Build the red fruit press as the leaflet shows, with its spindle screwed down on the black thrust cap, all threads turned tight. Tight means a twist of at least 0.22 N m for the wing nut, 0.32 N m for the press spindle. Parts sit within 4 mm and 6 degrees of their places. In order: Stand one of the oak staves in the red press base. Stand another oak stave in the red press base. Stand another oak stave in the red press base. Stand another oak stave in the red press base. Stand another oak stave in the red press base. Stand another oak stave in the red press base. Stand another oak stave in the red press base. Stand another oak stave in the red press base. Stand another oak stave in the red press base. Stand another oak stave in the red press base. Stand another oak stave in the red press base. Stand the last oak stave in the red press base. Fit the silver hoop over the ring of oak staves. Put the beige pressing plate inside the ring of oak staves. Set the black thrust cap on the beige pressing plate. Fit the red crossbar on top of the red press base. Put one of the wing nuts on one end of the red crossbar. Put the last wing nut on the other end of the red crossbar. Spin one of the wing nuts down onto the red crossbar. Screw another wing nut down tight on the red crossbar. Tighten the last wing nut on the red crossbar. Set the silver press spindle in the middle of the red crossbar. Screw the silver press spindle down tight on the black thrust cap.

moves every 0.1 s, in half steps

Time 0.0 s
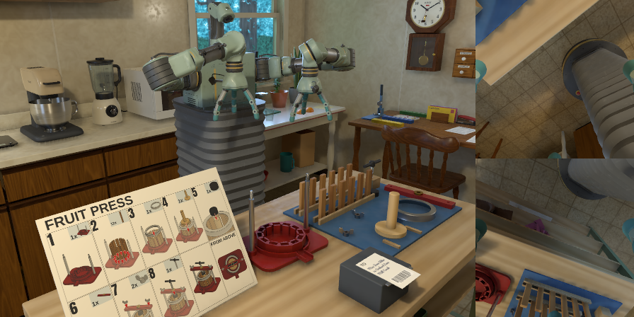C518 R497574602500600500583500555142t500418647i571541647m429541647e439533567 L566583627500600500417500444142t500582647i571459647m429459647e610535680

R498498502 L498498502
B502499497
B505498488
B511496474
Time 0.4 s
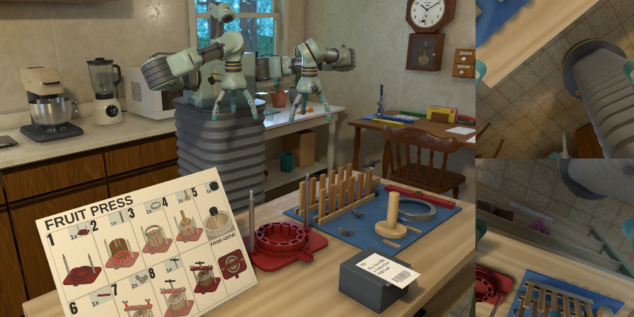C518 R495574601500600500584500554142t500418647i571541647m429541647e438533566 L565583624500600500416500446142t500582647i571459647m429459647e610535678

B517494461
B523492449
B526490439
B530488431
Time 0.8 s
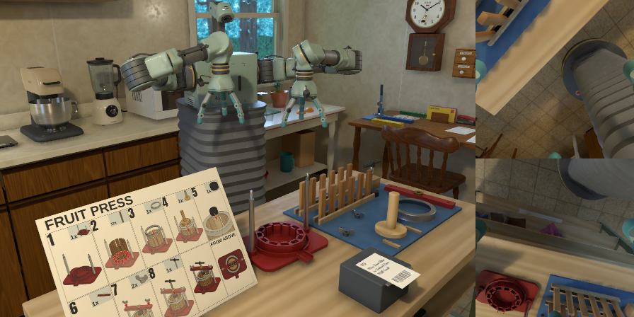C518 R485574590500600500591500542142t500418647i571541647m429541647e422533564 L558583605500600500410500457142t500582647i571459647m429459647e608535651

B533487425
B535486420
B535485417
B535485418
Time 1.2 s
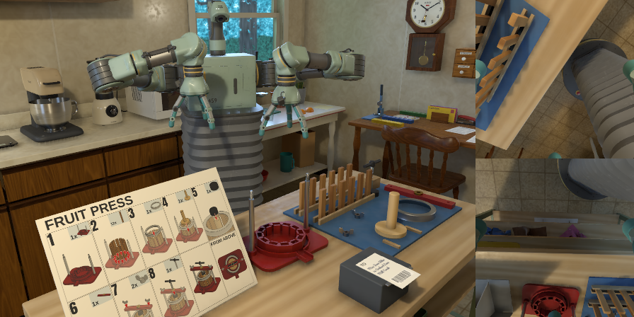C518 R461574575500600500598500518142t500418647i571541647m429541647e397533564 L535583571500600500402500481142t500582647i571459647m429459647e598535609

B534486421
B531487426
B528489433
B525491442
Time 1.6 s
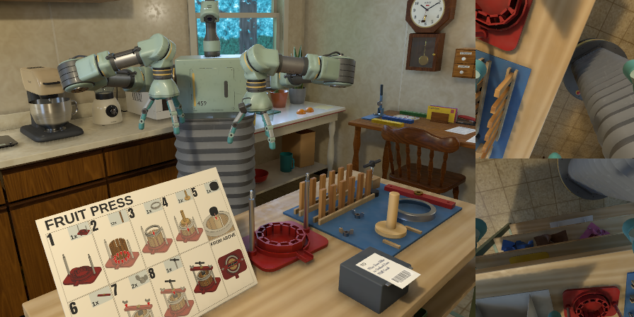C518 R438575567500600500600500498142t500418647i571541647m429541647e373533570 L510583548500600500400500501142t500582647i571459647m429459647e579535571

B521493453
B515494465
B509496478
hold
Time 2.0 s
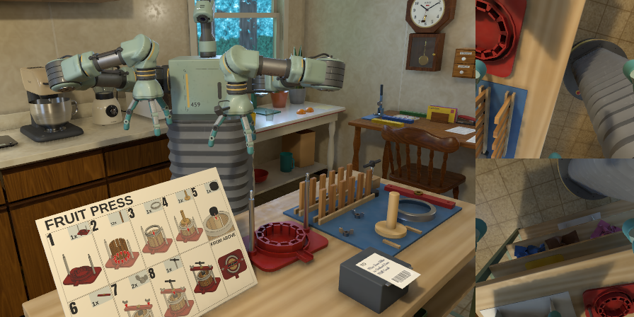C518 R428575565500600500599500489142t500418647i571541647m429541647e362533575 L498583540500600500401500510142t500582647i571459647m429459647e567535554

hold
hold
hold
hold
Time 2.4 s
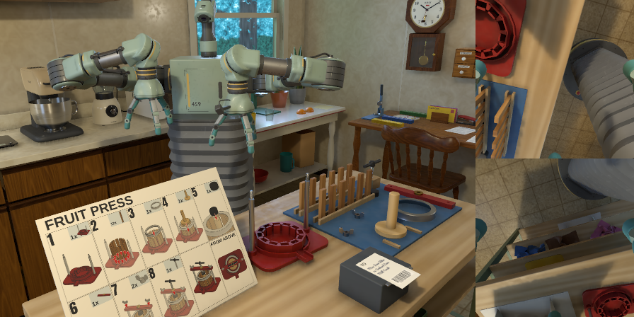C518 R429574566500600500599500489142t500418647i571541647m429541647e362533575 L499583541500600500401500510142t500582647i571459647m429459647e566535554

hold
hold
hold
hold
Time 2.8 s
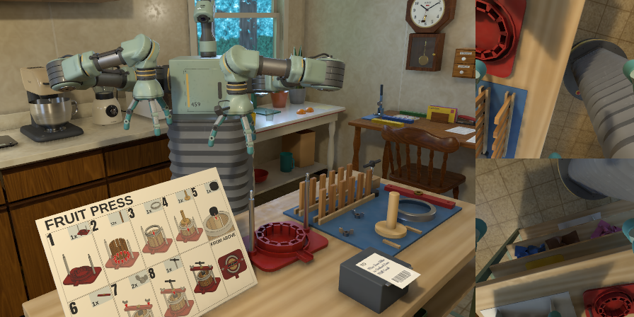C518 R429574565500600500599500489142t500418647i571541647m429541647e362533575 L498583540500600500401500510142t500582647i571459647m429459647e566535554

hold
hold
hold
L502498502500498500500t500499500i499501500m501500500
R494498502500502500500 L517496507500492500500t500491500i492505500m508505500
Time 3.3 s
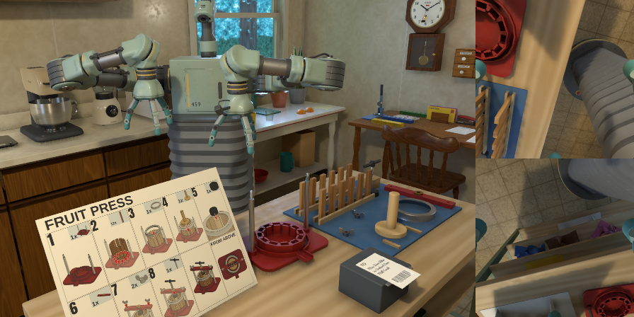C518 R429574566500600500599500489142t500418647i571541647m429541647e362533575 L498583540500600500401500510142t500582647i571459647m429459647e566535554

R486496503 L539496515500482500500t500488500i490506500m510506500
R472496504500506500500 L576498526500466500500t500489500i490505500m510506500
R460494505500510500500 L609502535500450500500t500492500i490505500m509505500
R444494507500514500500 L640506542500434500500t500494500i490505500m510505500
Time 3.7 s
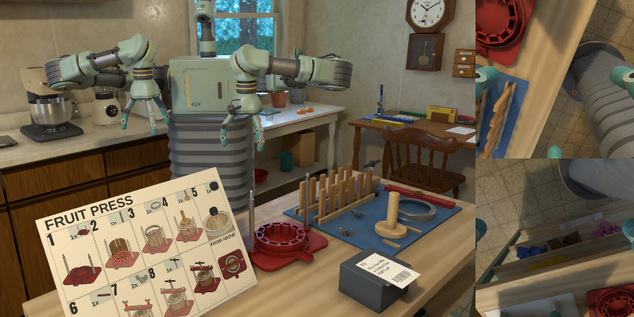C518 R425574566500600500599500487142t500418647i571541647m429541647e359533578 L507583543500600500400500496119t500568647i558466647m442466647e575536558

R432492506500516500500 L660508547500426500500t500495500i491506500m510505500
R420490507500518500500 L671506550500420500500t500495500i491506500m509506500
R410490506500520500500 L673506552500418498500t500493500i490506500m509506500
R400490506498522500500 L673504552500418498500t500492500i490506500m510506500
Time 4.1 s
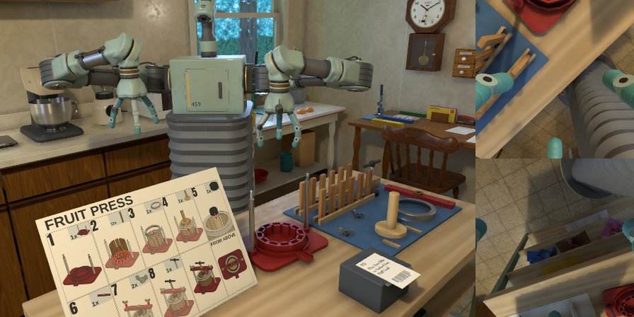C518 R414573566501600501597500478142t500418647i571541647m429541647e350533587 L533584550499600500410499456095t500560647i546474647m453473647e596540577

R392490507498524502500 L673506552500418498500t500491500i490506500m510506500
R388490507500526502500 L673508552502418500500t500492500i490506500m510506500
R386490508500526502500 L673510552500418500500t500492500i489506500m511506500
R386488506500526500500 L675516549502418498500t500491500i489506500m511506500
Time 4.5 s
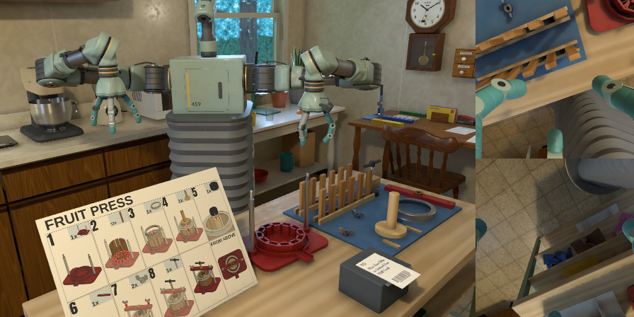C518 R397572567500600500594500465142t500418647i571541647m429541647e339533601 L560586557499600500438499421069t500550647i534481647m466480647e612543603

R388490505500526500500 L673520550500418498500t500488500i489506500m511506500
R392490505500524500500 L673528548500418498500t500488500i495503500m505503500
R396490507500524502500 L671534548500420498500t500487500i495503500m505503500
R404490506500522502500 L662548546500424498500t500487500
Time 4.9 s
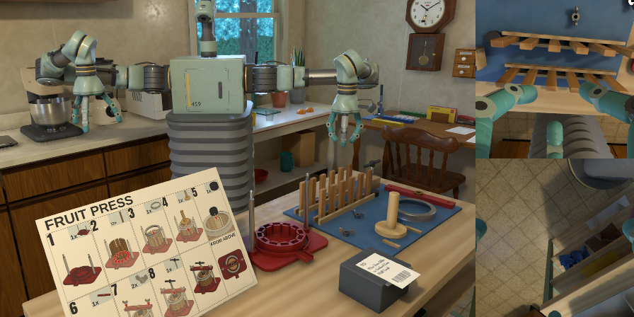C518 R382571567501600500589499454142t500418647i571541647m429541647e333534615 L584589563499600500473500404047t500537647i525486647m475485647e617546627

R412492505500520502500 L648560542502430498500t500494498i490506497m511506497e506512590
R424492504500518502500 L617572534500446498500t500497500i499500500m501501500e499514564
R436494505500514502500e494506523 L582576523500462498500t500498500m499499500e499516540
R450494504498510500500e492502527 L545568514500478498500
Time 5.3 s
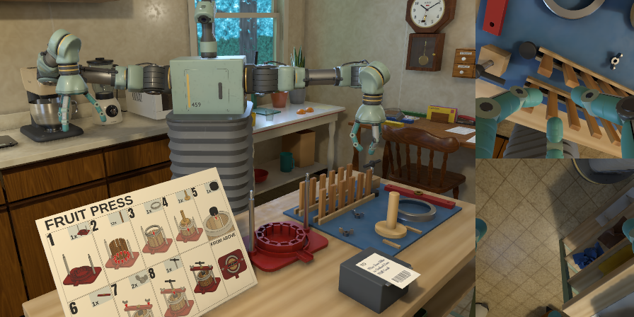C518 R368570568500600500583500444142t500418647i571541647m429541647e331535622 L608601570499600500511500401034t500527647i521488647m479488646e617548639

R464496503500508500500e496494518 L521552506t500497500i500501500m500500501
Re497494512 L506532505t500497499i495503498m504503499
Lt500499500i499501500m501501500
hold
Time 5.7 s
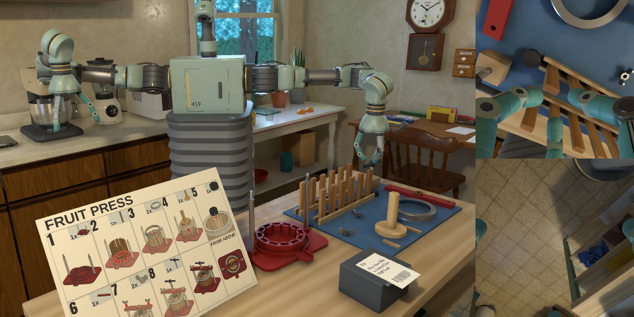C518 R363569568500600500581500441142t500418647i571541647m429541647e330535625 L610608571500600500516500401030t500524646i519489646m480489646e617549641

L498498502
hold
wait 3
R498496504 L498494502
hold
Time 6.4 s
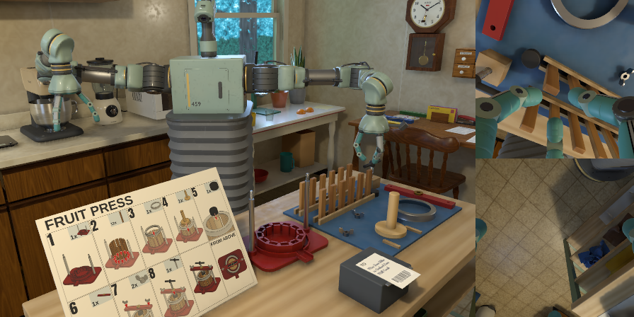C518 R363569568500600501581500441142t500418647i571541647m429541647e330535625 L610608571500600500515500401032t500525647i520488647m480488647e617549641

hold
hold
hold
L501514506
L503532508
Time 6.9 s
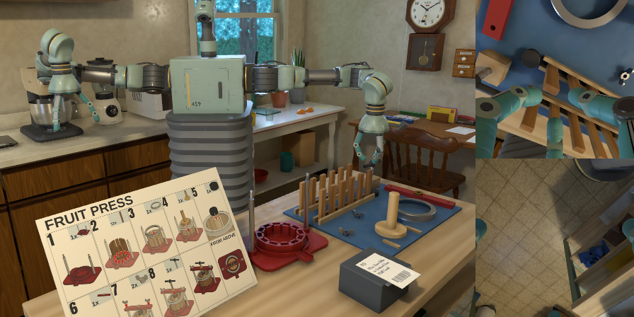C518 R363569568500600501581500441142t500418647i571541647m429541647e330535625 L610608571500600500515500401032t500525647i520488647m480488647e617549641

L503550512
L503558512
L503556510
L501548508t500496500i496502500m504502500
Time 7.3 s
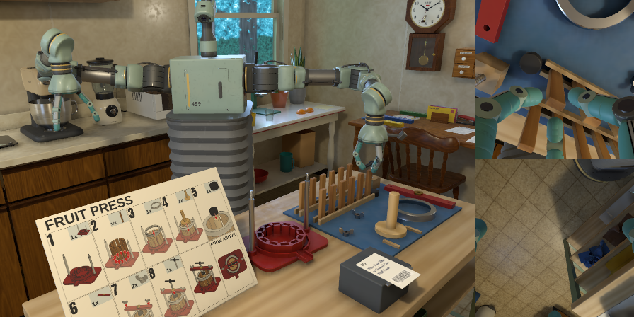C518 R363569568500600500581500441142t500418647i571541647m429541647e330535625 L611617572500600501515501401032t500524647i520488647m480488647e617550642

L500532504t500495500i495503500
Lt500495500m505503500
Lt500495500i495503500m505503500
Lt500495500i495503500m505503500
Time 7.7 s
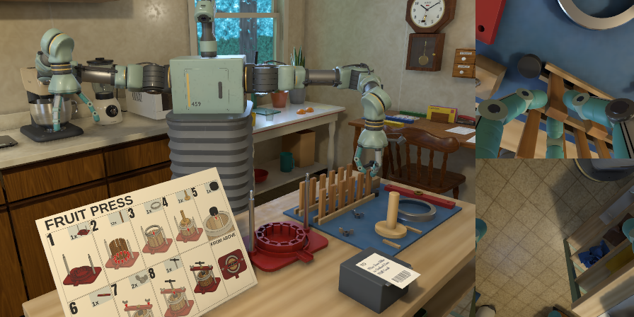C518 R363569568500600500581500441142t500418647i571541647m429541647e330535625 L611621572500600500515500401020t500518647i515491647m485491647e617550641

Lt500495500i495503500m505503500
Lt500495500i495503500m505503500
Lt500499499i498501499m501501499
Lt500497498i495503497m505503497
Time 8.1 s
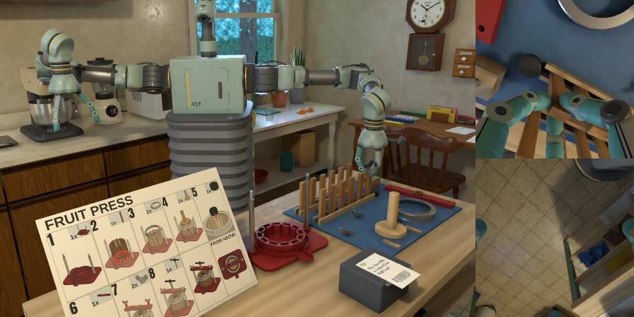C518 R363569568500600500581500441142t500418647i571541647m429541647e330535625 L611621572500600500515500401012t500515647i511494647m488493648e617550641

Lt500496497i494503496m507504495
L500494502t500495498m507504496
L500476502i496502498m506504497
L500452502m505505498e500500502
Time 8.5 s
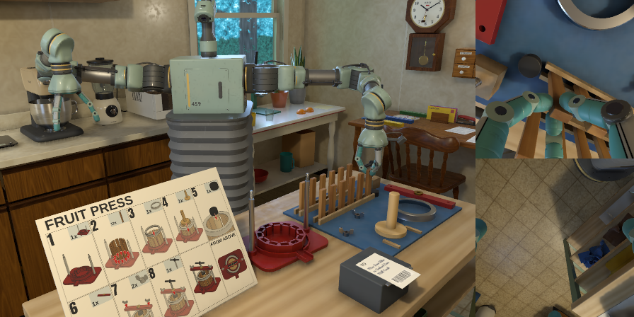C518 R363569568500600501581500441142t500418647i571541647m429541647e330535625 L611619572500600500515500401010t500514646i510495646m489493646e617550641

L499414494498502500500e500498498
L500384482498504500500
L498364456500508500500
L494362430500514500500
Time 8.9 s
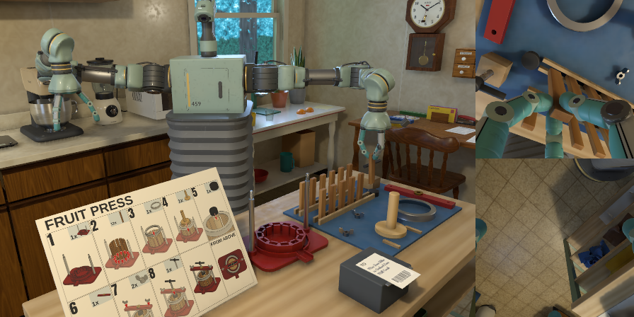C518 R363569568500600500581500441142t500418647i571541647m429541647e330534625 L611602568500600499513499401010t500514646i510495646m489493647e617549640

L479372399502522500500i497501499m504506497
L463386377500528500500
L440402365500534500500
L420416360500540500500
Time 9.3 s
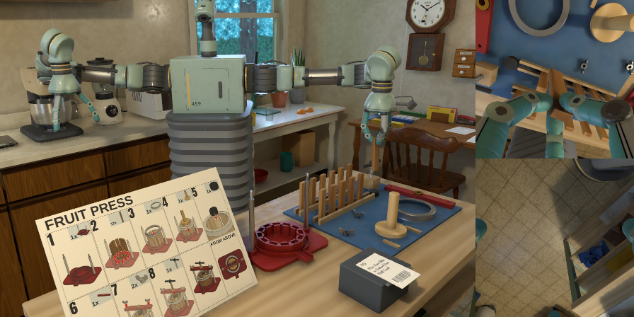C518 R363569568500600501581500441142t500418647i571541647m429541647e330534625 L606585549500600500498500400010t500514646i510495646m489493647e616545620

L398430366500544500500
L383440373500546500500e441466344
L370450383500546500500e431454353
L360456387500546500500e425448368
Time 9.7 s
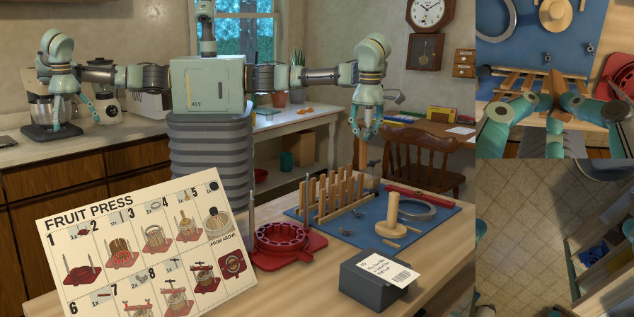C518 R363569568500600501581500441142t500418647i571541647m429541647e330535625 L588576529500600501474500404010t500514646i510495646m489493647e608541596

L353462394498546500500e415448371
L347468401498546500500e407456377
L343476405498546500500i498501499m505506496e398468380
L342484409498548500500
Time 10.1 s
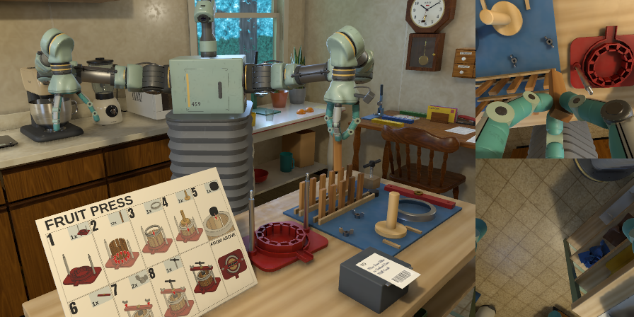C518 R363569568500600501581500441142t500418647i571541647m429541647e330535625 L564572513500600500450500413010t500514646i510495646m489493647e595534576

L340494411498548500500
L340504411498546500500
L342520413498546500500
L346538417500544500500
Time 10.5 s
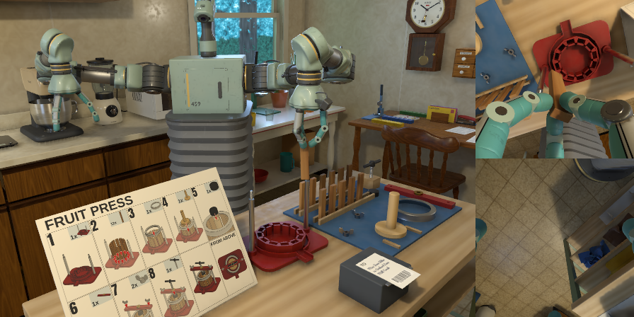C518 R363569568500600501581500441142t500418647i571541647m429541647e330535625 L543572500500600500432500426010t500514646i510495646m489493646e576531560

L365560427500540500500
L388576439498532500500
L424590458498524500500
L454592474
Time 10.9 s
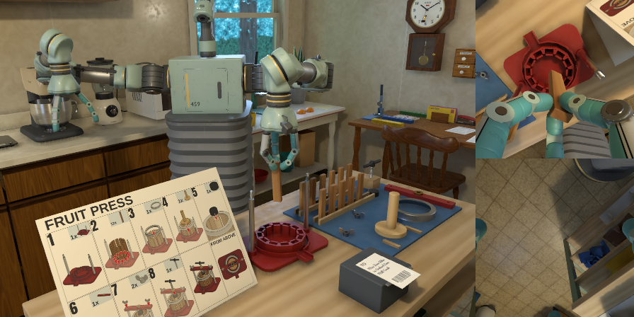C518 R362569568500600501581500441142t500418647i571541647m429541647e330535625 L522585488501600501419501442010t500514646i510495646m489493646e558536550

L479578488498508502500t500495498i499501500
L494556497
L500530500m504505498
Lt500496498i499500499m503504498
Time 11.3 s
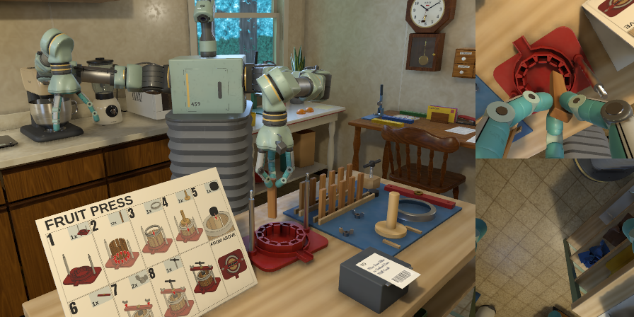C518 R363569568500600500581500441142t500418647i571541647m429541647e330535626 L520594487500600500417500444010t500514647i510495647m489493646e556542548

hold
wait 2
L502498504
L504500504
L510512501502500504500
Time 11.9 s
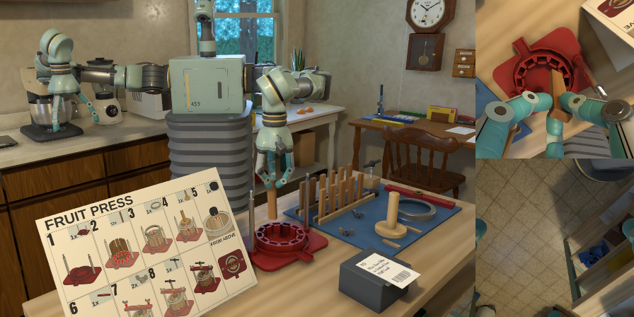C518 R363569568500600500581500441142t500418647i571541647m429541647e330535626 L520594487500600500417500444010t500514646i510494646m488493647e556543548

L514528499503500508500
Re501502494 L514552499503498510500e498546498
L510570501
L506574501
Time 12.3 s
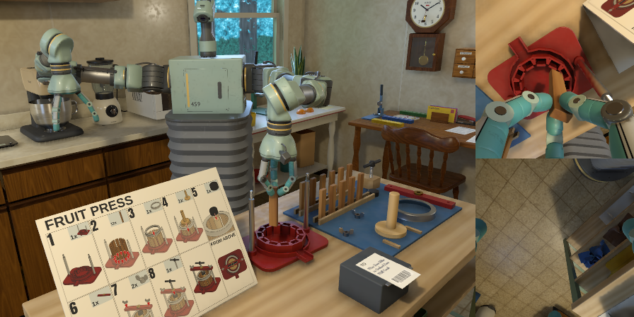C518 R363569568500600500581500441142t500418647i571541647m429541647e330535625 L521599487496600501418498443010t500514646i510494646m488493647e557548549

L504566502
L502544502
hold
L500506504
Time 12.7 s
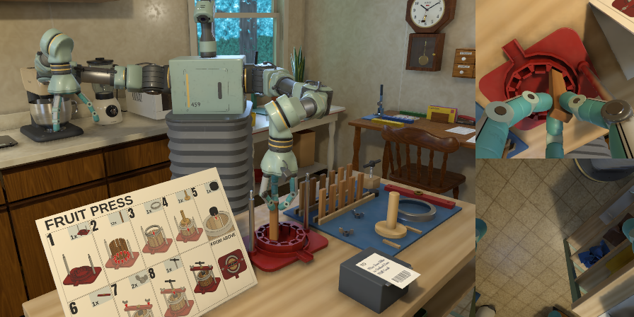C518 R363569568500600500581500441142t500418647i571541647m429541647e330535625 L522609486495600502418497443010t500514646i510494646m488493647e557554549

hold
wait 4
L504498504
hold
hold
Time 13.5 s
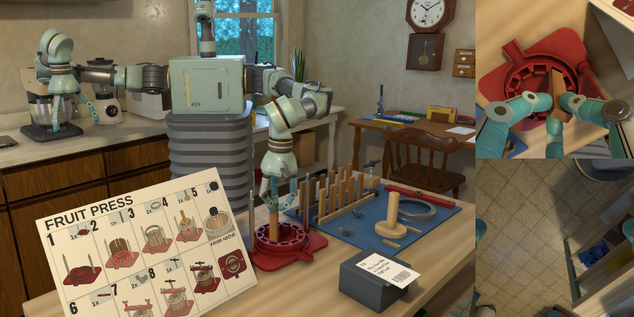C518 R363569568500600500581500441142t500418647i571541647m429541647e330535625 L522610487495600501418497443010t500514646i510494646m488493647e557554549

hold
L502498504
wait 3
L500500502500502500500
L498502502502502500500
L498504502
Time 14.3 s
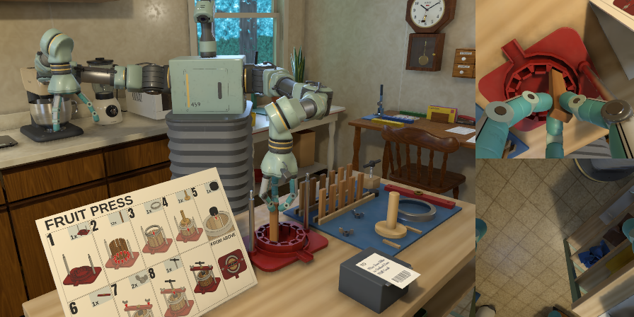C518 R363569568500600500581500441142t500418647i571541647m429541647e330535625 L522611487495600502417497444010t500514646i510494646m488493647e557554549

L500504502
L502504502
L502506502
L502508504
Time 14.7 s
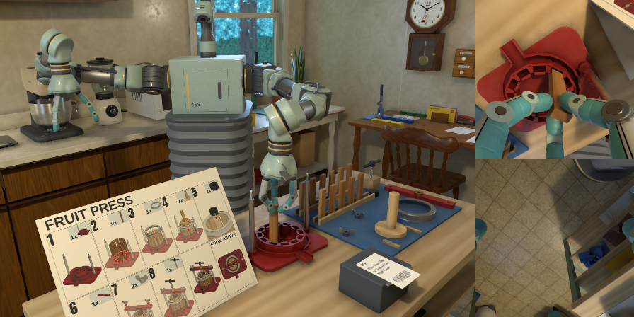C518 R363569568500600500581500441142t500418647i571541647m429541647e330535625 L522612486495600503417498444010t500514646i510494646m488493647e556554549

L502510504
L502512504
L502512502
L502514502
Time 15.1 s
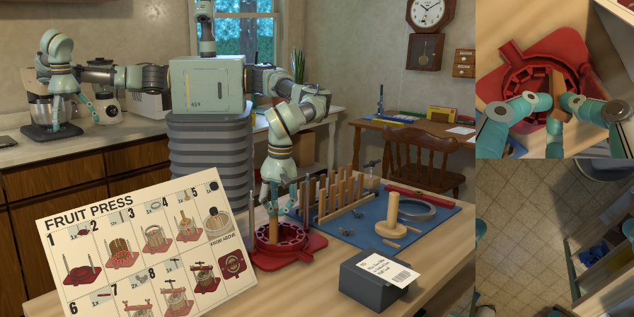C518 R363569568500600500581500441142t500418647i571541647m429541647e330535625 L522614487495600503417498444010t500514646i510494646m488493647e556556549

L502514502
L502514504
L502514504
L500512504
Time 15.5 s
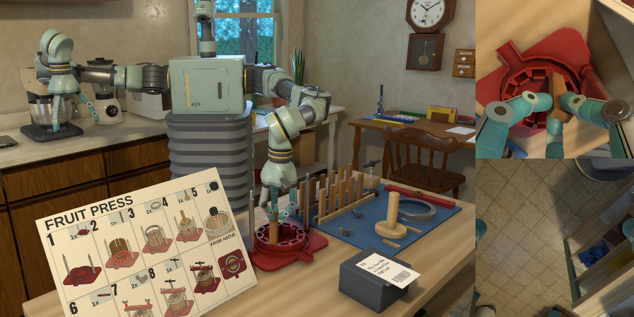C518 R363569568500600500581500441142t500418647i571541647m429541647e330535625 L522617487495600503417498444010t500514646i510494646m488493647e556557549

L502512504
L502512502
L502514502
L502512502
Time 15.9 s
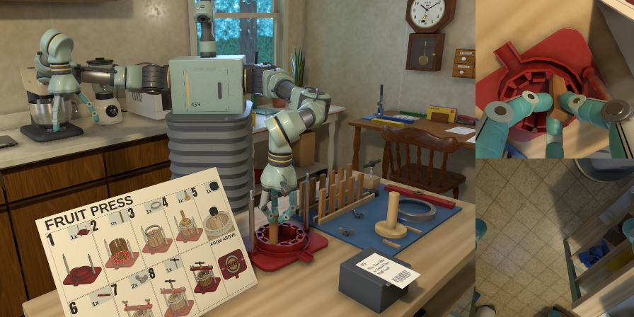C518 R363569568500600500581500441142t500418647i571541647m429541647e330535625 L522619486495600502417498444010t500514646i510494646m488493647e556558549

hold
L500502504
hold
hold
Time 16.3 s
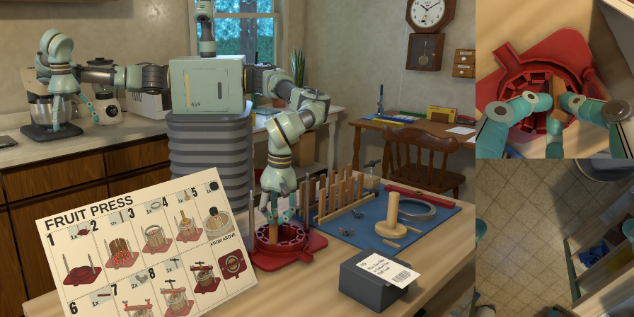C518 R363569568500600500581500441142t500418647i571541647m429541647e330535625 L522620486495600502417498444010t500514646i510494646m489493646e555559549

hold
Lt500497499m503504498
Lt500499500i500501500m501501500
Lt500501500i501500500m499500500
Lt500502500i502499500m498499500
Lt500503500i503498500m497498500
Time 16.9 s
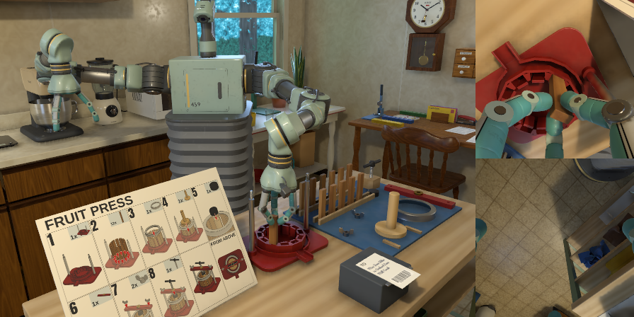C518 R363569568500600500581500441142t500418647i571541647m429541647e330535625 L522620487495600503417498444013t500516647i511494646m487492647e555559549

Lt500504500i504497500m496498500
Lt500504500i506496501m495498500
hold
hold
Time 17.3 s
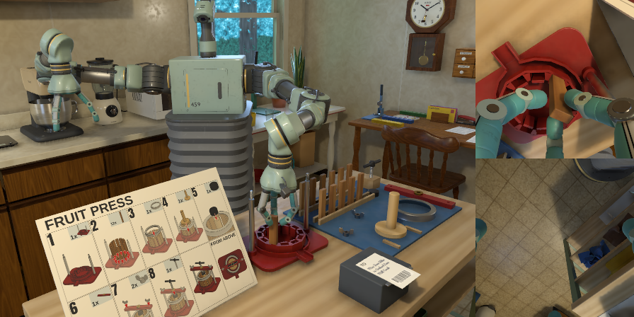C518 R363569568500600501581500441142t500418647i571541647m429541647e330535625 L521620486495600503417498444022t500520647i516491646m483490647e555559549

hold
L502494504i501499500
L502478504
L504456504t500503500i503498500m497498500
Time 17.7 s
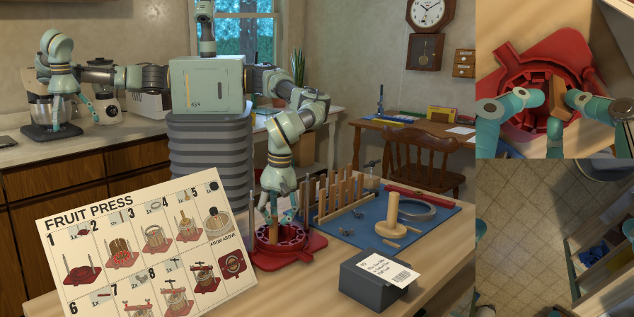C518 R363569568500600500581500441142t500418647i571541647m429541647e330535625 L522619487495600502417498444026t500521647i518489647m482490647e556559549

L511430509500498500500
L520412520500494500500
L544402542500484500500
L566402567500474498500
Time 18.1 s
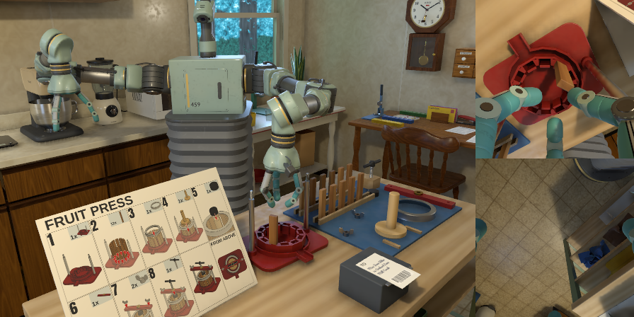C518 R362569568500600501581500441142t500418647i571541647m429541647e330535625 L525606490496600502420498440032t500524647i520488647m479488647e560552550

L594412592502462498500e617468556
L610422609502456498500e629478573
L623438620502452498500
L627450626502448498500
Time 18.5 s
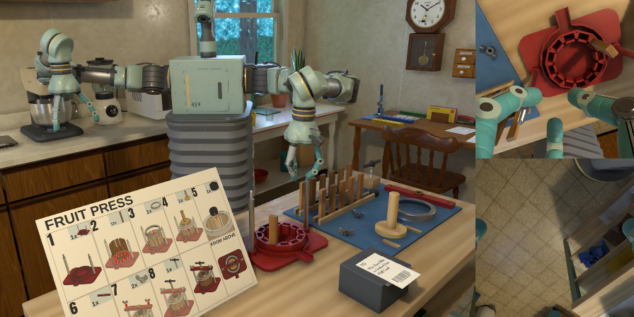C518 R363569568500600500581500441142t500418647i571541647m429541647e330535625 L539595503496600501433498426032t500524647i521488647m479488647e580547561

L631464629502448498500
L632476631502446498500
L632486631502446498500
L632498631502446498500
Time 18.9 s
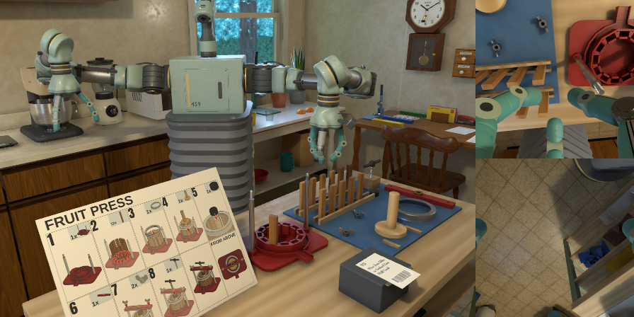C518 R363569568500600500581500441142t500418647i571541647m429541647e330535625 L559590523497600500457499410032t500524647i521488647m479488647e599547580

L632508631504446498500
L632518631502446498500
L629530630502448496500
L627540628502448496500
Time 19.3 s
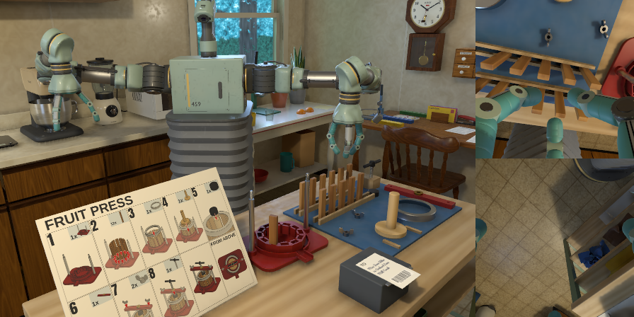C518 R363569568500600500581500441142t500418647i571541647m429541647e330535625 L582594545499600500488500401032t500524647i521488647m479488647e612547605

L619556620502452496500
L610568611500454498500
L586580587500464498500
L560582563500474500500
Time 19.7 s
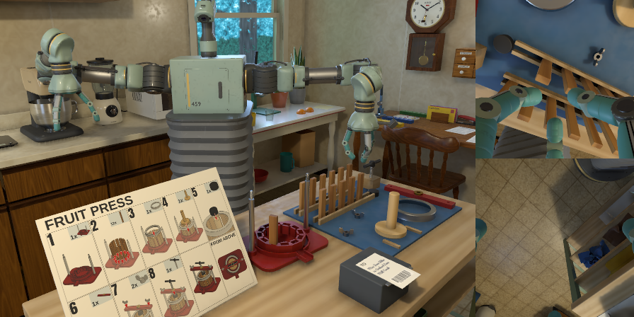C518 R363569568500600500581500441142t500418647i571541647m429541647e330535625 L599605562500600500512500401032t500524647i521488647m479488647e617545628

L533572537500486500500
L516556519
L505534508
hold
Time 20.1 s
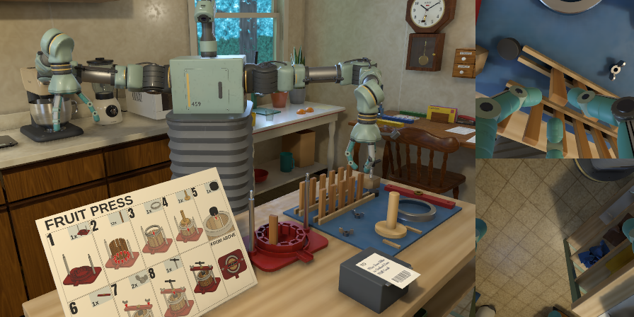C518 R363569568500600501581500441142t500418647i571541647m429541647e330535625 L602614565500600500516500401032t500524647i521488647m479488647e617544633

hold
hold
hold
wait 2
L498496498
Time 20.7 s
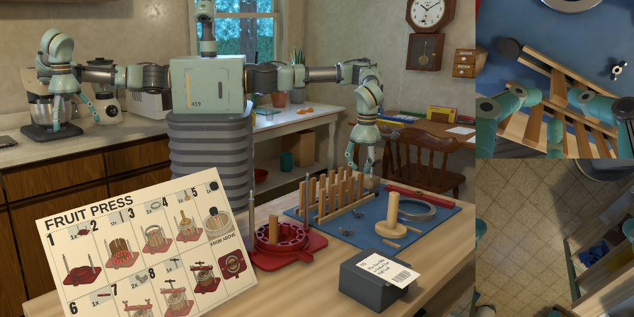C518 R363569568500600500581500441142t500418647i571541647m429541647e330535625 L602614565500600500516500401032t500524647i521488647m479488647e617544633

hold
hold
hold
hold
L496512502
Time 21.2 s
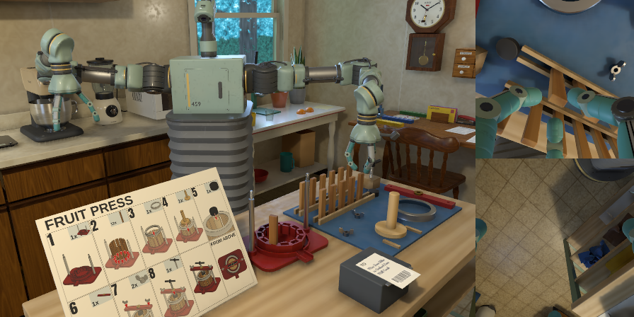C518 R363569568500600500581500441142t500418647i571541647m429541647e330535625 L602614564500600500516500401032t500524647i521488647m479488647e617544632

L494526502
L494536504
L496536504t500496500i496503500m504502500
L498524502t500495500i495503500m505503500
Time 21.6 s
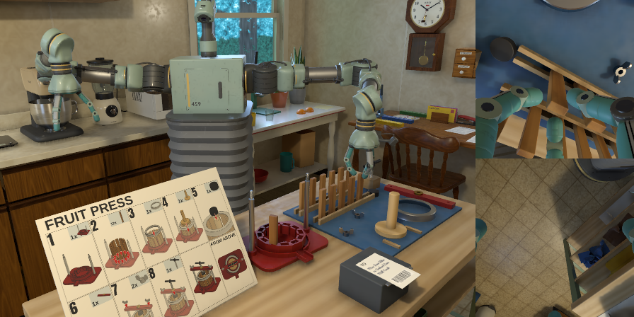C518 R363569568500600500581500441142t500418647i571541647m429541647e330535625 L601619565500600500516500401028t500522647i519489647m481489647e617545632

Lt500495500i495503500m505503500
Lt500495500i495503500m505503500
Lt500495500i495503500m505503500
Lt500495500i495503500m505503500
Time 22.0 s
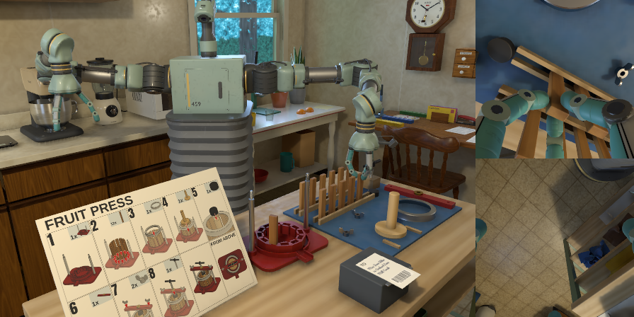C518 R363569568500600500581500441142t500418647i571541647m429541647e330535625 L601620565500600500516500401016t500516647i514492647m486492647e617545631

Lt500495500i495503500m505503500
Lt500499500i497501499m503501499
Lt500496497i494503496m507504496
hold
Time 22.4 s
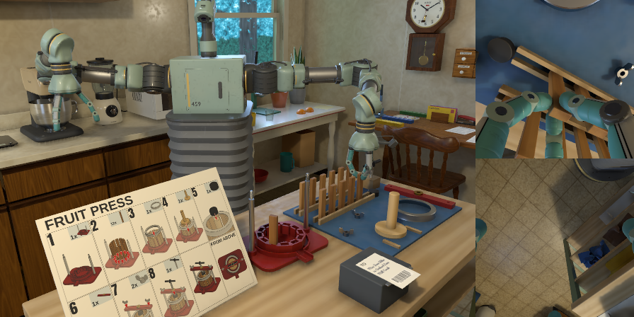C518 R363569568500600500581500441142t500418647i571541647m429541647e330535625 L601620565500600500516500401010t500514647i510494646m489493647e617545631

L500496502t500495497m505505496
L500478502i497502499
L500454502m504505497
L500418496
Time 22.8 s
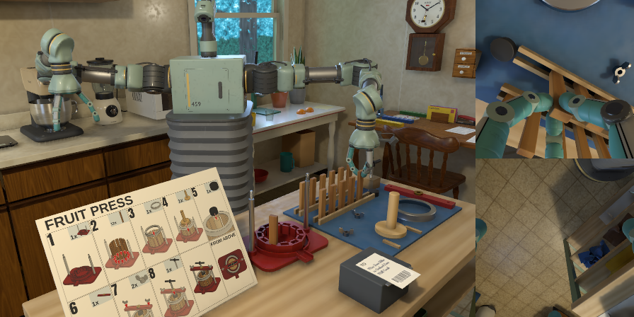C518 R363569568500600501581500441142t500418647i571541647m429541647e330535625 L601617565500600500516500401010t500514646i510495646m489493646e617545632

L501390486500502498500
L501372462500506498500
L497368436500508500500
L484378405500514500500
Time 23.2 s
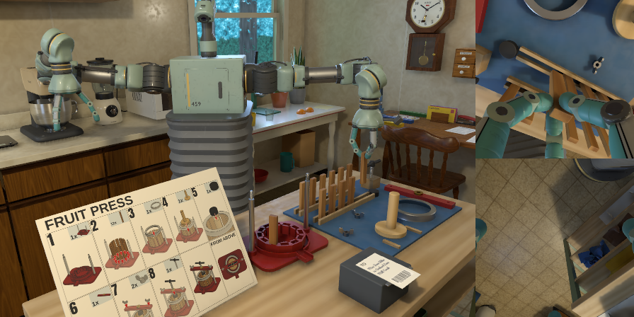C518 R363569568500600500581500441142t500418647i571541647m429541647e330535625 L602598558501600500513500401010t500514646i510495646m489493646e617544628

L468392384500516502500
Re500500500 L443412370500522500500i498501498m504506497e462516339
L419428368500524500500e448504334
Re500498500 L395442372500526500500e438482341
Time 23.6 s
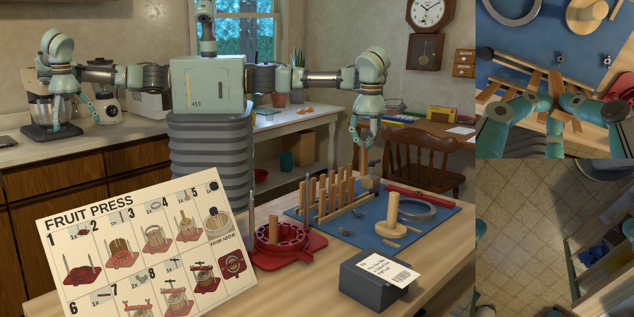C518 R363569568500600501581500441142t500418647i571541647m429541647e330535625 L595586541500600500503500400010t500514646i510495646m488493646e613547606

L379454380500526500500e429468349
L366468389500528498500t500497499i500501500m503504498e422464362
L359480394498528498500
L355492400498528498500
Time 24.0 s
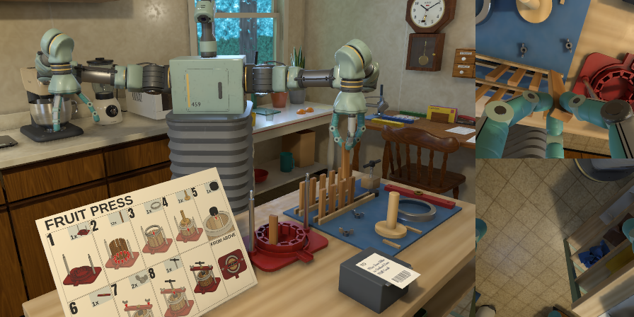C518 R363569568500600500581500441142t500418647i571541647m429541647e330535625 L573580520500600500487500401010t500515647i510495646m488493646e602542584

L353504402498528500500t500495498i499500500
L353516402500528500500
L355528404500528500500
L359544403498526500500
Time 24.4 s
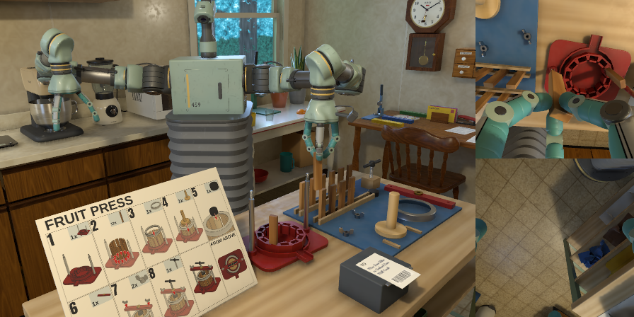C518 R363569568500600500581500441142t500418647i571541647m429541647e330535625 L553582506501600501474501404010t500514646i510494646m488493646e585541566

L370560405498526500500
L388582411498524500500i499501499m504505497
L409598423498520500500t500495498i498502499m504506497
L439604445498514500500
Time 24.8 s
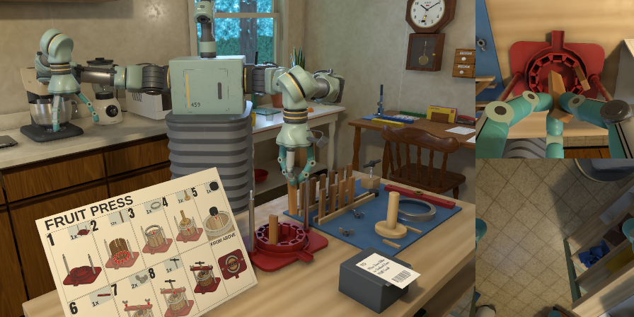C518 R363569568500600500581500441142t500418647i571541647m429541647e330535625 L532596490501600501460501408010t500514646i510495646m488493646e566546553

L463602465e440568477
L485580483498504502500i499501500
L496556494
L500530500t500496498m503504498
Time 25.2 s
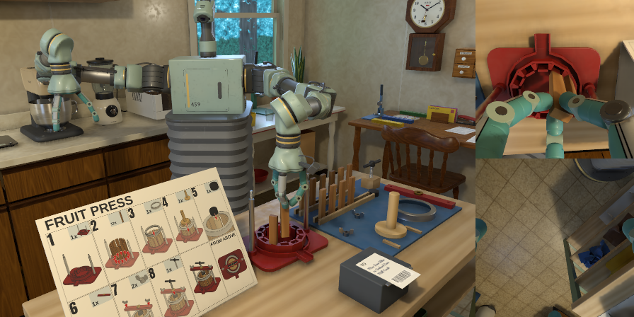C518 R363569568500600500581500441142t500418647i571541647m429541647e330534626 L529608486500600500458500409010t500514647i510495646m488493646e559554550

L502514502498500500500i500500499
hold
hold
hold
hold
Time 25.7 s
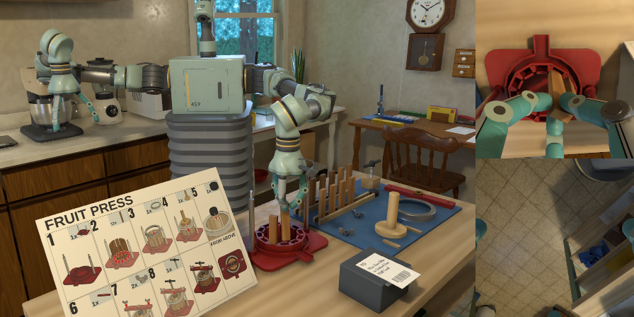C518 R363569568500600500581500441142t500418647i571541647m429541647e330535626 L529610486500600500458500409010t500514646i511494646m488493646e559556550

hold
hold
L504496506
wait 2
L502498504
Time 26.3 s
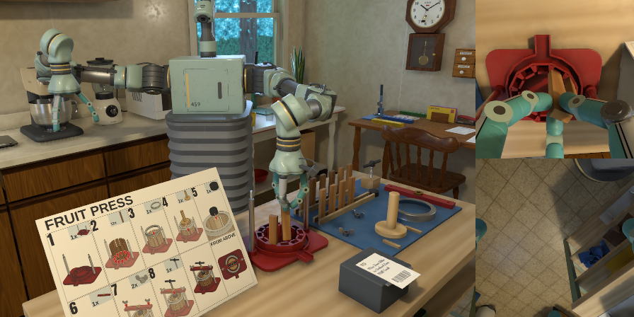C518 R363569568500600500581500441142t500418647i571541647m429541647e330535626 L529609486500600500458500409010t500514646i511494646m488493646e560556550

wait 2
L502500502498500504500
L504504500497500510500
L504508500495500512500
L504510502
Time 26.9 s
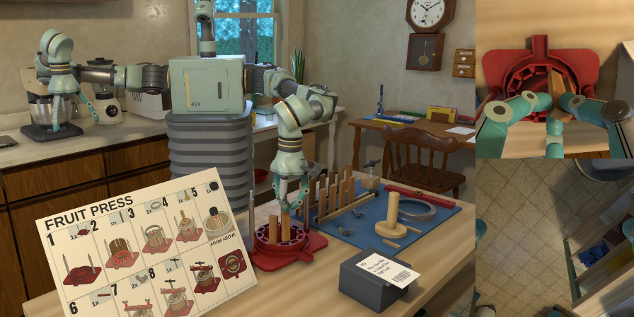C518 R363569568500600500581500441142t500418647i571541647m429541647e330534626 L529610486497600498458497409010t500514646i511494646m488493646e561557551

L502508502
L502506502
L502506502
L500508504
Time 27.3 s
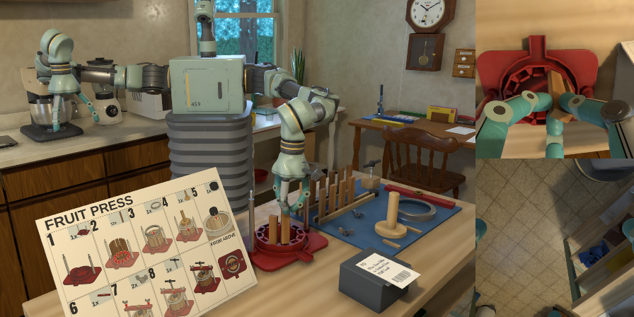C518 R363569568500600500581500441142t500418647i571541647m429541647e330534626 L529612486495600497458495409010t500514646i511494646m488493646e562559552

L502512504
L502512504
L502514504
L502514502
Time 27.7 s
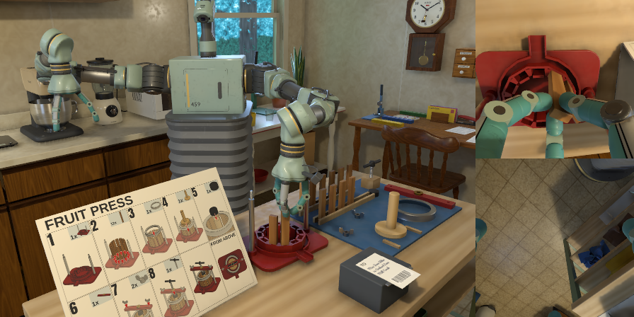C518 R363569568500600500581500441142t500418647i571541647m429541647e330535626 L529614486495600498458495409010t500514646i511494646m488493646e562560552

L502514502
L500514502
L500512504
L500512504
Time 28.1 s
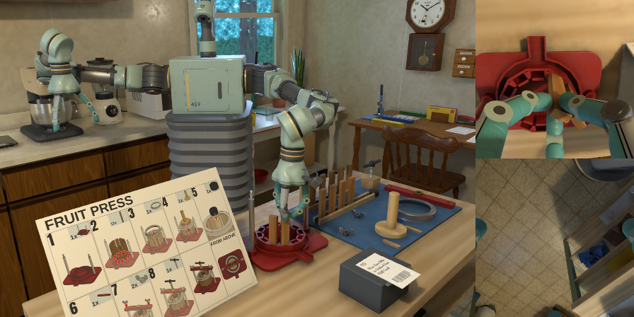C518 R363569568500600500581500441142t500418647i571541647m429541647e330535626 L529617486495600498458495409010t500514646i511494646m488493646e562562552

L502512504
L502514502
L502514502
hold
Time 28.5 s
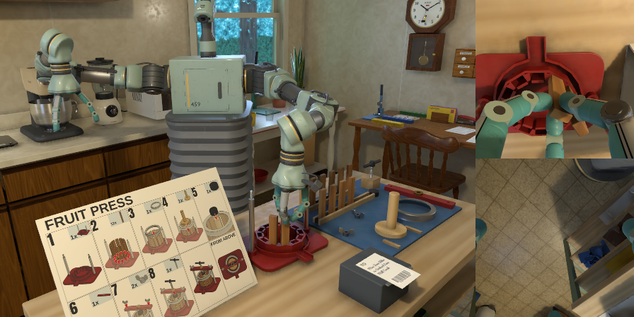C518 R363569568500600500581500441142t500418647i571541647m429541647e330534626 L529619486495600498458495409010t500514646i511494646m488493646e562563552

hold
L502500504
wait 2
Lt500498499m502502499
Lt500500501m500500501
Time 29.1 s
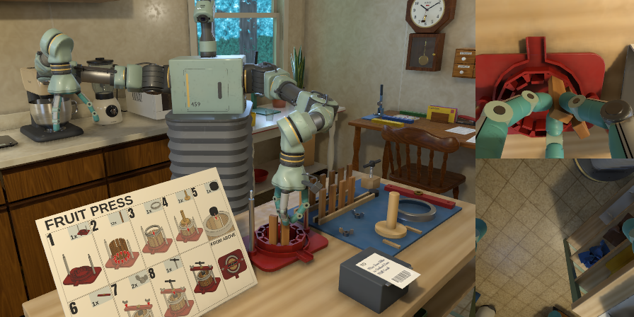C518 R363569568500600500581500441142t500418647i571541647m429541647e330534626 L529620486495600497458495409010t500514646i510494646m488493646e562563552

Lt500502500i501499500m499499500
Lt500503499i503498500m497499499
Lt500504499i504497500m496499499
Lt500505500i506497501m495498500
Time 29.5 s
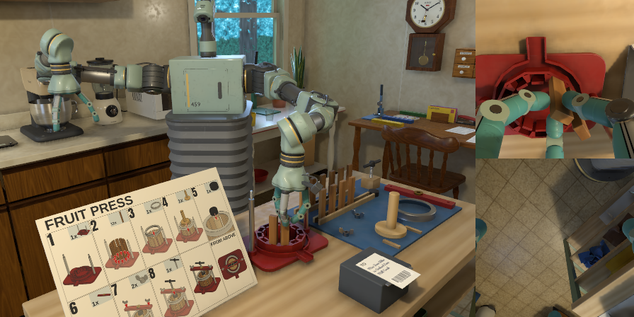C518 R363569568500600501581500441142t500418647i571541647m429541647e330535626 L529620486495600498458495409018t500518646i513492645m485491646e562563552

Li505497501
hold
L500486502
L500468502i501499500
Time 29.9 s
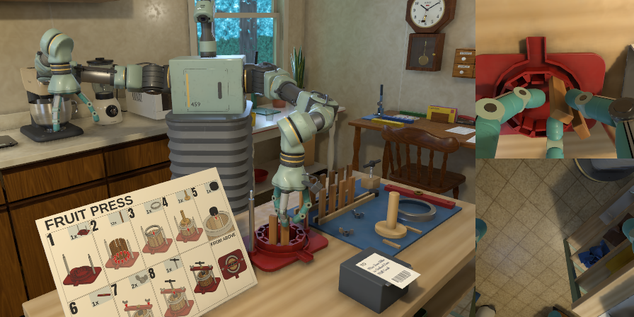C518 R363569568500600500581500441142t500418647i571541647m429541647e330534626 L529620486495600498458495409025t500521646i517490646m482490647e562563552

L504444506t500503500i503498500m497498500
L513420513500498500500i503498500
L531408530500492500500
L552404548502488500500
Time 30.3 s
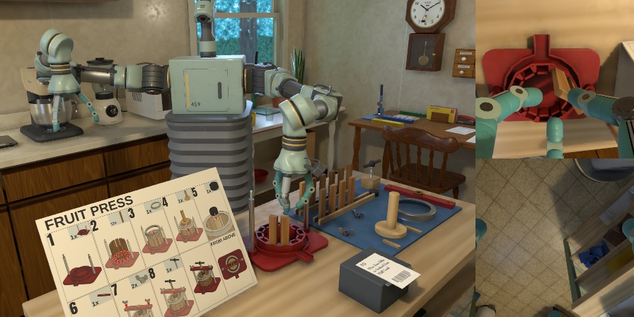C518 R363569568500600501581500441142t500418647i571541647m429541647e330534626 L531608488495600497460495409031t500524646i520488646m480488647e565557552

L582414569502482500500
L612428585502476500500e603472560
L632444595504472498500e613484579
L645460600504470498500e614488591
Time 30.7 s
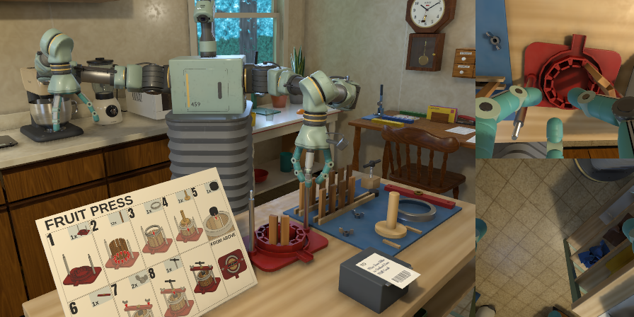C518 R363569568500600500581500441142t500418647i571541647m429541647e330535626 L548597500496600497471496404032t500524646i520488646m479488647e581552562

L645474606504468498500e611490601
L642486614504468498500e606498611
L635498623504468498500e601500622
L624506634504468498500
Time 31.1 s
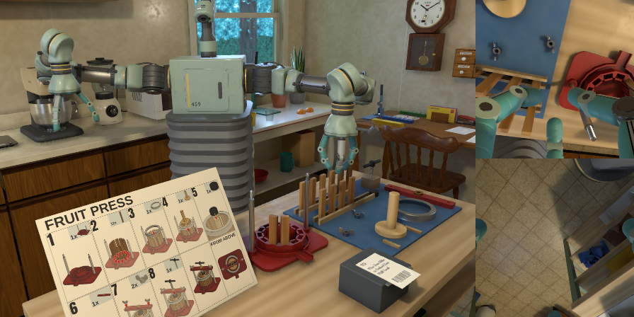C518 R363569568500600500581500441142t500418647i571541647m429541647e330534625 L570595518497600498488498401032t500524646i520488646m479488647e598551579

L612516643504468498500
L599524652504468498500
L585536653502470498500
L573548652502470498500
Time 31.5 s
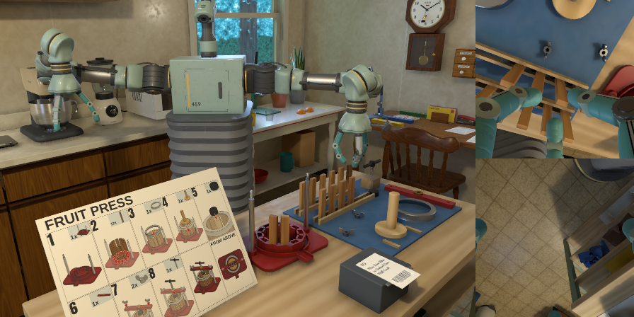C518 R363569568500600500581500441142t500418647i571541647m429541647e330535625 L586600541499600499505499400032t500524646i520488646m479488647e612551603

L555558634502476498500
L539566603502482498500
L522564566502488500500
L509556535
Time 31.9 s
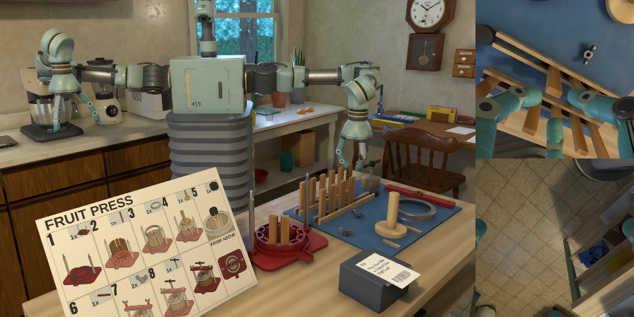C518 R363569568500600500581500441142t500418647i571541647m429541647e330534625 L592610556500600500515500401032t500524646i521488646m479488647e617546622

L503540516
L501522506
hold
hold
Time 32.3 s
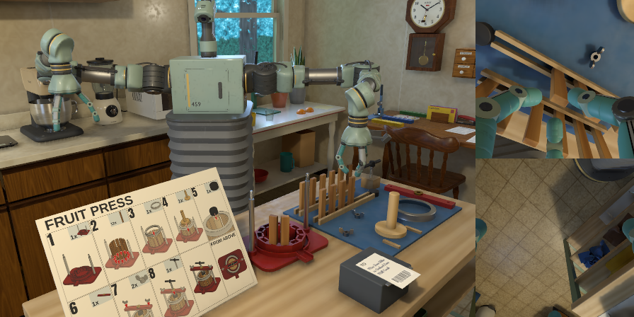C518 R363569568500600501581500441142t500418647i571541647m429541647e330534625 L592614557500600500516500401032t500524646i521488646m479488647e617546623

hold
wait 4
L498498500
hold
hold
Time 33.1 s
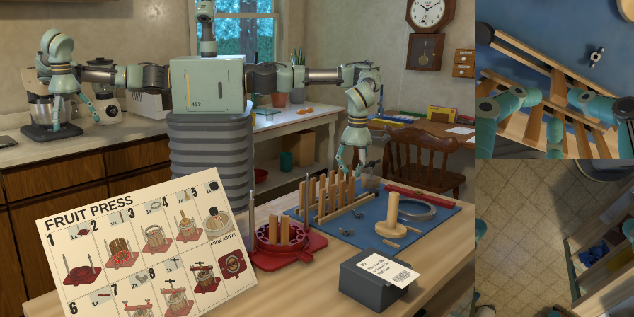C518 R363569568500600500581500441142t500418647i571541647m429541647e330534625 L592614557500600500516500401032t500524646i521488646m479488647e617546623

L498498500
hold
hold
hold
L498510502
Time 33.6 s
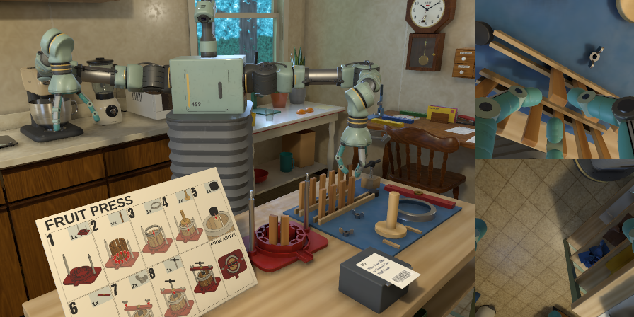C518 R363569568500600500581500441142t500418647i571541647m429541647e330534625 L592614557500600500516500401032t500524646i521488646m479488647e617546623

L496524502500500498500
L496536502
L496536502t500496500i497502500m503502500
L498524502i496502500m504503500
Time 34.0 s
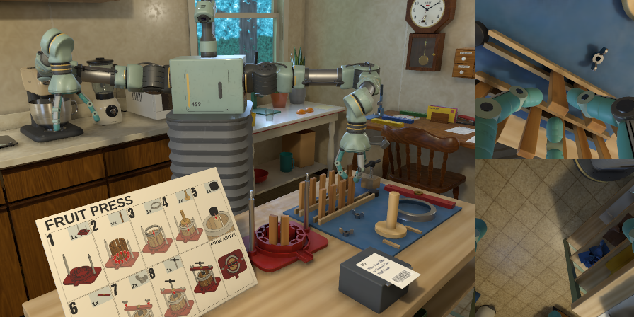C518 R363569568500600500581500441142t500418647i571541647m429541647e330534625 L592619557500600500516500401028t500522646i519489647m481489647e617547622

Lt500495500i496502500m504503500
Lt500495500i496502500m504502500
Lt500495500i496503500m505502500
Lt500495500i496503500m505502500
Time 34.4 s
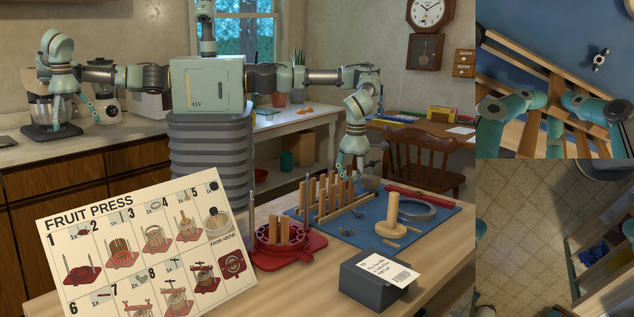C518 R363569568500600500581500441142t500418647i571541647m429541647e330534625 L592620557500600500516500401017t500516646i515492647m486492647e616547621

Lt500495500i496503500m505503500
L500498502t500495500i495502500m505503500
Lt500499499i498501499m502502499
Lt500496498i495503497m506504496
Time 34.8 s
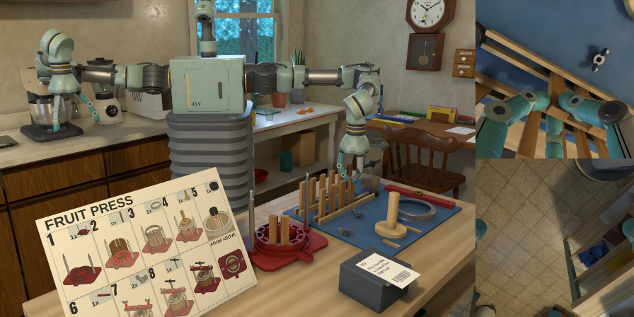C518 R363569568500600500581500441142t500418647i571541647m429541647e330534625 L592620557500600500516500401012t500514647i512493647m488492648e616547621

L500496502t500496497m506505495
L500478502
L500452502m505504497
L501414494
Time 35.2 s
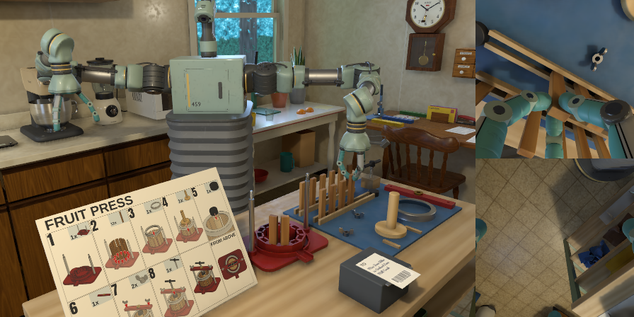C518 R363569568500600501581500441142t500418647i571541647m429541647e330534625 L592617557500600500516500401011t500514646i511494646m488492646e617547622

L501384484
L501372460500502500500
L495376436
L480392403
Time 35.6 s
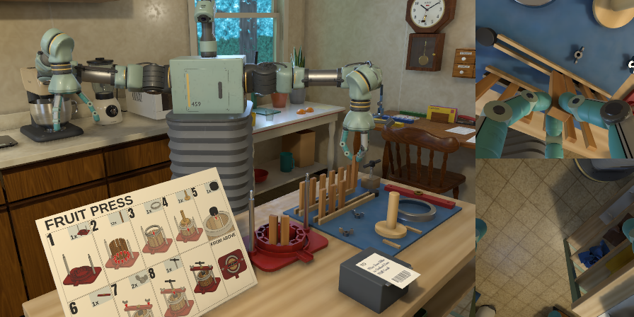C518 R363569568500600500581500441142t500418647i571541647m429541647e330534625 L592600552501600500515499401011t500514646i511494646m488492646e616547618

L460408381500502502500e457520353
L432426365500504502500m504505497e440506336
Re500496500 L408440361500504500500e426478338
Re500498500 L386456365500504498500e414466343
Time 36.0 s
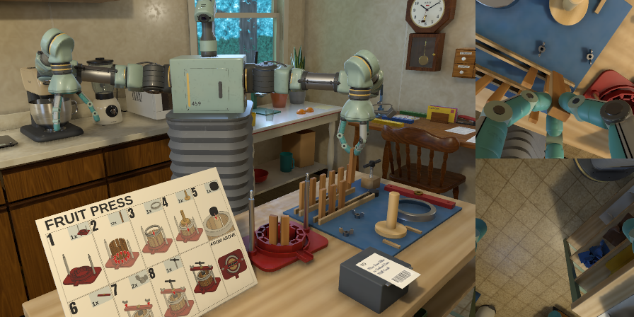C518 R363569568500600501581500441142t500418647i571541647m429541647e330534625 L582587529499600500513500401011t500514646i511494646m488493646e608549595

L375468372500504498500e405460353
L365484379500504498500e394472360
L360500383498504498500e384484367
L358522388498504498500
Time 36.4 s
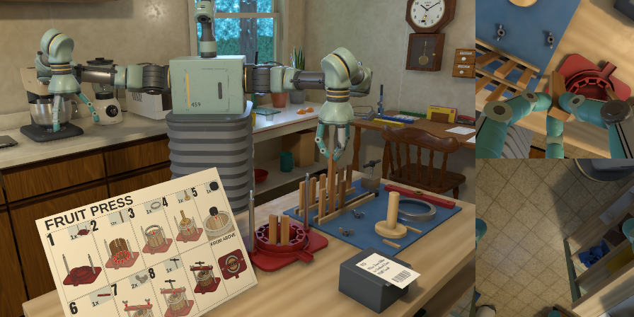C518 R363569568500600500581500441142t500418647i571541647m429541647e330534626 L561585509500600501511501401011t500514646i511494646m488493646e593544573

L359540394498504500500
L369564403498504500500
L387584417498504500500
L417598439
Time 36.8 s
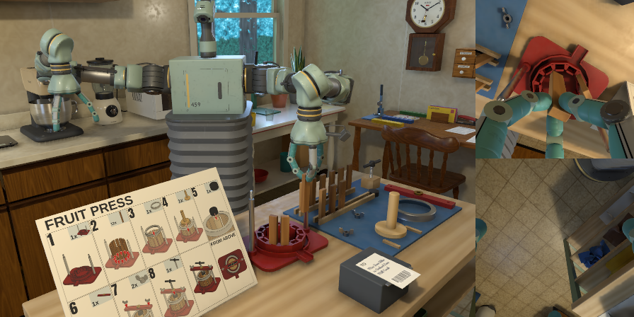C518 R363569568500600501581500441142t500418647i571541647m429541647e330534626 L543593495501600501509501400011t500514646i511494646m488493646e574547557

L444600461
L472584480t500495498i498502499m504505498
L489560493
L500534500
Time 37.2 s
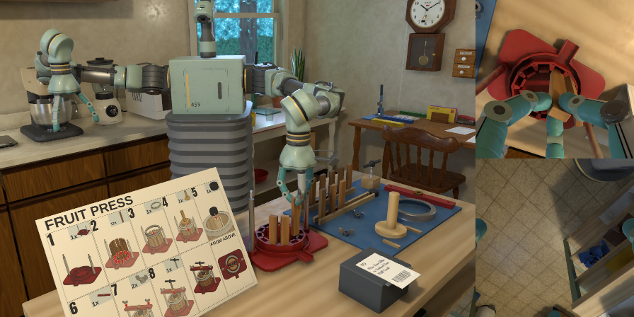C518 R363569568500600500581500441142t500418647i571541647m429541647e330534626 L535608490501600500509500400011t500514646i511494646m488493646e566555553

hold
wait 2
L500498502
hold
hold
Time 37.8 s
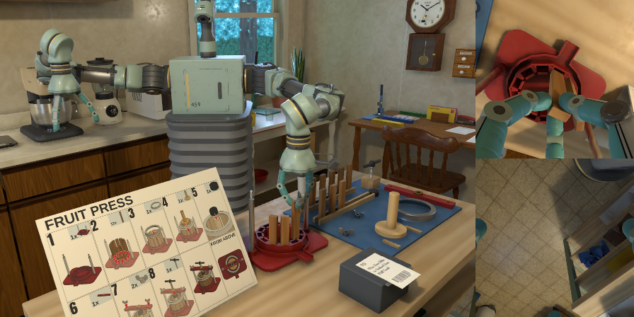C518 R363569568500600500581500441142t500418647i571541647m429541647e330534626 L535609490501600500509500400011t500514646i511494646m488493647e566557553

L502500500500500502500
L502502500498500504500
L502506500
L502506500
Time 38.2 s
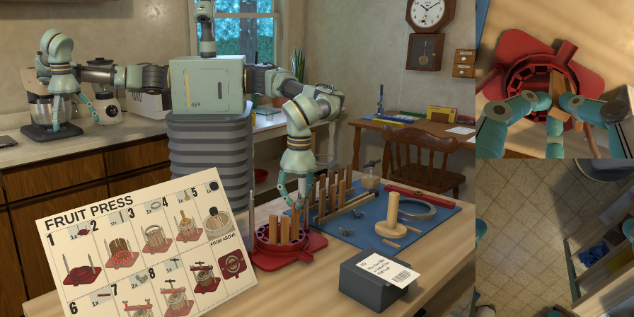C518 R363569568500600500581500441142t500418647i571541647m429541647e330534626 L535610489499600499509499400011t500514646i511494646m488493647e567557553

L502506502
L502506502
L500508504
L500510504
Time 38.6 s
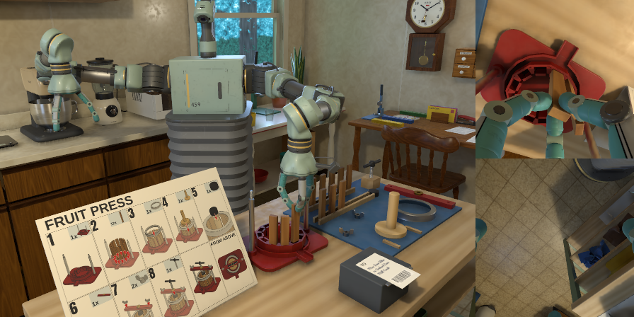C518 R363569568500600500581500441142t500418647i571541647m429541647e330534626 L536612489499600499509499400011t500514646i511494646m488493647e567558554

L500512502
L502512502
L502514502
L502514504
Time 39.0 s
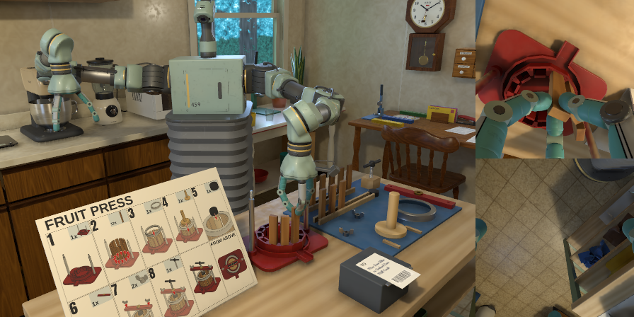C518 R363569568500600500581500441142t500418647i571541647m429541647e330534626 L536614489499600499509499400011t500514646i511494646m488493647e566559554

L500514504i499501499
L500512504
L500512502
L500512502
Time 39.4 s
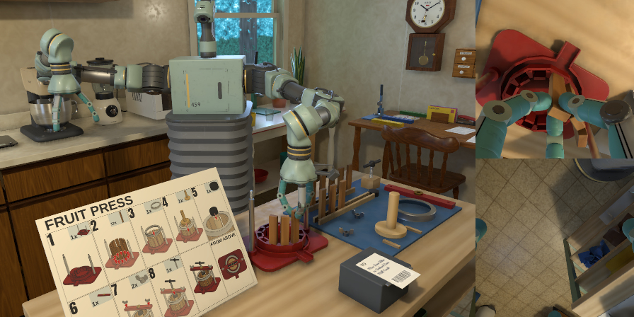C518 R363569568500600500581500441142t500418647i571541647m429541647e330534626 L535616489499600499509499400011t500514646i512494646m488493647e566561554

L502514502
L502514504
L502512504
hold
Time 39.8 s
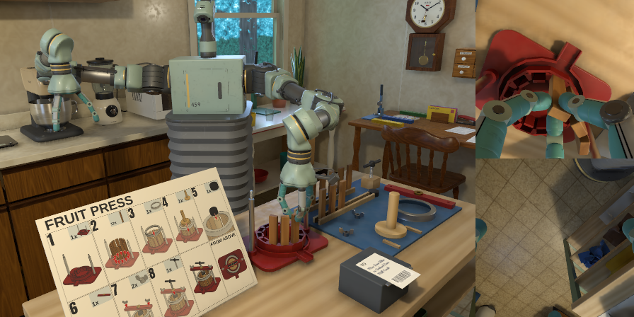C518 R363569568500600500581500441142t500418647i571541647m429541647e330534626 L536619489499600499509499400011t500514646i512494646m488493647e566562554

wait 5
L502500504
hold
hold
Lt500496499i499501500m504504498
Lt500499499i500501500m501501499
Lt500501500i501500500m499500500
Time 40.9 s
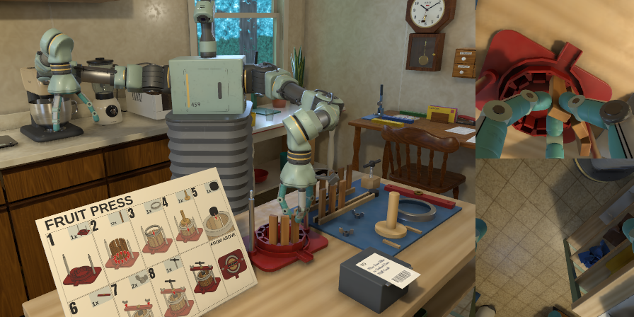C518 R363569568500600500581500441142t500418647i571541647m429541647e330534626 L536619489499600499509499400011t500514647i512494646m488493647e566563554

Lt500502500i502499500m498499500
Lt500503500i503498500m497499500
Lt500504500i504497500m496498500
Lt500505500i504497500m496498500
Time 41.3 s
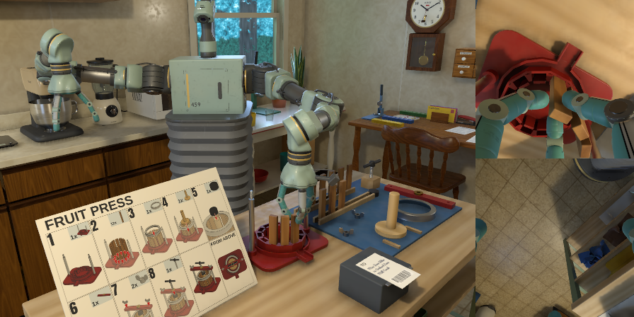C518 R363569568500600501581500441142t500418647i571541647m429541647e330534626 L536620489499600499509499400020t500518647i515492646m484491647e566563554

hold
Li502498501
hold
L502494502
L502478502i501499500
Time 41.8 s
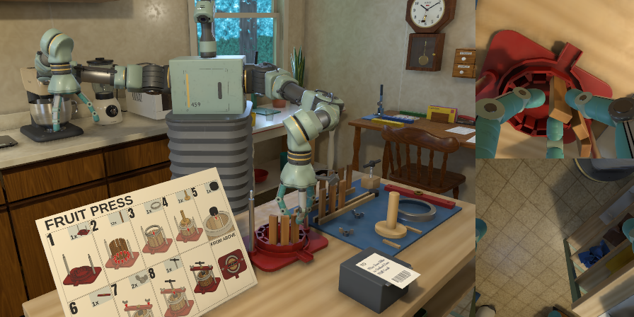C518 R363569568500600500581500441142t500418647i571541647m429541647e330534626 L536619489499600499509499400025t500521647i518490647m482490647e566563554

L502460504t500503500i503498500m497498500
L509434509
L519416516500498500500e516462505
L541406533e540456517
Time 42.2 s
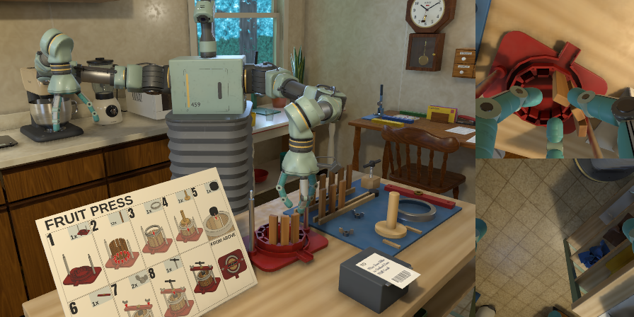C518 R363569568500600500581500441142t500418647i571541647m429541647e330534626 L537610490499600499509499400031t500524647i520488647m479488647e568558554

L563408551
L590420573500498500500
L608434593502496500500
L618452610
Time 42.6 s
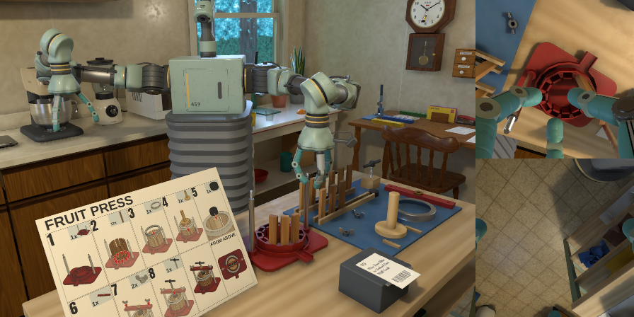C518 R363569568500600500581500441142t500418647i571541647m429541647e330534626 L550598501499600499511499401032t500524647i520488647m479488647e581552562

L619468622502496500500
L610486633502496500500
L602502642502494500500
L593516647
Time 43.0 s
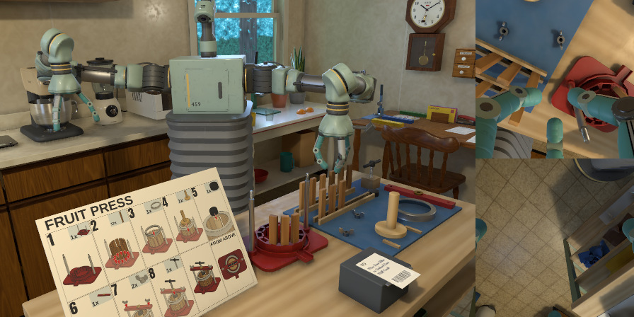C518 R363569568500600500581500441142t500418647i571541647m429541647e330534626 L568596521499600499513499401032t500524647i520488647m479488647e599550580

L585528649502496500500
L574544642502496500500
L565558631
L549568600
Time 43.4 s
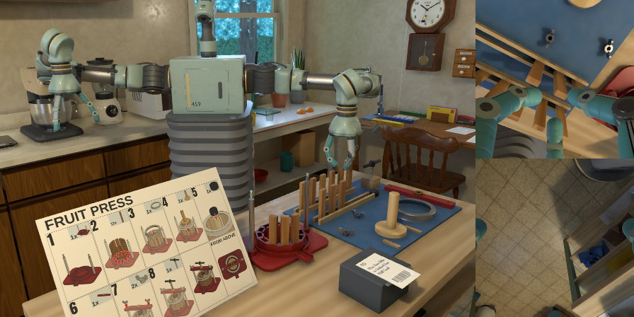C518 R363569568500600500581500441142t500418647i571541647m429541647e330534626 L578602540500600499515499401032t500524647i520488647m479488647e612551603

L532572570502498500500
L515562539
L506550520
L503530508
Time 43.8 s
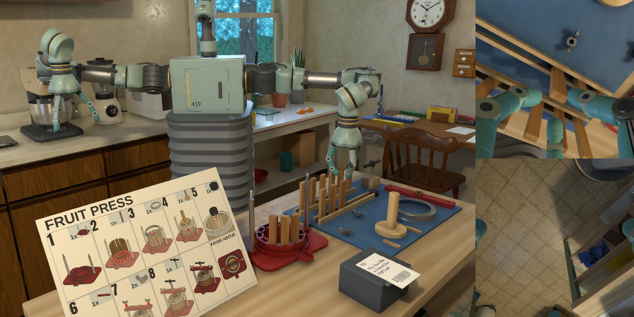C518 R363569568500600501581500441142t500418647i571541647m429541647e330534625 L582613549500600500516500401032t500524647i520488647m479488647e615550612

hold
hold
hold
hold
hold
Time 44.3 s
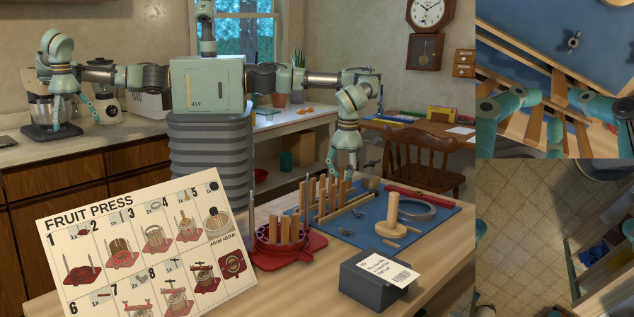C518 R363569568500600500581500441142t500418647i571541647m429541647e330534625 L583614549500600500516500401032t500524647i520488647m479488647e615551612

hold
hold
L498496500
hold
L498496500
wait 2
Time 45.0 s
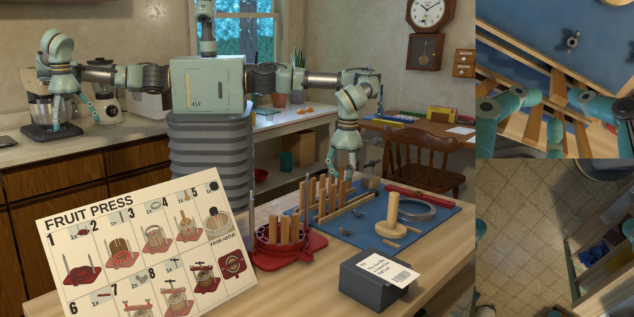C518 R363569568500600500581500441142t500418647i571541647m429541647e330534625 L582614549500600500516500401032t500524647i520488647m479488647e615551612

L496512500
L494526501498500498500
L494536501
L496536502t500496500i496502500m504502500
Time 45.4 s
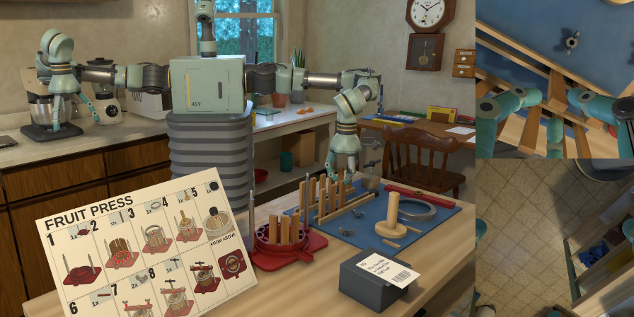C518 R363569568500600500581500441142t500418647i571541647m429541647e330534625 L582618549500600500516500401032t500524647i520488647m479488647e614551611

L498524502t500495500i495503500
L500512502t500495500m505503500
Lt500495500i495503500m505503500
Lt500495500i495503500m505503500
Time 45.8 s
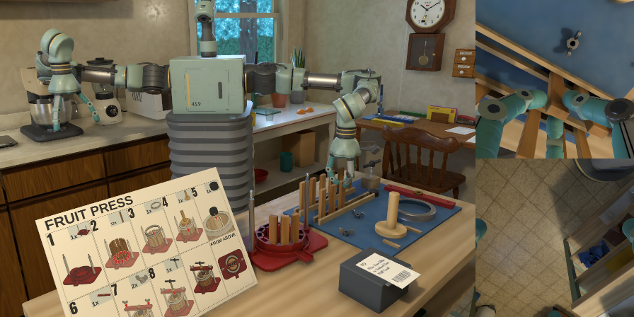C518 R363569568500600500581500441142t500418647i571541647m429541647e330534625 L582620549500600500516499401018t500517647i515491647m485491647e614552611

Lt500495500i495503500m505503500
Lt500495500i495503500m505503500
Lt500499499i499501499m501501499
Lt500497498i495503497m505503497
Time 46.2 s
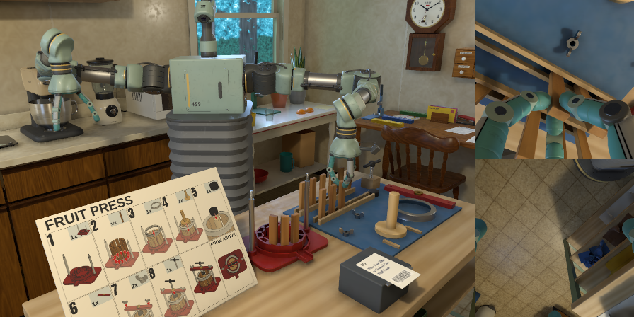C518 R363569568500600500581500441142t500418647i571541647m429541647e330534625 L582620549500600499516499401013t500514647i512493647m487492647e614552611

Lt500496497i494503496m507504496
L500494502t500495498m506504497
L500478502i496502498
L500456502i497502499m505505497
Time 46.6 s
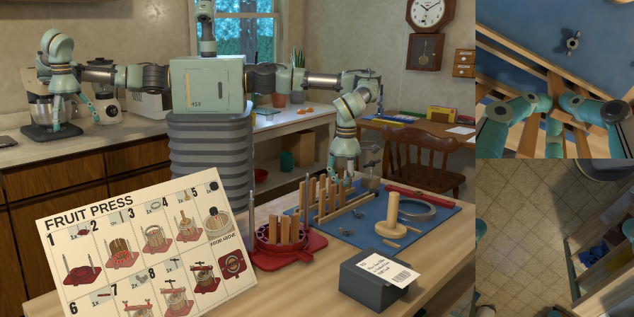C518 R363569568500600501581500441142t500418647i571541647m429541647e330534625 L582619549500600499516499401010t500514646i509494646m489492647e614552611

L498418500
L498382498
L493354491500498500500
L486342481500496500500
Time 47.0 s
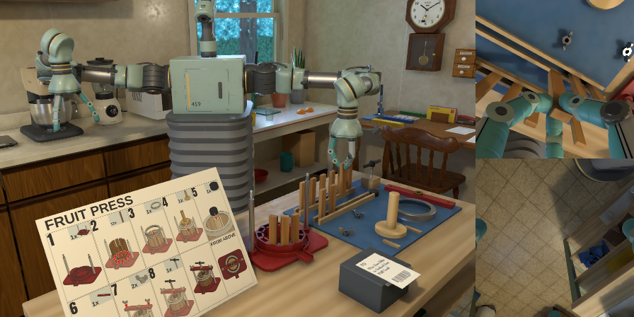C518 R363569568500600500581500441142t500418647i571541647m429541647e330534625 L582602548501600499516499401010t500514646i510494646m489493647e614550611

L477356464500492500500m504506497
L466376449502488500500
L450408428502482500500
Re502498496 L434434411502478500500e444472382
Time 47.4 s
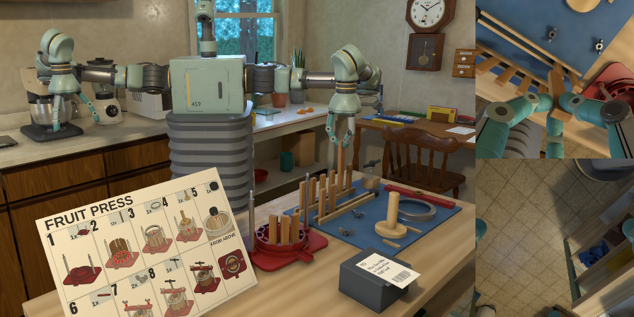C518 R363569568500600500581500441142t500418647i571541647m429541647e330534625 L576583539500600500523499403010t500514646i509495646m488493647e610547599

L417462393500474500500i498501499e431466375
L404484380500470500500e419468372
R500496504498500500500 L395506374498468500500e407476371
L391526373498468500500e397496374
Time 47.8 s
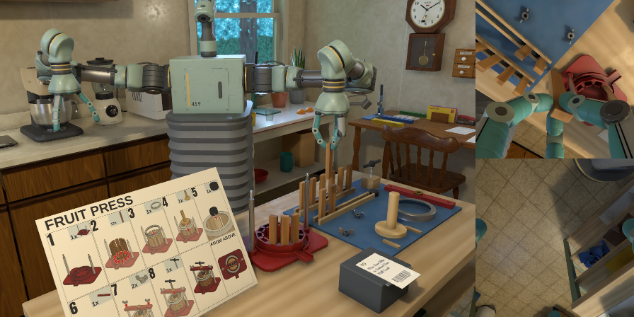C518 R363569568500600500581500441142t500418647i571541647m429541647e330534626 L562581520500600500538500407010t500514646i509495646m488493647e599543580

L391546379498468500500e390518381
L396564384498470500500
L407586399498472500500
L423602418498478500500i499501500
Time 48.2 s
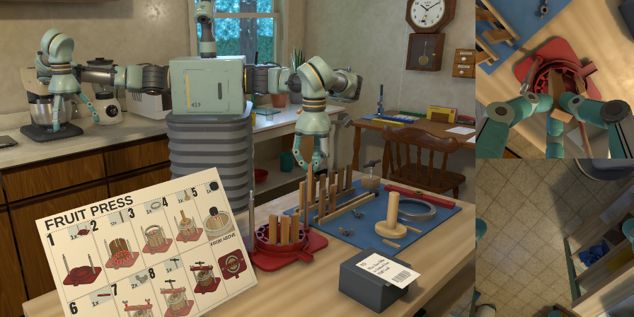C518 R363569568500600500581500441142t500418647i571541647m429541647e330534626 L546591502501600500552500415010t500514646i509494646m488493647e583546563

L445606444498484500500
L467604467498490500500
L485582485
L496558496i500501499
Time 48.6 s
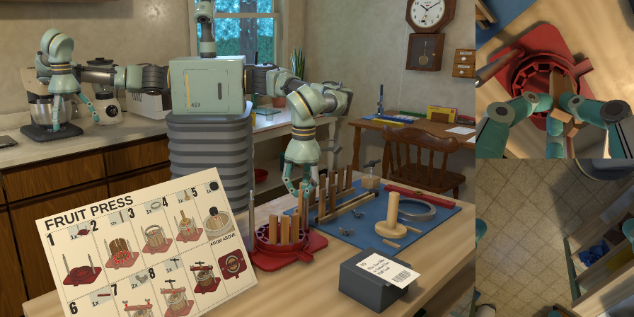C518 R363569568500600500581500441142t500418647i571541647m429541647e330534626 L540605496501600500557500418010t500514646i510494646m488493647e574556557

L500530500t500496498m503504497
R500498502 Lm503504498
Li499500500
Lm504505498
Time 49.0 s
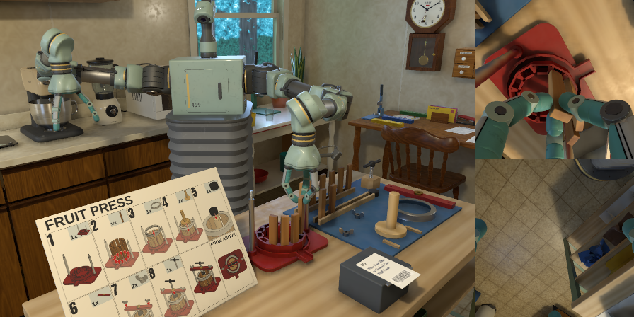C518 R363569568500600500581500441142t500418647i571541647m429541647e330534626 L540609496501600500557499418010t500514646i510494646m488493647e574558557

hold
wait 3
L502498504
L504498506
hold
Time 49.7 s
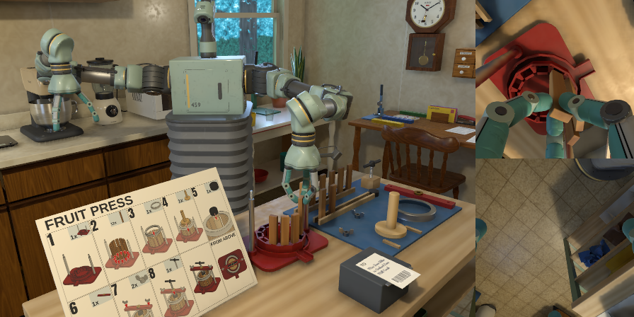C518 R363569568500600500581500441142t500418647i571541647m429541647e330534626 L540609496501600500557499418010t500514646i510494646m488493647e574558558

hold
hold
hold
L500500502498500500500
L500502500494502502500
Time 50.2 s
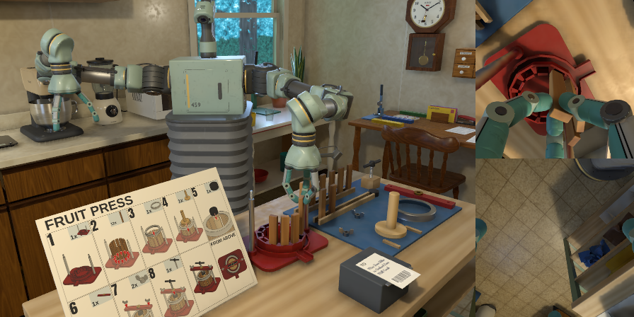C518 R363569568500600500581500441142t500418647i571541647m429541647e330534626 L540610496501600499557499418010t500514646i510494646m488493647e574558558

L500506500
L502508502
L502508502498500502500
L502506502
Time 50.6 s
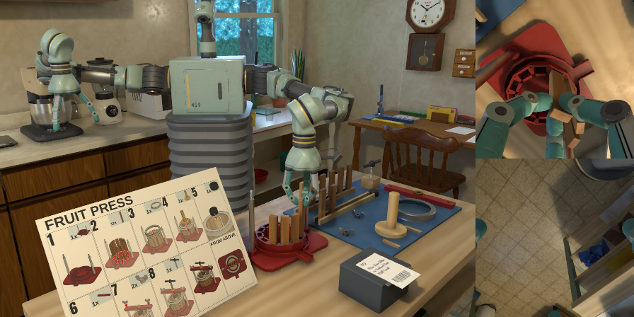C518 R363569568500600500581500441142t500418647i571541647m429541647e330534626 L540611496499600497556498417010t500514646i510494646m488493647e575560559

L500506502
L500508504
L500512504
L500514504
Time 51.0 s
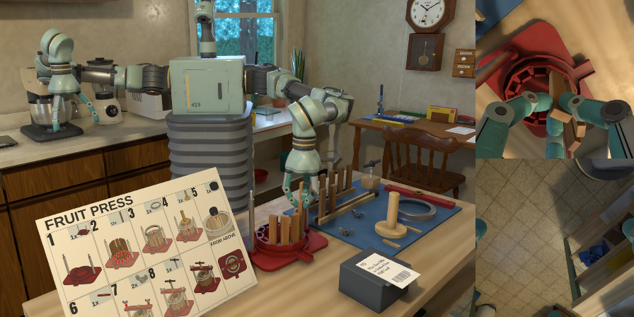C518 R363569568500600500581500441142t500418647i571541647m429541647e330534626 L540613496499600497557498418010t500514646i510494646m488493647e575561559

L502514502
L502514502
L500512502
L500512502
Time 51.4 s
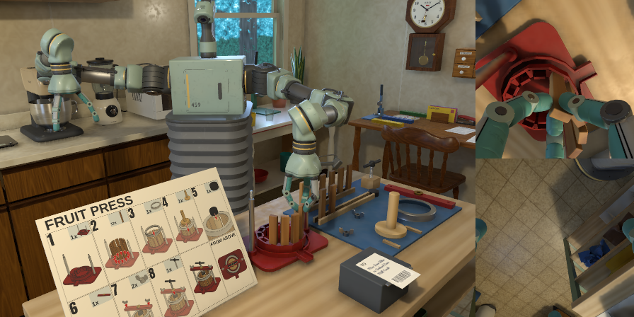C518 R363569568500600500581500441142t500418647i571541647m429541647e330534626 L540615496499600497557498418010t500514646i510494646m488493647e575562559

L500512502
L502514502
L502514504
L502514504
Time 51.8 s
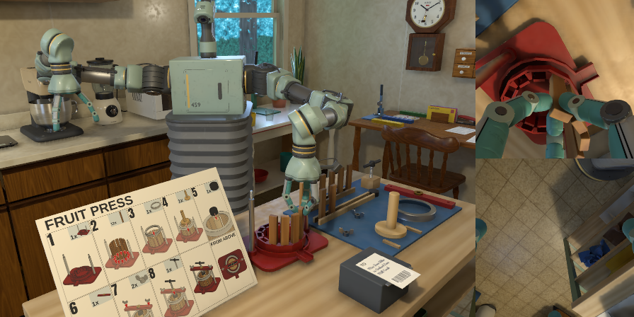C518 R363569568500600500581500441142t500418647i571541647m429541647e330534626 L540618496499600497557498418010t500514646i510494646m488493647e575564559

L500512502
L500508502
L500504502
hold
hold
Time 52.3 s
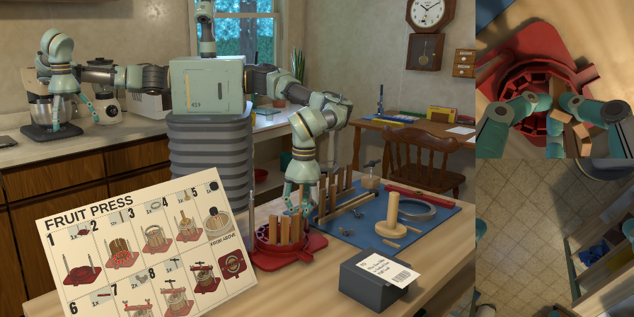C518 R363569568500600500581500441142t500418647i571541647m429541647e330534626 L540619496499600497557498418010t500514646i510494646m488493647e575565559

Lt500498500m502502499
Lt500500501i499500500m500500501
Lt500501500i501499500m499499500
Lt500503499i503498500m497499499
Lt500504499i505498500m496499499
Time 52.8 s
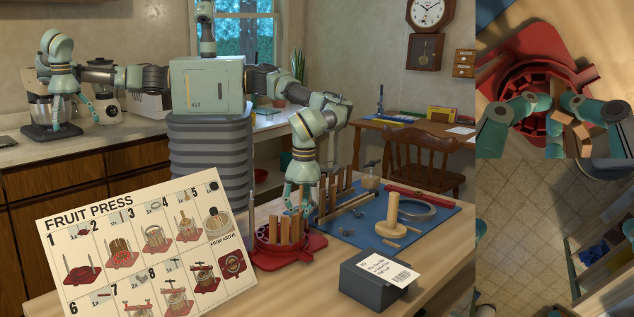C518 R363569568500600500581500441142t500418647i571541647m429541647e330534626 L540620496499600497557498418012t500515647i510494646m487492647e575565559

Lt500506500i507496500m495498500
Lt500504500
hold
hold
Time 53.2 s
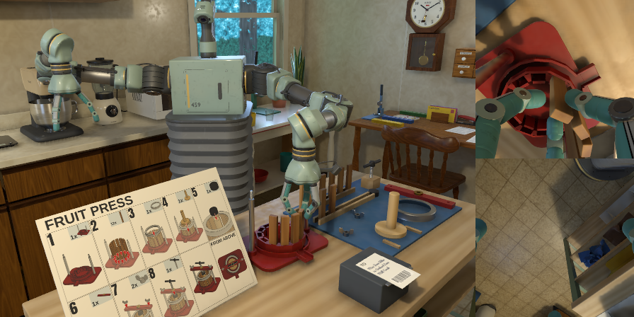C518 R363569568500600500581500441142t500418647i571541647m429541647e330534626 L540620496499600497557498418024t500521646i517490646m482490647e575565559

hold
L502488502i501500500
L502468502
L502436504t500503500i503498500m497498499
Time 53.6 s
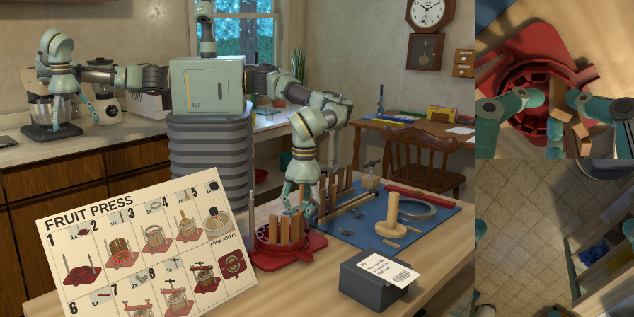C518 R363569568500600500581500441142t500418647i571541647m429541647e330534626 L540619496499600497557498418026t500521646i518490646m482490647e575564559

L502400506
L509380511500504500500m498499500
L518378523500506500500
L534396543500512500500
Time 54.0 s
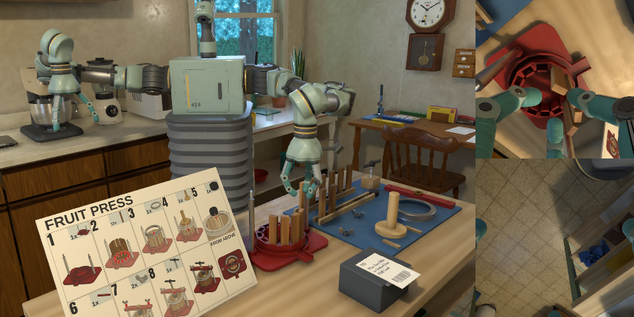C518 R363569568500600500581500441142t500418647i571541647m429541647e330534626 L541603497499600497555498417032t500524646i521488646m479488646e577555559

L552416568500518500500
L570440594502526498500
Re501500492 L588464619502534498500e596486588
L598492636504538498500
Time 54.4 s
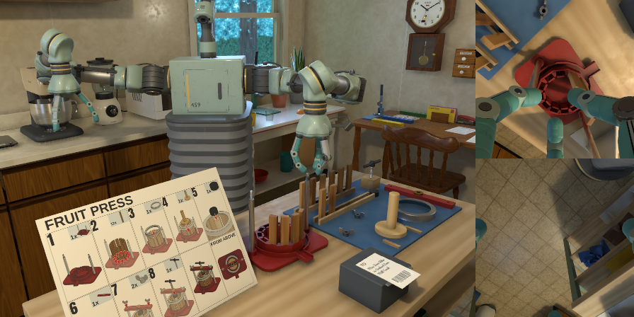C518 R363569568500600500581500441142t500418647i571541647m429541647e330535626 L550592509500600497545497411032t500524646i521488646m479488647e589548568

L600516642504540498500
L596544640504538498500
L587566631504536498500
L572582610504530500500
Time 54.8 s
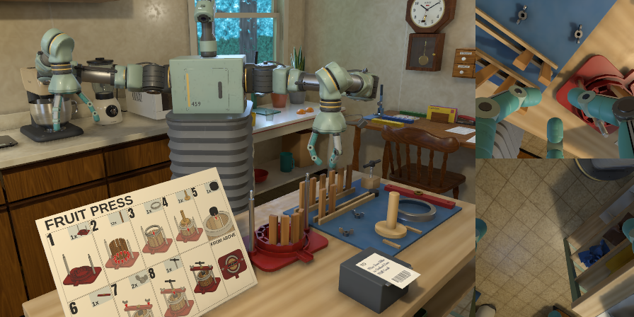C518 R363569568500600500581500441142t500418647i571541647m429541647e330535626 L565597530500600498526498403032t500524646i521488646m479488647e605550588

L551592582504522500500
L533586553502514500500
L516570529
L507546513
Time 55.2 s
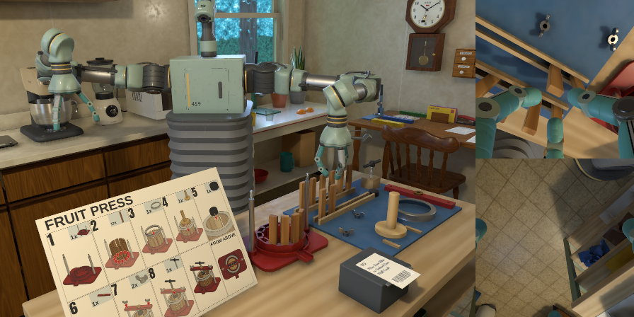C518 R363569568500600500581500441142t500418647i571541647m429541647e330535625 L572610541501600499516499401032t500524646i521488646m479488647e610553600

hold
hold
hold
hold
hold
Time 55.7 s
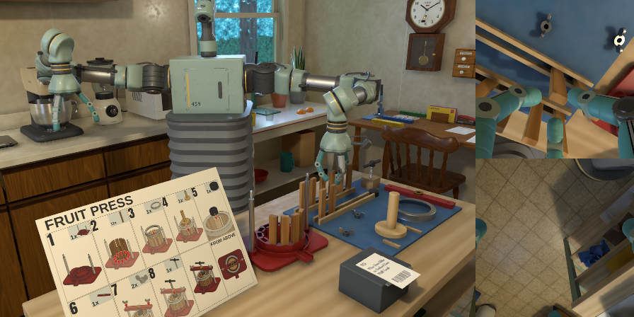C518 R363569568500600500581500441142t500418647i571541647m429541647e330535625 L572614541501600499516499401032t500524646i521488646m479488647e611554601

hold
L498498500
hold
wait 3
L500512502
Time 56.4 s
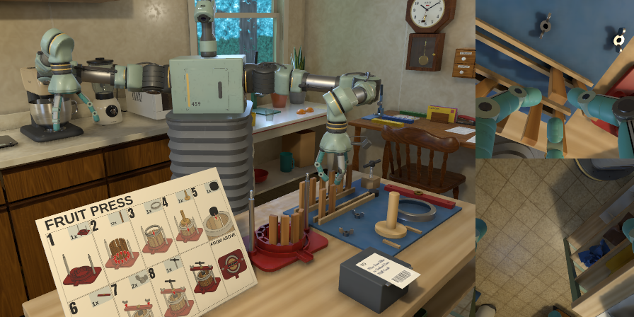C518 R363569568500600500581500441142t500418647i571541647m429541647e330535626 L572614541501600499516499401032t500524646i521488646m479488647e611554600

L500526500500500502500
L500536502
L500536502t500497500i497502500m504502500
L500526502t500496500i496502500
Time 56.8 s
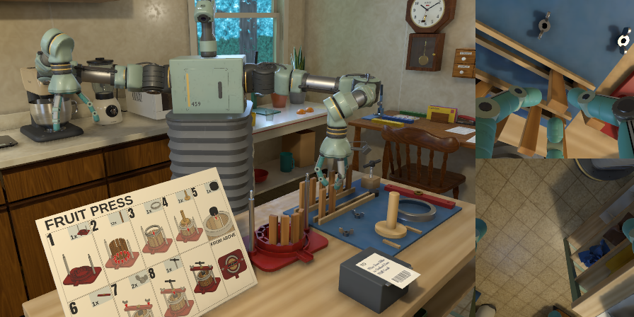C518 R363569568500600500581500441142t500418647i571541647m429541647e330535626 L572618541500600500516500401030t500523646i520488646m480489647e610555600

Lt500496500i496502500m504502500
L500504502500500500500t500496500i496503500m505502500
Lt500496500i496503500m504502500
Lt500496500i496503500m504503500
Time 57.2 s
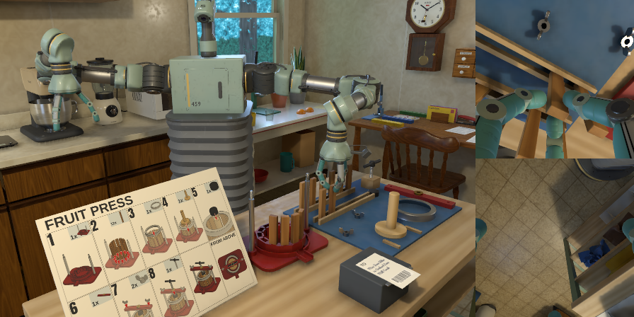C518 R363569568500600500581500441142t500418647i571541647m429541647e330535626 L572620541500600500516500401019t500518646i515491647m485491647e610556600

Lt500496500i496502500m504503500
Lt500496500i496502500m505503500
Lt500501500i495502500m501500500
Lt500498499i496502498m504503497
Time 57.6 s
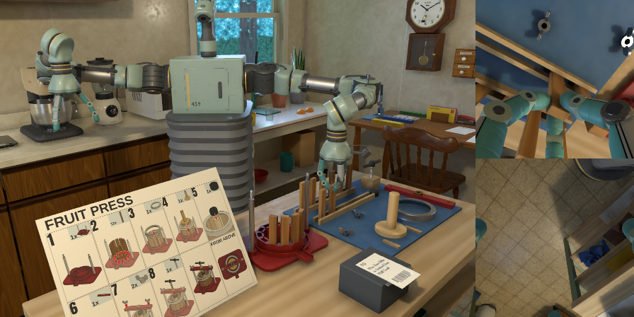C518 R363569568500600500581500441142t500418647i571541647m429541647e330535626 L572620541500600500516500401013t500515647i512493647m488493648e610556600

L500494502t500495498i495503497m506504496
L500478502i498502498
L500454502i498502498m505504497
L498414502t500495498m505505497
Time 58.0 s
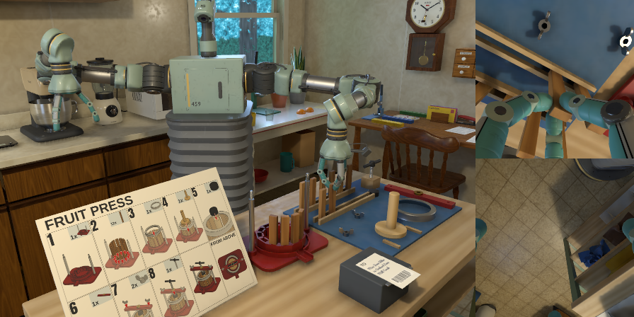C518 R363569568500600500581500441142t500418647i571541647m429541647e330535625 L572618541500600500516500401010t500515647i510494646m489493646e610555600

L494380501500498500500
L488350495500492500500
L477338488500486500500
L466346473500474500500m504506498
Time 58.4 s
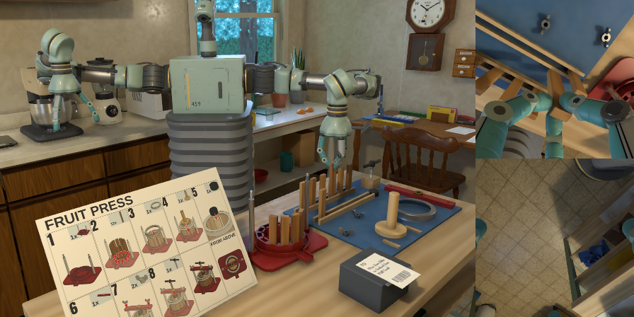C518 R363569568500600500581500441142t500418647i571541647m429541647e330535626 L571598540500600499519499402010t500514647i510494646m489493646e610550598

L458366455502464500500
R500498502 L450394432502452500500e446454406
L444422408502440500500e433452397
L438452383500426500500e416454387
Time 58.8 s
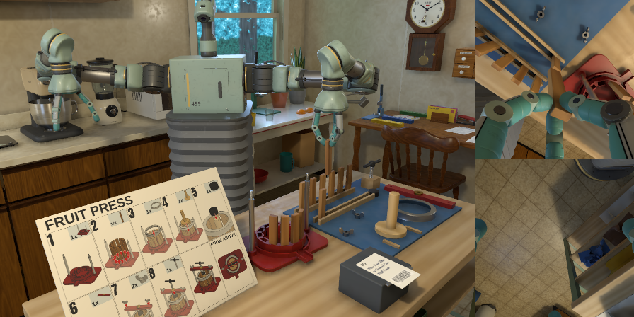C518 R363569568500600500581500441142t500418647i571541647m429541647e330534625 L565581533500600500536500407010t500515647i510495645m489493647e603543585

L432478365500416500500i498501500m504507497e402468382
L428504366500414500500e396482388
L428526380498420498500e397500398
L430548412498432498500
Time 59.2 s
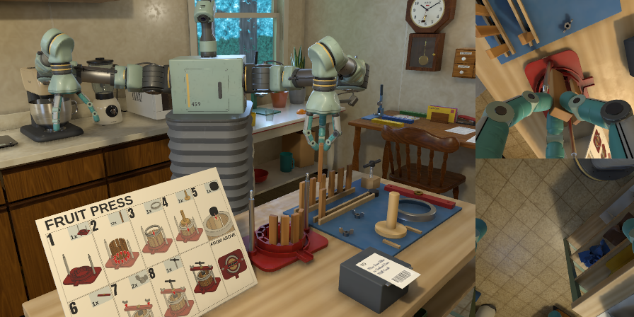C518 R363569568500600500581500441142t500418647i571541647m429541647e330535626 L553578510500600501576501435010t500515647i510495646m489494647e588539568

L433570443498448498500
L442598475498464500500
L450620496498478500500
L464626507498488500500
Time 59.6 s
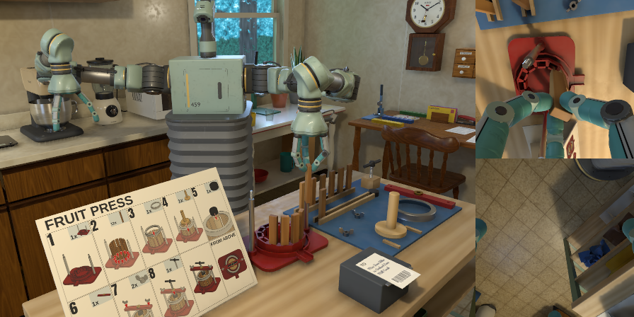C518 R363569568500600500581500441142t500418647i571541647m429541647e330535626 L543592503500600500589500455010t500515647i510495646m489494647e580547561

L477614508
L491584507
L496556504
L500530504
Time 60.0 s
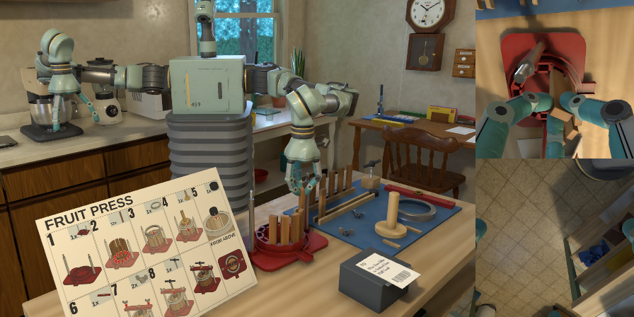C518 R363569568500600500581500441142t500418647i571541647m429541647e330535626 L540607503500600500590500457010t500515647i510495646m489494647e580558561

hold
hold
hold
Li500501499m505506496
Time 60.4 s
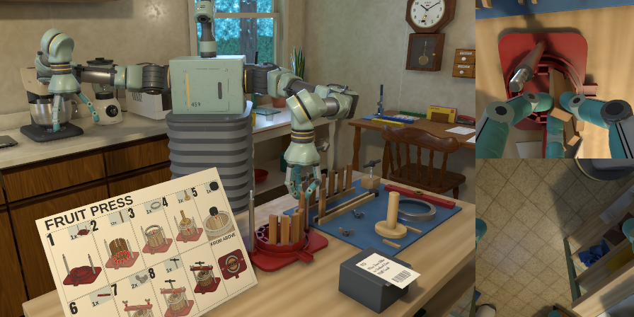C518 R363569568500600500581500441142t500418647i571541647m429541647e330535626 L540609503500600500590500457010t500515647i510495646m489494647e580559562

hold
hold
L500502502496498500500
L500504500492498501500t500496498i499500500m503504498
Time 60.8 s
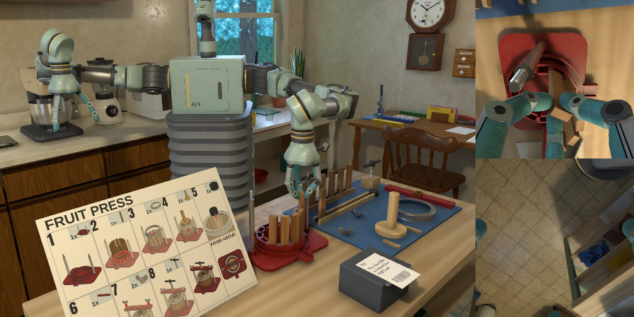C518 R363569568500600500581500441142t500418647i571541647m429541647e330535626 L540609503500600500590500457010t500515647i511495646m489494646e580559562

L500508500
L500508502
L500508502
L500506502
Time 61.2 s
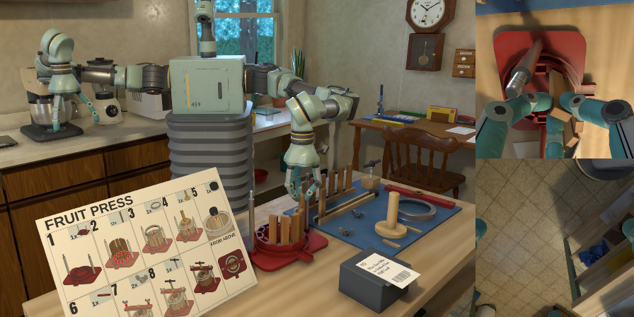C518 R363569568500600500581500441142t500418647i571541647m429541647e330535626 L540611503500600497591498458011t500515647i511494646m489493647e581561563

L500508502
L500510502
L500512502
L500512504
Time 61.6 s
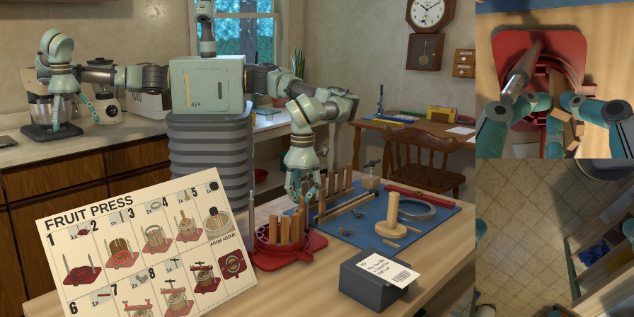C518 R363569568500600500581500441142t500418647i571541647m429541647e330535626 L540613503500600496591498458011t500515647i511494646m489493647e580562563

L500514504
L500514504
L502514502
L502514502
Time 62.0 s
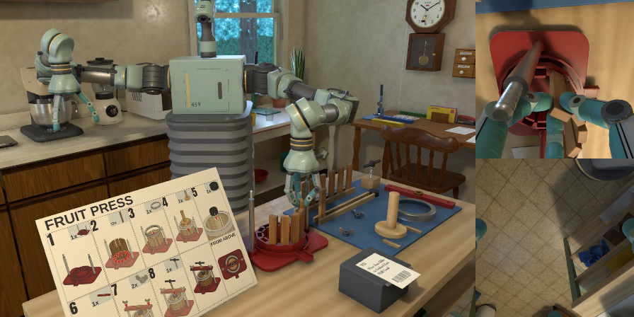C518 R363569568500600500581500441142t500418647i571541647m429541647e330535626 L540615503500600497591498458011t500515647i511494646m489493647e580563563

L502514502
L500514502
L500512502
L500512502
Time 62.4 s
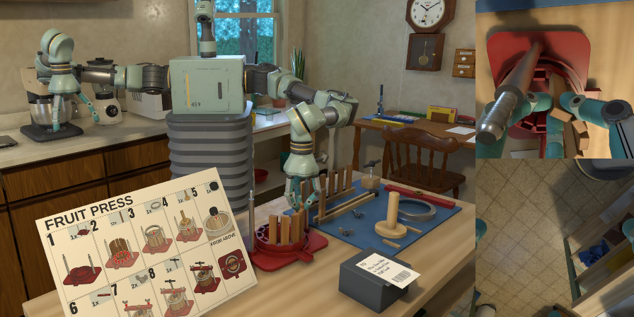C518 R363569568500600500581500441142t500418647i571541647m429541647e330535626 L540618503500600497591498458011t500515647i511494646m489493647e580565563

L502510502
hold
hold
hold
Lt500498499m502502499
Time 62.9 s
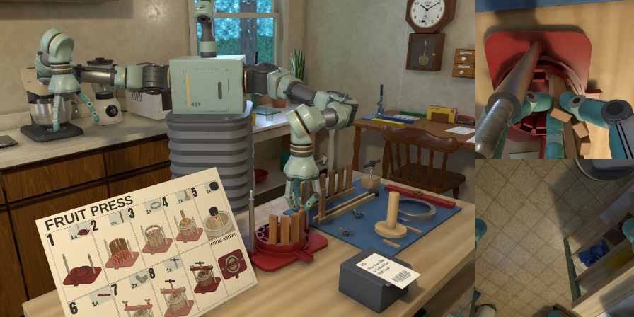C518 R363569568500600500581500441142t500418647i571541647m429541647e330535626 L540619503500600496591498458010t500515646i511494646m489493647e580565563

Lt500501500i500501500m500501500
Lt500502500i501499500m499499500
Lt500503500i503498500m497499500
Lt500503500i504497500m496498500
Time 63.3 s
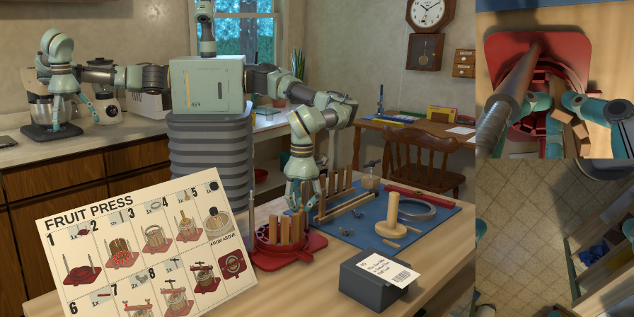C518 R363569568500600500581500441142t500418647i571541647m429541647e330535626 L540620503500600497591498458014t500517647i512494646m488492647e580565563

Lt500505500i506496500m494497500
Lt500503500
hold
hold
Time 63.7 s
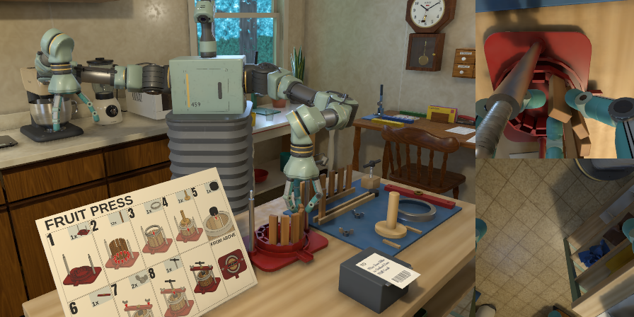C518 R363569568500600500581500441142t500418647i571541647m429541647e330535626 L540620503500600497591498458025t500521647i517490646m482490647e580565563

Li501499501
L500488502
L500470502
L500438504500502500500t500503500i503499500m497499500
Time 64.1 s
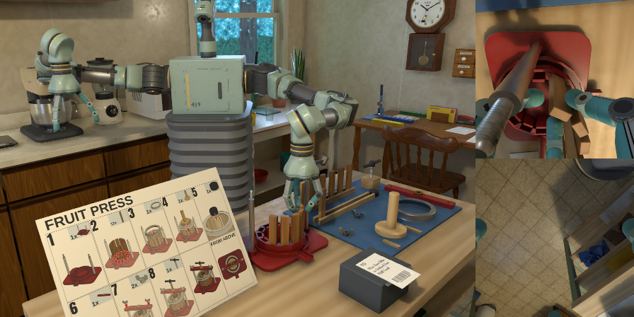C518 R363569568500600500581500441142t500418647i571541647m429541647e330535626 L540618503500600497591498458026t500521647i518489647m482489647e580565563

L499400508
L498378520500508500500m498499500
L495370535500516500500
L500388550502528498500
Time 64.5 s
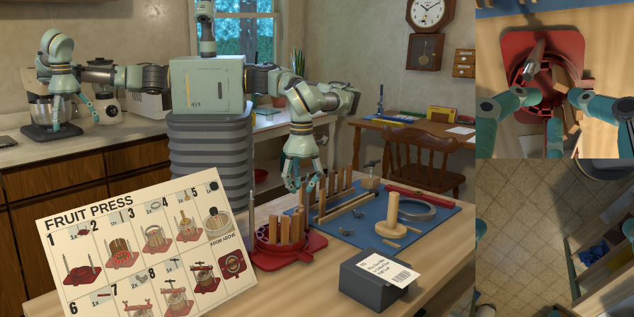C518 R363569568500600500581500441142t500418647i571541647m429541647e330535626 L540602505500600496589498455032t500524647i521488647m479488647e582555563

L511414561502540498500
L532444572502556498500
L559470577502570500500
L579494584504582500500
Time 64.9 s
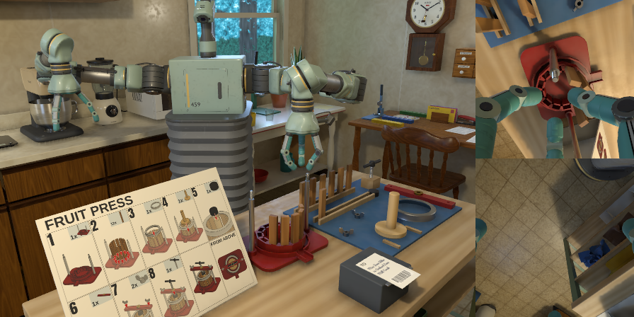C518 R363569568500600500581500441142t500418647i571541647m429541647e330535626 L543591515500600497574497433032t500524647i521488647m479488647e589548568

L591518585504590500500
L591542583504588498500
L583566575504580498500
L564584563502564500500
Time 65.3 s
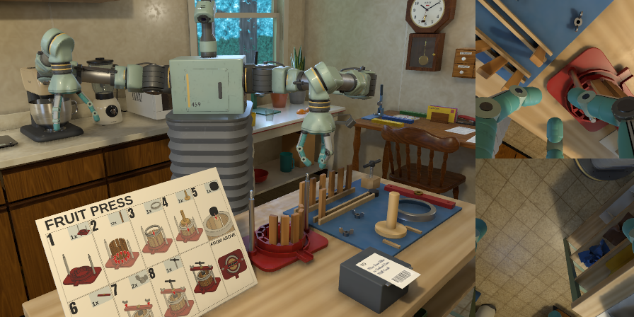C518 R363569568500600500581500441142t500418647i571541647m429541647e330535626 L557596527500600498536498407032t500524647i521488647m479488647e601548582

L542596545502546500500
L524590528500528500500
L511570515
L505544508500506500500
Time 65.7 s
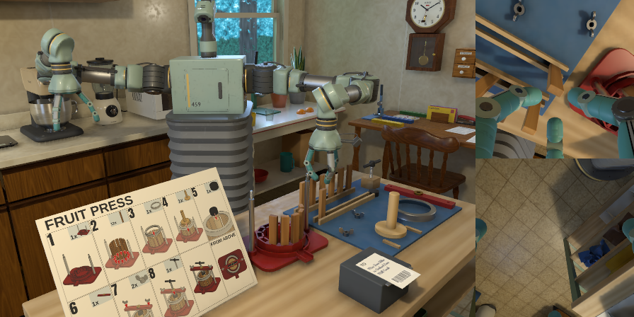C518 R363569568500600500581500441142t500418647i571541647m429541647e330535625 L562611533500600499516499401032t500524647i521488647m479488647e605553589

L500522504
L500508504
hold
hold
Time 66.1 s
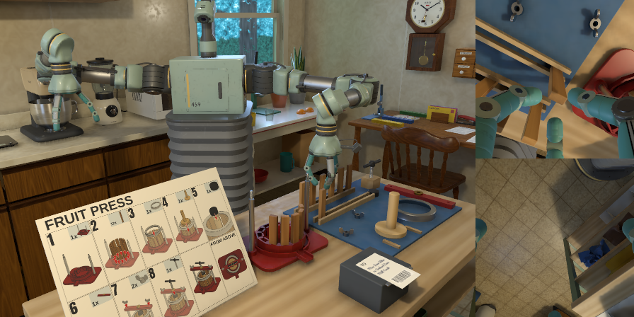C518 R363569568500600500581500441142t500418647i571541647m429541647e330535625 L562614533500600499515499401032t500524647i521488647m479488647e605554590

hold
L500512502
L502526502502500500500
L502538502
L500538502t500496500i496502500m504502500
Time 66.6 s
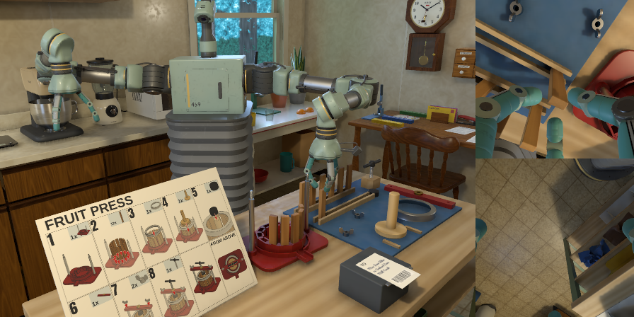C518 R363569568500600500581500441142t500418647i571541647m429541647e330535625 L563616533500600500515500401032t500524647i521488647m479488647e605555590

L500526502t500495500i495502500m505503500
Lt500495500i495502500m505503500
Lt500495500i495503500m505503500
Lt500495500i495503500m505503500
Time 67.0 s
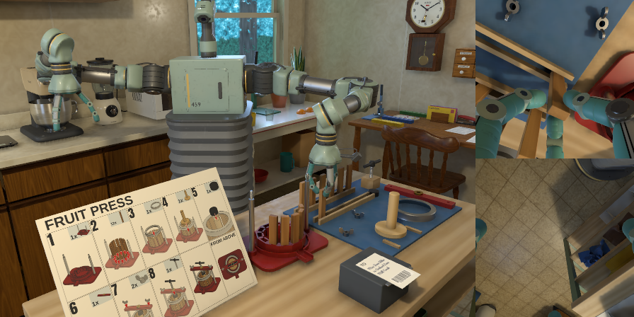C518 R363569568500600500581500441142t500418647i571541647m429541647e330535625 L563620533500600500515500401020t500518647i516491647m485491647e605556589

Lt500495500i495503500m505503500
Lt500495500i495503500m505503500
Lt500500499i495503499m501500499
Lt500497498i496503497m505503497
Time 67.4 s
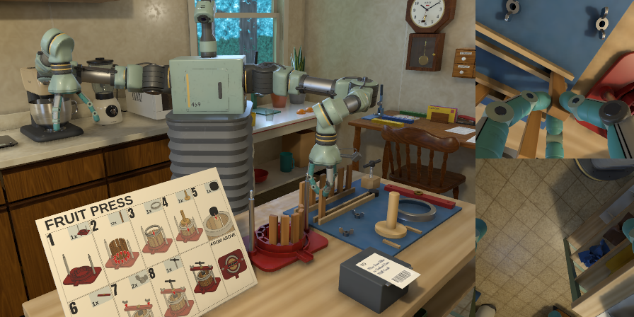C518 R363569568500600500581500441142t500418647i571541647m429541647e330535625 L563620533500600500515500401012t500515647i511493648m488492648e605556589

Lt500495497i495503496m507505495
L500494502i497501498
L500478502m506505497
L498452500500498500500m505505497
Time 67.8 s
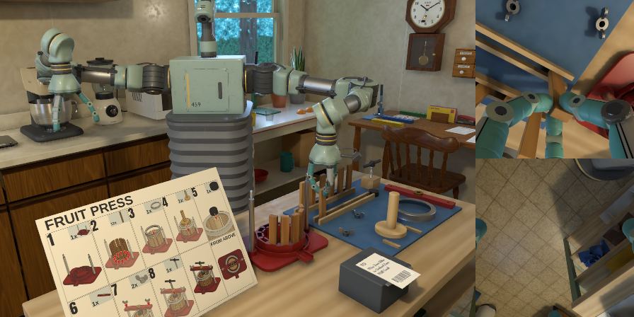C518 R363569568500600500581500441142t500418647i571541647m429541647e330535625 L563620533500600500515500401010t500514646i510495646m489493646e605556589

L492416499500494500500t500495498
L479384494500486500500
L454364484500470500500
L430360474500450500500
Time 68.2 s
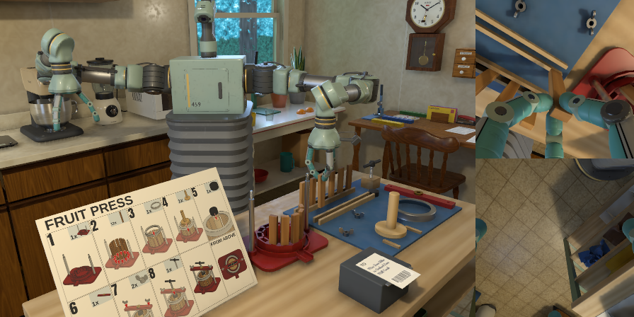C518 R363569568500600500581500441142t500418647i571541647m429541647e330535625 L560605532500600500522500402010t500514646i510494646m489493647e604551587

L400370462500430500500
L380386452500414500500i498501499m505506497
L367410445500406500500
L366434437500402500500
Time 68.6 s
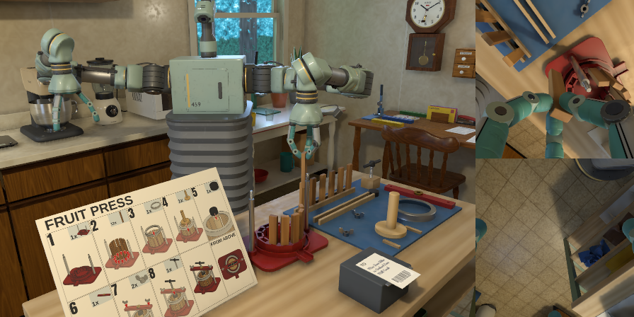C518 R363569568500600500581500441142t500418647i571541647m429541647e330535625 L546588526500600500554500416010t500514646i510494646m489493647e593545572

L371460427500400500500
L380486416500398500500e378492408
L395516402500400500500e377500418
L411546395500404500500e380520430
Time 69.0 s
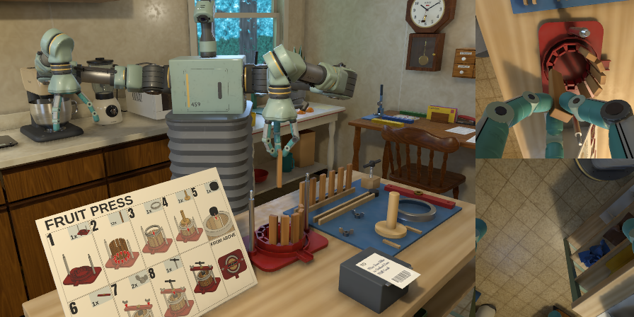C518 R363569568500600500581500441142t500418647i571541647m429541647e330535626 L524583512500600500592500461010t500514646i510494646m489493647e575543557

L431578397498416500500e391544441
L448604408498430500500
L468614430498450500500
L484612455498468500500
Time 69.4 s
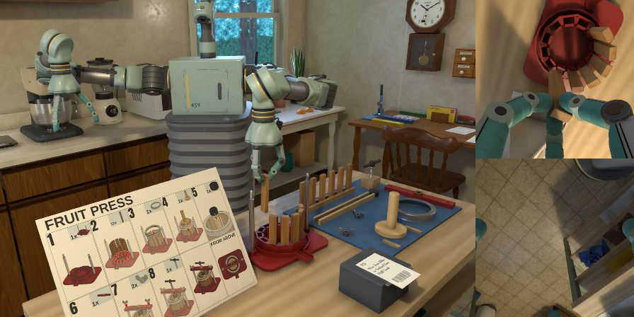C518 R362569568500600500581500441142t500418647i571541647m429541647e330535626 L514596497500600501600500501010t500514646i510494646m489493647e559550549

L496590478
L501564494
L502534500
hold
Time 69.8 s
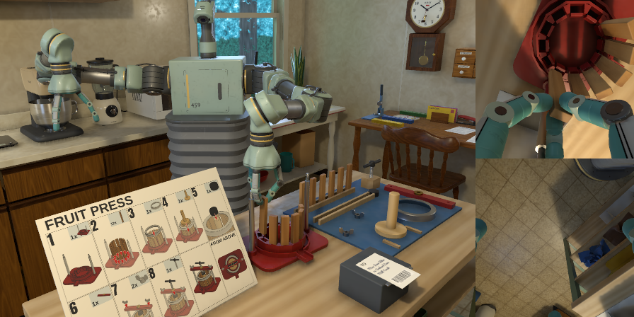C518 R363569568500600500581500441142t500418647i571541647m429541647e330535626 L513609494500600500600500508010t500514646i510494646m489493647e556558549

Li499501500m505506497
hold
Li500501500m504505497
Li499501499m505505497
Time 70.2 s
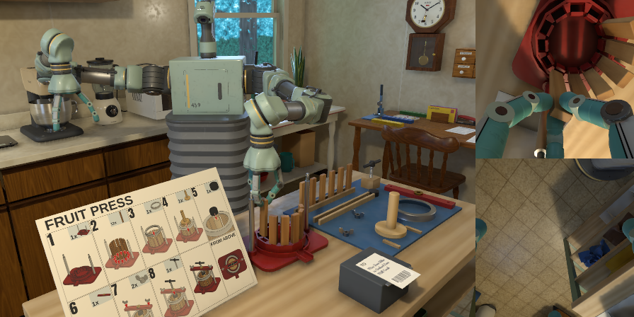C518 R363569568500600500581500441142t500418647i571541647m429541647e330535626 L513609493500600500600500509010t500514646i510495646m488494647e556558549

hold
L506500501498500502500m505506497
L510502499498500504500
L514504497499500506500t500496499i500499500m504504498
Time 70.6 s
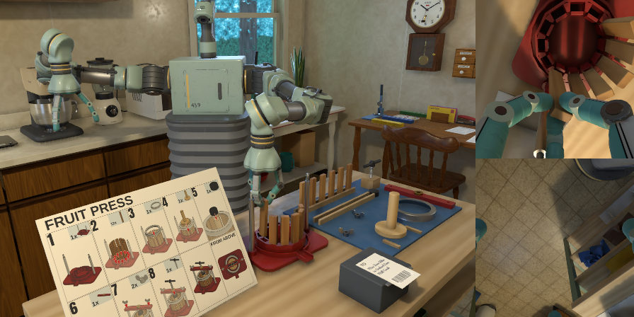C518 R363569568500600500581500441142t500418647i571541647m429541647e330535626 L513610493499600500600501509010t500514646i510495646m488494647e557559549

L512504497499502506500
L510504499t500496498
L506506501i497502498m505505497
L502506502
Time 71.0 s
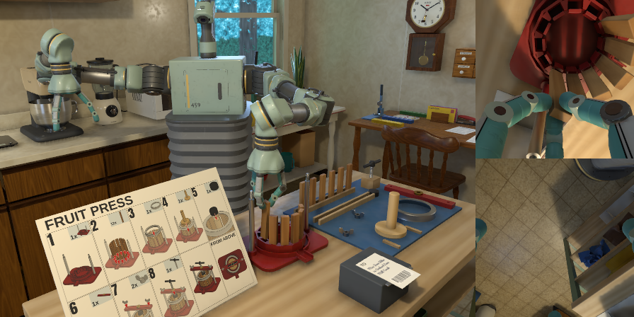C518 R363569568500600500581500441142t500418647i571541647m429541647e330535626 L515611493497600499600503508010t500514646i510494646m489493647e558560550

L502508502i498501499m504505497
L500510502
L502512504
L502512504
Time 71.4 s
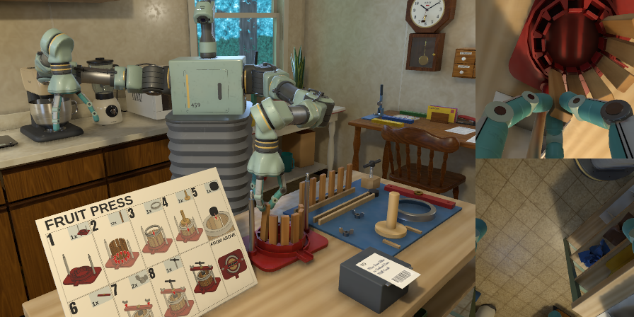C518 R363569568500600500581500441142t500418647i571541647m429541647e330535626 L514612493497600499600503508010t500514646i510494646m489493647e558561550

L502514504
L502514502i498501499
L502514502
L502514502
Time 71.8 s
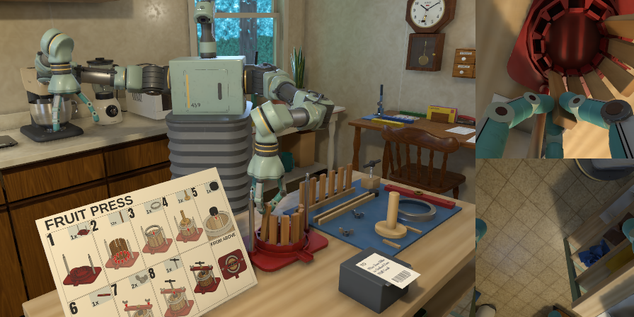C518 R363569568500600500581500441142t500418647i571541647m429541647e330535626 L515614493497600499600503508009t500514646i508495645m489493646e558563550

L502516502
L502516502
L502516504
L502514504
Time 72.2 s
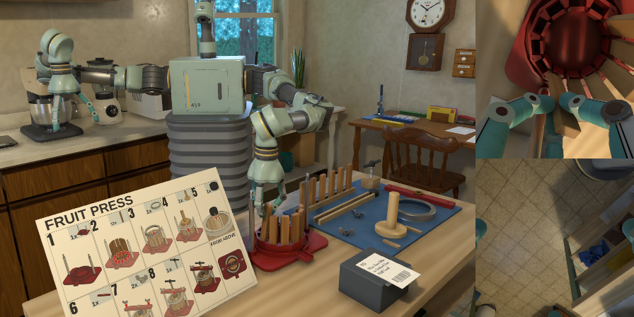C518 R363569568500600500581500441142t500418647i571541647m429541647e330535626 L515617493497600499600503508008t500514646i508495645m489493646e558564551

L502512504
hold
L502504502
hold
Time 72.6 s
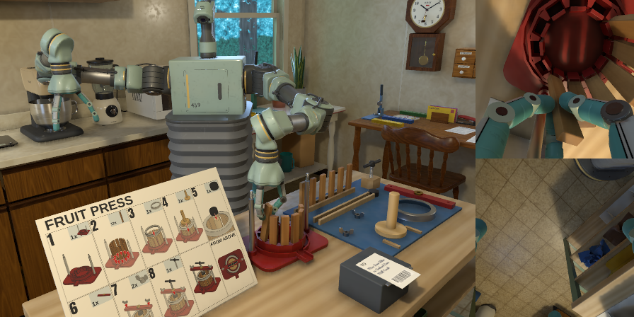C518 R363569568500600500581500441142t500418647i571541647m429541647e330535626 L515619493497600499600503508008t500514646i508495645m489493646e558565551

L502498502
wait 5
L502478502
L502454502
L504416506
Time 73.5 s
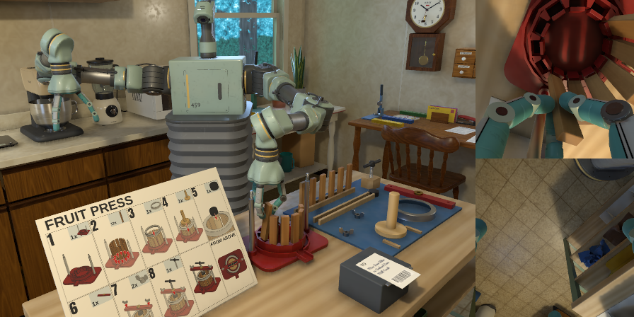C518 R363569568500600500581500441142t500418647i571541647m429541647e330535626 L515617493497600499600503508008t500514646i508495645m489493646e558564551

L507392511500504500500
L508394525498512500500
L505414540496524500500
L495450561490542501500
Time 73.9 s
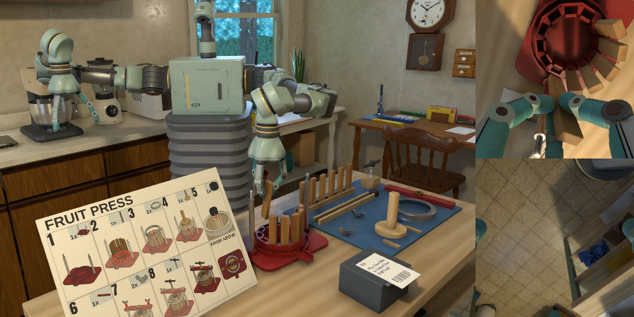C518 R363569568500600500581500441142t500418647i571541647m429541647e330535626 L515603494497600498600503505008t500514646i508495645m489493646e561554551

L482482578488560501500
L464516593484578499500m503505499
L448542601482588500500
L436572598480590498500
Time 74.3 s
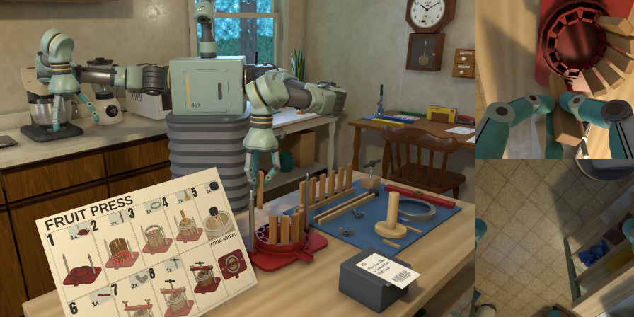C518 R363569568500600500581500441142t500418647i571541647m429541647e330535626 L511602507495600491594502467008t500514646i508495645m489493647e569556554

L431596588482584496500
L443608565486566495500
L458608544490544497500
L478586524494524499500
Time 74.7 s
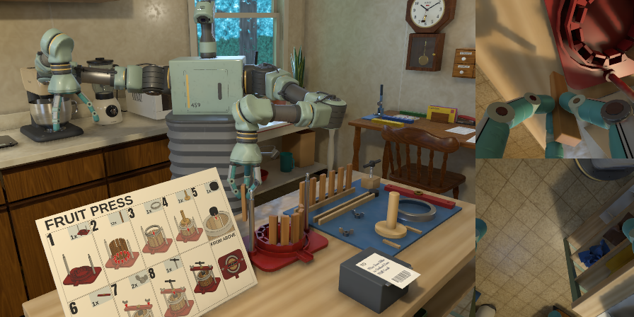C518 R363569568500600500581500441142t500418647i571541647m429541647e330535626 L501617519493599485574495433008t500514646i508495645m489493647e569566556

L491562513
L499532506
hold
hold
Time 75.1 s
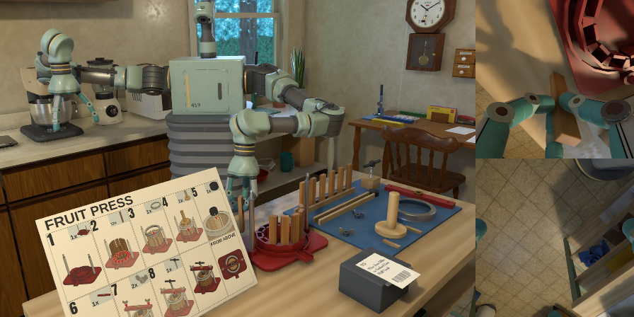C518 R363569568500600500581500441142t500418647i571541647m429541647e330535625 L500625520493598484571494430008t500514646i508495645m489493647e569571557

hold
hold
L502500500502500502500
L504504498504500504500
L506506498506500505500
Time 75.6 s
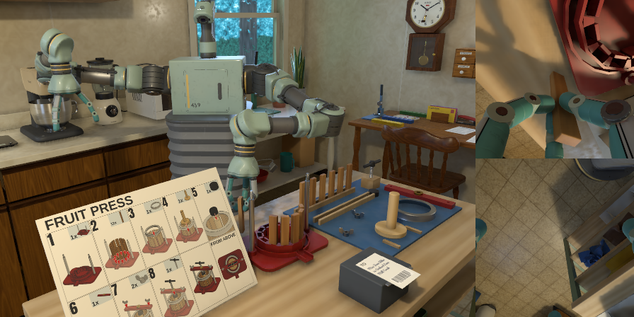C518 R363569568500600500581500441142t500418647i571541647m429541647e330535626 L500626520492598485571495430008t500514646i508495645m489493647e569571557

L508508495508500505500
L508510497508500505500
L506510498
L504512500
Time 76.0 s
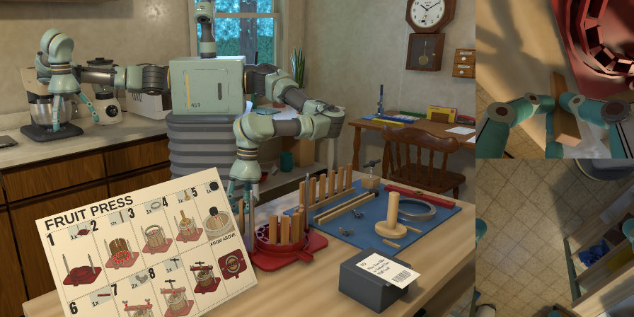C518 R363569568500600500581500441142t500418647i571541647m429541647e330535626 L500627519489599489571500430008t500514646i508495645m489493647e569573558

L502512500502500502500
L502510502
hold
hold
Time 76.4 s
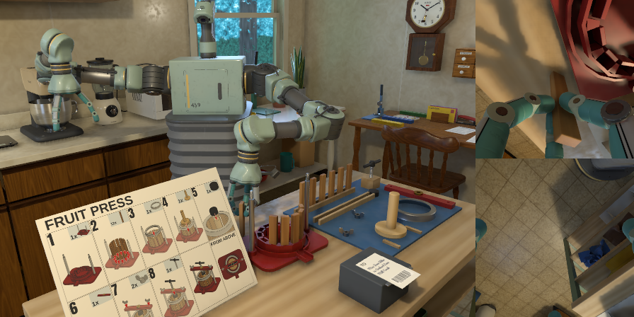C518 R363569568500600500581500441142t500418647i571541647m429541647e330535626 L500629519489599490571501430008t500514646i508495645m489493647e569574558

L502498502
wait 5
Lt500497499m503505497
Lt500498500m502503499
Lt500501500m499500500
Lt500502500i502499500m499499500
Lt500503499i503498500m497499500
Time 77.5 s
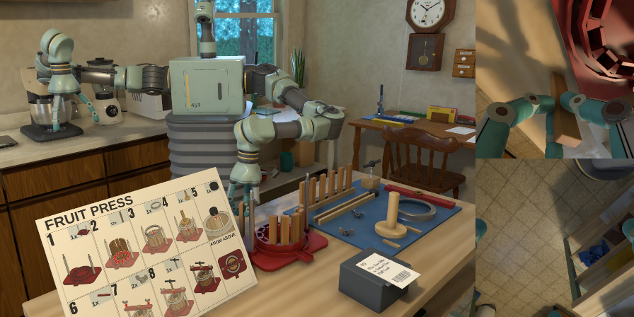C518 R363569568500600500581500441142t500418647i571541647m429541647e330535625 L500629519489599490571501430010t500516647i508495644m488492648e569574558

Lt500504500i504497501m497498500
Lt500508500i509495501m491495500
Lt500506500i509495501m493496499
Li508496501
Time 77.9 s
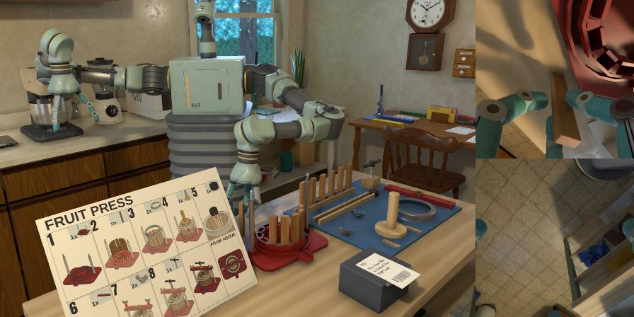C518 R363569568500600500581500441142t500418647i571541647m429541647e330535626 L500629519489599490571501430023t500522646i514492645m482489647e569574558

Lt500501500
Lm499500500
L502484502
L502464502
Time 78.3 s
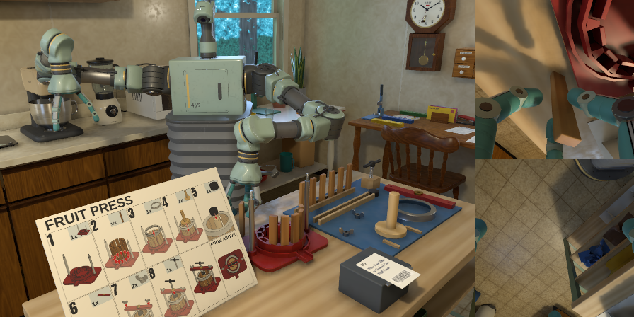C518 R363569568500600500581500441142t500418647i571541647m429541647e330535626 L500629519489599490571501430031t500524646i520489646m479488647e569573558

L502432502
L502402502
L502396502502502498500
L500406500503502494500
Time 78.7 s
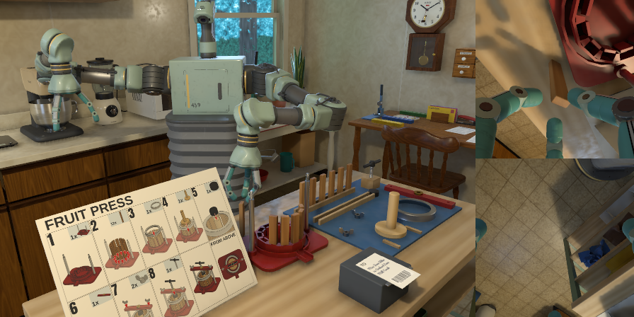C518 R363569568500600500581500441142t500418647i571541647m429541647e330535626 L500615519489599490571501429031t500524646i520489646m479488647e569566556

L500444496511506487500
L497484490516508481500
L497516490518508480500
L499532492
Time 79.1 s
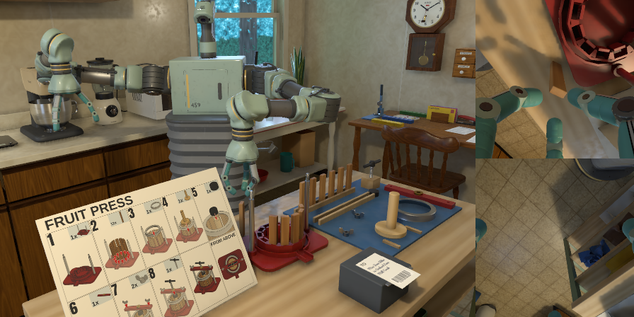C518 R363569568500600500581500441142t500418647i571541647m429541647e330535626 L500612517498600498568500427031t500524646i520489646m479488647e564559552

L502528498
L502518502
hold
hold
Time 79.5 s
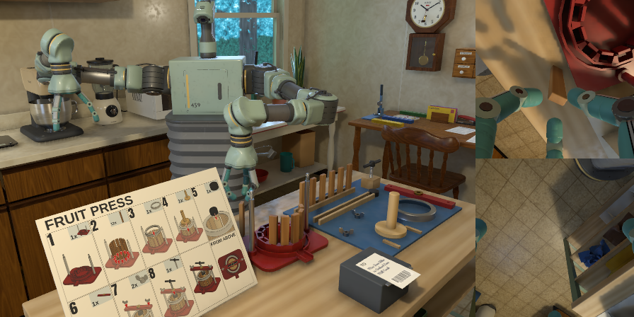C518 R363569568500600500581500441142t500418647i571541647m429541647e330535626 L500615517500600500568500426031t500524646i520489646m479488647e562560552

hold
hold
L502514500
L502528500
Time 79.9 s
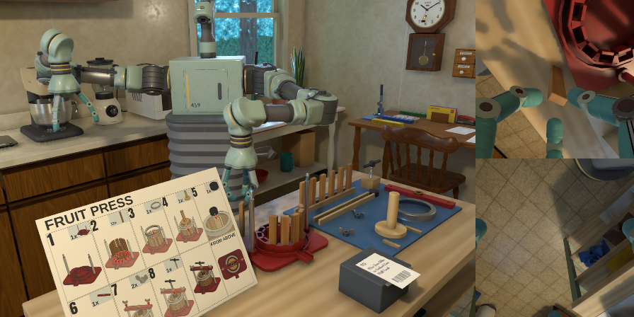C518 R363569568500600500581500441142t500418647i571541647m429541647e330535626 L500616517500600500568500426031t500524646i520489646m479488647e562560551

L502538500
L502536502t500496500i498501500m503502500
L502526502500500500500i497502500m504503500
Lt500496500m504503500
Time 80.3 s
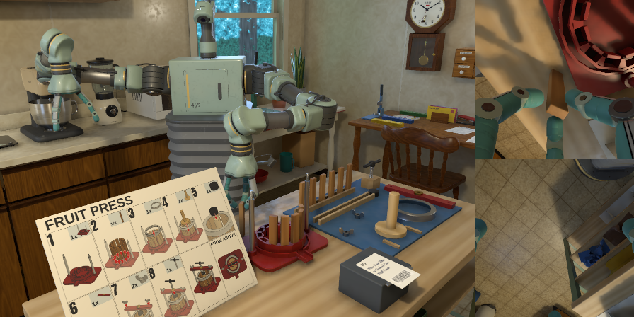C518 R363569568500600500581500441142t500418647i571541647m429541647e330535626 L500622517500600500568500427025t500520646i518490646m482490647e561564552

Lt500496500i497502500m504503500
Lt500496500i497502500m505502500
Lt500496500i497502500m505502500
Lt500496501i497502501m505502500
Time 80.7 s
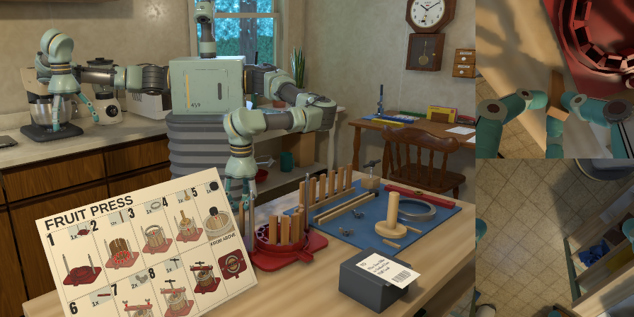C518 R363569568500600500581500441142t500418647i571541647m429541647e330535626 L500622517500600500568500427016t500516646i515492646m487492647e561564552

Lt500496501i497502501m505503500
Lt500501500i496502500m500501500
Lt500501499
Lt500494497i495502497m506504496
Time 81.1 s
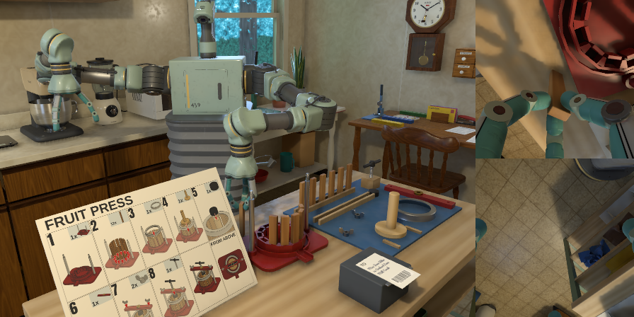C518 R363569568500600500581500441142t500418647i571541647m429541647e330535626 L500622517500600500568500427013t500516647i512493647m487493647e561564552

Lt500491497i496502497m509505496
L502494502t500493498i496503497m508505496
L502478502i495503498m506505497
L504458502m506506497
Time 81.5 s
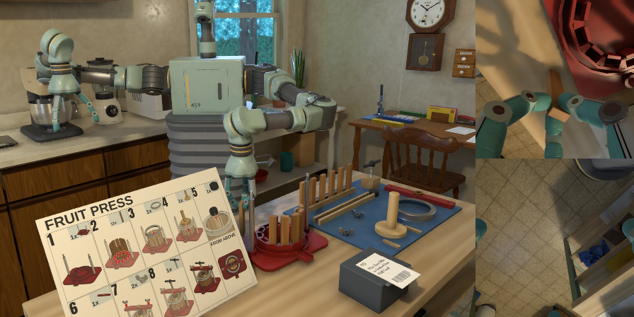C518 R363569568500600500581500441142t500418647i571541647m429541647e330535626 L500621517500600500568500427010t500513647i511494646m489492647e561564552

L508436497500494500500
L515422491500484500500t500496498i497501498m505505497
L534414475500462500500
L555412459500438500500
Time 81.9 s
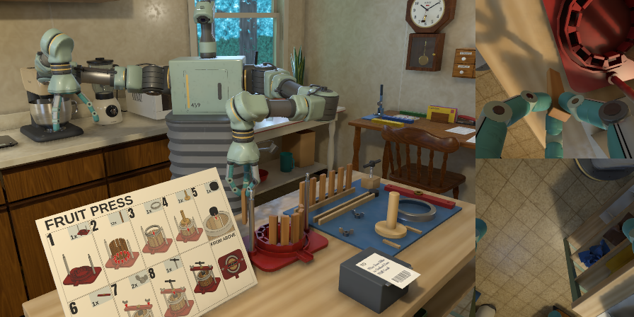C518 R363569568500600500581500441142t500418647i571541647m429541647e330535626 L503610514500600500576500434011t500513647i511494646m489492647e562558551

L570418446500420500500i497501499
L573424438500410500500
L562440431500410500500
L546458430500416500500
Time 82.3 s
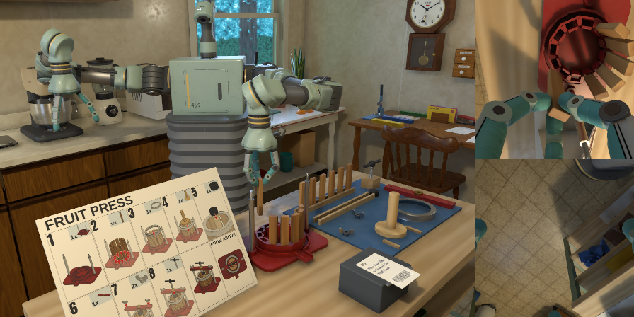C518 R363569568500600500581500441142t500418647i571541647m429541647e330535626 L513599504500600500597500476011t500513647i511493646m489492647e565551552

L525486434500430500500
L507514441500446500500
L494544454500464498500
L491564469500476498500t500495498
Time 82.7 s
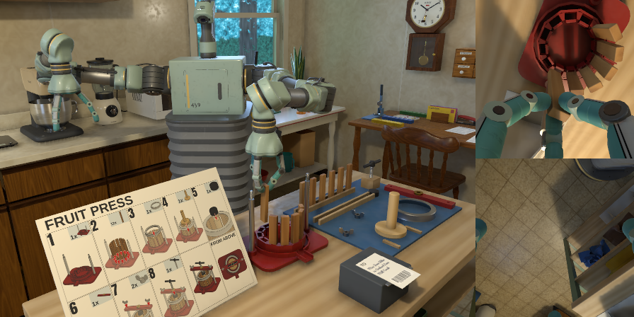C518 R363569568500600500581500441142t500418647i571541647m429541647e330535626 L514601495500600501600500505011t500513647i511493646m489492647e559551550

L493562485i496501498
L498548494498494500500m506505497
L500528500
hold
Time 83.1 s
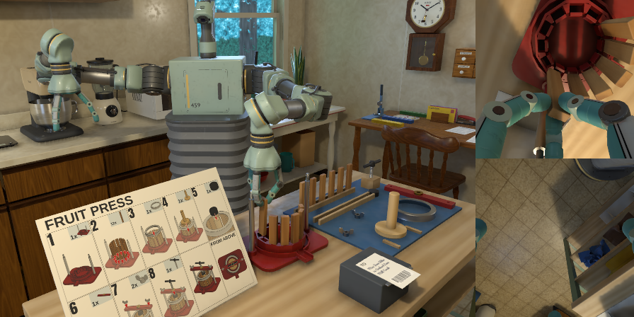C518 R363569568500600500581500441142t500418647i571541647m429541647e330535626 L513609493500600501600500509011t500513647i511493646m489492647e556556549

Lt500495498
hold
Lm507506496
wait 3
L504498504
hold
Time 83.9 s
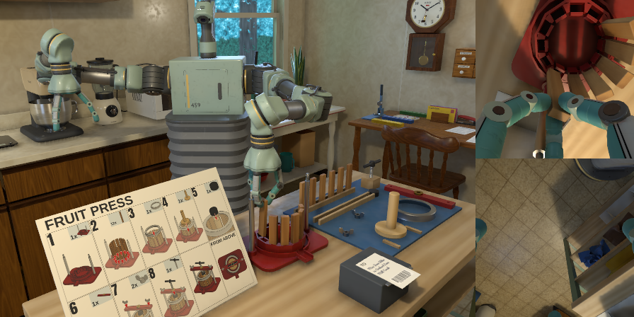C518 R363569568500600500581500441142t500418647i571541647m429541647e330535626 L513610493500600500600500509010t500513647i511493646m489492647e557557549

hold
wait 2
L506500501496500500500
L510502499492500501500
L512502497490500501500
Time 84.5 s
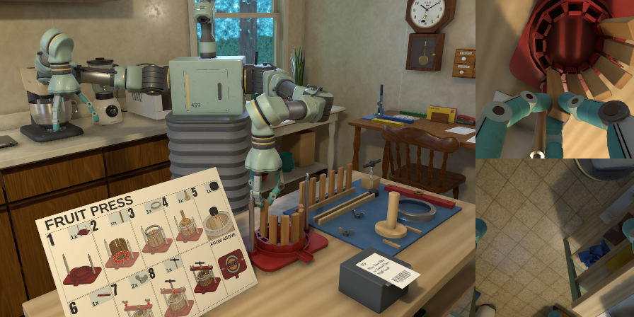C518 R363569568500600500581500441142t500418647i571541647m429541647e330535626 L514610493500600498600500509010t500513647i511493646m489492647e558557549

L510504499
L506504499
L504506502
L502506502t500494497i497502499
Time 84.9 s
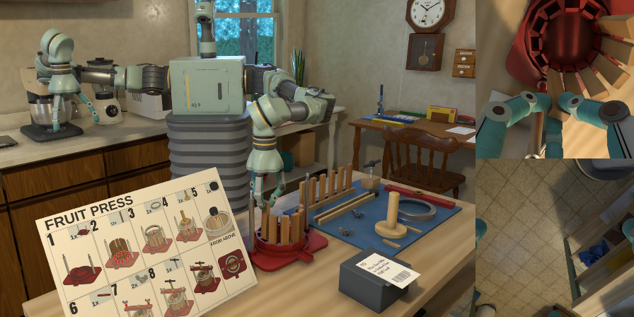C518 R363569568500600500581500441142t500418647i571541647m429541647e330535626 L515611493500600496600500509010t500513647i511493646m489492647e559559550

L502508502
L502510502
L502512504
L502512504
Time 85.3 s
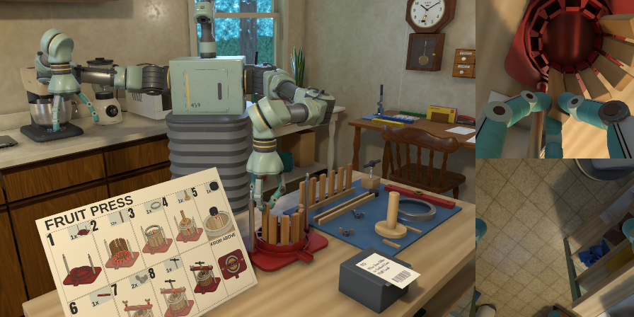C518 R363569568500600500581500441142t500418647i571541647m429541647e330535626 L515612493500600496600500509010t500513646i511493646m489492647e559559550

L502496504
hold
hold
L502494502
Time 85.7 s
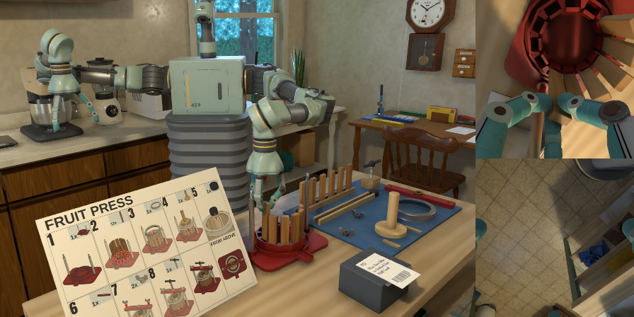C518 R363569568500600500581500441142t500418647i571541647m429541647e330535626 L515612492500600496600500509009t500512646i510494646m489491647e559559550

hold
hold
L502488502
L502480502i497500499m506508496
L502480502
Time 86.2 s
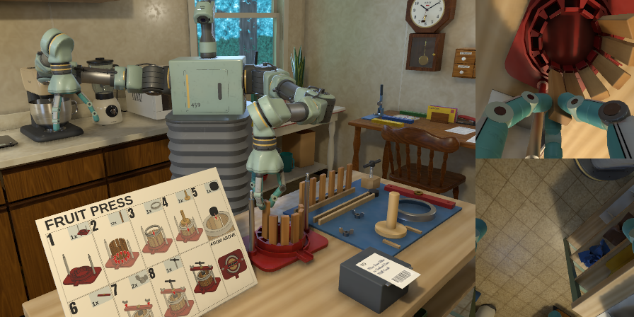C518 R363569568500600500581500441142t500418647i571541647m429541647e330535626 L515611492500600496600500509009t500512646i510494646m489492647e559559550

L502486504
hold
hold
hold
L502498502500500502500
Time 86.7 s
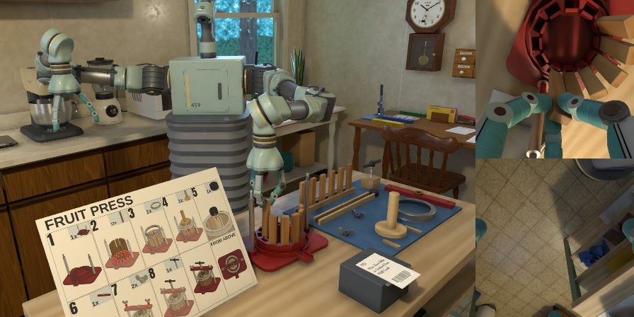C518 R363569568500600500581500441142t500418647i571541647m429541647e330535626 L515610493500600496600500509009t500513646i509493646m489492647e559558550

L502502502501502506500
L504506502501502508500
L504510504
L502510504
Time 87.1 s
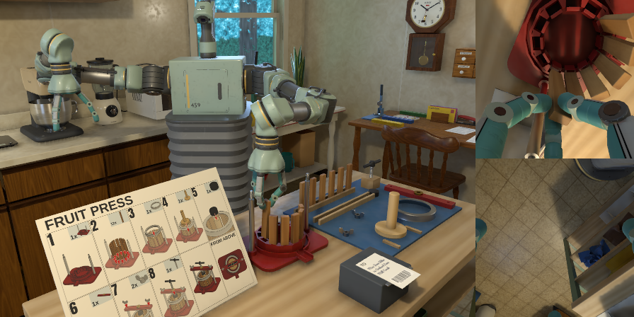C518 R363569568500600500581500441142t500418647i571541647m429541647e330535626 L515611493497600496600503508009t500513646i509493646m489492647e560559551

L500508504500500502500
L500506502500500502500
L500506502
L502510502i499501499m506509496
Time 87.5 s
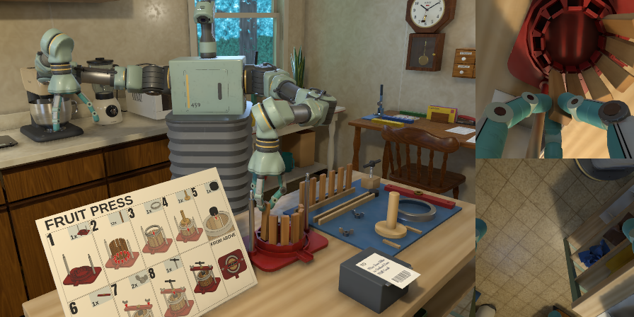C518 R363569568500600500581500441142t500418647i571541647m429541647e330535626 L515612493496600496600504508009t500513646i509493646m489492647e560560551

L502512504
L502514504
L502514504
L502514502
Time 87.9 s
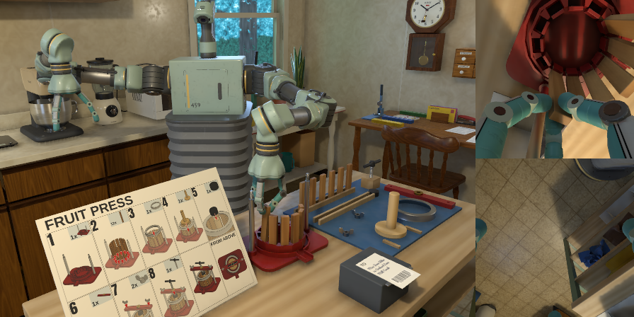C518 R363569568500600500581500441142t500418647i571541647m429541647e330535626 L515615493496600497600504508009t500513646i510494646m489492647e560562551

L502512502
L502512502
L502512502
L502514502
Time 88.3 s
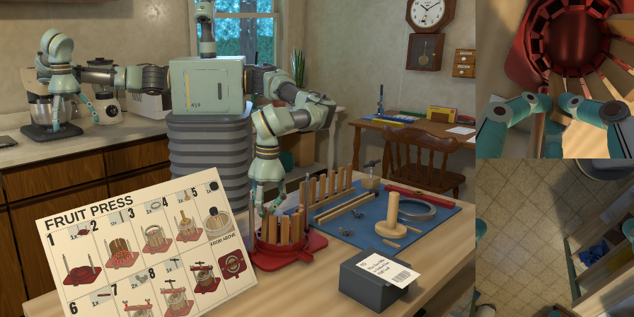C518 R363569568500600500581500441142t500418647i571541647m429541647e330535626 L515617493496600496600504508009t500513646i509494646m489492647e560563551

L502516502
L502496502
hold
hold
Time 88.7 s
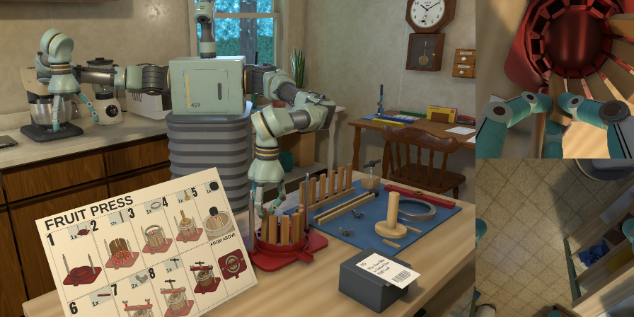C518 R363569568500600500581500441142t500418647i571541647m429541647e330535626 L515618493496600497600504508009t500513646i510493646m489492647e560563551

hold
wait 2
Lt500496498m504506497
Lt500499499i500501500m501502499
Lt500501500i501499500m499500500
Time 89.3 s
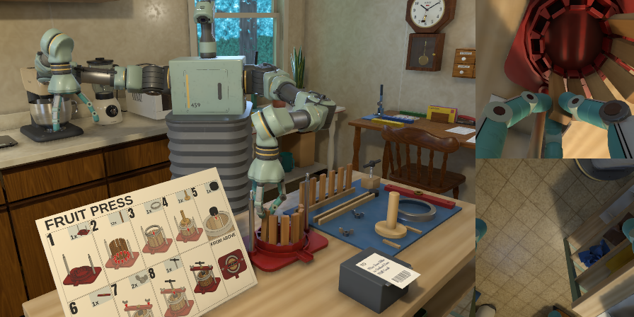C518 R363569568500600500581500441142t500418647i571541647m429541647e330535626 L515617493496600497600504508011t500514647i510493646m489492647e560563551

Lt500502500i502499500m498499500
Lt500503500i503498500m497499500
Lt500504500i504498500m495498500
L502498504t500505500i506497500m494498499
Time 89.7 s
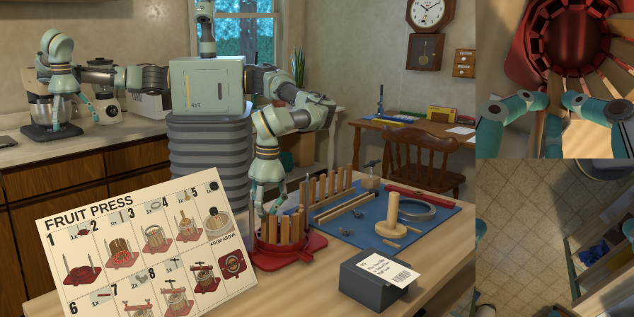C518 R363569568500600500581500441142t500418647i571541647m429541647e330535626 L515617492496600496600504508017t500517647i513491646m486490648e560563551

Lt500504500m496499499
Li503499501
hold
L502494504
L502476502
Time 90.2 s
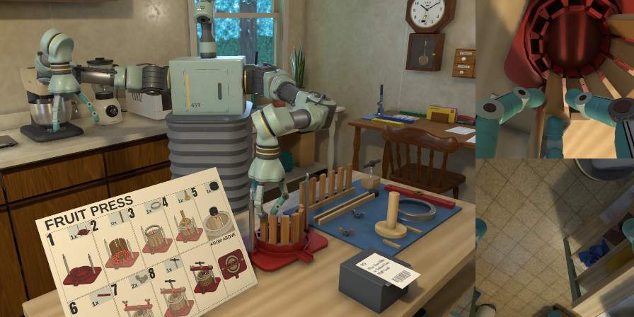C518 R363569568500600500581500441142t500418647i571541647m429541647e330535626 L515617493496600497600504508026t500521647i518489647m482489647e560563551

L502450504t500503500i503499500m498499500
L509418507500504500500
L517396517500508500500m498499500
L537392535500516498500i501499500
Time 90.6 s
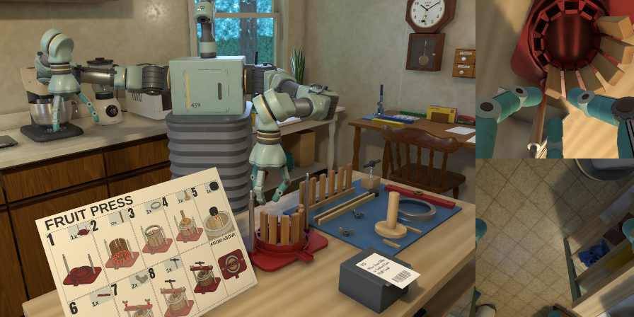C518 R363569568500600500581500441142t500418647i571541647m429541647e330535626 L516605494496600496600504506031t500524647i521489647m480488647e561557551

L557402555500524498500
L583422581500538498500
L605442606500548498500
L619462624502556498500
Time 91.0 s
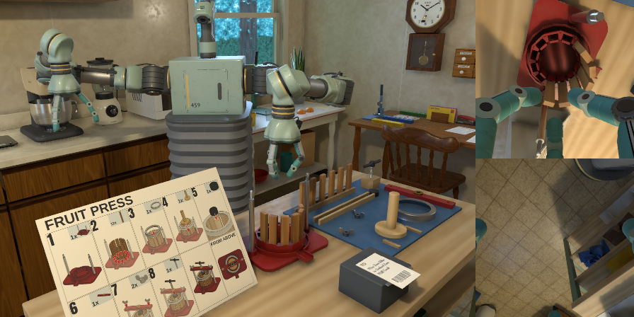C518 R363569568500600500581500441142t500418647i571541647m429541647e330535626 L528593506497600496599503486032t500524647i521488647m479488647e575548557

L624476636502560498500
L626488640502562496500
L624494642502564496500
L623502644502564496500
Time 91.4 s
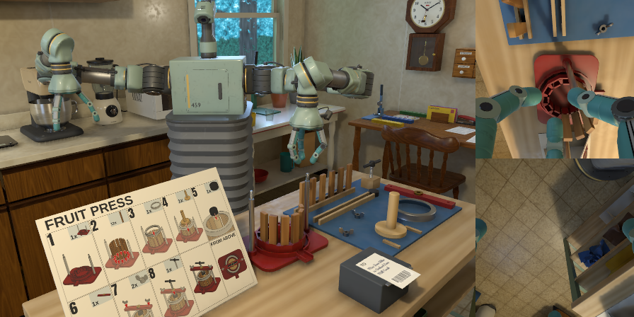C518 R363569568500600500581500441142t500418647i571541647m429541647e330535626 L548591527498600497589501454032t500524647i521488647m479488647e596546575

L623506644502564498500
L621510646502562498500
L621512646502562498500
L619516647502562498500
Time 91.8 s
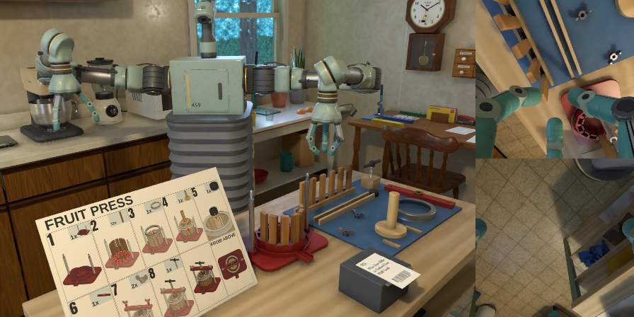C518 R363569568500600500581500441142t500418647i571541647m429541647e330535625 L567593549498600498569500427032t500524647i521488647m479488647e611546601

L619520645502564498500
L617526645502564498500
L614534643502562496500
L610544639502560496500
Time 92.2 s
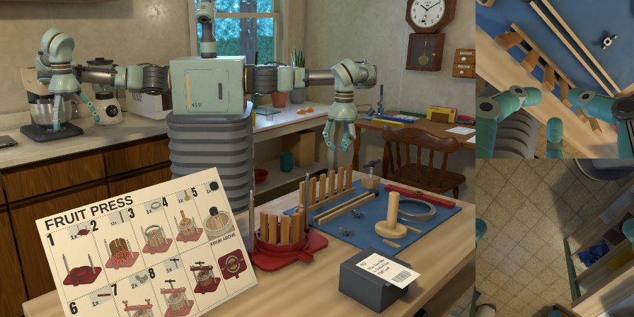C518 R363569568500600500581500441142t500418647i571541647m429541647e330535625 L585597571499600499541500409032t500524647i521488647m479488647e617547631

L601556628502554498500e490500669
L581566602502544498500
L556570572500532500500
L532564541
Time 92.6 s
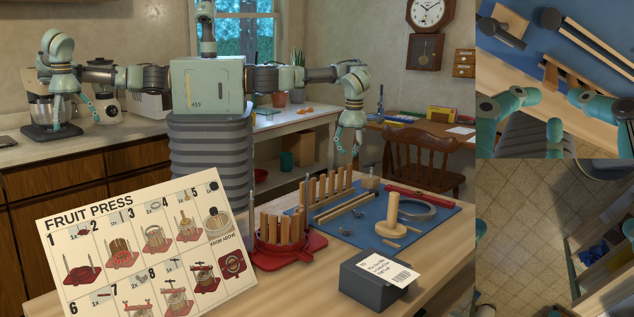C518 R363569569500600500581500441142t500418647i571541647m429541647e330535625 L597606586499600500520500402032t500524647i521488647m479488647e615547654

L514550521
L505530508
L500514504500500498500
hold
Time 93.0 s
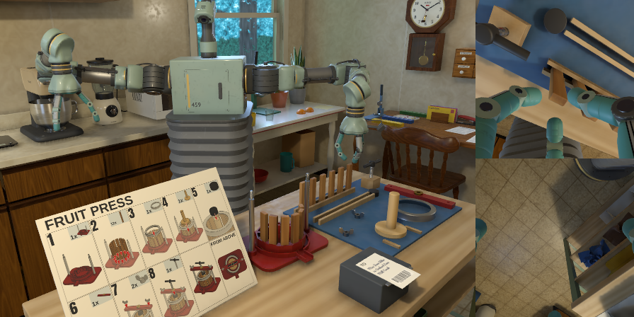C518 R363569568500600500581500441142t500418647i571541647m429541647e330535625 L599613588500600500516500401032t500524647i521488647m479488647e615548657

hold
hold
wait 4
L498498500
hold
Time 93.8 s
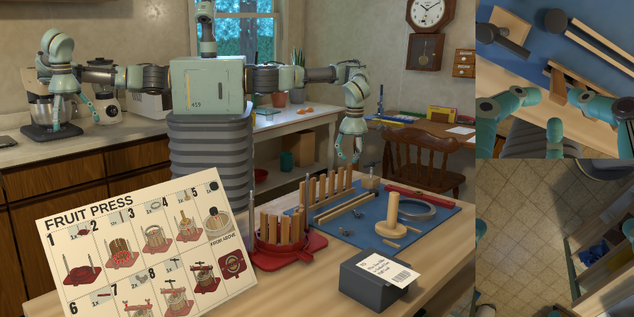C518 R363569568500600500581500441142t500418647i571541647m429541647e330535625 L599613588500600500516500401032t500524647i521488647m479488647e615547657

hold
hold
L500500502
L498512502
L496528502
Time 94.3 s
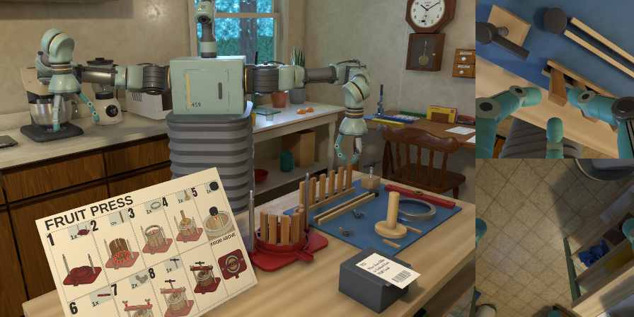C518 R363569568500600500581500441142t500418647i571541647m429541647e330535625 L599614588500600500516500401032t500524647i521488647m479488647e615548656

L496536502
L498536502500502500500t500496500i496502500m504502500
L500526502t500495500i495503500
Lt500495500i495503500m504502500
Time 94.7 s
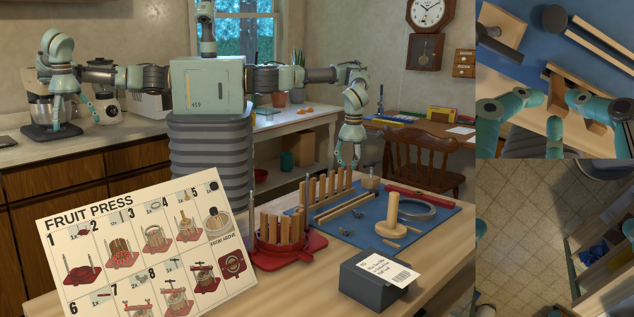C518 R363569568500600500581500441142t500418647i571541647m429541647e330535625 L598619588500600500516500401026t500521647i518489647m482489647e615548655

Lt500495500i495503500m504503500
Lt500495500i495503500m504503500
Lt500495500i495503500m505503500
Lt500495500i495503500m505502500
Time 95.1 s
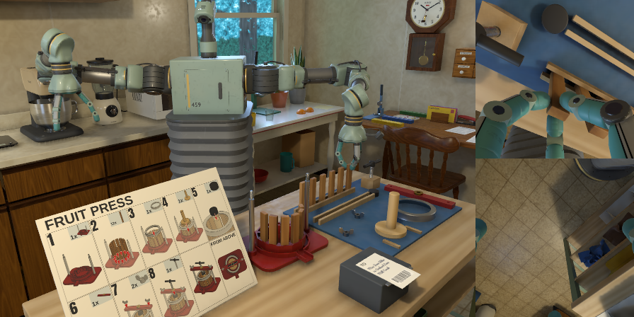C518 R363569568500600500581500441142t500418647i571541647m429541647e330535625 L598620588500600500515500401013t500514647i512493647m487492647e615548655

Lt500499500i495503500m501500500
Lt500497499i496502498m504503498
Lt500495497i494503496m507505496
L498494502i496502497
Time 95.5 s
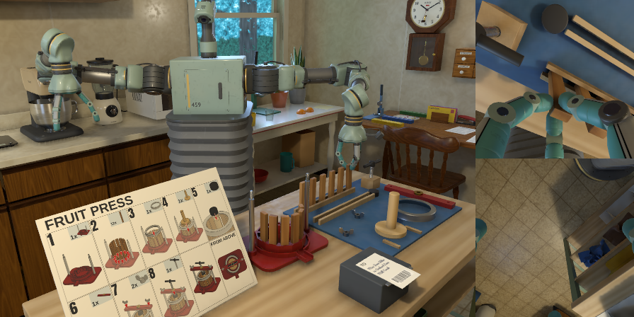C518 R363569568500600500581500441142t500418647i571541647m429541647e330535625 L598620588500600500515500401010t500513647i509495646m488492647e615548655

L498476502t500494497i496502498m507506496e500504500
L498450502
L498406500500498500500m506506497
L496368496
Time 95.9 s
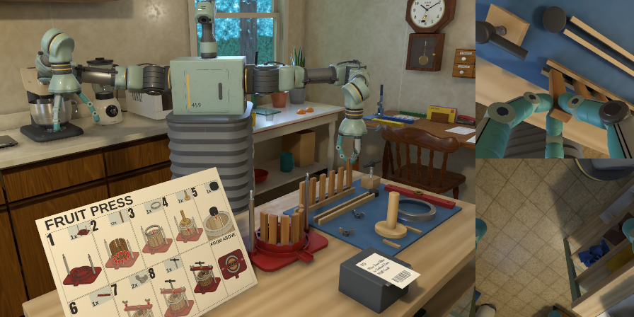C518 R363569568500600500581500441142t500418647i571541647m429541647e330535625 L598614588500600500516500401009t500513647i509495646m488493647e615548656

L487338489500496500500e504472476
L474328478500492500500e508470451
L457340462500488500500e513478415
L441362445502482502500
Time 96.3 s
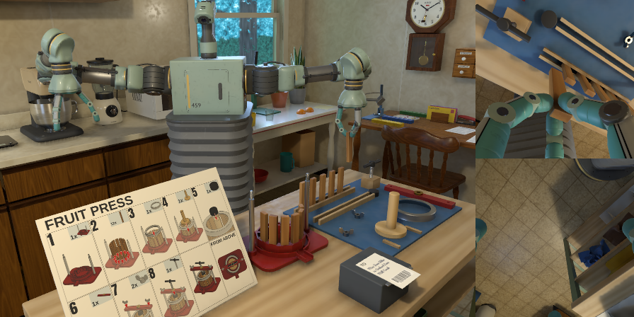C518 R363569568500600500581500441142t500418647i571541647m429541647e330535625 L596589585501600499519499402009t500513647i509495646m488493647e616543651

L419394423502474502500
L402422404502468502500
L382452388500462502500
L371476376500460502500i497502499m506507496
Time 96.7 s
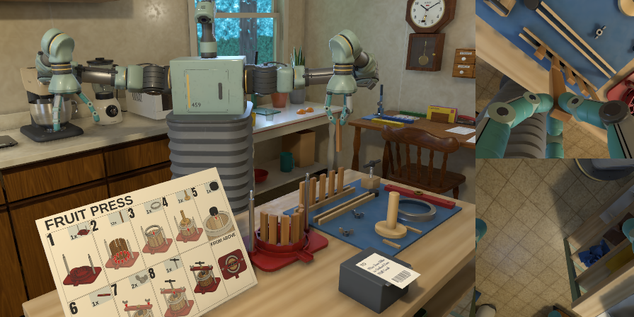C518 R363569568500600500581500441142t500418647i571541647m429541647e330535625 L580575569500600500536500407009t500513647i509495646m488493647e617544626

Re500500500 L365494371500458502500e448520290
L364506369500458500500e432504307
L365514371500458500500e421486328
L367520373498458498500e412478343
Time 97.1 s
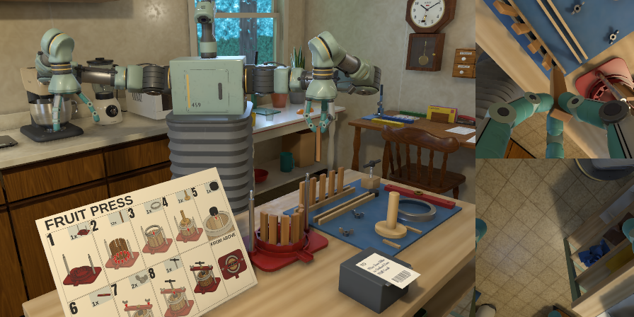C518 R363569568500600500581500441142t500418647i571541647m429541647e330535625 L559576548500600501556501417009t500513647i509495647m488493647e608546594

L367528373498456500500e403484354
L367532373498456500500e394490362
L369538371498456500500e385504369
L371544372498458500500e375514378
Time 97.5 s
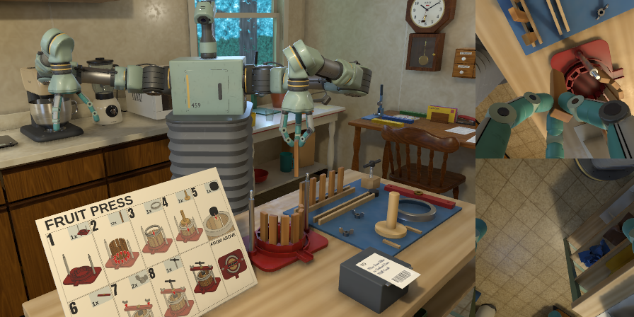C518 R363569568500600500581500441142t500418647i571541647m429541647e330535625 L538581528500600501574500433009t500513647i509495647m488493647e593543572

L373552374498458500500e368530387
L375562378498460500500e363538399
L388578389498464500500
L404592406498470500500
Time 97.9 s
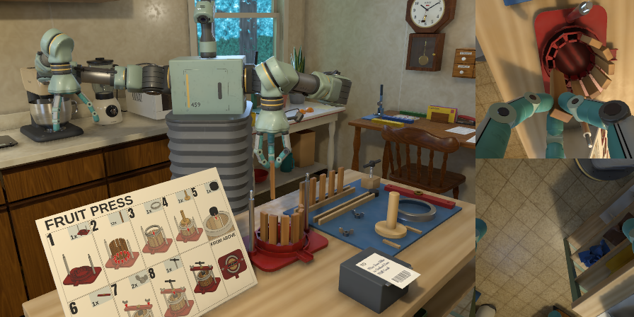C518 R363569568500600500581500441142t500418647i571541647m429541647e330535626 L519591508500600501586500450009t500513647i509495647m488493647e572547556

L432602431498478502500
L458602457498484502500
L482586479
L495562492
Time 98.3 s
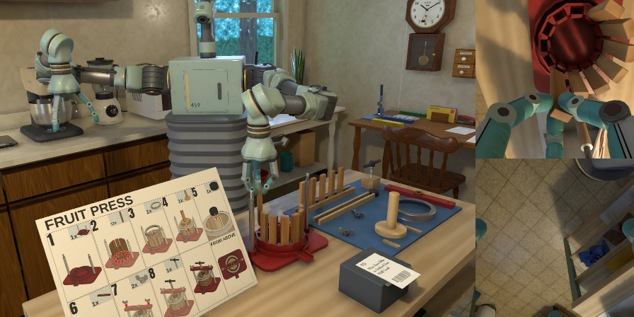C518 R363569568500600500581500441142t500418647i571541647m429541647e330535626 L511606501500600501591500457009t500513647i509495647m488493647e561557551

L502534500
L502516502498500500500
hold
hold
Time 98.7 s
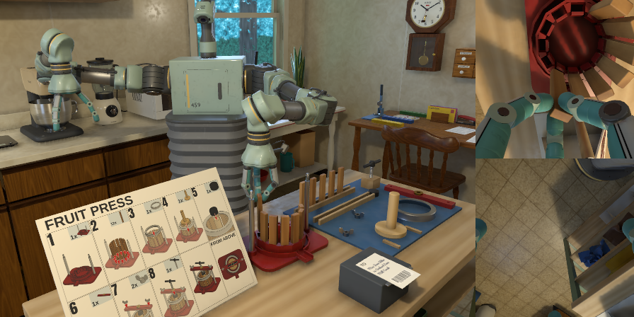C518 R363569568500600500581500441142t500418647i571541647m429541647e330535626 L511609501500600500591500458009t500513647i509495647m488493647e560560551

hold
hold
Li498501499
hold
hold
L504496504
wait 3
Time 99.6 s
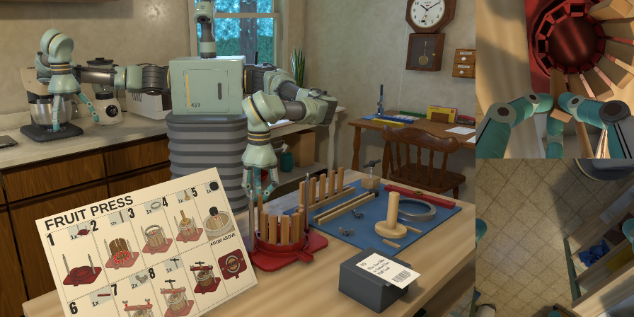C518 R363569568500600500581500441142t500418647i571541647m429541647e330535626 L512609501500600500591500458009t500513647i509495647m488493647e561560551

L502498504
L502502502494500502500
L502506502490500505500
L502508502e513508507
L502508502
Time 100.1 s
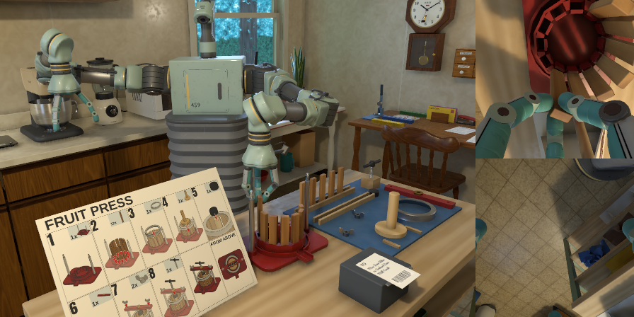C518 R363569568500600500581500441142t500418647i571541647m429541647e330535626 L512610501498600497591500458009t500513647i509495647m488493647e562562552

L502506502
L502506502
L502508502
L502510502
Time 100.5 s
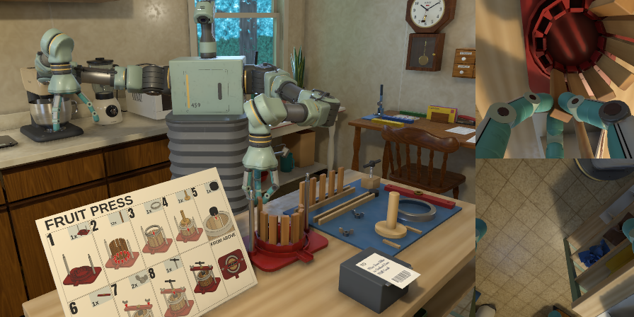C518 R363569568500600500581500441142t500418647i571541647m429541647e330535626 L512612501498600496591500458009t500513647i509495647m488493647e563562552

L502512504
L502512504
L502514504
L502514502
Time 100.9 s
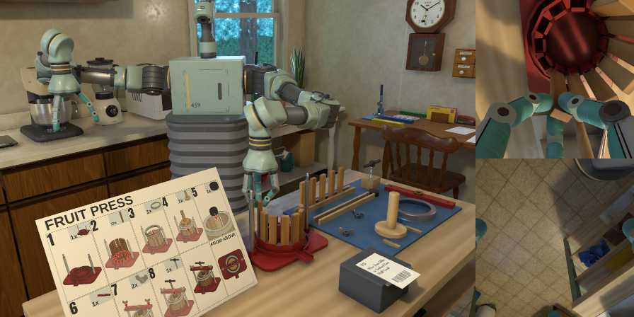C518 R363569568500600500581500441142t500418647i571541647m429541647e330535626 L512614501498600496591500458009t500513647i509495647m488493647e563563553

L502514502
L500514502
L502514502
L502514502
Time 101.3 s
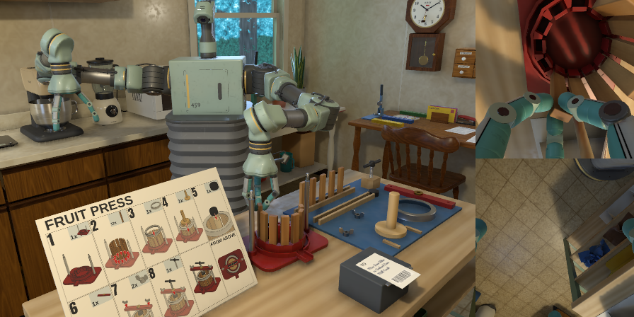C518 R363569568500600500581500441142t500418647i571541647m429541647e330535626 L512616501498600496591500458009t500513647i509495647m488493647e563565553

L502514502
L502514504
L502510504
hold
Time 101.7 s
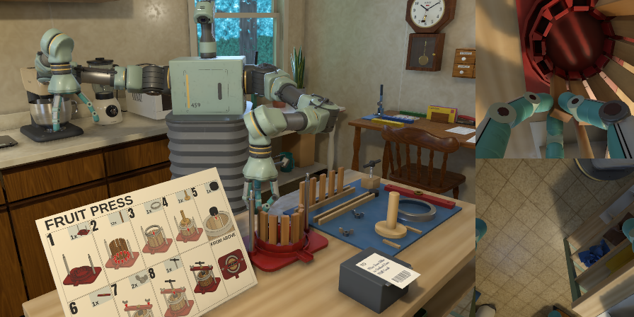C518 R363569568500600500581500441142t500418647i571541647m429541647e330535626 L512619501498600496591500458009t500513647i509495647m488493647e563566553

L502500502
hold
Lt500495498i499501499m506506497
Lm505505497
Lm506505497
Lt500497499m503503498
Lt500500499i499500500m500501500
Lt500502500i501499500m499500500
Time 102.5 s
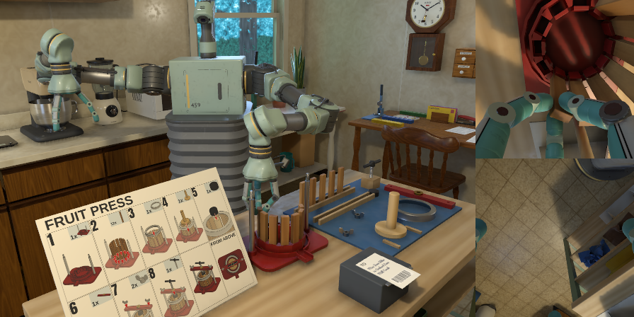C518 R363569568500600500581500441142t500418647i571541647m429541647e330535626 L512619501498600496591500458011t500514647i509495647m487492647e563567553

Lt500503500i503498500m498499500
Lt500504500i504498500m497498500
Lt500506500i508495500m494497500
Lt500504500i507496500m496498500
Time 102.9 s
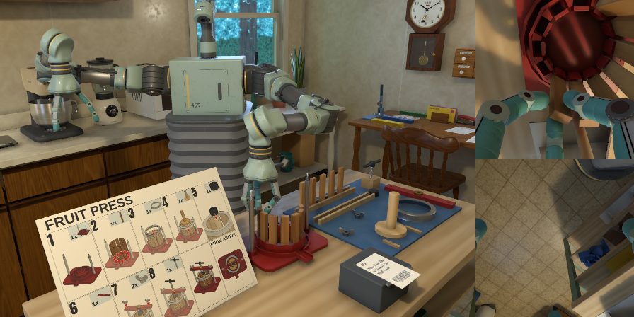C518 R363569568500600500581500441142t500418647i571541647m429541647e330535626 L512619501498600496591500458022t500520647i515491646m483490647e563567553

hold
hold
hold
L502488502
L502470502m500500499
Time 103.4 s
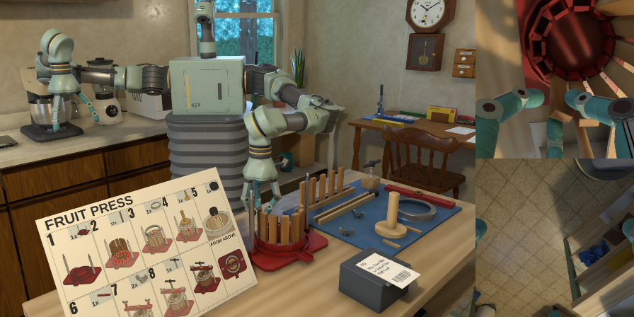C518 R363569568500600500581500441142t500418647i571541647m429541647e330535626 L512619501498600496591500458026t500521647i518489646m482490647e563567553

L507448507t500503500i503499500m497498499
L513430515500504500500
L531422532500510500500i502499500
L553420556500520500500t500501500
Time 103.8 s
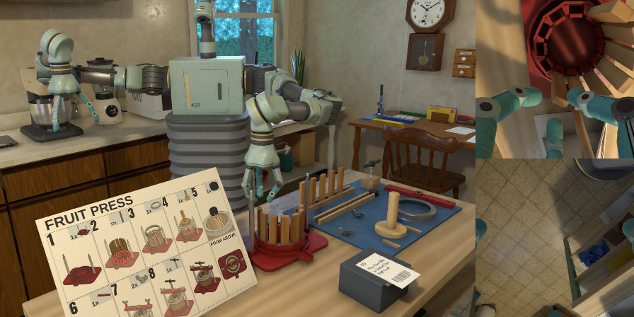C518 R363569568500600500581500441142t500418647i571541647m429541647e330535626 L514609503498600496589500455032t500523647i521488646m479488646e565561553

L579428580500528498500
L601438604502534498500
L614450617502540498500
L623462626502542498500
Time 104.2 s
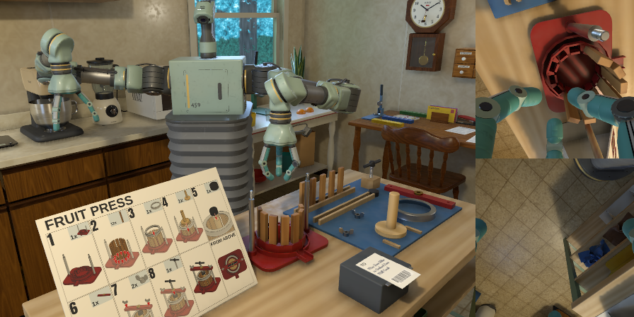C518 R363569568500600500581500441142t500418647i571541647m429541647e330535626 L529599518498600496580499440032t500524647i521488647m479488646e581554562

L625470628502544498500
L625478630504546498500
L625482630504546498500
L626488632504546498500
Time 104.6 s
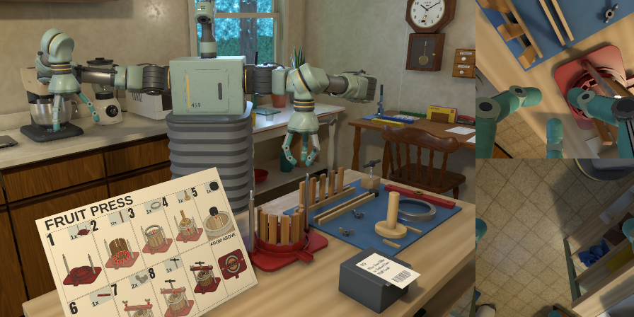C518 R363569568500600500581500441142t500418647i571541647m429541647e330535626 L546596535499600497565498424032t500524647i521488647m479488646e600551581

L626494632504544498500
L626502632504544498500
L623510630504544498500
L623520630502546498500
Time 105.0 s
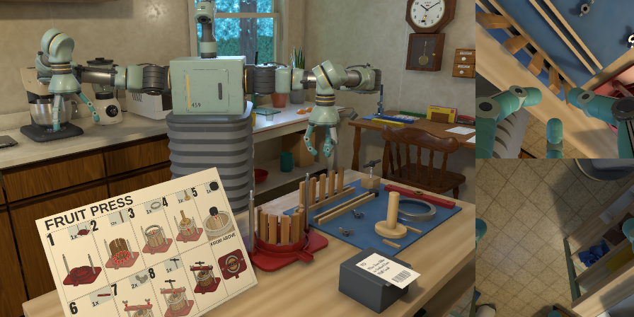C518 R363569568500600500581500441142t500418647i571541647m429541647e330535625 L568597558499600499542499409032t500524647i521488647m479488646e613548608

L619532626502544498500
L615544621502542500500
L597554602502534500500
L573564578502526500500
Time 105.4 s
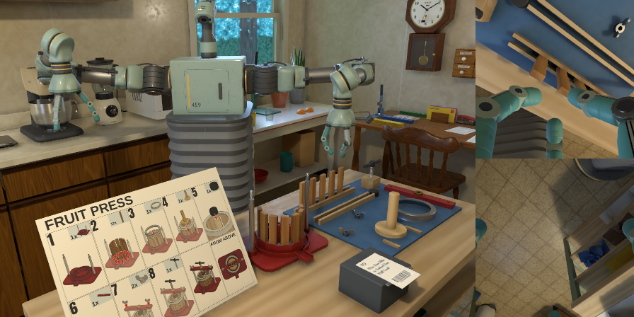C518 R363569568500600500581500441142t500418647i571541647m429541647e330535625 L585604576499600499522500402032t500524647i521488647m479488646e617545637

L544562550502518498500
L522554526
L509538511500504498500
hold
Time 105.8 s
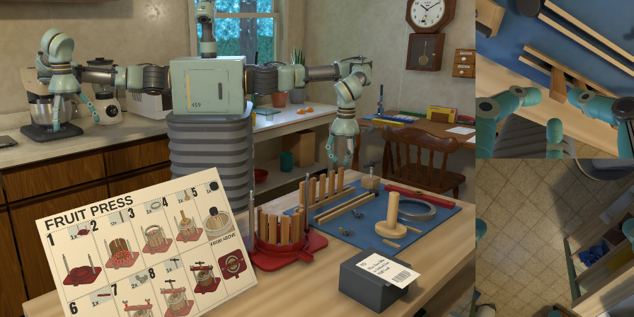C518 R363569568500600500581500441142t500418647i571541647m429541647e330535625 L589612580500600500516500401032t500524647i521488647m479488646e617543644

hold
hold
hold
hold
hold
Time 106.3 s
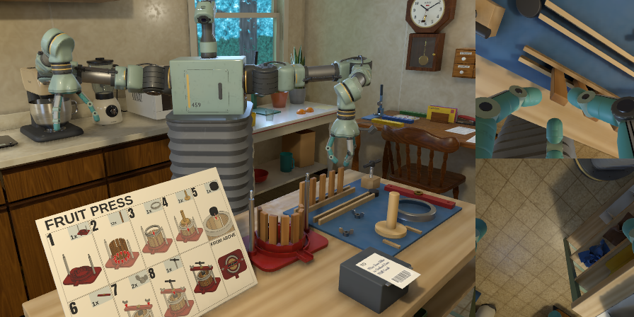C518 R363569568500600500581500441142t500418647i571541647m429541647e330535625 L589613580500600500516500401032t500524647i521488647m479488646e617543645

hold
hold
L498498500
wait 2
L498498500
hold
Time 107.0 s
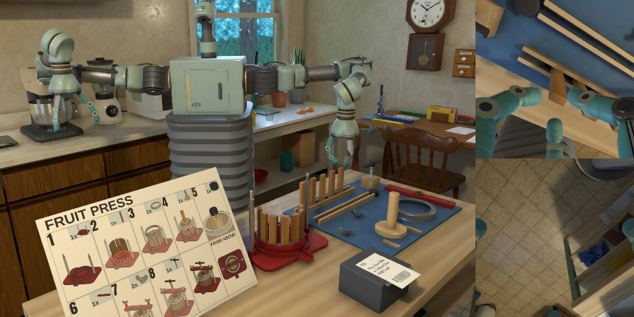C518 R363569568500600500581500441142t500418647i571541647m429541647e330535625 L589613580500600500516500401032t500524647i521488647m479488646e617543644

hold
hold
L498514504e502512498
L496530504e501512494
L496540504
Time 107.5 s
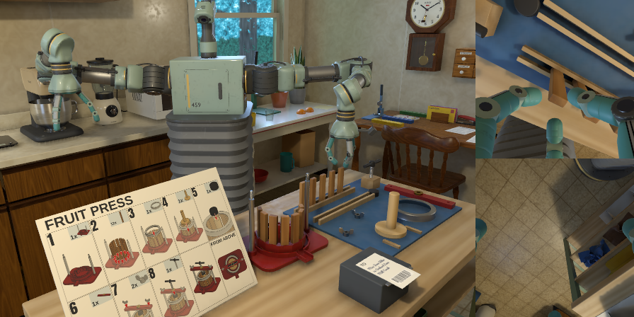C518 R363569568500600500581500441142t500418647i571541647m429541647e330535625 L589615580500600500516500401032t500524647i521488647m479488646e617544644

L498540502t500496500i497502500m503502500
L500526502t500495500i496502500
L500514502t500495500i496502500m504502500
Lt500495500i496502500m504502500
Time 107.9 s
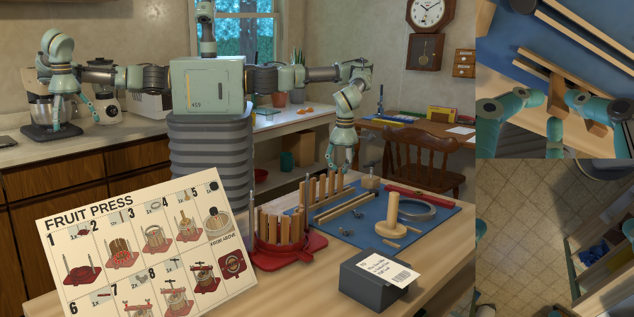C518 R363569568500600500581500441142t500418647i571541647m429541647e330535625 L589620580500600500516500401024t500519647i517490647m482489646e617545643

Lt500495500i496502500m504502500
Lt500495500i496503500m504502500
Lt500495500i496503500m504502500
Lt500495500i496503500m504502500
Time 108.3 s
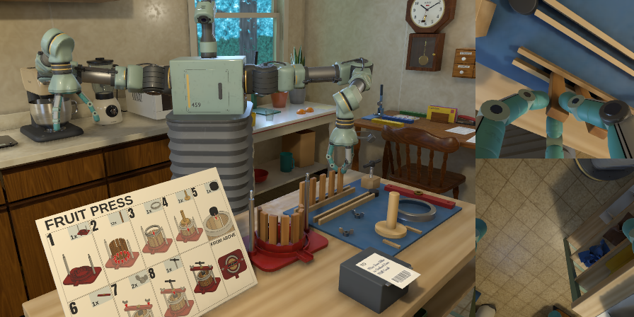C518 R363569568500600500581500441142t500418647i571541647m429541647e330535625 L589620580500600500516500401014t500513647i513493647m486491647e617545643

Lt500500499i495502500m499500500
Lt500498499i497501499m502502499
Lt500494497i495503496m507505496
Li497502497
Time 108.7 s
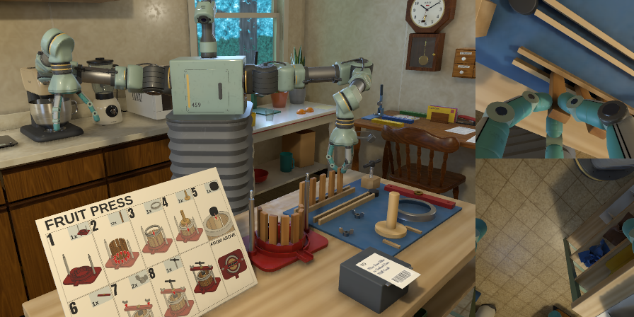C518 R363569568500600500581500441142t500418647i571541647m429541647e330535625 L589620580500600500516500401011t500512647i510494647m486491647e617545643

L500494502
L500476502
L498450502
L496408500
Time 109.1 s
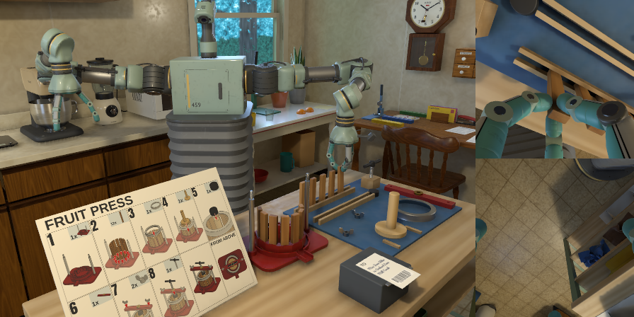C518 R363569568500600500581500441142t500418647i571541647m429541647e330535625 L589618580500600500516500401010t500511646i510494646m487491647e617545643

L494370497
L487340489500498500500e500490480
L476326480500496500500e504498453
L459328463500492500500m505506497
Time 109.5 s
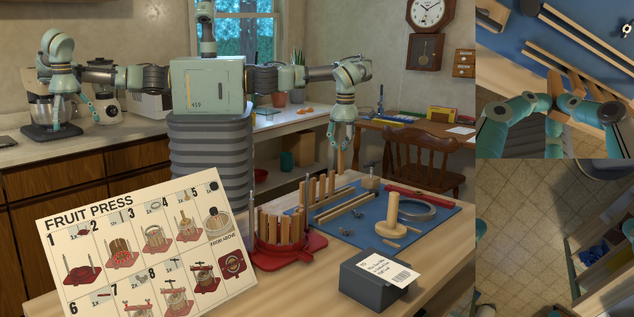C518 R363569568500600500581500441142t500418647i571541647m429541647e330535625 L588600579500600500517500401010t500511646i510494646m487491646e617543642

L443338447500490500500
L424366430502486502500
L406394414502484502500
L385430399502480504500
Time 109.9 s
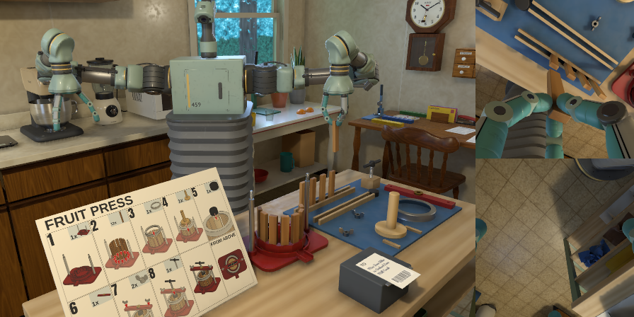C518 R363569568500600500581500441142t500418647i571541647m429541647e330535625 L578574569501600500523500403010t500511646i510494646m487492646e616544620

L372458384500478502500e435496301
L365488379500478502500e425486320
L365510377500478500500e418482340
L365530379500478500500e411488355
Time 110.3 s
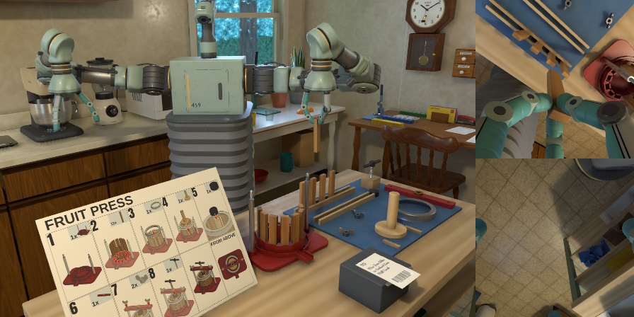C518 R363569568500600500581500441142t500418647i571541647m429541647e330535625 L558570550500600501534501406010t500511646i510494646m487492647e606543591

L367544379498478500500e405488368
L371558380498478500500i498501500e399496378
L374566382498478500500e394512387
L376576384498478500500
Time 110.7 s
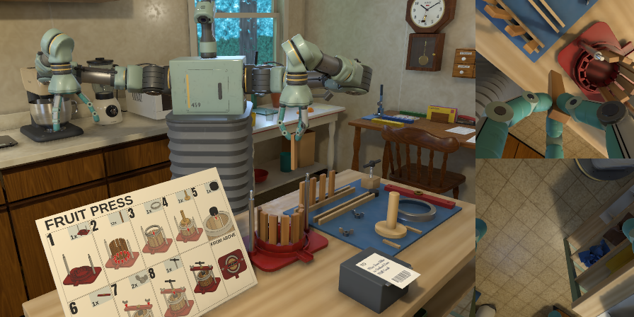C518 R363569568500600500581500441142t500418647i571541647m429541647e330535625 L538578531500600501545501411010t500511646i510494646m487492647e591542571

L380586388498478502500
L391598397498480502500
L404608410498482502500
L430614432
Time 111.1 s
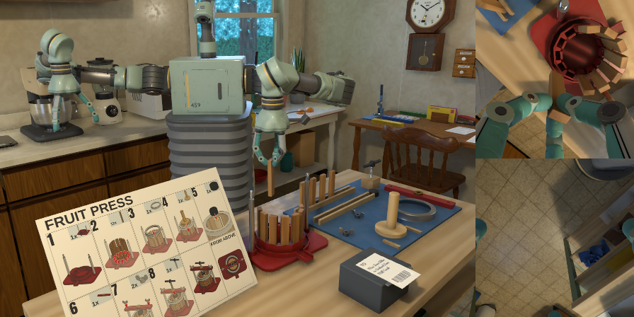C518 R363569568500600500581500441142t500418647i571541647m429541647e330535625 L520592514500600501554501416010t500511646i510494646m487492647e573549557

L454610456498492500500
L478590478
L491564493
L500534500
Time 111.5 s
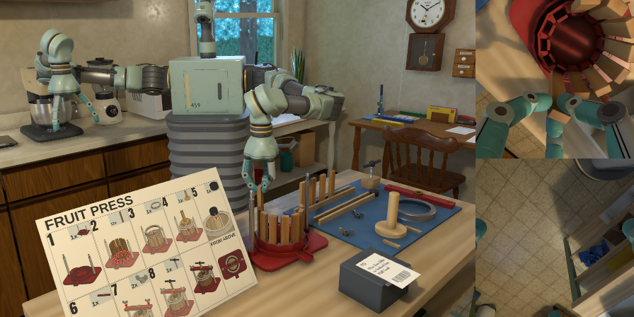C518 R363569568500600500581500441142t500418647i571541647m429541647e330535626 L514607508500600501557501418010t500511646i510494646m487492647e567559554

L502516502
hold
L502500502498500500500
hold
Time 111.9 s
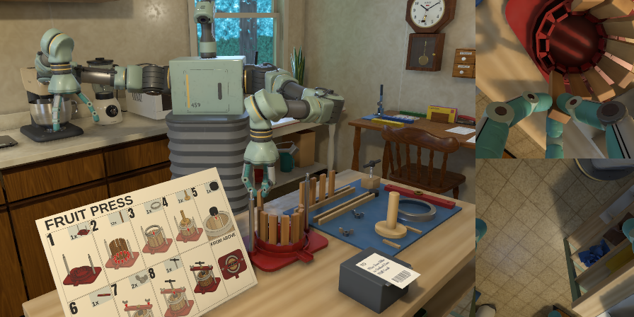C518 R363569568500600500581500441142t500418647i571541647m429541647e330535626 L514609508500600500557500418010t500511646i510494646m487492647e567560554

hold
hold
L506500499496500502500
L508504499494500504500
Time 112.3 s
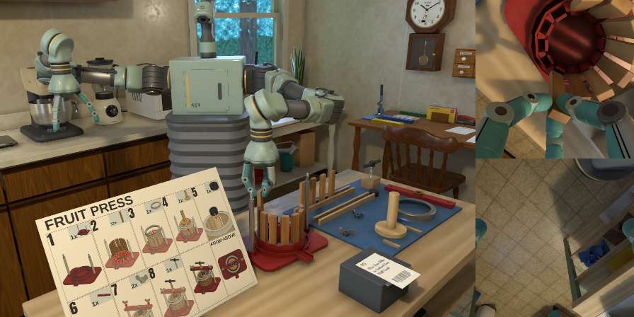C518 R363569568500600500581500441142t500418647i571541647m429541647e330535626 L514610508500600499557499418010t500511646i510494646m487492647e567561554

L508506499
L504508500
L502508502
L500508502
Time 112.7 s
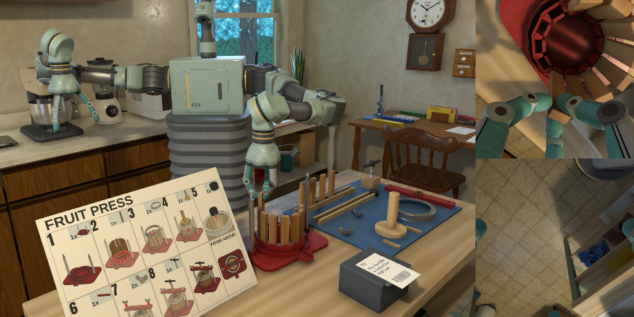C518 R363569568500600500581500441142t500418647i571541647m429541647e330535626 L514611508498600497557499418010t500511646i510494646m487492647e568562555

L500508502
L502510502
L502512502
L502512502
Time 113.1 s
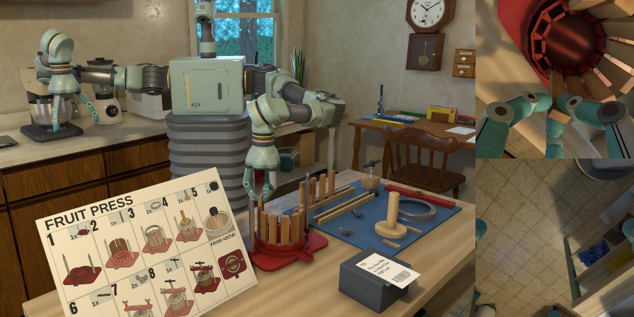C518 R363569568500600500581500441142t500418647i571541647m429541647e330535626 L514613507498600497557499418010t500511646i510494646m487492647e568563555

L502512502
L502514502
L502514502
L502514502
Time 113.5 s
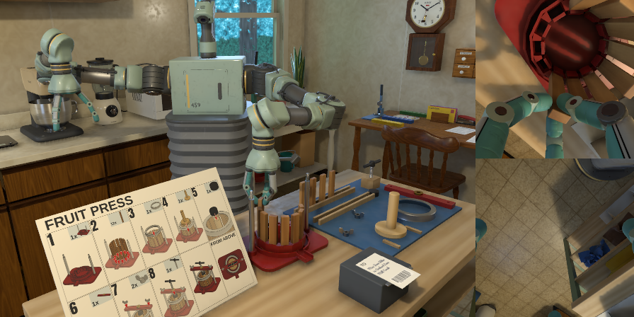C518 R363569568500600500581500441142t500418647i571541647m429541647e330535626 L514616507498600497557499418010t500511646i510494646m487492647e568565555

L502514502
L502514502
L502514504
L502512504
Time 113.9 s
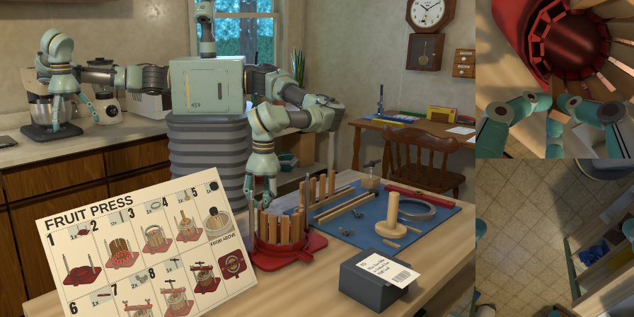C518 R363569568500600500581500441142t500418647i571541647m429541647e330535626 L514618507498600497557499418010t500511646i510494646m487492647e568566556

L500510504
L502506502
hold
hold
hold
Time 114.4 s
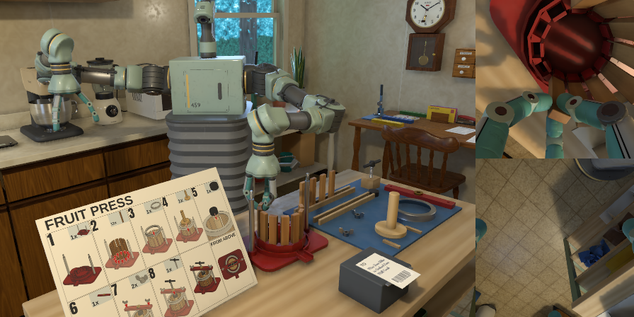C518 R363569568500600500581500441142t500418647i571541647m429541647e330535626 L514619507498600497557499418010t500511647i510494646m487492647e568567556

hold
Lt500497499i499501499m505505498
Lt500499499m502502499
Lt500501500i501500500m499500500
Lt500502500i502499500m498499500
Lt500503500i503498500m497498500
Lt500504500i504497500m496498500
Lt500507500i506496501m495497500
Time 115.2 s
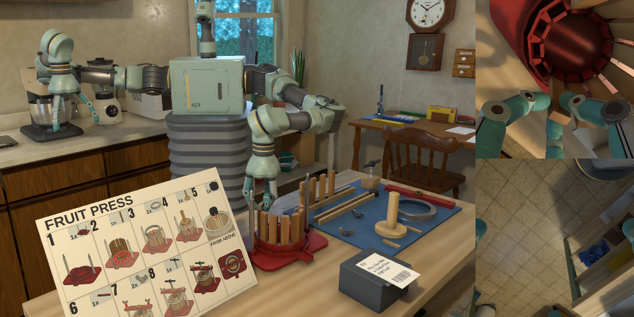C518 R363569568500600500581500441142t500418647i571541647m429541647e330535626 L514619507498600497557499418017t500515647i513493646m483490647e568567556

Lm498499500
hold
Li502499500m501501500
L500494502
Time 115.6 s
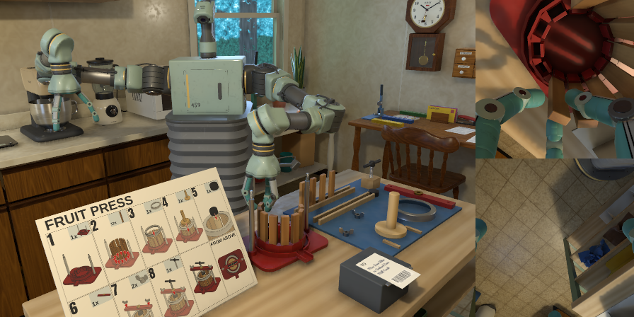C518 R363569568500600500581500441142t500418647i571541647m429541647e330535626 L514619507498600497557499418026t500521647i518490647m481489647e568567556

L500476502
L502454504t500503500i503499500m498499500
L511430513500502500500
L526416526500506500500
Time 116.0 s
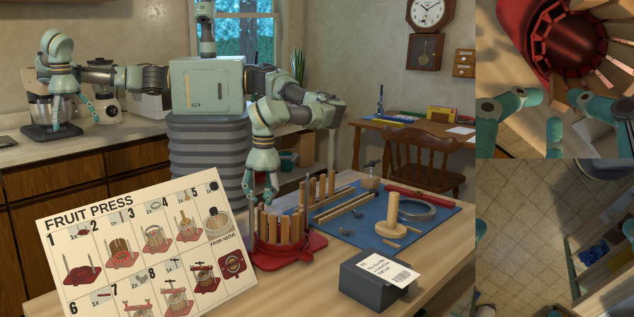C518 R363569568500600500581500441142t500418647i571541647m429541647e330535626 L515613508498600497557499418030t500523647i520489647m480488647e568564555

L551410552500510500500
L579414576500516500500m499500500
L603426602502520500500e604464569
L621442620502522500500
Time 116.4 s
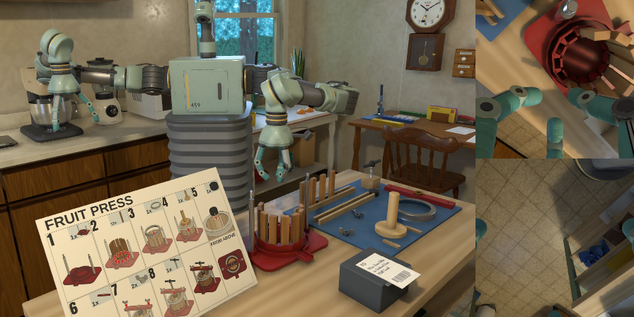C518 R363569568500600500581500441142t500418647i571541647m429541647e330535626 L526600519498600497550498413032t500524647i521488647m479488647e580556561

L629460630502524498500
L634474635502526498500
L636488637504526498500
L636500637504528498500
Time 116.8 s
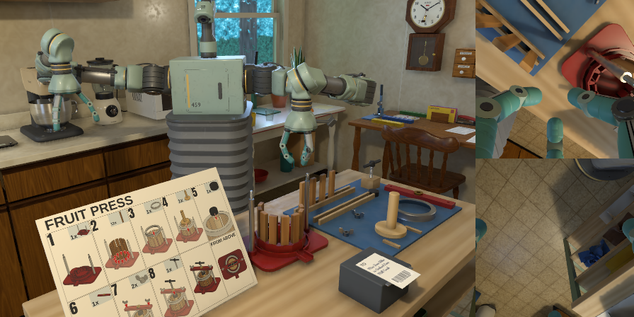C518 R363569568500600500581500441142t500418647i571541647m429541647e330535626 L544596537499600497539498408032t500524647i521488647m479488647e599553580

L636512637504526498500
L634522635504526498500
L630536632502526500500
L621546624502524500500
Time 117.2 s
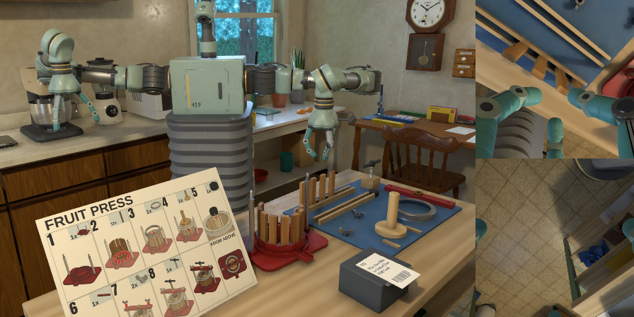C518 R363569568500600500581500441142t500418647i571541647m429541647e330535625 L565599558499600499526499403032t500524647i521488647m479488647e614549609

L597558602502520500500
L571564574502514498500
L540560543
L520550522
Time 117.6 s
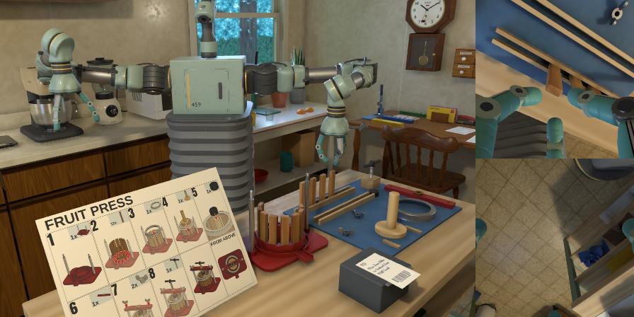C518 R363569568500600500581500441142t500418647i571541647m429541647e330535625 L579610572500600500517500401032t500524647i521488647m479488647e617544630

L507532509
L502516506500500500500
hold
hold
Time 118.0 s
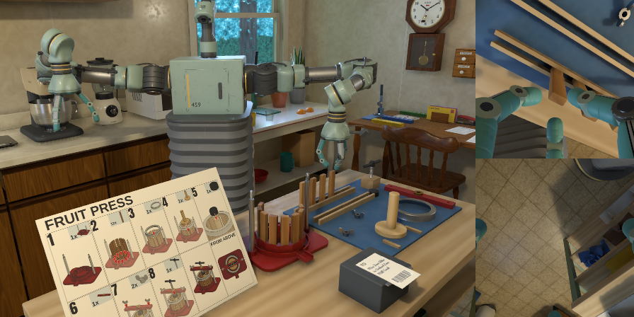C518 R363569568500600500581500441142t500418647i571541647m429541647e330535625 L579613572500600500517500401032t500524647i521488647m479488647e617544631

hold
hold
L498514500
L496528500
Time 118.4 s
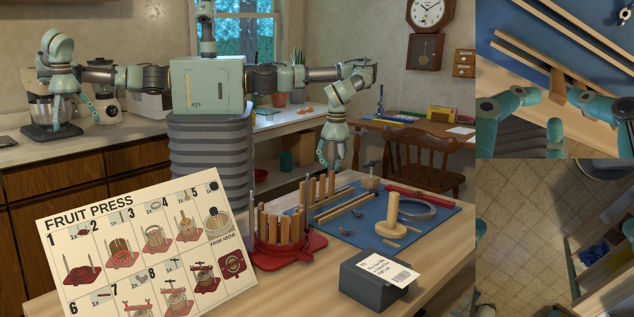C518 R363569568500600500581500441142t500418647i571541647m429541647e330535625 L579614572500600500516500401032t500524647i521488647m479488647e617544631

L496540500
L498538502t500496500i495502500m504502500
L500526502t500495500i495503500m505503500
L500514502t500495500i495503500m505503500
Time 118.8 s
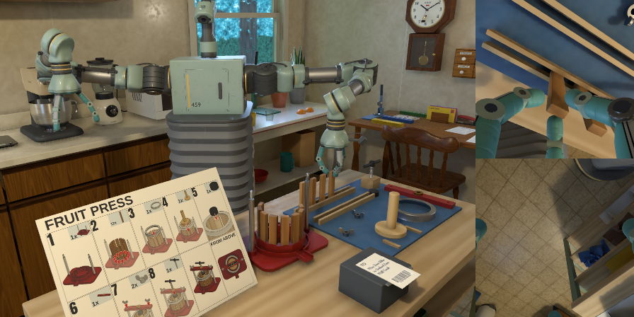C518 R363569568500600500581500441142t500418647i571541647m429541647e330535625 L579620572500600500517500401024t500520647i517490647m483490647e617545629

Lt500495500i495503500m505503500
Lt500495500i495503500m505503500
Lt500495500i495503500m505503500
Lt500495500i494503500m505503500
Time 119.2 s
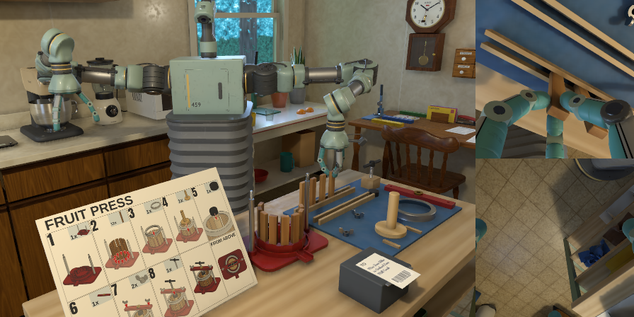C518 R363569568500600500581500441142t500418647i571541647m429541647e330535625 L579620572500600500517500401013t500515647i512493648m487493648e617545629

Lt500498499i497502498m503502498
Lt500496497i495503496m506504496
hold
L500494502i496502498
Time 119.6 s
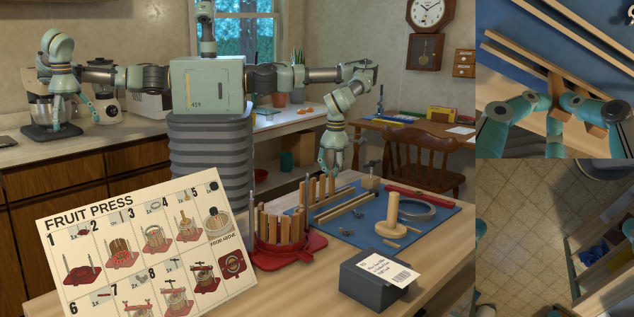C518 R363569568500600500581500441142t500418647i571541647m429541647e330535625 L579620572500600500517500401010t500514646i510495646m488493647e617545629

L500478502
L500454502
L498414500m505504497e501498508
L496376498m505505497e500500504
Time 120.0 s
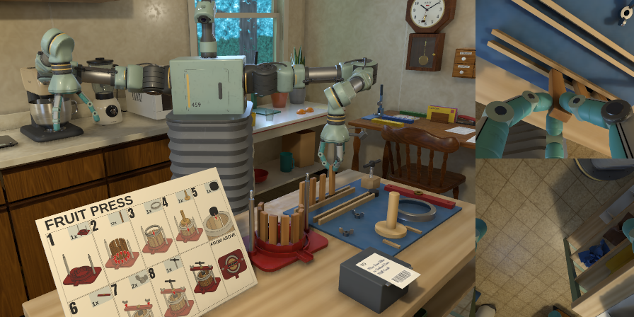C518 R363569568500600500581500441142t500418647i571541647m429541647e330535625 L579613572500600500517500401010t500514646i510494646m489493647e617544630

L489346491
L481334484500502500500
L465342471
L450360456
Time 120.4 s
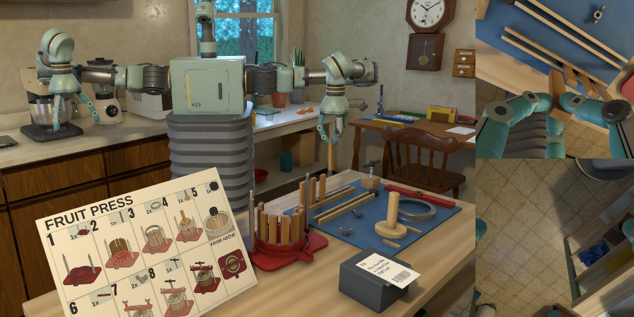C518 R363569568500600500581500441142t500418647i571541647m429541647e330535625 L577591569500600499516499401010t500514646i510495646m488493647e617544626

L433390439502502500500
L419422425502504500500e457510343
Re500498500 L400458408e444496338
L387484395500504500500e432484341
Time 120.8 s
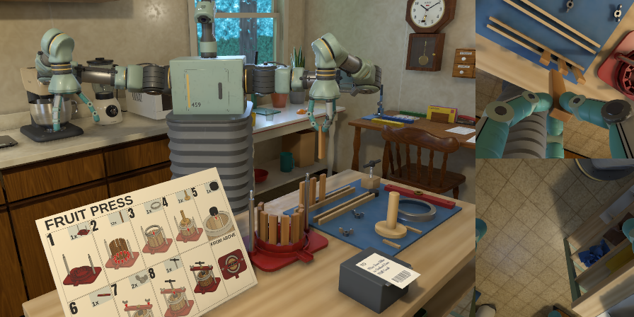C518 R363569568500600500581500441142t500418647i571541647m429541647e330535625 L566577558500600500514500401010t500514646i510495646m488493647e612546603

L378508386500504500500e421484346
L376526382498504500500t500495498i498501499m504506497e411498353
L375540380498504500500e402516360
L375550380498504500500e395520370
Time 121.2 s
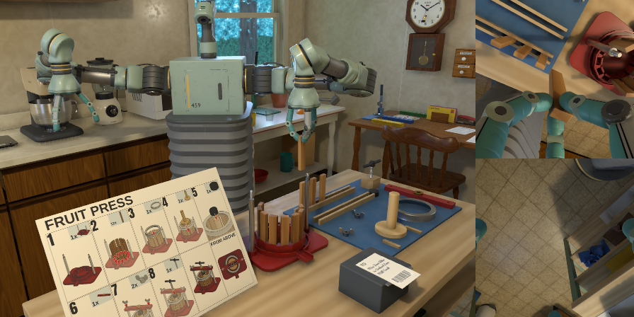C518 R363569568500600500581500441142t500418647i571541647m429541647e330535625 L544581538500600500512500401010t500514646i510495646m488494647e599545580

L378560384498504500500e392522381
L382570388498504500500
L395582400498504500500
L410594413
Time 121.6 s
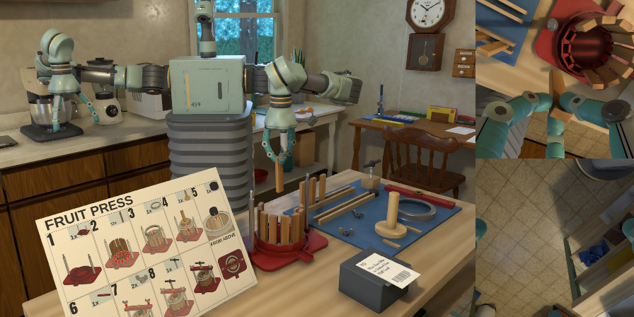C518 R363569568500600500581500441142t500418647i571541647m429541647e330534626 L526592520501600501510501400010t500514646i510495646m488494647e582549563

L436600437
L461600461498502502500
L482582481
L496558494
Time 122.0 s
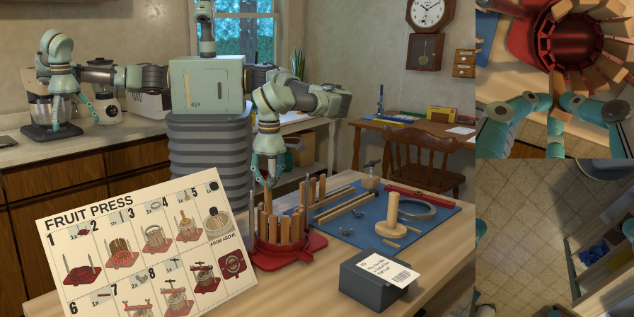C518 R363569568500600500581500441142t500418647i571541647m429541647e330534626 L519606513500600501509501400010t500514646i510495646m488494647e573557557

L500530500
hold
hold
hold
hold
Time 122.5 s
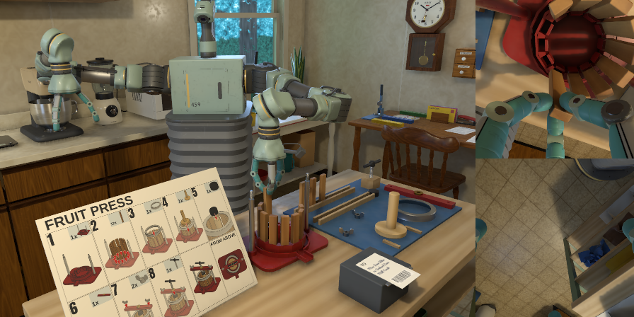C518 R363569568500600500581500441142t500418647i571541647m429541647e330534626 L519609513500600500509500400010t500514646i510495646m488494647e573560557

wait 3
L504498504
hold
L504498504
hold
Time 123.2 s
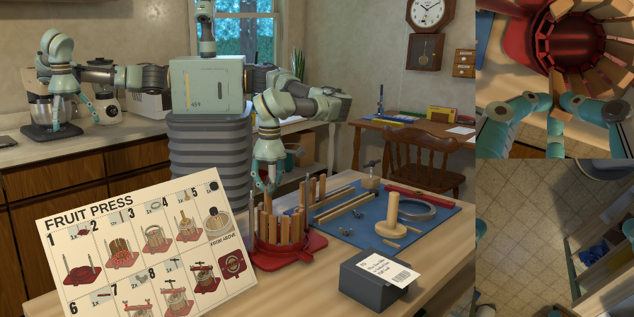C518 R363569568500600500581500441142t500418647i571541647m429541647e330534626 L519609513500600500509500400010t500514646i510495646m488494647e574560558

hold
L502500504498500502500
L502504504495500506500
L502506504493498509500
L502508502
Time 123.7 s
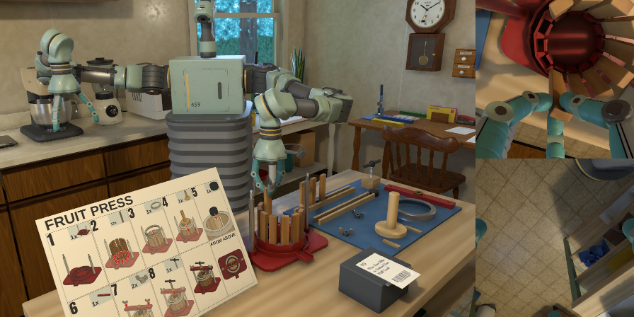C518 R363569568500600500581500441142t500418647i571541647m429541647e330534626 L519610513498600498509498400010t500514646i510495646m488494647e575562559

L502508502
L502506502498500502500
L500508502
L500508502
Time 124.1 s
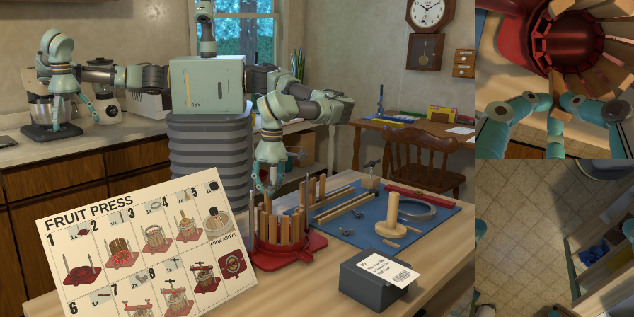C518 R363569568500600500581500441142t500418647i571541647m429541647e330534626 L519611513496600497509497400010t500514646i510495646m488494647e576563560

L500512502
L502512502
L502514502
L502514504t500496498i499501499m505504497
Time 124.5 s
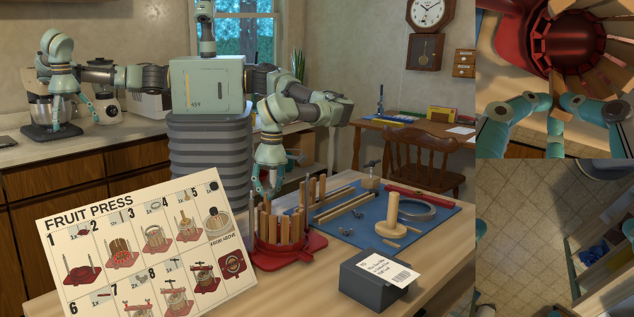C518 R363569568500600500581500441142t500418647i571541647m429541647e330534626 L519614513496600496509497400010t500514646i510495646m488494647e576565560

L502514504i500501500m504504498
L502514504
L502514502
L502514502
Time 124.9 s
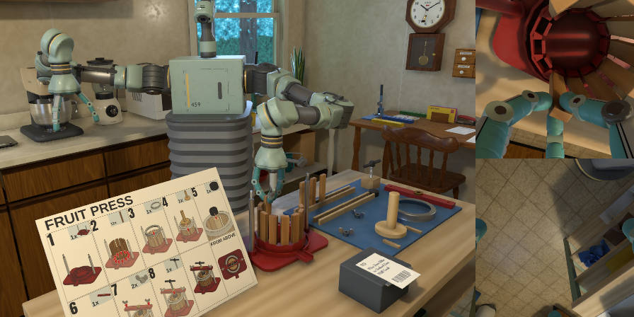C518 R363569568500600500581500441142t500418647i571541647m429541647e330534626 L519616513496600497509497400011t500514646i511495646m488493647e576566560

L500514502
L500514502
L500512502
L502508502
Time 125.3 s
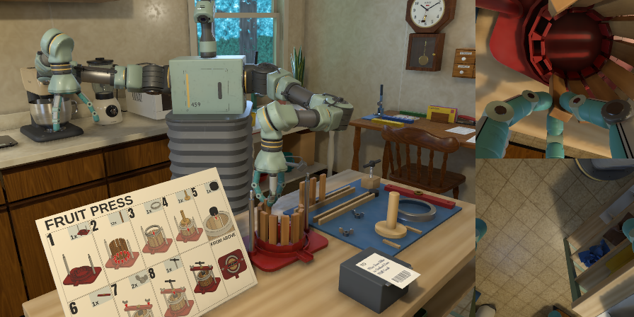C518 R363569568500600500581500441142t500418647i571541647m429541647e330534626 L519618513496600496509497400011t500515646i511495646m488493647e576568561

hold
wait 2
Lt500498500i499500500m502502499
Lt500500501i499500500m501500500
Lt500501500i501499500m499499500
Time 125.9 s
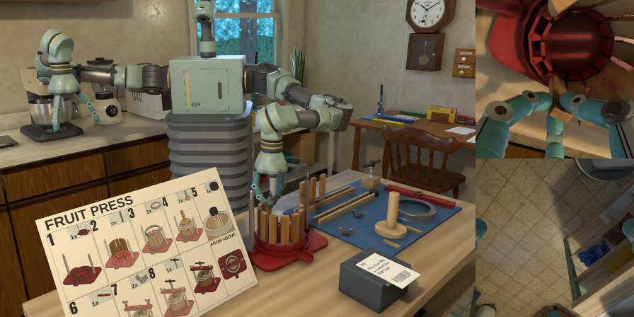C518 R363569568500600500581500441142t500418647i571541647m429541647e330534626 L519619513496600496509497400011t500515647i511494647m488493647e576568561

Lt500503499i503499500m497499500
Lt500504499i504498500m496499500
Lt500505500i507496500m494497500
Lt500503500i505496500
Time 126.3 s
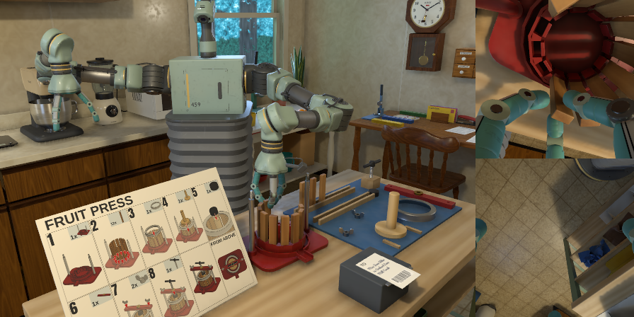C518 R363569568500600500581500441142t500418647i571541647m429541647e330534626 L519620513496600496509497400018t500519646i514493647m485492647e576568561

Lm498498500
hold
hold
L500486502
L500468502
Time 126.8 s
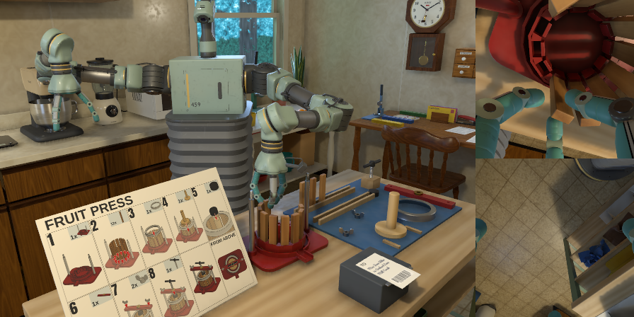C518 R363569568500600500581500441142t500418647i571541647m429541647e330534626 L519619513496600496509497400026t500521646i518490647m482489647e576568561

L505442508t500503501i503498500m497499500
L513420515
L531408532t500503500
L553404554502498498500
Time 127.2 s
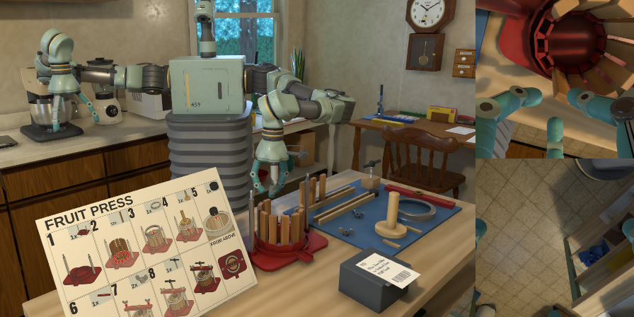C518 R363569568500600500581500441142t500418647i571541647m429541647e330534626 L520611514496600496509497400031t500523647i520488647m480489647e578562561

L579414582502496498500
L603430604504496498500
L619452620504496498500
L627474628504496498500e608488619
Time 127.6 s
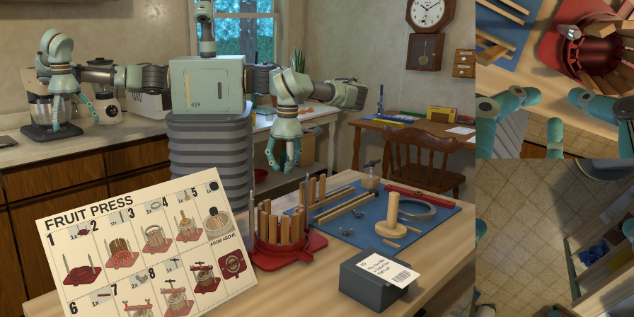C518 R363569568500600500581500441142t500418647i571541647m429541647e330534626 L534598528497600497511497401032t500524646i521488647m479488647e591554571

L630496632504494498500e606494638
L628516632504494498500
L625532630504494498500
L619546624504496496500
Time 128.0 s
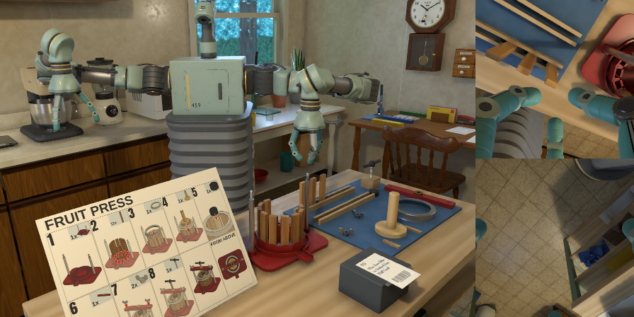C518 R363569568500600500581500441142t500418647i571541647m429541647e330535626 L554599548498600498514498401032t500524646i521488647m479488647e608553594

L604556610504496498500
L579562586
L551560556502498498500
L527552530
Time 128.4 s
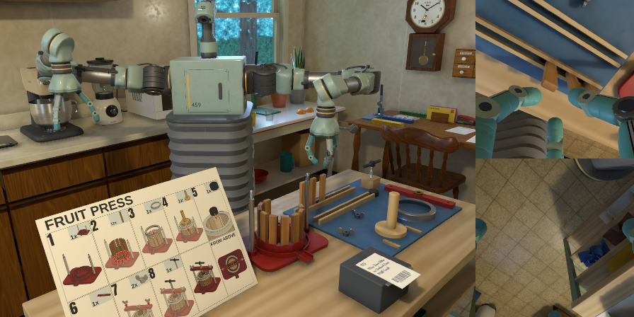C518 R363569569500600500581500441142t500418647i571541647m429541647e330535625 L569608563499600500516500401032t500524646i521488647m479488647e616549616

L511538513
hold
hold
hold
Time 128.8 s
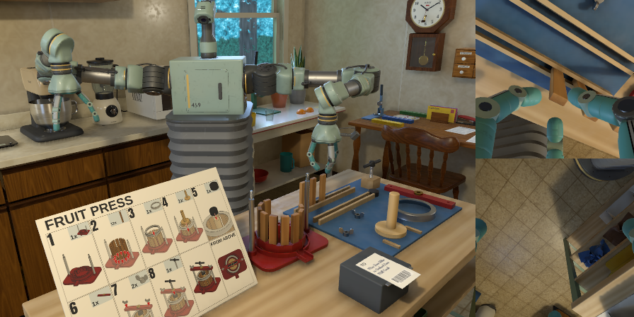C518 R363569568500600500581500441142t500418647i571541647m429541647e330535625 L570613564500600500516500401032t500524646i521488647m479488647e616549618

hold
hold
hold
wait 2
L498498500
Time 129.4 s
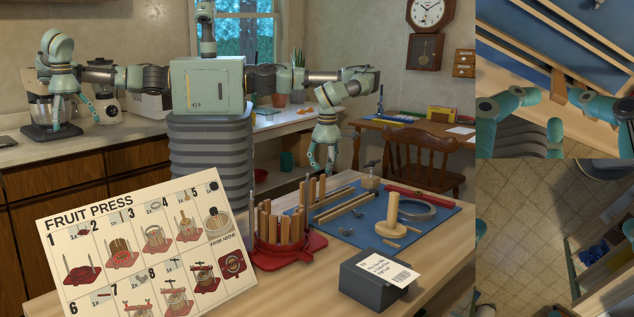C518 R363569568500600500581500441142t500418647i571541647m429541647e330535625 L570613565500600500516500401032t500524646i521488647m479488647e616549618

L496498500
hold
hold
hold
hold
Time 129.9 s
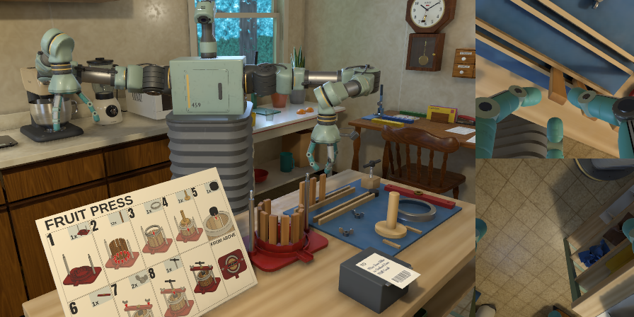C518 R363569568500600500581500441142t500418647i571541647m429541647e330535625 L570613564500600500516500401032t500524646i521488647m479488647e616549617

L500514502
L500530502
L500540502
L500540502t500496500i496502500m505502500
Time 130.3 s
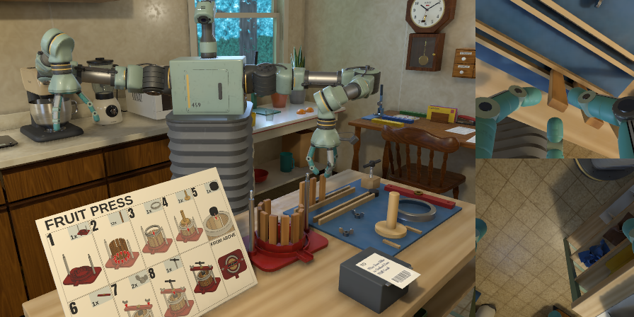C518 R363569568500600500581500441142t500418647i571541647m429541647e330535625 L569617564500600500516500401032t500524646i521488647m479488647e616550617

L500528502t500495500m505503500
Li496503500m505503499
Lt500495500i496503500m505503499
Lt500495500i496503500m505503500
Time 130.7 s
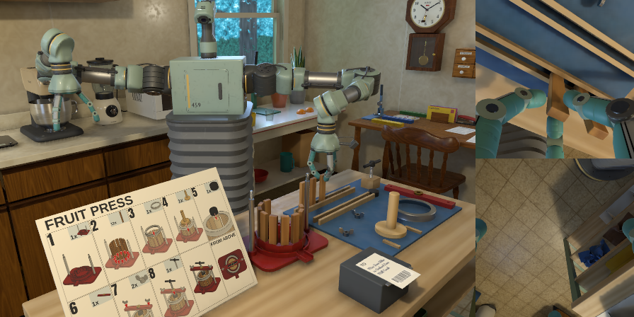C518 R363569568500600500581500441142t500418647i571541647m429541647e330535625 L570620564500600500516500401021t500519646i517491647m485491646e616551617

Lt500495500i495502500m504502500
Lt500495500i495502500m504502500
Lt500501500i495503500m501500500
Lt500499499i499501499m501501499
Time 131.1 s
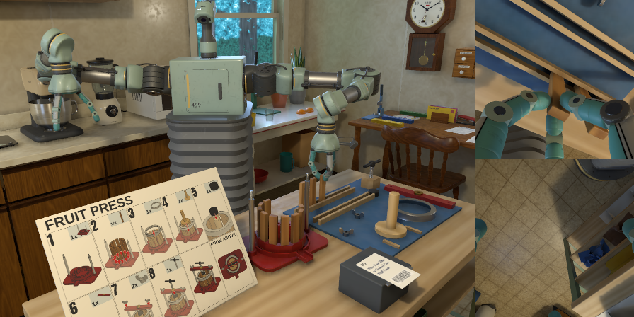C518 R363569568500600500581500441142t500418647i571541647m429541647e330535625 L569620564500600500516500401013t500516647i511493647m488492647e616551617

Lt500495498i496503497m506504497
L500494502t500493497i496502497m507505496
L500480502t500495498m506505497
L498456502
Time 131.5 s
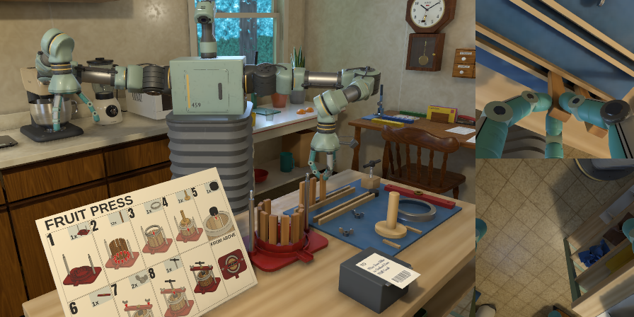C518 R363569568500600500581500441142t500418647i571541647m429541647e330535625 L570619564500600500516500401010t500514646i510494646m489493647e616550617

L498418502
L496382498
L493354493500502500500
L485342485500506500500
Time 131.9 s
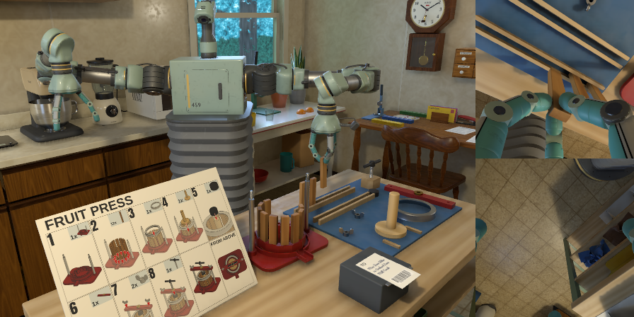C518 R363569568500600500581500441142t500418647i571541647m429541647e330535625 L569602563500600499516499401010t500514646i510494646m489493647e616548617

L474354472502510502500
L460374457502516502500
Re502498496 L445406438502522500500m505506497e458494379
L429432422500528500500
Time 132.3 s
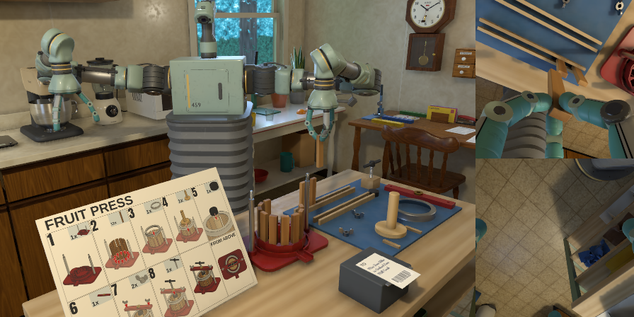C518 R363569568500600500581500441142t500418647i571541647m429541647e330535625 L563583556499600500507500400010t500514646i510494646m489493647e612549604

L414462403500534500500e432480363
L400486388500540500500e420482360
L393510379500544500500i498501499
L389530375498544500500
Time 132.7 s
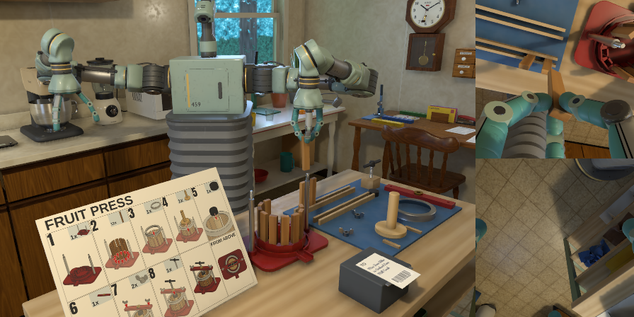C518 R363569568500600500581500441142t500418647i571541647m429541647e330534626 L548581539499600501486501401010t500514646i510494646m489493647e601546583

L391550379498544500500
L398566386498540500500
L412586403498536500500
L427598422498528500500
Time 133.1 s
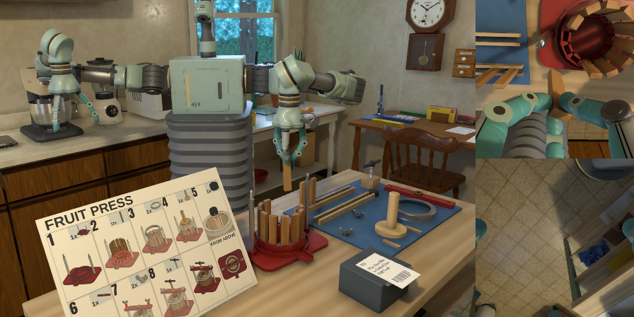C518 R363569568500600500581500441142t500418647i571541647m429541647e330534626 L534590523500600501467501406010t500514646i510494646m489493647e586549566

L449606446498520500500
L469602468498512500500
L487582485
L496556496
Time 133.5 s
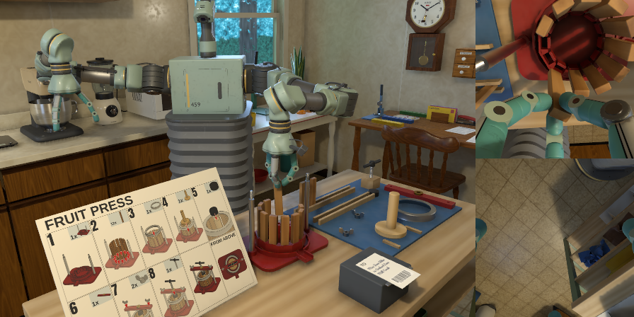C518 R363569568500600500581500441142t500418647i571541647m429541647e330534626 L527607515500600501458501409010t500514646i510494646m489493647e579557561

L502530500
L502512502
hold
hold
hold
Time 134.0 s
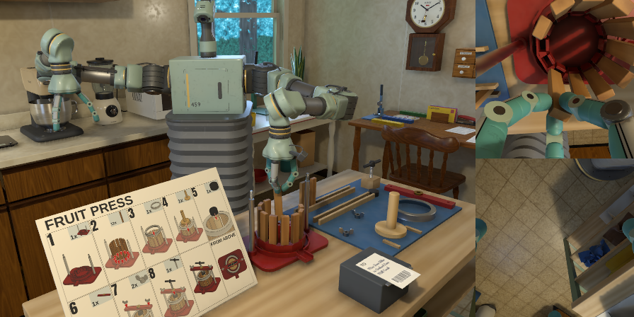C518 R363569568500600500581500441142t500418647i571541647m429541647e330534626 L527609515500600500458500409010t500514646i510494646m489493647e579560561

Li499501500
L502498504
hold
hold
L502498504
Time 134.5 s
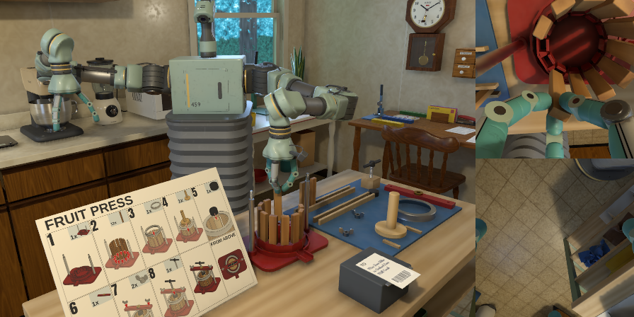C518 R363569568500600500581500441142t500418647i571541647m429541647e330534626 L527609515500600500458500409011t500514646i511494646m489493647e579560561

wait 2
L502498502498500502500
L500502500499500506500
L500504500497500508500
L500506500
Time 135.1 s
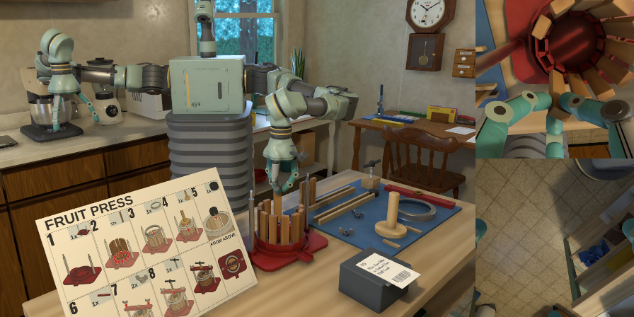C518 R363569568500600500581500441142t500418647i571541647m429541647e330534626 L527610515498600500459499409011t500514646i511494646m489493647e580561562

L500506502
L500504502
L500506502
L500508502
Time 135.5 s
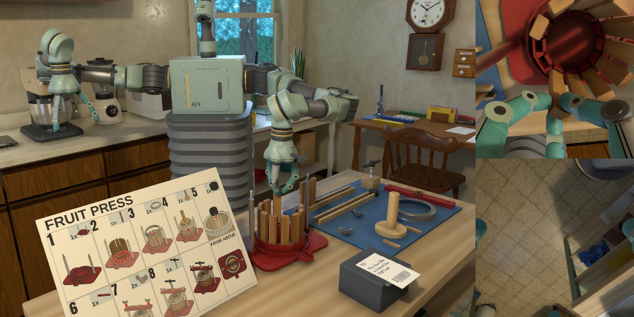C518 R363569568500600500581500441142t500418647i571541647m429541647e330534626 L526611515496600499459498409011t500514646i511494646m489493647e580562563

L500512502
L500514502
L502514502
L502514502
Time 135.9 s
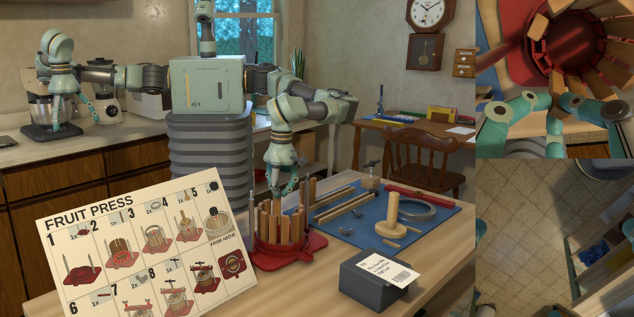C518 R363569568500600500581500441142t500418647i571541647m429541647e330534626 L526614515496600499459498409011t500514646i511494646m489493647e580563563

L502512502
L502514504
L500514502
L500514502
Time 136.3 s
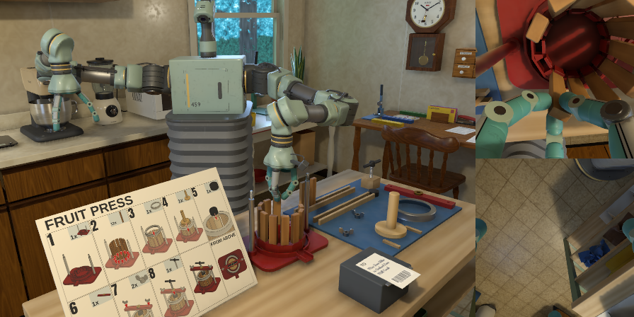C518 R363569568500600500581500441142t500418647i571541647m429541647e330534626 L526616515496600499459498409011t500514646i511494646m489493647e580565563

L500512502
L502512502
L502512504
L502510504
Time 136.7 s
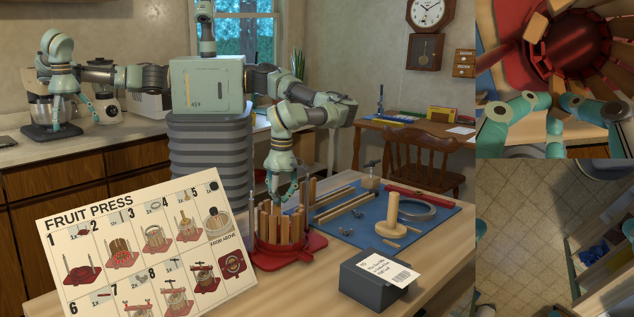C518 R363569568500600500581500441142t500418647i571541647m429541647e330534626 L526618515496600499458497409011t500514646i511494646m489493647e580566563

hold
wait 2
Lt500496498i499500499m504505497
Lt500499500i499500500m501502500
Lt500501500i501500500m499500500
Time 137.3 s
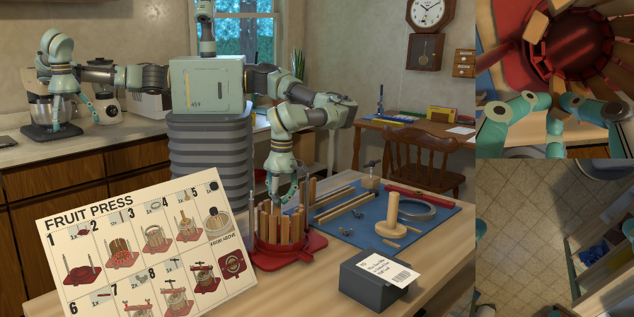C518 R363569568500600500581500441142t500418647i571541647m429541647e330534626 L526619515496600499459497409011t500514646i511494646m488493647e580566564

Lt500502500i502499500m498499500
Lt500503500i504498500m497498500
Lt500504500i504497500m496498500
Lt500504500i505497500m495497500
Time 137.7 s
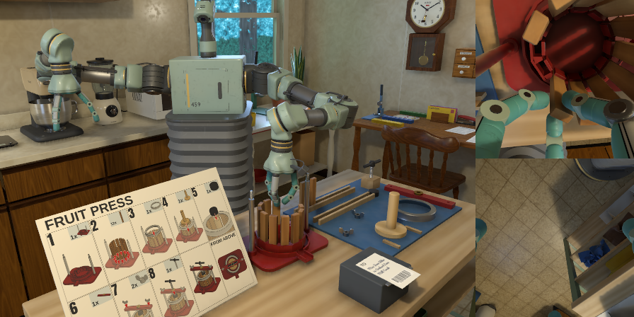C518 R363569568500600500581500441142t500418647i571541647m429541647e330534626 L526619515496600499459498409018t500518647i514492646m485491647e580567564

Lt500503500
Lm498499500
hold
L500494502
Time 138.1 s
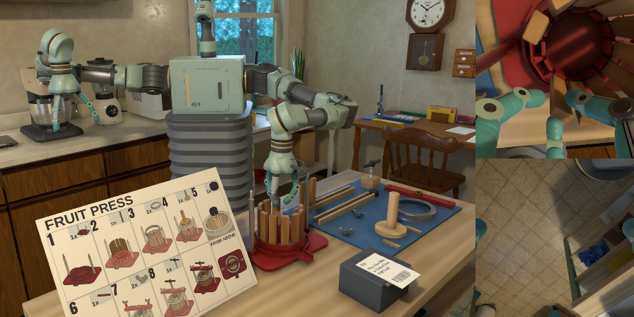C518 R363569568500600500581500441142t500418647i571541647m429541647e330534626 L526619515496600499459498409025t500521647i517490646m482489647e580567564

L500478502
L502458502t500503500i503498501m497499500
L505432510502496500500e501466492
L510416521502492498500i503498500e508462497
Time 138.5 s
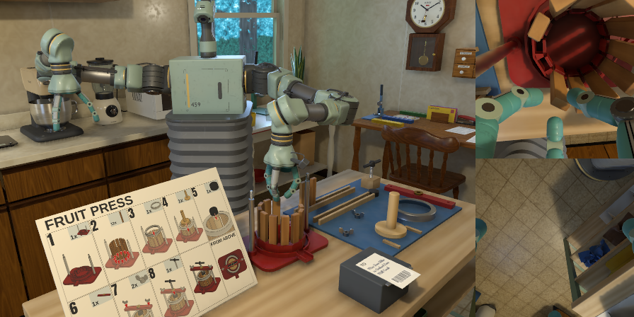C518 R363569568500600500581500441142t500418647i571541647m429541647e330534626 L527613515496600499459498409030t500523647i520488647m480489647e581564563

L524410546504484496500e523458510
L542412571503476494500
L570426596505464492500
L592442617507454489500
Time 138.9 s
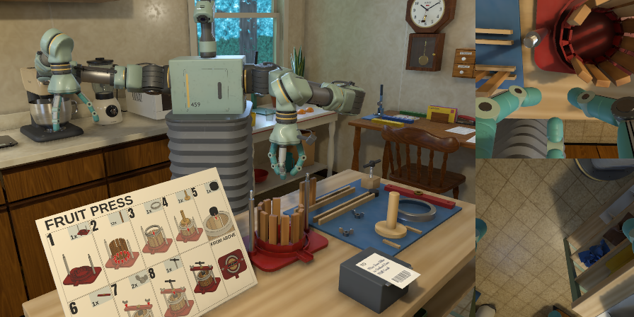C518 R363569568500600500581500441142t500418647i571541647m429541647e330534626 L532601524499600500469500405032t500524647i521488646m479488647e586557567

L607468627509448487500
L614492633509444485500
L611524629509446485500
L602548618507450485500
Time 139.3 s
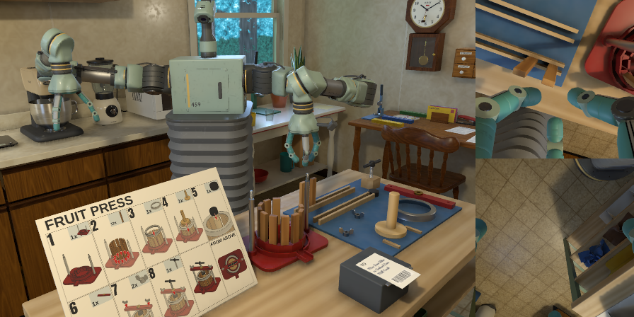C518 R363569568500600500581500441142t500418647i571541647m429541647e330534626 L551599546506600505501505400032t500524647i521488646m479488647e600554582

L580564594505462490500
L556572568503474492500
L531564539502486496500
L514550519
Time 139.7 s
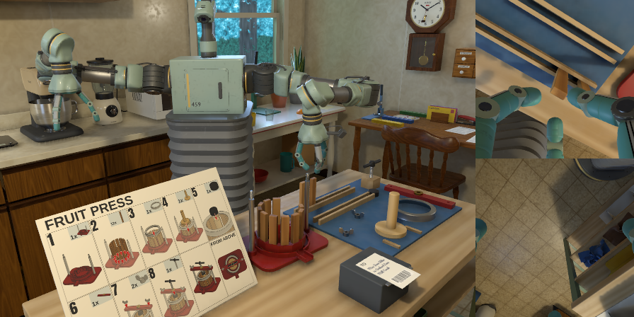C518 R363569568500600500581500441142t500418647i571541647m429541647e330534626 L560610556509599508516506401032t500524647i521488646m479488647e608557595

L505530508
hold
hold
hold
hold
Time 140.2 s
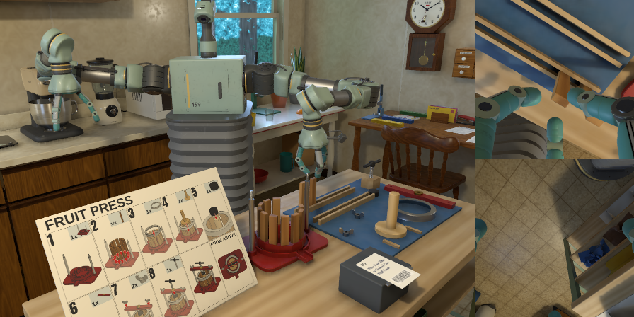C518 R363569568500600500581500441142t500418647i571541647m429541647e330534626 L560613556510599508516507402032t500524647i521488646m479488647e608558597

L498514502
L498530500500498498500
L498540500
L498540500t500495500i497502500m505502500
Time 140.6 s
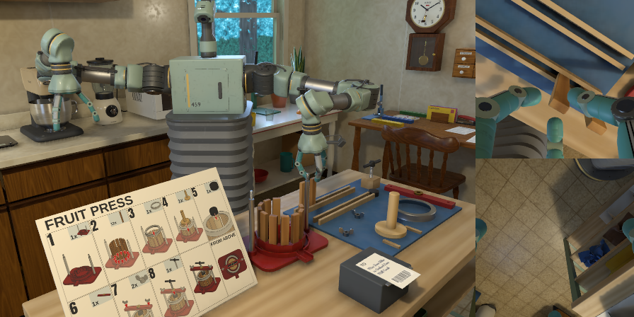C518 R363569568500600500581500441142t500418647i571541647m429541647e330534626 L560618556510599508517507402032t500524647i521488646m479488647e608560596

L498528502i496503500m505503500
Lt500495500m505503500
L500504504t500495500i496502500m505503499
Lt500495500i496502500m505503500
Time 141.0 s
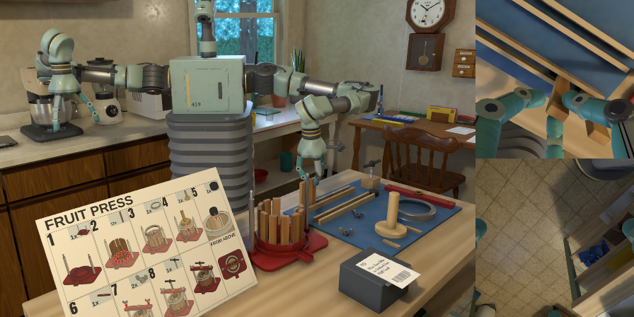C518 R363569568500600500581500441142t500418647i571541647m429541647e330534626 L560620556510599508517506402018t500516647i516491647m486492647e608561596

Lt500495500i496502500m505503500
Lt500495500i496503500m505503500
Lt500500499i496503500m500500499
Li495503500
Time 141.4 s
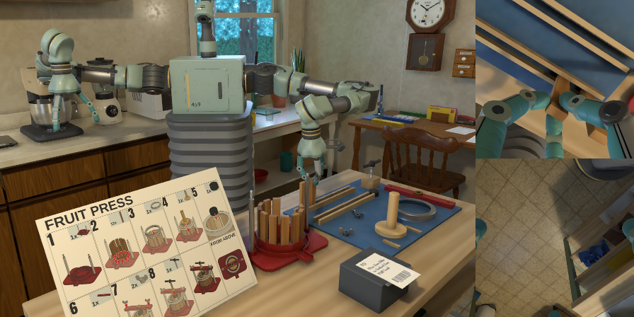C518 R363569568500600500581500441142t500418647i571541647m429541647e330534626 L560620556510599508517506402013t500515647i512493647m487492647e608561596

Lt500495498i497501498m506504497
L500494502t500492497i496502497m509506496
L500476502t500493498i498501498
L500450502i497502498m507506497
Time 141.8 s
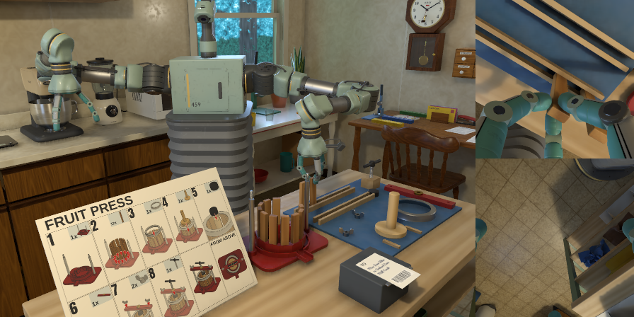C518 R363569568500600500581500441142t500418647i571541647m429541647e330534626 L560619556510599508517506402010t500513647i511494646m489492647e608561596

L502408498500498500500m506507497
L501370492500494500500
L498342476498482500500
L493332460496466502500
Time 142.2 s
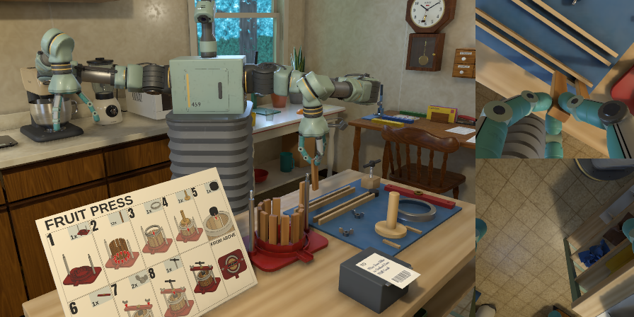C518 R363569568500600500581500441142t500418647i571541647m429541647e330534626 L560600554510599508522506403010t500513647i511494646m489492647e608555594

L481346439496446502500
L470368424496428502500e454430426
L452402412496414502500e445434418
L442430405496406500500i497501499m506508496e437438417
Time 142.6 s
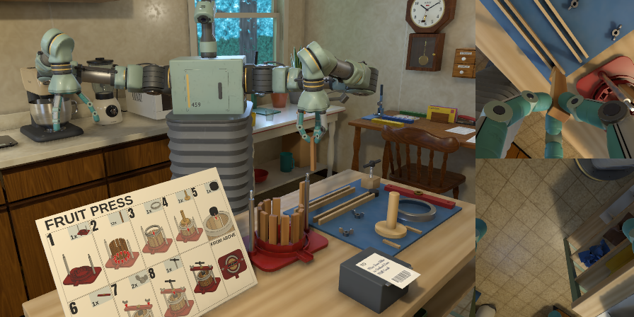C518 R363569568500600500581500441142t500418647i571541647m429541647e330534626 L555580542505599509557504418010t500513647i511494646m489492647e602545584

L432456403496400500500e433454419
L426476404496398500500e429468422
L424498406498398502500e427492424
L426518406498398502500e426508426
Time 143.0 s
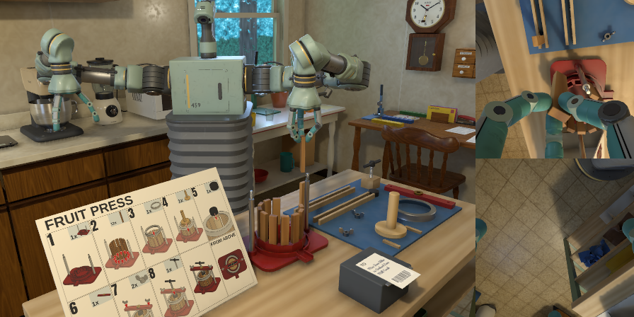C518 R363569568500600500581500441142t500418647i571541647m429541647e330535626 L545577529501600509588504453010t500513647i511494646m489493647e591538572

L438540411500406502500e432528435
L455564418500418502500
L480596431500438502500
L499624446500456502500
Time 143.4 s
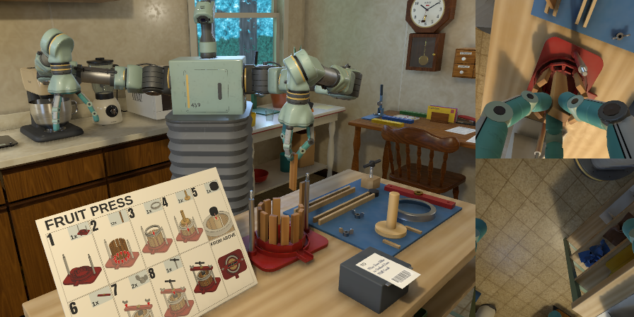C518 R363569568500600500581500441142t500418647i571541647m429541647e330535626 L536587514495599509600505500010t500513647i511494646m489493647e582544563

L509632465500472500500i498501499
L512624481
L507596493
L504566500
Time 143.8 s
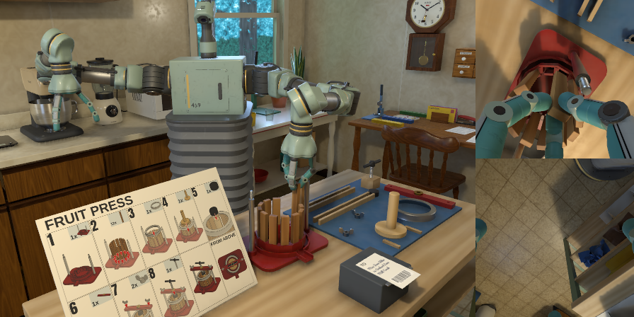C518 R363569568500600500581500441142t500418647i571541647m429541647e330535626 L537606510495599509599504510010t500513647i511494646m489493647e581556562

L502534502
hold
hold
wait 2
L500500502498500500500
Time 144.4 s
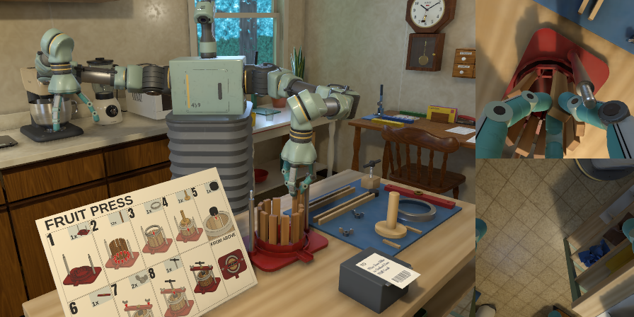C518 R363569568500600500581500441142t500418647i571541647m429541647e330535626 L537609510495599509599505509010t500513647i511494646m489493647e581559562

L500502498494500499500
L498504498
L500506498494502499500
L500506500
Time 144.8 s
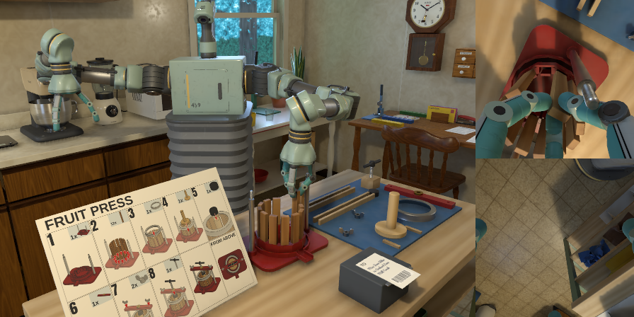C518 R363569568500600500581500441142t500418647i571541647m429541647e330535626 L537610509495600506600504509010t500513647i511494646m489493647e581560563

L502506502
L502508502
L502510502
L500512502i499501499
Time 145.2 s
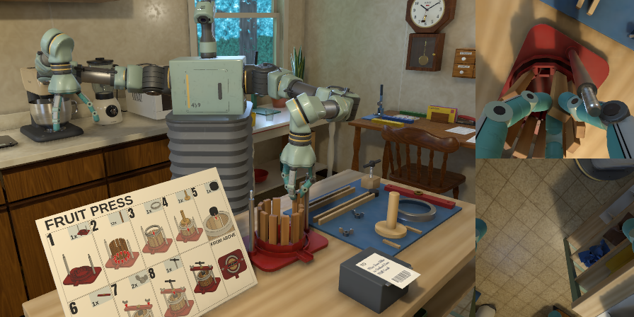C518 R363569568500600500581500441142t500418647i571541647m429541647e330535626 L537612509496600505600504508010t500513647i511494646m489493647e581561563

L500512502
L500512502
L500514502
L500514502
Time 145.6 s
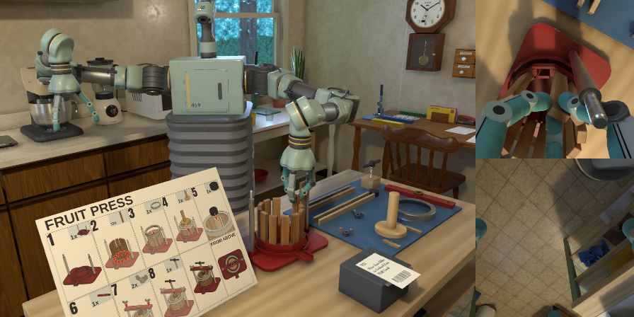C518 R363569568500600500581500441142t500418647i571541647m429541647e330535626 L537615509496600505600504508010t500513647i511494646m489493647e581562563

L500514504
L502514502
L502512502
L502514502
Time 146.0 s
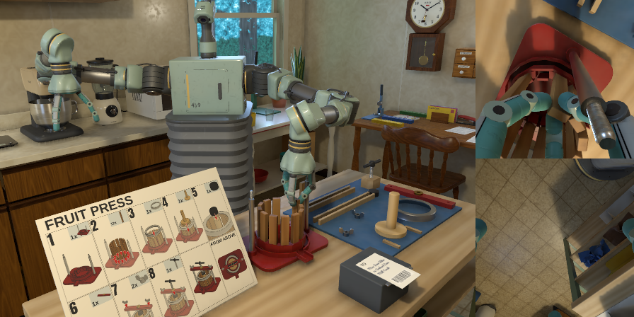C518 R363569568500600500581500441142t500418647i571541647m429541647e330535626 L537617509496600505600504508010t500513647i511494646m489493647e581564563

L500514502
L500514504
hold
hold
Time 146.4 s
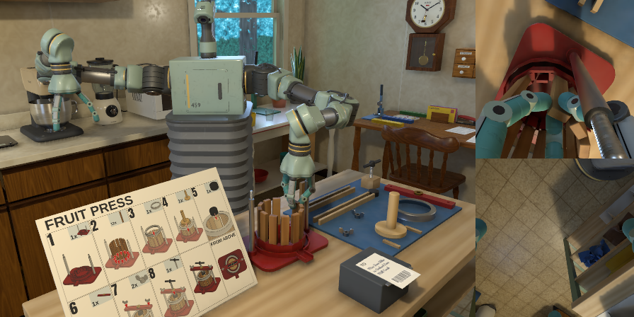C518 R363569568500600500581500441142t500418647i571541647m429541647e330535626 L537619509496600505600504509010t500513647i511494646m489493647e581565564

L502498502
hold
hold
L500498502
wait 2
Lt500495498i500501500m505506497
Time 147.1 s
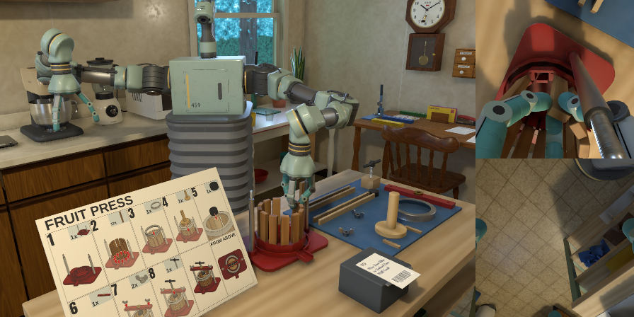C518 R363569568500600500581500441142t500418647i571541647m429541647e330535626 L537619509496600505600504509011t500513647i511494646m489492648e581565564

Lt500498499i500501500m502502499
Lt500501500i501500500m499500500
Lt500502500i502499500m498499500
Lt500503500i503498500m497499500
Lt500504500i504497500m496498500
Lt500506499i505497500m494497499
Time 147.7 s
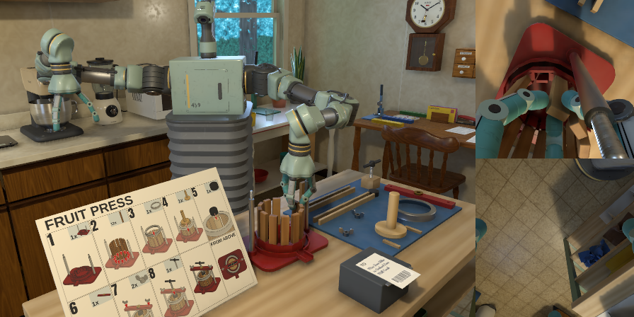C518 R363569568500600500581500441142t500418647i571541647m429541647e330535626 L537619509496600505600504508019t500518647i515492646m485491648e581565564

Lm496498499
hold
Li501499501
L502494502
L502478502
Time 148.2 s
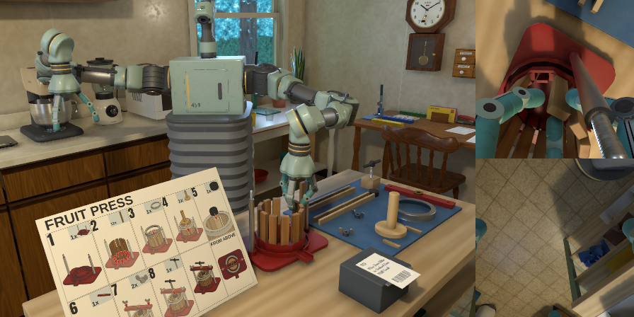C518 R363569568500600500581500441142t500418647i571541647m429541647e330535626 L537619509496600505600504508026t500522646i518490647m482489647e581565564

L502454502t500502500i503498500m498499500
L502412504
L504372504500502500500m498499500
L509340509500508500500
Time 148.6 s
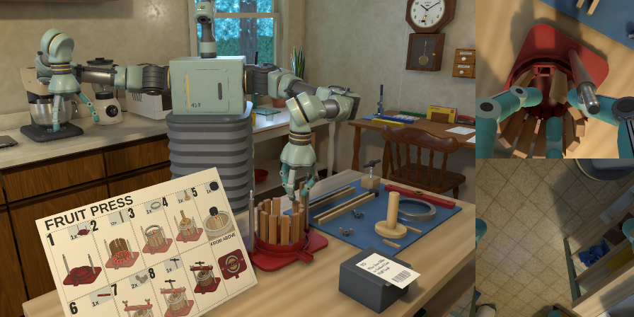C518 R363569568500600500581500441142t500418647i571541647m429541647e330535626 L537609509495600505600504508031t500523646i520488647m480488647e581559563

L515332517500518500500
L523354530498532500500
L528388542496546500500
L531436558496562500500
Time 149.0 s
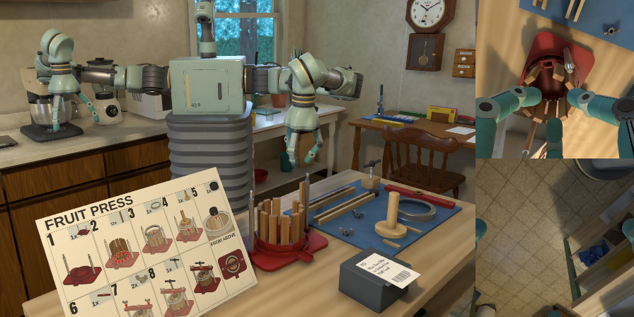C518 R363569568500600500581500441142t500418647i571541647m429541647e330535626 L540585512496600504600504494032t500523646i521488647m479488647e584544564

L534476571496578500500
L533512585496590500500
L530536592494598501500
L526554598494600501500
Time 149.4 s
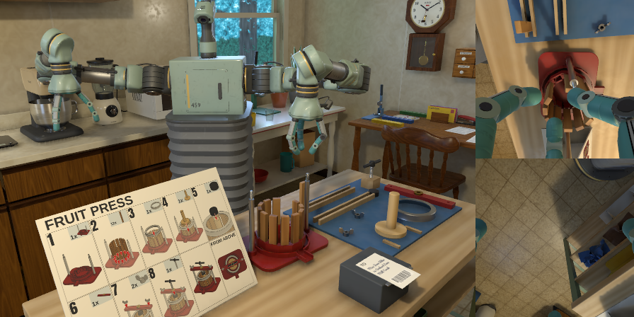C518 R363569568500600500581500441142t500418647i571541647m429541647e330535626 L545584524498600503588503452032t500523646i521488647m479488647e593542573

L523566600494602501500
L521578603496602498500
L519590601496602498500
L516600589498590498500
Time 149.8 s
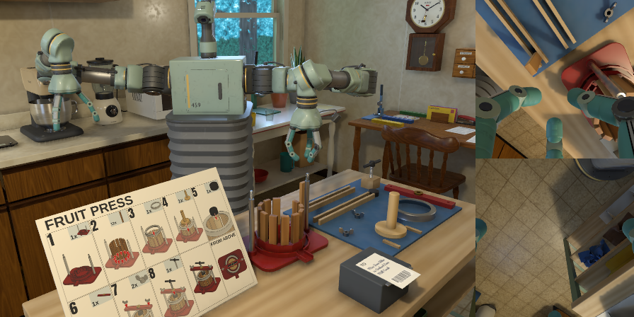C518 R363569568500600500581500441142t500418647i571541647m429541647e330535626 L548596539500600500549501413032t500523646i521488647m479488647e602547584

L514604573498574500500
L508590549500550500500
L504570528
L501540512
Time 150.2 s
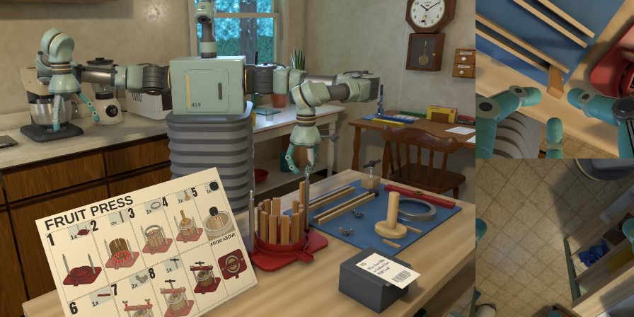C518 R363569568500600500581500441142t500418647i571541647m429541647e330535626 L550610548500600500519500402032t500523646i521488647m479488647e606552591

L500520504
hold
hold
hold
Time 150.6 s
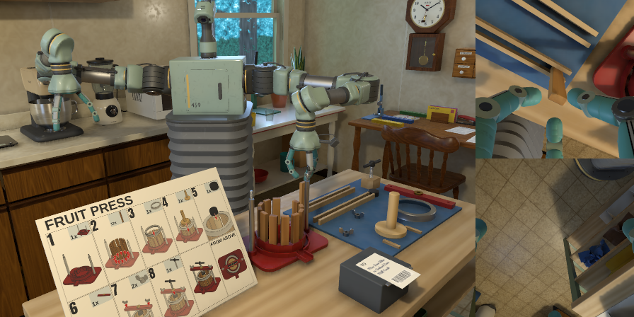C518 R363569568500600500581500441142t500418647i571541647m429541647e330535626 L550614548500600500516500401032t500523646i521488647m479488647e606553591

L500510504
L500524504498500500500
L500532504
L500532502t500497500i496502500m504503500
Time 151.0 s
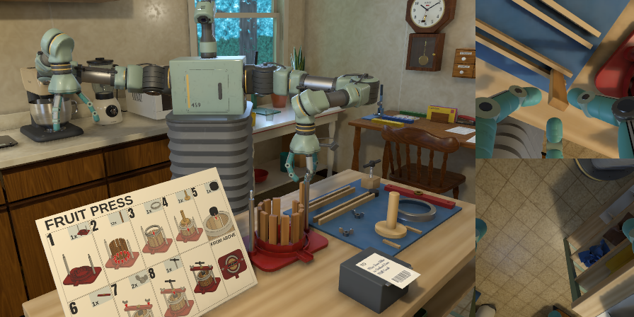C518 R363569568500600500581500441142t500418647i571541647m429541647e330535626 L550617549500600500516500401032t500523646i521488647m480488647e606554591

Lt500496501i495503500
L500510502m505503500
Lt500495500i495503500m505503500
Lt500494500i495503500m505503500
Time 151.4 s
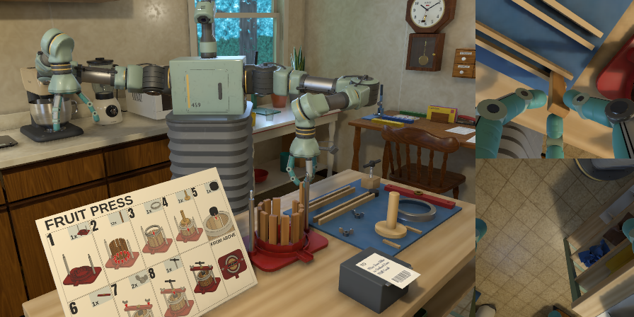C518 R363569568500600500581500441142t500418647i571541647m429541647e330535626 L550619549500600499516499401021t500519647i516491647m484491647e606555591

Lt500494500i495503500m505503500
L502498502t500494500i495503500m505503500
Lt500499499i495503499m501501499
Lt500496498i496502498m504503497
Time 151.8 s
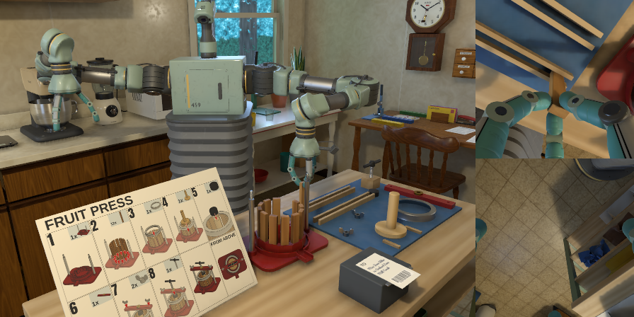C518 R363569568500600500581500441142t500418647i571541647m429541647e330535626 L550619549500600499516499401012t500515647i511494647m487492648e606555591

Lt500494497i495503497m508505496
L500496502m507505496
L500480502
L500456502m506505497
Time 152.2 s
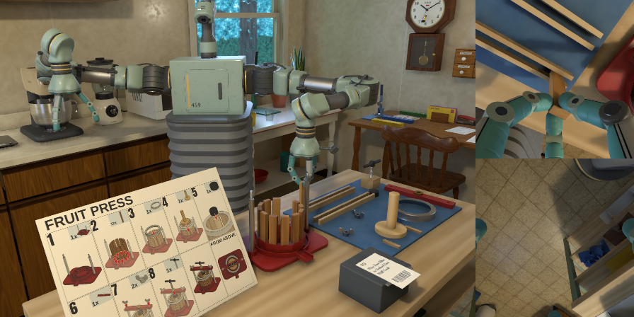C518 R363569568500600500581500441142t500418647i571541647m429541647e330535626 L550618549500600499516499401010t500514647i510494646m489493647e606555592

L498422496500504500500
L493392489500512500500
L483370469500530500500
L474362448500550500500
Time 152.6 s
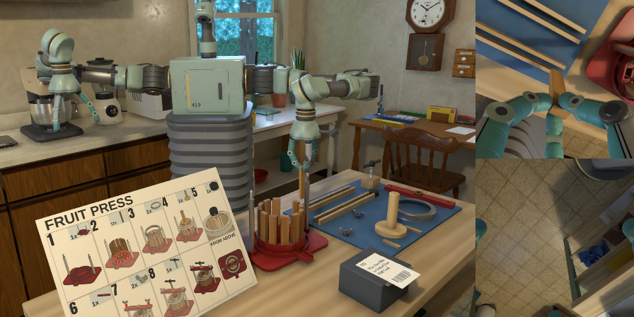C518 R363569568500600500581500441142t500418647i571541647m429541647e330535626 L549605547500600499511499401010t500513647i510494646m488493647e606550590

L464366427500570500500
L456376411500584500500m505506497
L452390402500590500500
L451404400500594500500
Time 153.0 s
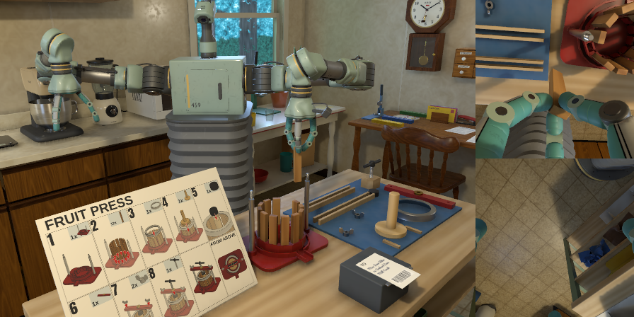C518 R363569568500600500581500441142t500418647i571541647m429541647e330535626 L542584532499600500465499406010t500514647i510494646m488493647e597540578

L454426404500590498500
L457450413500584498500
L464484427498572500500
L471516440498558500500i497501498m505506496
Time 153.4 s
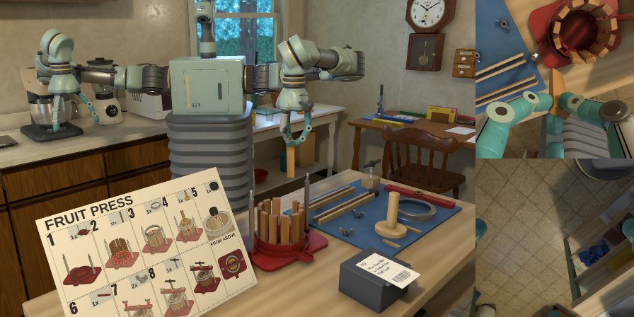C518 R363569568500600500581500441142t500418647i571541647m429541647e330535626 L535577518500600500429500430010t500514647i510494646m488493647e586531568

L482548457498542500500
L490568473498526500500
L497564486498514500500
L498548496
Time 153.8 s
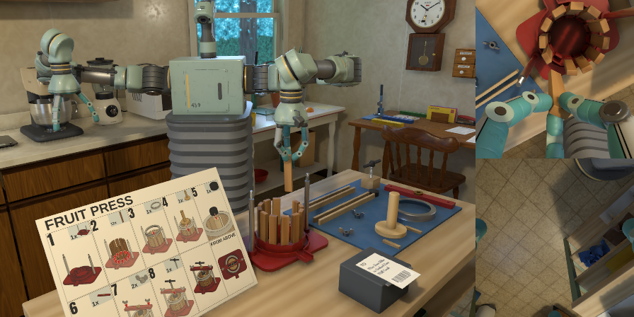C518 R363569568500600500581500441142t500418647i571541647m429541647e330535626 L533586513500600500419500442010t500514647i510494646m488493647e582534564

L500526502
Li498501499
hold
hold
hold
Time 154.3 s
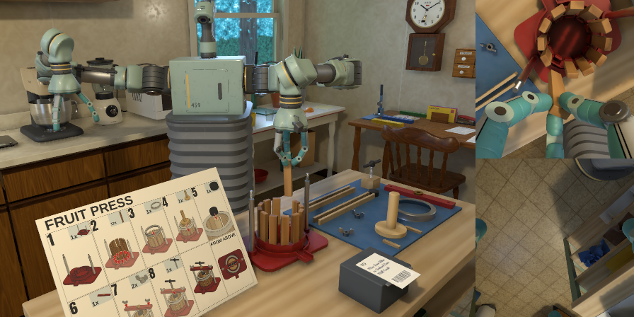C518 R363569568500600500581500441142t500418647i571541647m429541647e330535626 L533589513500600500419500442010t500514647i510494646m488493647e583536564

L504520500501502506500
L504544498499502512500
L506576499499502512500
L504592500
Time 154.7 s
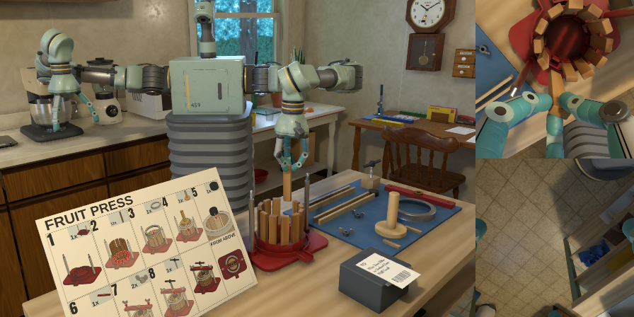C518 R363569568500600500581500441142t500418647i571541647m429541647e330535626 L533594513496600499418496443010t500514647i510494646m488493647e584541565

L502590502
L500578502
L500550504
L500526504i499501499
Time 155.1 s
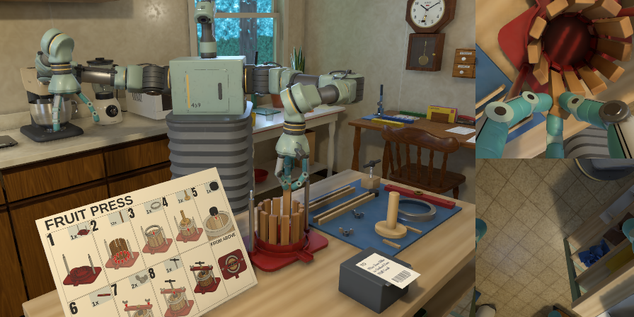C518 R363569568500600500581500441142t500418647i571541647m429541647e330535626 L534606513494600499418495443010t500514647i510494646m488493647e585548565

hold
L502500502
hold
hold
hold
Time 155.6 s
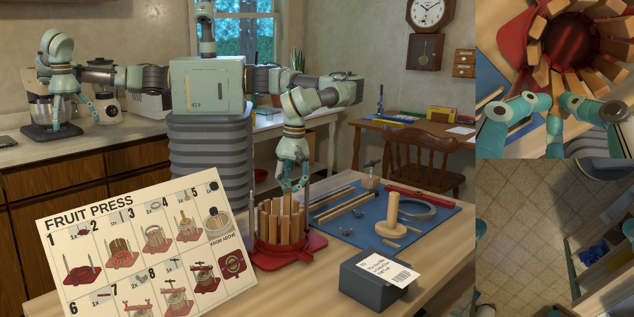C518 R363569568500600500581500441142t500418647i571541647m429541647e330535626 L534609513494600499418495443010t500514647i510494646m488493647e585549565

L502502500
L502504500
L502506500
L500504502
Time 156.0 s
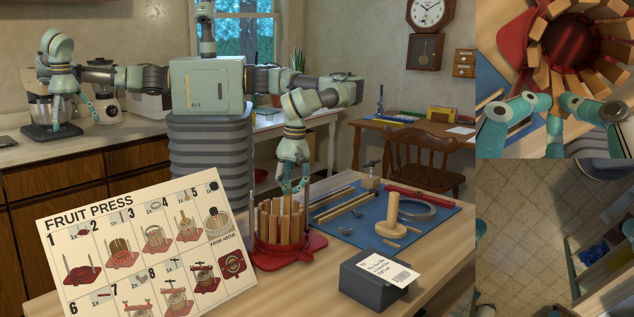C518 R363569568500600500581500441142t500418647i571541647m429541647e330535626 L534610512494600499418495443010t500514647i510494646m488493647e585549565

L500504502
L500506502
L500508502
L500512504
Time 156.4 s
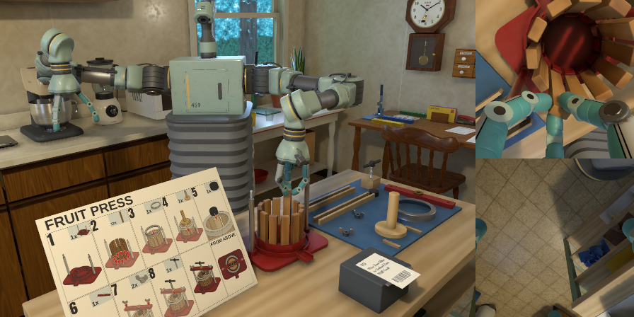C518 R363569568500600500581500441142t500418647i571541647m429541647e330535626 L534611512494600499418495443010t500514647i510494646m488493647e585550565

L500512504
L500514504
L502512502
L502512502
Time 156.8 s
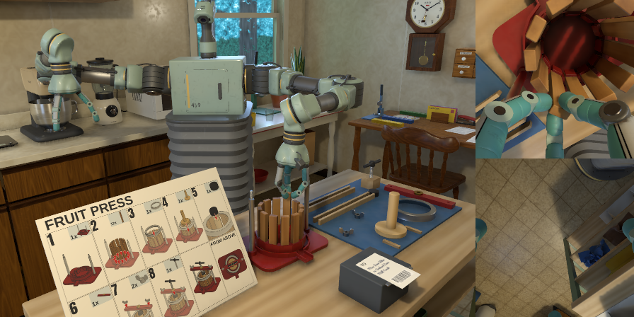C518 R363569568500600500581500441142t500418647i571541647m429541647e330535626 L534613512494600499418495443010t500514647i510494646m488493646e585551565

L502510502
hold
hold
Li499501500m505505498
Lt500495498i500501500m504505498
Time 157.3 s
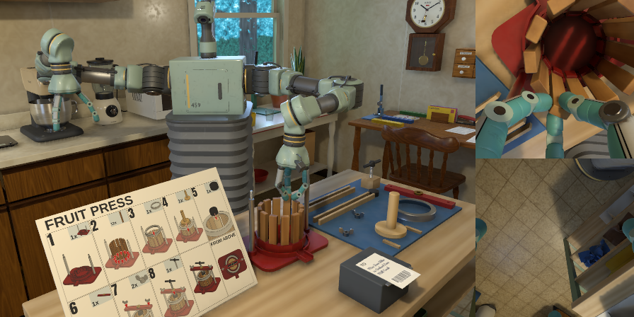C518 R363569568500600500581500441142t500418647i571541647m429541647e330535626 L534615512494600499418495443010t500514647i510494646m488493647e585552565

hold
hold
Lt500496498m504504498
Lt500498499m502502499
Lt500501500i501500500m499500500
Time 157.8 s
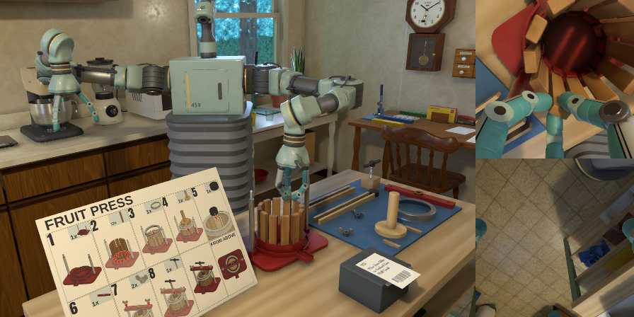C518 R363569568500600500581500441142t500418647i571541647m429541647e330535626 L534615512494600499418495443011t500514647i510494646m488493647e585552565

Lt500502500i502499500m498499500
Lt500503500i503498500m497499500
Lt500504500i504497501m497498500
Lt500505500i507496501m495497500
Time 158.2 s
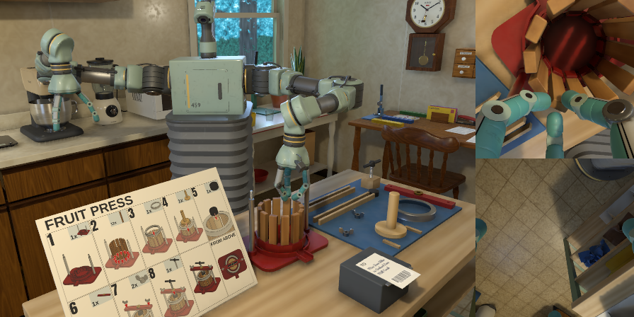C518 R363569568500600500581500441142t500418647i571541647m429541647e330535626 L534615512494600499418495443016t500518647i512493645m485491647e585552565

Li508495501
Li509495501
Li509495502m499500500
hold
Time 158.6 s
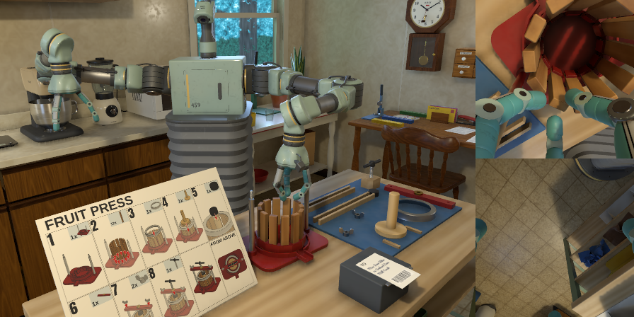C518 R363569568500600500581500441142t500418647i571541647m429541647e330535626 L534614512494600499418495443025t500521647i516490645m481489647e585552565

L502486502i508496503
L502466502t500502500i508496503m499499500
L506430501t500510500i515492502m492495500
L510390499t500518499i514492499m485491499
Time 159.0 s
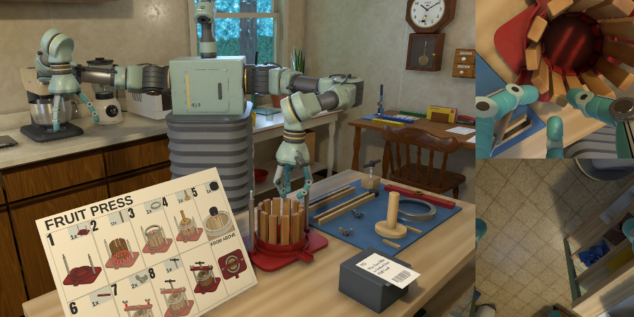C518 R363569568500600500581500441142t500418647i571541647m429541647e330535626 L534611512494600499418495443036t500525647i526485648m479488647e585550565

L526372500t500523500i516491499m479488500
L542376500t500525500i518490499m477487500
L569400504t500526500i520488500m476486500
L589428507t500526499i522487499m476486499
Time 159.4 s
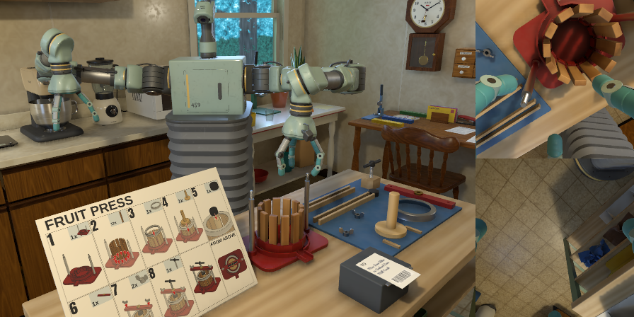C518 R363569568500600500581500441142t500418647i571541647m429541647e330535626 L539592512494600499418495443094t500556647i548473647m453473648e587540567

L618460516502500498500t500522500i522487500m478487499
L641488528t500513500
L658510541t500507500
L665526550500498498500t500505499m498499500
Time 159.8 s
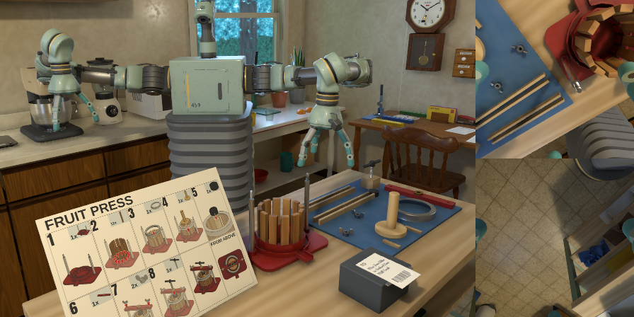C518 R363569568500600500581500441142t500418647i571541647m429541647e330535626 L559588515495600500418496443142t500578647i570460647m431460647e596537577

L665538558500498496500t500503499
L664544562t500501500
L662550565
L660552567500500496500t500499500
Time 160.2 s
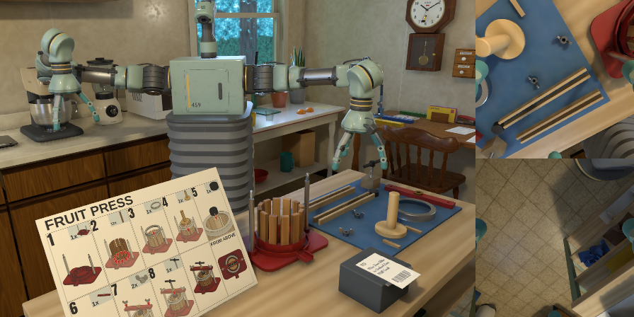C518 R363569568500600500581500441142t500418647i571541647m429541647e330535626 L581594523496600499418496442142t500581647i570460647m431460647e607541592

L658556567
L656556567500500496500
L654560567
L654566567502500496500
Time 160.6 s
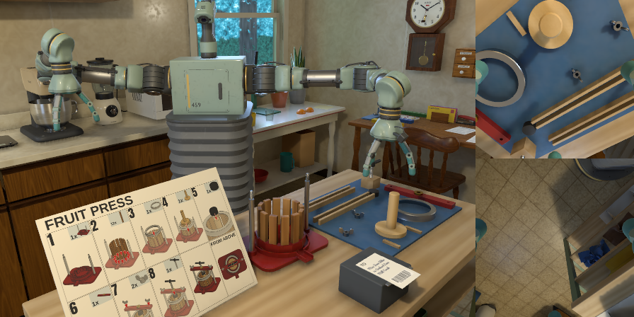C518 R363569568500600500581500441142t500418647i571541647m429541647e330535626 L609604534497600499418497442142t500580646i570460647m431460647e612546605

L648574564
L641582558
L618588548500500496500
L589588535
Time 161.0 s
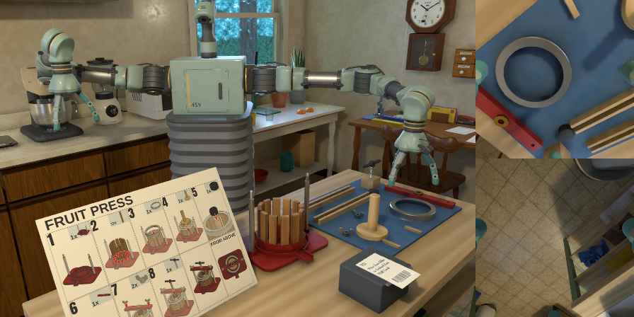C518 R363569568500600500581500441142t500418647i571541647m429541647e330535626 L632617543498600500418499442142t500580646i570460647m431460647e614549610

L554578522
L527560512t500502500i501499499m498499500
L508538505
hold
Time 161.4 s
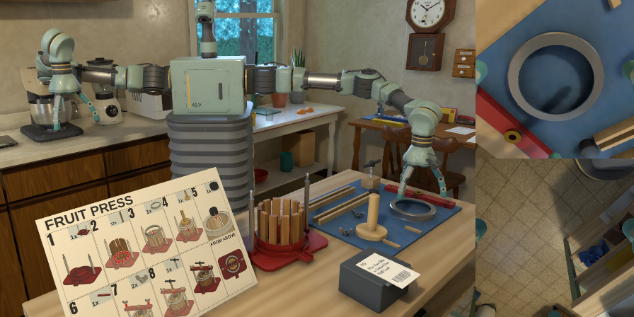C518 R363569568500600500581500441142t500418647i571541647m429541647e330535625 L639628545499600500418499442142t500581646i570459647m429459647e614551609

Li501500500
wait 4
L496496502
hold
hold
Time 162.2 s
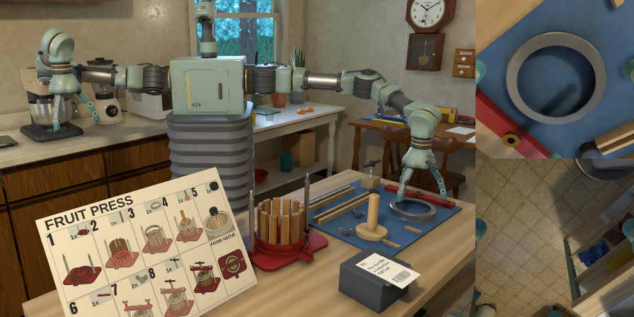C518 R363569568500600500581500441142t500418647i571541647m429541647e330535626 L639629545500600500418500442142t500582646i571459646m429459647e614551609

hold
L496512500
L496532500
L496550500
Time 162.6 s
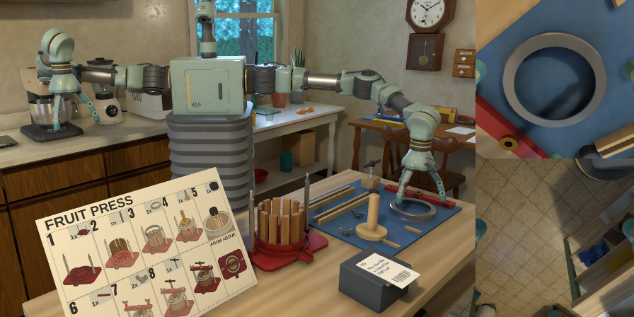C518 R363569568500600500581500441142t500418647i571541647m429541647e330535626 L638632545499600500418500442142t500582646i571459646m429459647e613552608

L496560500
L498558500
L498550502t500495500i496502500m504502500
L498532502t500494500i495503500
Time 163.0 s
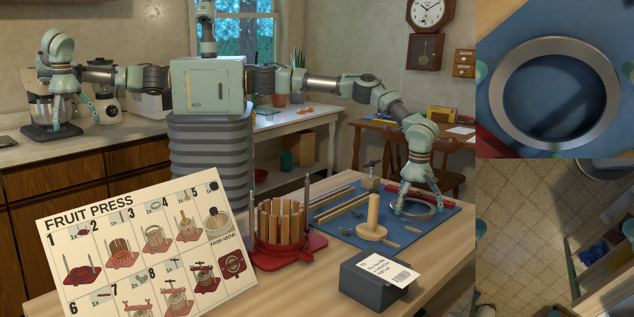C518 R363569568500600500581500441142t500418647i571541647m429541647e330535626 L638641545499600500418500442142t500579647i569461647m431460647e612555605

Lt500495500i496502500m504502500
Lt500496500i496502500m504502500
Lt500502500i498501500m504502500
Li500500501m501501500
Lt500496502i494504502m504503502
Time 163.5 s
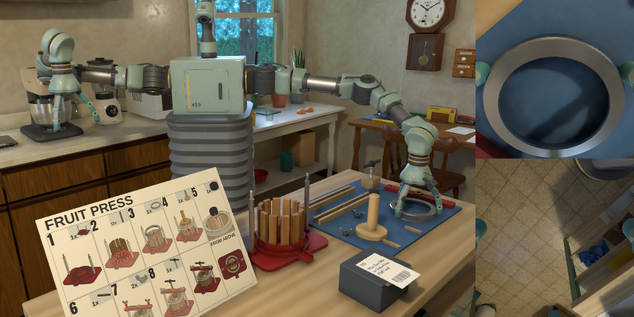C518 R363569568500600500581500441142t500418647i571541647m429541647e330535626 L638642545499600500418500442138t500578646i567462647m435462647e612555604

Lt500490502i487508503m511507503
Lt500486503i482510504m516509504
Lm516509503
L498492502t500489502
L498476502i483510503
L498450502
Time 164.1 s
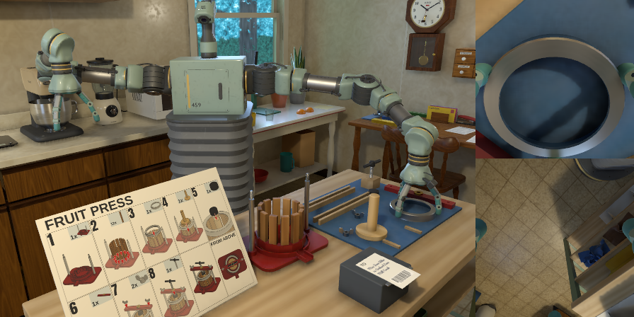C518 R363569568500600500581500441142t500418647i571541647m429541647e330535626 L638642545499600500418500442133t500575647i565463647m436463647e612555605

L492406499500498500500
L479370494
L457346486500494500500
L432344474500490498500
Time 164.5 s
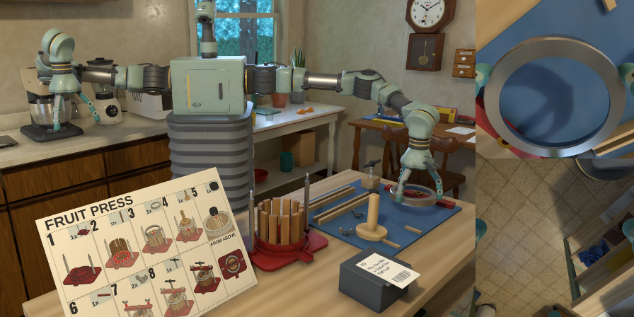C518 R363569568500600500581500441142t500418647i571541647m429541647e330535626 L636626544499600500419499442133t500575647i564463647m436463647e614551609

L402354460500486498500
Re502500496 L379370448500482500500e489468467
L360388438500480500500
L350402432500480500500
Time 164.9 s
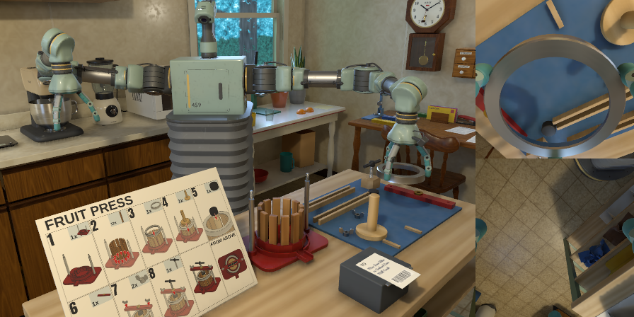C518 R363569568500600500581500441142t500418647i571541647m429541647e330535625 L619605536500600500424500435133t500575647i564463647m436463647e613546607

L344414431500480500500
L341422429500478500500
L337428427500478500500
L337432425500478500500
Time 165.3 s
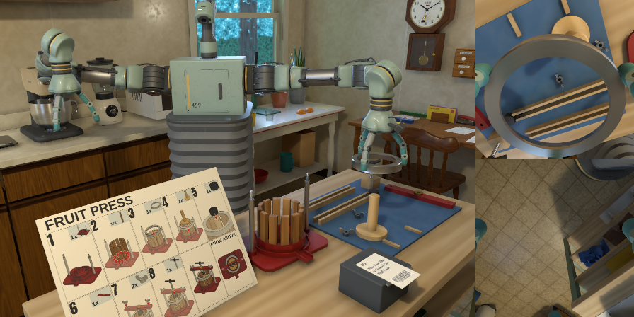C518 R363569568500600500581500441142t500418647i571541647m429541647e330535626 L598595526500600500431500428133t500575647i564463647m436463647e608541594

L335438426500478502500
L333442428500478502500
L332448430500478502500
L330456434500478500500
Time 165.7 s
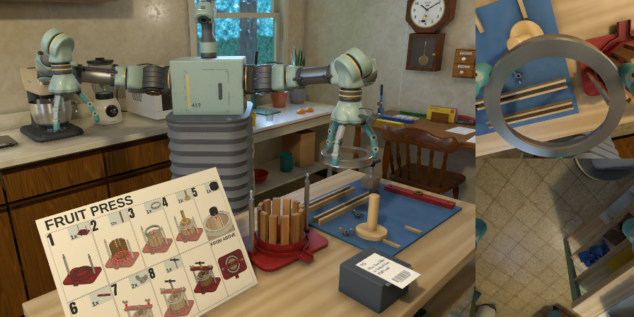C518 R363569568500600500581500441142t500418647i571541647m429541647e330535626 L570585513500600500442500419133t500575647i564463647m436463647e596536578

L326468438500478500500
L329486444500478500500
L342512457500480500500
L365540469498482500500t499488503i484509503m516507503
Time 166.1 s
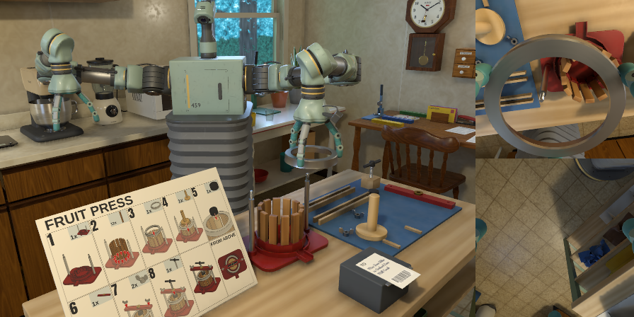C518 R363569568500600500581500441142t500418647i571541647m429541647e330535626 L546581504500600500451500413133t500575647i564463647m436463647e580534562

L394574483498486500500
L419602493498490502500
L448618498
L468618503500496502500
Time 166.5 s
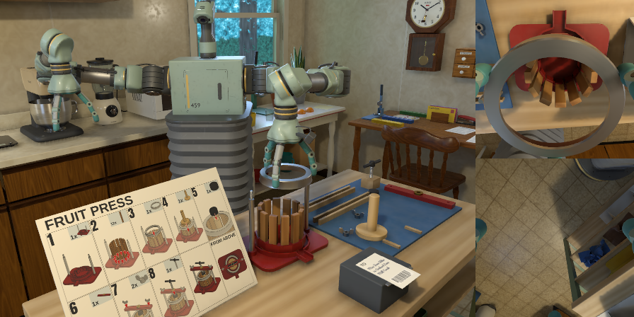C518 R363569568500600500581500441142t500418647i571541647m429541647e330535626 L528596500500600500458500409133t500575647i565463647m436463647e572543556

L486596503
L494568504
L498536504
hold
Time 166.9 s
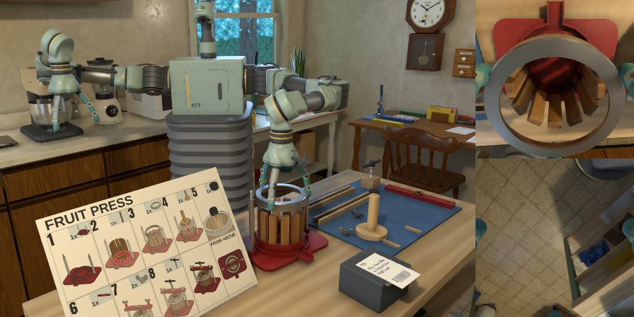C518 R363569568500600500581500441142t500418647i571541647m429541647e330535626 L526609500500600501459501409133t500575647i565463647m436463647e571551555

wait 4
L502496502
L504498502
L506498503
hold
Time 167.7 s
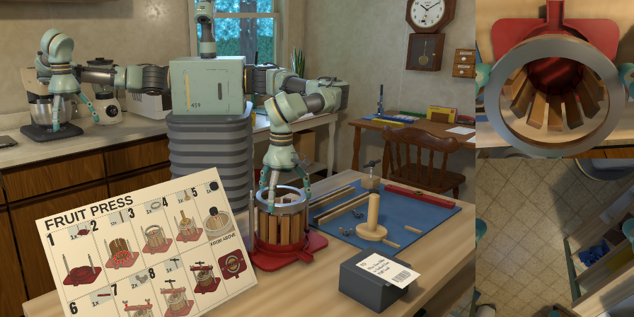C518 R363569568500600500581500441142t500418647i571541647m429541647e330535626 L526610500500600500459500409133t500575647i565463647m436463647e571551555

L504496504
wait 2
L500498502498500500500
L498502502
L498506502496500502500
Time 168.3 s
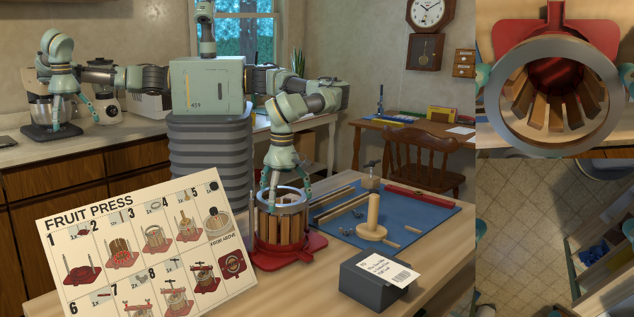C518 R363569568500600500581500441142t500418647i571541647m429541647e330535626 L526610501500600500459500409133t500575647i565463647m436463647e571552555

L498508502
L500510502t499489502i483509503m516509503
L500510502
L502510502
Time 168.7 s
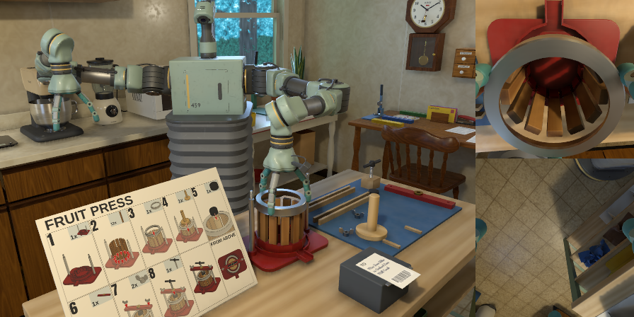C518 R363569568500600500581500441142t500418647i571541647m429541647e330535626 L526612500499600499458499409133t500575647i564463647m436463647e572553556

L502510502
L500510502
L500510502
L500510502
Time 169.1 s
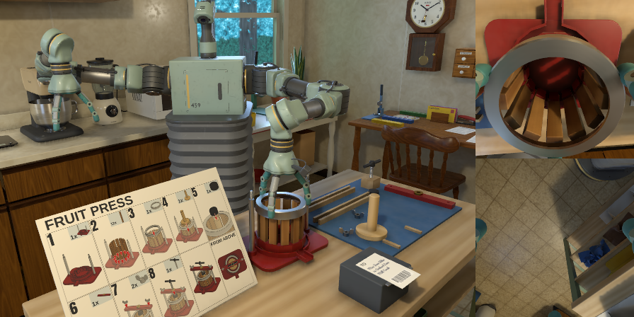C518 R363569568500600500581500441142t500418647i571541647m429541647e330535626 L526615500499600499458498409133t500575647i564462647m436463647e572554556

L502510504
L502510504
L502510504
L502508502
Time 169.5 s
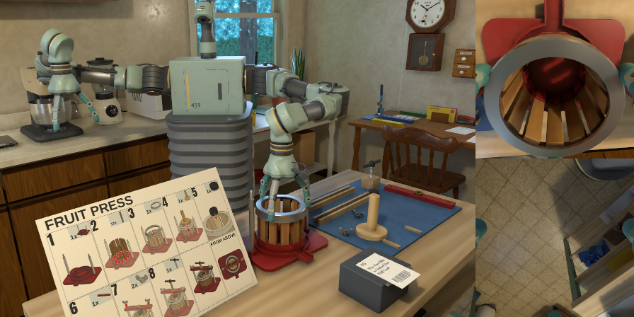C518 R363569568500600500581500441142t500418647i571541647m429541647e330535626 L526617500499600499459499409133t500575647i564462647m436463647e572556556

Lt499489502m516508503
Lt499489502
Lt499489502
Lt499489502
Lt499489502
Lt499489502
Lt499495501i491505502m508504502
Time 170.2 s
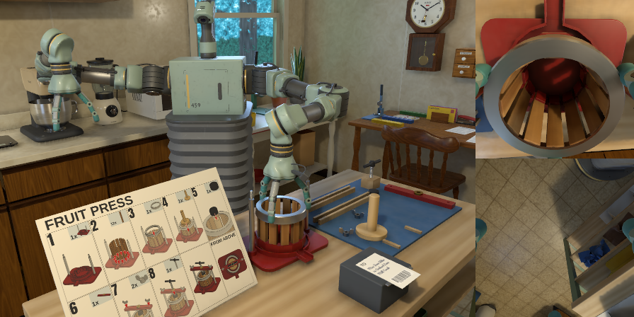C518 R363569568500600500581500441142t500418647i571541647m429541647e330535626 L526618500499600499459499409135t500576647i565462647m435462647e571556556

Lt500501500i500500501m500500501
L500498502t500501500i501499500m499499500
Lt500502500i502499500m498499500
Lt500503500i503499500m497499500
Lt500505500i504498500m496498500
hold
L502498504m498499500
L502488504
L502468504
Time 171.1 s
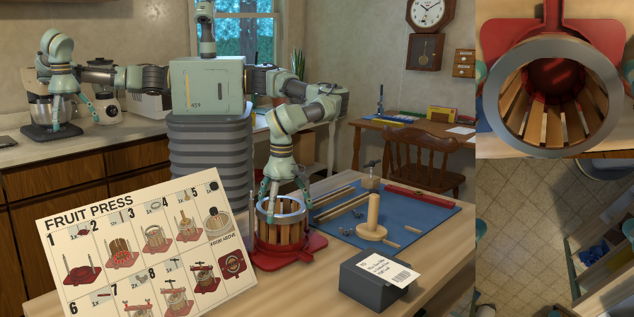C518 R363569568500600500581500441142t500418647i571541647m429541647e330535626 L526618500499600499458498409142t500582647i571459647m429459647e572556556

L504440504t500491500i493504500m507504500
L510414503t500488500i490506500m510506500
L529400508t500490499i491506499m509505499
L555400511t500492499i491505499m508505499
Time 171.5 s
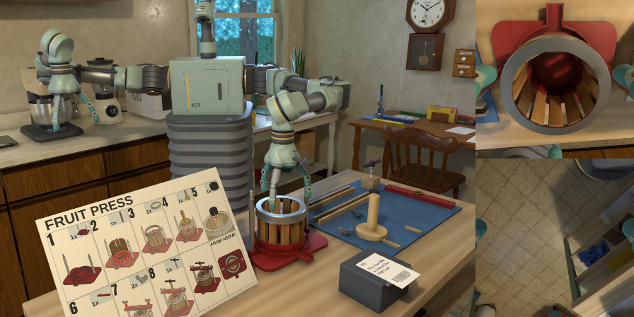C518 R363569568500600500581500441142t500418647i571541647m429541647e330535626 L527607500499600498459498409125t500571647i561465647m439465647e573550556

L592410516t500494500i491506500m509505500
L626422521502500500500t500495500i490506500m510506500
L655438525t500494500i489506500m510506500
L671454530t500493500i490506500m510505500
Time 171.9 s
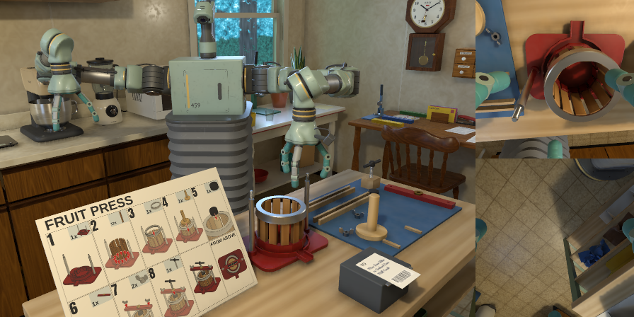C518 R363569568500600500581500441142t500418647i571541647m429541647e330535626 L543594503499600499458499409102t500563647i549472647m450472647e582542563

L677474531t500492500i490506500m510506500
L679492531t500492500i490506500m510506500
L675514531t500492500i489506500m510506500
L669534530t500491500i490505500m511506500
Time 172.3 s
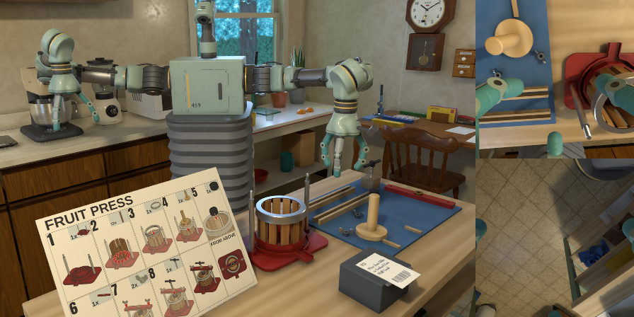C518 R363569568500600500581500441142t500418647i571541647m429541647e330535626 L571592507499600499458499409077t500553647i537479647m462478647e594540575

L647552526502500498500t500492500i495502500m505502500
L614562520t500489500i497502500m505502500
L573560514t500488500
L537552509t500498500i495503499m506504499
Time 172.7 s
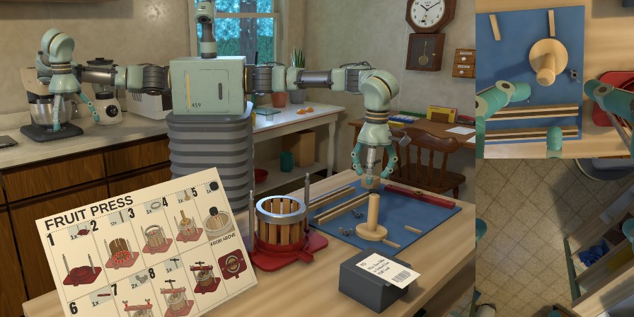C518 R363569568500600500581500441142t500418647i571541647m429541647e330535626 L591601511499600500458500409059t500540647i531482647m469482647e600544581

L514536505t500497500i497502500m502502500
L502520504t500497499m502502499
Lt500492498i495503498m506503498
Lt500498500i499500500m501500500
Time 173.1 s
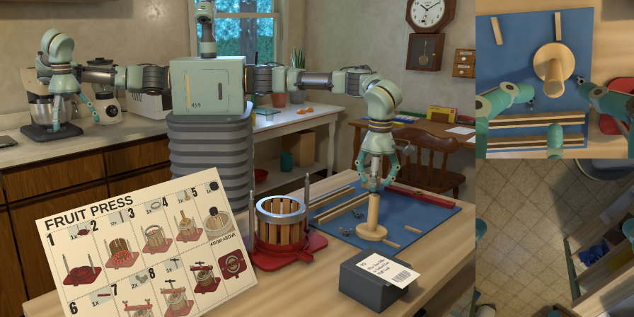C518 R363569568500600500581500441142t500418647i571541647m429541647e330535626 L593606511500600500458500409049t500535646i527484646m473485646e600546581

Lt500497500i495503499m504502499
Lt500499501i503498501m497498501
hold
hold
hold
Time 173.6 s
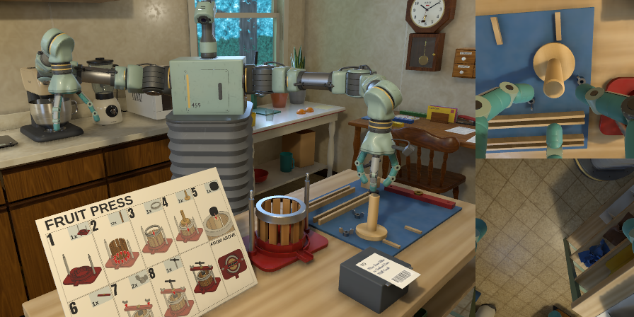C518 R363569568500600500581500441142t500418647i571541647m429541647e330535626 L593606511500600500458500409049t500533647i528484646m472484646e600546581

hold
L498498502
L496498502
hold
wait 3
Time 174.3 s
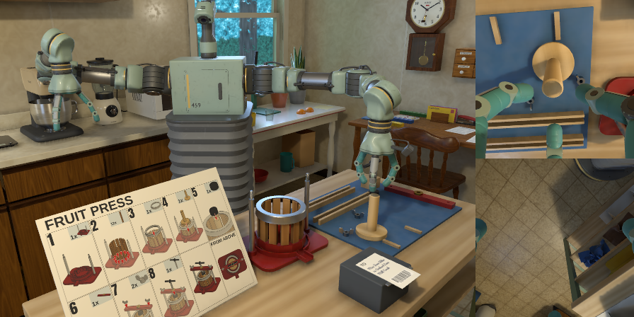C518 R363569568500600500581500441142t500418647i571541647m429541647e330535626 L593606511500600500458500409050t500533647i529483646m472483646e600546581

L504512502
L506528501
L508544503
L506552503
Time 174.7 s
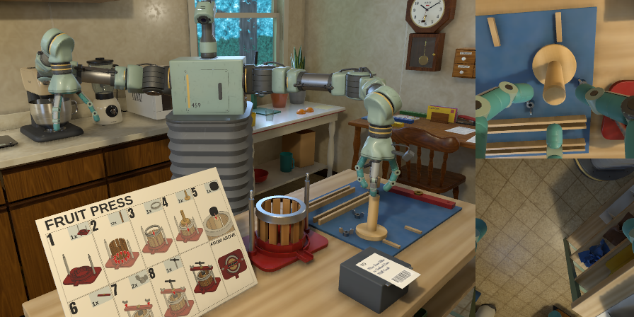C518 R363569568500600500581500441142t500418647i571541647m429541647e330535626 L593610511500600500458500409050t500533647i529483646m472483646e600548581

L504550504
L502544502t500496500i497502500m503502500
L500528502498502500500t500495500i496502500m504503500
Lt500495500i496502500
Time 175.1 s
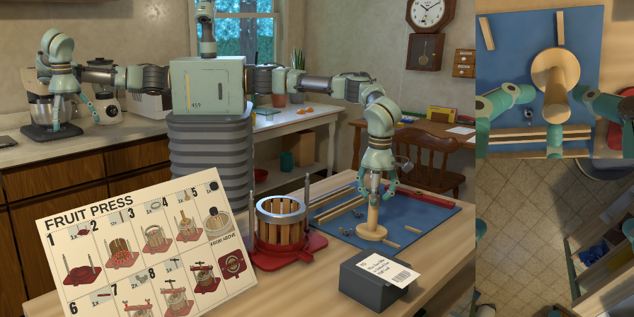C518 R363569568500600500581500441142t500418647i571541647m429541647e330535626 L594618511500600500458500409043t500529647i526485646m475485646e600551581

Lt500495500i496502500m504502500
Lt500495500i496502500m504502500
Lt500495500i496503500m504502500
Lt500495500i496503500m504502500
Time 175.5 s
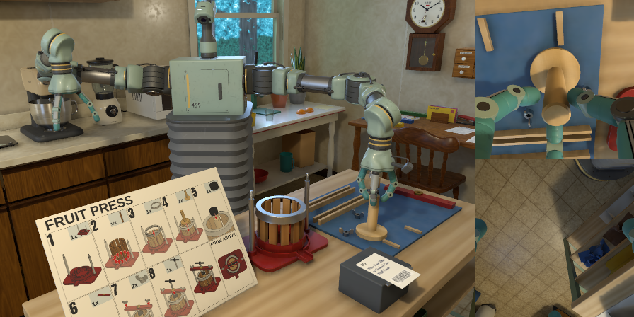C518 R363569568500600500581500441142t500418647i571541647m429541647e330535626 L594618511500600500458499409032t500523647i521488646m479488646e600551581

Lt500495500i496503500m504502500
Lt500500499i496502500m504502500
Lt500501500i496502500m504503500
Li496502500m500501500
Lt500498500i497501499m503502499
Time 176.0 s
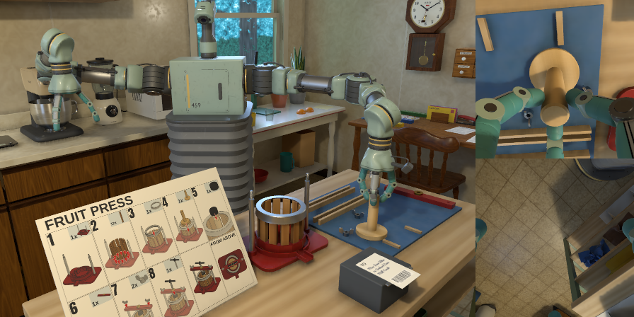C518 R363569568500600500581500441142t500418647i571541647m429541647e330535626 L594618511500600500458499409026t500522647i518490647m481490647e600551581

Lt500494497i493504496m507504496
Lt500492497i490505495m511506495
L498494502
L498474502
L496450502
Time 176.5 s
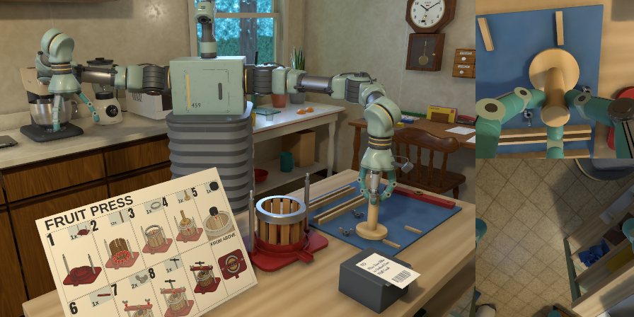C518 R363569568500600500581500441142t500418647i571541647m429541647e330535626 L594618511500600500458500409023t500520646i517491646m483490646e600551581

L486412499
L469382495
L440362481t500492497i490505495m511506495
L411356469t500491496i488506494m512506494
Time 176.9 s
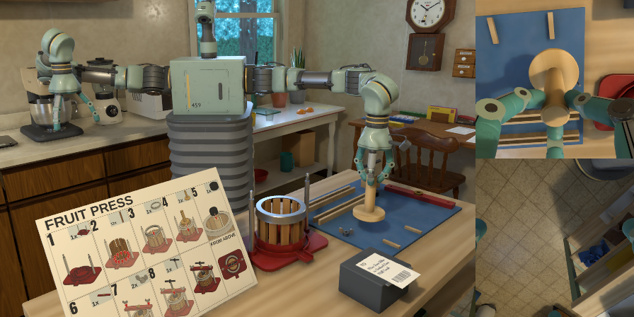C518 R363569568500600500581500441142t500418647i571541647m429541647e330535626 L589600509499600499458499409023t500520646i517491646m483490646e600545580

L384366456t500490495i487507493m514507493
L365378449t500490496
L349398451t500491496
L336414458
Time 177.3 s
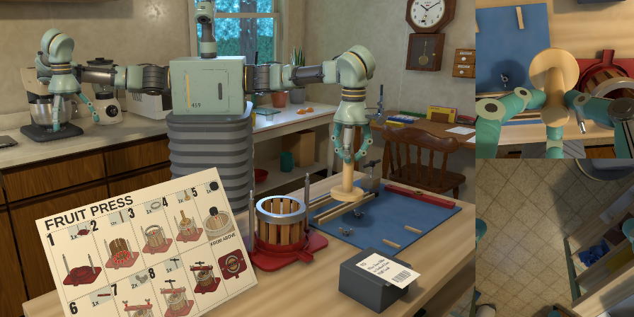C518 R363569568500600500581500441142t500418647i571541647m429541647e330535626 L568582501500600500458499409023t500519646i517491646m483490646e589535570

L325432473
L318448487
L324472505500500500500
L339498516e430510454
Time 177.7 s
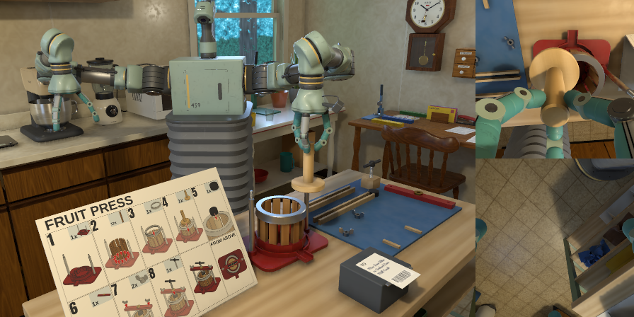C518 R363569568500600500581500441142t500418647i571541647m429541647e330535626 L544574498500600500458500409023t500519646i517491646m483490646e576529560

L377526520
L415546517
L457552512
L481546508
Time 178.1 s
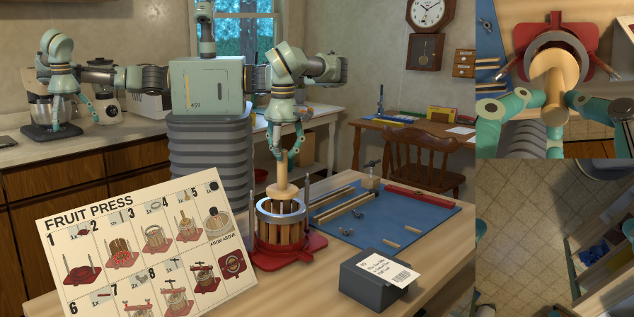C518 R363569568500600500581500441142t500418647i571541647m429541647e330535626 L526581500500600500458500409023t500519646i517491646m483490646e570533556

L496530504
hold
hold
Li487506494m513508493
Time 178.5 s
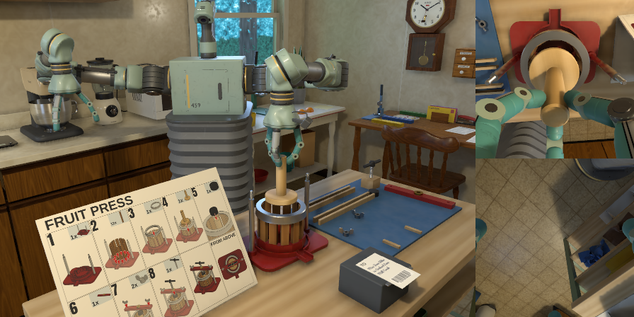C518 R363569568500600500581500441142t500418647i571541647m429541647e330535626 L526584501500600500458500409023t500519646i517491646m483490646e570536556

hold
hold
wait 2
L504498504
hold
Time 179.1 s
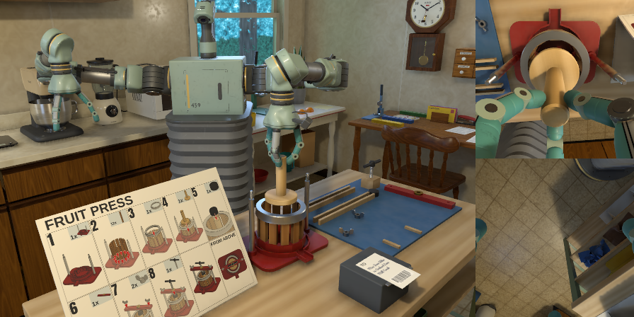C518 R363569568500600500581500441142t500418647i571541647m429541647e330535626 L526584501500600500458500409023t500519646i516491646m483490646e570536556

hold
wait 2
L502508502
L502518500498500502500
L502534500
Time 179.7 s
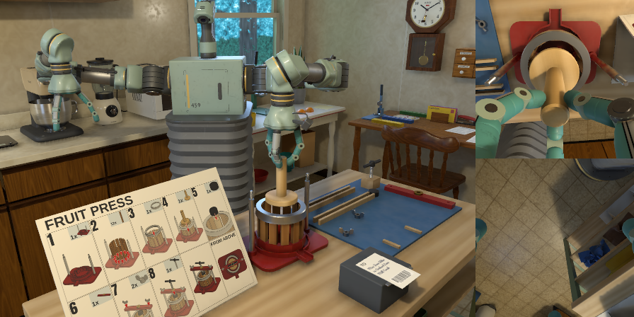C518 R363569568500600500581500441142t500418647i571541647m429541647e330535626 L526585501500600500458500409023t500519646i516491646m483490646e570537556

L500544500
L500554502
L500560502
L502566502
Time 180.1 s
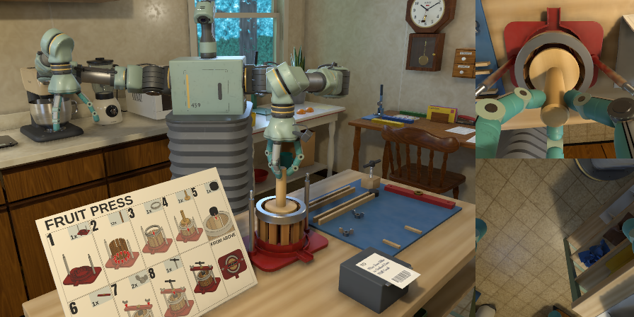C518 R363569568500600500581500441142t500418647i571541647m429541647e330535626 L526592500499600499458499409023t500519646i516491646m483490646e571542556

L502568502
L502568504
L502566504
L502564504
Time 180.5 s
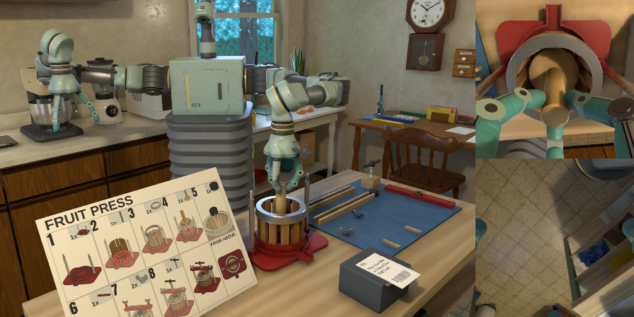C518 R363569568500600500581500441142t500418647i571541647m429541647e330535626 L526604500499600499458499409023t500519646i516491646m483490646e572549556

L502560502i487505494m514507493
L502552502
L500544502
L500532502
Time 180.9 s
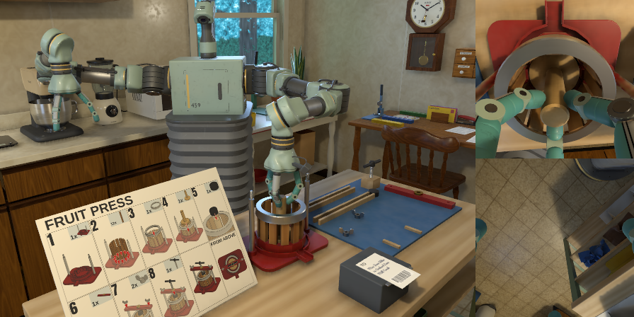C518 R363569568500600500581500441142t500418647i571541647m429541647e330535626 L526614500499600499458499409023t500519646i516490646m483490646e572554556

L500522504
L502512502
hold
hold
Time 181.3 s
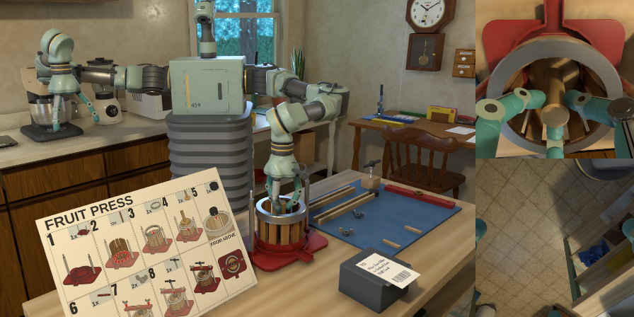C518 R363569568500600500581500441142t500418647i571541647m429541647e330535626 L526617500499600499458499409023t500519646i516490646m483490646e572556556

hold
Lt500495498i494503497m508504497
Lt500499500i499500500m501500500
Lt500502500i501499500m499499500
L502500504t500503500i502499500m498499500
Lt500504500i503498500m497498500
Lt500507500i506496500m494496500
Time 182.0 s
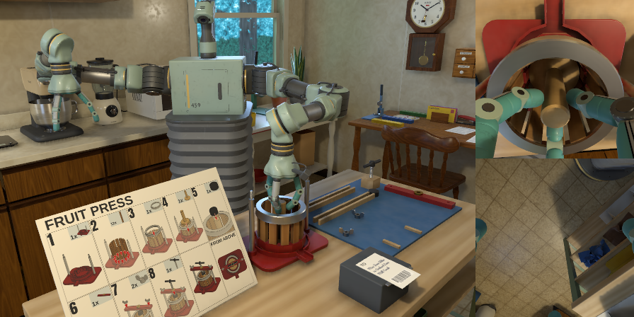C518 R363569568500600500581500441142t500418647i571541647m429541647e330535626 L526617500499600499458499409029t500523646i519489646m480489647e572556556

Li506497500m495497500
hold
hold
hold
L500486502
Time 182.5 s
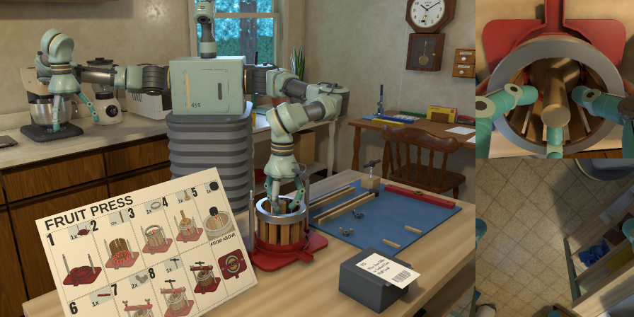C518 R363569568500600500581500441142t500418647i571541647m429541647e330535626 L526617500499600499458499409041t500528646i524486646m476486647e572556556

L500466502
L504434506500498500500t500507500i506497500m494497500
L511398511
L526380522500494500500
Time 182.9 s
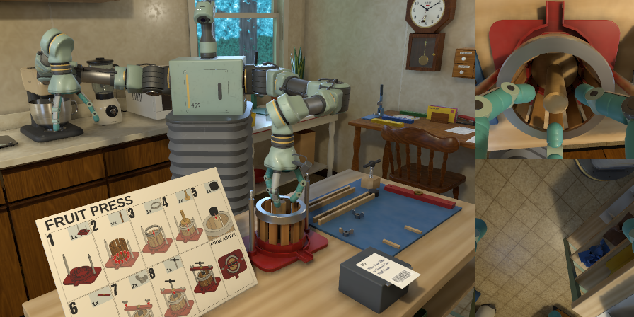C518 R363569568500600500581500441142t500418647i571541647m429541647e330535626 L527609501499600499458499409050t500534646i528484646m472484647e572552556

L543378538500490500500e538438525
L567396559500484500500e560454541
L591418579502478500500
L613448597502474500500
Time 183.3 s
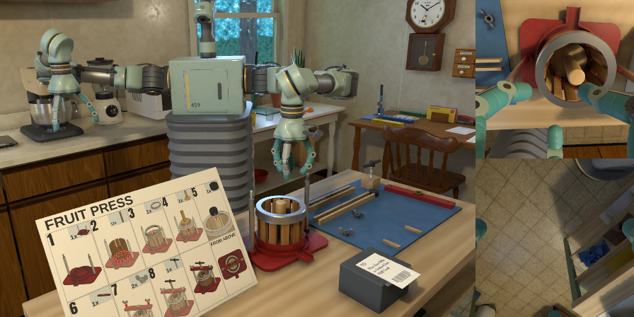C518 R363569568500600500581500441142t500418647i571541647m429541647e330534626 L535592508499600499465498406054t500535646i530483646m470483647e581543562

L628478610502470500500
L635506619502468500500
L637524621502466500500
L637540621502466500500
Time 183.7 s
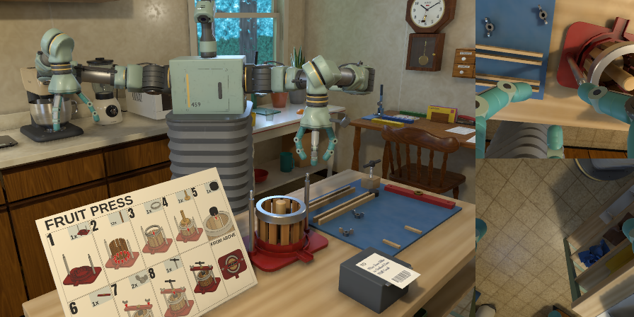C518 R363569568500600500581500441142t500418647i571541647m429541647e330534626 L555591525499600499481499402054t500535646i530483646m470483647e599544580

L636550619502466500500
L635556619502466500500
L635560619500466500500
L633560619500468500500
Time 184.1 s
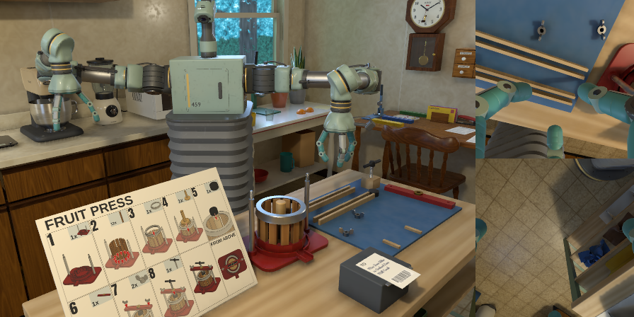C518 R363569568500600500581500441142t500418647i571541647m429541647e330534626 L576600543499600499499499400054t500535646i530483646m470483647e612547604

L633562619500468500500
L632562617502468500500e527496650
L632564617502468500500e516496645
L630570613502468500500e505496630
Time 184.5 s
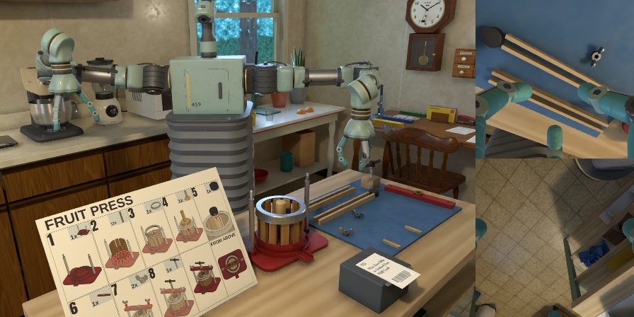C518 R363569568500600500581500441142t500418647i571541647m429541647e330535626 L597610561499600500517500401054t500535646i530483646m470483647e617547629

L626576610500468498500e500500616
L609584597500472498500
L585588577500478498500
L555580552
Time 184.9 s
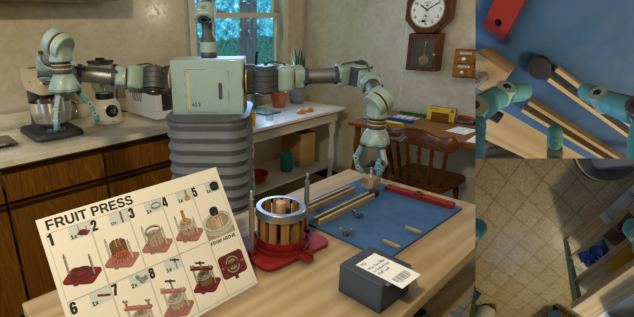C518 R363569568500600500581500441142t500418647i571541647m429541647e330535625 L615623577499600500532500405054t500535646i530483646m470483647e617547645

L531566530
L513544515500496500500
L502524506
hold
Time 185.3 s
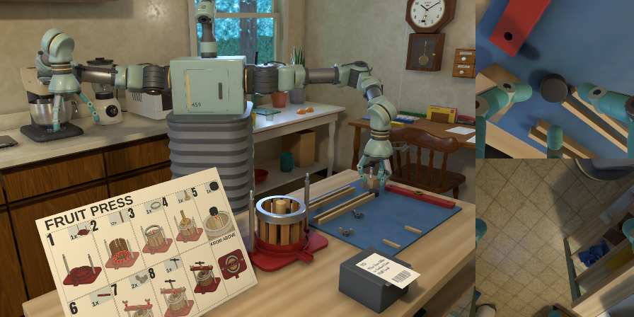C518 R363569568500600500581500441142t500418647i571541647m429541647e330535625 L619631580500600500535500406054t500535646i530483646m470483647e617548646

hold
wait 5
L498496500
hold
hold
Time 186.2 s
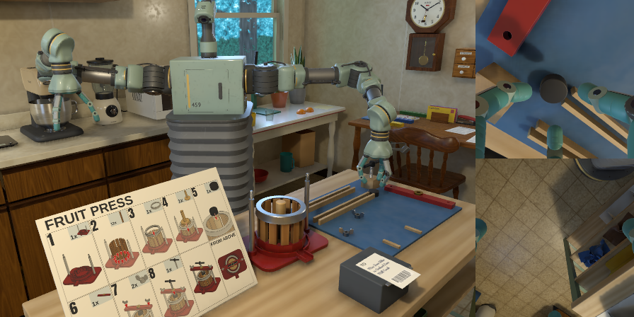C518 R363569568500600500581500441142t500418647i571541647m429541647e330535625 L619632580499600500535500406054t500535646i530483646m470483647e617548646

L496520504500502498500
L495542506
L495558508
L497558506t500497500i497502500m504502500
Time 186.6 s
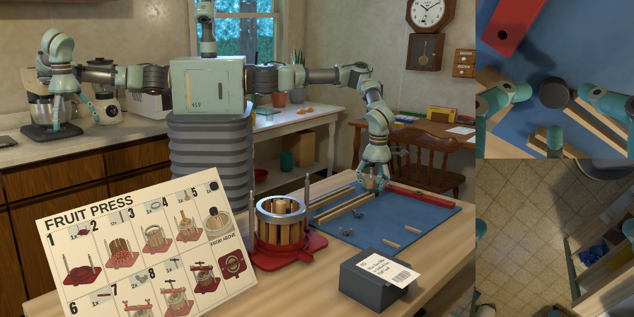C518 R363569568500600500581500441142t500418647i571541647m429541647e330535625 L618637580500600500534500406054t500535646i530483646m470483647e617548644

L498542504t500496500i496502500m505503500
L498522502t500496500i496502500
Lt500496500i496502500m505503500
Lt500496500i496502500m505503500
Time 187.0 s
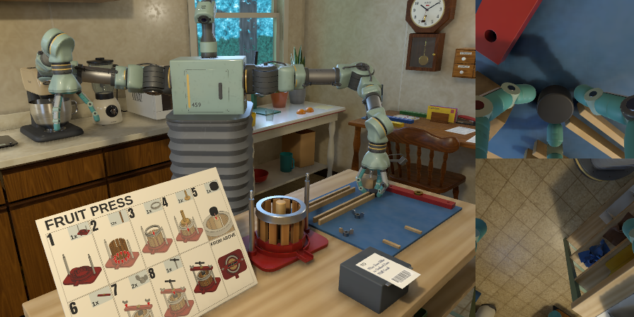C518 R363569568500600500581500441142t500418647i571541647m429541647e330535625 L618643581500600500534500406045t500531646i527485646m474485647e617549642

Lt500496500i496502500m505503500
Lt500496500i496502500m505503499
Lt500496500i496502500m505503499
Lt500501500i499501500m501500500
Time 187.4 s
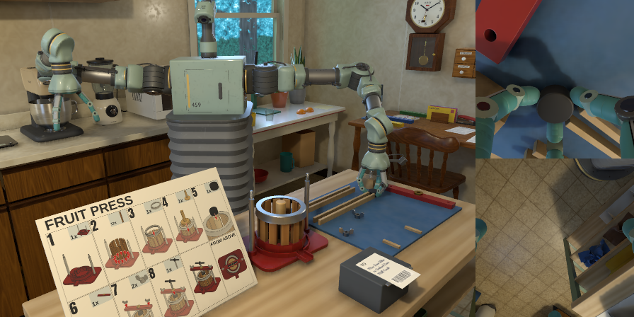C518 R363569568500600500581500441142t500418647i571541647m429541647e330535625 L618643581500600500534500406035t500526647i522487647m479488647e617549642

Lt500498499i496502498m505503498
Lt500494498i492505497m509505496
Lt500492497i491505496m510506495
L500494502t500494498i493504497m507504497
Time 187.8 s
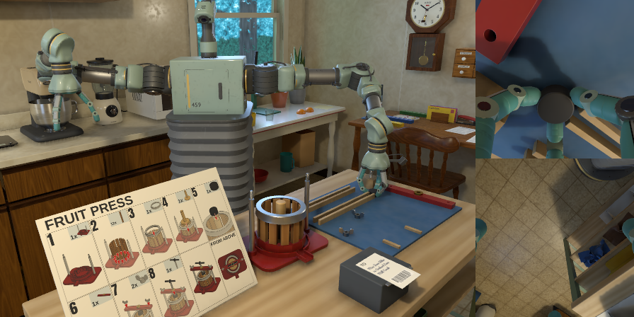C518 R363569568500600500581500441142t500418647i571541647m429541647e330535625 L618643581500600500534500406033t500526646i522488646m480489646e617549642

L498476502e499502510
L498450502e498502522
L492408497
L483372489
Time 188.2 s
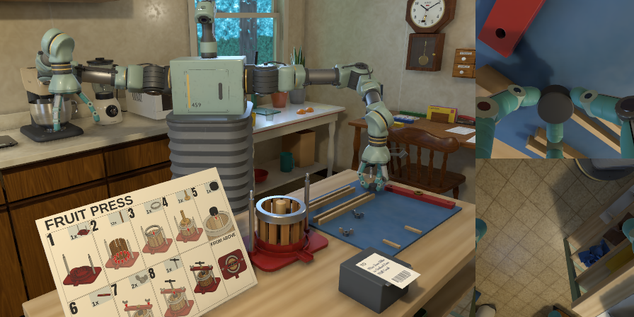C518 R363569568500600500581500441142t500418647i571541647m429541647e330535625 L618635580500600500534500406033t500526646i522488646m480489646e617549645

L466348473
L444342457t500494498i492504497m508505497
L422352434t500493497i491505496m509506496
L403366420t500492497i490506496m510506496
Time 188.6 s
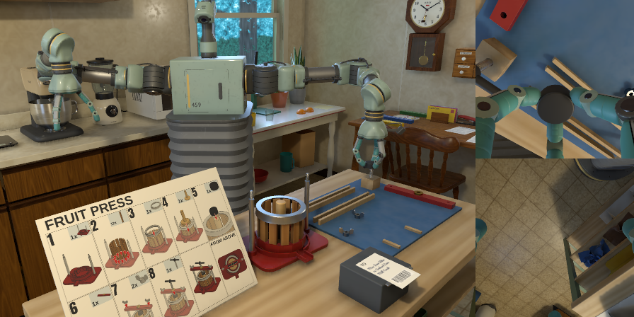C518 R363569568500600500581500441142t500418647i571541647m429541647e330535625 L611614574501600499534499406033t500526646i522488646m480489646e617545644

L388386407
L379402400
L370420393
L366432389
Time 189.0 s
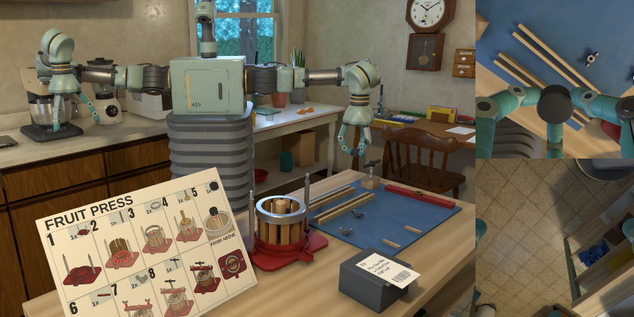C518 R363569568500600500581500441142t500418647i571541647m429541647e330535625 L591596557501600500534500406033t500526646i522488646m480489646e617546625

Re500500500 L362444385e459508323
L360454383
L360464381
L358474382
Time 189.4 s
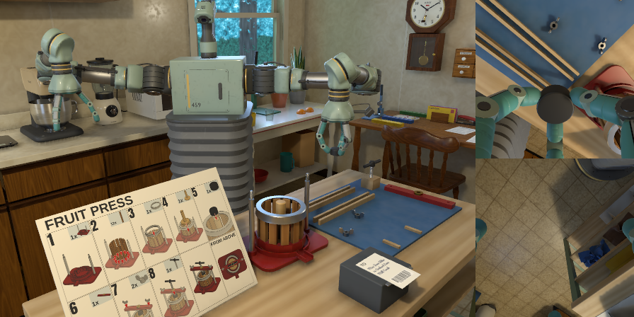C518 R363569568500600500581500441142t500418647i571541647m429541647e330535625 L569590538500600500534500406033t500526646i522488646m480489646e610547598

L358484382
L358494382
L358506382
L360518383
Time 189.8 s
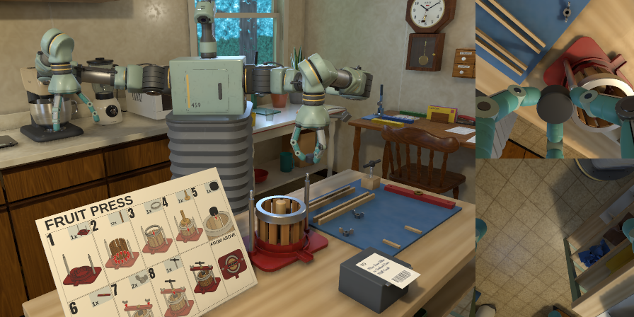C518 R363569568500600500581500441142t500418647i571541647m429541647e330535626 L547589519500600501534500406033t500526646i522488646m480489646e594546574

L366536389
L379554400
L405570422
L435578447
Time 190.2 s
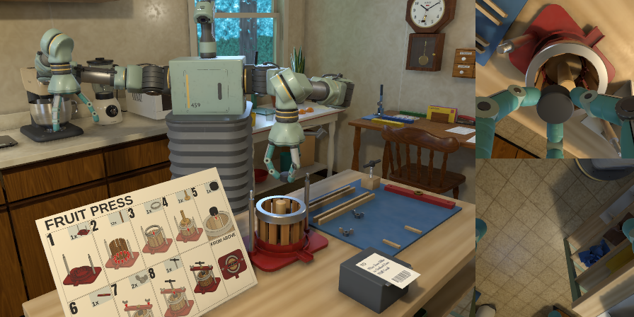C518 R363569568500600500581500441142t500418647i571541647m429541647e330535626 L529598503501600501534501406033t500526646i522488646m480489646e575550557

L466572473
L487556489
L498534498
hold
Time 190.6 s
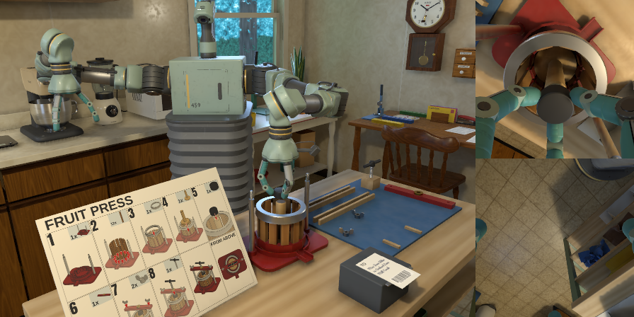C518 R363569568500600500581500441142t500418647i571541647m429541647e330535626 L525606501501600500534500406033t500526646i522488646m480489646e570556555

hold
hold
L502498502
hold
Li490505496m509507496
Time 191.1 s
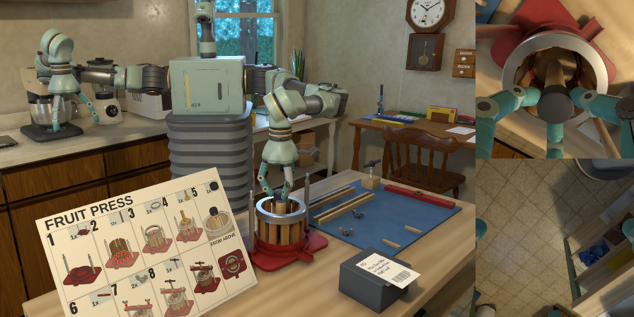C518 R363569568500600500581500441142t500418647i571541647m429541647e330535626 L525607500500600500534500406033t500526646i522488646m480489646e570556555

hold
hold
L504498504
hold
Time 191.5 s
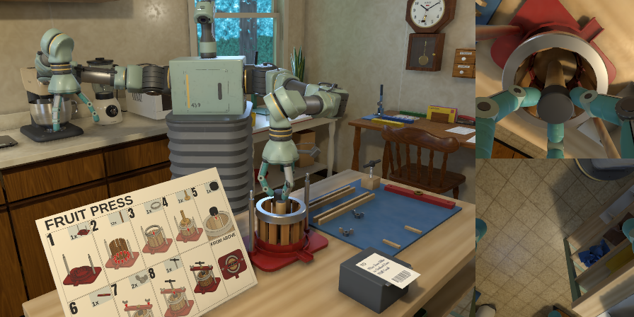C518 R363569568500600500581500441142t500418647i571541647m429541647e330535626 L526607500500600500534500406033t500526646i521488646m480489646e570556555

hold
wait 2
L500498502498500500500
L500504502496500498500
L500508502
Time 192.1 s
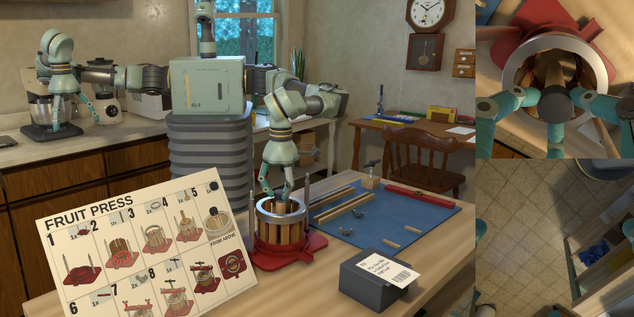C518 R363569568500600500581500441142t500418647i571541647m429541647e330535626 L526608500501600499534499406033t500526646i521488646m480489646e570557555

L500512504496500498500
L500512504
L500514504
L500514502
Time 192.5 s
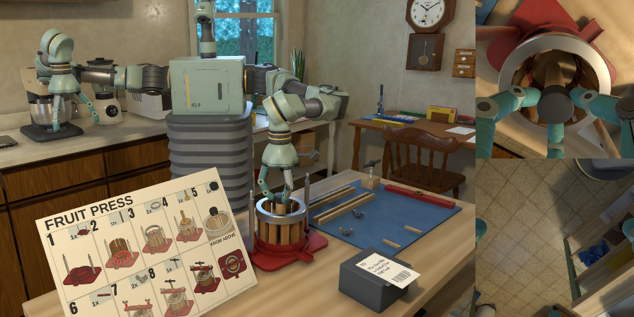C518 R363569568500600500581500441142t500418647i571541647m429541647e330535626 L526610501501600498534497406033t500526646i521488646m480489646e571558556

L500514502
L500512502i491507496m510505496
L502512502
L502510504
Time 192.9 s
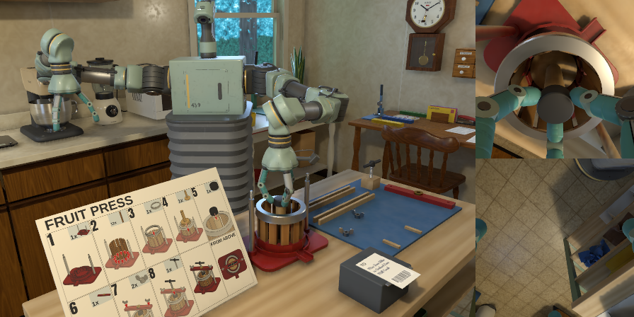C518 R363569568500600500581500441142t500418647i571541647m429541647e330535626 L526612501501600498534497406033t500526646i522488646m480489646e571560556

hold
hold
hold
Lt500494498i492504497m507505497
Lt500498499i497501499m502502499
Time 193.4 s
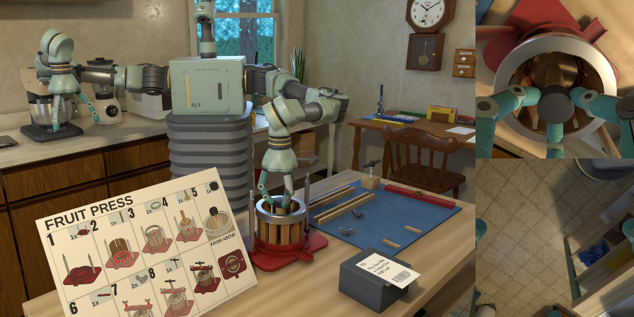C518 R363569568500600500581500441142t500418647i571541647m429541647e330535626 L526613501501600497534497406033t500526646i522488646m480489646e571560556

Lt500501500i501500500m499500500
Lt500502500i502499500m498499500
Lt500503500i503499500m498498500
Lt500504500i504498500m497498500
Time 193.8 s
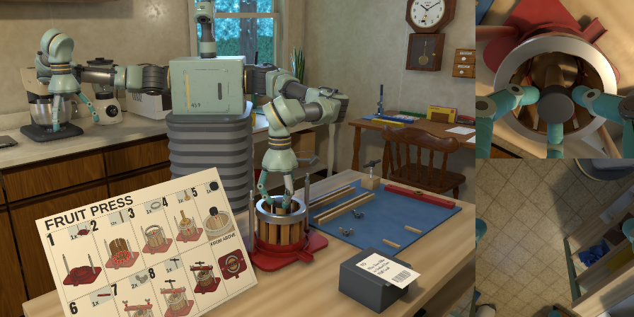C518 R363569568500600500581500441142t500418647i571541647m429541647e330535626 L526613501501600498534497406039t500529646i524487646m478487646e571560556

Lt500505500i505497500m493495500
Li504497500
Lm495497500
hold
L500496502i501499500
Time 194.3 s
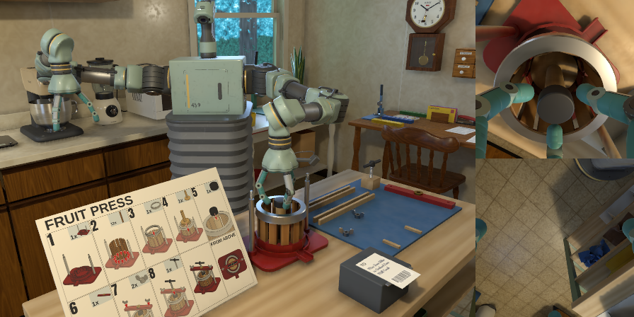C518 R363569568500600500581500441142t500418647i571541647m429541647e330535626 L526613501501600498534497406051t500533646i529484646m471483647e571560556

L500478502
L502456502t500505500i504497500m496498500
L513424507500502500500t500509500i508495500m492496500
L525402516500506500500m493496500
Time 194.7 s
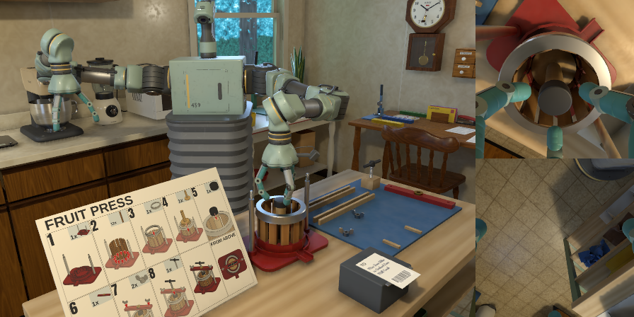C518 R363569568500600500581500441142t500418647i571541647m429541647e330535626 L526608501501600497534497406060t500538646i533481646m467481647e571557556

L551392530500512500500
L574398544500520500500
L606416561500526500500
L629436575502534500500
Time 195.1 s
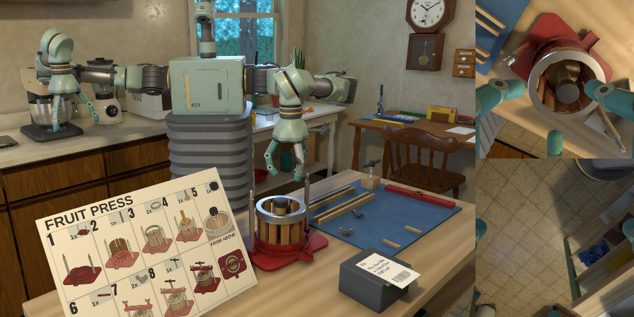C518 R363569568500600500581500441142t500418647i571541647m429541647e330535626 L535593506501600497526497403069t500542646i537479646m463479647e580547561

L648458584502538500500
L654478589502540500500
L656500591502540500500
L656514591502540500500
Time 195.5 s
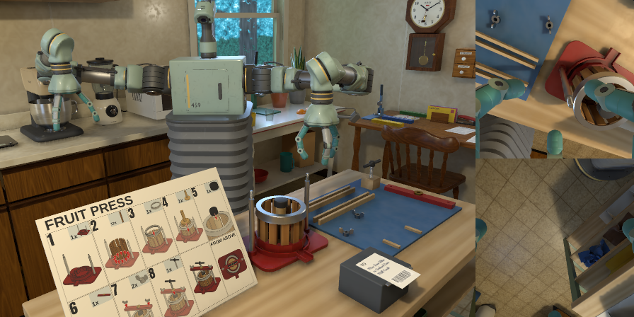C518 R363569568500600500581500441142t500418647i571541647m429541647e330535626 L558588519501600497505497400069t500542646i537479646m463479647e597543578

L656528591504540500500
L654538589502540500500
L652546590502540500500
L650550590502540500500
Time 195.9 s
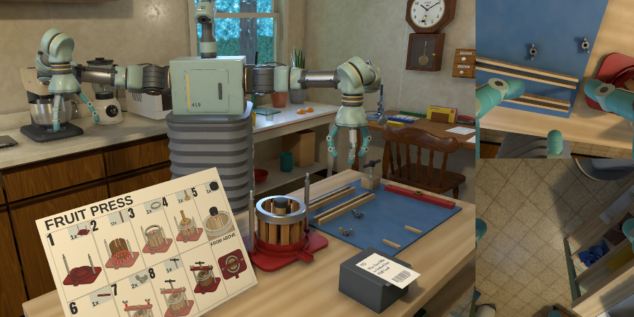C518 R363569568500600500581500441142t500418647i571541647m429541647e330535626 L583593533500600498484498401069t500542646i537479646m463479647e610545598

L650552590502540500500
L650554588502540500500
L652552588500538498500
L652552588500538498500
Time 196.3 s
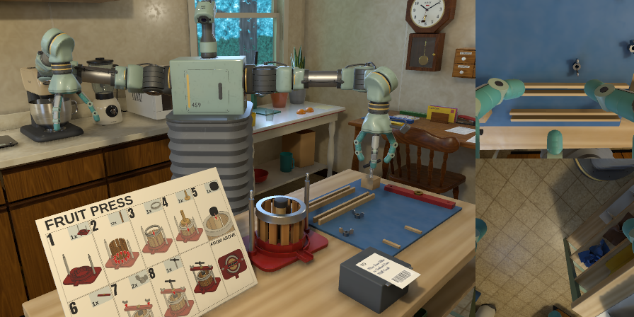C518 R363569568500600500581500441142t500418647i571541647m429541647e330535626 L606602546500600499463499407069t500542646i537479646m463479647e616548616

L650550590500538498500
L650550590502540500500
L650552588502540500500
L650554588500540500500
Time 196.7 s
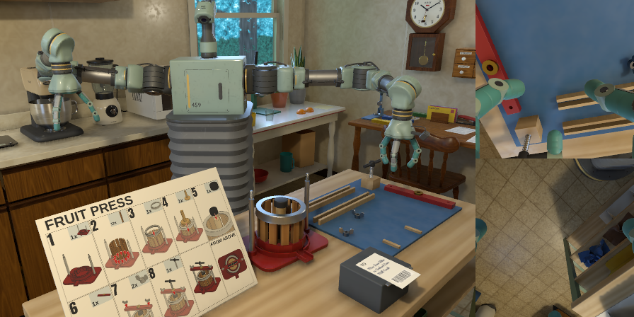C518 R363569568500600500581500441142t500418647i571541647m429541647e330535625 L627609558499600500447499415069t500542646i537479646m463479647e617548629

L646560584500538500500
L635566579500536498500
L608572565500528498500
L578572548500522498500
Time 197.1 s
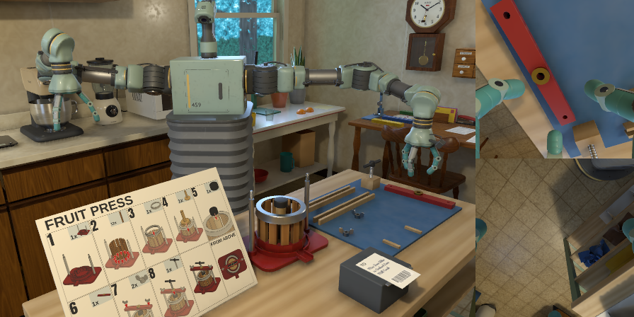C518 R363569568500600500581500441142t500418647i571541647m429541647e330535625 L651621571499600500430499429069t500542646i537479646m463479647e617548631

L545562528
L521548516
L507528507
L500512504
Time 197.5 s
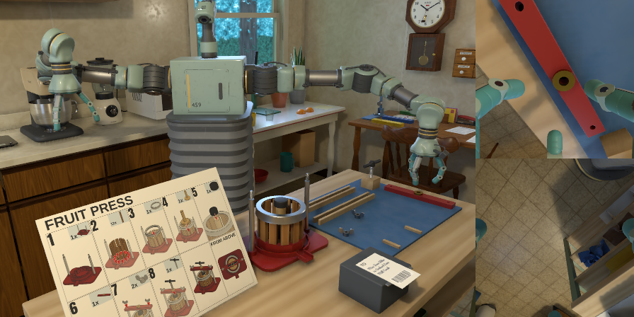C518 R363569568500600500581500441142t500418647i571541647m429541647e330535625 L657630575499600500426500433069t500542646i537479646m463479647e617549628

hold
hold
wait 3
L494496501
hold
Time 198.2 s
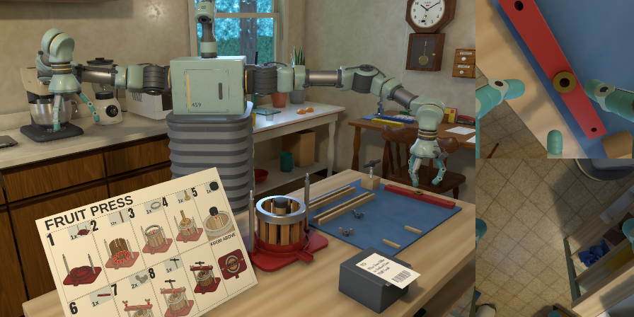C518 R363569568500600500581500441142t500418647i571541647m429541647e330535625 L657631575499600500426500433069t500542646i537479646m463479647e617549628

hold
hold
L498498502
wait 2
L502514502
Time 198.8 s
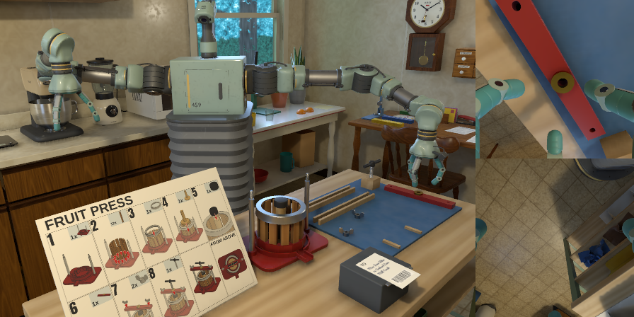C518 R363569568500600500581500441142t500418647i571541647m429541647e330535625 L657631575499600500426500433069t500542646i537479646m463479647e617549628

L506532501500500498500
L506546501
L502550500
L500548500
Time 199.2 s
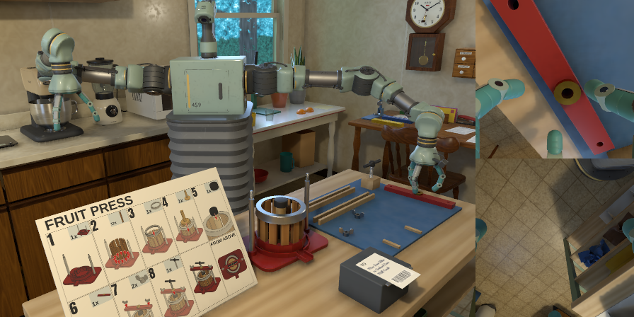C518 R363569568500600500581500441142t500418647i571541647m429541647e330535625 L658637575500600500426500433069t500542646i537479646m463479647e617550625

L498542502t500497500i497502500m504502500
L498528502t500496500i496502500
Lt500496500i496502500m504503500
Lt500496500i496502500m504503500
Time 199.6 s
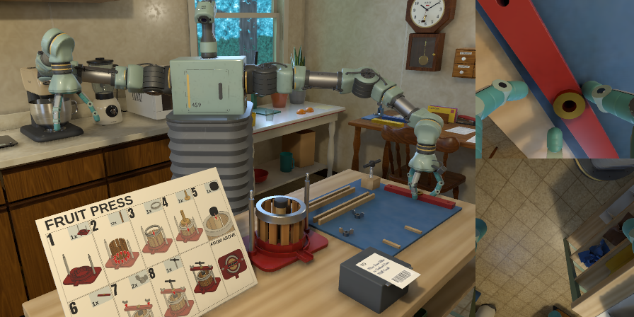C518 R363569568500600500581500441142t500418647i571541647m429541647e330535625 L658643574500600500426500433062t500539646i534480646m467481647e617552622

Lt500501500i496502500m504503500
Li496502500m505502500
Li496502500m505502500
Li496502500m505502500
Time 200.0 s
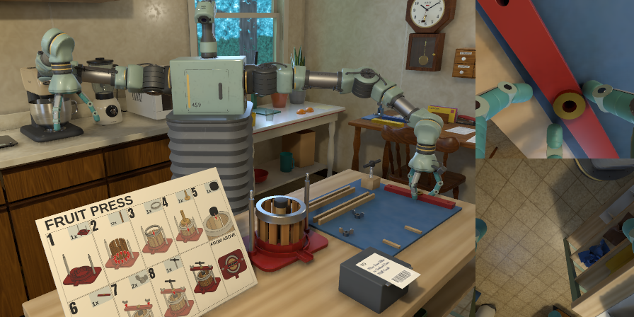C518 R363569568500600500581500441142t500418647i571541647m429541647e330535625 L658643575500600500426500433054t500540646i529483646m473484647e617552622

Li497502500m504503500
Li497502500m504503500
Li497502500m504503500
Li497502500m505502500
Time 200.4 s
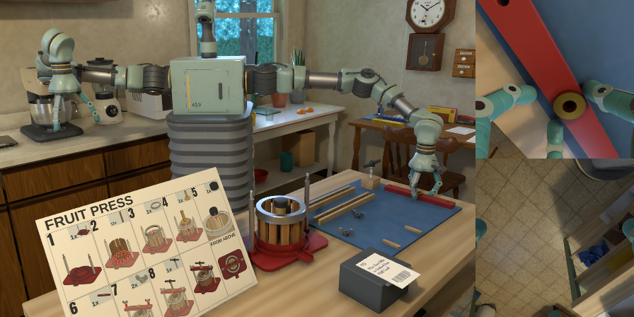C518 R363569568500600500581500441142t500418647i571541647m429541647e330535625 L658643575500600500426500433048t500540646i525485646m477487647e617552622

Li497502500m505502500
Li497502500m505502500
Li497502500m504503500
Li497502501m504503500
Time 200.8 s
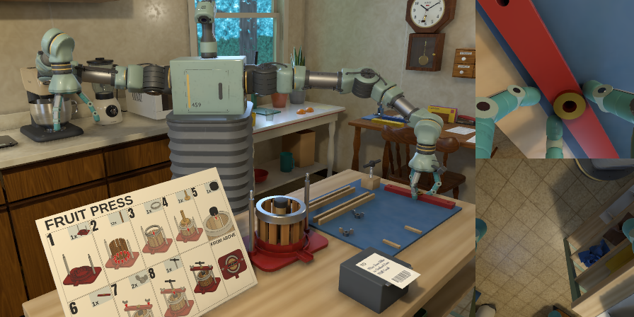C518 R363569568500600500581500441142t500418647i571541647m429541647e330535625 L658643575500600500426500433041t500540646i522487646m483490647e617552622

Li497502501m504503500
Li496503500m505503500
Li495503500m505503500
Li495503500m505503500
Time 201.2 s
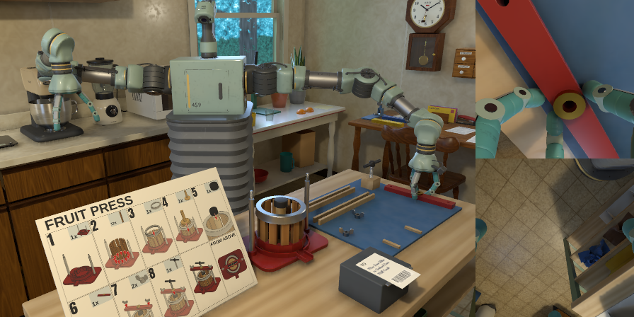C518 R363569568500600500581500441142t500418647i571541647m429541647e330535625 L658643574500600500426500433034t500540646i518490647m487493647e617552622

Li495503500m505503500
Li495503499m501500499
Li495503499
Lt500501500i495503499m499500499
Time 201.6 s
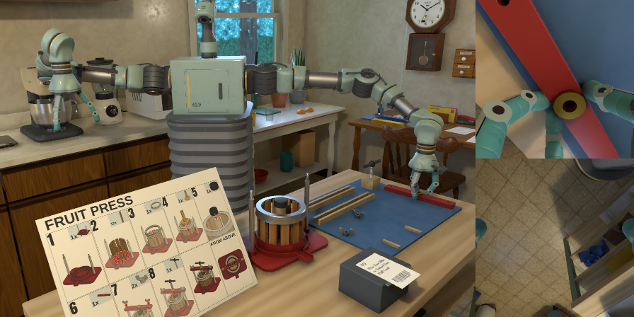C518 R363569568500600500581500441142t500418647i571541647m429541647e330535625 L658643575500600500426500433028t500540646i511493647m490493646e617552622

Li496502500
Li496503500
Li496503500
Li495504499
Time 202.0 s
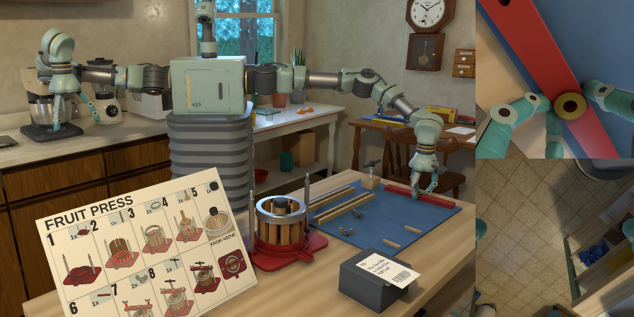C518 R363569568500600500581500441142t500418647i571541647m429541647e330534625 L658643575500600500426500433027t500541646i508494647m489493646e617552622

Lt500496500i494504497m505503498
L498498502t500485497i483511488m517510490
Lt500476493i474517477m526516480
Lt500474491i472518474m527516477
L498492502t500474490i472518474m527516477
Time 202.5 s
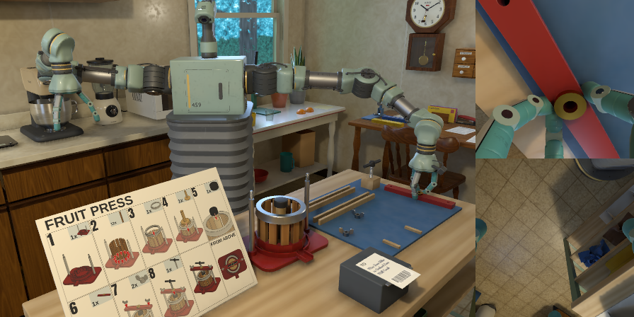C518 R363569568500600500581500441142t500418647i571541647m429541647e330535625 L658643575500600500426500433018t500538646i504496646m494496645e617552622

L498474502t500474491
L496450502
L490410499498496500500
L479374494498494500500e504482552
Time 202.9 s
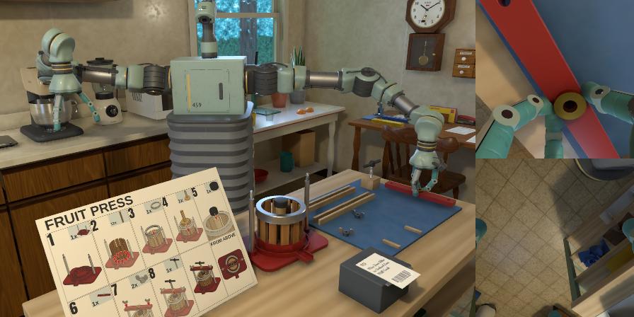C518 R364569568500600500581500441142t500418647i571541647m429541647e330535626 L657639574500600501426500433018t500538646i504496646m494495644e617550625

L455350486498486500500e507482554
L428348474500478500500e504486544
L396358461500470500500e500490528
L373374448500462500500
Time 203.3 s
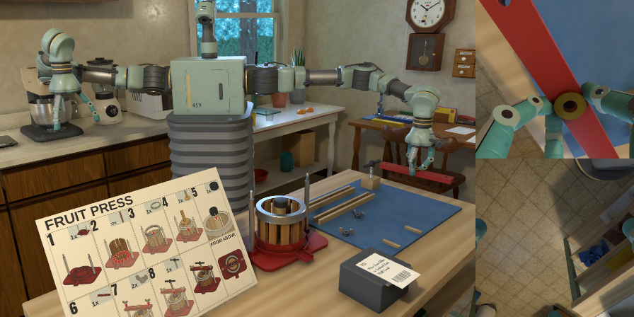C518 R363569568500600500581500441142t500418647i571541647m429541647e330535626 L649617571500600500432500426018t500537646i504496646m494495644e617548633

L353394442500458500500
L340410439500454500500
L332426440500452500500
L328436440498450502500
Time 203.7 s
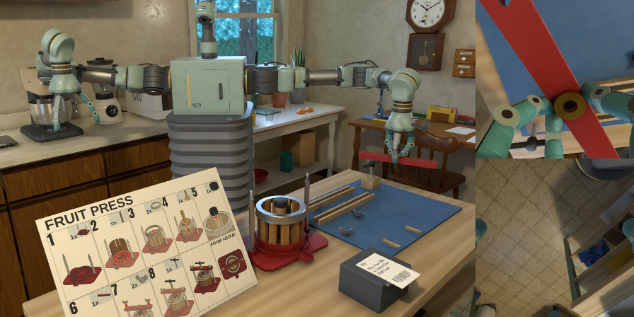C518 R363569568500600500581500441142t500418647i571541647m429541647e330535625 L626603561501600501451501413018t500537646i504496646m494496644e617547631

L326446440498450502500
L324452439498448502500
L322458439500448500500
L322462439500448500500e472500380
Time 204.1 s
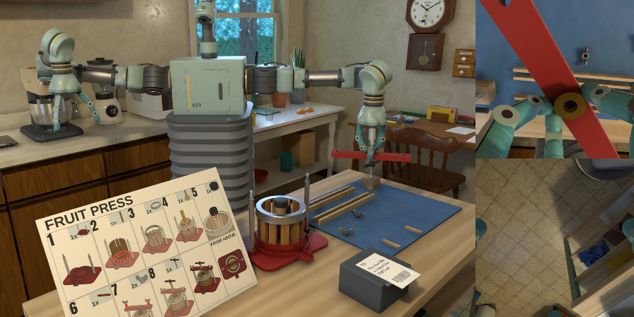C518 R363569568500600500581500441142t500418647i571541647m429541647e330535625 L599596551501600500477500403018t500537646i504496646m494496644e616547619

L322468439498448500500e463494371
L322470439498448502500e451492366
L320474439498448502500e440492357
L322478437498448502500
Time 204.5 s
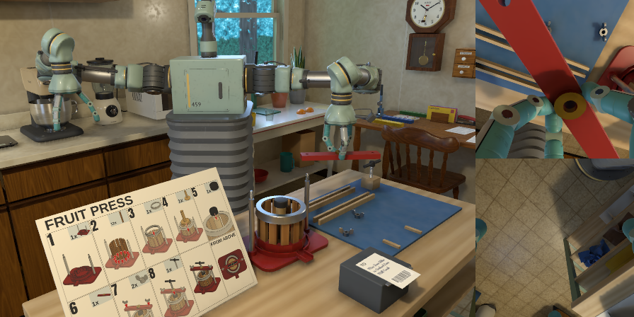C518 R363569568500600500581500441142t500418647i571541647m429541647e330534626 L571593541500600500504500400018t500537646i504496646m494496644e610547598

L324480435500448500500
L325482428498448500500
L327486424500448500500
L332488416498450500500
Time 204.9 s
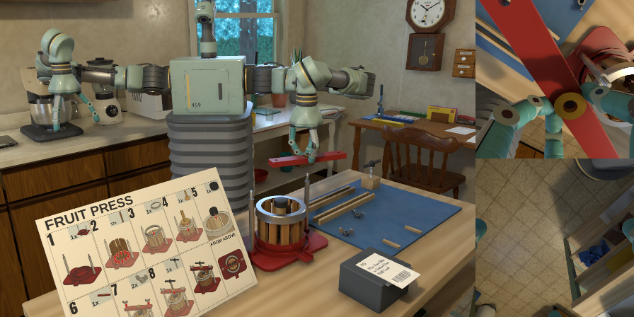C518 R363569568500600500581500441142t500418647i571541647m429541647e330534626 L544591530500600501532501405018t500537646i504496646m494496644e595547575

L350492408498452500500
L373496404498458500500
L414502413498468500500
L452506430498478500500
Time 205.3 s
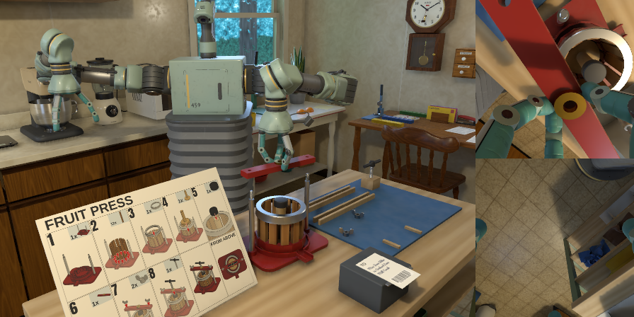C518 R363569568500600500581500441142t500418647i571541647m429541647e330535626 L522591515500600501553501415018t500537646i504496646m494496644e576547558

L480504458
L496500480
hold
hold
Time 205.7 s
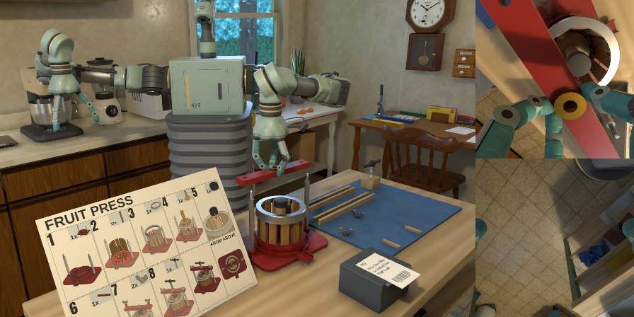C518 R363569568500600500581500441142t500418647i571541647m429541647e330535626 L520593509500600501558501418018t500538646i504496646m494496644e571548555

hold
hold
hold
hold
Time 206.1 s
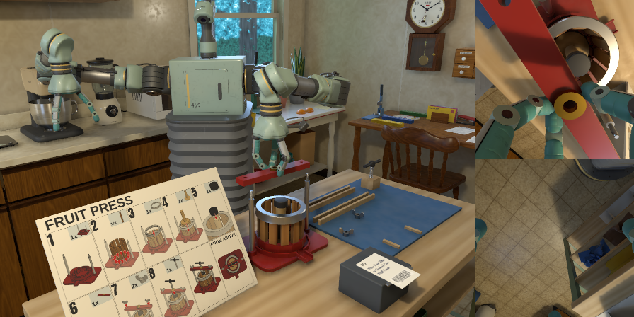C518 R363569568500600500581500441142t500418647i571541647m429541647e330535626 L520593509500600501558501418018t500538646i504496646m494496644e571548555

L502492504
L504492504
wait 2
L502492504
hold
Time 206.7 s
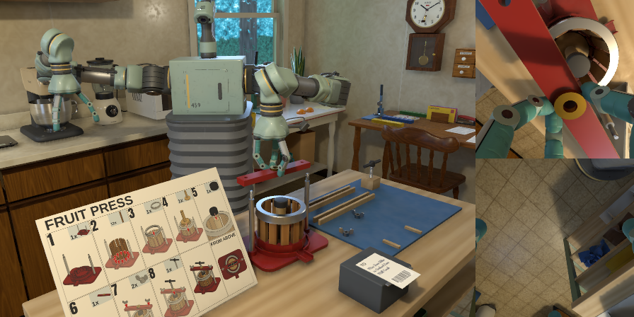C518 R363569568500600500581500441142t500418647i571541647m429541647e330535626 L520593509500600501557501418018t500538646i504496646m494496644e571548555

hold
L509494493498500498500
L517496483496500496500
L520498474
L520498474496500496500
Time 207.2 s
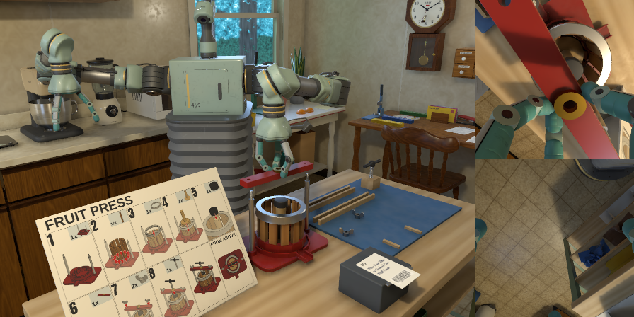C518 R363569568500600500581500441142t500418647i571541647m429541647e330535626 L522593506501600500558499418018t500538646i504496646m494496644e571548555

L515498483
L507498491
L502498500
L500500502
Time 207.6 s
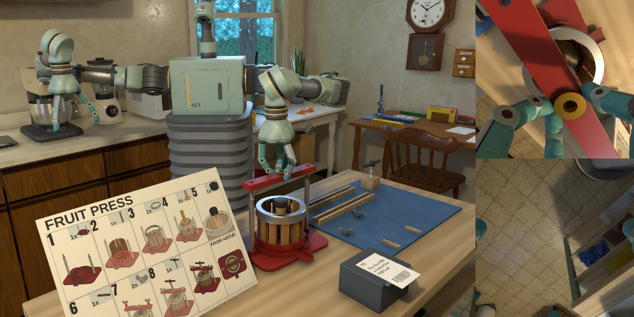C518 R363569568500600500581500441142t500418647i571541647m429541647e330535626 L524594504502600499558498418018t500538646i504496646m494496644e571548555

L500502504
L500504504
L502504504
L502504502
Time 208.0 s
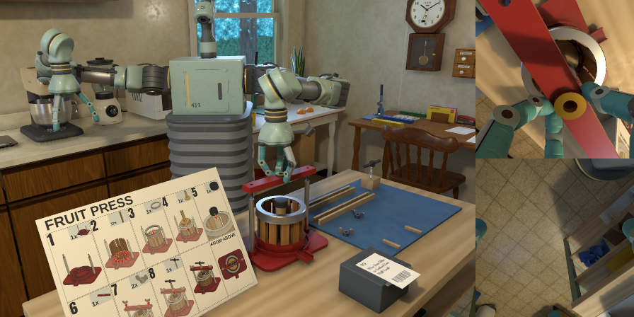C518 R363569568500600500581500441142t500418647i571541647m429541647e330535626 L524596504502600499557498418018t500537646i504496646m494496644e571549555

L502502502
hold
hold
L500492504
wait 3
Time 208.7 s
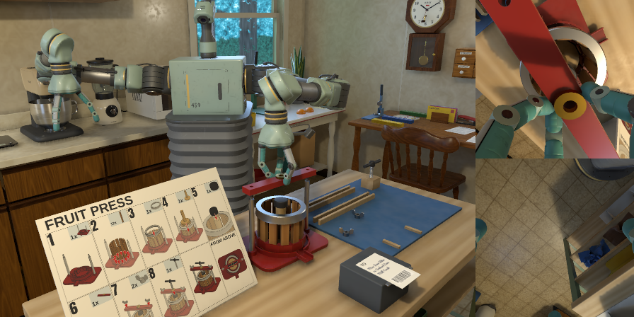C518 R363569568500600500581500441142t500418647i571541647m429541647e330535626 L524597504502600499557498418018t500538646i504496646m494496644e571550555

hold
hold
L501492506
hold
hold
L502492504
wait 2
L502500504
L502508504
L502514504
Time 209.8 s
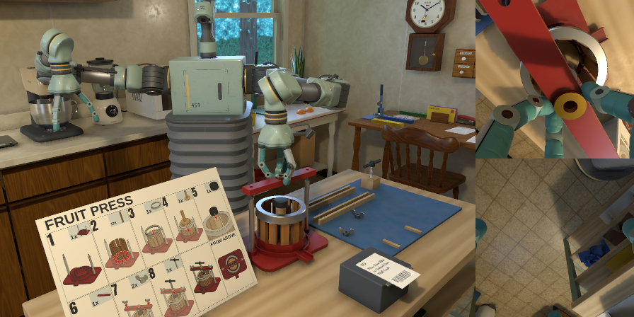C518 R363569568500600500581500441142t500418647i571541647m429541647e330535626 L523597504502600499557498418018t500538646i504496646m494496644e571550555

L502518504
L502516504
L502512504
hold
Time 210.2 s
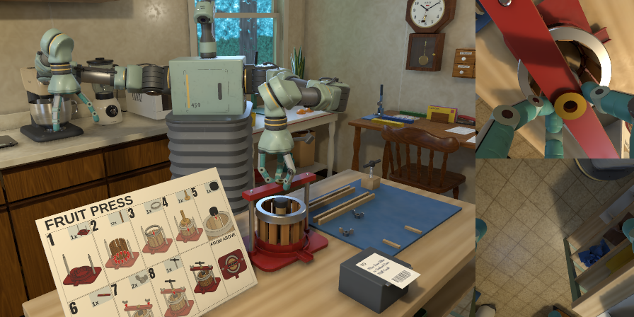C518 R363569568500600500581500441142t500418647i571541647m429541647e330535626 L523601504502600499557498418018t500538646i504496646m494496644e571552555

hold
Lm526516478
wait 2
L502500504t500486496i485510489m514509490
Lt500499500i499500500m501500500
Lt500501500i501499500m499499500
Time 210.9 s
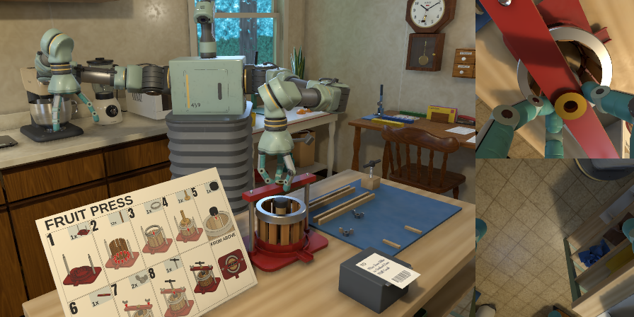C518 R363569568500600500581500441142t500418647i571541647m429541647e330535626 L523601504502600499557498418019t500538646i505496646m494495645e571553555

L502500504502500500500t500502500i502499500m498499500
Lt500503499i503499499m497499499
Lt500507500i510495500m490494500
L500498502500500500500t500513500i523488500m477487501
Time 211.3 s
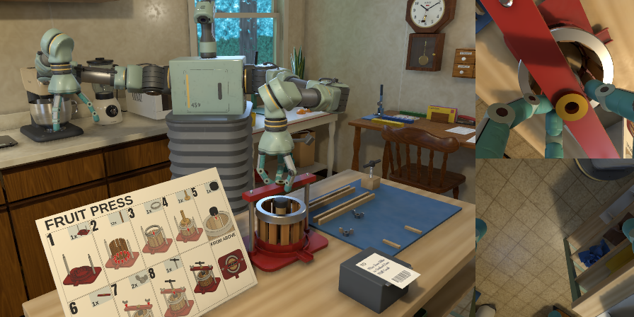C518 R363569568500600500581500441142t500418647i571541647m429541647e330535626 L524602504502600500557498418029t500544646i509493646m489493645e571553555

Lt500508501i524487501m478488502
Lt500502500m484492501
Lt500496500i509496500
Lt500494500
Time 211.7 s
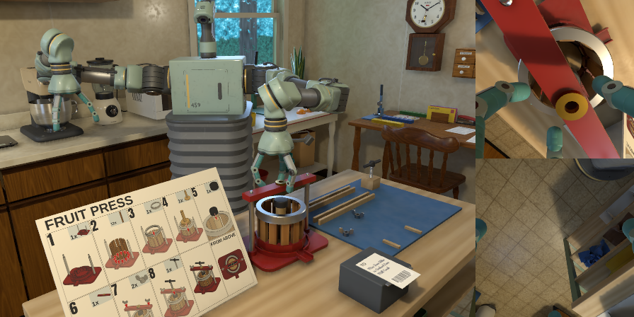C518 R363569568500600500581500441142t500418647i571541647m429541647e330535626 L523602504502600499558498418067t500550646i532481647m468481646e571553555

Lt500493500
Lt500493500
Lt500494500
Lt500496500
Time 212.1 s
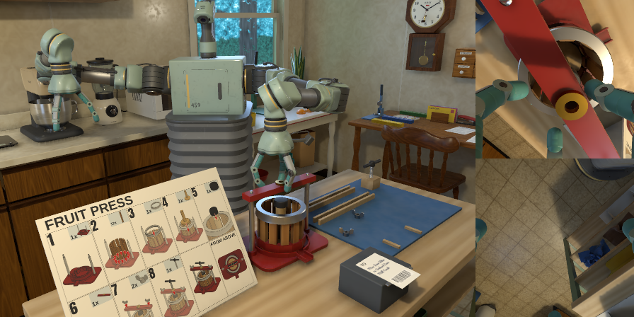C518 R363569568500600500581500441142t500418647i571541647m429541647e330535626 L523602504502600499557498418064t500542646i534481647m467481646e571553555

hold
L502488504t500498500
L502468504t500498500
L504442504
L506414503t500497500
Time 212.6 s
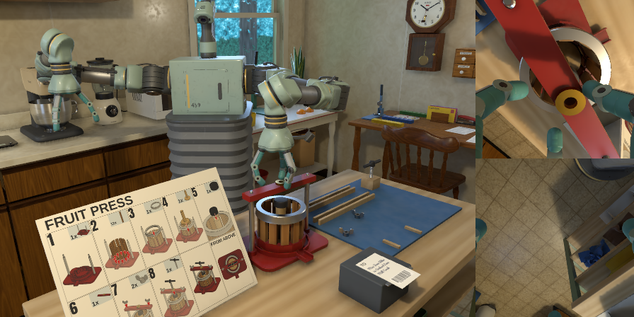C518 R363569568500600500581500441142t500418647i571541647m429541647e330535626 L524598504502600499557498418062t500540647i534481647m467481646e571550555

L514408505t500501500i493504500m507504500
L529418506t500501500i490506500m510506500
L555448509t500502500i490506500m510506500
L585480513500498502500i490506500m510506500
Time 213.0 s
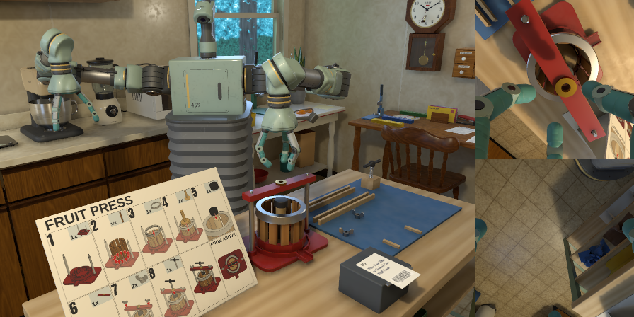C518 R363569568500600500581500441142t500418647i571541647m429541647e330535626 L527586505502600499557498418049t500540647i525486647m475486646e572542556

L616510516t500495500i497502499m503502499e568514544
L642534518t500485497i488507494m512507494e581530557
L656556521502498502500t500494500i496502500m503502500
L658572523t500491501i499500502
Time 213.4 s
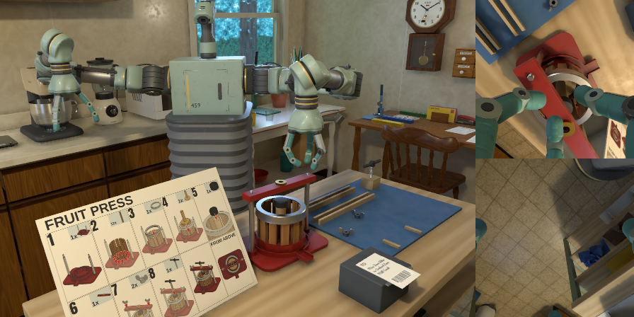C518 R363569568500600500581500441142t500418647i571541647m429541647e330535626 L546589507501600500558499419028t500530645i516491644m485491644e585545565

L648592522502496502500t500491501i502499503m498499503
L632610521t500493500i499500500m501500500
L608630517t500490496i485508493m515508493
L581646513t500497500i500500501m500500501
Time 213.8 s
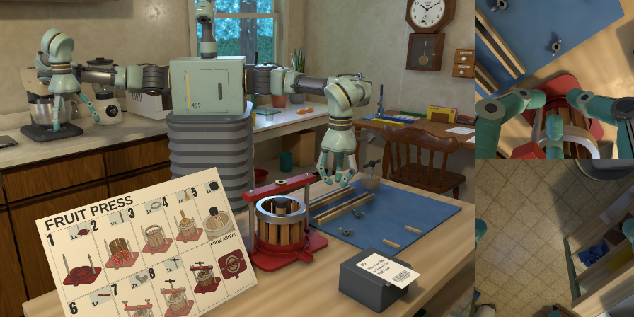C518 R363569568500600500581500441142t500418647i571541647m429541647e330535626 L568606510500600501560501420019t500521645i514492645m486492645e595553574

L557648509t500495499i495503498m504503498
L533636507t500501502i507496503m493496503
L516610505
L506578503t500502501
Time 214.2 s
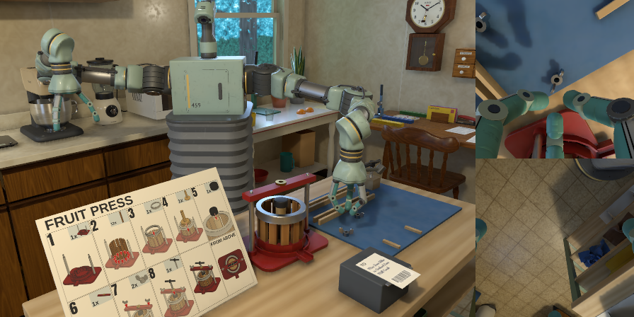C518 R363569568500600500581500441142t500418647i571541647m429541647e330535626 L575628511500600501560501420020t500519646i515491646m485491646e596563578

L502548504
hold
hold
hold
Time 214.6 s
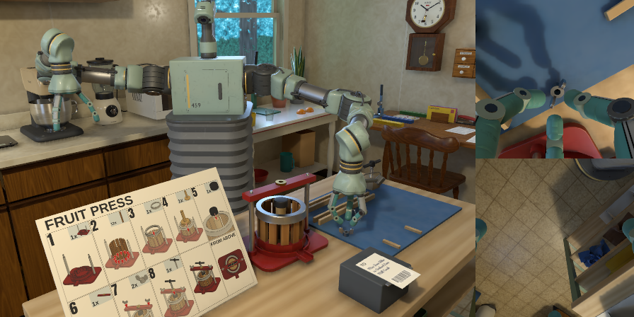C518 R363569568500600500581500441142t500418647i571541647m429541647e330535626 L575634511500600501560500420023t500520646i517490647m483490646e595566578

hold
L500498502
hold
L500498500
L500498500
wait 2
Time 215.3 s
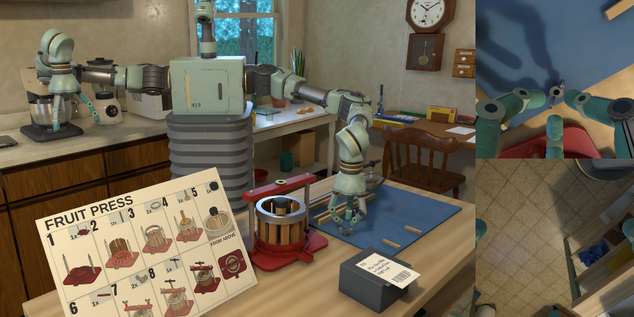C518 R363569568500600500581500441142t500418647i571541647m429541647e330535626 L575634510500600501560500420023t500520646i517490647m483490646e595566578

L500508500498492500500
L500520500498486500500
L500530500498484500500
L500534500
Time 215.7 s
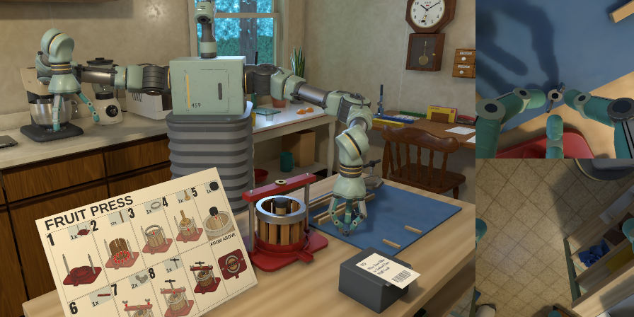C518 R363569568500600500581500441142t500418647i571541647m429541647e330535626 L575638510500600500565500424023t500520646i517490647m483490646e595568578

L500530502
L500524502
L500520502
L500516502t500496500i497502500m503502500
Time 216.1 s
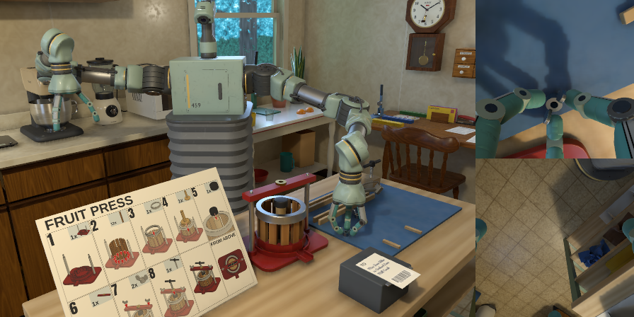C518 R363569568500600500581500441142t500418647i571541647m429541647e330535626 L575642510500600500566500424023t500520646i517490647m483490646e594570577

Lt500495500i496503500m504502500
Lt500495500i496503500m504502500
Lt500495500i498501500m504502500
Lt500501500i500500499m504503500
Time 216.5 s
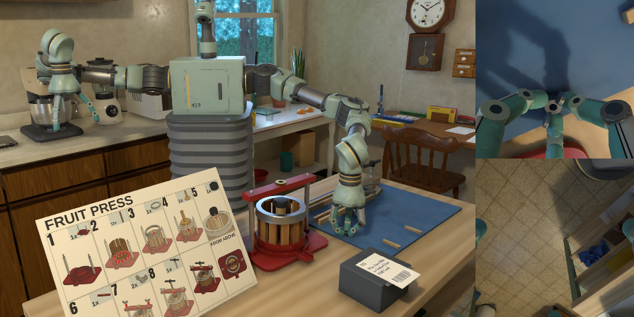C518 R363569568500600500581500441142t500418647i571541647m429541647e330535626 L575643510500600500566500424015t500514647i515492647m486492647e594571577

Lt500499499i496502498m502501499
Lt500495497i492504496m506503496
L500500502t500492496i488506494m510505494
L500496502t500491496i487507494m511506494
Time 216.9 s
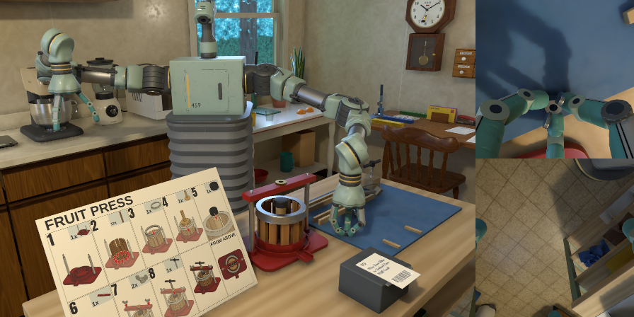C518 R363569568500600500581500441142t500418647i571541647m429541647e330535626 L575643510500600500566500424013t500514646i514492646m487493646e594571577

L500478502t500495498i491505496m508503496
L498450502
L494406501500502500500i491504496
L486368497500504500500
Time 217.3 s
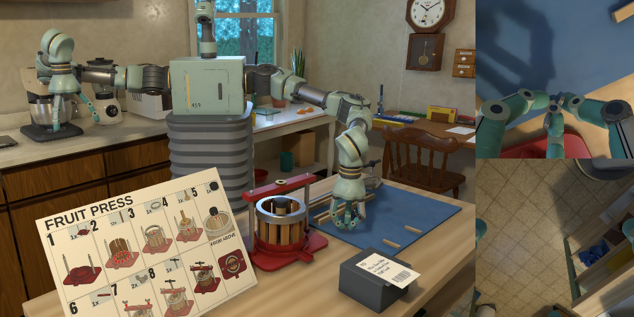C518 R363569568500600500581500441142t500418647i571541647m429541647e330535626 L575638510500600500565500424013t500514646i514493647m487494646e595568578

L469342493500510500500
L447334484500516500500
L416342475500526500500
L391356465502536500500t500494498i489505495m510504496
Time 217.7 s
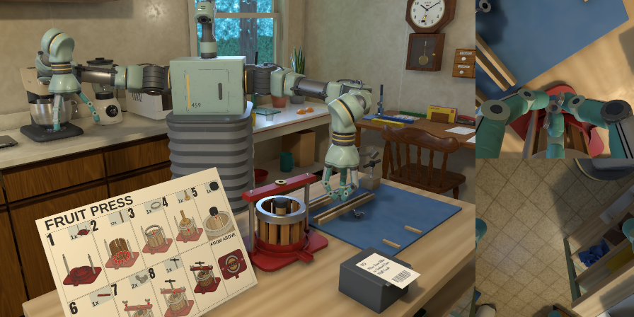C518 R363569568500600500581500441142t500418647i571541647m429541647e330535626 L566611507500600499558499418013t500514646i514493647m487494646e594557574

L368376457502542500500t500495498i491504496m508503497
L355392452502548500500
L345404449500550500500m508503496
L341412449500552500500
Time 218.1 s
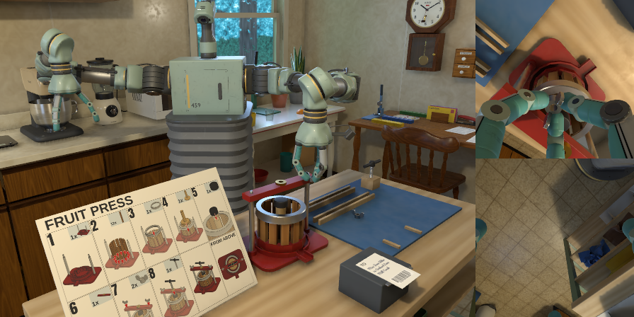C518 R363569568500600500581500441142t500418647i571541647m429541647e330535626 L547596500500600500539500408013t500513646i514492647m487493647e581546562

L337420448500552500500
L337430450500552500500
L343450451498550500500
L360476456498546500500
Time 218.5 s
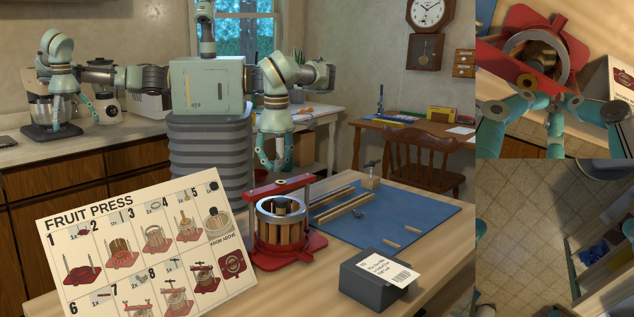C518 R363569568500600500581500441142t500418647i571541647m429541647e330535626 L519584490500600500508500400013t500513646i514492647m487493646e559537550

L389508465498536500500
L424534476498526500500
L457544488500516502500
L482544496500508502500i490504495
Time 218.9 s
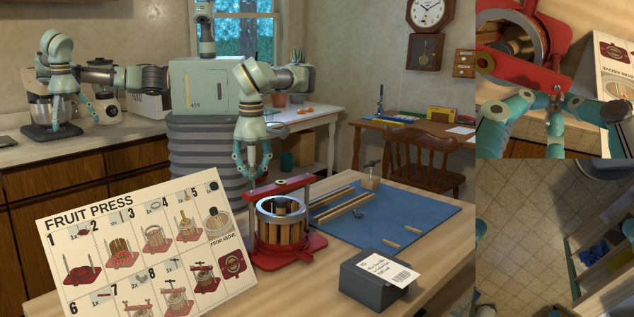C518 R362569568500600500581500441142t500418647i571541647m429541647e330535626 L506589486500600500494500400013t500513646i514492647m487493646e544538546

L496528500
hold
hold
hold
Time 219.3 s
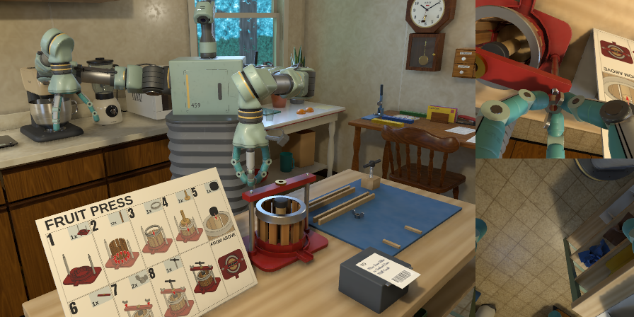C518 R363569568500600500581500441142t500418647i571541647m429541647e330535626 L506591486500600500493500400013t500513646i513492647m487493646e544540545

hold
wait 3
L504498504m509502496
L506498505
hold
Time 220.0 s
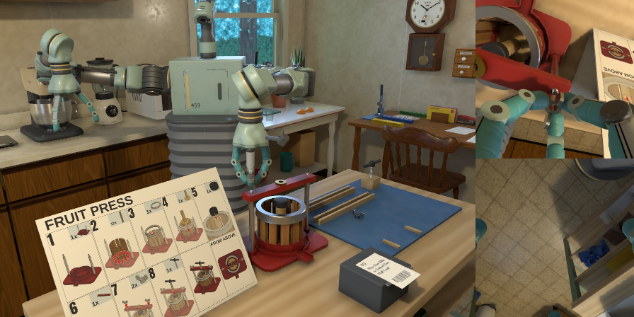C518 R363569568500600500581500441142t500418647i571541647m429541647e330535626 L506592486500600500493500400013t500513646i513492647m487493646e544540545

hold
hold
hold
L502500502
L500504500498500498500
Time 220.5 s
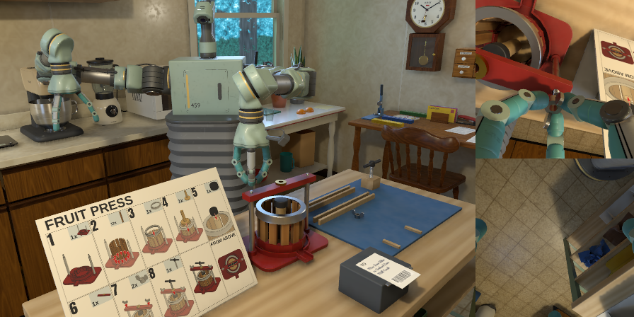C518 R363569568500600500581500441142t500418647i571541647m429541647e330535626 L506592486500600500493500400013t500513646i513492647m487493646e544540546

L500510500
L500512500
L500512502
L502510502
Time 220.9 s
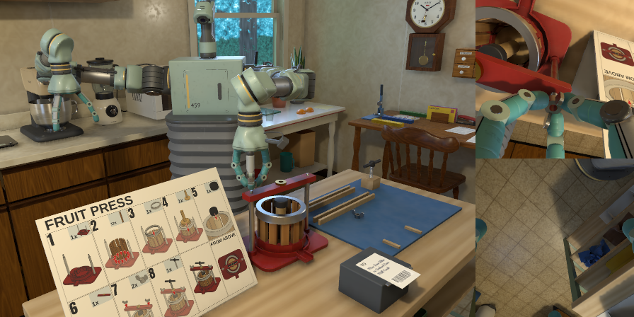C518 R363569568500600500581500441142t500418647i571541647m429541647e330535626 L506594486501600499493500400013t500513646i513492647m487493646e544541545

L502508504
L502508504
L502506504
L502506504
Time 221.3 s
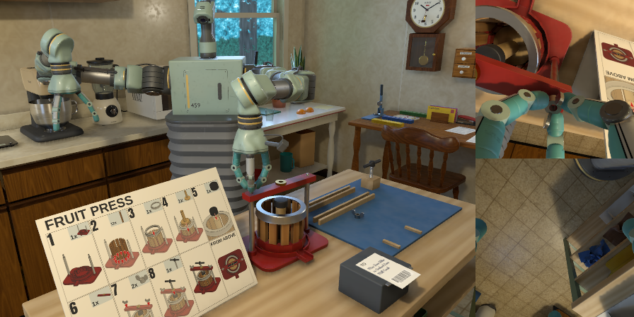C518 R363569568500600500581500441142t500418647i571541647m429541647e330535626 L506595486501600499493499400013t500513646i513492647m487493646e544542545

L502506504
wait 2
Lt499496498i490504495m510502496
hold
Lt499494497i488504494m511502495
Lt499493497i487505494m512503495
Lt499494498i489504495m510502496
Lt500498499i496502498m504501498
Lt500501500i501500500m499500500
Lt500502500i502499500m498499500
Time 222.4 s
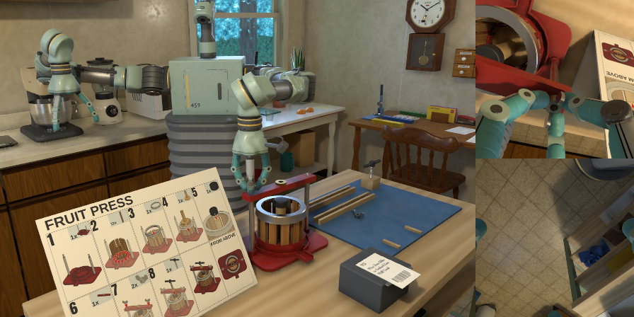C518 R363569568500600500581500441142t500418647i571541647m429541647e330535626 L505596486501600499493499400015t500515646i514493646m486494646e544543545

Lt500503500i503498500m497498500
Lt500504500i503498500m497497500
hold
Li501499500
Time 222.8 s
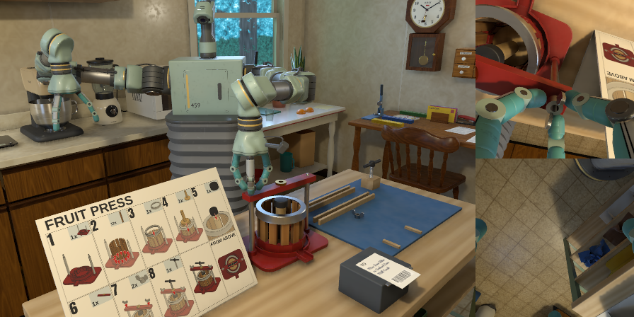C518 R363569568500600500581500441142t500418647i571541647m429541647e330535626 L506596486501600499493500400021t500518646i517491646m483492646e544543545

L502496502
L502480502e488498499
L502458504t500499500i499500500
L506424505
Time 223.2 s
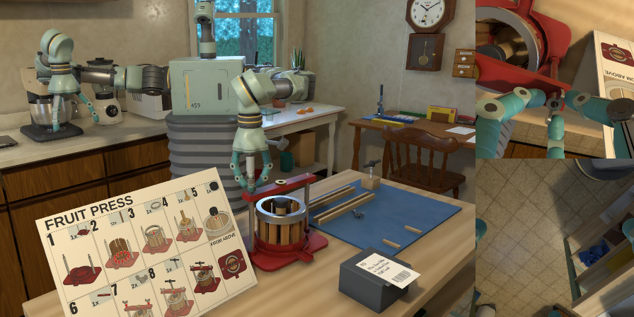C518 R363569568500600500581500441142t500418647i571541647m429541647e330535626 L506593486501600499493499400023t500519646i517490646m482491647e544542545

L515396511
L530388520500498500500
L547400530500496500500t500501500
L568430542500494500500i501500500
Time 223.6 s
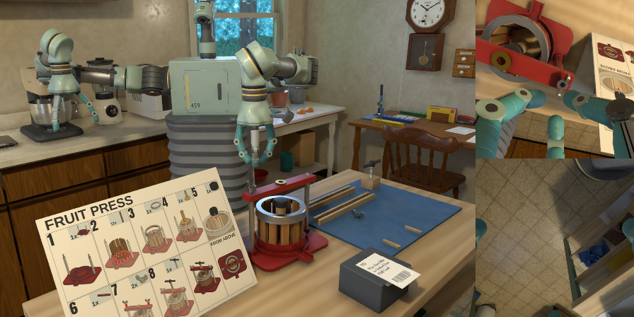C518 R362569568500600500581500441142t500418647i571541647m429541647e330535626 L510577488501600499494499400023t500519646i516491646m482491647e546532547

L587460555500492500500m501499500
L610496567502490500500t500501500
L627524578500488500500
L638548585502488500500
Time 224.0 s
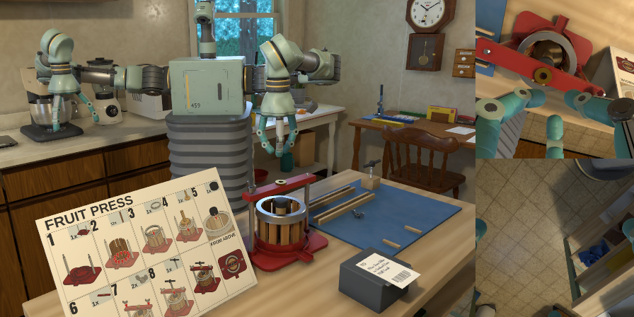C518 R363569568500600500581500441142t500418647i571541647m429541647e330535626 L526576498501600499500499400024t500520647i517491646m483490646e564531553

L640564587502486502500e641562574
L640574587502488502500
L638580585500486502500
L638582585500488500500
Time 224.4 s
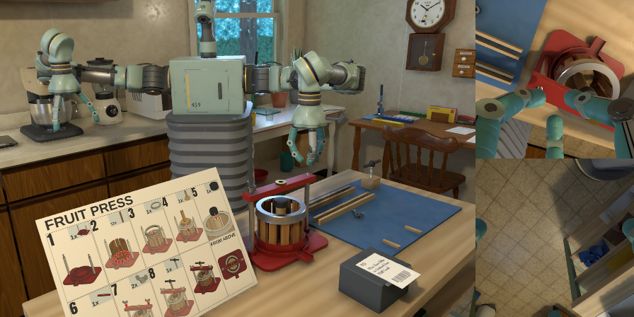C518 R363569568500600500581500441142t500418647i571541647m429541647e330534626 L548588511500600499507499400024t500520647i517491646m483490646e586541566

L636584585500488500500
L636584585502488500500
L634586585502488500500
L631588583502488500500
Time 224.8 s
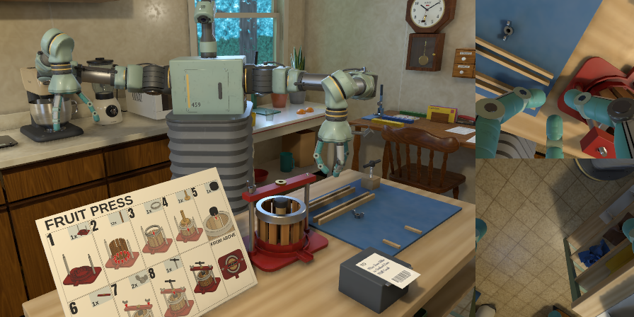C518 R363569568500600500581500441142t500418647i571541647m429541647e330534626 L569602524500600500513500401024t500520647i517491646m483490646e602548583

L629592581500488500500
L621602574500488500500
L608610567500490500500
L581612551500492500500
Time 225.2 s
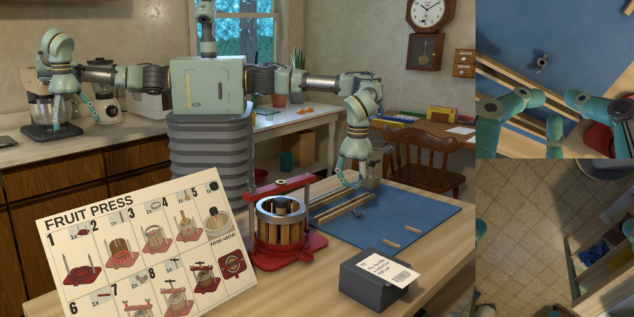C518 R363569568500600500581500441142t500418647i571541647m429541647e330534626 L588618535500600500519500402024t500520647i517491646m483490646e610553600

L553608536
L528588520
L511564511
L504536506
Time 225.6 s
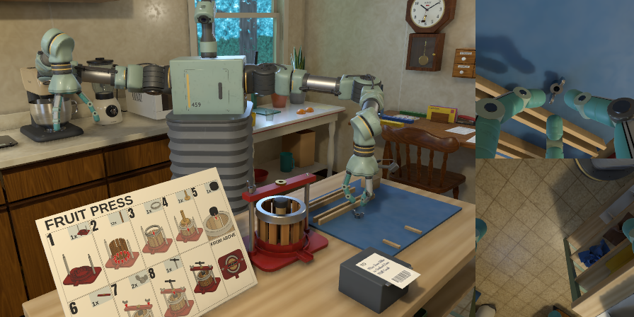C518 R363569568500600500581500441142t500418647i571541647m429541647e330534626 L593632538500600500521500402024t500520647i517491646m483490646e612556604

hold
hold
hold
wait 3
L496498500
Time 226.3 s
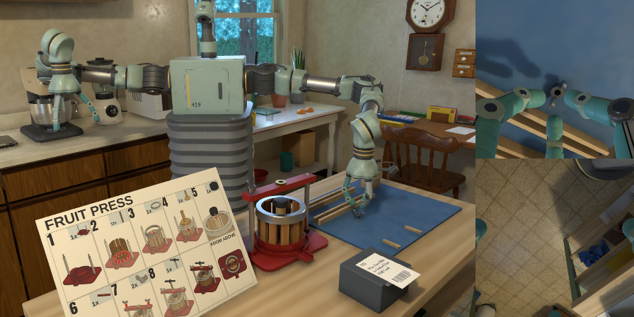C518 R363569568500600500581500441142t500418647i571541647m429541647e330534626 L593634538500600500521500402024t500520647i517491646m483490646e612556604

hold
L496496500
hold
L498496500
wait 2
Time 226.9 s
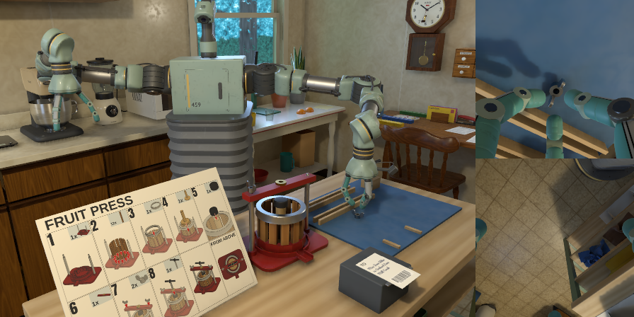C518 R363569568500600500581500441142t500418647i571541647m429541647e330534626 L592634538500600500520500402024t500520647i517491646m483490646e612556603

L498510502500494500500
L498524502500490500500
L498534502500490500500
L498536502
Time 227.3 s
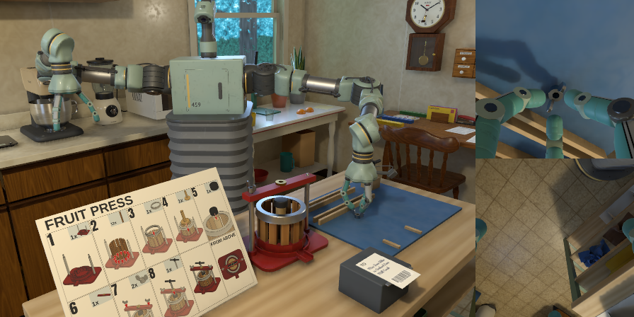C518 R363569568500600500581500441142t500418647i571541647m429541647e330534626 L592637538500600500524500403024t500520647i517491646m483490646e611557603

L498532500
L500526502500498500500
L500520502
L500516502t500496500i496501500m503502500
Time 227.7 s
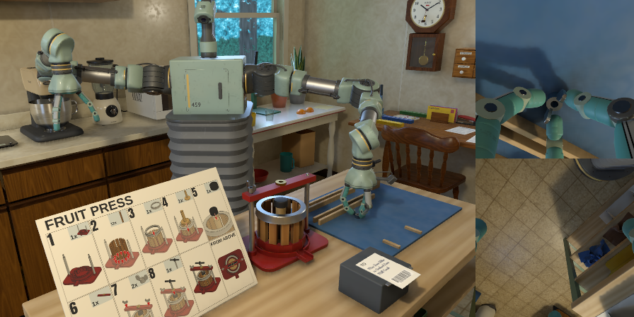C518 R363569568500600500581500441142t500418647i571541647m429541647e330534626 L592642538500600500526500403024t500520647i517491646m483490646e611559602

Lt500495500i496502500m504503500
Lt500495500i496502500m504503500
L500500502t500495500i496503500m504503500
Lt500501500i500500499m505502500
Lt500499499i498501499m502501499
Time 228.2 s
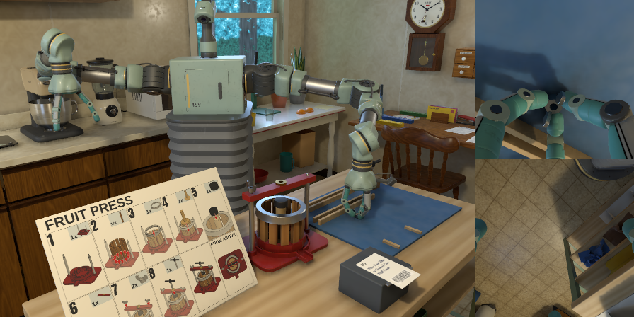C518 R363569568500600500581500441142t500418647i571541647m429541647e330534626 L592643538500600500526500403015t500515647i515492647m487493647e610560601

Lt500495498i493504497m506503497
Lt500492497i490505496m508504496
L500494502t500494497i492504496m507503496
L498478502i491505496m508503496
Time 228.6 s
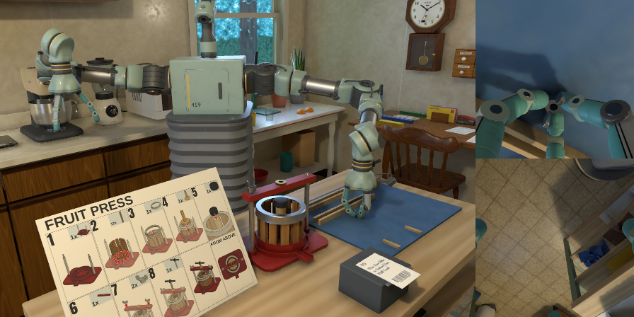C518 R363569568500600500581500441142t500418647i571541647m429541647e330534626 L592643538500600500526500403013t500514646i514492647m487494647e610560601

L498454502t500494497
L492416499498502500500m508504496
L483384493500506500500i491505495
L464360483500512500500i490506495
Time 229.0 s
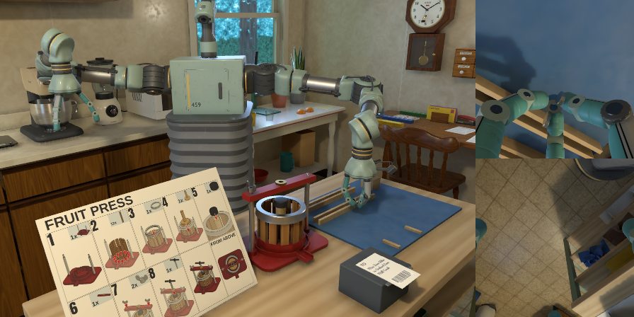C518 R363569568500600500581500441142t500418647i571541647m429541647e330534626 L591631537500600500524500403013t500514646i514492647m487494647e611557603

L442350473500520500500m509504495
L418352461500526500500t500493497i489506494m511505494
L404356452500532500500t500492497i488507494e467464420
L393366447500536500500
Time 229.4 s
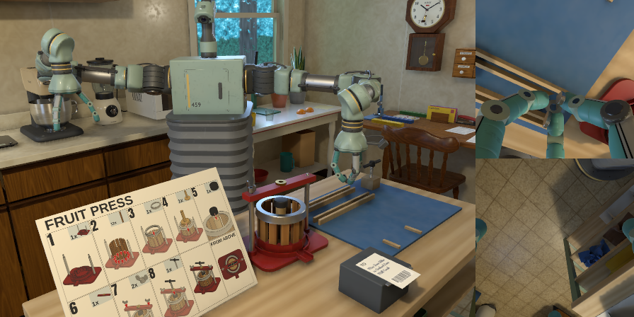C518 R363569568500600500581500441142t500418647i571541647m429541647e330534626 L579608531500600500510500401013t500514646i514492647m488494646e609552597

L385372443500538500500
L379380442500540500500
L377390442502540500500
L383416448502538500500
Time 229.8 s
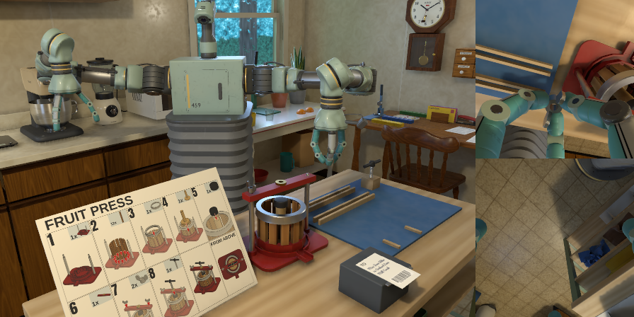C518 R363569568500600500581500441142t500418647i571541647m429541647e330535626 L560590521500600500489500401013t500514646i514493647m488494646e600545581

L398444454500534500500
L423482466500526500500
L448512478500518500500
L471532488
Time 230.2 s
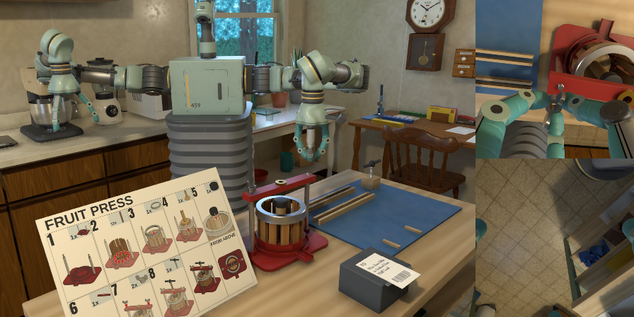C518 R363569568500600500581500441142t500418647i571541647m429541647e330535626 L548586516500600500476500403013t500514646i514493647m488494646e591541571

L488536497
L496526500498502502500
hold
hold
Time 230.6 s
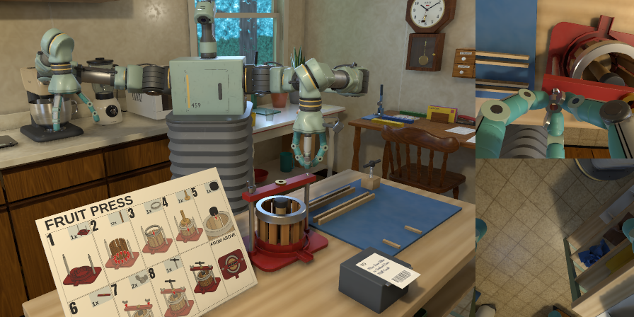C518 R363569568500600500581500441142t500418647i571541647m429541647e330535626 L547591515500600500474500403013t500514646i514493647m488494646e590543570

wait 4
L502498502
hold
L502498504
L502498504
hold
hold
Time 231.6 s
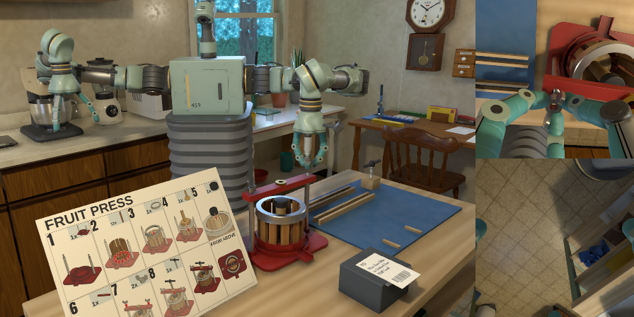C518 R363569568500600500581500441142t500418647i571541647m429541647e330535626 L547592515499600500474500403013t500514646i514493647m488494646e590544570

hold
L500500502500500498500
L498504500500500496500t500492496m511504495
L496508500
L496512500498500496500
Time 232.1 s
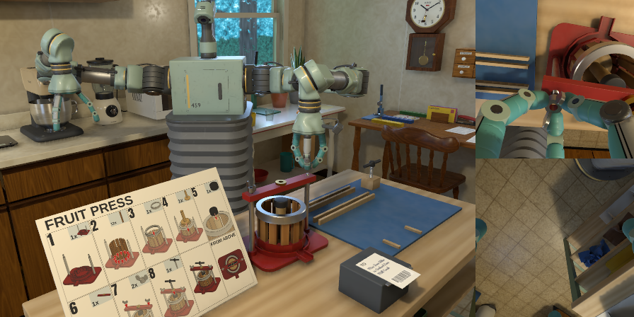C518 R363569568500600500581500441142t500418647i571541647m429541647e330535626 L546593515501600500474500403013t500513646i514492647m488493646e590544569

L498512502
L500512502
L502508502
L502506502
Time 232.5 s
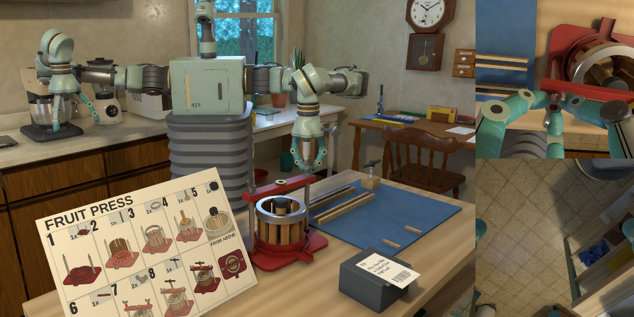C518 R363569568500600500581500441142t500418647i571541647m429541647e330535626 L546595515502600499474500404013t500513646i514492647m488493646e590545569

L502506502
L500506502
L500506502
Li487506493m511504494
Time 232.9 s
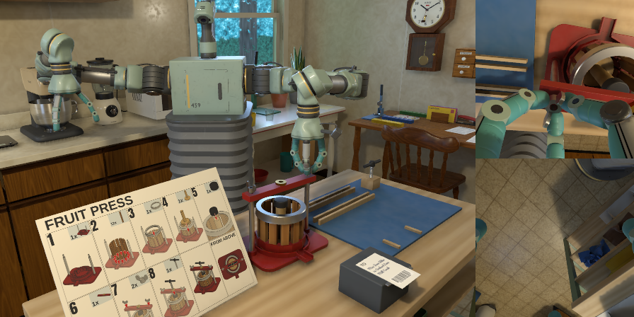C518 R363569568500600500581500441142t500418647i571541647m429541647e330535626 L546596514502600499474500404013t500514646i514493647m487494647e590546569

L502496504
L502494504
hold
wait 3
Lt500496498i494503497m506502497
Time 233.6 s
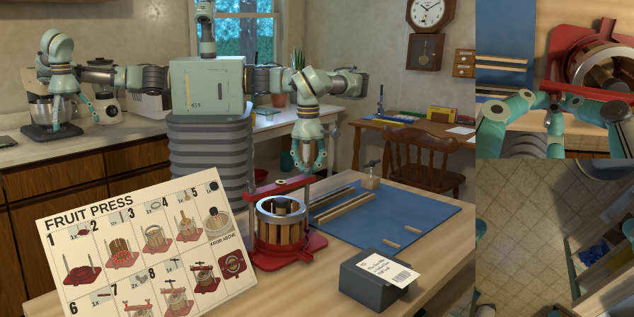C518 R363569568500600500581500441142t500418647i571541647m429541647e330535626 L546596514502600499474500404013t500514646i513493647m487494646e590546569

Lt500499500i499500500m501500500
Lt500502500i501499500m499499500
Lt500503500i502499500m498498500
Lt500504500i503498500m497498500
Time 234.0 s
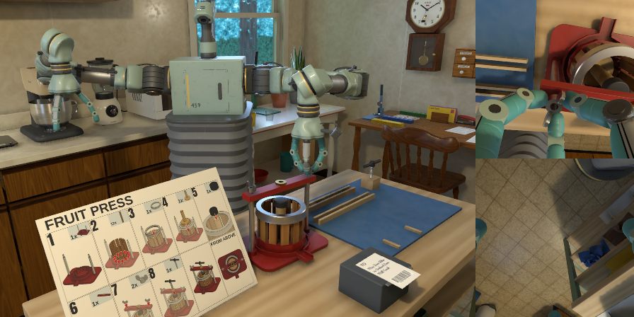C518 R363569568500600500581500441142t500418647i571541647m429541647e330535626 L546596515502600499474500403018t500517647i515492647m485493647e590545569

Lt500508500i506496500m493495500
Lt500513500i513492500m487491500
Lt500518500i516490500m482488500
Lt500521500i519489500m478487500
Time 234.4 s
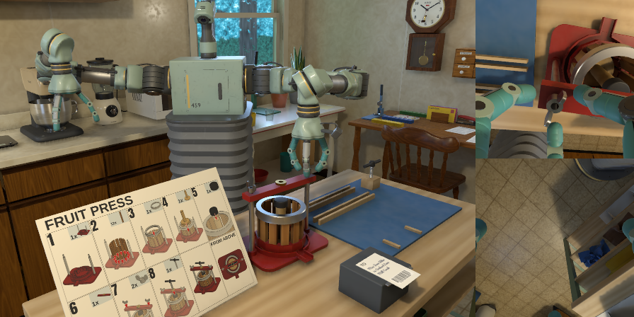C518 R363569568500600500581500441142t500418647i571541647m429541647e330535626 L546596515502600499474500403052t500534647i529483647m470483647e590545569

Lt500524500i522487500m477487500
Lt500526500i526485500m476486500
Lt500529500i525486500m480488500
Lt500529499i521488499m481489500
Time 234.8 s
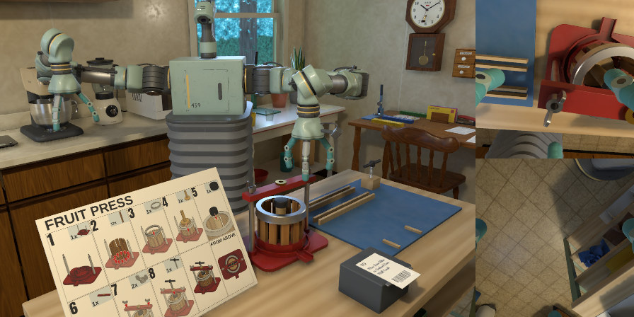C518 R363569568500600500581500441142t500418647i571541647m429541647e330535626 L546596515502600499474500403112t500564648i556468648m445468647e590545569

Lt500518499i512493499
Li509495499m491495500
Lm494497499
Lt500501500
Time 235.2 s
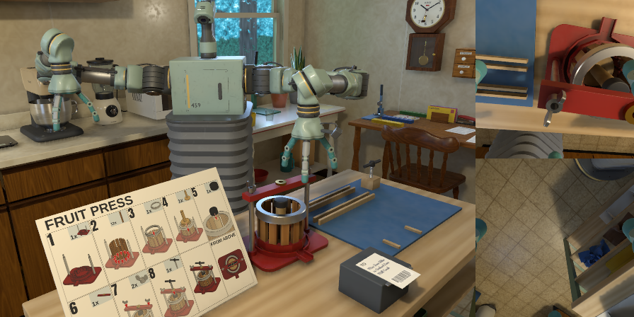C518 R363569568500600500581500441142t500418647i571541647m429541647e330535626 L546596515502600499474500403142t500582646i571459647m430460647e590545569

hold
L500496504
L498496522
L496494543502500502500
L492494567
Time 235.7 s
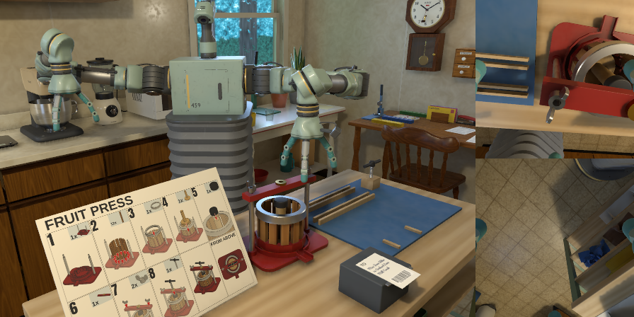C518 R363569568500600500581500441142t500418647i571541647m429541647e330535626 L546595517502600499474500403142t500583646i571459647m429459647e591545570

L493494579502500504500
L501496584
L511496581
L514496575
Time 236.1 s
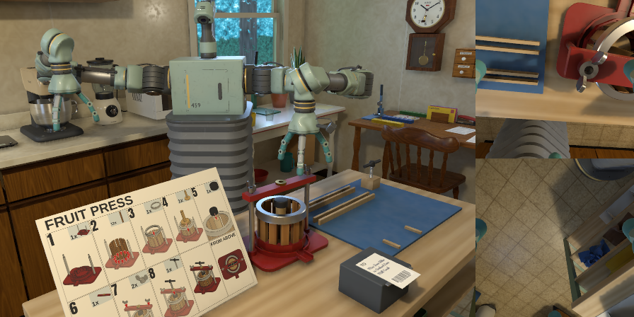C518 R363569568500600500581500441142t500418647i571541647m429541647e330535626 L546595529500600500474500404142t500583646i571459647m429459647e596546577

L516498565
L521498554
L530500544
L541498529
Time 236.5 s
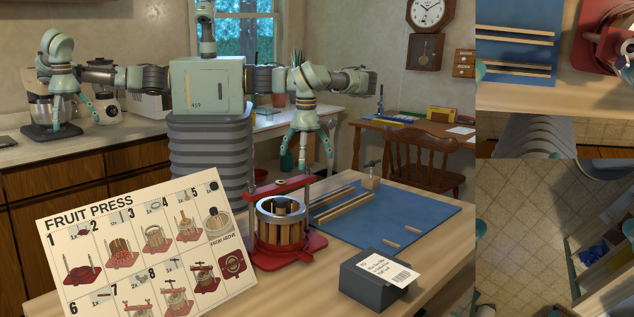C518 R363569568500600500581500441142t500418647i571541647m429541647e330535626 L548595537500600500474500403142t500583646i571459647m429459647e601547583

L547498512
L546498492
L540498475
L525498462
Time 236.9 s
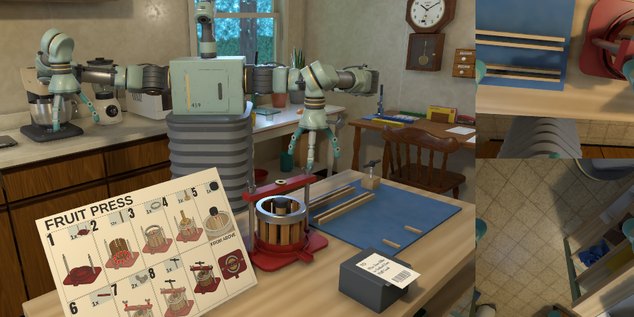C518 R363569568500600500581500441142t500418647i571541647m429541647e330535626 L555595538500600500473500404142t500582647i571459647m429459647e604547587

L510498453
L490498455
L473498462
L460498477
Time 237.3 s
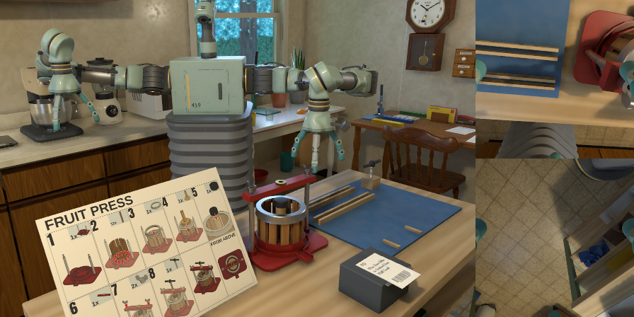C518 R363569568500600500581500441142t500418647i571541647m429541647e330535625 L556595532500600501474501404142t500579648i571459647m429459647e601546583

L451498494t500504498
L453498514t500505498
L459498532
L476498546
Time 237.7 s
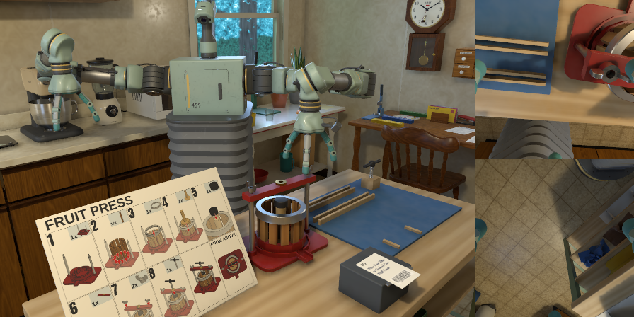C518 R363569568500600500581500441142t500418647i571541647m429541647e330535626 L549595530500600500474500403142t500584646i571459647m429459647e599547579

L492498553
L514498551t500498501
L530498542t500496502
L542498525t500495502
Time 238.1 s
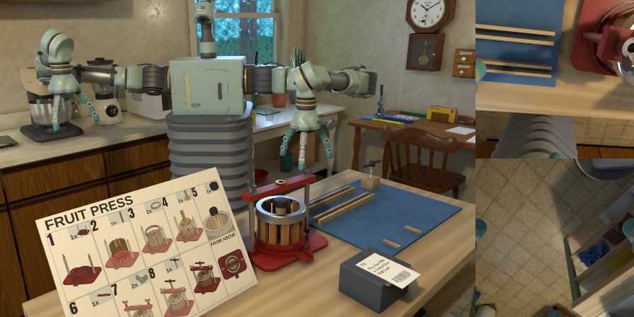C518 R363569568500600500581500441142t500418647i571541647m429541647e330535626 L549595538500600500474500404142t500587645i571459647m429459647e602547583

L549500508t500493502
L547500488t500494502
L540500471t500496502
L525498458t500498501
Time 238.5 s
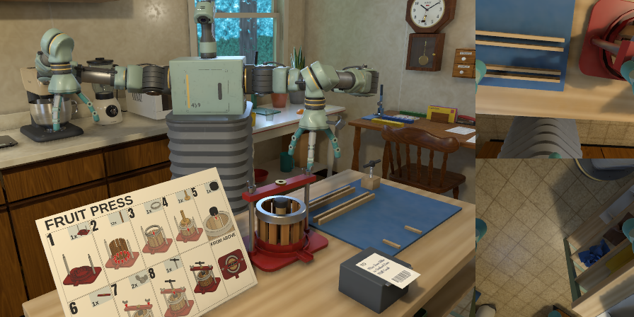C518 R363569568500600500581500441142t500418647i571541647m429541647e330535626 L555595538500600500473500404142t500579647i571459647m429459647e604547587

L506498451
L486498457t500502499
L469498464t500504499
L456498482t500506498
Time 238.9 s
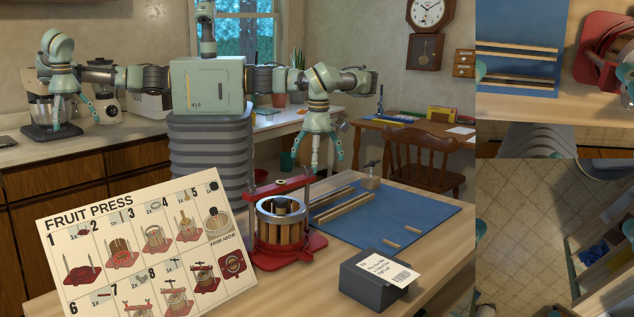C518 R363569568500600500581500441142t500418647i571541647m429541647e330535625 L555595531500600501474501404142t500576649i571459647m429459647e601547583

L452498500t500507498
L454498520t500507497
L463498537
L478498548
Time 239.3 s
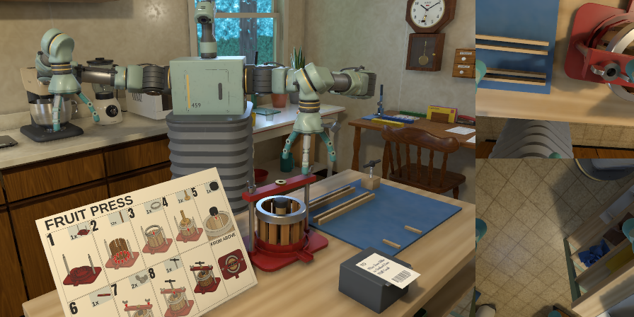C518 R363569568500600500581500441142t500418647i571541647m429541647e330535626 L549596531500600500475500403142t500584646i571459647m429459647e599547579

L496498552
L518498549t500498501
L535498537t500496502
L546498520t500494503
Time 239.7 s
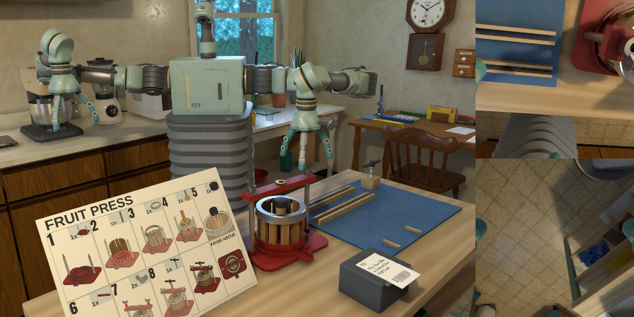C518 R363569568500600500581500441142t500418647i571541647m429541647e330535626 L549595538500600500474500404142t500588644i571459647m429459647e602547584

L550498502t500493503
L547498482t500493503
L537500467
L520500454t500498501
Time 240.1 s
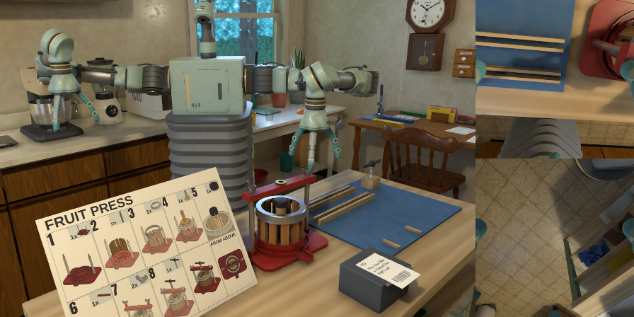C518 R363569568500600500581500441142t500418647i571541647m429541647e330535626 L556595537500600500473500404142t500579648i571459647m429459647e604547587

L500500452
L480498458t500502499
L463498469t500504498
L455498488t500506498
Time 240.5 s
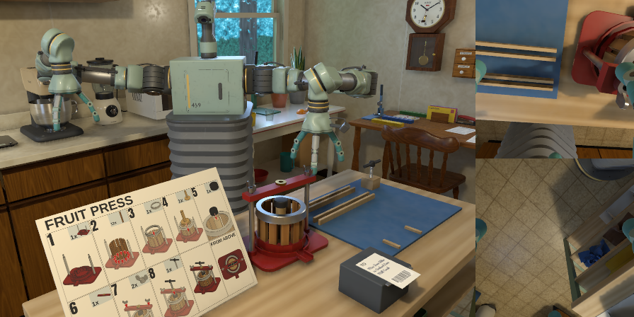C518 R363569568500600500581500441142t500418647i571541647m429541647e330535625 L555596530500600501474501403142t500576649i571459647m429459647e601547582

L450498506t500507497
L456498526t500507498
L467498541t500505498
L484498550
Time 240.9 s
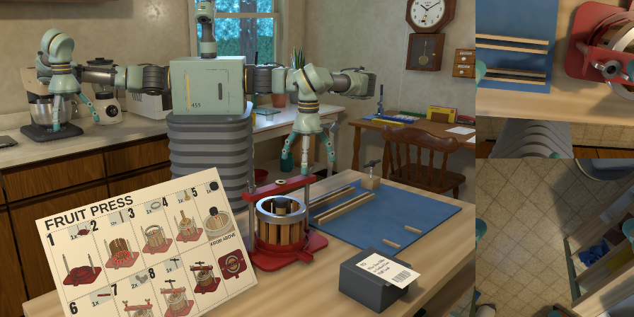C518 R363569568500600500581500441142t500418647i571541647m429541647e330535626 L548596532500600500474500403142t500586645i571459647m429459647e599547579

L504498552t500499500
L524498546t500496501
L539498535t500495502
L548498516t500494503
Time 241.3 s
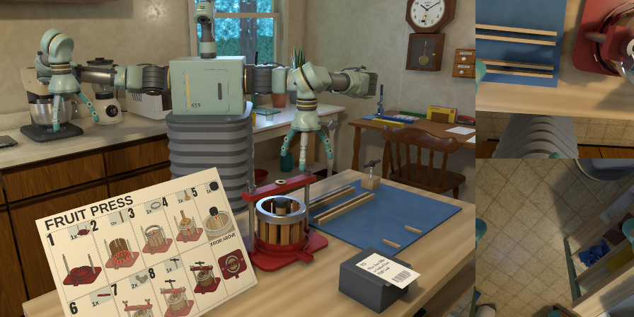C518 R363569568500600500581500441142t500418647i571541647m429541647e330535626 L549596539500600500474500404142t500587644i571459647m429459647e602548584

L550498496t500493503
L544498476
L531498461t500496501
L512500455t500499501
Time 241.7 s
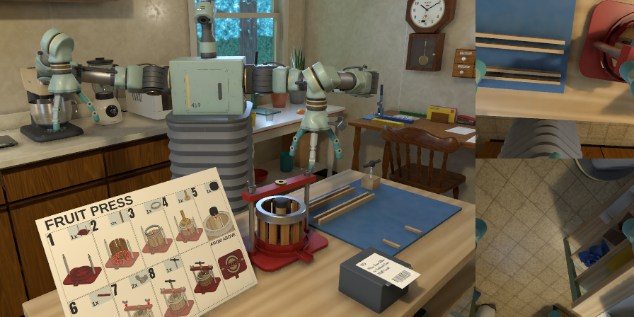C518 R363569568500600500581500441142t500418647i571541647m429541647e330535626 L555596538500600501473500404142t500579647i571459647m429459647e604547587

L494500452t500501500
L475498462t500504499
L462498473t500506498
L453498494t500507498
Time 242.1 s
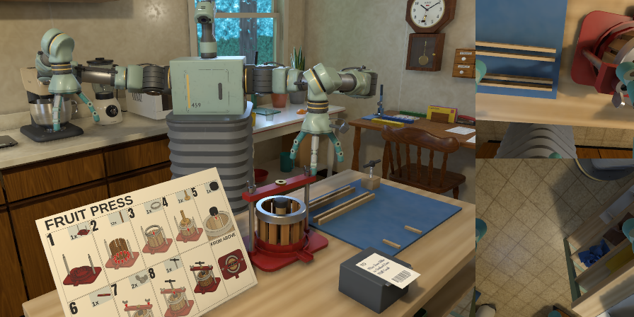C518 R363569568500600500581500441142t500418647i571541647m429541647e330535625 L554596530500600501474501403142t500577648i571459647m429459647e601547582

L451498512t500507497
L459498532
L470496545t500503498
L490496549
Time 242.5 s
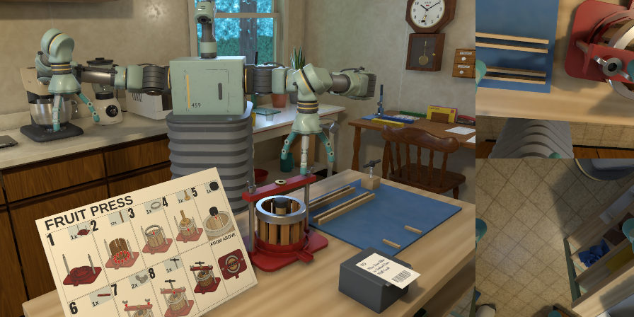C518 R363569568500600500581500441142t500418647i571541647m429541647e330535626 L548596532500600500474500403142t500585645i571459647m429459647e599548580

L508498547t500498501
L515498537t500496502
L514500523t500495503
Lt500494503
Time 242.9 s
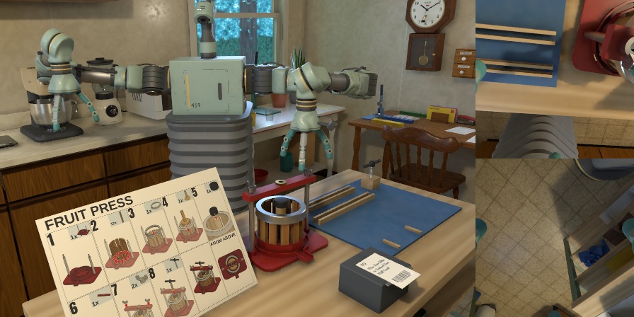C518 R363569568500600500581500441142t500418647i571541647m429541647e330535626 L548596538500600500474500404142t500586645i571459647m429459647e602548583

Lt500494503
Lt500494502
L502498502
Lt500496501
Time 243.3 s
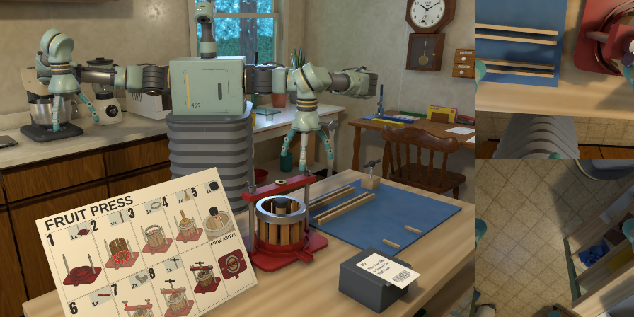C518 R363569568500600500581500441142t500418647i571541647m429541647e330535626 L549596539500600500473500404142t500582647i571459647m429459647e602548584

hold
hold
hold
Lt500499500
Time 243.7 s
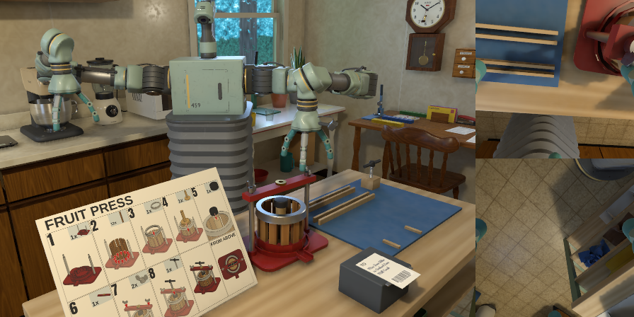C518 R363569568500600500581500441142t500418647i571541647m429541647e330535626 L549596539500600500473500404142t500580647i571459647m429459647e602548584

L500496502
L500482502t500499500
L500464500t500501500
L489444489500496500500t500501500
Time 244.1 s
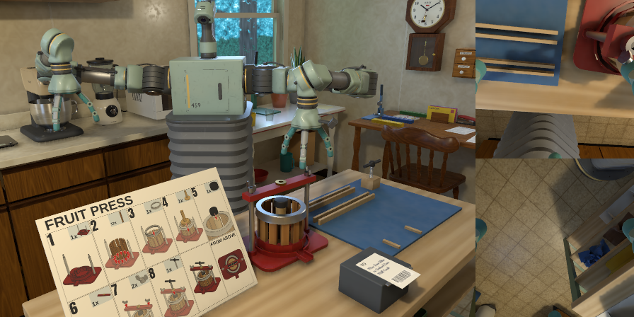C518 R363569568500600500581500441142t500418647i571541647m429541647e330535626 L549593538500600500474500404142t500581647i571459647m429459647e602547584

L474434474500492500500
L445432448500488500500t500501500
L419434423500482500500
L395444398500478500500
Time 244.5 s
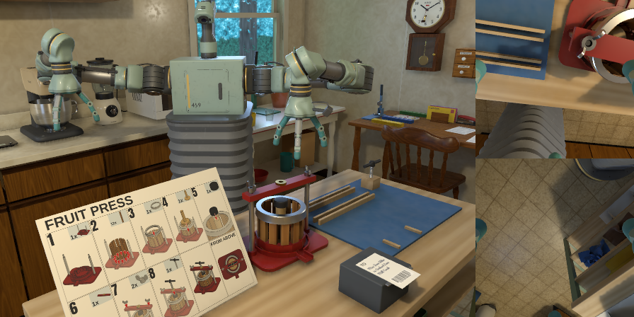C518 R363569568500600500581500441142t500418647i571541647m429541647e330535626 L543585532500600501479501402142t500582647i571459647m429459647e595542575

L382456386500474500500
L375476380498472500500
L373496380498470500500
L378520382498472500500
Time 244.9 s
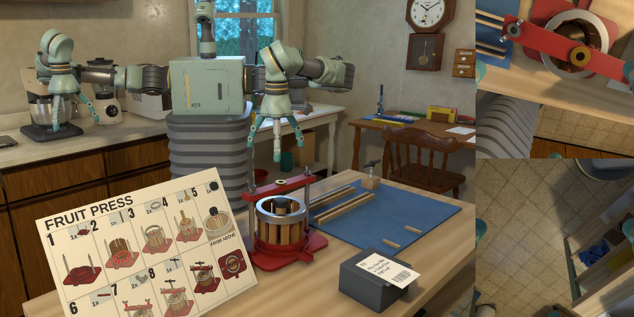C518 R363569568500600500581500441142t500418647i571541647m429541647e330535626 L524580513500600501493501400142t500582647i571459647m429459647e575538558

L384542389498474500500
L406562408498478500500
L432572433498484500500
L461566461498490500500
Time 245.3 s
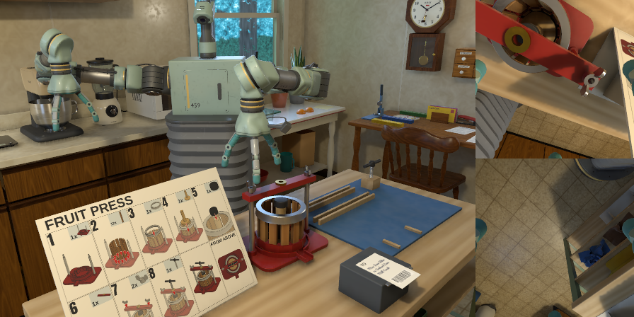C518 R362569568500600500581500441142t500418647i571541647m429541647e330535626 L506589496500600501507501400142t500582647i571459647m429459647e555541548

L484552481
L496530494
hold
hold
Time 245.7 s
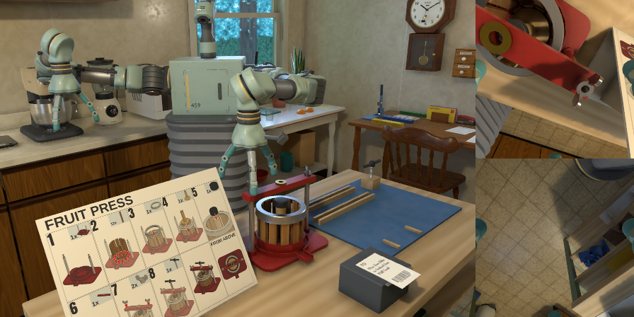C518 R363569568500600500581500441142t500418647i571541647m429541647e330535626 L505594495500600501508501400142t500582647i571459647m429459647e551545547

hold
hold
hold
hold
L504498504
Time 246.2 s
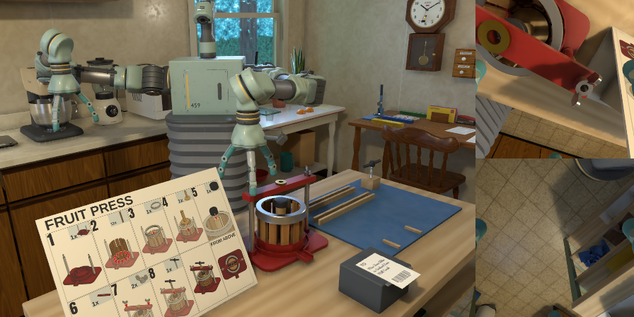C518 R362569568500600500581500441142t500418647i571541647m429541647e330535626 L505594495500600501508501400142t500582647i571459647m429459647e551545547

L495500508
L476502522498498500500
L465502537
L470502553
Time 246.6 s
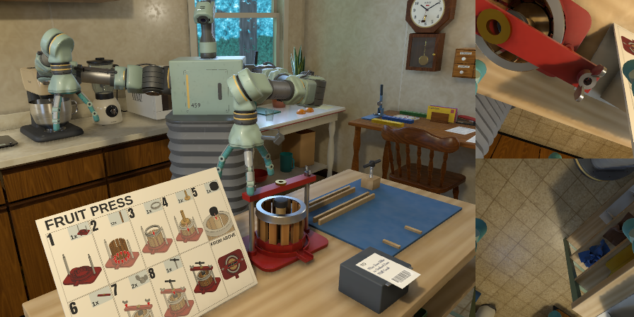C518 R363569568500600500581500441142t500418647i571541647m429541647e330535626 L503595496500600500509500400142t500582647i571459647m429459647e551546547

L483500562
L493498563e527518506
L503498560e527516510
L515498553e531516511
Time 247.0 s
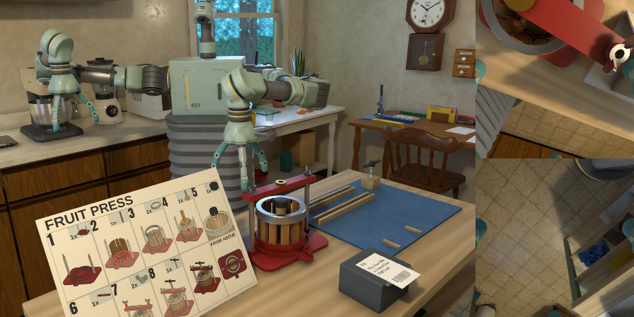C518 R363569568500600500581500441142t500418647i571541647m429541647e330535626 L499595506500600499509499400142t500582647i571459647m429459647e555548548

L528498544
L541498531
L549500514
L552498496
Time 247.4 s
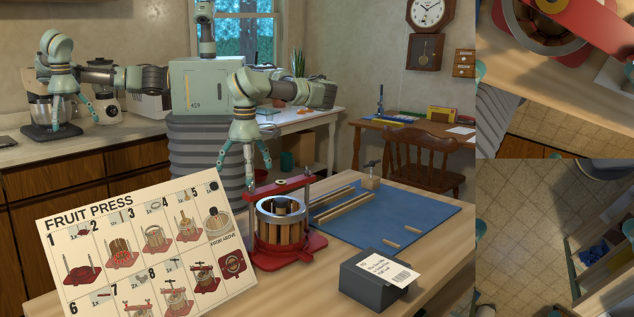C518 R362569568500600500581500441142t500418647i571541647m429541647e330535626 L504595511500600499508499400142t500582647i571459647m429459647e561549550

L544498478t500499500
L533498463
L514498455
L494500454t500503499
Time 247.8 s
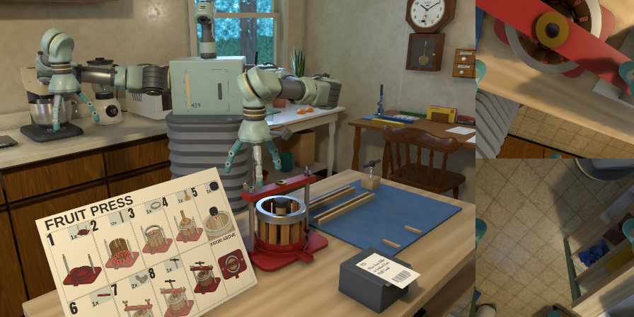C518 R363569568500600500581500441142t500418647i571541647m429541647e330535626 L509595508500600500509500400142t500579648i571459647m429459647e563548551

L475498462t500504498
L462498475t500505498
L455498492t500505498
L455498512
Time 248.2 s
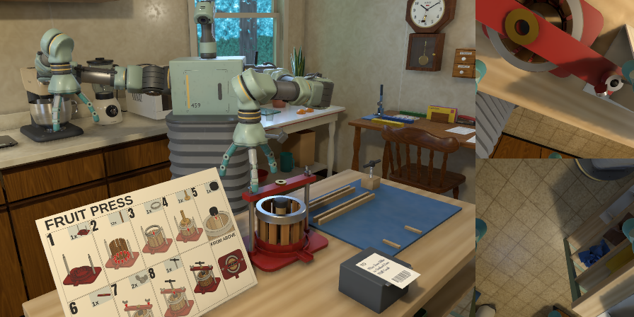C518 R363569568500600500581500441142t500418647i571541647m429541647e330535626 L505595502500600500510500400142t500582646i571459647m429459647e556548549

L460498529t500503499
L474498544
L492498551t500499501
L512498551t500496502
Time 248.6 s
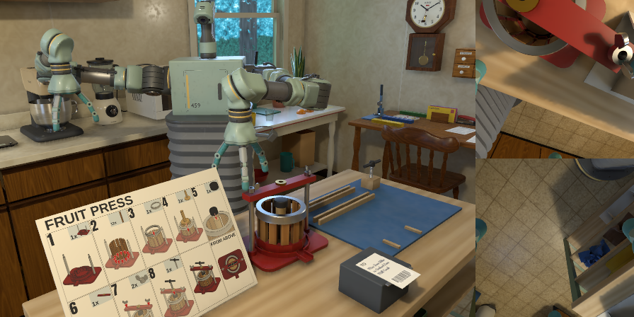C518 R363569568500600500581500441142t500418647i571541647m429541647e330535626 L500595506500600499509499400142t500588644i571459647m429459647e556548548

L530498544t500494502
L545498528t500492503
L551498512t500492503
L553500489
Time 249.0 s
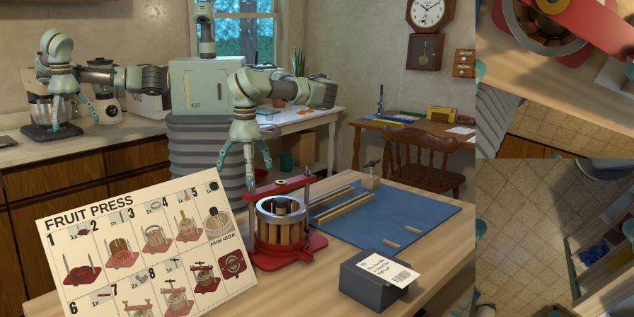C518 R362569568500600500581500441142t500418647i571541647m429541647e330535626 L504595511500600499508499400142t500581647i571459647m429459647e562549551

L544500472t500497501
L529500457
L508498453t500502499
L488498455t500504499
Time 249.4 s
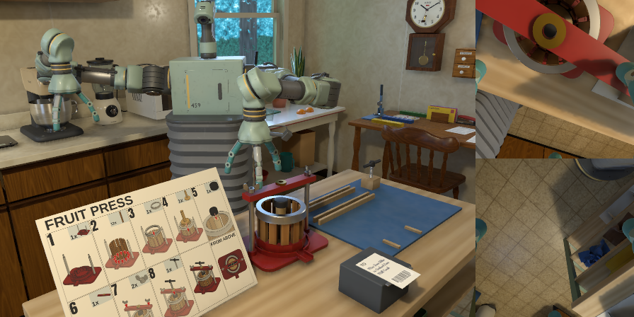C518 R363569568500600500581500441142t500418647i571541647m429541647e330535626 L509595507500600500509500400142t500576648i571459647m429459647e562548551

L473498466t500506498
L460498481t500507498e452506480
L456498500t500507498
L455498518t500506498
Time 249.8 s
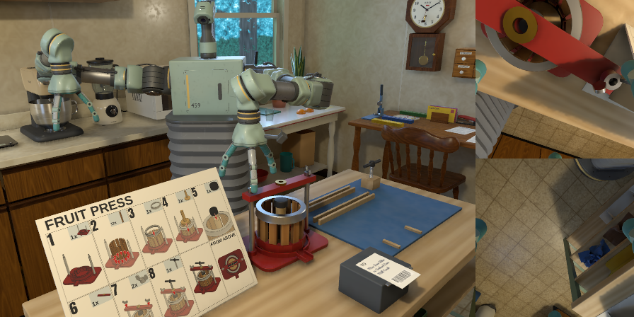C518 R363569568500600500581500441142t500418647i571541647m429541647e330535626 L504596502500600500510500400142t500582647i571459647m429459647e556548548

L465498533
L478498546
L496498552t500498501
L516498551t500496502
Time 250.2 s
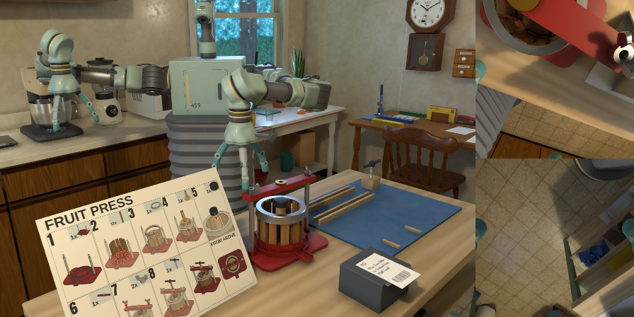C518 R363569568500600500581500441142t500418647i571541647m429541647e330535626 L500596506500600499509499400142t500588644i571459647m429459647e556549548

L534498541t500494502
L546498524t500492503
L553500506t500492503
L551500484
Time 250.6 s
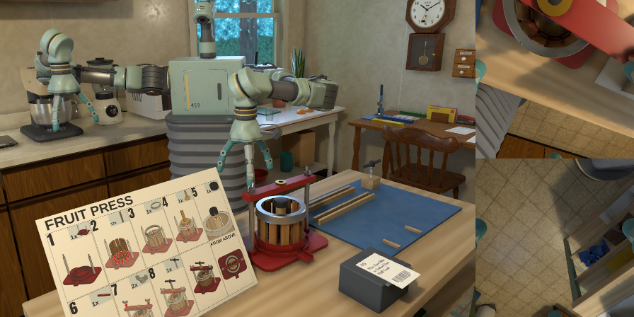C518 R362569568500600500581500441142t500418647i571541647m429541647e330535626 L504595511500600499508499400142t500581647i571459647m429459647e562550551

L541500468
L524498456
L502498454t500502499
L482498457t500504499
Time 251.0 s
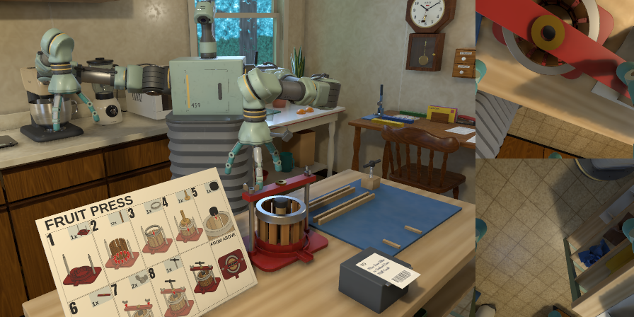C518 R363569568500600500581500441142t500418647i571541647m429541647e330535626 L509596507500600500509500400142t500577648i571459647m429459647e562549551

L467498469t500506498
L458498483t500507498
L454498504t500506498
L458498524t500505498
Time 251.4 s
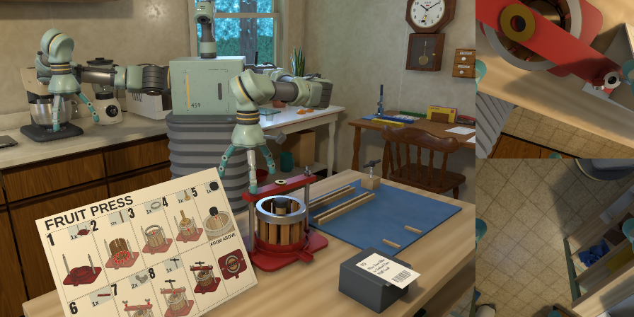C518 R363569568500600500581500441142t500418647i571541647m429541647e330535626 L504596501500600500510500400142t500583647i571459647m429459647e556548548

L467498539
L484498550
L502498552t500497501
L522498548t500495502
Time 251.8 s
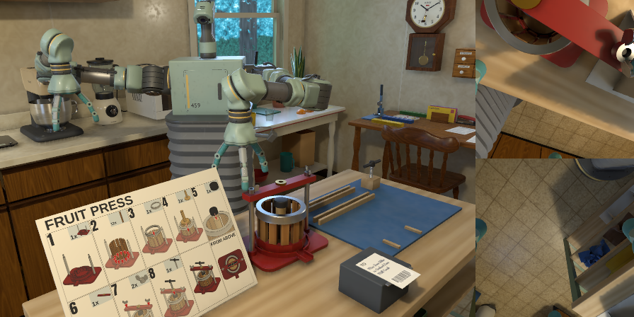C518 R363569568500600500581500441142t500418647i571541647m429541647e330535626 L500596507500600499509499400142t500588644i571459647m429459647e556549548

L539498535t500493502
L550498520t500492503
L554498499
L548500480t500496502e515504507
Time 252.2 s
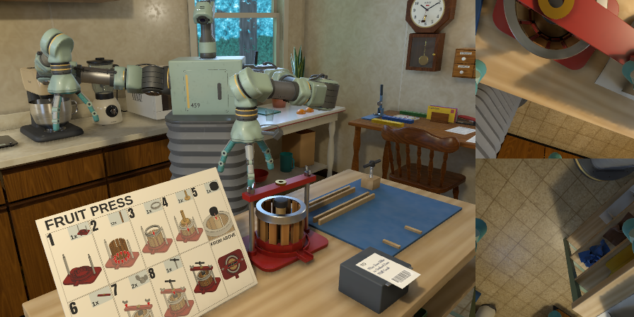C518 R362569568500600500581500441142t500418647i571541647m429541647e330535626 L505596511500600500508500400142t500580647i571459647m429459647e563549551

L535500463
L516500454t500501500
L496498454t500503499
L479498460t500505498
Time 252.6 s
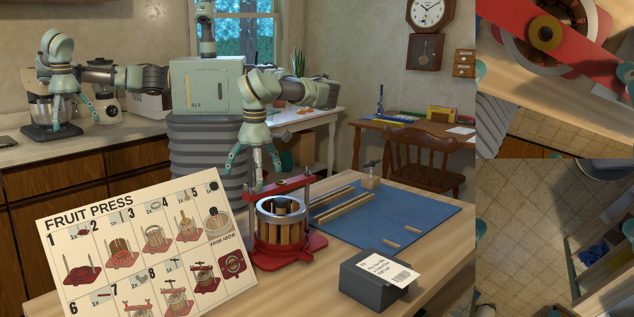C518 R363569568500600500581500441142t500418647i571541647m429541647e330535626 L509596506500600500509500400142t500576649i571459647m429459647e562549551

L466498473t500506498
L455498490t500507497
L455498510t500506498
L458498528t500504498
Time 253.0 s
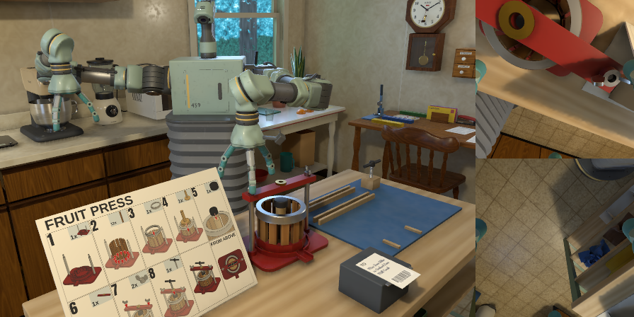C518 R363569568500600500581500441142t500418647i571541647m429541647e330535626 L504596501500600500510500400142t500582646i571459647m429459647e555548548

L473498542
L490498549t500499500
L504498546t500497502
L509498533t500495503
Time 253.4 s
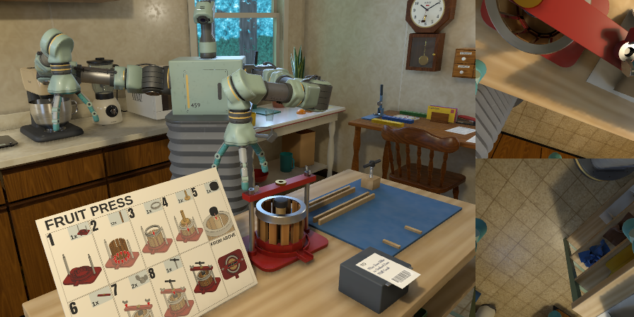C518 R362569568500600500581500441142t500418647i571541647m429541647e330535626 L500596507500600499509499400142t500588644i571459647m429459647e557549549

L510498519t500493503
L507498509t500492503
hold
Lt500494502
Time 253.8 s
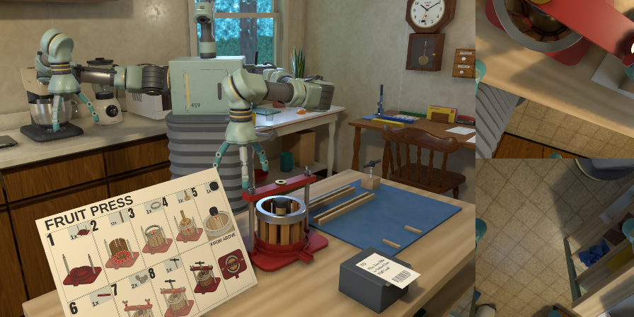C518 R362569568500600500581500441142t500418647i571541647m429541647e330535626 L500596510500600499508499400142t500584646i571459647m429459647e558550549

hold
L504496502t500495502
L500490496
L496482494
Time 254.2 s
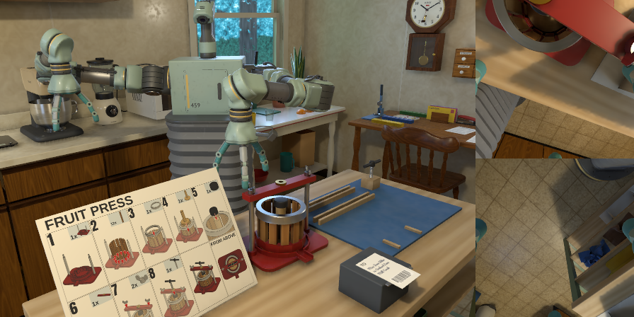C518 R363569568500600500581500441142t500418647i571541647m429541647e330535626 L500596509500600500508500400142t500581647i571459647m429459647e558549549

L496468494
L498458496500496500500t500493500i493504500m507503500
L501454492500490500500t500491499i489506500m511506500
L507458485500480500500t500492499i491505500m510505500
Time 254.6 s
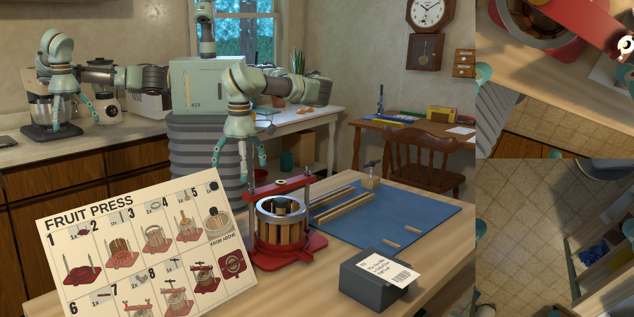C518 R363569568500600500581500441142t500418647i571541647m429541647e330535626 L499592508500600500509500400136t500574648i567462647m433462647e556546548

L512468477500468500500t500494499i491505500m509505500
L520476472500458500500t500495500i491505500m510506500
L526484470500452500500t500495500i491505500m510506500
L532488469500450500500t500494500i491505500m509506500
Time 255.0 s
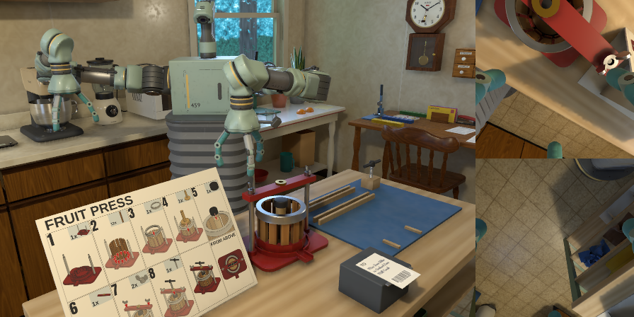C518 R363569568500600500581500441142t500418647i571541647m429541647e330535626 L501587504500600500529500404108t500565647i553469647m448470647e555543548

L534492469500448500500t500493500i491505500m510506500
L536494469498448500500t500493500i491506500m510506500
L534496469498448500500t500492500i491506500m510506500
L532498469500448500500t500492500i490506500m510506500
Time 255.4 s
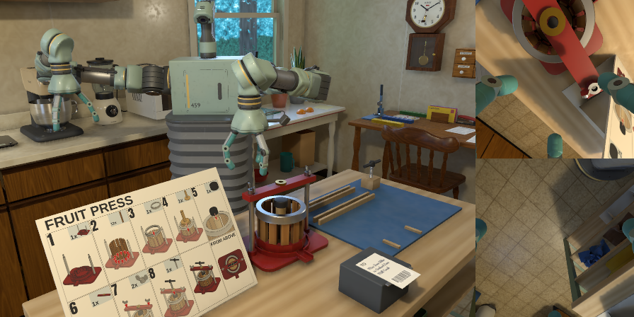C518 R363569568500600500581500441142t500418647i571541647m429541647e330535626 L506586499500600500555500416085t500556647i543476647m460477647e555543548

L527498466500446500500t500492500i490506500m511506500
L519500464500448500500t500492500i489506500m511506500
L507502463500450500500t500489499i489506499m511506499
L493506466500460500500t500488499i488506499m511506499
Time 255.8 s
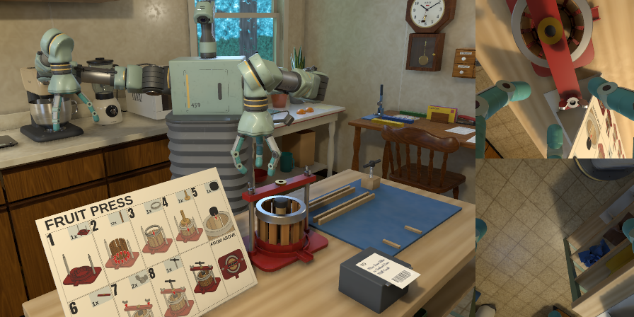C518 R363569568500600500581500441142t500418647i571541647m429541647e330535626 L509586493500600500576500435058t500544647i530483647m472484647e552543547

L480508472500470500500t500488500i490506500m505503500e451494490
L476510480498482500500t500488500i496502500m504502500e457494490
L483512489t500488500i496502500m503501500
L492512497t500488500i496502500m504502500
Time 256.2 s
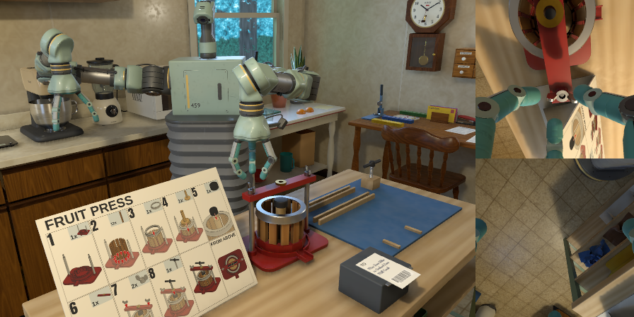C518 R362569568500600500581500441142t500418647i571541647m429541647e330535626 L506588489500600500584500446036t500529647i522487647m479488646e546542546

Lt500496498i491506497m508505497
Lt500498500i498501500m502501500
L502500502t500495499i494503498m505503498
Lt500486495i487508493m513508493
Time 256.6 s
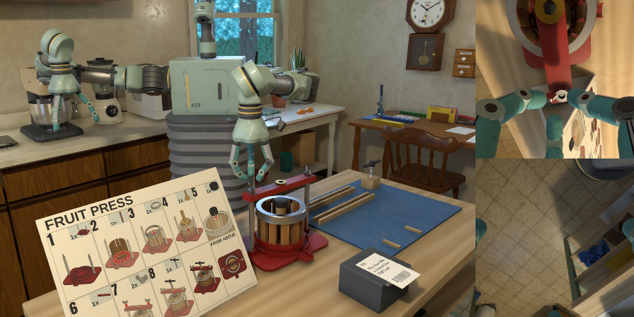C518 R363569568500600500581500441142t500418647i571541647m429541647e330535626 L506589488500600500584500446023t500522646i516491646m484491645e546543546

Lt500500501i501500500m500500501
Lt500504502i507496503m494497503
hold
hold
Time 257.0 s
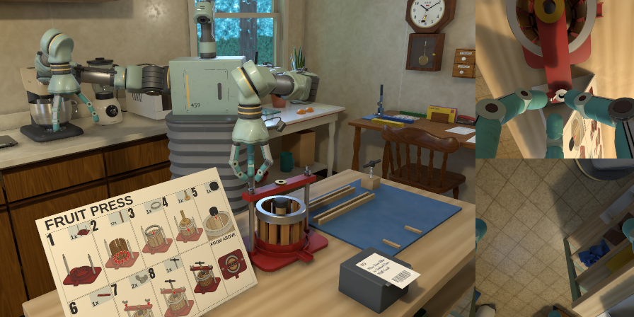C518 R363569568500600500581500441142t500418647i571541647m429541647e330535626 L505589488500600500584500446023t500520646i517491646m484491646e546543546

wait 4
L504498504
hold
hold
hold
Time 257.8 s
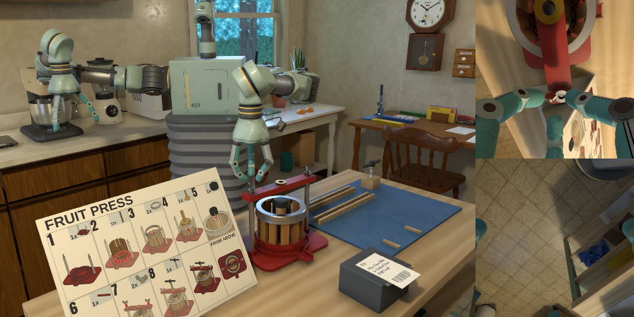C518 R363569568500600500581500441142t500418647i571541647m429541647e330535626 L506590488500600500584500446025t500521646i518490647m482490646e546543546

L504502504500512500500
L506506503500524500500
L506512505500534500500
L506518505500534500500
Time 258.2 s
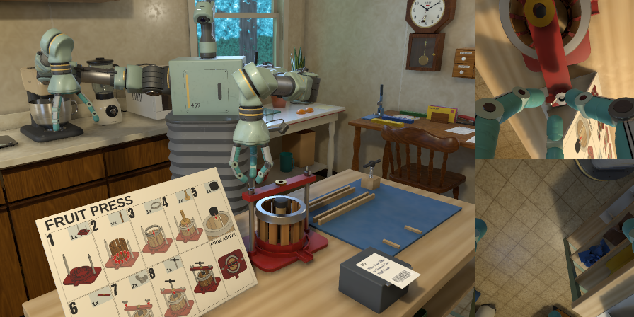C518 R363569568500600500581500441142t500418647i571541647m429541647e330535626 L506590488500600500579500438025t500521646i518490647m482490646e547543546

L506526503500526500500
L504530504500516500500
L504524504500522500500
L506514501500534500500
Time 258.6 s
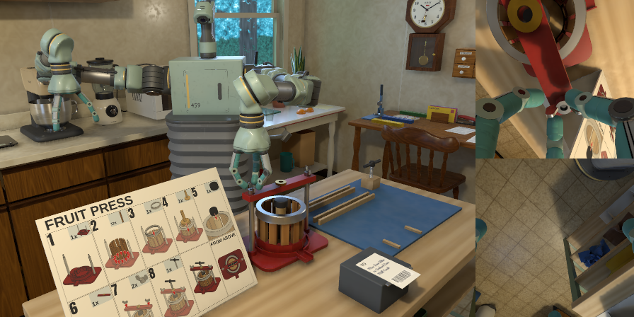C518 R363569568500600500581500441142t500418647i571541647m429541647e330535626 L507595489500600500569500427025t500521646i518490647m482490646e547546546

L506504501500546500500
L508500501500550500500
L508498501500552500500
L508496499500554500500
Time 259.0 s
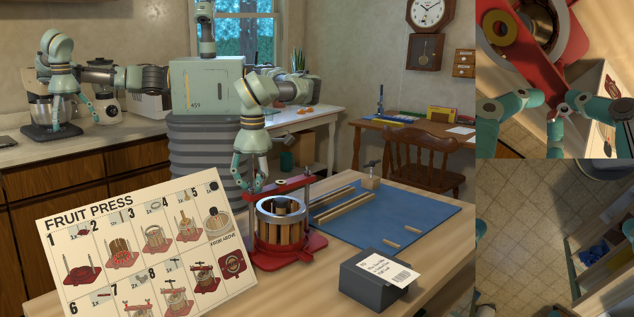C518 R363569568500600500581500441142t500418647i571541647m429541647e330535626 L507596488500600500550500413026t500521646i518490647m482490646e548545546

L506498499500554500500
L506498499500554500500
L506498499500554500500m502499500
L506498499500554500500
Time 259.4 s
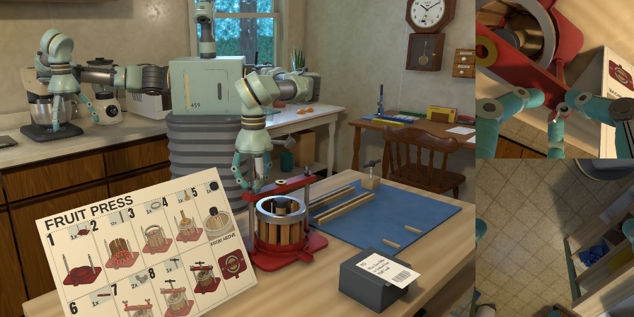C518 R363569568500600500581500441142t500418647i571541647m429541647e330535626 L508596488501600500519500402027t500521646i518490647m480490647e548543546

L506498499500554502500m503499499
L506498499500554502500m504499499
L506498499500554500500
L506498499500554500500m504499499
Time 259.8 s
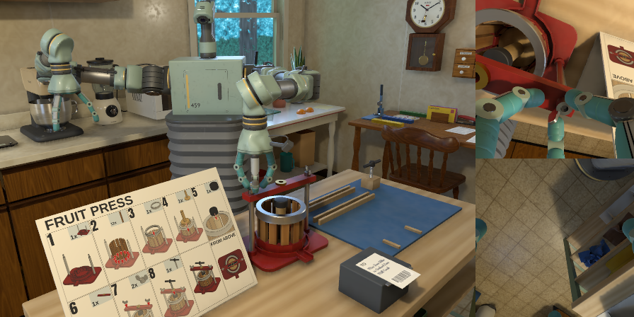C518 R363569568500600500581500441142t500418647i571541647m429541647e330535626 L508596487500600500490500400027t500521646i518490647m480490647e548542546

L504498500500554500500m505499499
L504498500500554500500
L504498500500554500500
L504498500500554500500m506498499
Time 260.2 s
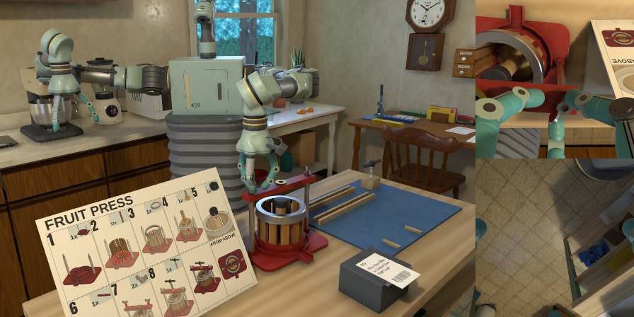C518 R363569568500600500581500441142t500418647i571541647m429541647e330535626 L509596486500600500465501406027t500521646i518490647m480490647e547541546

L502498500500554500500
L502498500500554500500m507498498
L502498500500554500500t500500501m508498498
L500498500500554500500
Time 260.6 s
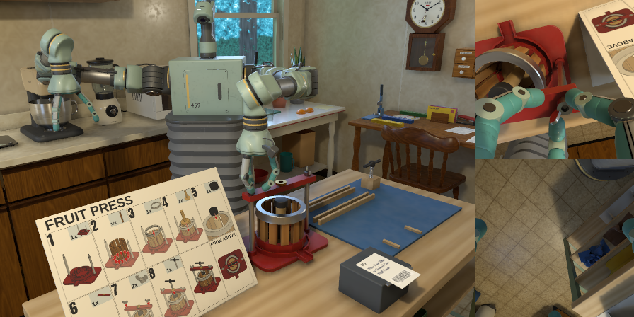C518 R363569568500600500581500441142t500418647i571541647m429541647e330535626 L509596486501600500440501420027t500521647i518490647m479491647e546540546

L500498502500544500500m509497497
L500498502500534500500m510497497
L500498504500526500500m511497497
L501498506500522500500m512497497
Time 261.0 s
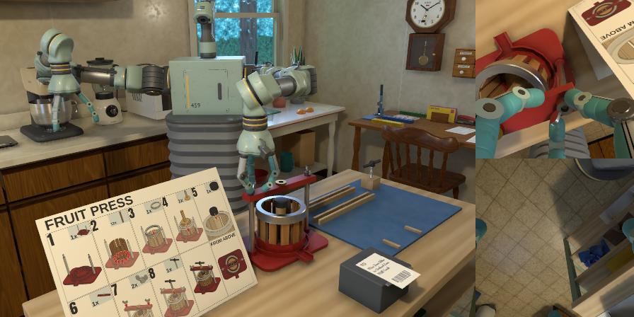C518 R363569568500600500581500441142t500418647i571541647m429541647e330535626 L509596485501600500425501434028t500520647i518490647m478490647e545539546

L502498506500498500500t500500499m513497497
Lm514497496
Lm515497496
hold
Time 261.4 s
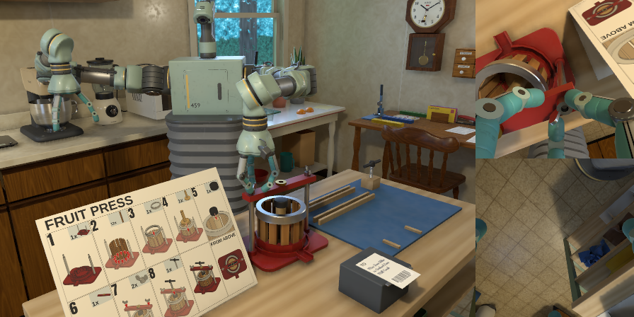C518 R363569568500600500581500441142t500418647i571541647m429541647e330535626 L509596485501600500426501433027t500520646i518490647m479490647e545539546

Lm515497496
L502496504500496500500
L504494506498478500500t500501500m515496495
L505492508498456500500
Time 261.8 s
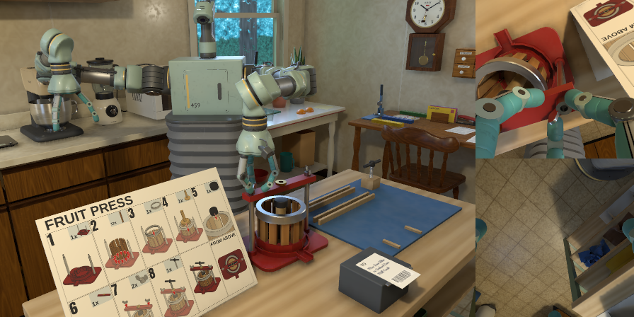C518 R363569568500600500581500441142t500418647i571541647m429541647e330535626 L508596485501600501430501428026t500521646i518490647m481489647e545539546

L505490510498436500500m515497495
L507486509498428502500t500501501
L507472507498442500500
L509454507498464500500m510500496
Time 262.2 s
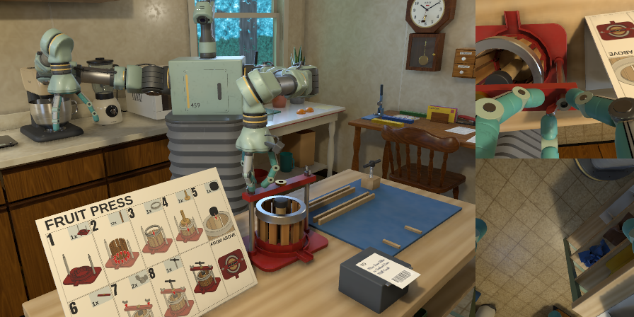C518 R362569568500600500581500441142t500418647i571541647m429541647e330535626 L508594486500600500455500411026t500522647i518490647m487485646e547539546

L513428509498478500500t500499500
L522410518500478500500m502499499
L541406537500464500500m491503503
L565412553500446500500m489503504
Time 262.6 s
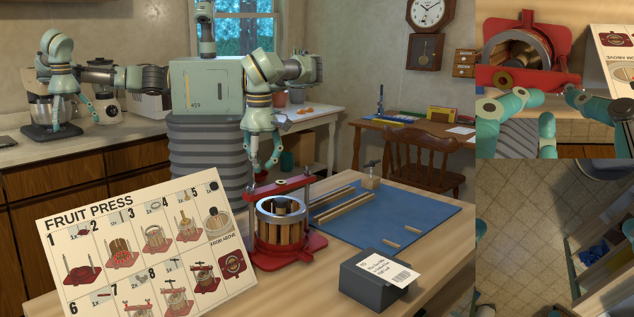C518 R363569568500600500581500441142t500418647i571541647m429541647e330535626 L512581489500600499471499404023t500521647i518490647m490487644e549532548

L588432571500428500500m490504503
L605452581500414502500
L614478589502406502500e623514556
L616504593502404502500
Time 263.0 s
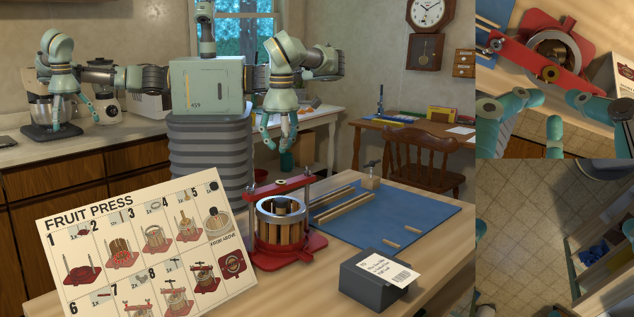C518 R363569568500600500581500441142t500418647i571541647m429541647e330535626 L528574501500600499516499401025t500521647i518490647m483490646e567528556

L614532593502404500500
L608554589502408500500
L591568577502422500500
L569572560500440500500
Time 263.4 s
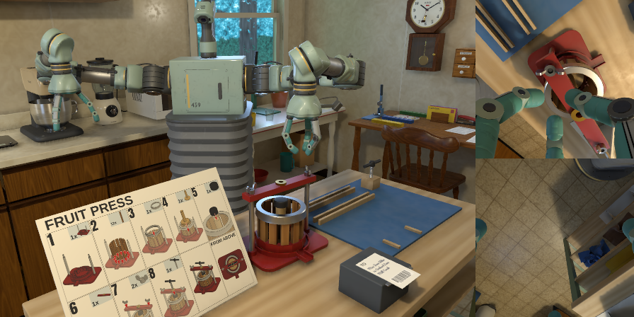C518 R363569568500600500581500441142t500418647i571541647m429541647e330535626 L544582514500600500559500420025t500521647i518490647m483490646e586537567

L541560539500464500500
L520544520
L507524509
hold
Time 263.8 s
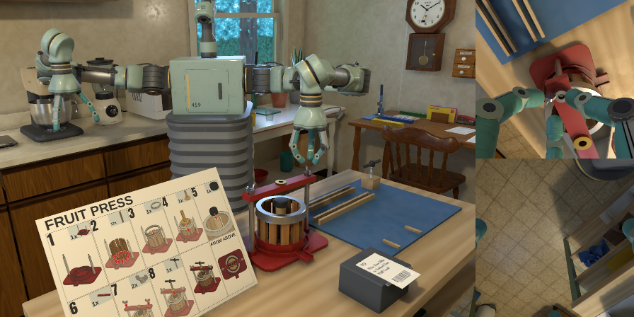C518 R363569568500600500581500441142t500418647i571541647m429541647e330535626 L548589517500600500568500427025t500521647i518490647m483490646e592543571

hold
hold
hold
L502502502500512500500
L502506502500526500500
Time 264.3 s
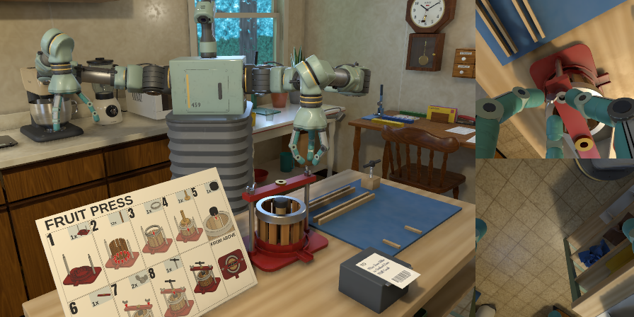C518 R363569568500600500581500441142t500418647i571541647m429541647e330535626 L548589517500600500568500426025t500521647i518490647m483490646e592543571

L504512500500536500500
L504518500500538500500
L504526502500530500500
L502532502500520500500
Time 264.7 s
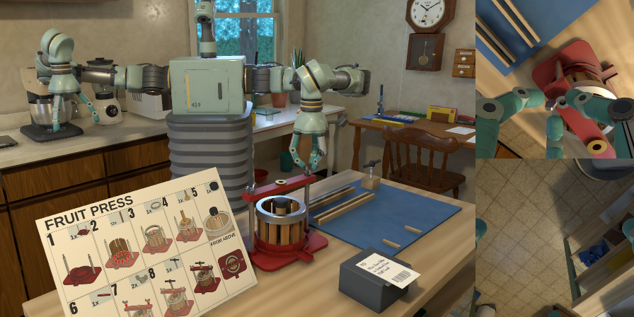C518 R363569568500600500581500441142t500418647i571541647m429541647e330535626 L548593517500600500551500414025t500521647i518490647m483490646e592544572

L502526502500524500500
L502514500500534500500
L504504500500546500500
L504500500500552500500
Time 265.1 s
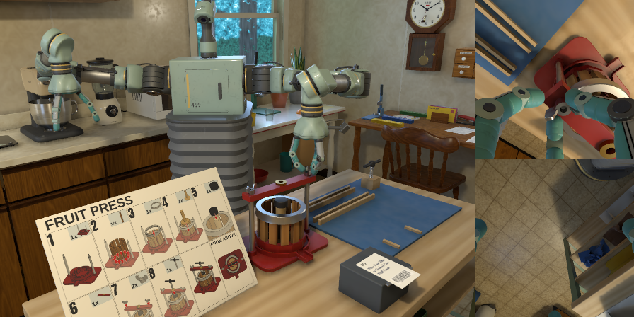C518 R363569568500600500581500441142t500418647i571541647m429541647e330535626 L548596517500600500538500408025t500521647i518490647m483490646e592545572

L504498500500554500500
L504498500500554500500
L504496500500552500500
L504498500500552500500
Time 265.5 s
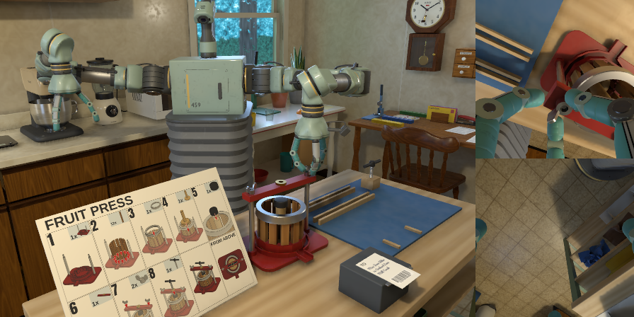C518 R363569568500600500581500441142t500418647i571541647m429541647e330535626 L549596516500600500507500400026t500521647i518490647m481490647e592544572

L504498498500554500500
L504498498500554500500
L504498498500554500500m502499500
L502498498500554500500
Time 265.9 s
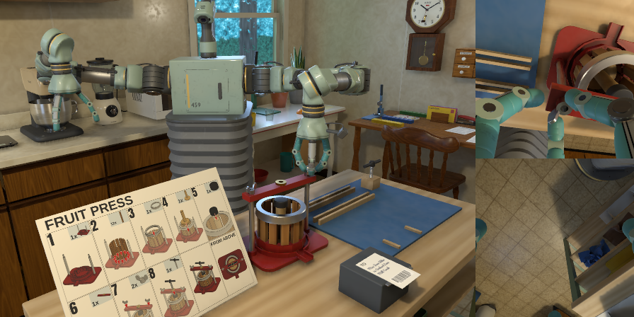C518 R363569568500600500581500441142t500418647i571541647m429541647e330535626 L549596516500600500478500402026t500521647i518490647m480490647e592542572

L502498498500554500500t500500499
L502498498498554500500m503499499
L502496498498554500500
L502496498500554500500m503499499
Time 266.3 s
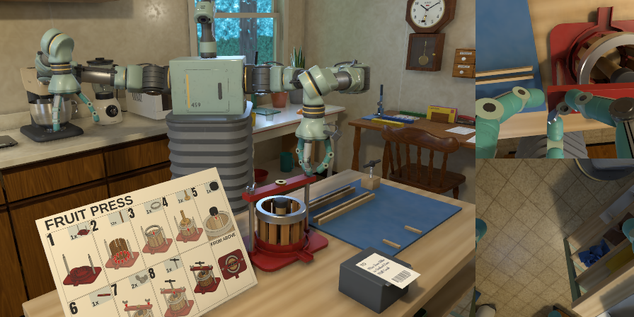C518 R363569568500600500581500441142t500418647i571541647m429541647e330535626 L549596515500600500451500413026t500521646i518490647m481490647e592541572

L500496498500554500500
L500498498500554500500
L500498498500554500500
L500498498500554500500m503500499
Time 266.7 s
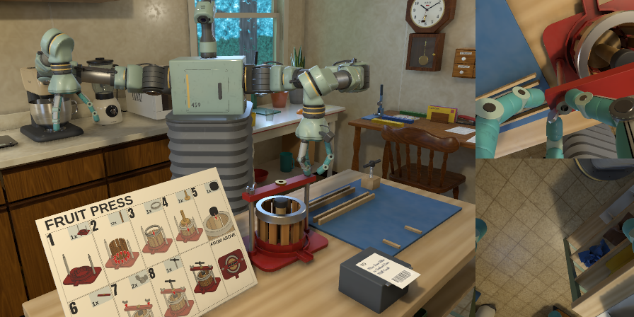C518 R363569568500600500581500441142t500418647i571541647m429541647e330535626 L549596514501600500428500431026t500521646i518490647m482489647e591540571

L500496498500554500500t500500501
L498498498500554500500
L498498498500554500500
L498498498500554500500
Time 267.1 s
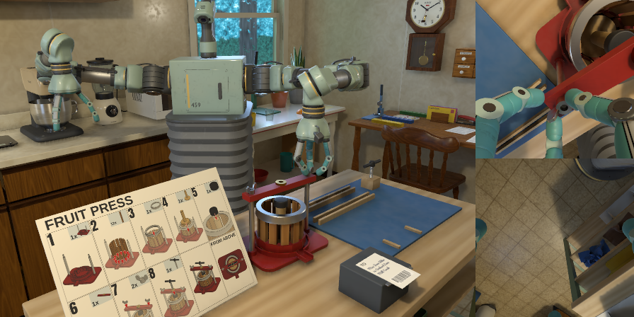C518 R363569568500600500581500441142t500418647i571541647m429541647e330535626 L549596513501600500411500455026t500521647i518490647m482489646e591539571

L498498498500554500500
L498498500500554500500
L498498500500554502500
L498498500500554502500m502501500
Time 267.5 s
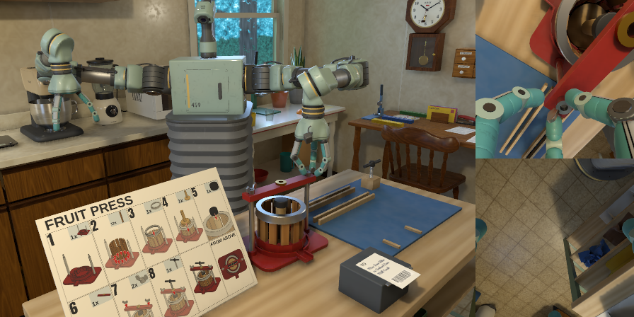C518 R363569568500600500581500441142t500418647i571541647m429541647e330535626 L548596513500600500402500483026t500521647i518490647m482489646e590538570

L496498500500554500500
L496498500500554500500
L496498502500554500500t500500499
L496498502500554500500
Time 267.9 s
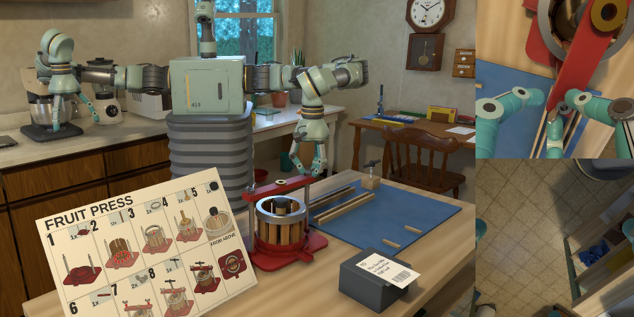C518 R363569568500600500581500441142t500418647i571541647m429541647e330535626 L548596512500600500401500511026t500521646i518490647m481489647e589537570

L496498502500554500500m503501499
L496496504500554500500
L494496504500554500500
L495496506500552500500
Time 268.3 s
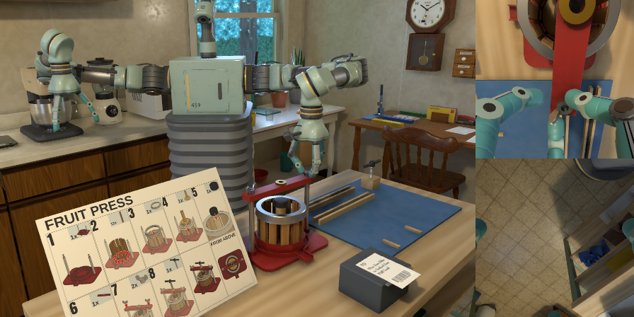C518 R363569568500600500581500441142t500418647i571541647m429541647e330535626 L547596512500600500408500539027t500521646i518490647m480490647e589535569

L497496506500544500500m505500498
L499496508500534502500t500500501m506500498
L501498508500526502500t500501501m507500498
L501498508500522502500m508500497
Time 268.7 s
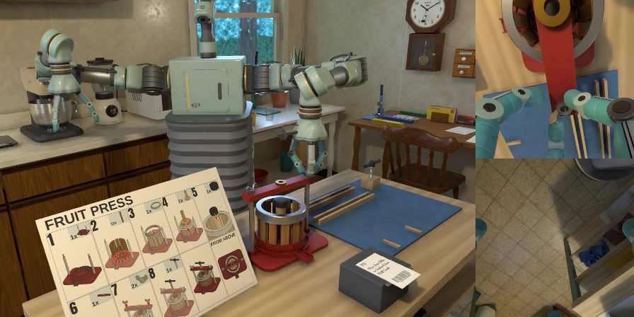C518 R363569568500600500581500441142t500418647i571541647m429541647e330535626 L546596511500600500417500555027t500520646i518490647m478490647e588535569

L501498508500520500500m509500497
L501498508500520500500m510500497
L502498504500496500500t500502501m511500497
Lm512500497
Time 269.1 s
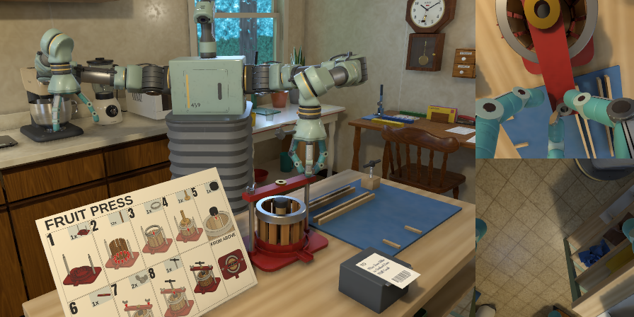C518 R363569568500600500581500441142t500418647i571541647m429541647e330535626 L546596511500600500420500559027t500520647i518490647m478489647e588534569

Lt500503501
Lm512500496
Lm512500496
L502496504500494500500m513500496
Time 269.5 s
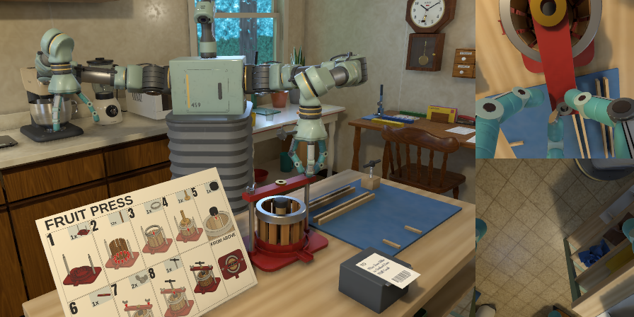C518 R363569568500600500581500441142t500418647i571541647m429541647e330535626 L546596512500600500417500556027t500520647i518490647m480489647e588535569

L504496504500474500500
L506494503500450500500t500503500
L508492503500430500500m513501495
L508484503498428500500
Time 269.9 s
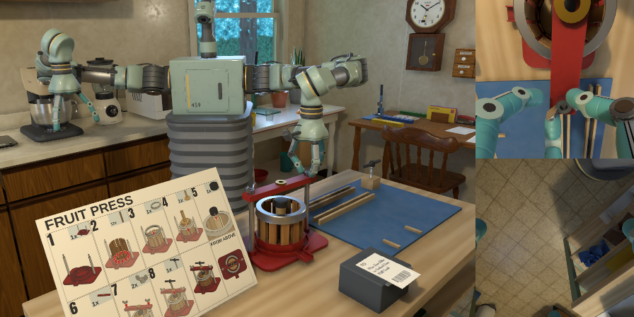C518 R363569568500600500581500441142t500418647i571541647m429541647e330535626 L547596512500600500406500533025t500523647i518490647m485489646e589535569

L506466501498446500500
L506452503498468500500t500505500i505497500m500498498
L511442511500482500500t500507500i508495500m494496499
L523446530500484500500i507496500m488496502
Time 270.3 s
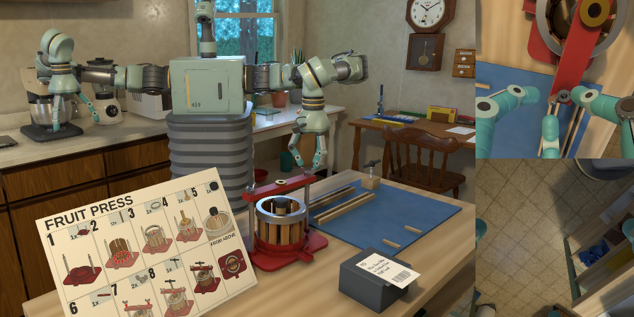C518 R363569568500600500581500441142t500418647i571541647m429541647e330534626 L548590512500600500401500515031t500527647i522487647m487487643e589533570

L547454558500476500500m488498503
L572468586500464500500m491499503
L596482612500452500500
L611496627500444500500
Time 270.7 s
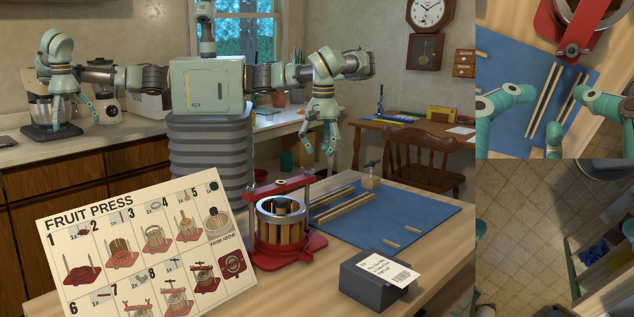C518 R363569568500600500581500441142t500418647i571541647m429541647e330535626 L557584523500600499400500499043t500530647i526485647m475485647e598532581

L618508637500440502500
L618514639502438500500m499500500
L618518641502438500500
L616520641502438500500
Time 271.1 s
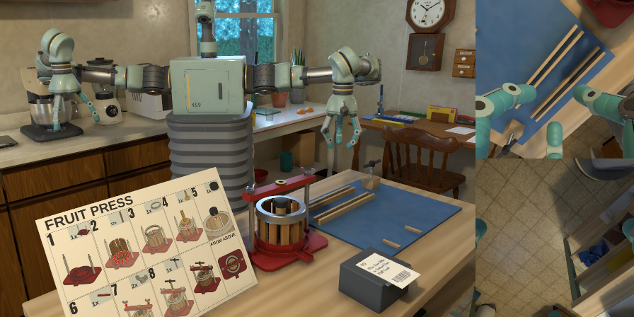C518 R363569568500600500581500441142t500418647i571541647m429541647e330535626 L578587546500600499407500462044t500530647i526485647m474485647e612540604

L616522641502438500500
L616526641502438500500
L616528639502438500500
L616534639502438500500e501552658
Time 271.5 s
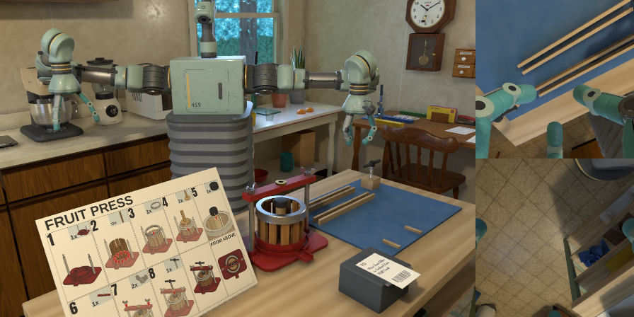C518 R363569568500600500581500441142t500418647i571541647m429541647e330535626 L596591568499600499425499434044t500530647i526485647m474485647e617551629

L616538639502438500500e492528661
L614544637502440498500
L610552633502442498500
L598560618500448498500
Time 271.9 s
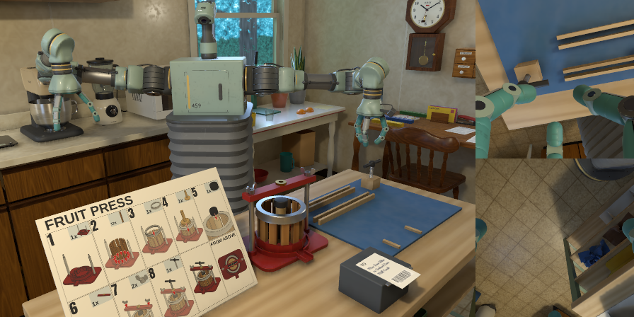C518 R363569568500600500581500441142t500418647i571541647m429541647e330535625 L614598589499600500450500413044t500530647i526485647m474485647e615556654

L578570594500458498500e469534589
L554574564500472498500e475540558
L529566536e483538532
L511550517
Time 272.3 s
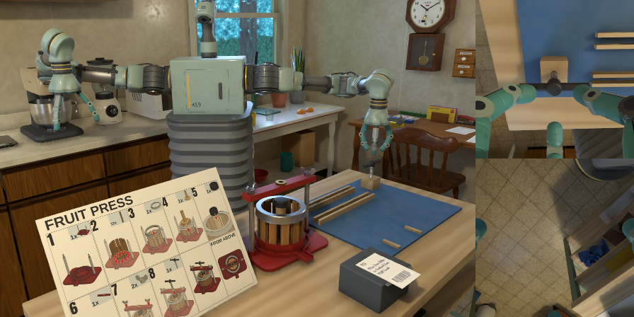C518 R363569568500600500581500441142t500418647i571541647m429541647e330534625 L623610599500600500464500407044t500530647i526485647m474485647e611562667

L503530508
hold
hold
L498498502
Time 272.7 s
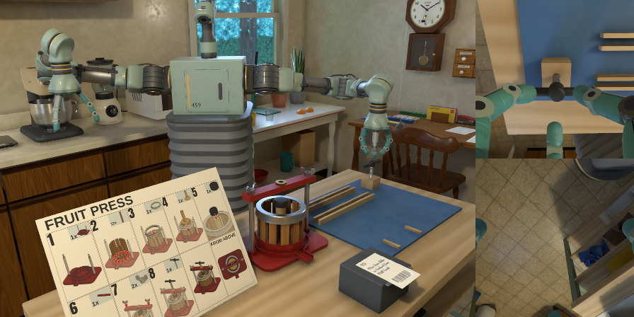C518 R363569568500600500581500441142t500418647i571541647m429541647e330535625 L623612599500600500464500407044t500530647i526485647m474485647e610564668

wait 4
L498498500
hold
L496496500
hold
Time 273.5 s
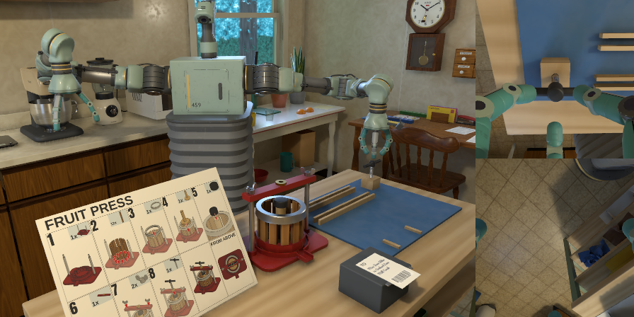C518 R363569568500600500581500441142t500418647i571541647m429541647e330535625 L622612599500600500464500407044t500530647i526485647m474485647e610564667

L498496502
hold
hold
L500520502500498500500
L502542502
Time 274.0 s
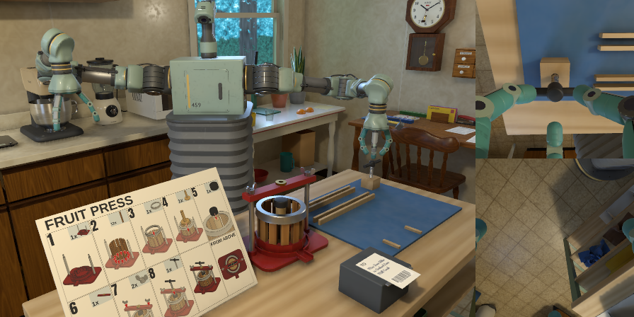C518 R363569568500600500581500441142t500418647i571541647m429541647e330535625 L622613599500600500464500407044t500530647i526485647m474485647e610564667

L502558502
L500558502t500495500i496502500m504502500e492534501
L500542502t500494500m505503500
L498522502t500494500i495503500
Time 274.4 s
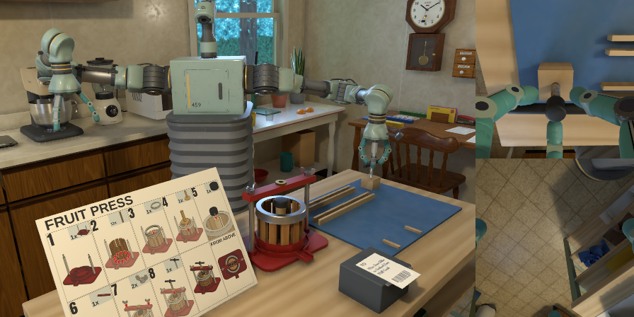C518 R363569568500600500581500441142t500418647i571541647m429541647e330535625 L623622599500600500465500406038t500526647i524486647m477486647e609568668

Lt500494500i495503500m505503500
Lt500494500i495503500m505503500
Lt500494500i495503500m505503500
Lt500494500i495503500m505503500
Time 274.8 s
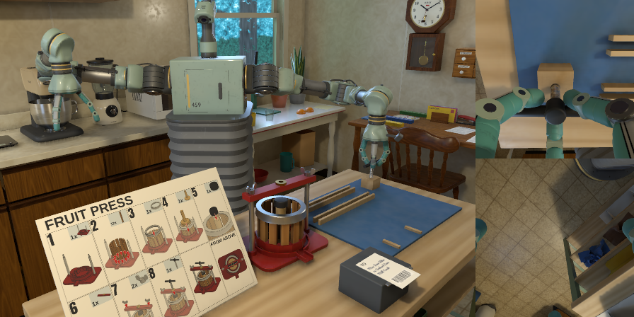C518 R363569568500600500581500441142t500418647i571541647m429541647e330534625 L622623599500600500465500406024t500518647i517490647m482489647e609569668

Lt500494500i495503500m501500500
Lt500493499i495503499
Lt500493499i494503500
Lt500498499i495503500m501502499
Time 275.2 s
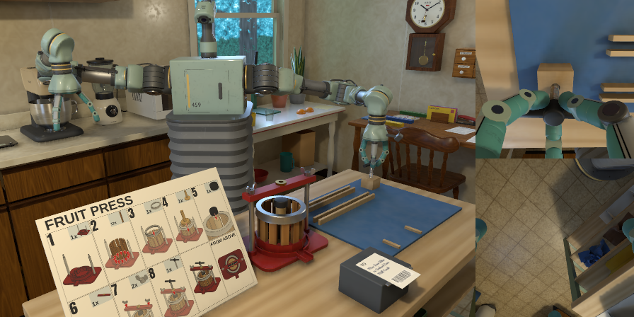C518 R363569568500600500581500441142t500418647i571541647m429541647e330535625 L622623599500600500465500406018t500514647i513493647m481488648e609569668

Lt500498499i499500499m503503498
Lt500493497i493503496m510507496
Lt500488494i488506492m516510492
L500494502t500485492i483509490m519512490
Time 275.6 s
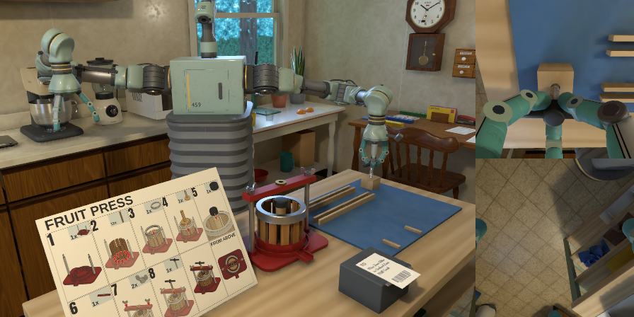C518 R363569568500600500581500441142t500418647i571541647m429541647e330535625 L622623599500600500465500406016t500512647i512494646m482488647e609569668

L500476502
L500450502
L496416498
L491386493e517448483
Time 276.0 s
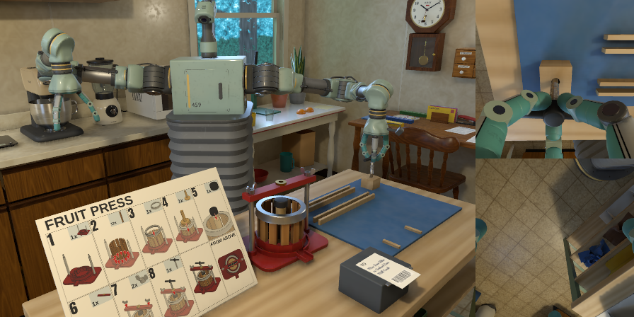C518 R363569568500600500581500441142t500418647i571541647m429541647e330535625 L623617599500600500465500406015t500512646i512494646m482488647e610566668

L474372476500504500500e521444468
L454370456500506502500e526436450
L428378430500510502500e531430421
L408388407502514502500e535432391
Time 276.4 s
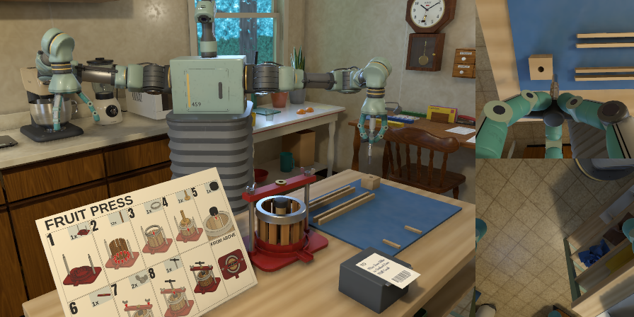C518 R363569568500600500581500441142t500418647i571541647m429541647e330534625 L617598593500600499463499407015t500512646i512494646m482488647e613556661

L393402393502516500500e533438367
L382412384500518500500
L377422378500518500500
L375428376500518500500
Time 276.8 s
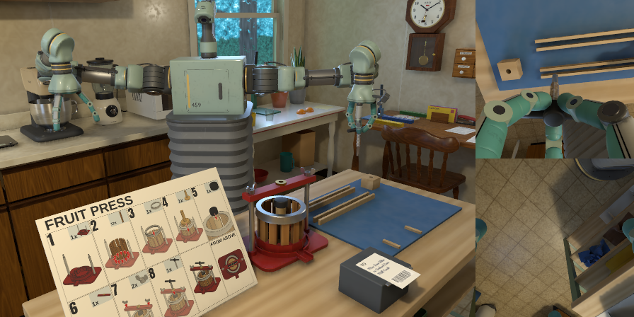C518 R363569568500600500581500441142t500418647i571541647m429541647e330534625 L598582573500600500453500412015t500512646i511494646m482488647e617548639

L373434376500518502500
L373438374500518502500
L371442374500520502500e452466315
L371444372498520500500e439446328
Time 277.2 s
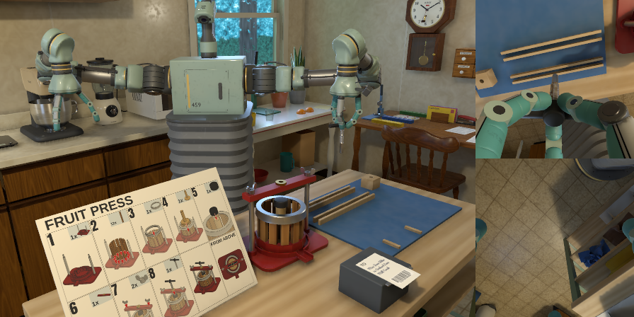C518 R363569568500600500581500441142t500418647i571541647m429541647e330535625 L578574553500600501445500417015t500512646i511494646m482488647e614544610

L371448372498520500500e426434340
L371450370498518500500e413430349
L371456370498518500500e399436354
L368464369498518500500
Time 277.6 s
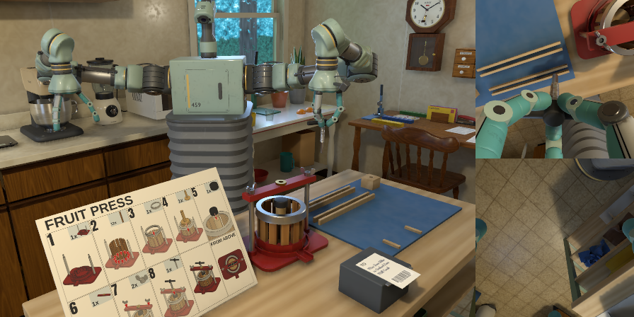C518 R363569568500600500581500441142t500418647i571541647m429541647e330535626 L558566532500600501436500423015t500512646i511494646m482488647e602534586

L368474369498520500500i484507491m518513490
L368482369498520500500
L373496372498520500500
L382512382498518500500
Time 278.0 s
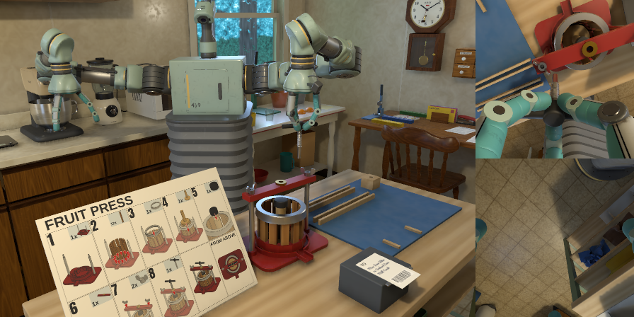C518 R363569568500600500581500441142t500418647i571541647m429541647e330535626 L538564511500600501429500430015t500512646i511494646m482488647e582527566

L404530406498514500500
L432544433498510500500
L463546463
L487540483
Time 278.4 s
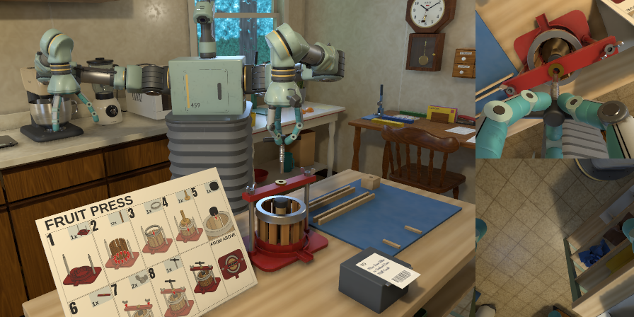C518 R362569568500600500581500441142t500418647i571541647m429541647e330535626 L526571500500600501425501434015t500512646i511494646m482489647e567529556

L500526496
hold
hold
hold
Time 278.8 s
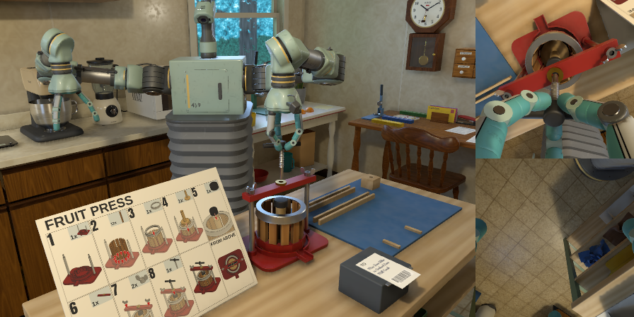C518 R363569568500600500581500441142t500418647i571541647m429541647e330535626 L526573499500600500425500434015t500512646i511494646m482489647e567531555

hold
hold
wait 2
L504498506
hold
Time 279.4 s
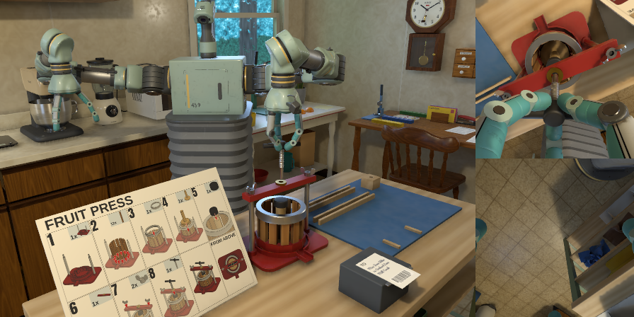C518 R363569568500600500581500441142t500418647i571541647m429541647e330535626 L526573499500600500425500434015t500512646i511494646m482489647e567531555

hold
hold
hold
L500498502502500500500
L498500502506500499500t499487494m519513489
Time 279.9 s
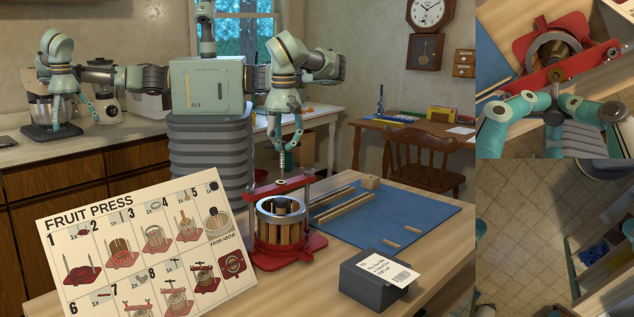C518 R363569568500600500581500441142t500418647i571541647m429541647e330535626 L527574499500600500425500434015t500512646i511494646m482489647e568531555

L496504500508500499500
L498506502
L500510502
L500512504
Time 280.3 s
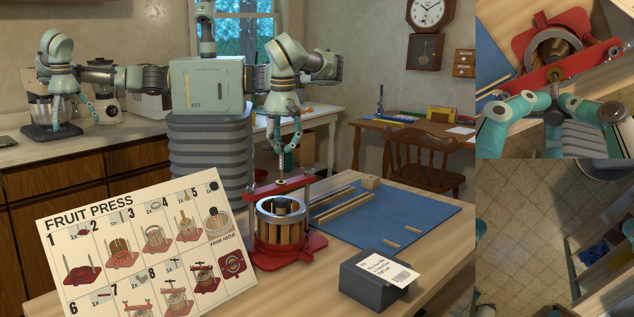C518 R363569568500600500581500441142t500418647i571541647m429541647e330535626 L526575499500600504425503434015t500512647i511494646m482489647e566531554

L502512504
L502512504
L502512502
L502512502
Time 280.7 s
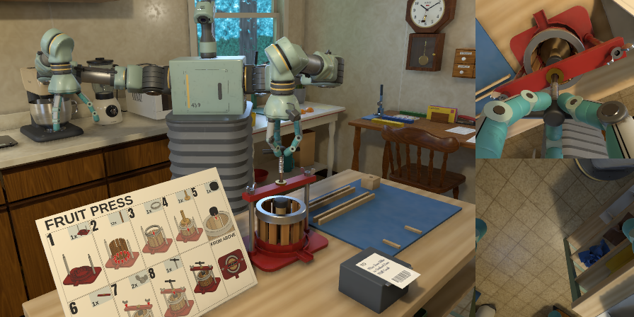C518 R363569568500600500581500441142t500418647i571541647m429541647e330535626 L526578499500600504425503434015t500512647i511494646m482489647e566533554

L502510502
L502510504
L502510504
L500512504
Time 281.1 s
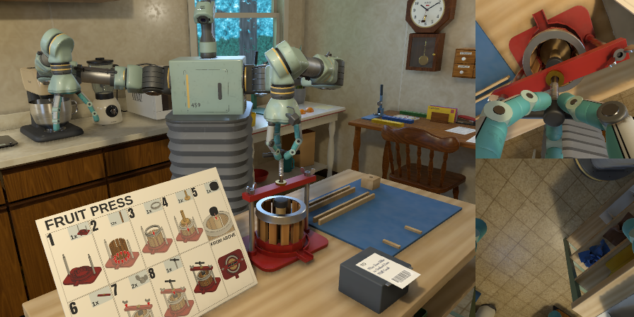C518 R363569568500600500581500441142t500418647i571541647m429541647e330535626 L526580499500600504425503434015t500512647i511494646m482489647e566534554

L500512504
L500512504
L502510502
L502510502
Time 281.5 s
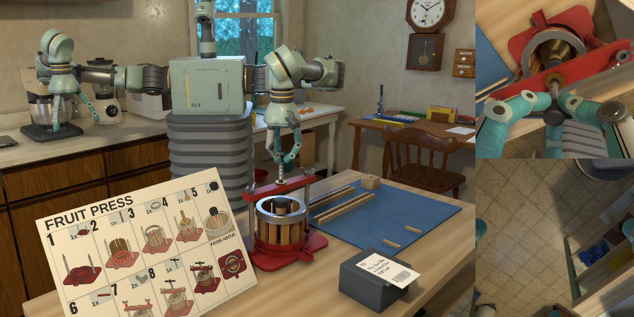C518 R363569568500600500581500441142t500418647i571541647m429541647e330535626 L526582499500600504425503434015t500512647i511494646m482489647e567536554

L502510502
L502512504
Le496516496
L501504506502500500500
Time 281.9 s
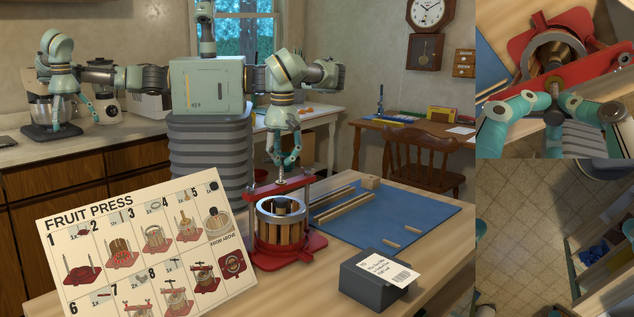C518 R363569568500600500581500441142t500418647i571541647m429541647e330535626 L526584499500600503425502434015t500512647i512494646m482489647e567537554

L500496504500500500500t499487493i484506491m519512489
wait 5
Lt499493497i491504496m511507495
Lt500499500i499500500m501501500
Lt500501500i501499500m499499500
Lt500502500i502499500m498499500
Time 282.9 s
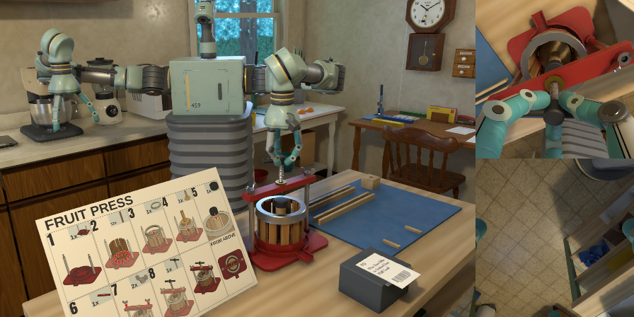C518 R363569568500600500581500441142t500418647i571541647m429541647e330535626 L526583499500600503425502434019t500514647i513493647m481487648e567538554

Lt500503499i503498499m497498499
Lt500510499i506496499m495497499
L502498504t500517500i513492500m488494500
Lt500520500i517490501m483491500
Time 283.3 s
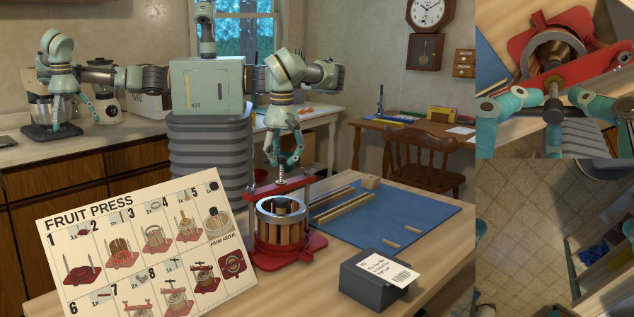C518 R363569568500600500581500441142t500418647i571541647m429541647e330535626 L526583499500600503425502434041t500528647i522488646m472483647e567538554

Lt500519500i522487501m479489500
Lt500521500i522487500m477487499
Lt500526500i525485499m476487499
Lt500528500i522487500m478488500
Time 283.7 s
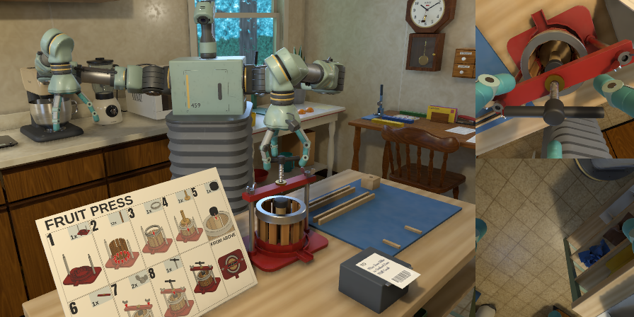C518 R363569568500600500581500441142t500418647i571541647m429541647e330535626 L526583499500600503425502434104t500557647i550471647m444468647e567538554

Lt500530499i525486499
Lt500519499m492495500
Li510494499m494496499
Lt500500501
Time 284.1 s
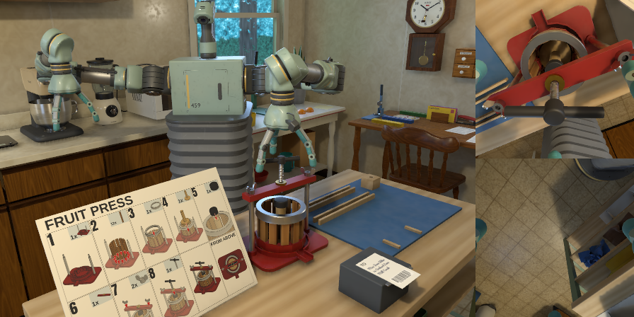C518 R363569568500600500581500441142t500418647i571541647m429541647e330535626 L526583499500600503425502434142t500581647i571459646m431460647e567538554

Lt500501500
hold
L509500507m499500500
L525500516498500500500
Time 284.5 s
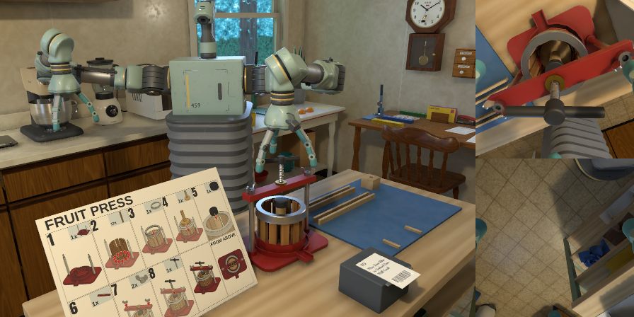C518 R363569568500600500581500441142t500418647i571541647m429541647e330535626 L527584499500600503425502434142t500582647i572459646m429459646e567538554

L545500528496500500500
L561500539494502501500
L553500556
L518500575
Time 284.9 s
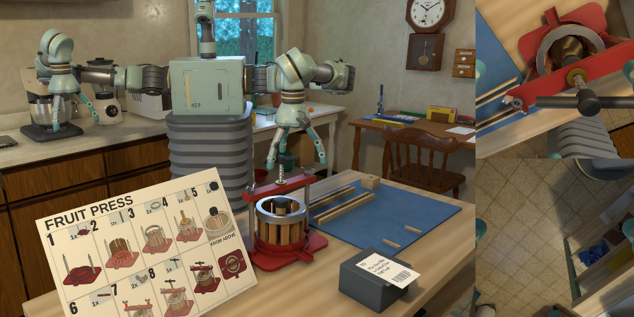C518 R363569568500600500581500441142t500418647i571541647m429541647e330535626 L534584504500600501424501434142t500582647i572459646m429459646e576539559

L494500593
L499500602
L528500598
L569500578
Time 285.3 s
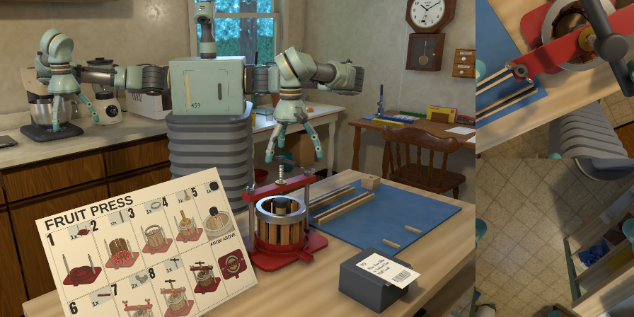C518 R362569568500600500581500441142t500418647i571541647m429541647e330535626 L535584519501600500424500435142t500585646i572459646m429459646e585541565

L594500540t500497501
L602500493
L586500449t500495502
L551502413
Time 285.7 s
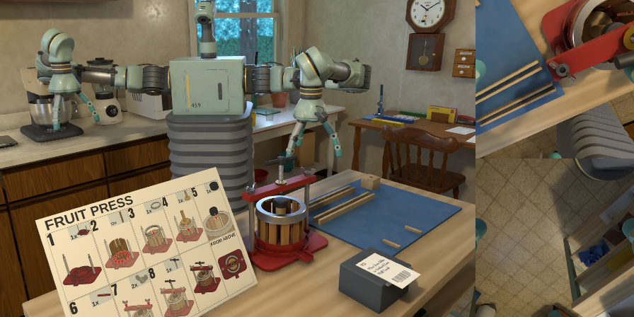C518 R363569569500600500581500441142t500418647i571541647m429541647e330535626 L548584521500600501424500435142t500583646i572459646m429459646e593541573

L504502401
L454500410
L419500443
L400498486t500503499
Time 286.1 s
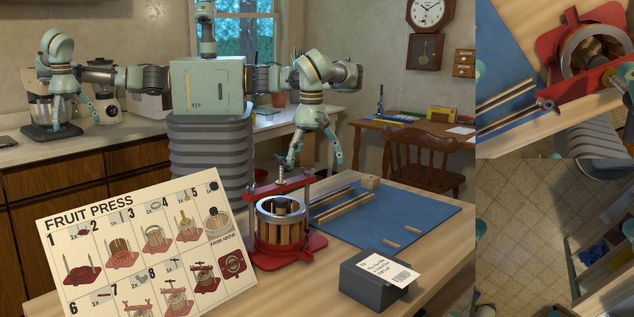C518 R363569568500600500581500441142t500418647i571541647m429541647e330535625 L544585506500600501424501435142t500577648i572459646m429459646e583539564

L405500534t500505498
L430500576t500506498
L468500601t500505498
L519498605t500503499
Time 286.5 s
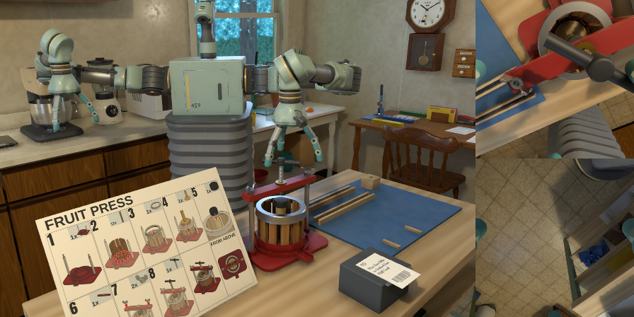C518 R363569568500600500581500441142t500418647i571541647m429541647e330535626 L533585515501600500425501434142t500585646i572459646m429459646e582540563

L563500585
L594500546t500498501
L602502499t500496502
L588502450t500495502
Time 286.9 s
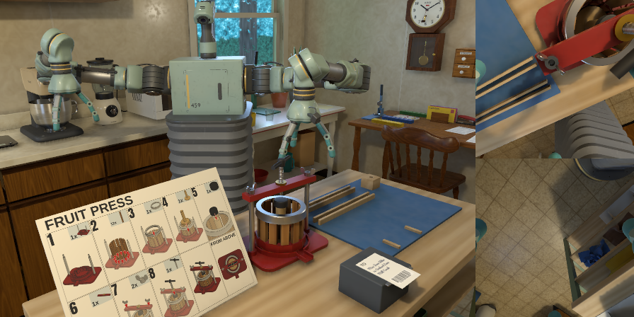C518 R363569569500600500581500441142t500418647i571541647m429541647e330535626 L546586522500600500424500435142t500586645i572459646m429459646e592541572

L555502417t500494502
L510502401t500495502
L464500409
L425500438
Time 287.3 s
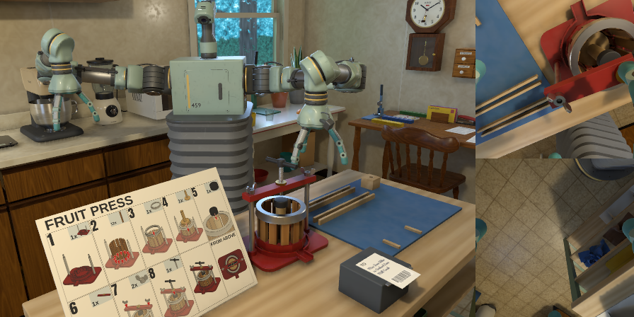C518 R363569568500600500581500441142t500418647i571541647m429541647e330535625 L548586508500600501424501435142t500577648i572459646m429459646e587540567

L404498480t500503499
L402500528t500505498
L424500569e498520496
L462498600t500506497
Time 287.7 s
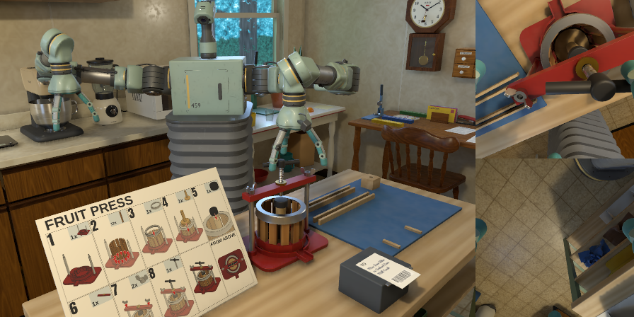C518 R363569568500600500581500441142t500418647i571541647m429541647e330535626 L535587509501600501425501434142t500580647i572459646m429459646e580540562

L511498603500500500500
L560500589
L589500553t500498501
L603502505t500496502
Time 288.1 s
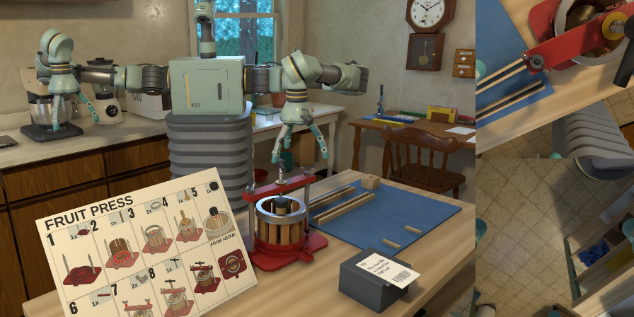C518 R363569569500600500581500441142t500418647i571541647m429541647e330535626 L541587523501600500425501434142t500587644i572459646m429459646e590542570

L591502458t500495503
L562502421t500494503
L520502404t500495502
L470500406t500497501
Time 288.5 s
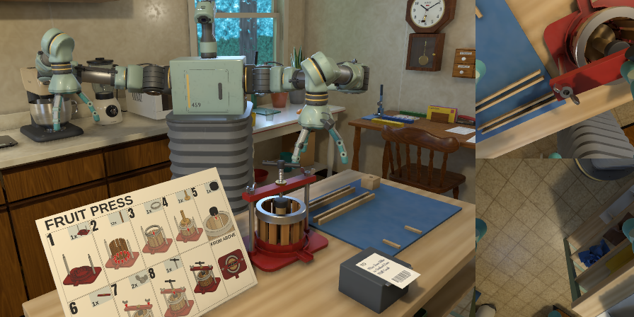C518 R363569568500600500581500441142t500418647i571541647m429541647e330535626 L550587512500600501424501435142t500579648i572459646m429459646e590541570

L430500432
L403498474t500502499
L401500520
L419500565t500505498
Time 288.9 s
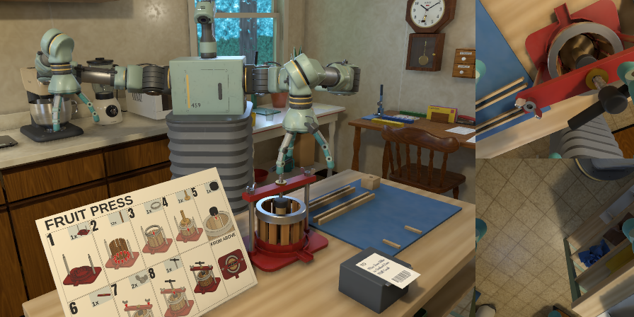C518 R363569568500600500581500441142t500418647i571541647m429541647e330535626 L537588507501600501425501434142t500578648i572459646m429459646e580540562

L456500594t500506498e523522516
L503498606t500505498
L550500592
L587500559
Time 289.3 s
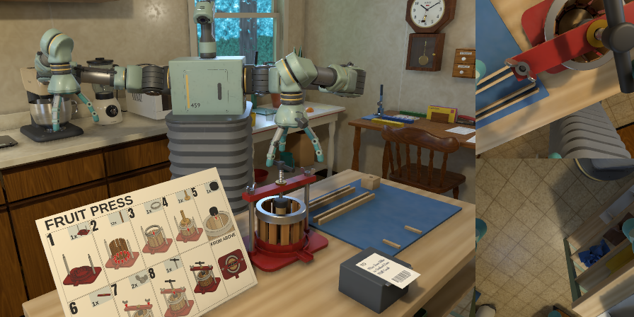C518 R362569568500600500581500441142t500418647i571541647m429541647e330535626 L537588521501600500425501434142t500587644i572459646m429459646e586543566

L601502514t500497502
L595502464t500495502
L568502426t500494503
L526502403t500494502
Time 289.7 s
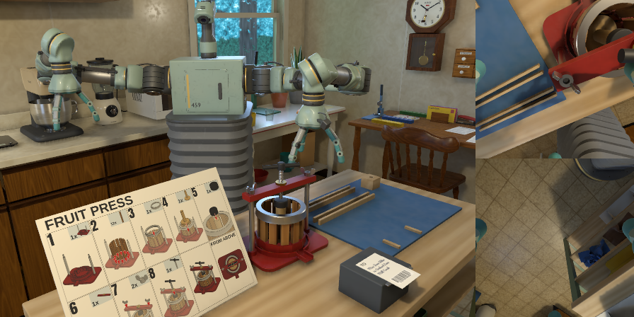C518 R363569569500600500581500441142t500418647i571541647m429541647e330535626 L550588517500600501424501435142t500581647i572459646m429459646e592543572

L478500406
L434498431
L420498461
L439498485t500504499
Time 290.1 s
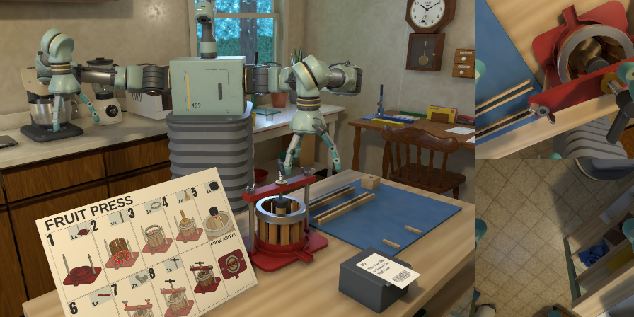C518 R363569568500600500581500441142t500418647i571541647m429541647e330535625 L542589505501600501425501434142t500577648i572459646m429459646e583541563

Lt500505498
Lt500506498
hold
Lt500505498
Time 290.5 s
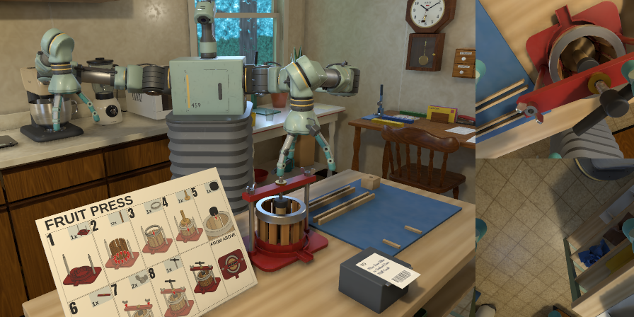C518 R363569568500600500581500441142t500418647i571541647m429541647e330535626 L540589505501600501425501434142t500581647i572459646m429459646e580541561

hold
L494496502
L490496503t500503499
L486496505498502502500
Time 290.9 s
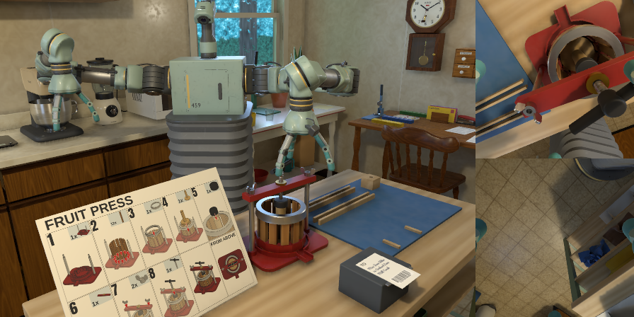C518 R363569568500600500581500441142t500418647i571541647m429541647e330535626 L539589505501600501425501434142t500583646i572459646m429459646e580541561

L484496505
L487496507
L487496509t500501500
L487496511
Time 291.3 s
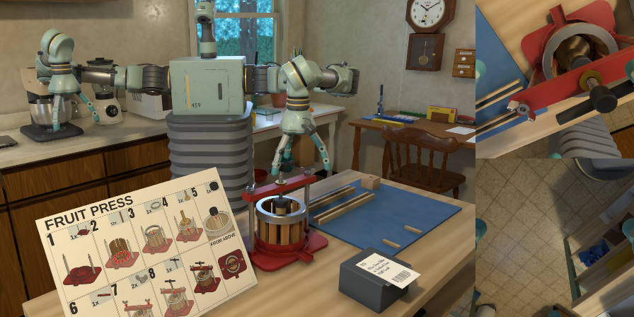C518 R363569568500600500581500441142t500418647i571541647m429541647e330535626 L537589506500600500425500434142t500583646i572459646m429459646e580542561

L487498511
L487498513
L487498513t500500499
L487498515
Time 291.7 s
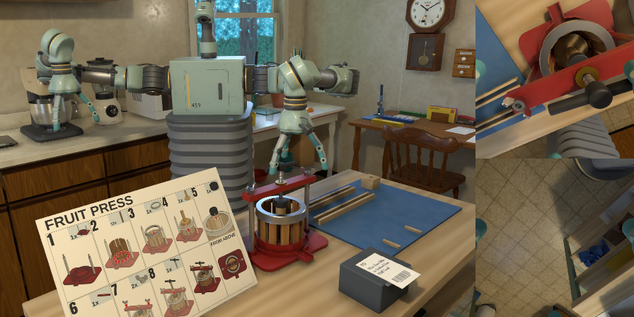C518 R363569568500600500581500441142t500418647i571541647m429541647e330535626 L535589507500600500425500434142t500582646i572459646m429459646e580542561

L487498517
L486498519t500501500
L486496521500504500500
L486496521
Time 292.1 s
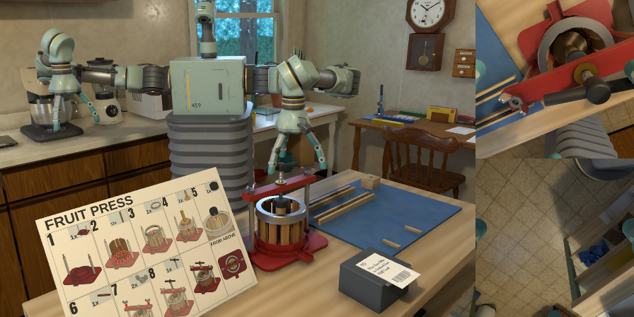C518 R363569568500600500581500441142t500418647i571541647m429541647e330535626 L534589508500600499426500432142t500583646i572459646m429459646e580542561

L486496523
L486498523
L498496504500500500500t500499501
Lt500498501
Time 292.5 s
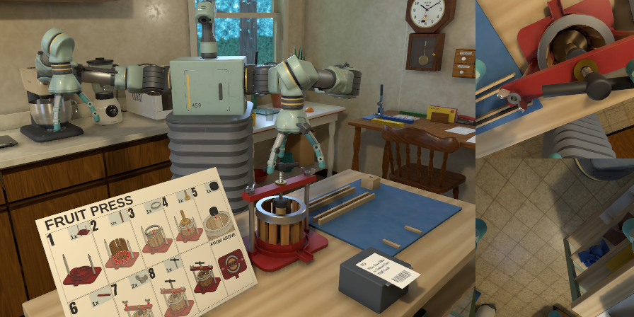C518 R363569568500600500581500441142t500418647i571541647m429541647e330535626 L534589509500600499427500431142t500584646i572459646m429459646e581542562

Lt500497501
hold
hold
hold
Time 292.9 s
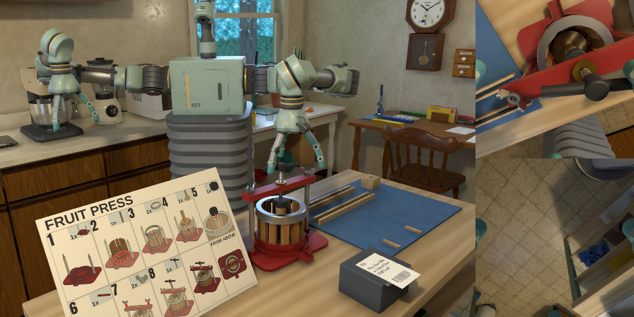C518 R363569568500600500581500441142t500418647i571541647m429541647e330535626 L534589509500600499428500431142t500582647i572459646m429459646e580542561

Lt500499500
L499498508500506500500
L497498512500510500500
L495498514500512500500
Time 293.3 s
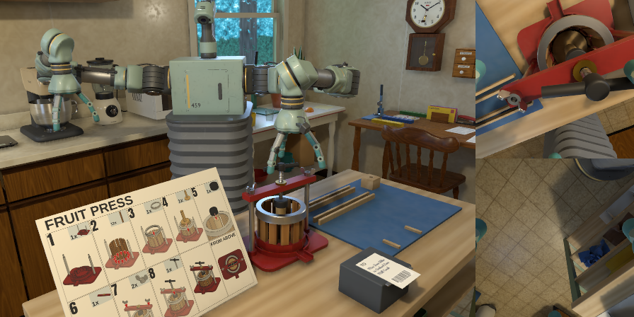C518 R363569568500600500581500441142t500418647i571541647m429541647e330535626 L534589509500600499426500432142t500583646i572459646m429459646e580542561

L494498519t500498501
L492498523
L488498527t500496502
L498494504500500500500
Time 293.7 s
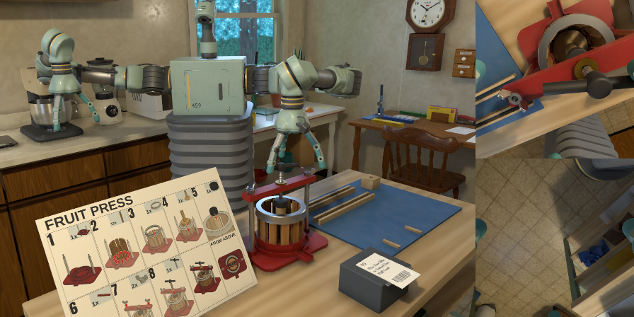C518 R363569568500600500581500441142t500418647i571541647m429541647e330535626 L534589509500600498426499432142t500585645i572459646m429459646e581542562

Lt500494502
Lt500493502
Lt500494502
hold
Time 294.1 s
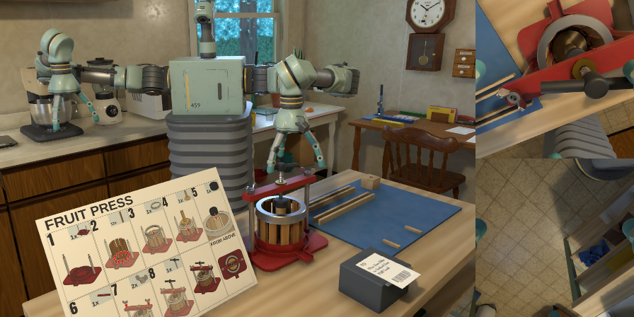C518 R363569568500600500581500441142t500418647i571541647m429541647e330535626 L534588509501600499427500432142t500582647i572459646m429459646e580542561

hold
L501500506500506500500
L499500510502508502500
L497502514502510502500t500497501
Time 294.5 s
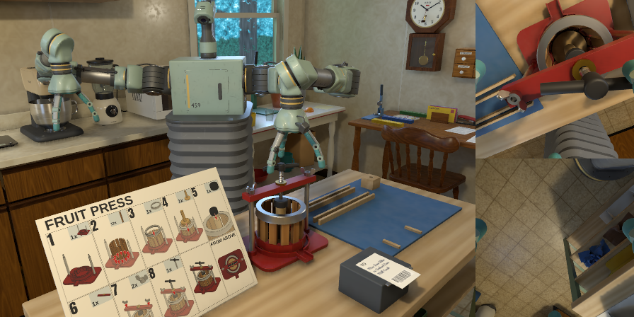C518 R363569568500600500581500441142t500418647i571541647m429541647e330535626 L534588509501600499426499433142t500581647i572459646m429459646e580542561

L496502518
L494500523
L492500527
L498496504500500500500
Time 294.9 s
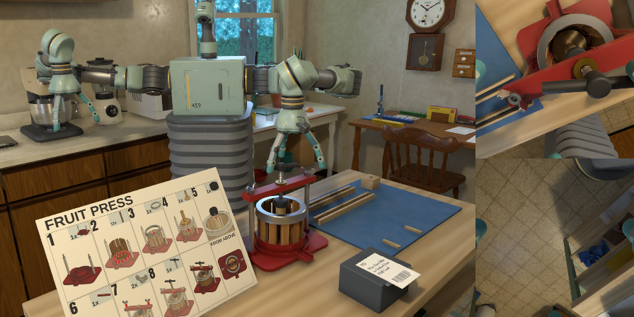C518 R363569568500600500581500441142t500418647i571541647m429541647e330535626 L534589509500600498426499433142t500584645i572459646m429459646e581542562

Lt500494503
Lt500493503
hold
Lt500495502
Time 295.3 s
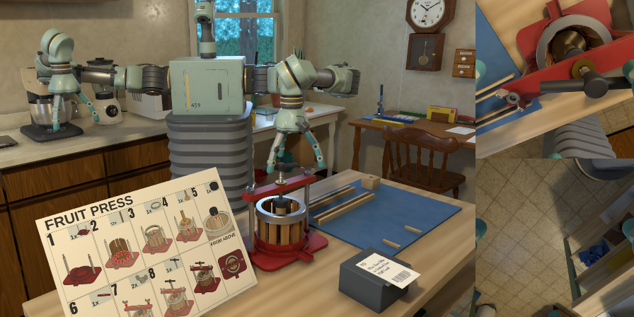C518 R363569568500600500581500441142t500418647i571541647m429541647e330535626 L533588509500600498427499432142t500582647i572459646m429459646e581542562

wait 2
L501498508t500497501
L501498510
L499498510
L499498510t500497501
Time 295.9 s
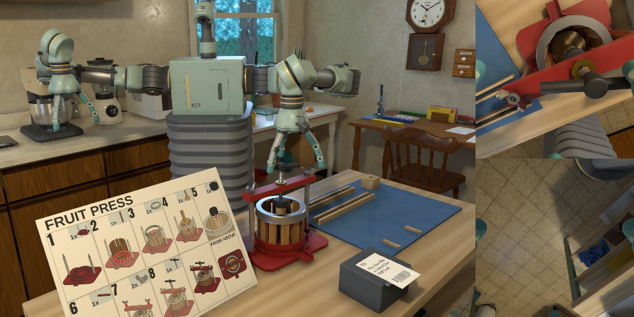C518 R363569568500600500581500441142t500418647i571541647m429541647e330535626 L534588509500600498426499432142t500582647i572459646m429459646e581542562

L499498510t500497501
L499498510
Lt500498500
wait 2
L497498510t500497501
L497496512
hold
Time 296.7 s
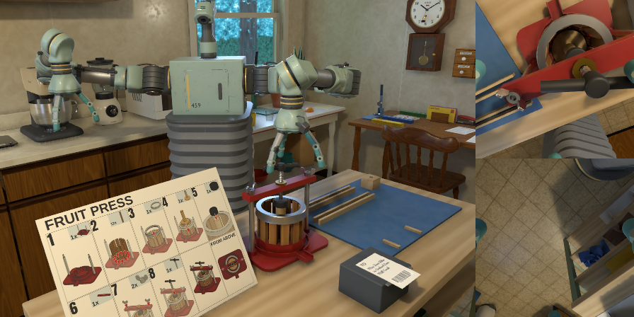C518 R363569568500600500581500441142t500418647i571541647m429541647e330535626 L534589509500600498427499432142t500583646i572459646m429459646e581542562

L497496512
Lt500496502
hold
Lt500495502
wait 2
L498490502502510500500
L501480494504512500500
L501454494t500495502
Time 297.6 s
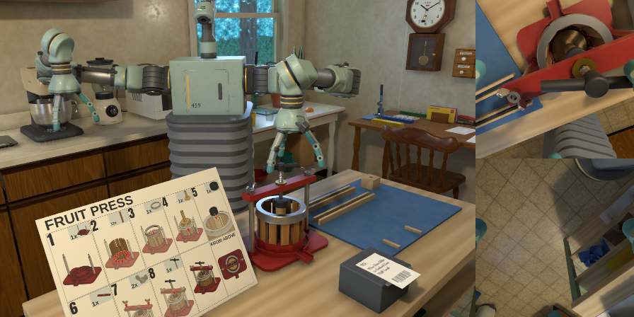C518 R363569568500600500581500441142t500418647i571541647m429541647e330535626 L534588509500600499427499432142t500583646i572459646m429459646e580541561

L502428502
L500412522
L502408544500504500500t500501499
L500412568t500503499
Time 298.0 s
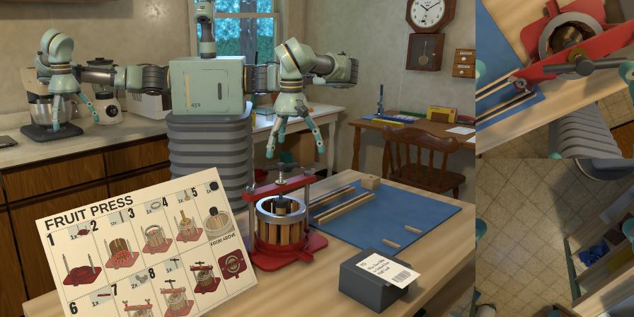C518 R363569568500600500581500441142t500418647i571541647m429541647e330535626 L533576511500600500424500435142t500579648i572459646m429459646e579534562

L499418584t500503499
L497430583
L498446568
L500466544
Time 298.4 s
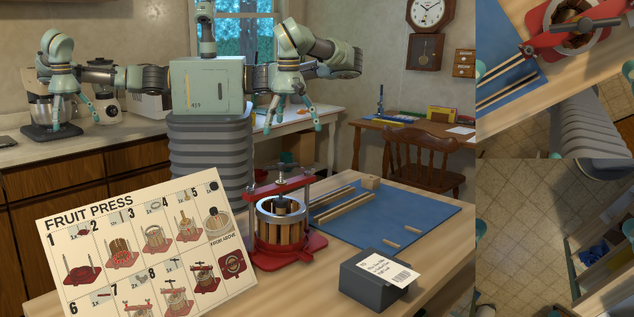C518 R363569568500600500581500441142t500418647i571541647m429541647e330535626 L533565523500600500423500436142t500581647i572459646m429459646e584528567

hold
hold
hold
hold
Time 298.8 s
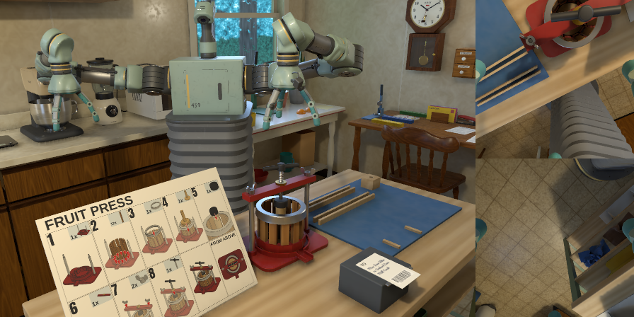C518 R363569568500600500581500441142t500418647i571541647m429541647e330535626 L533563525500600500423500436142t500581647i572459646m429459646e584526568

hold
hold
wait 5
L500498504
hold
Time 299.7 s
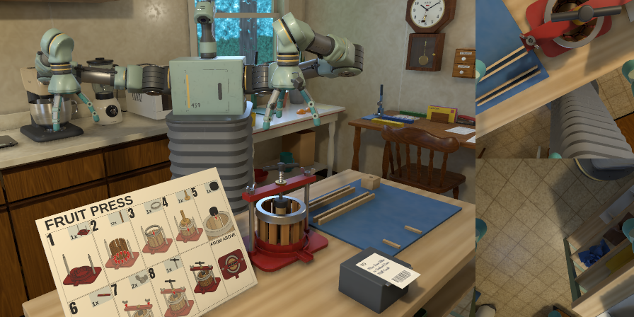C518 R363569568500600500581500441142t500418647i571541647m429541647e330535626 L533563525500600500423500436142t500581647i572459646m429459646e584526568

hold
hold
hold
hold
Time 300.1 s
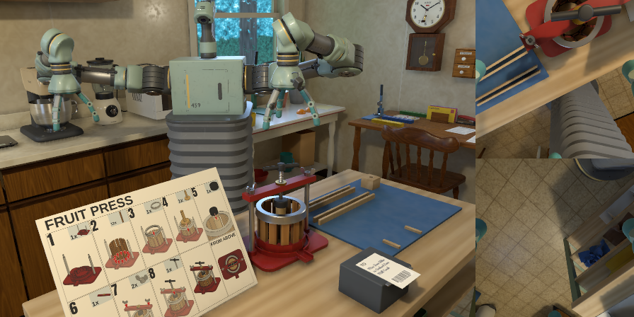C518 R363569568500600500581500441142t500418647i571541647m429541647e330535626 L533563525500600500423500436142t500581647i572459646m429459646e584526568

done
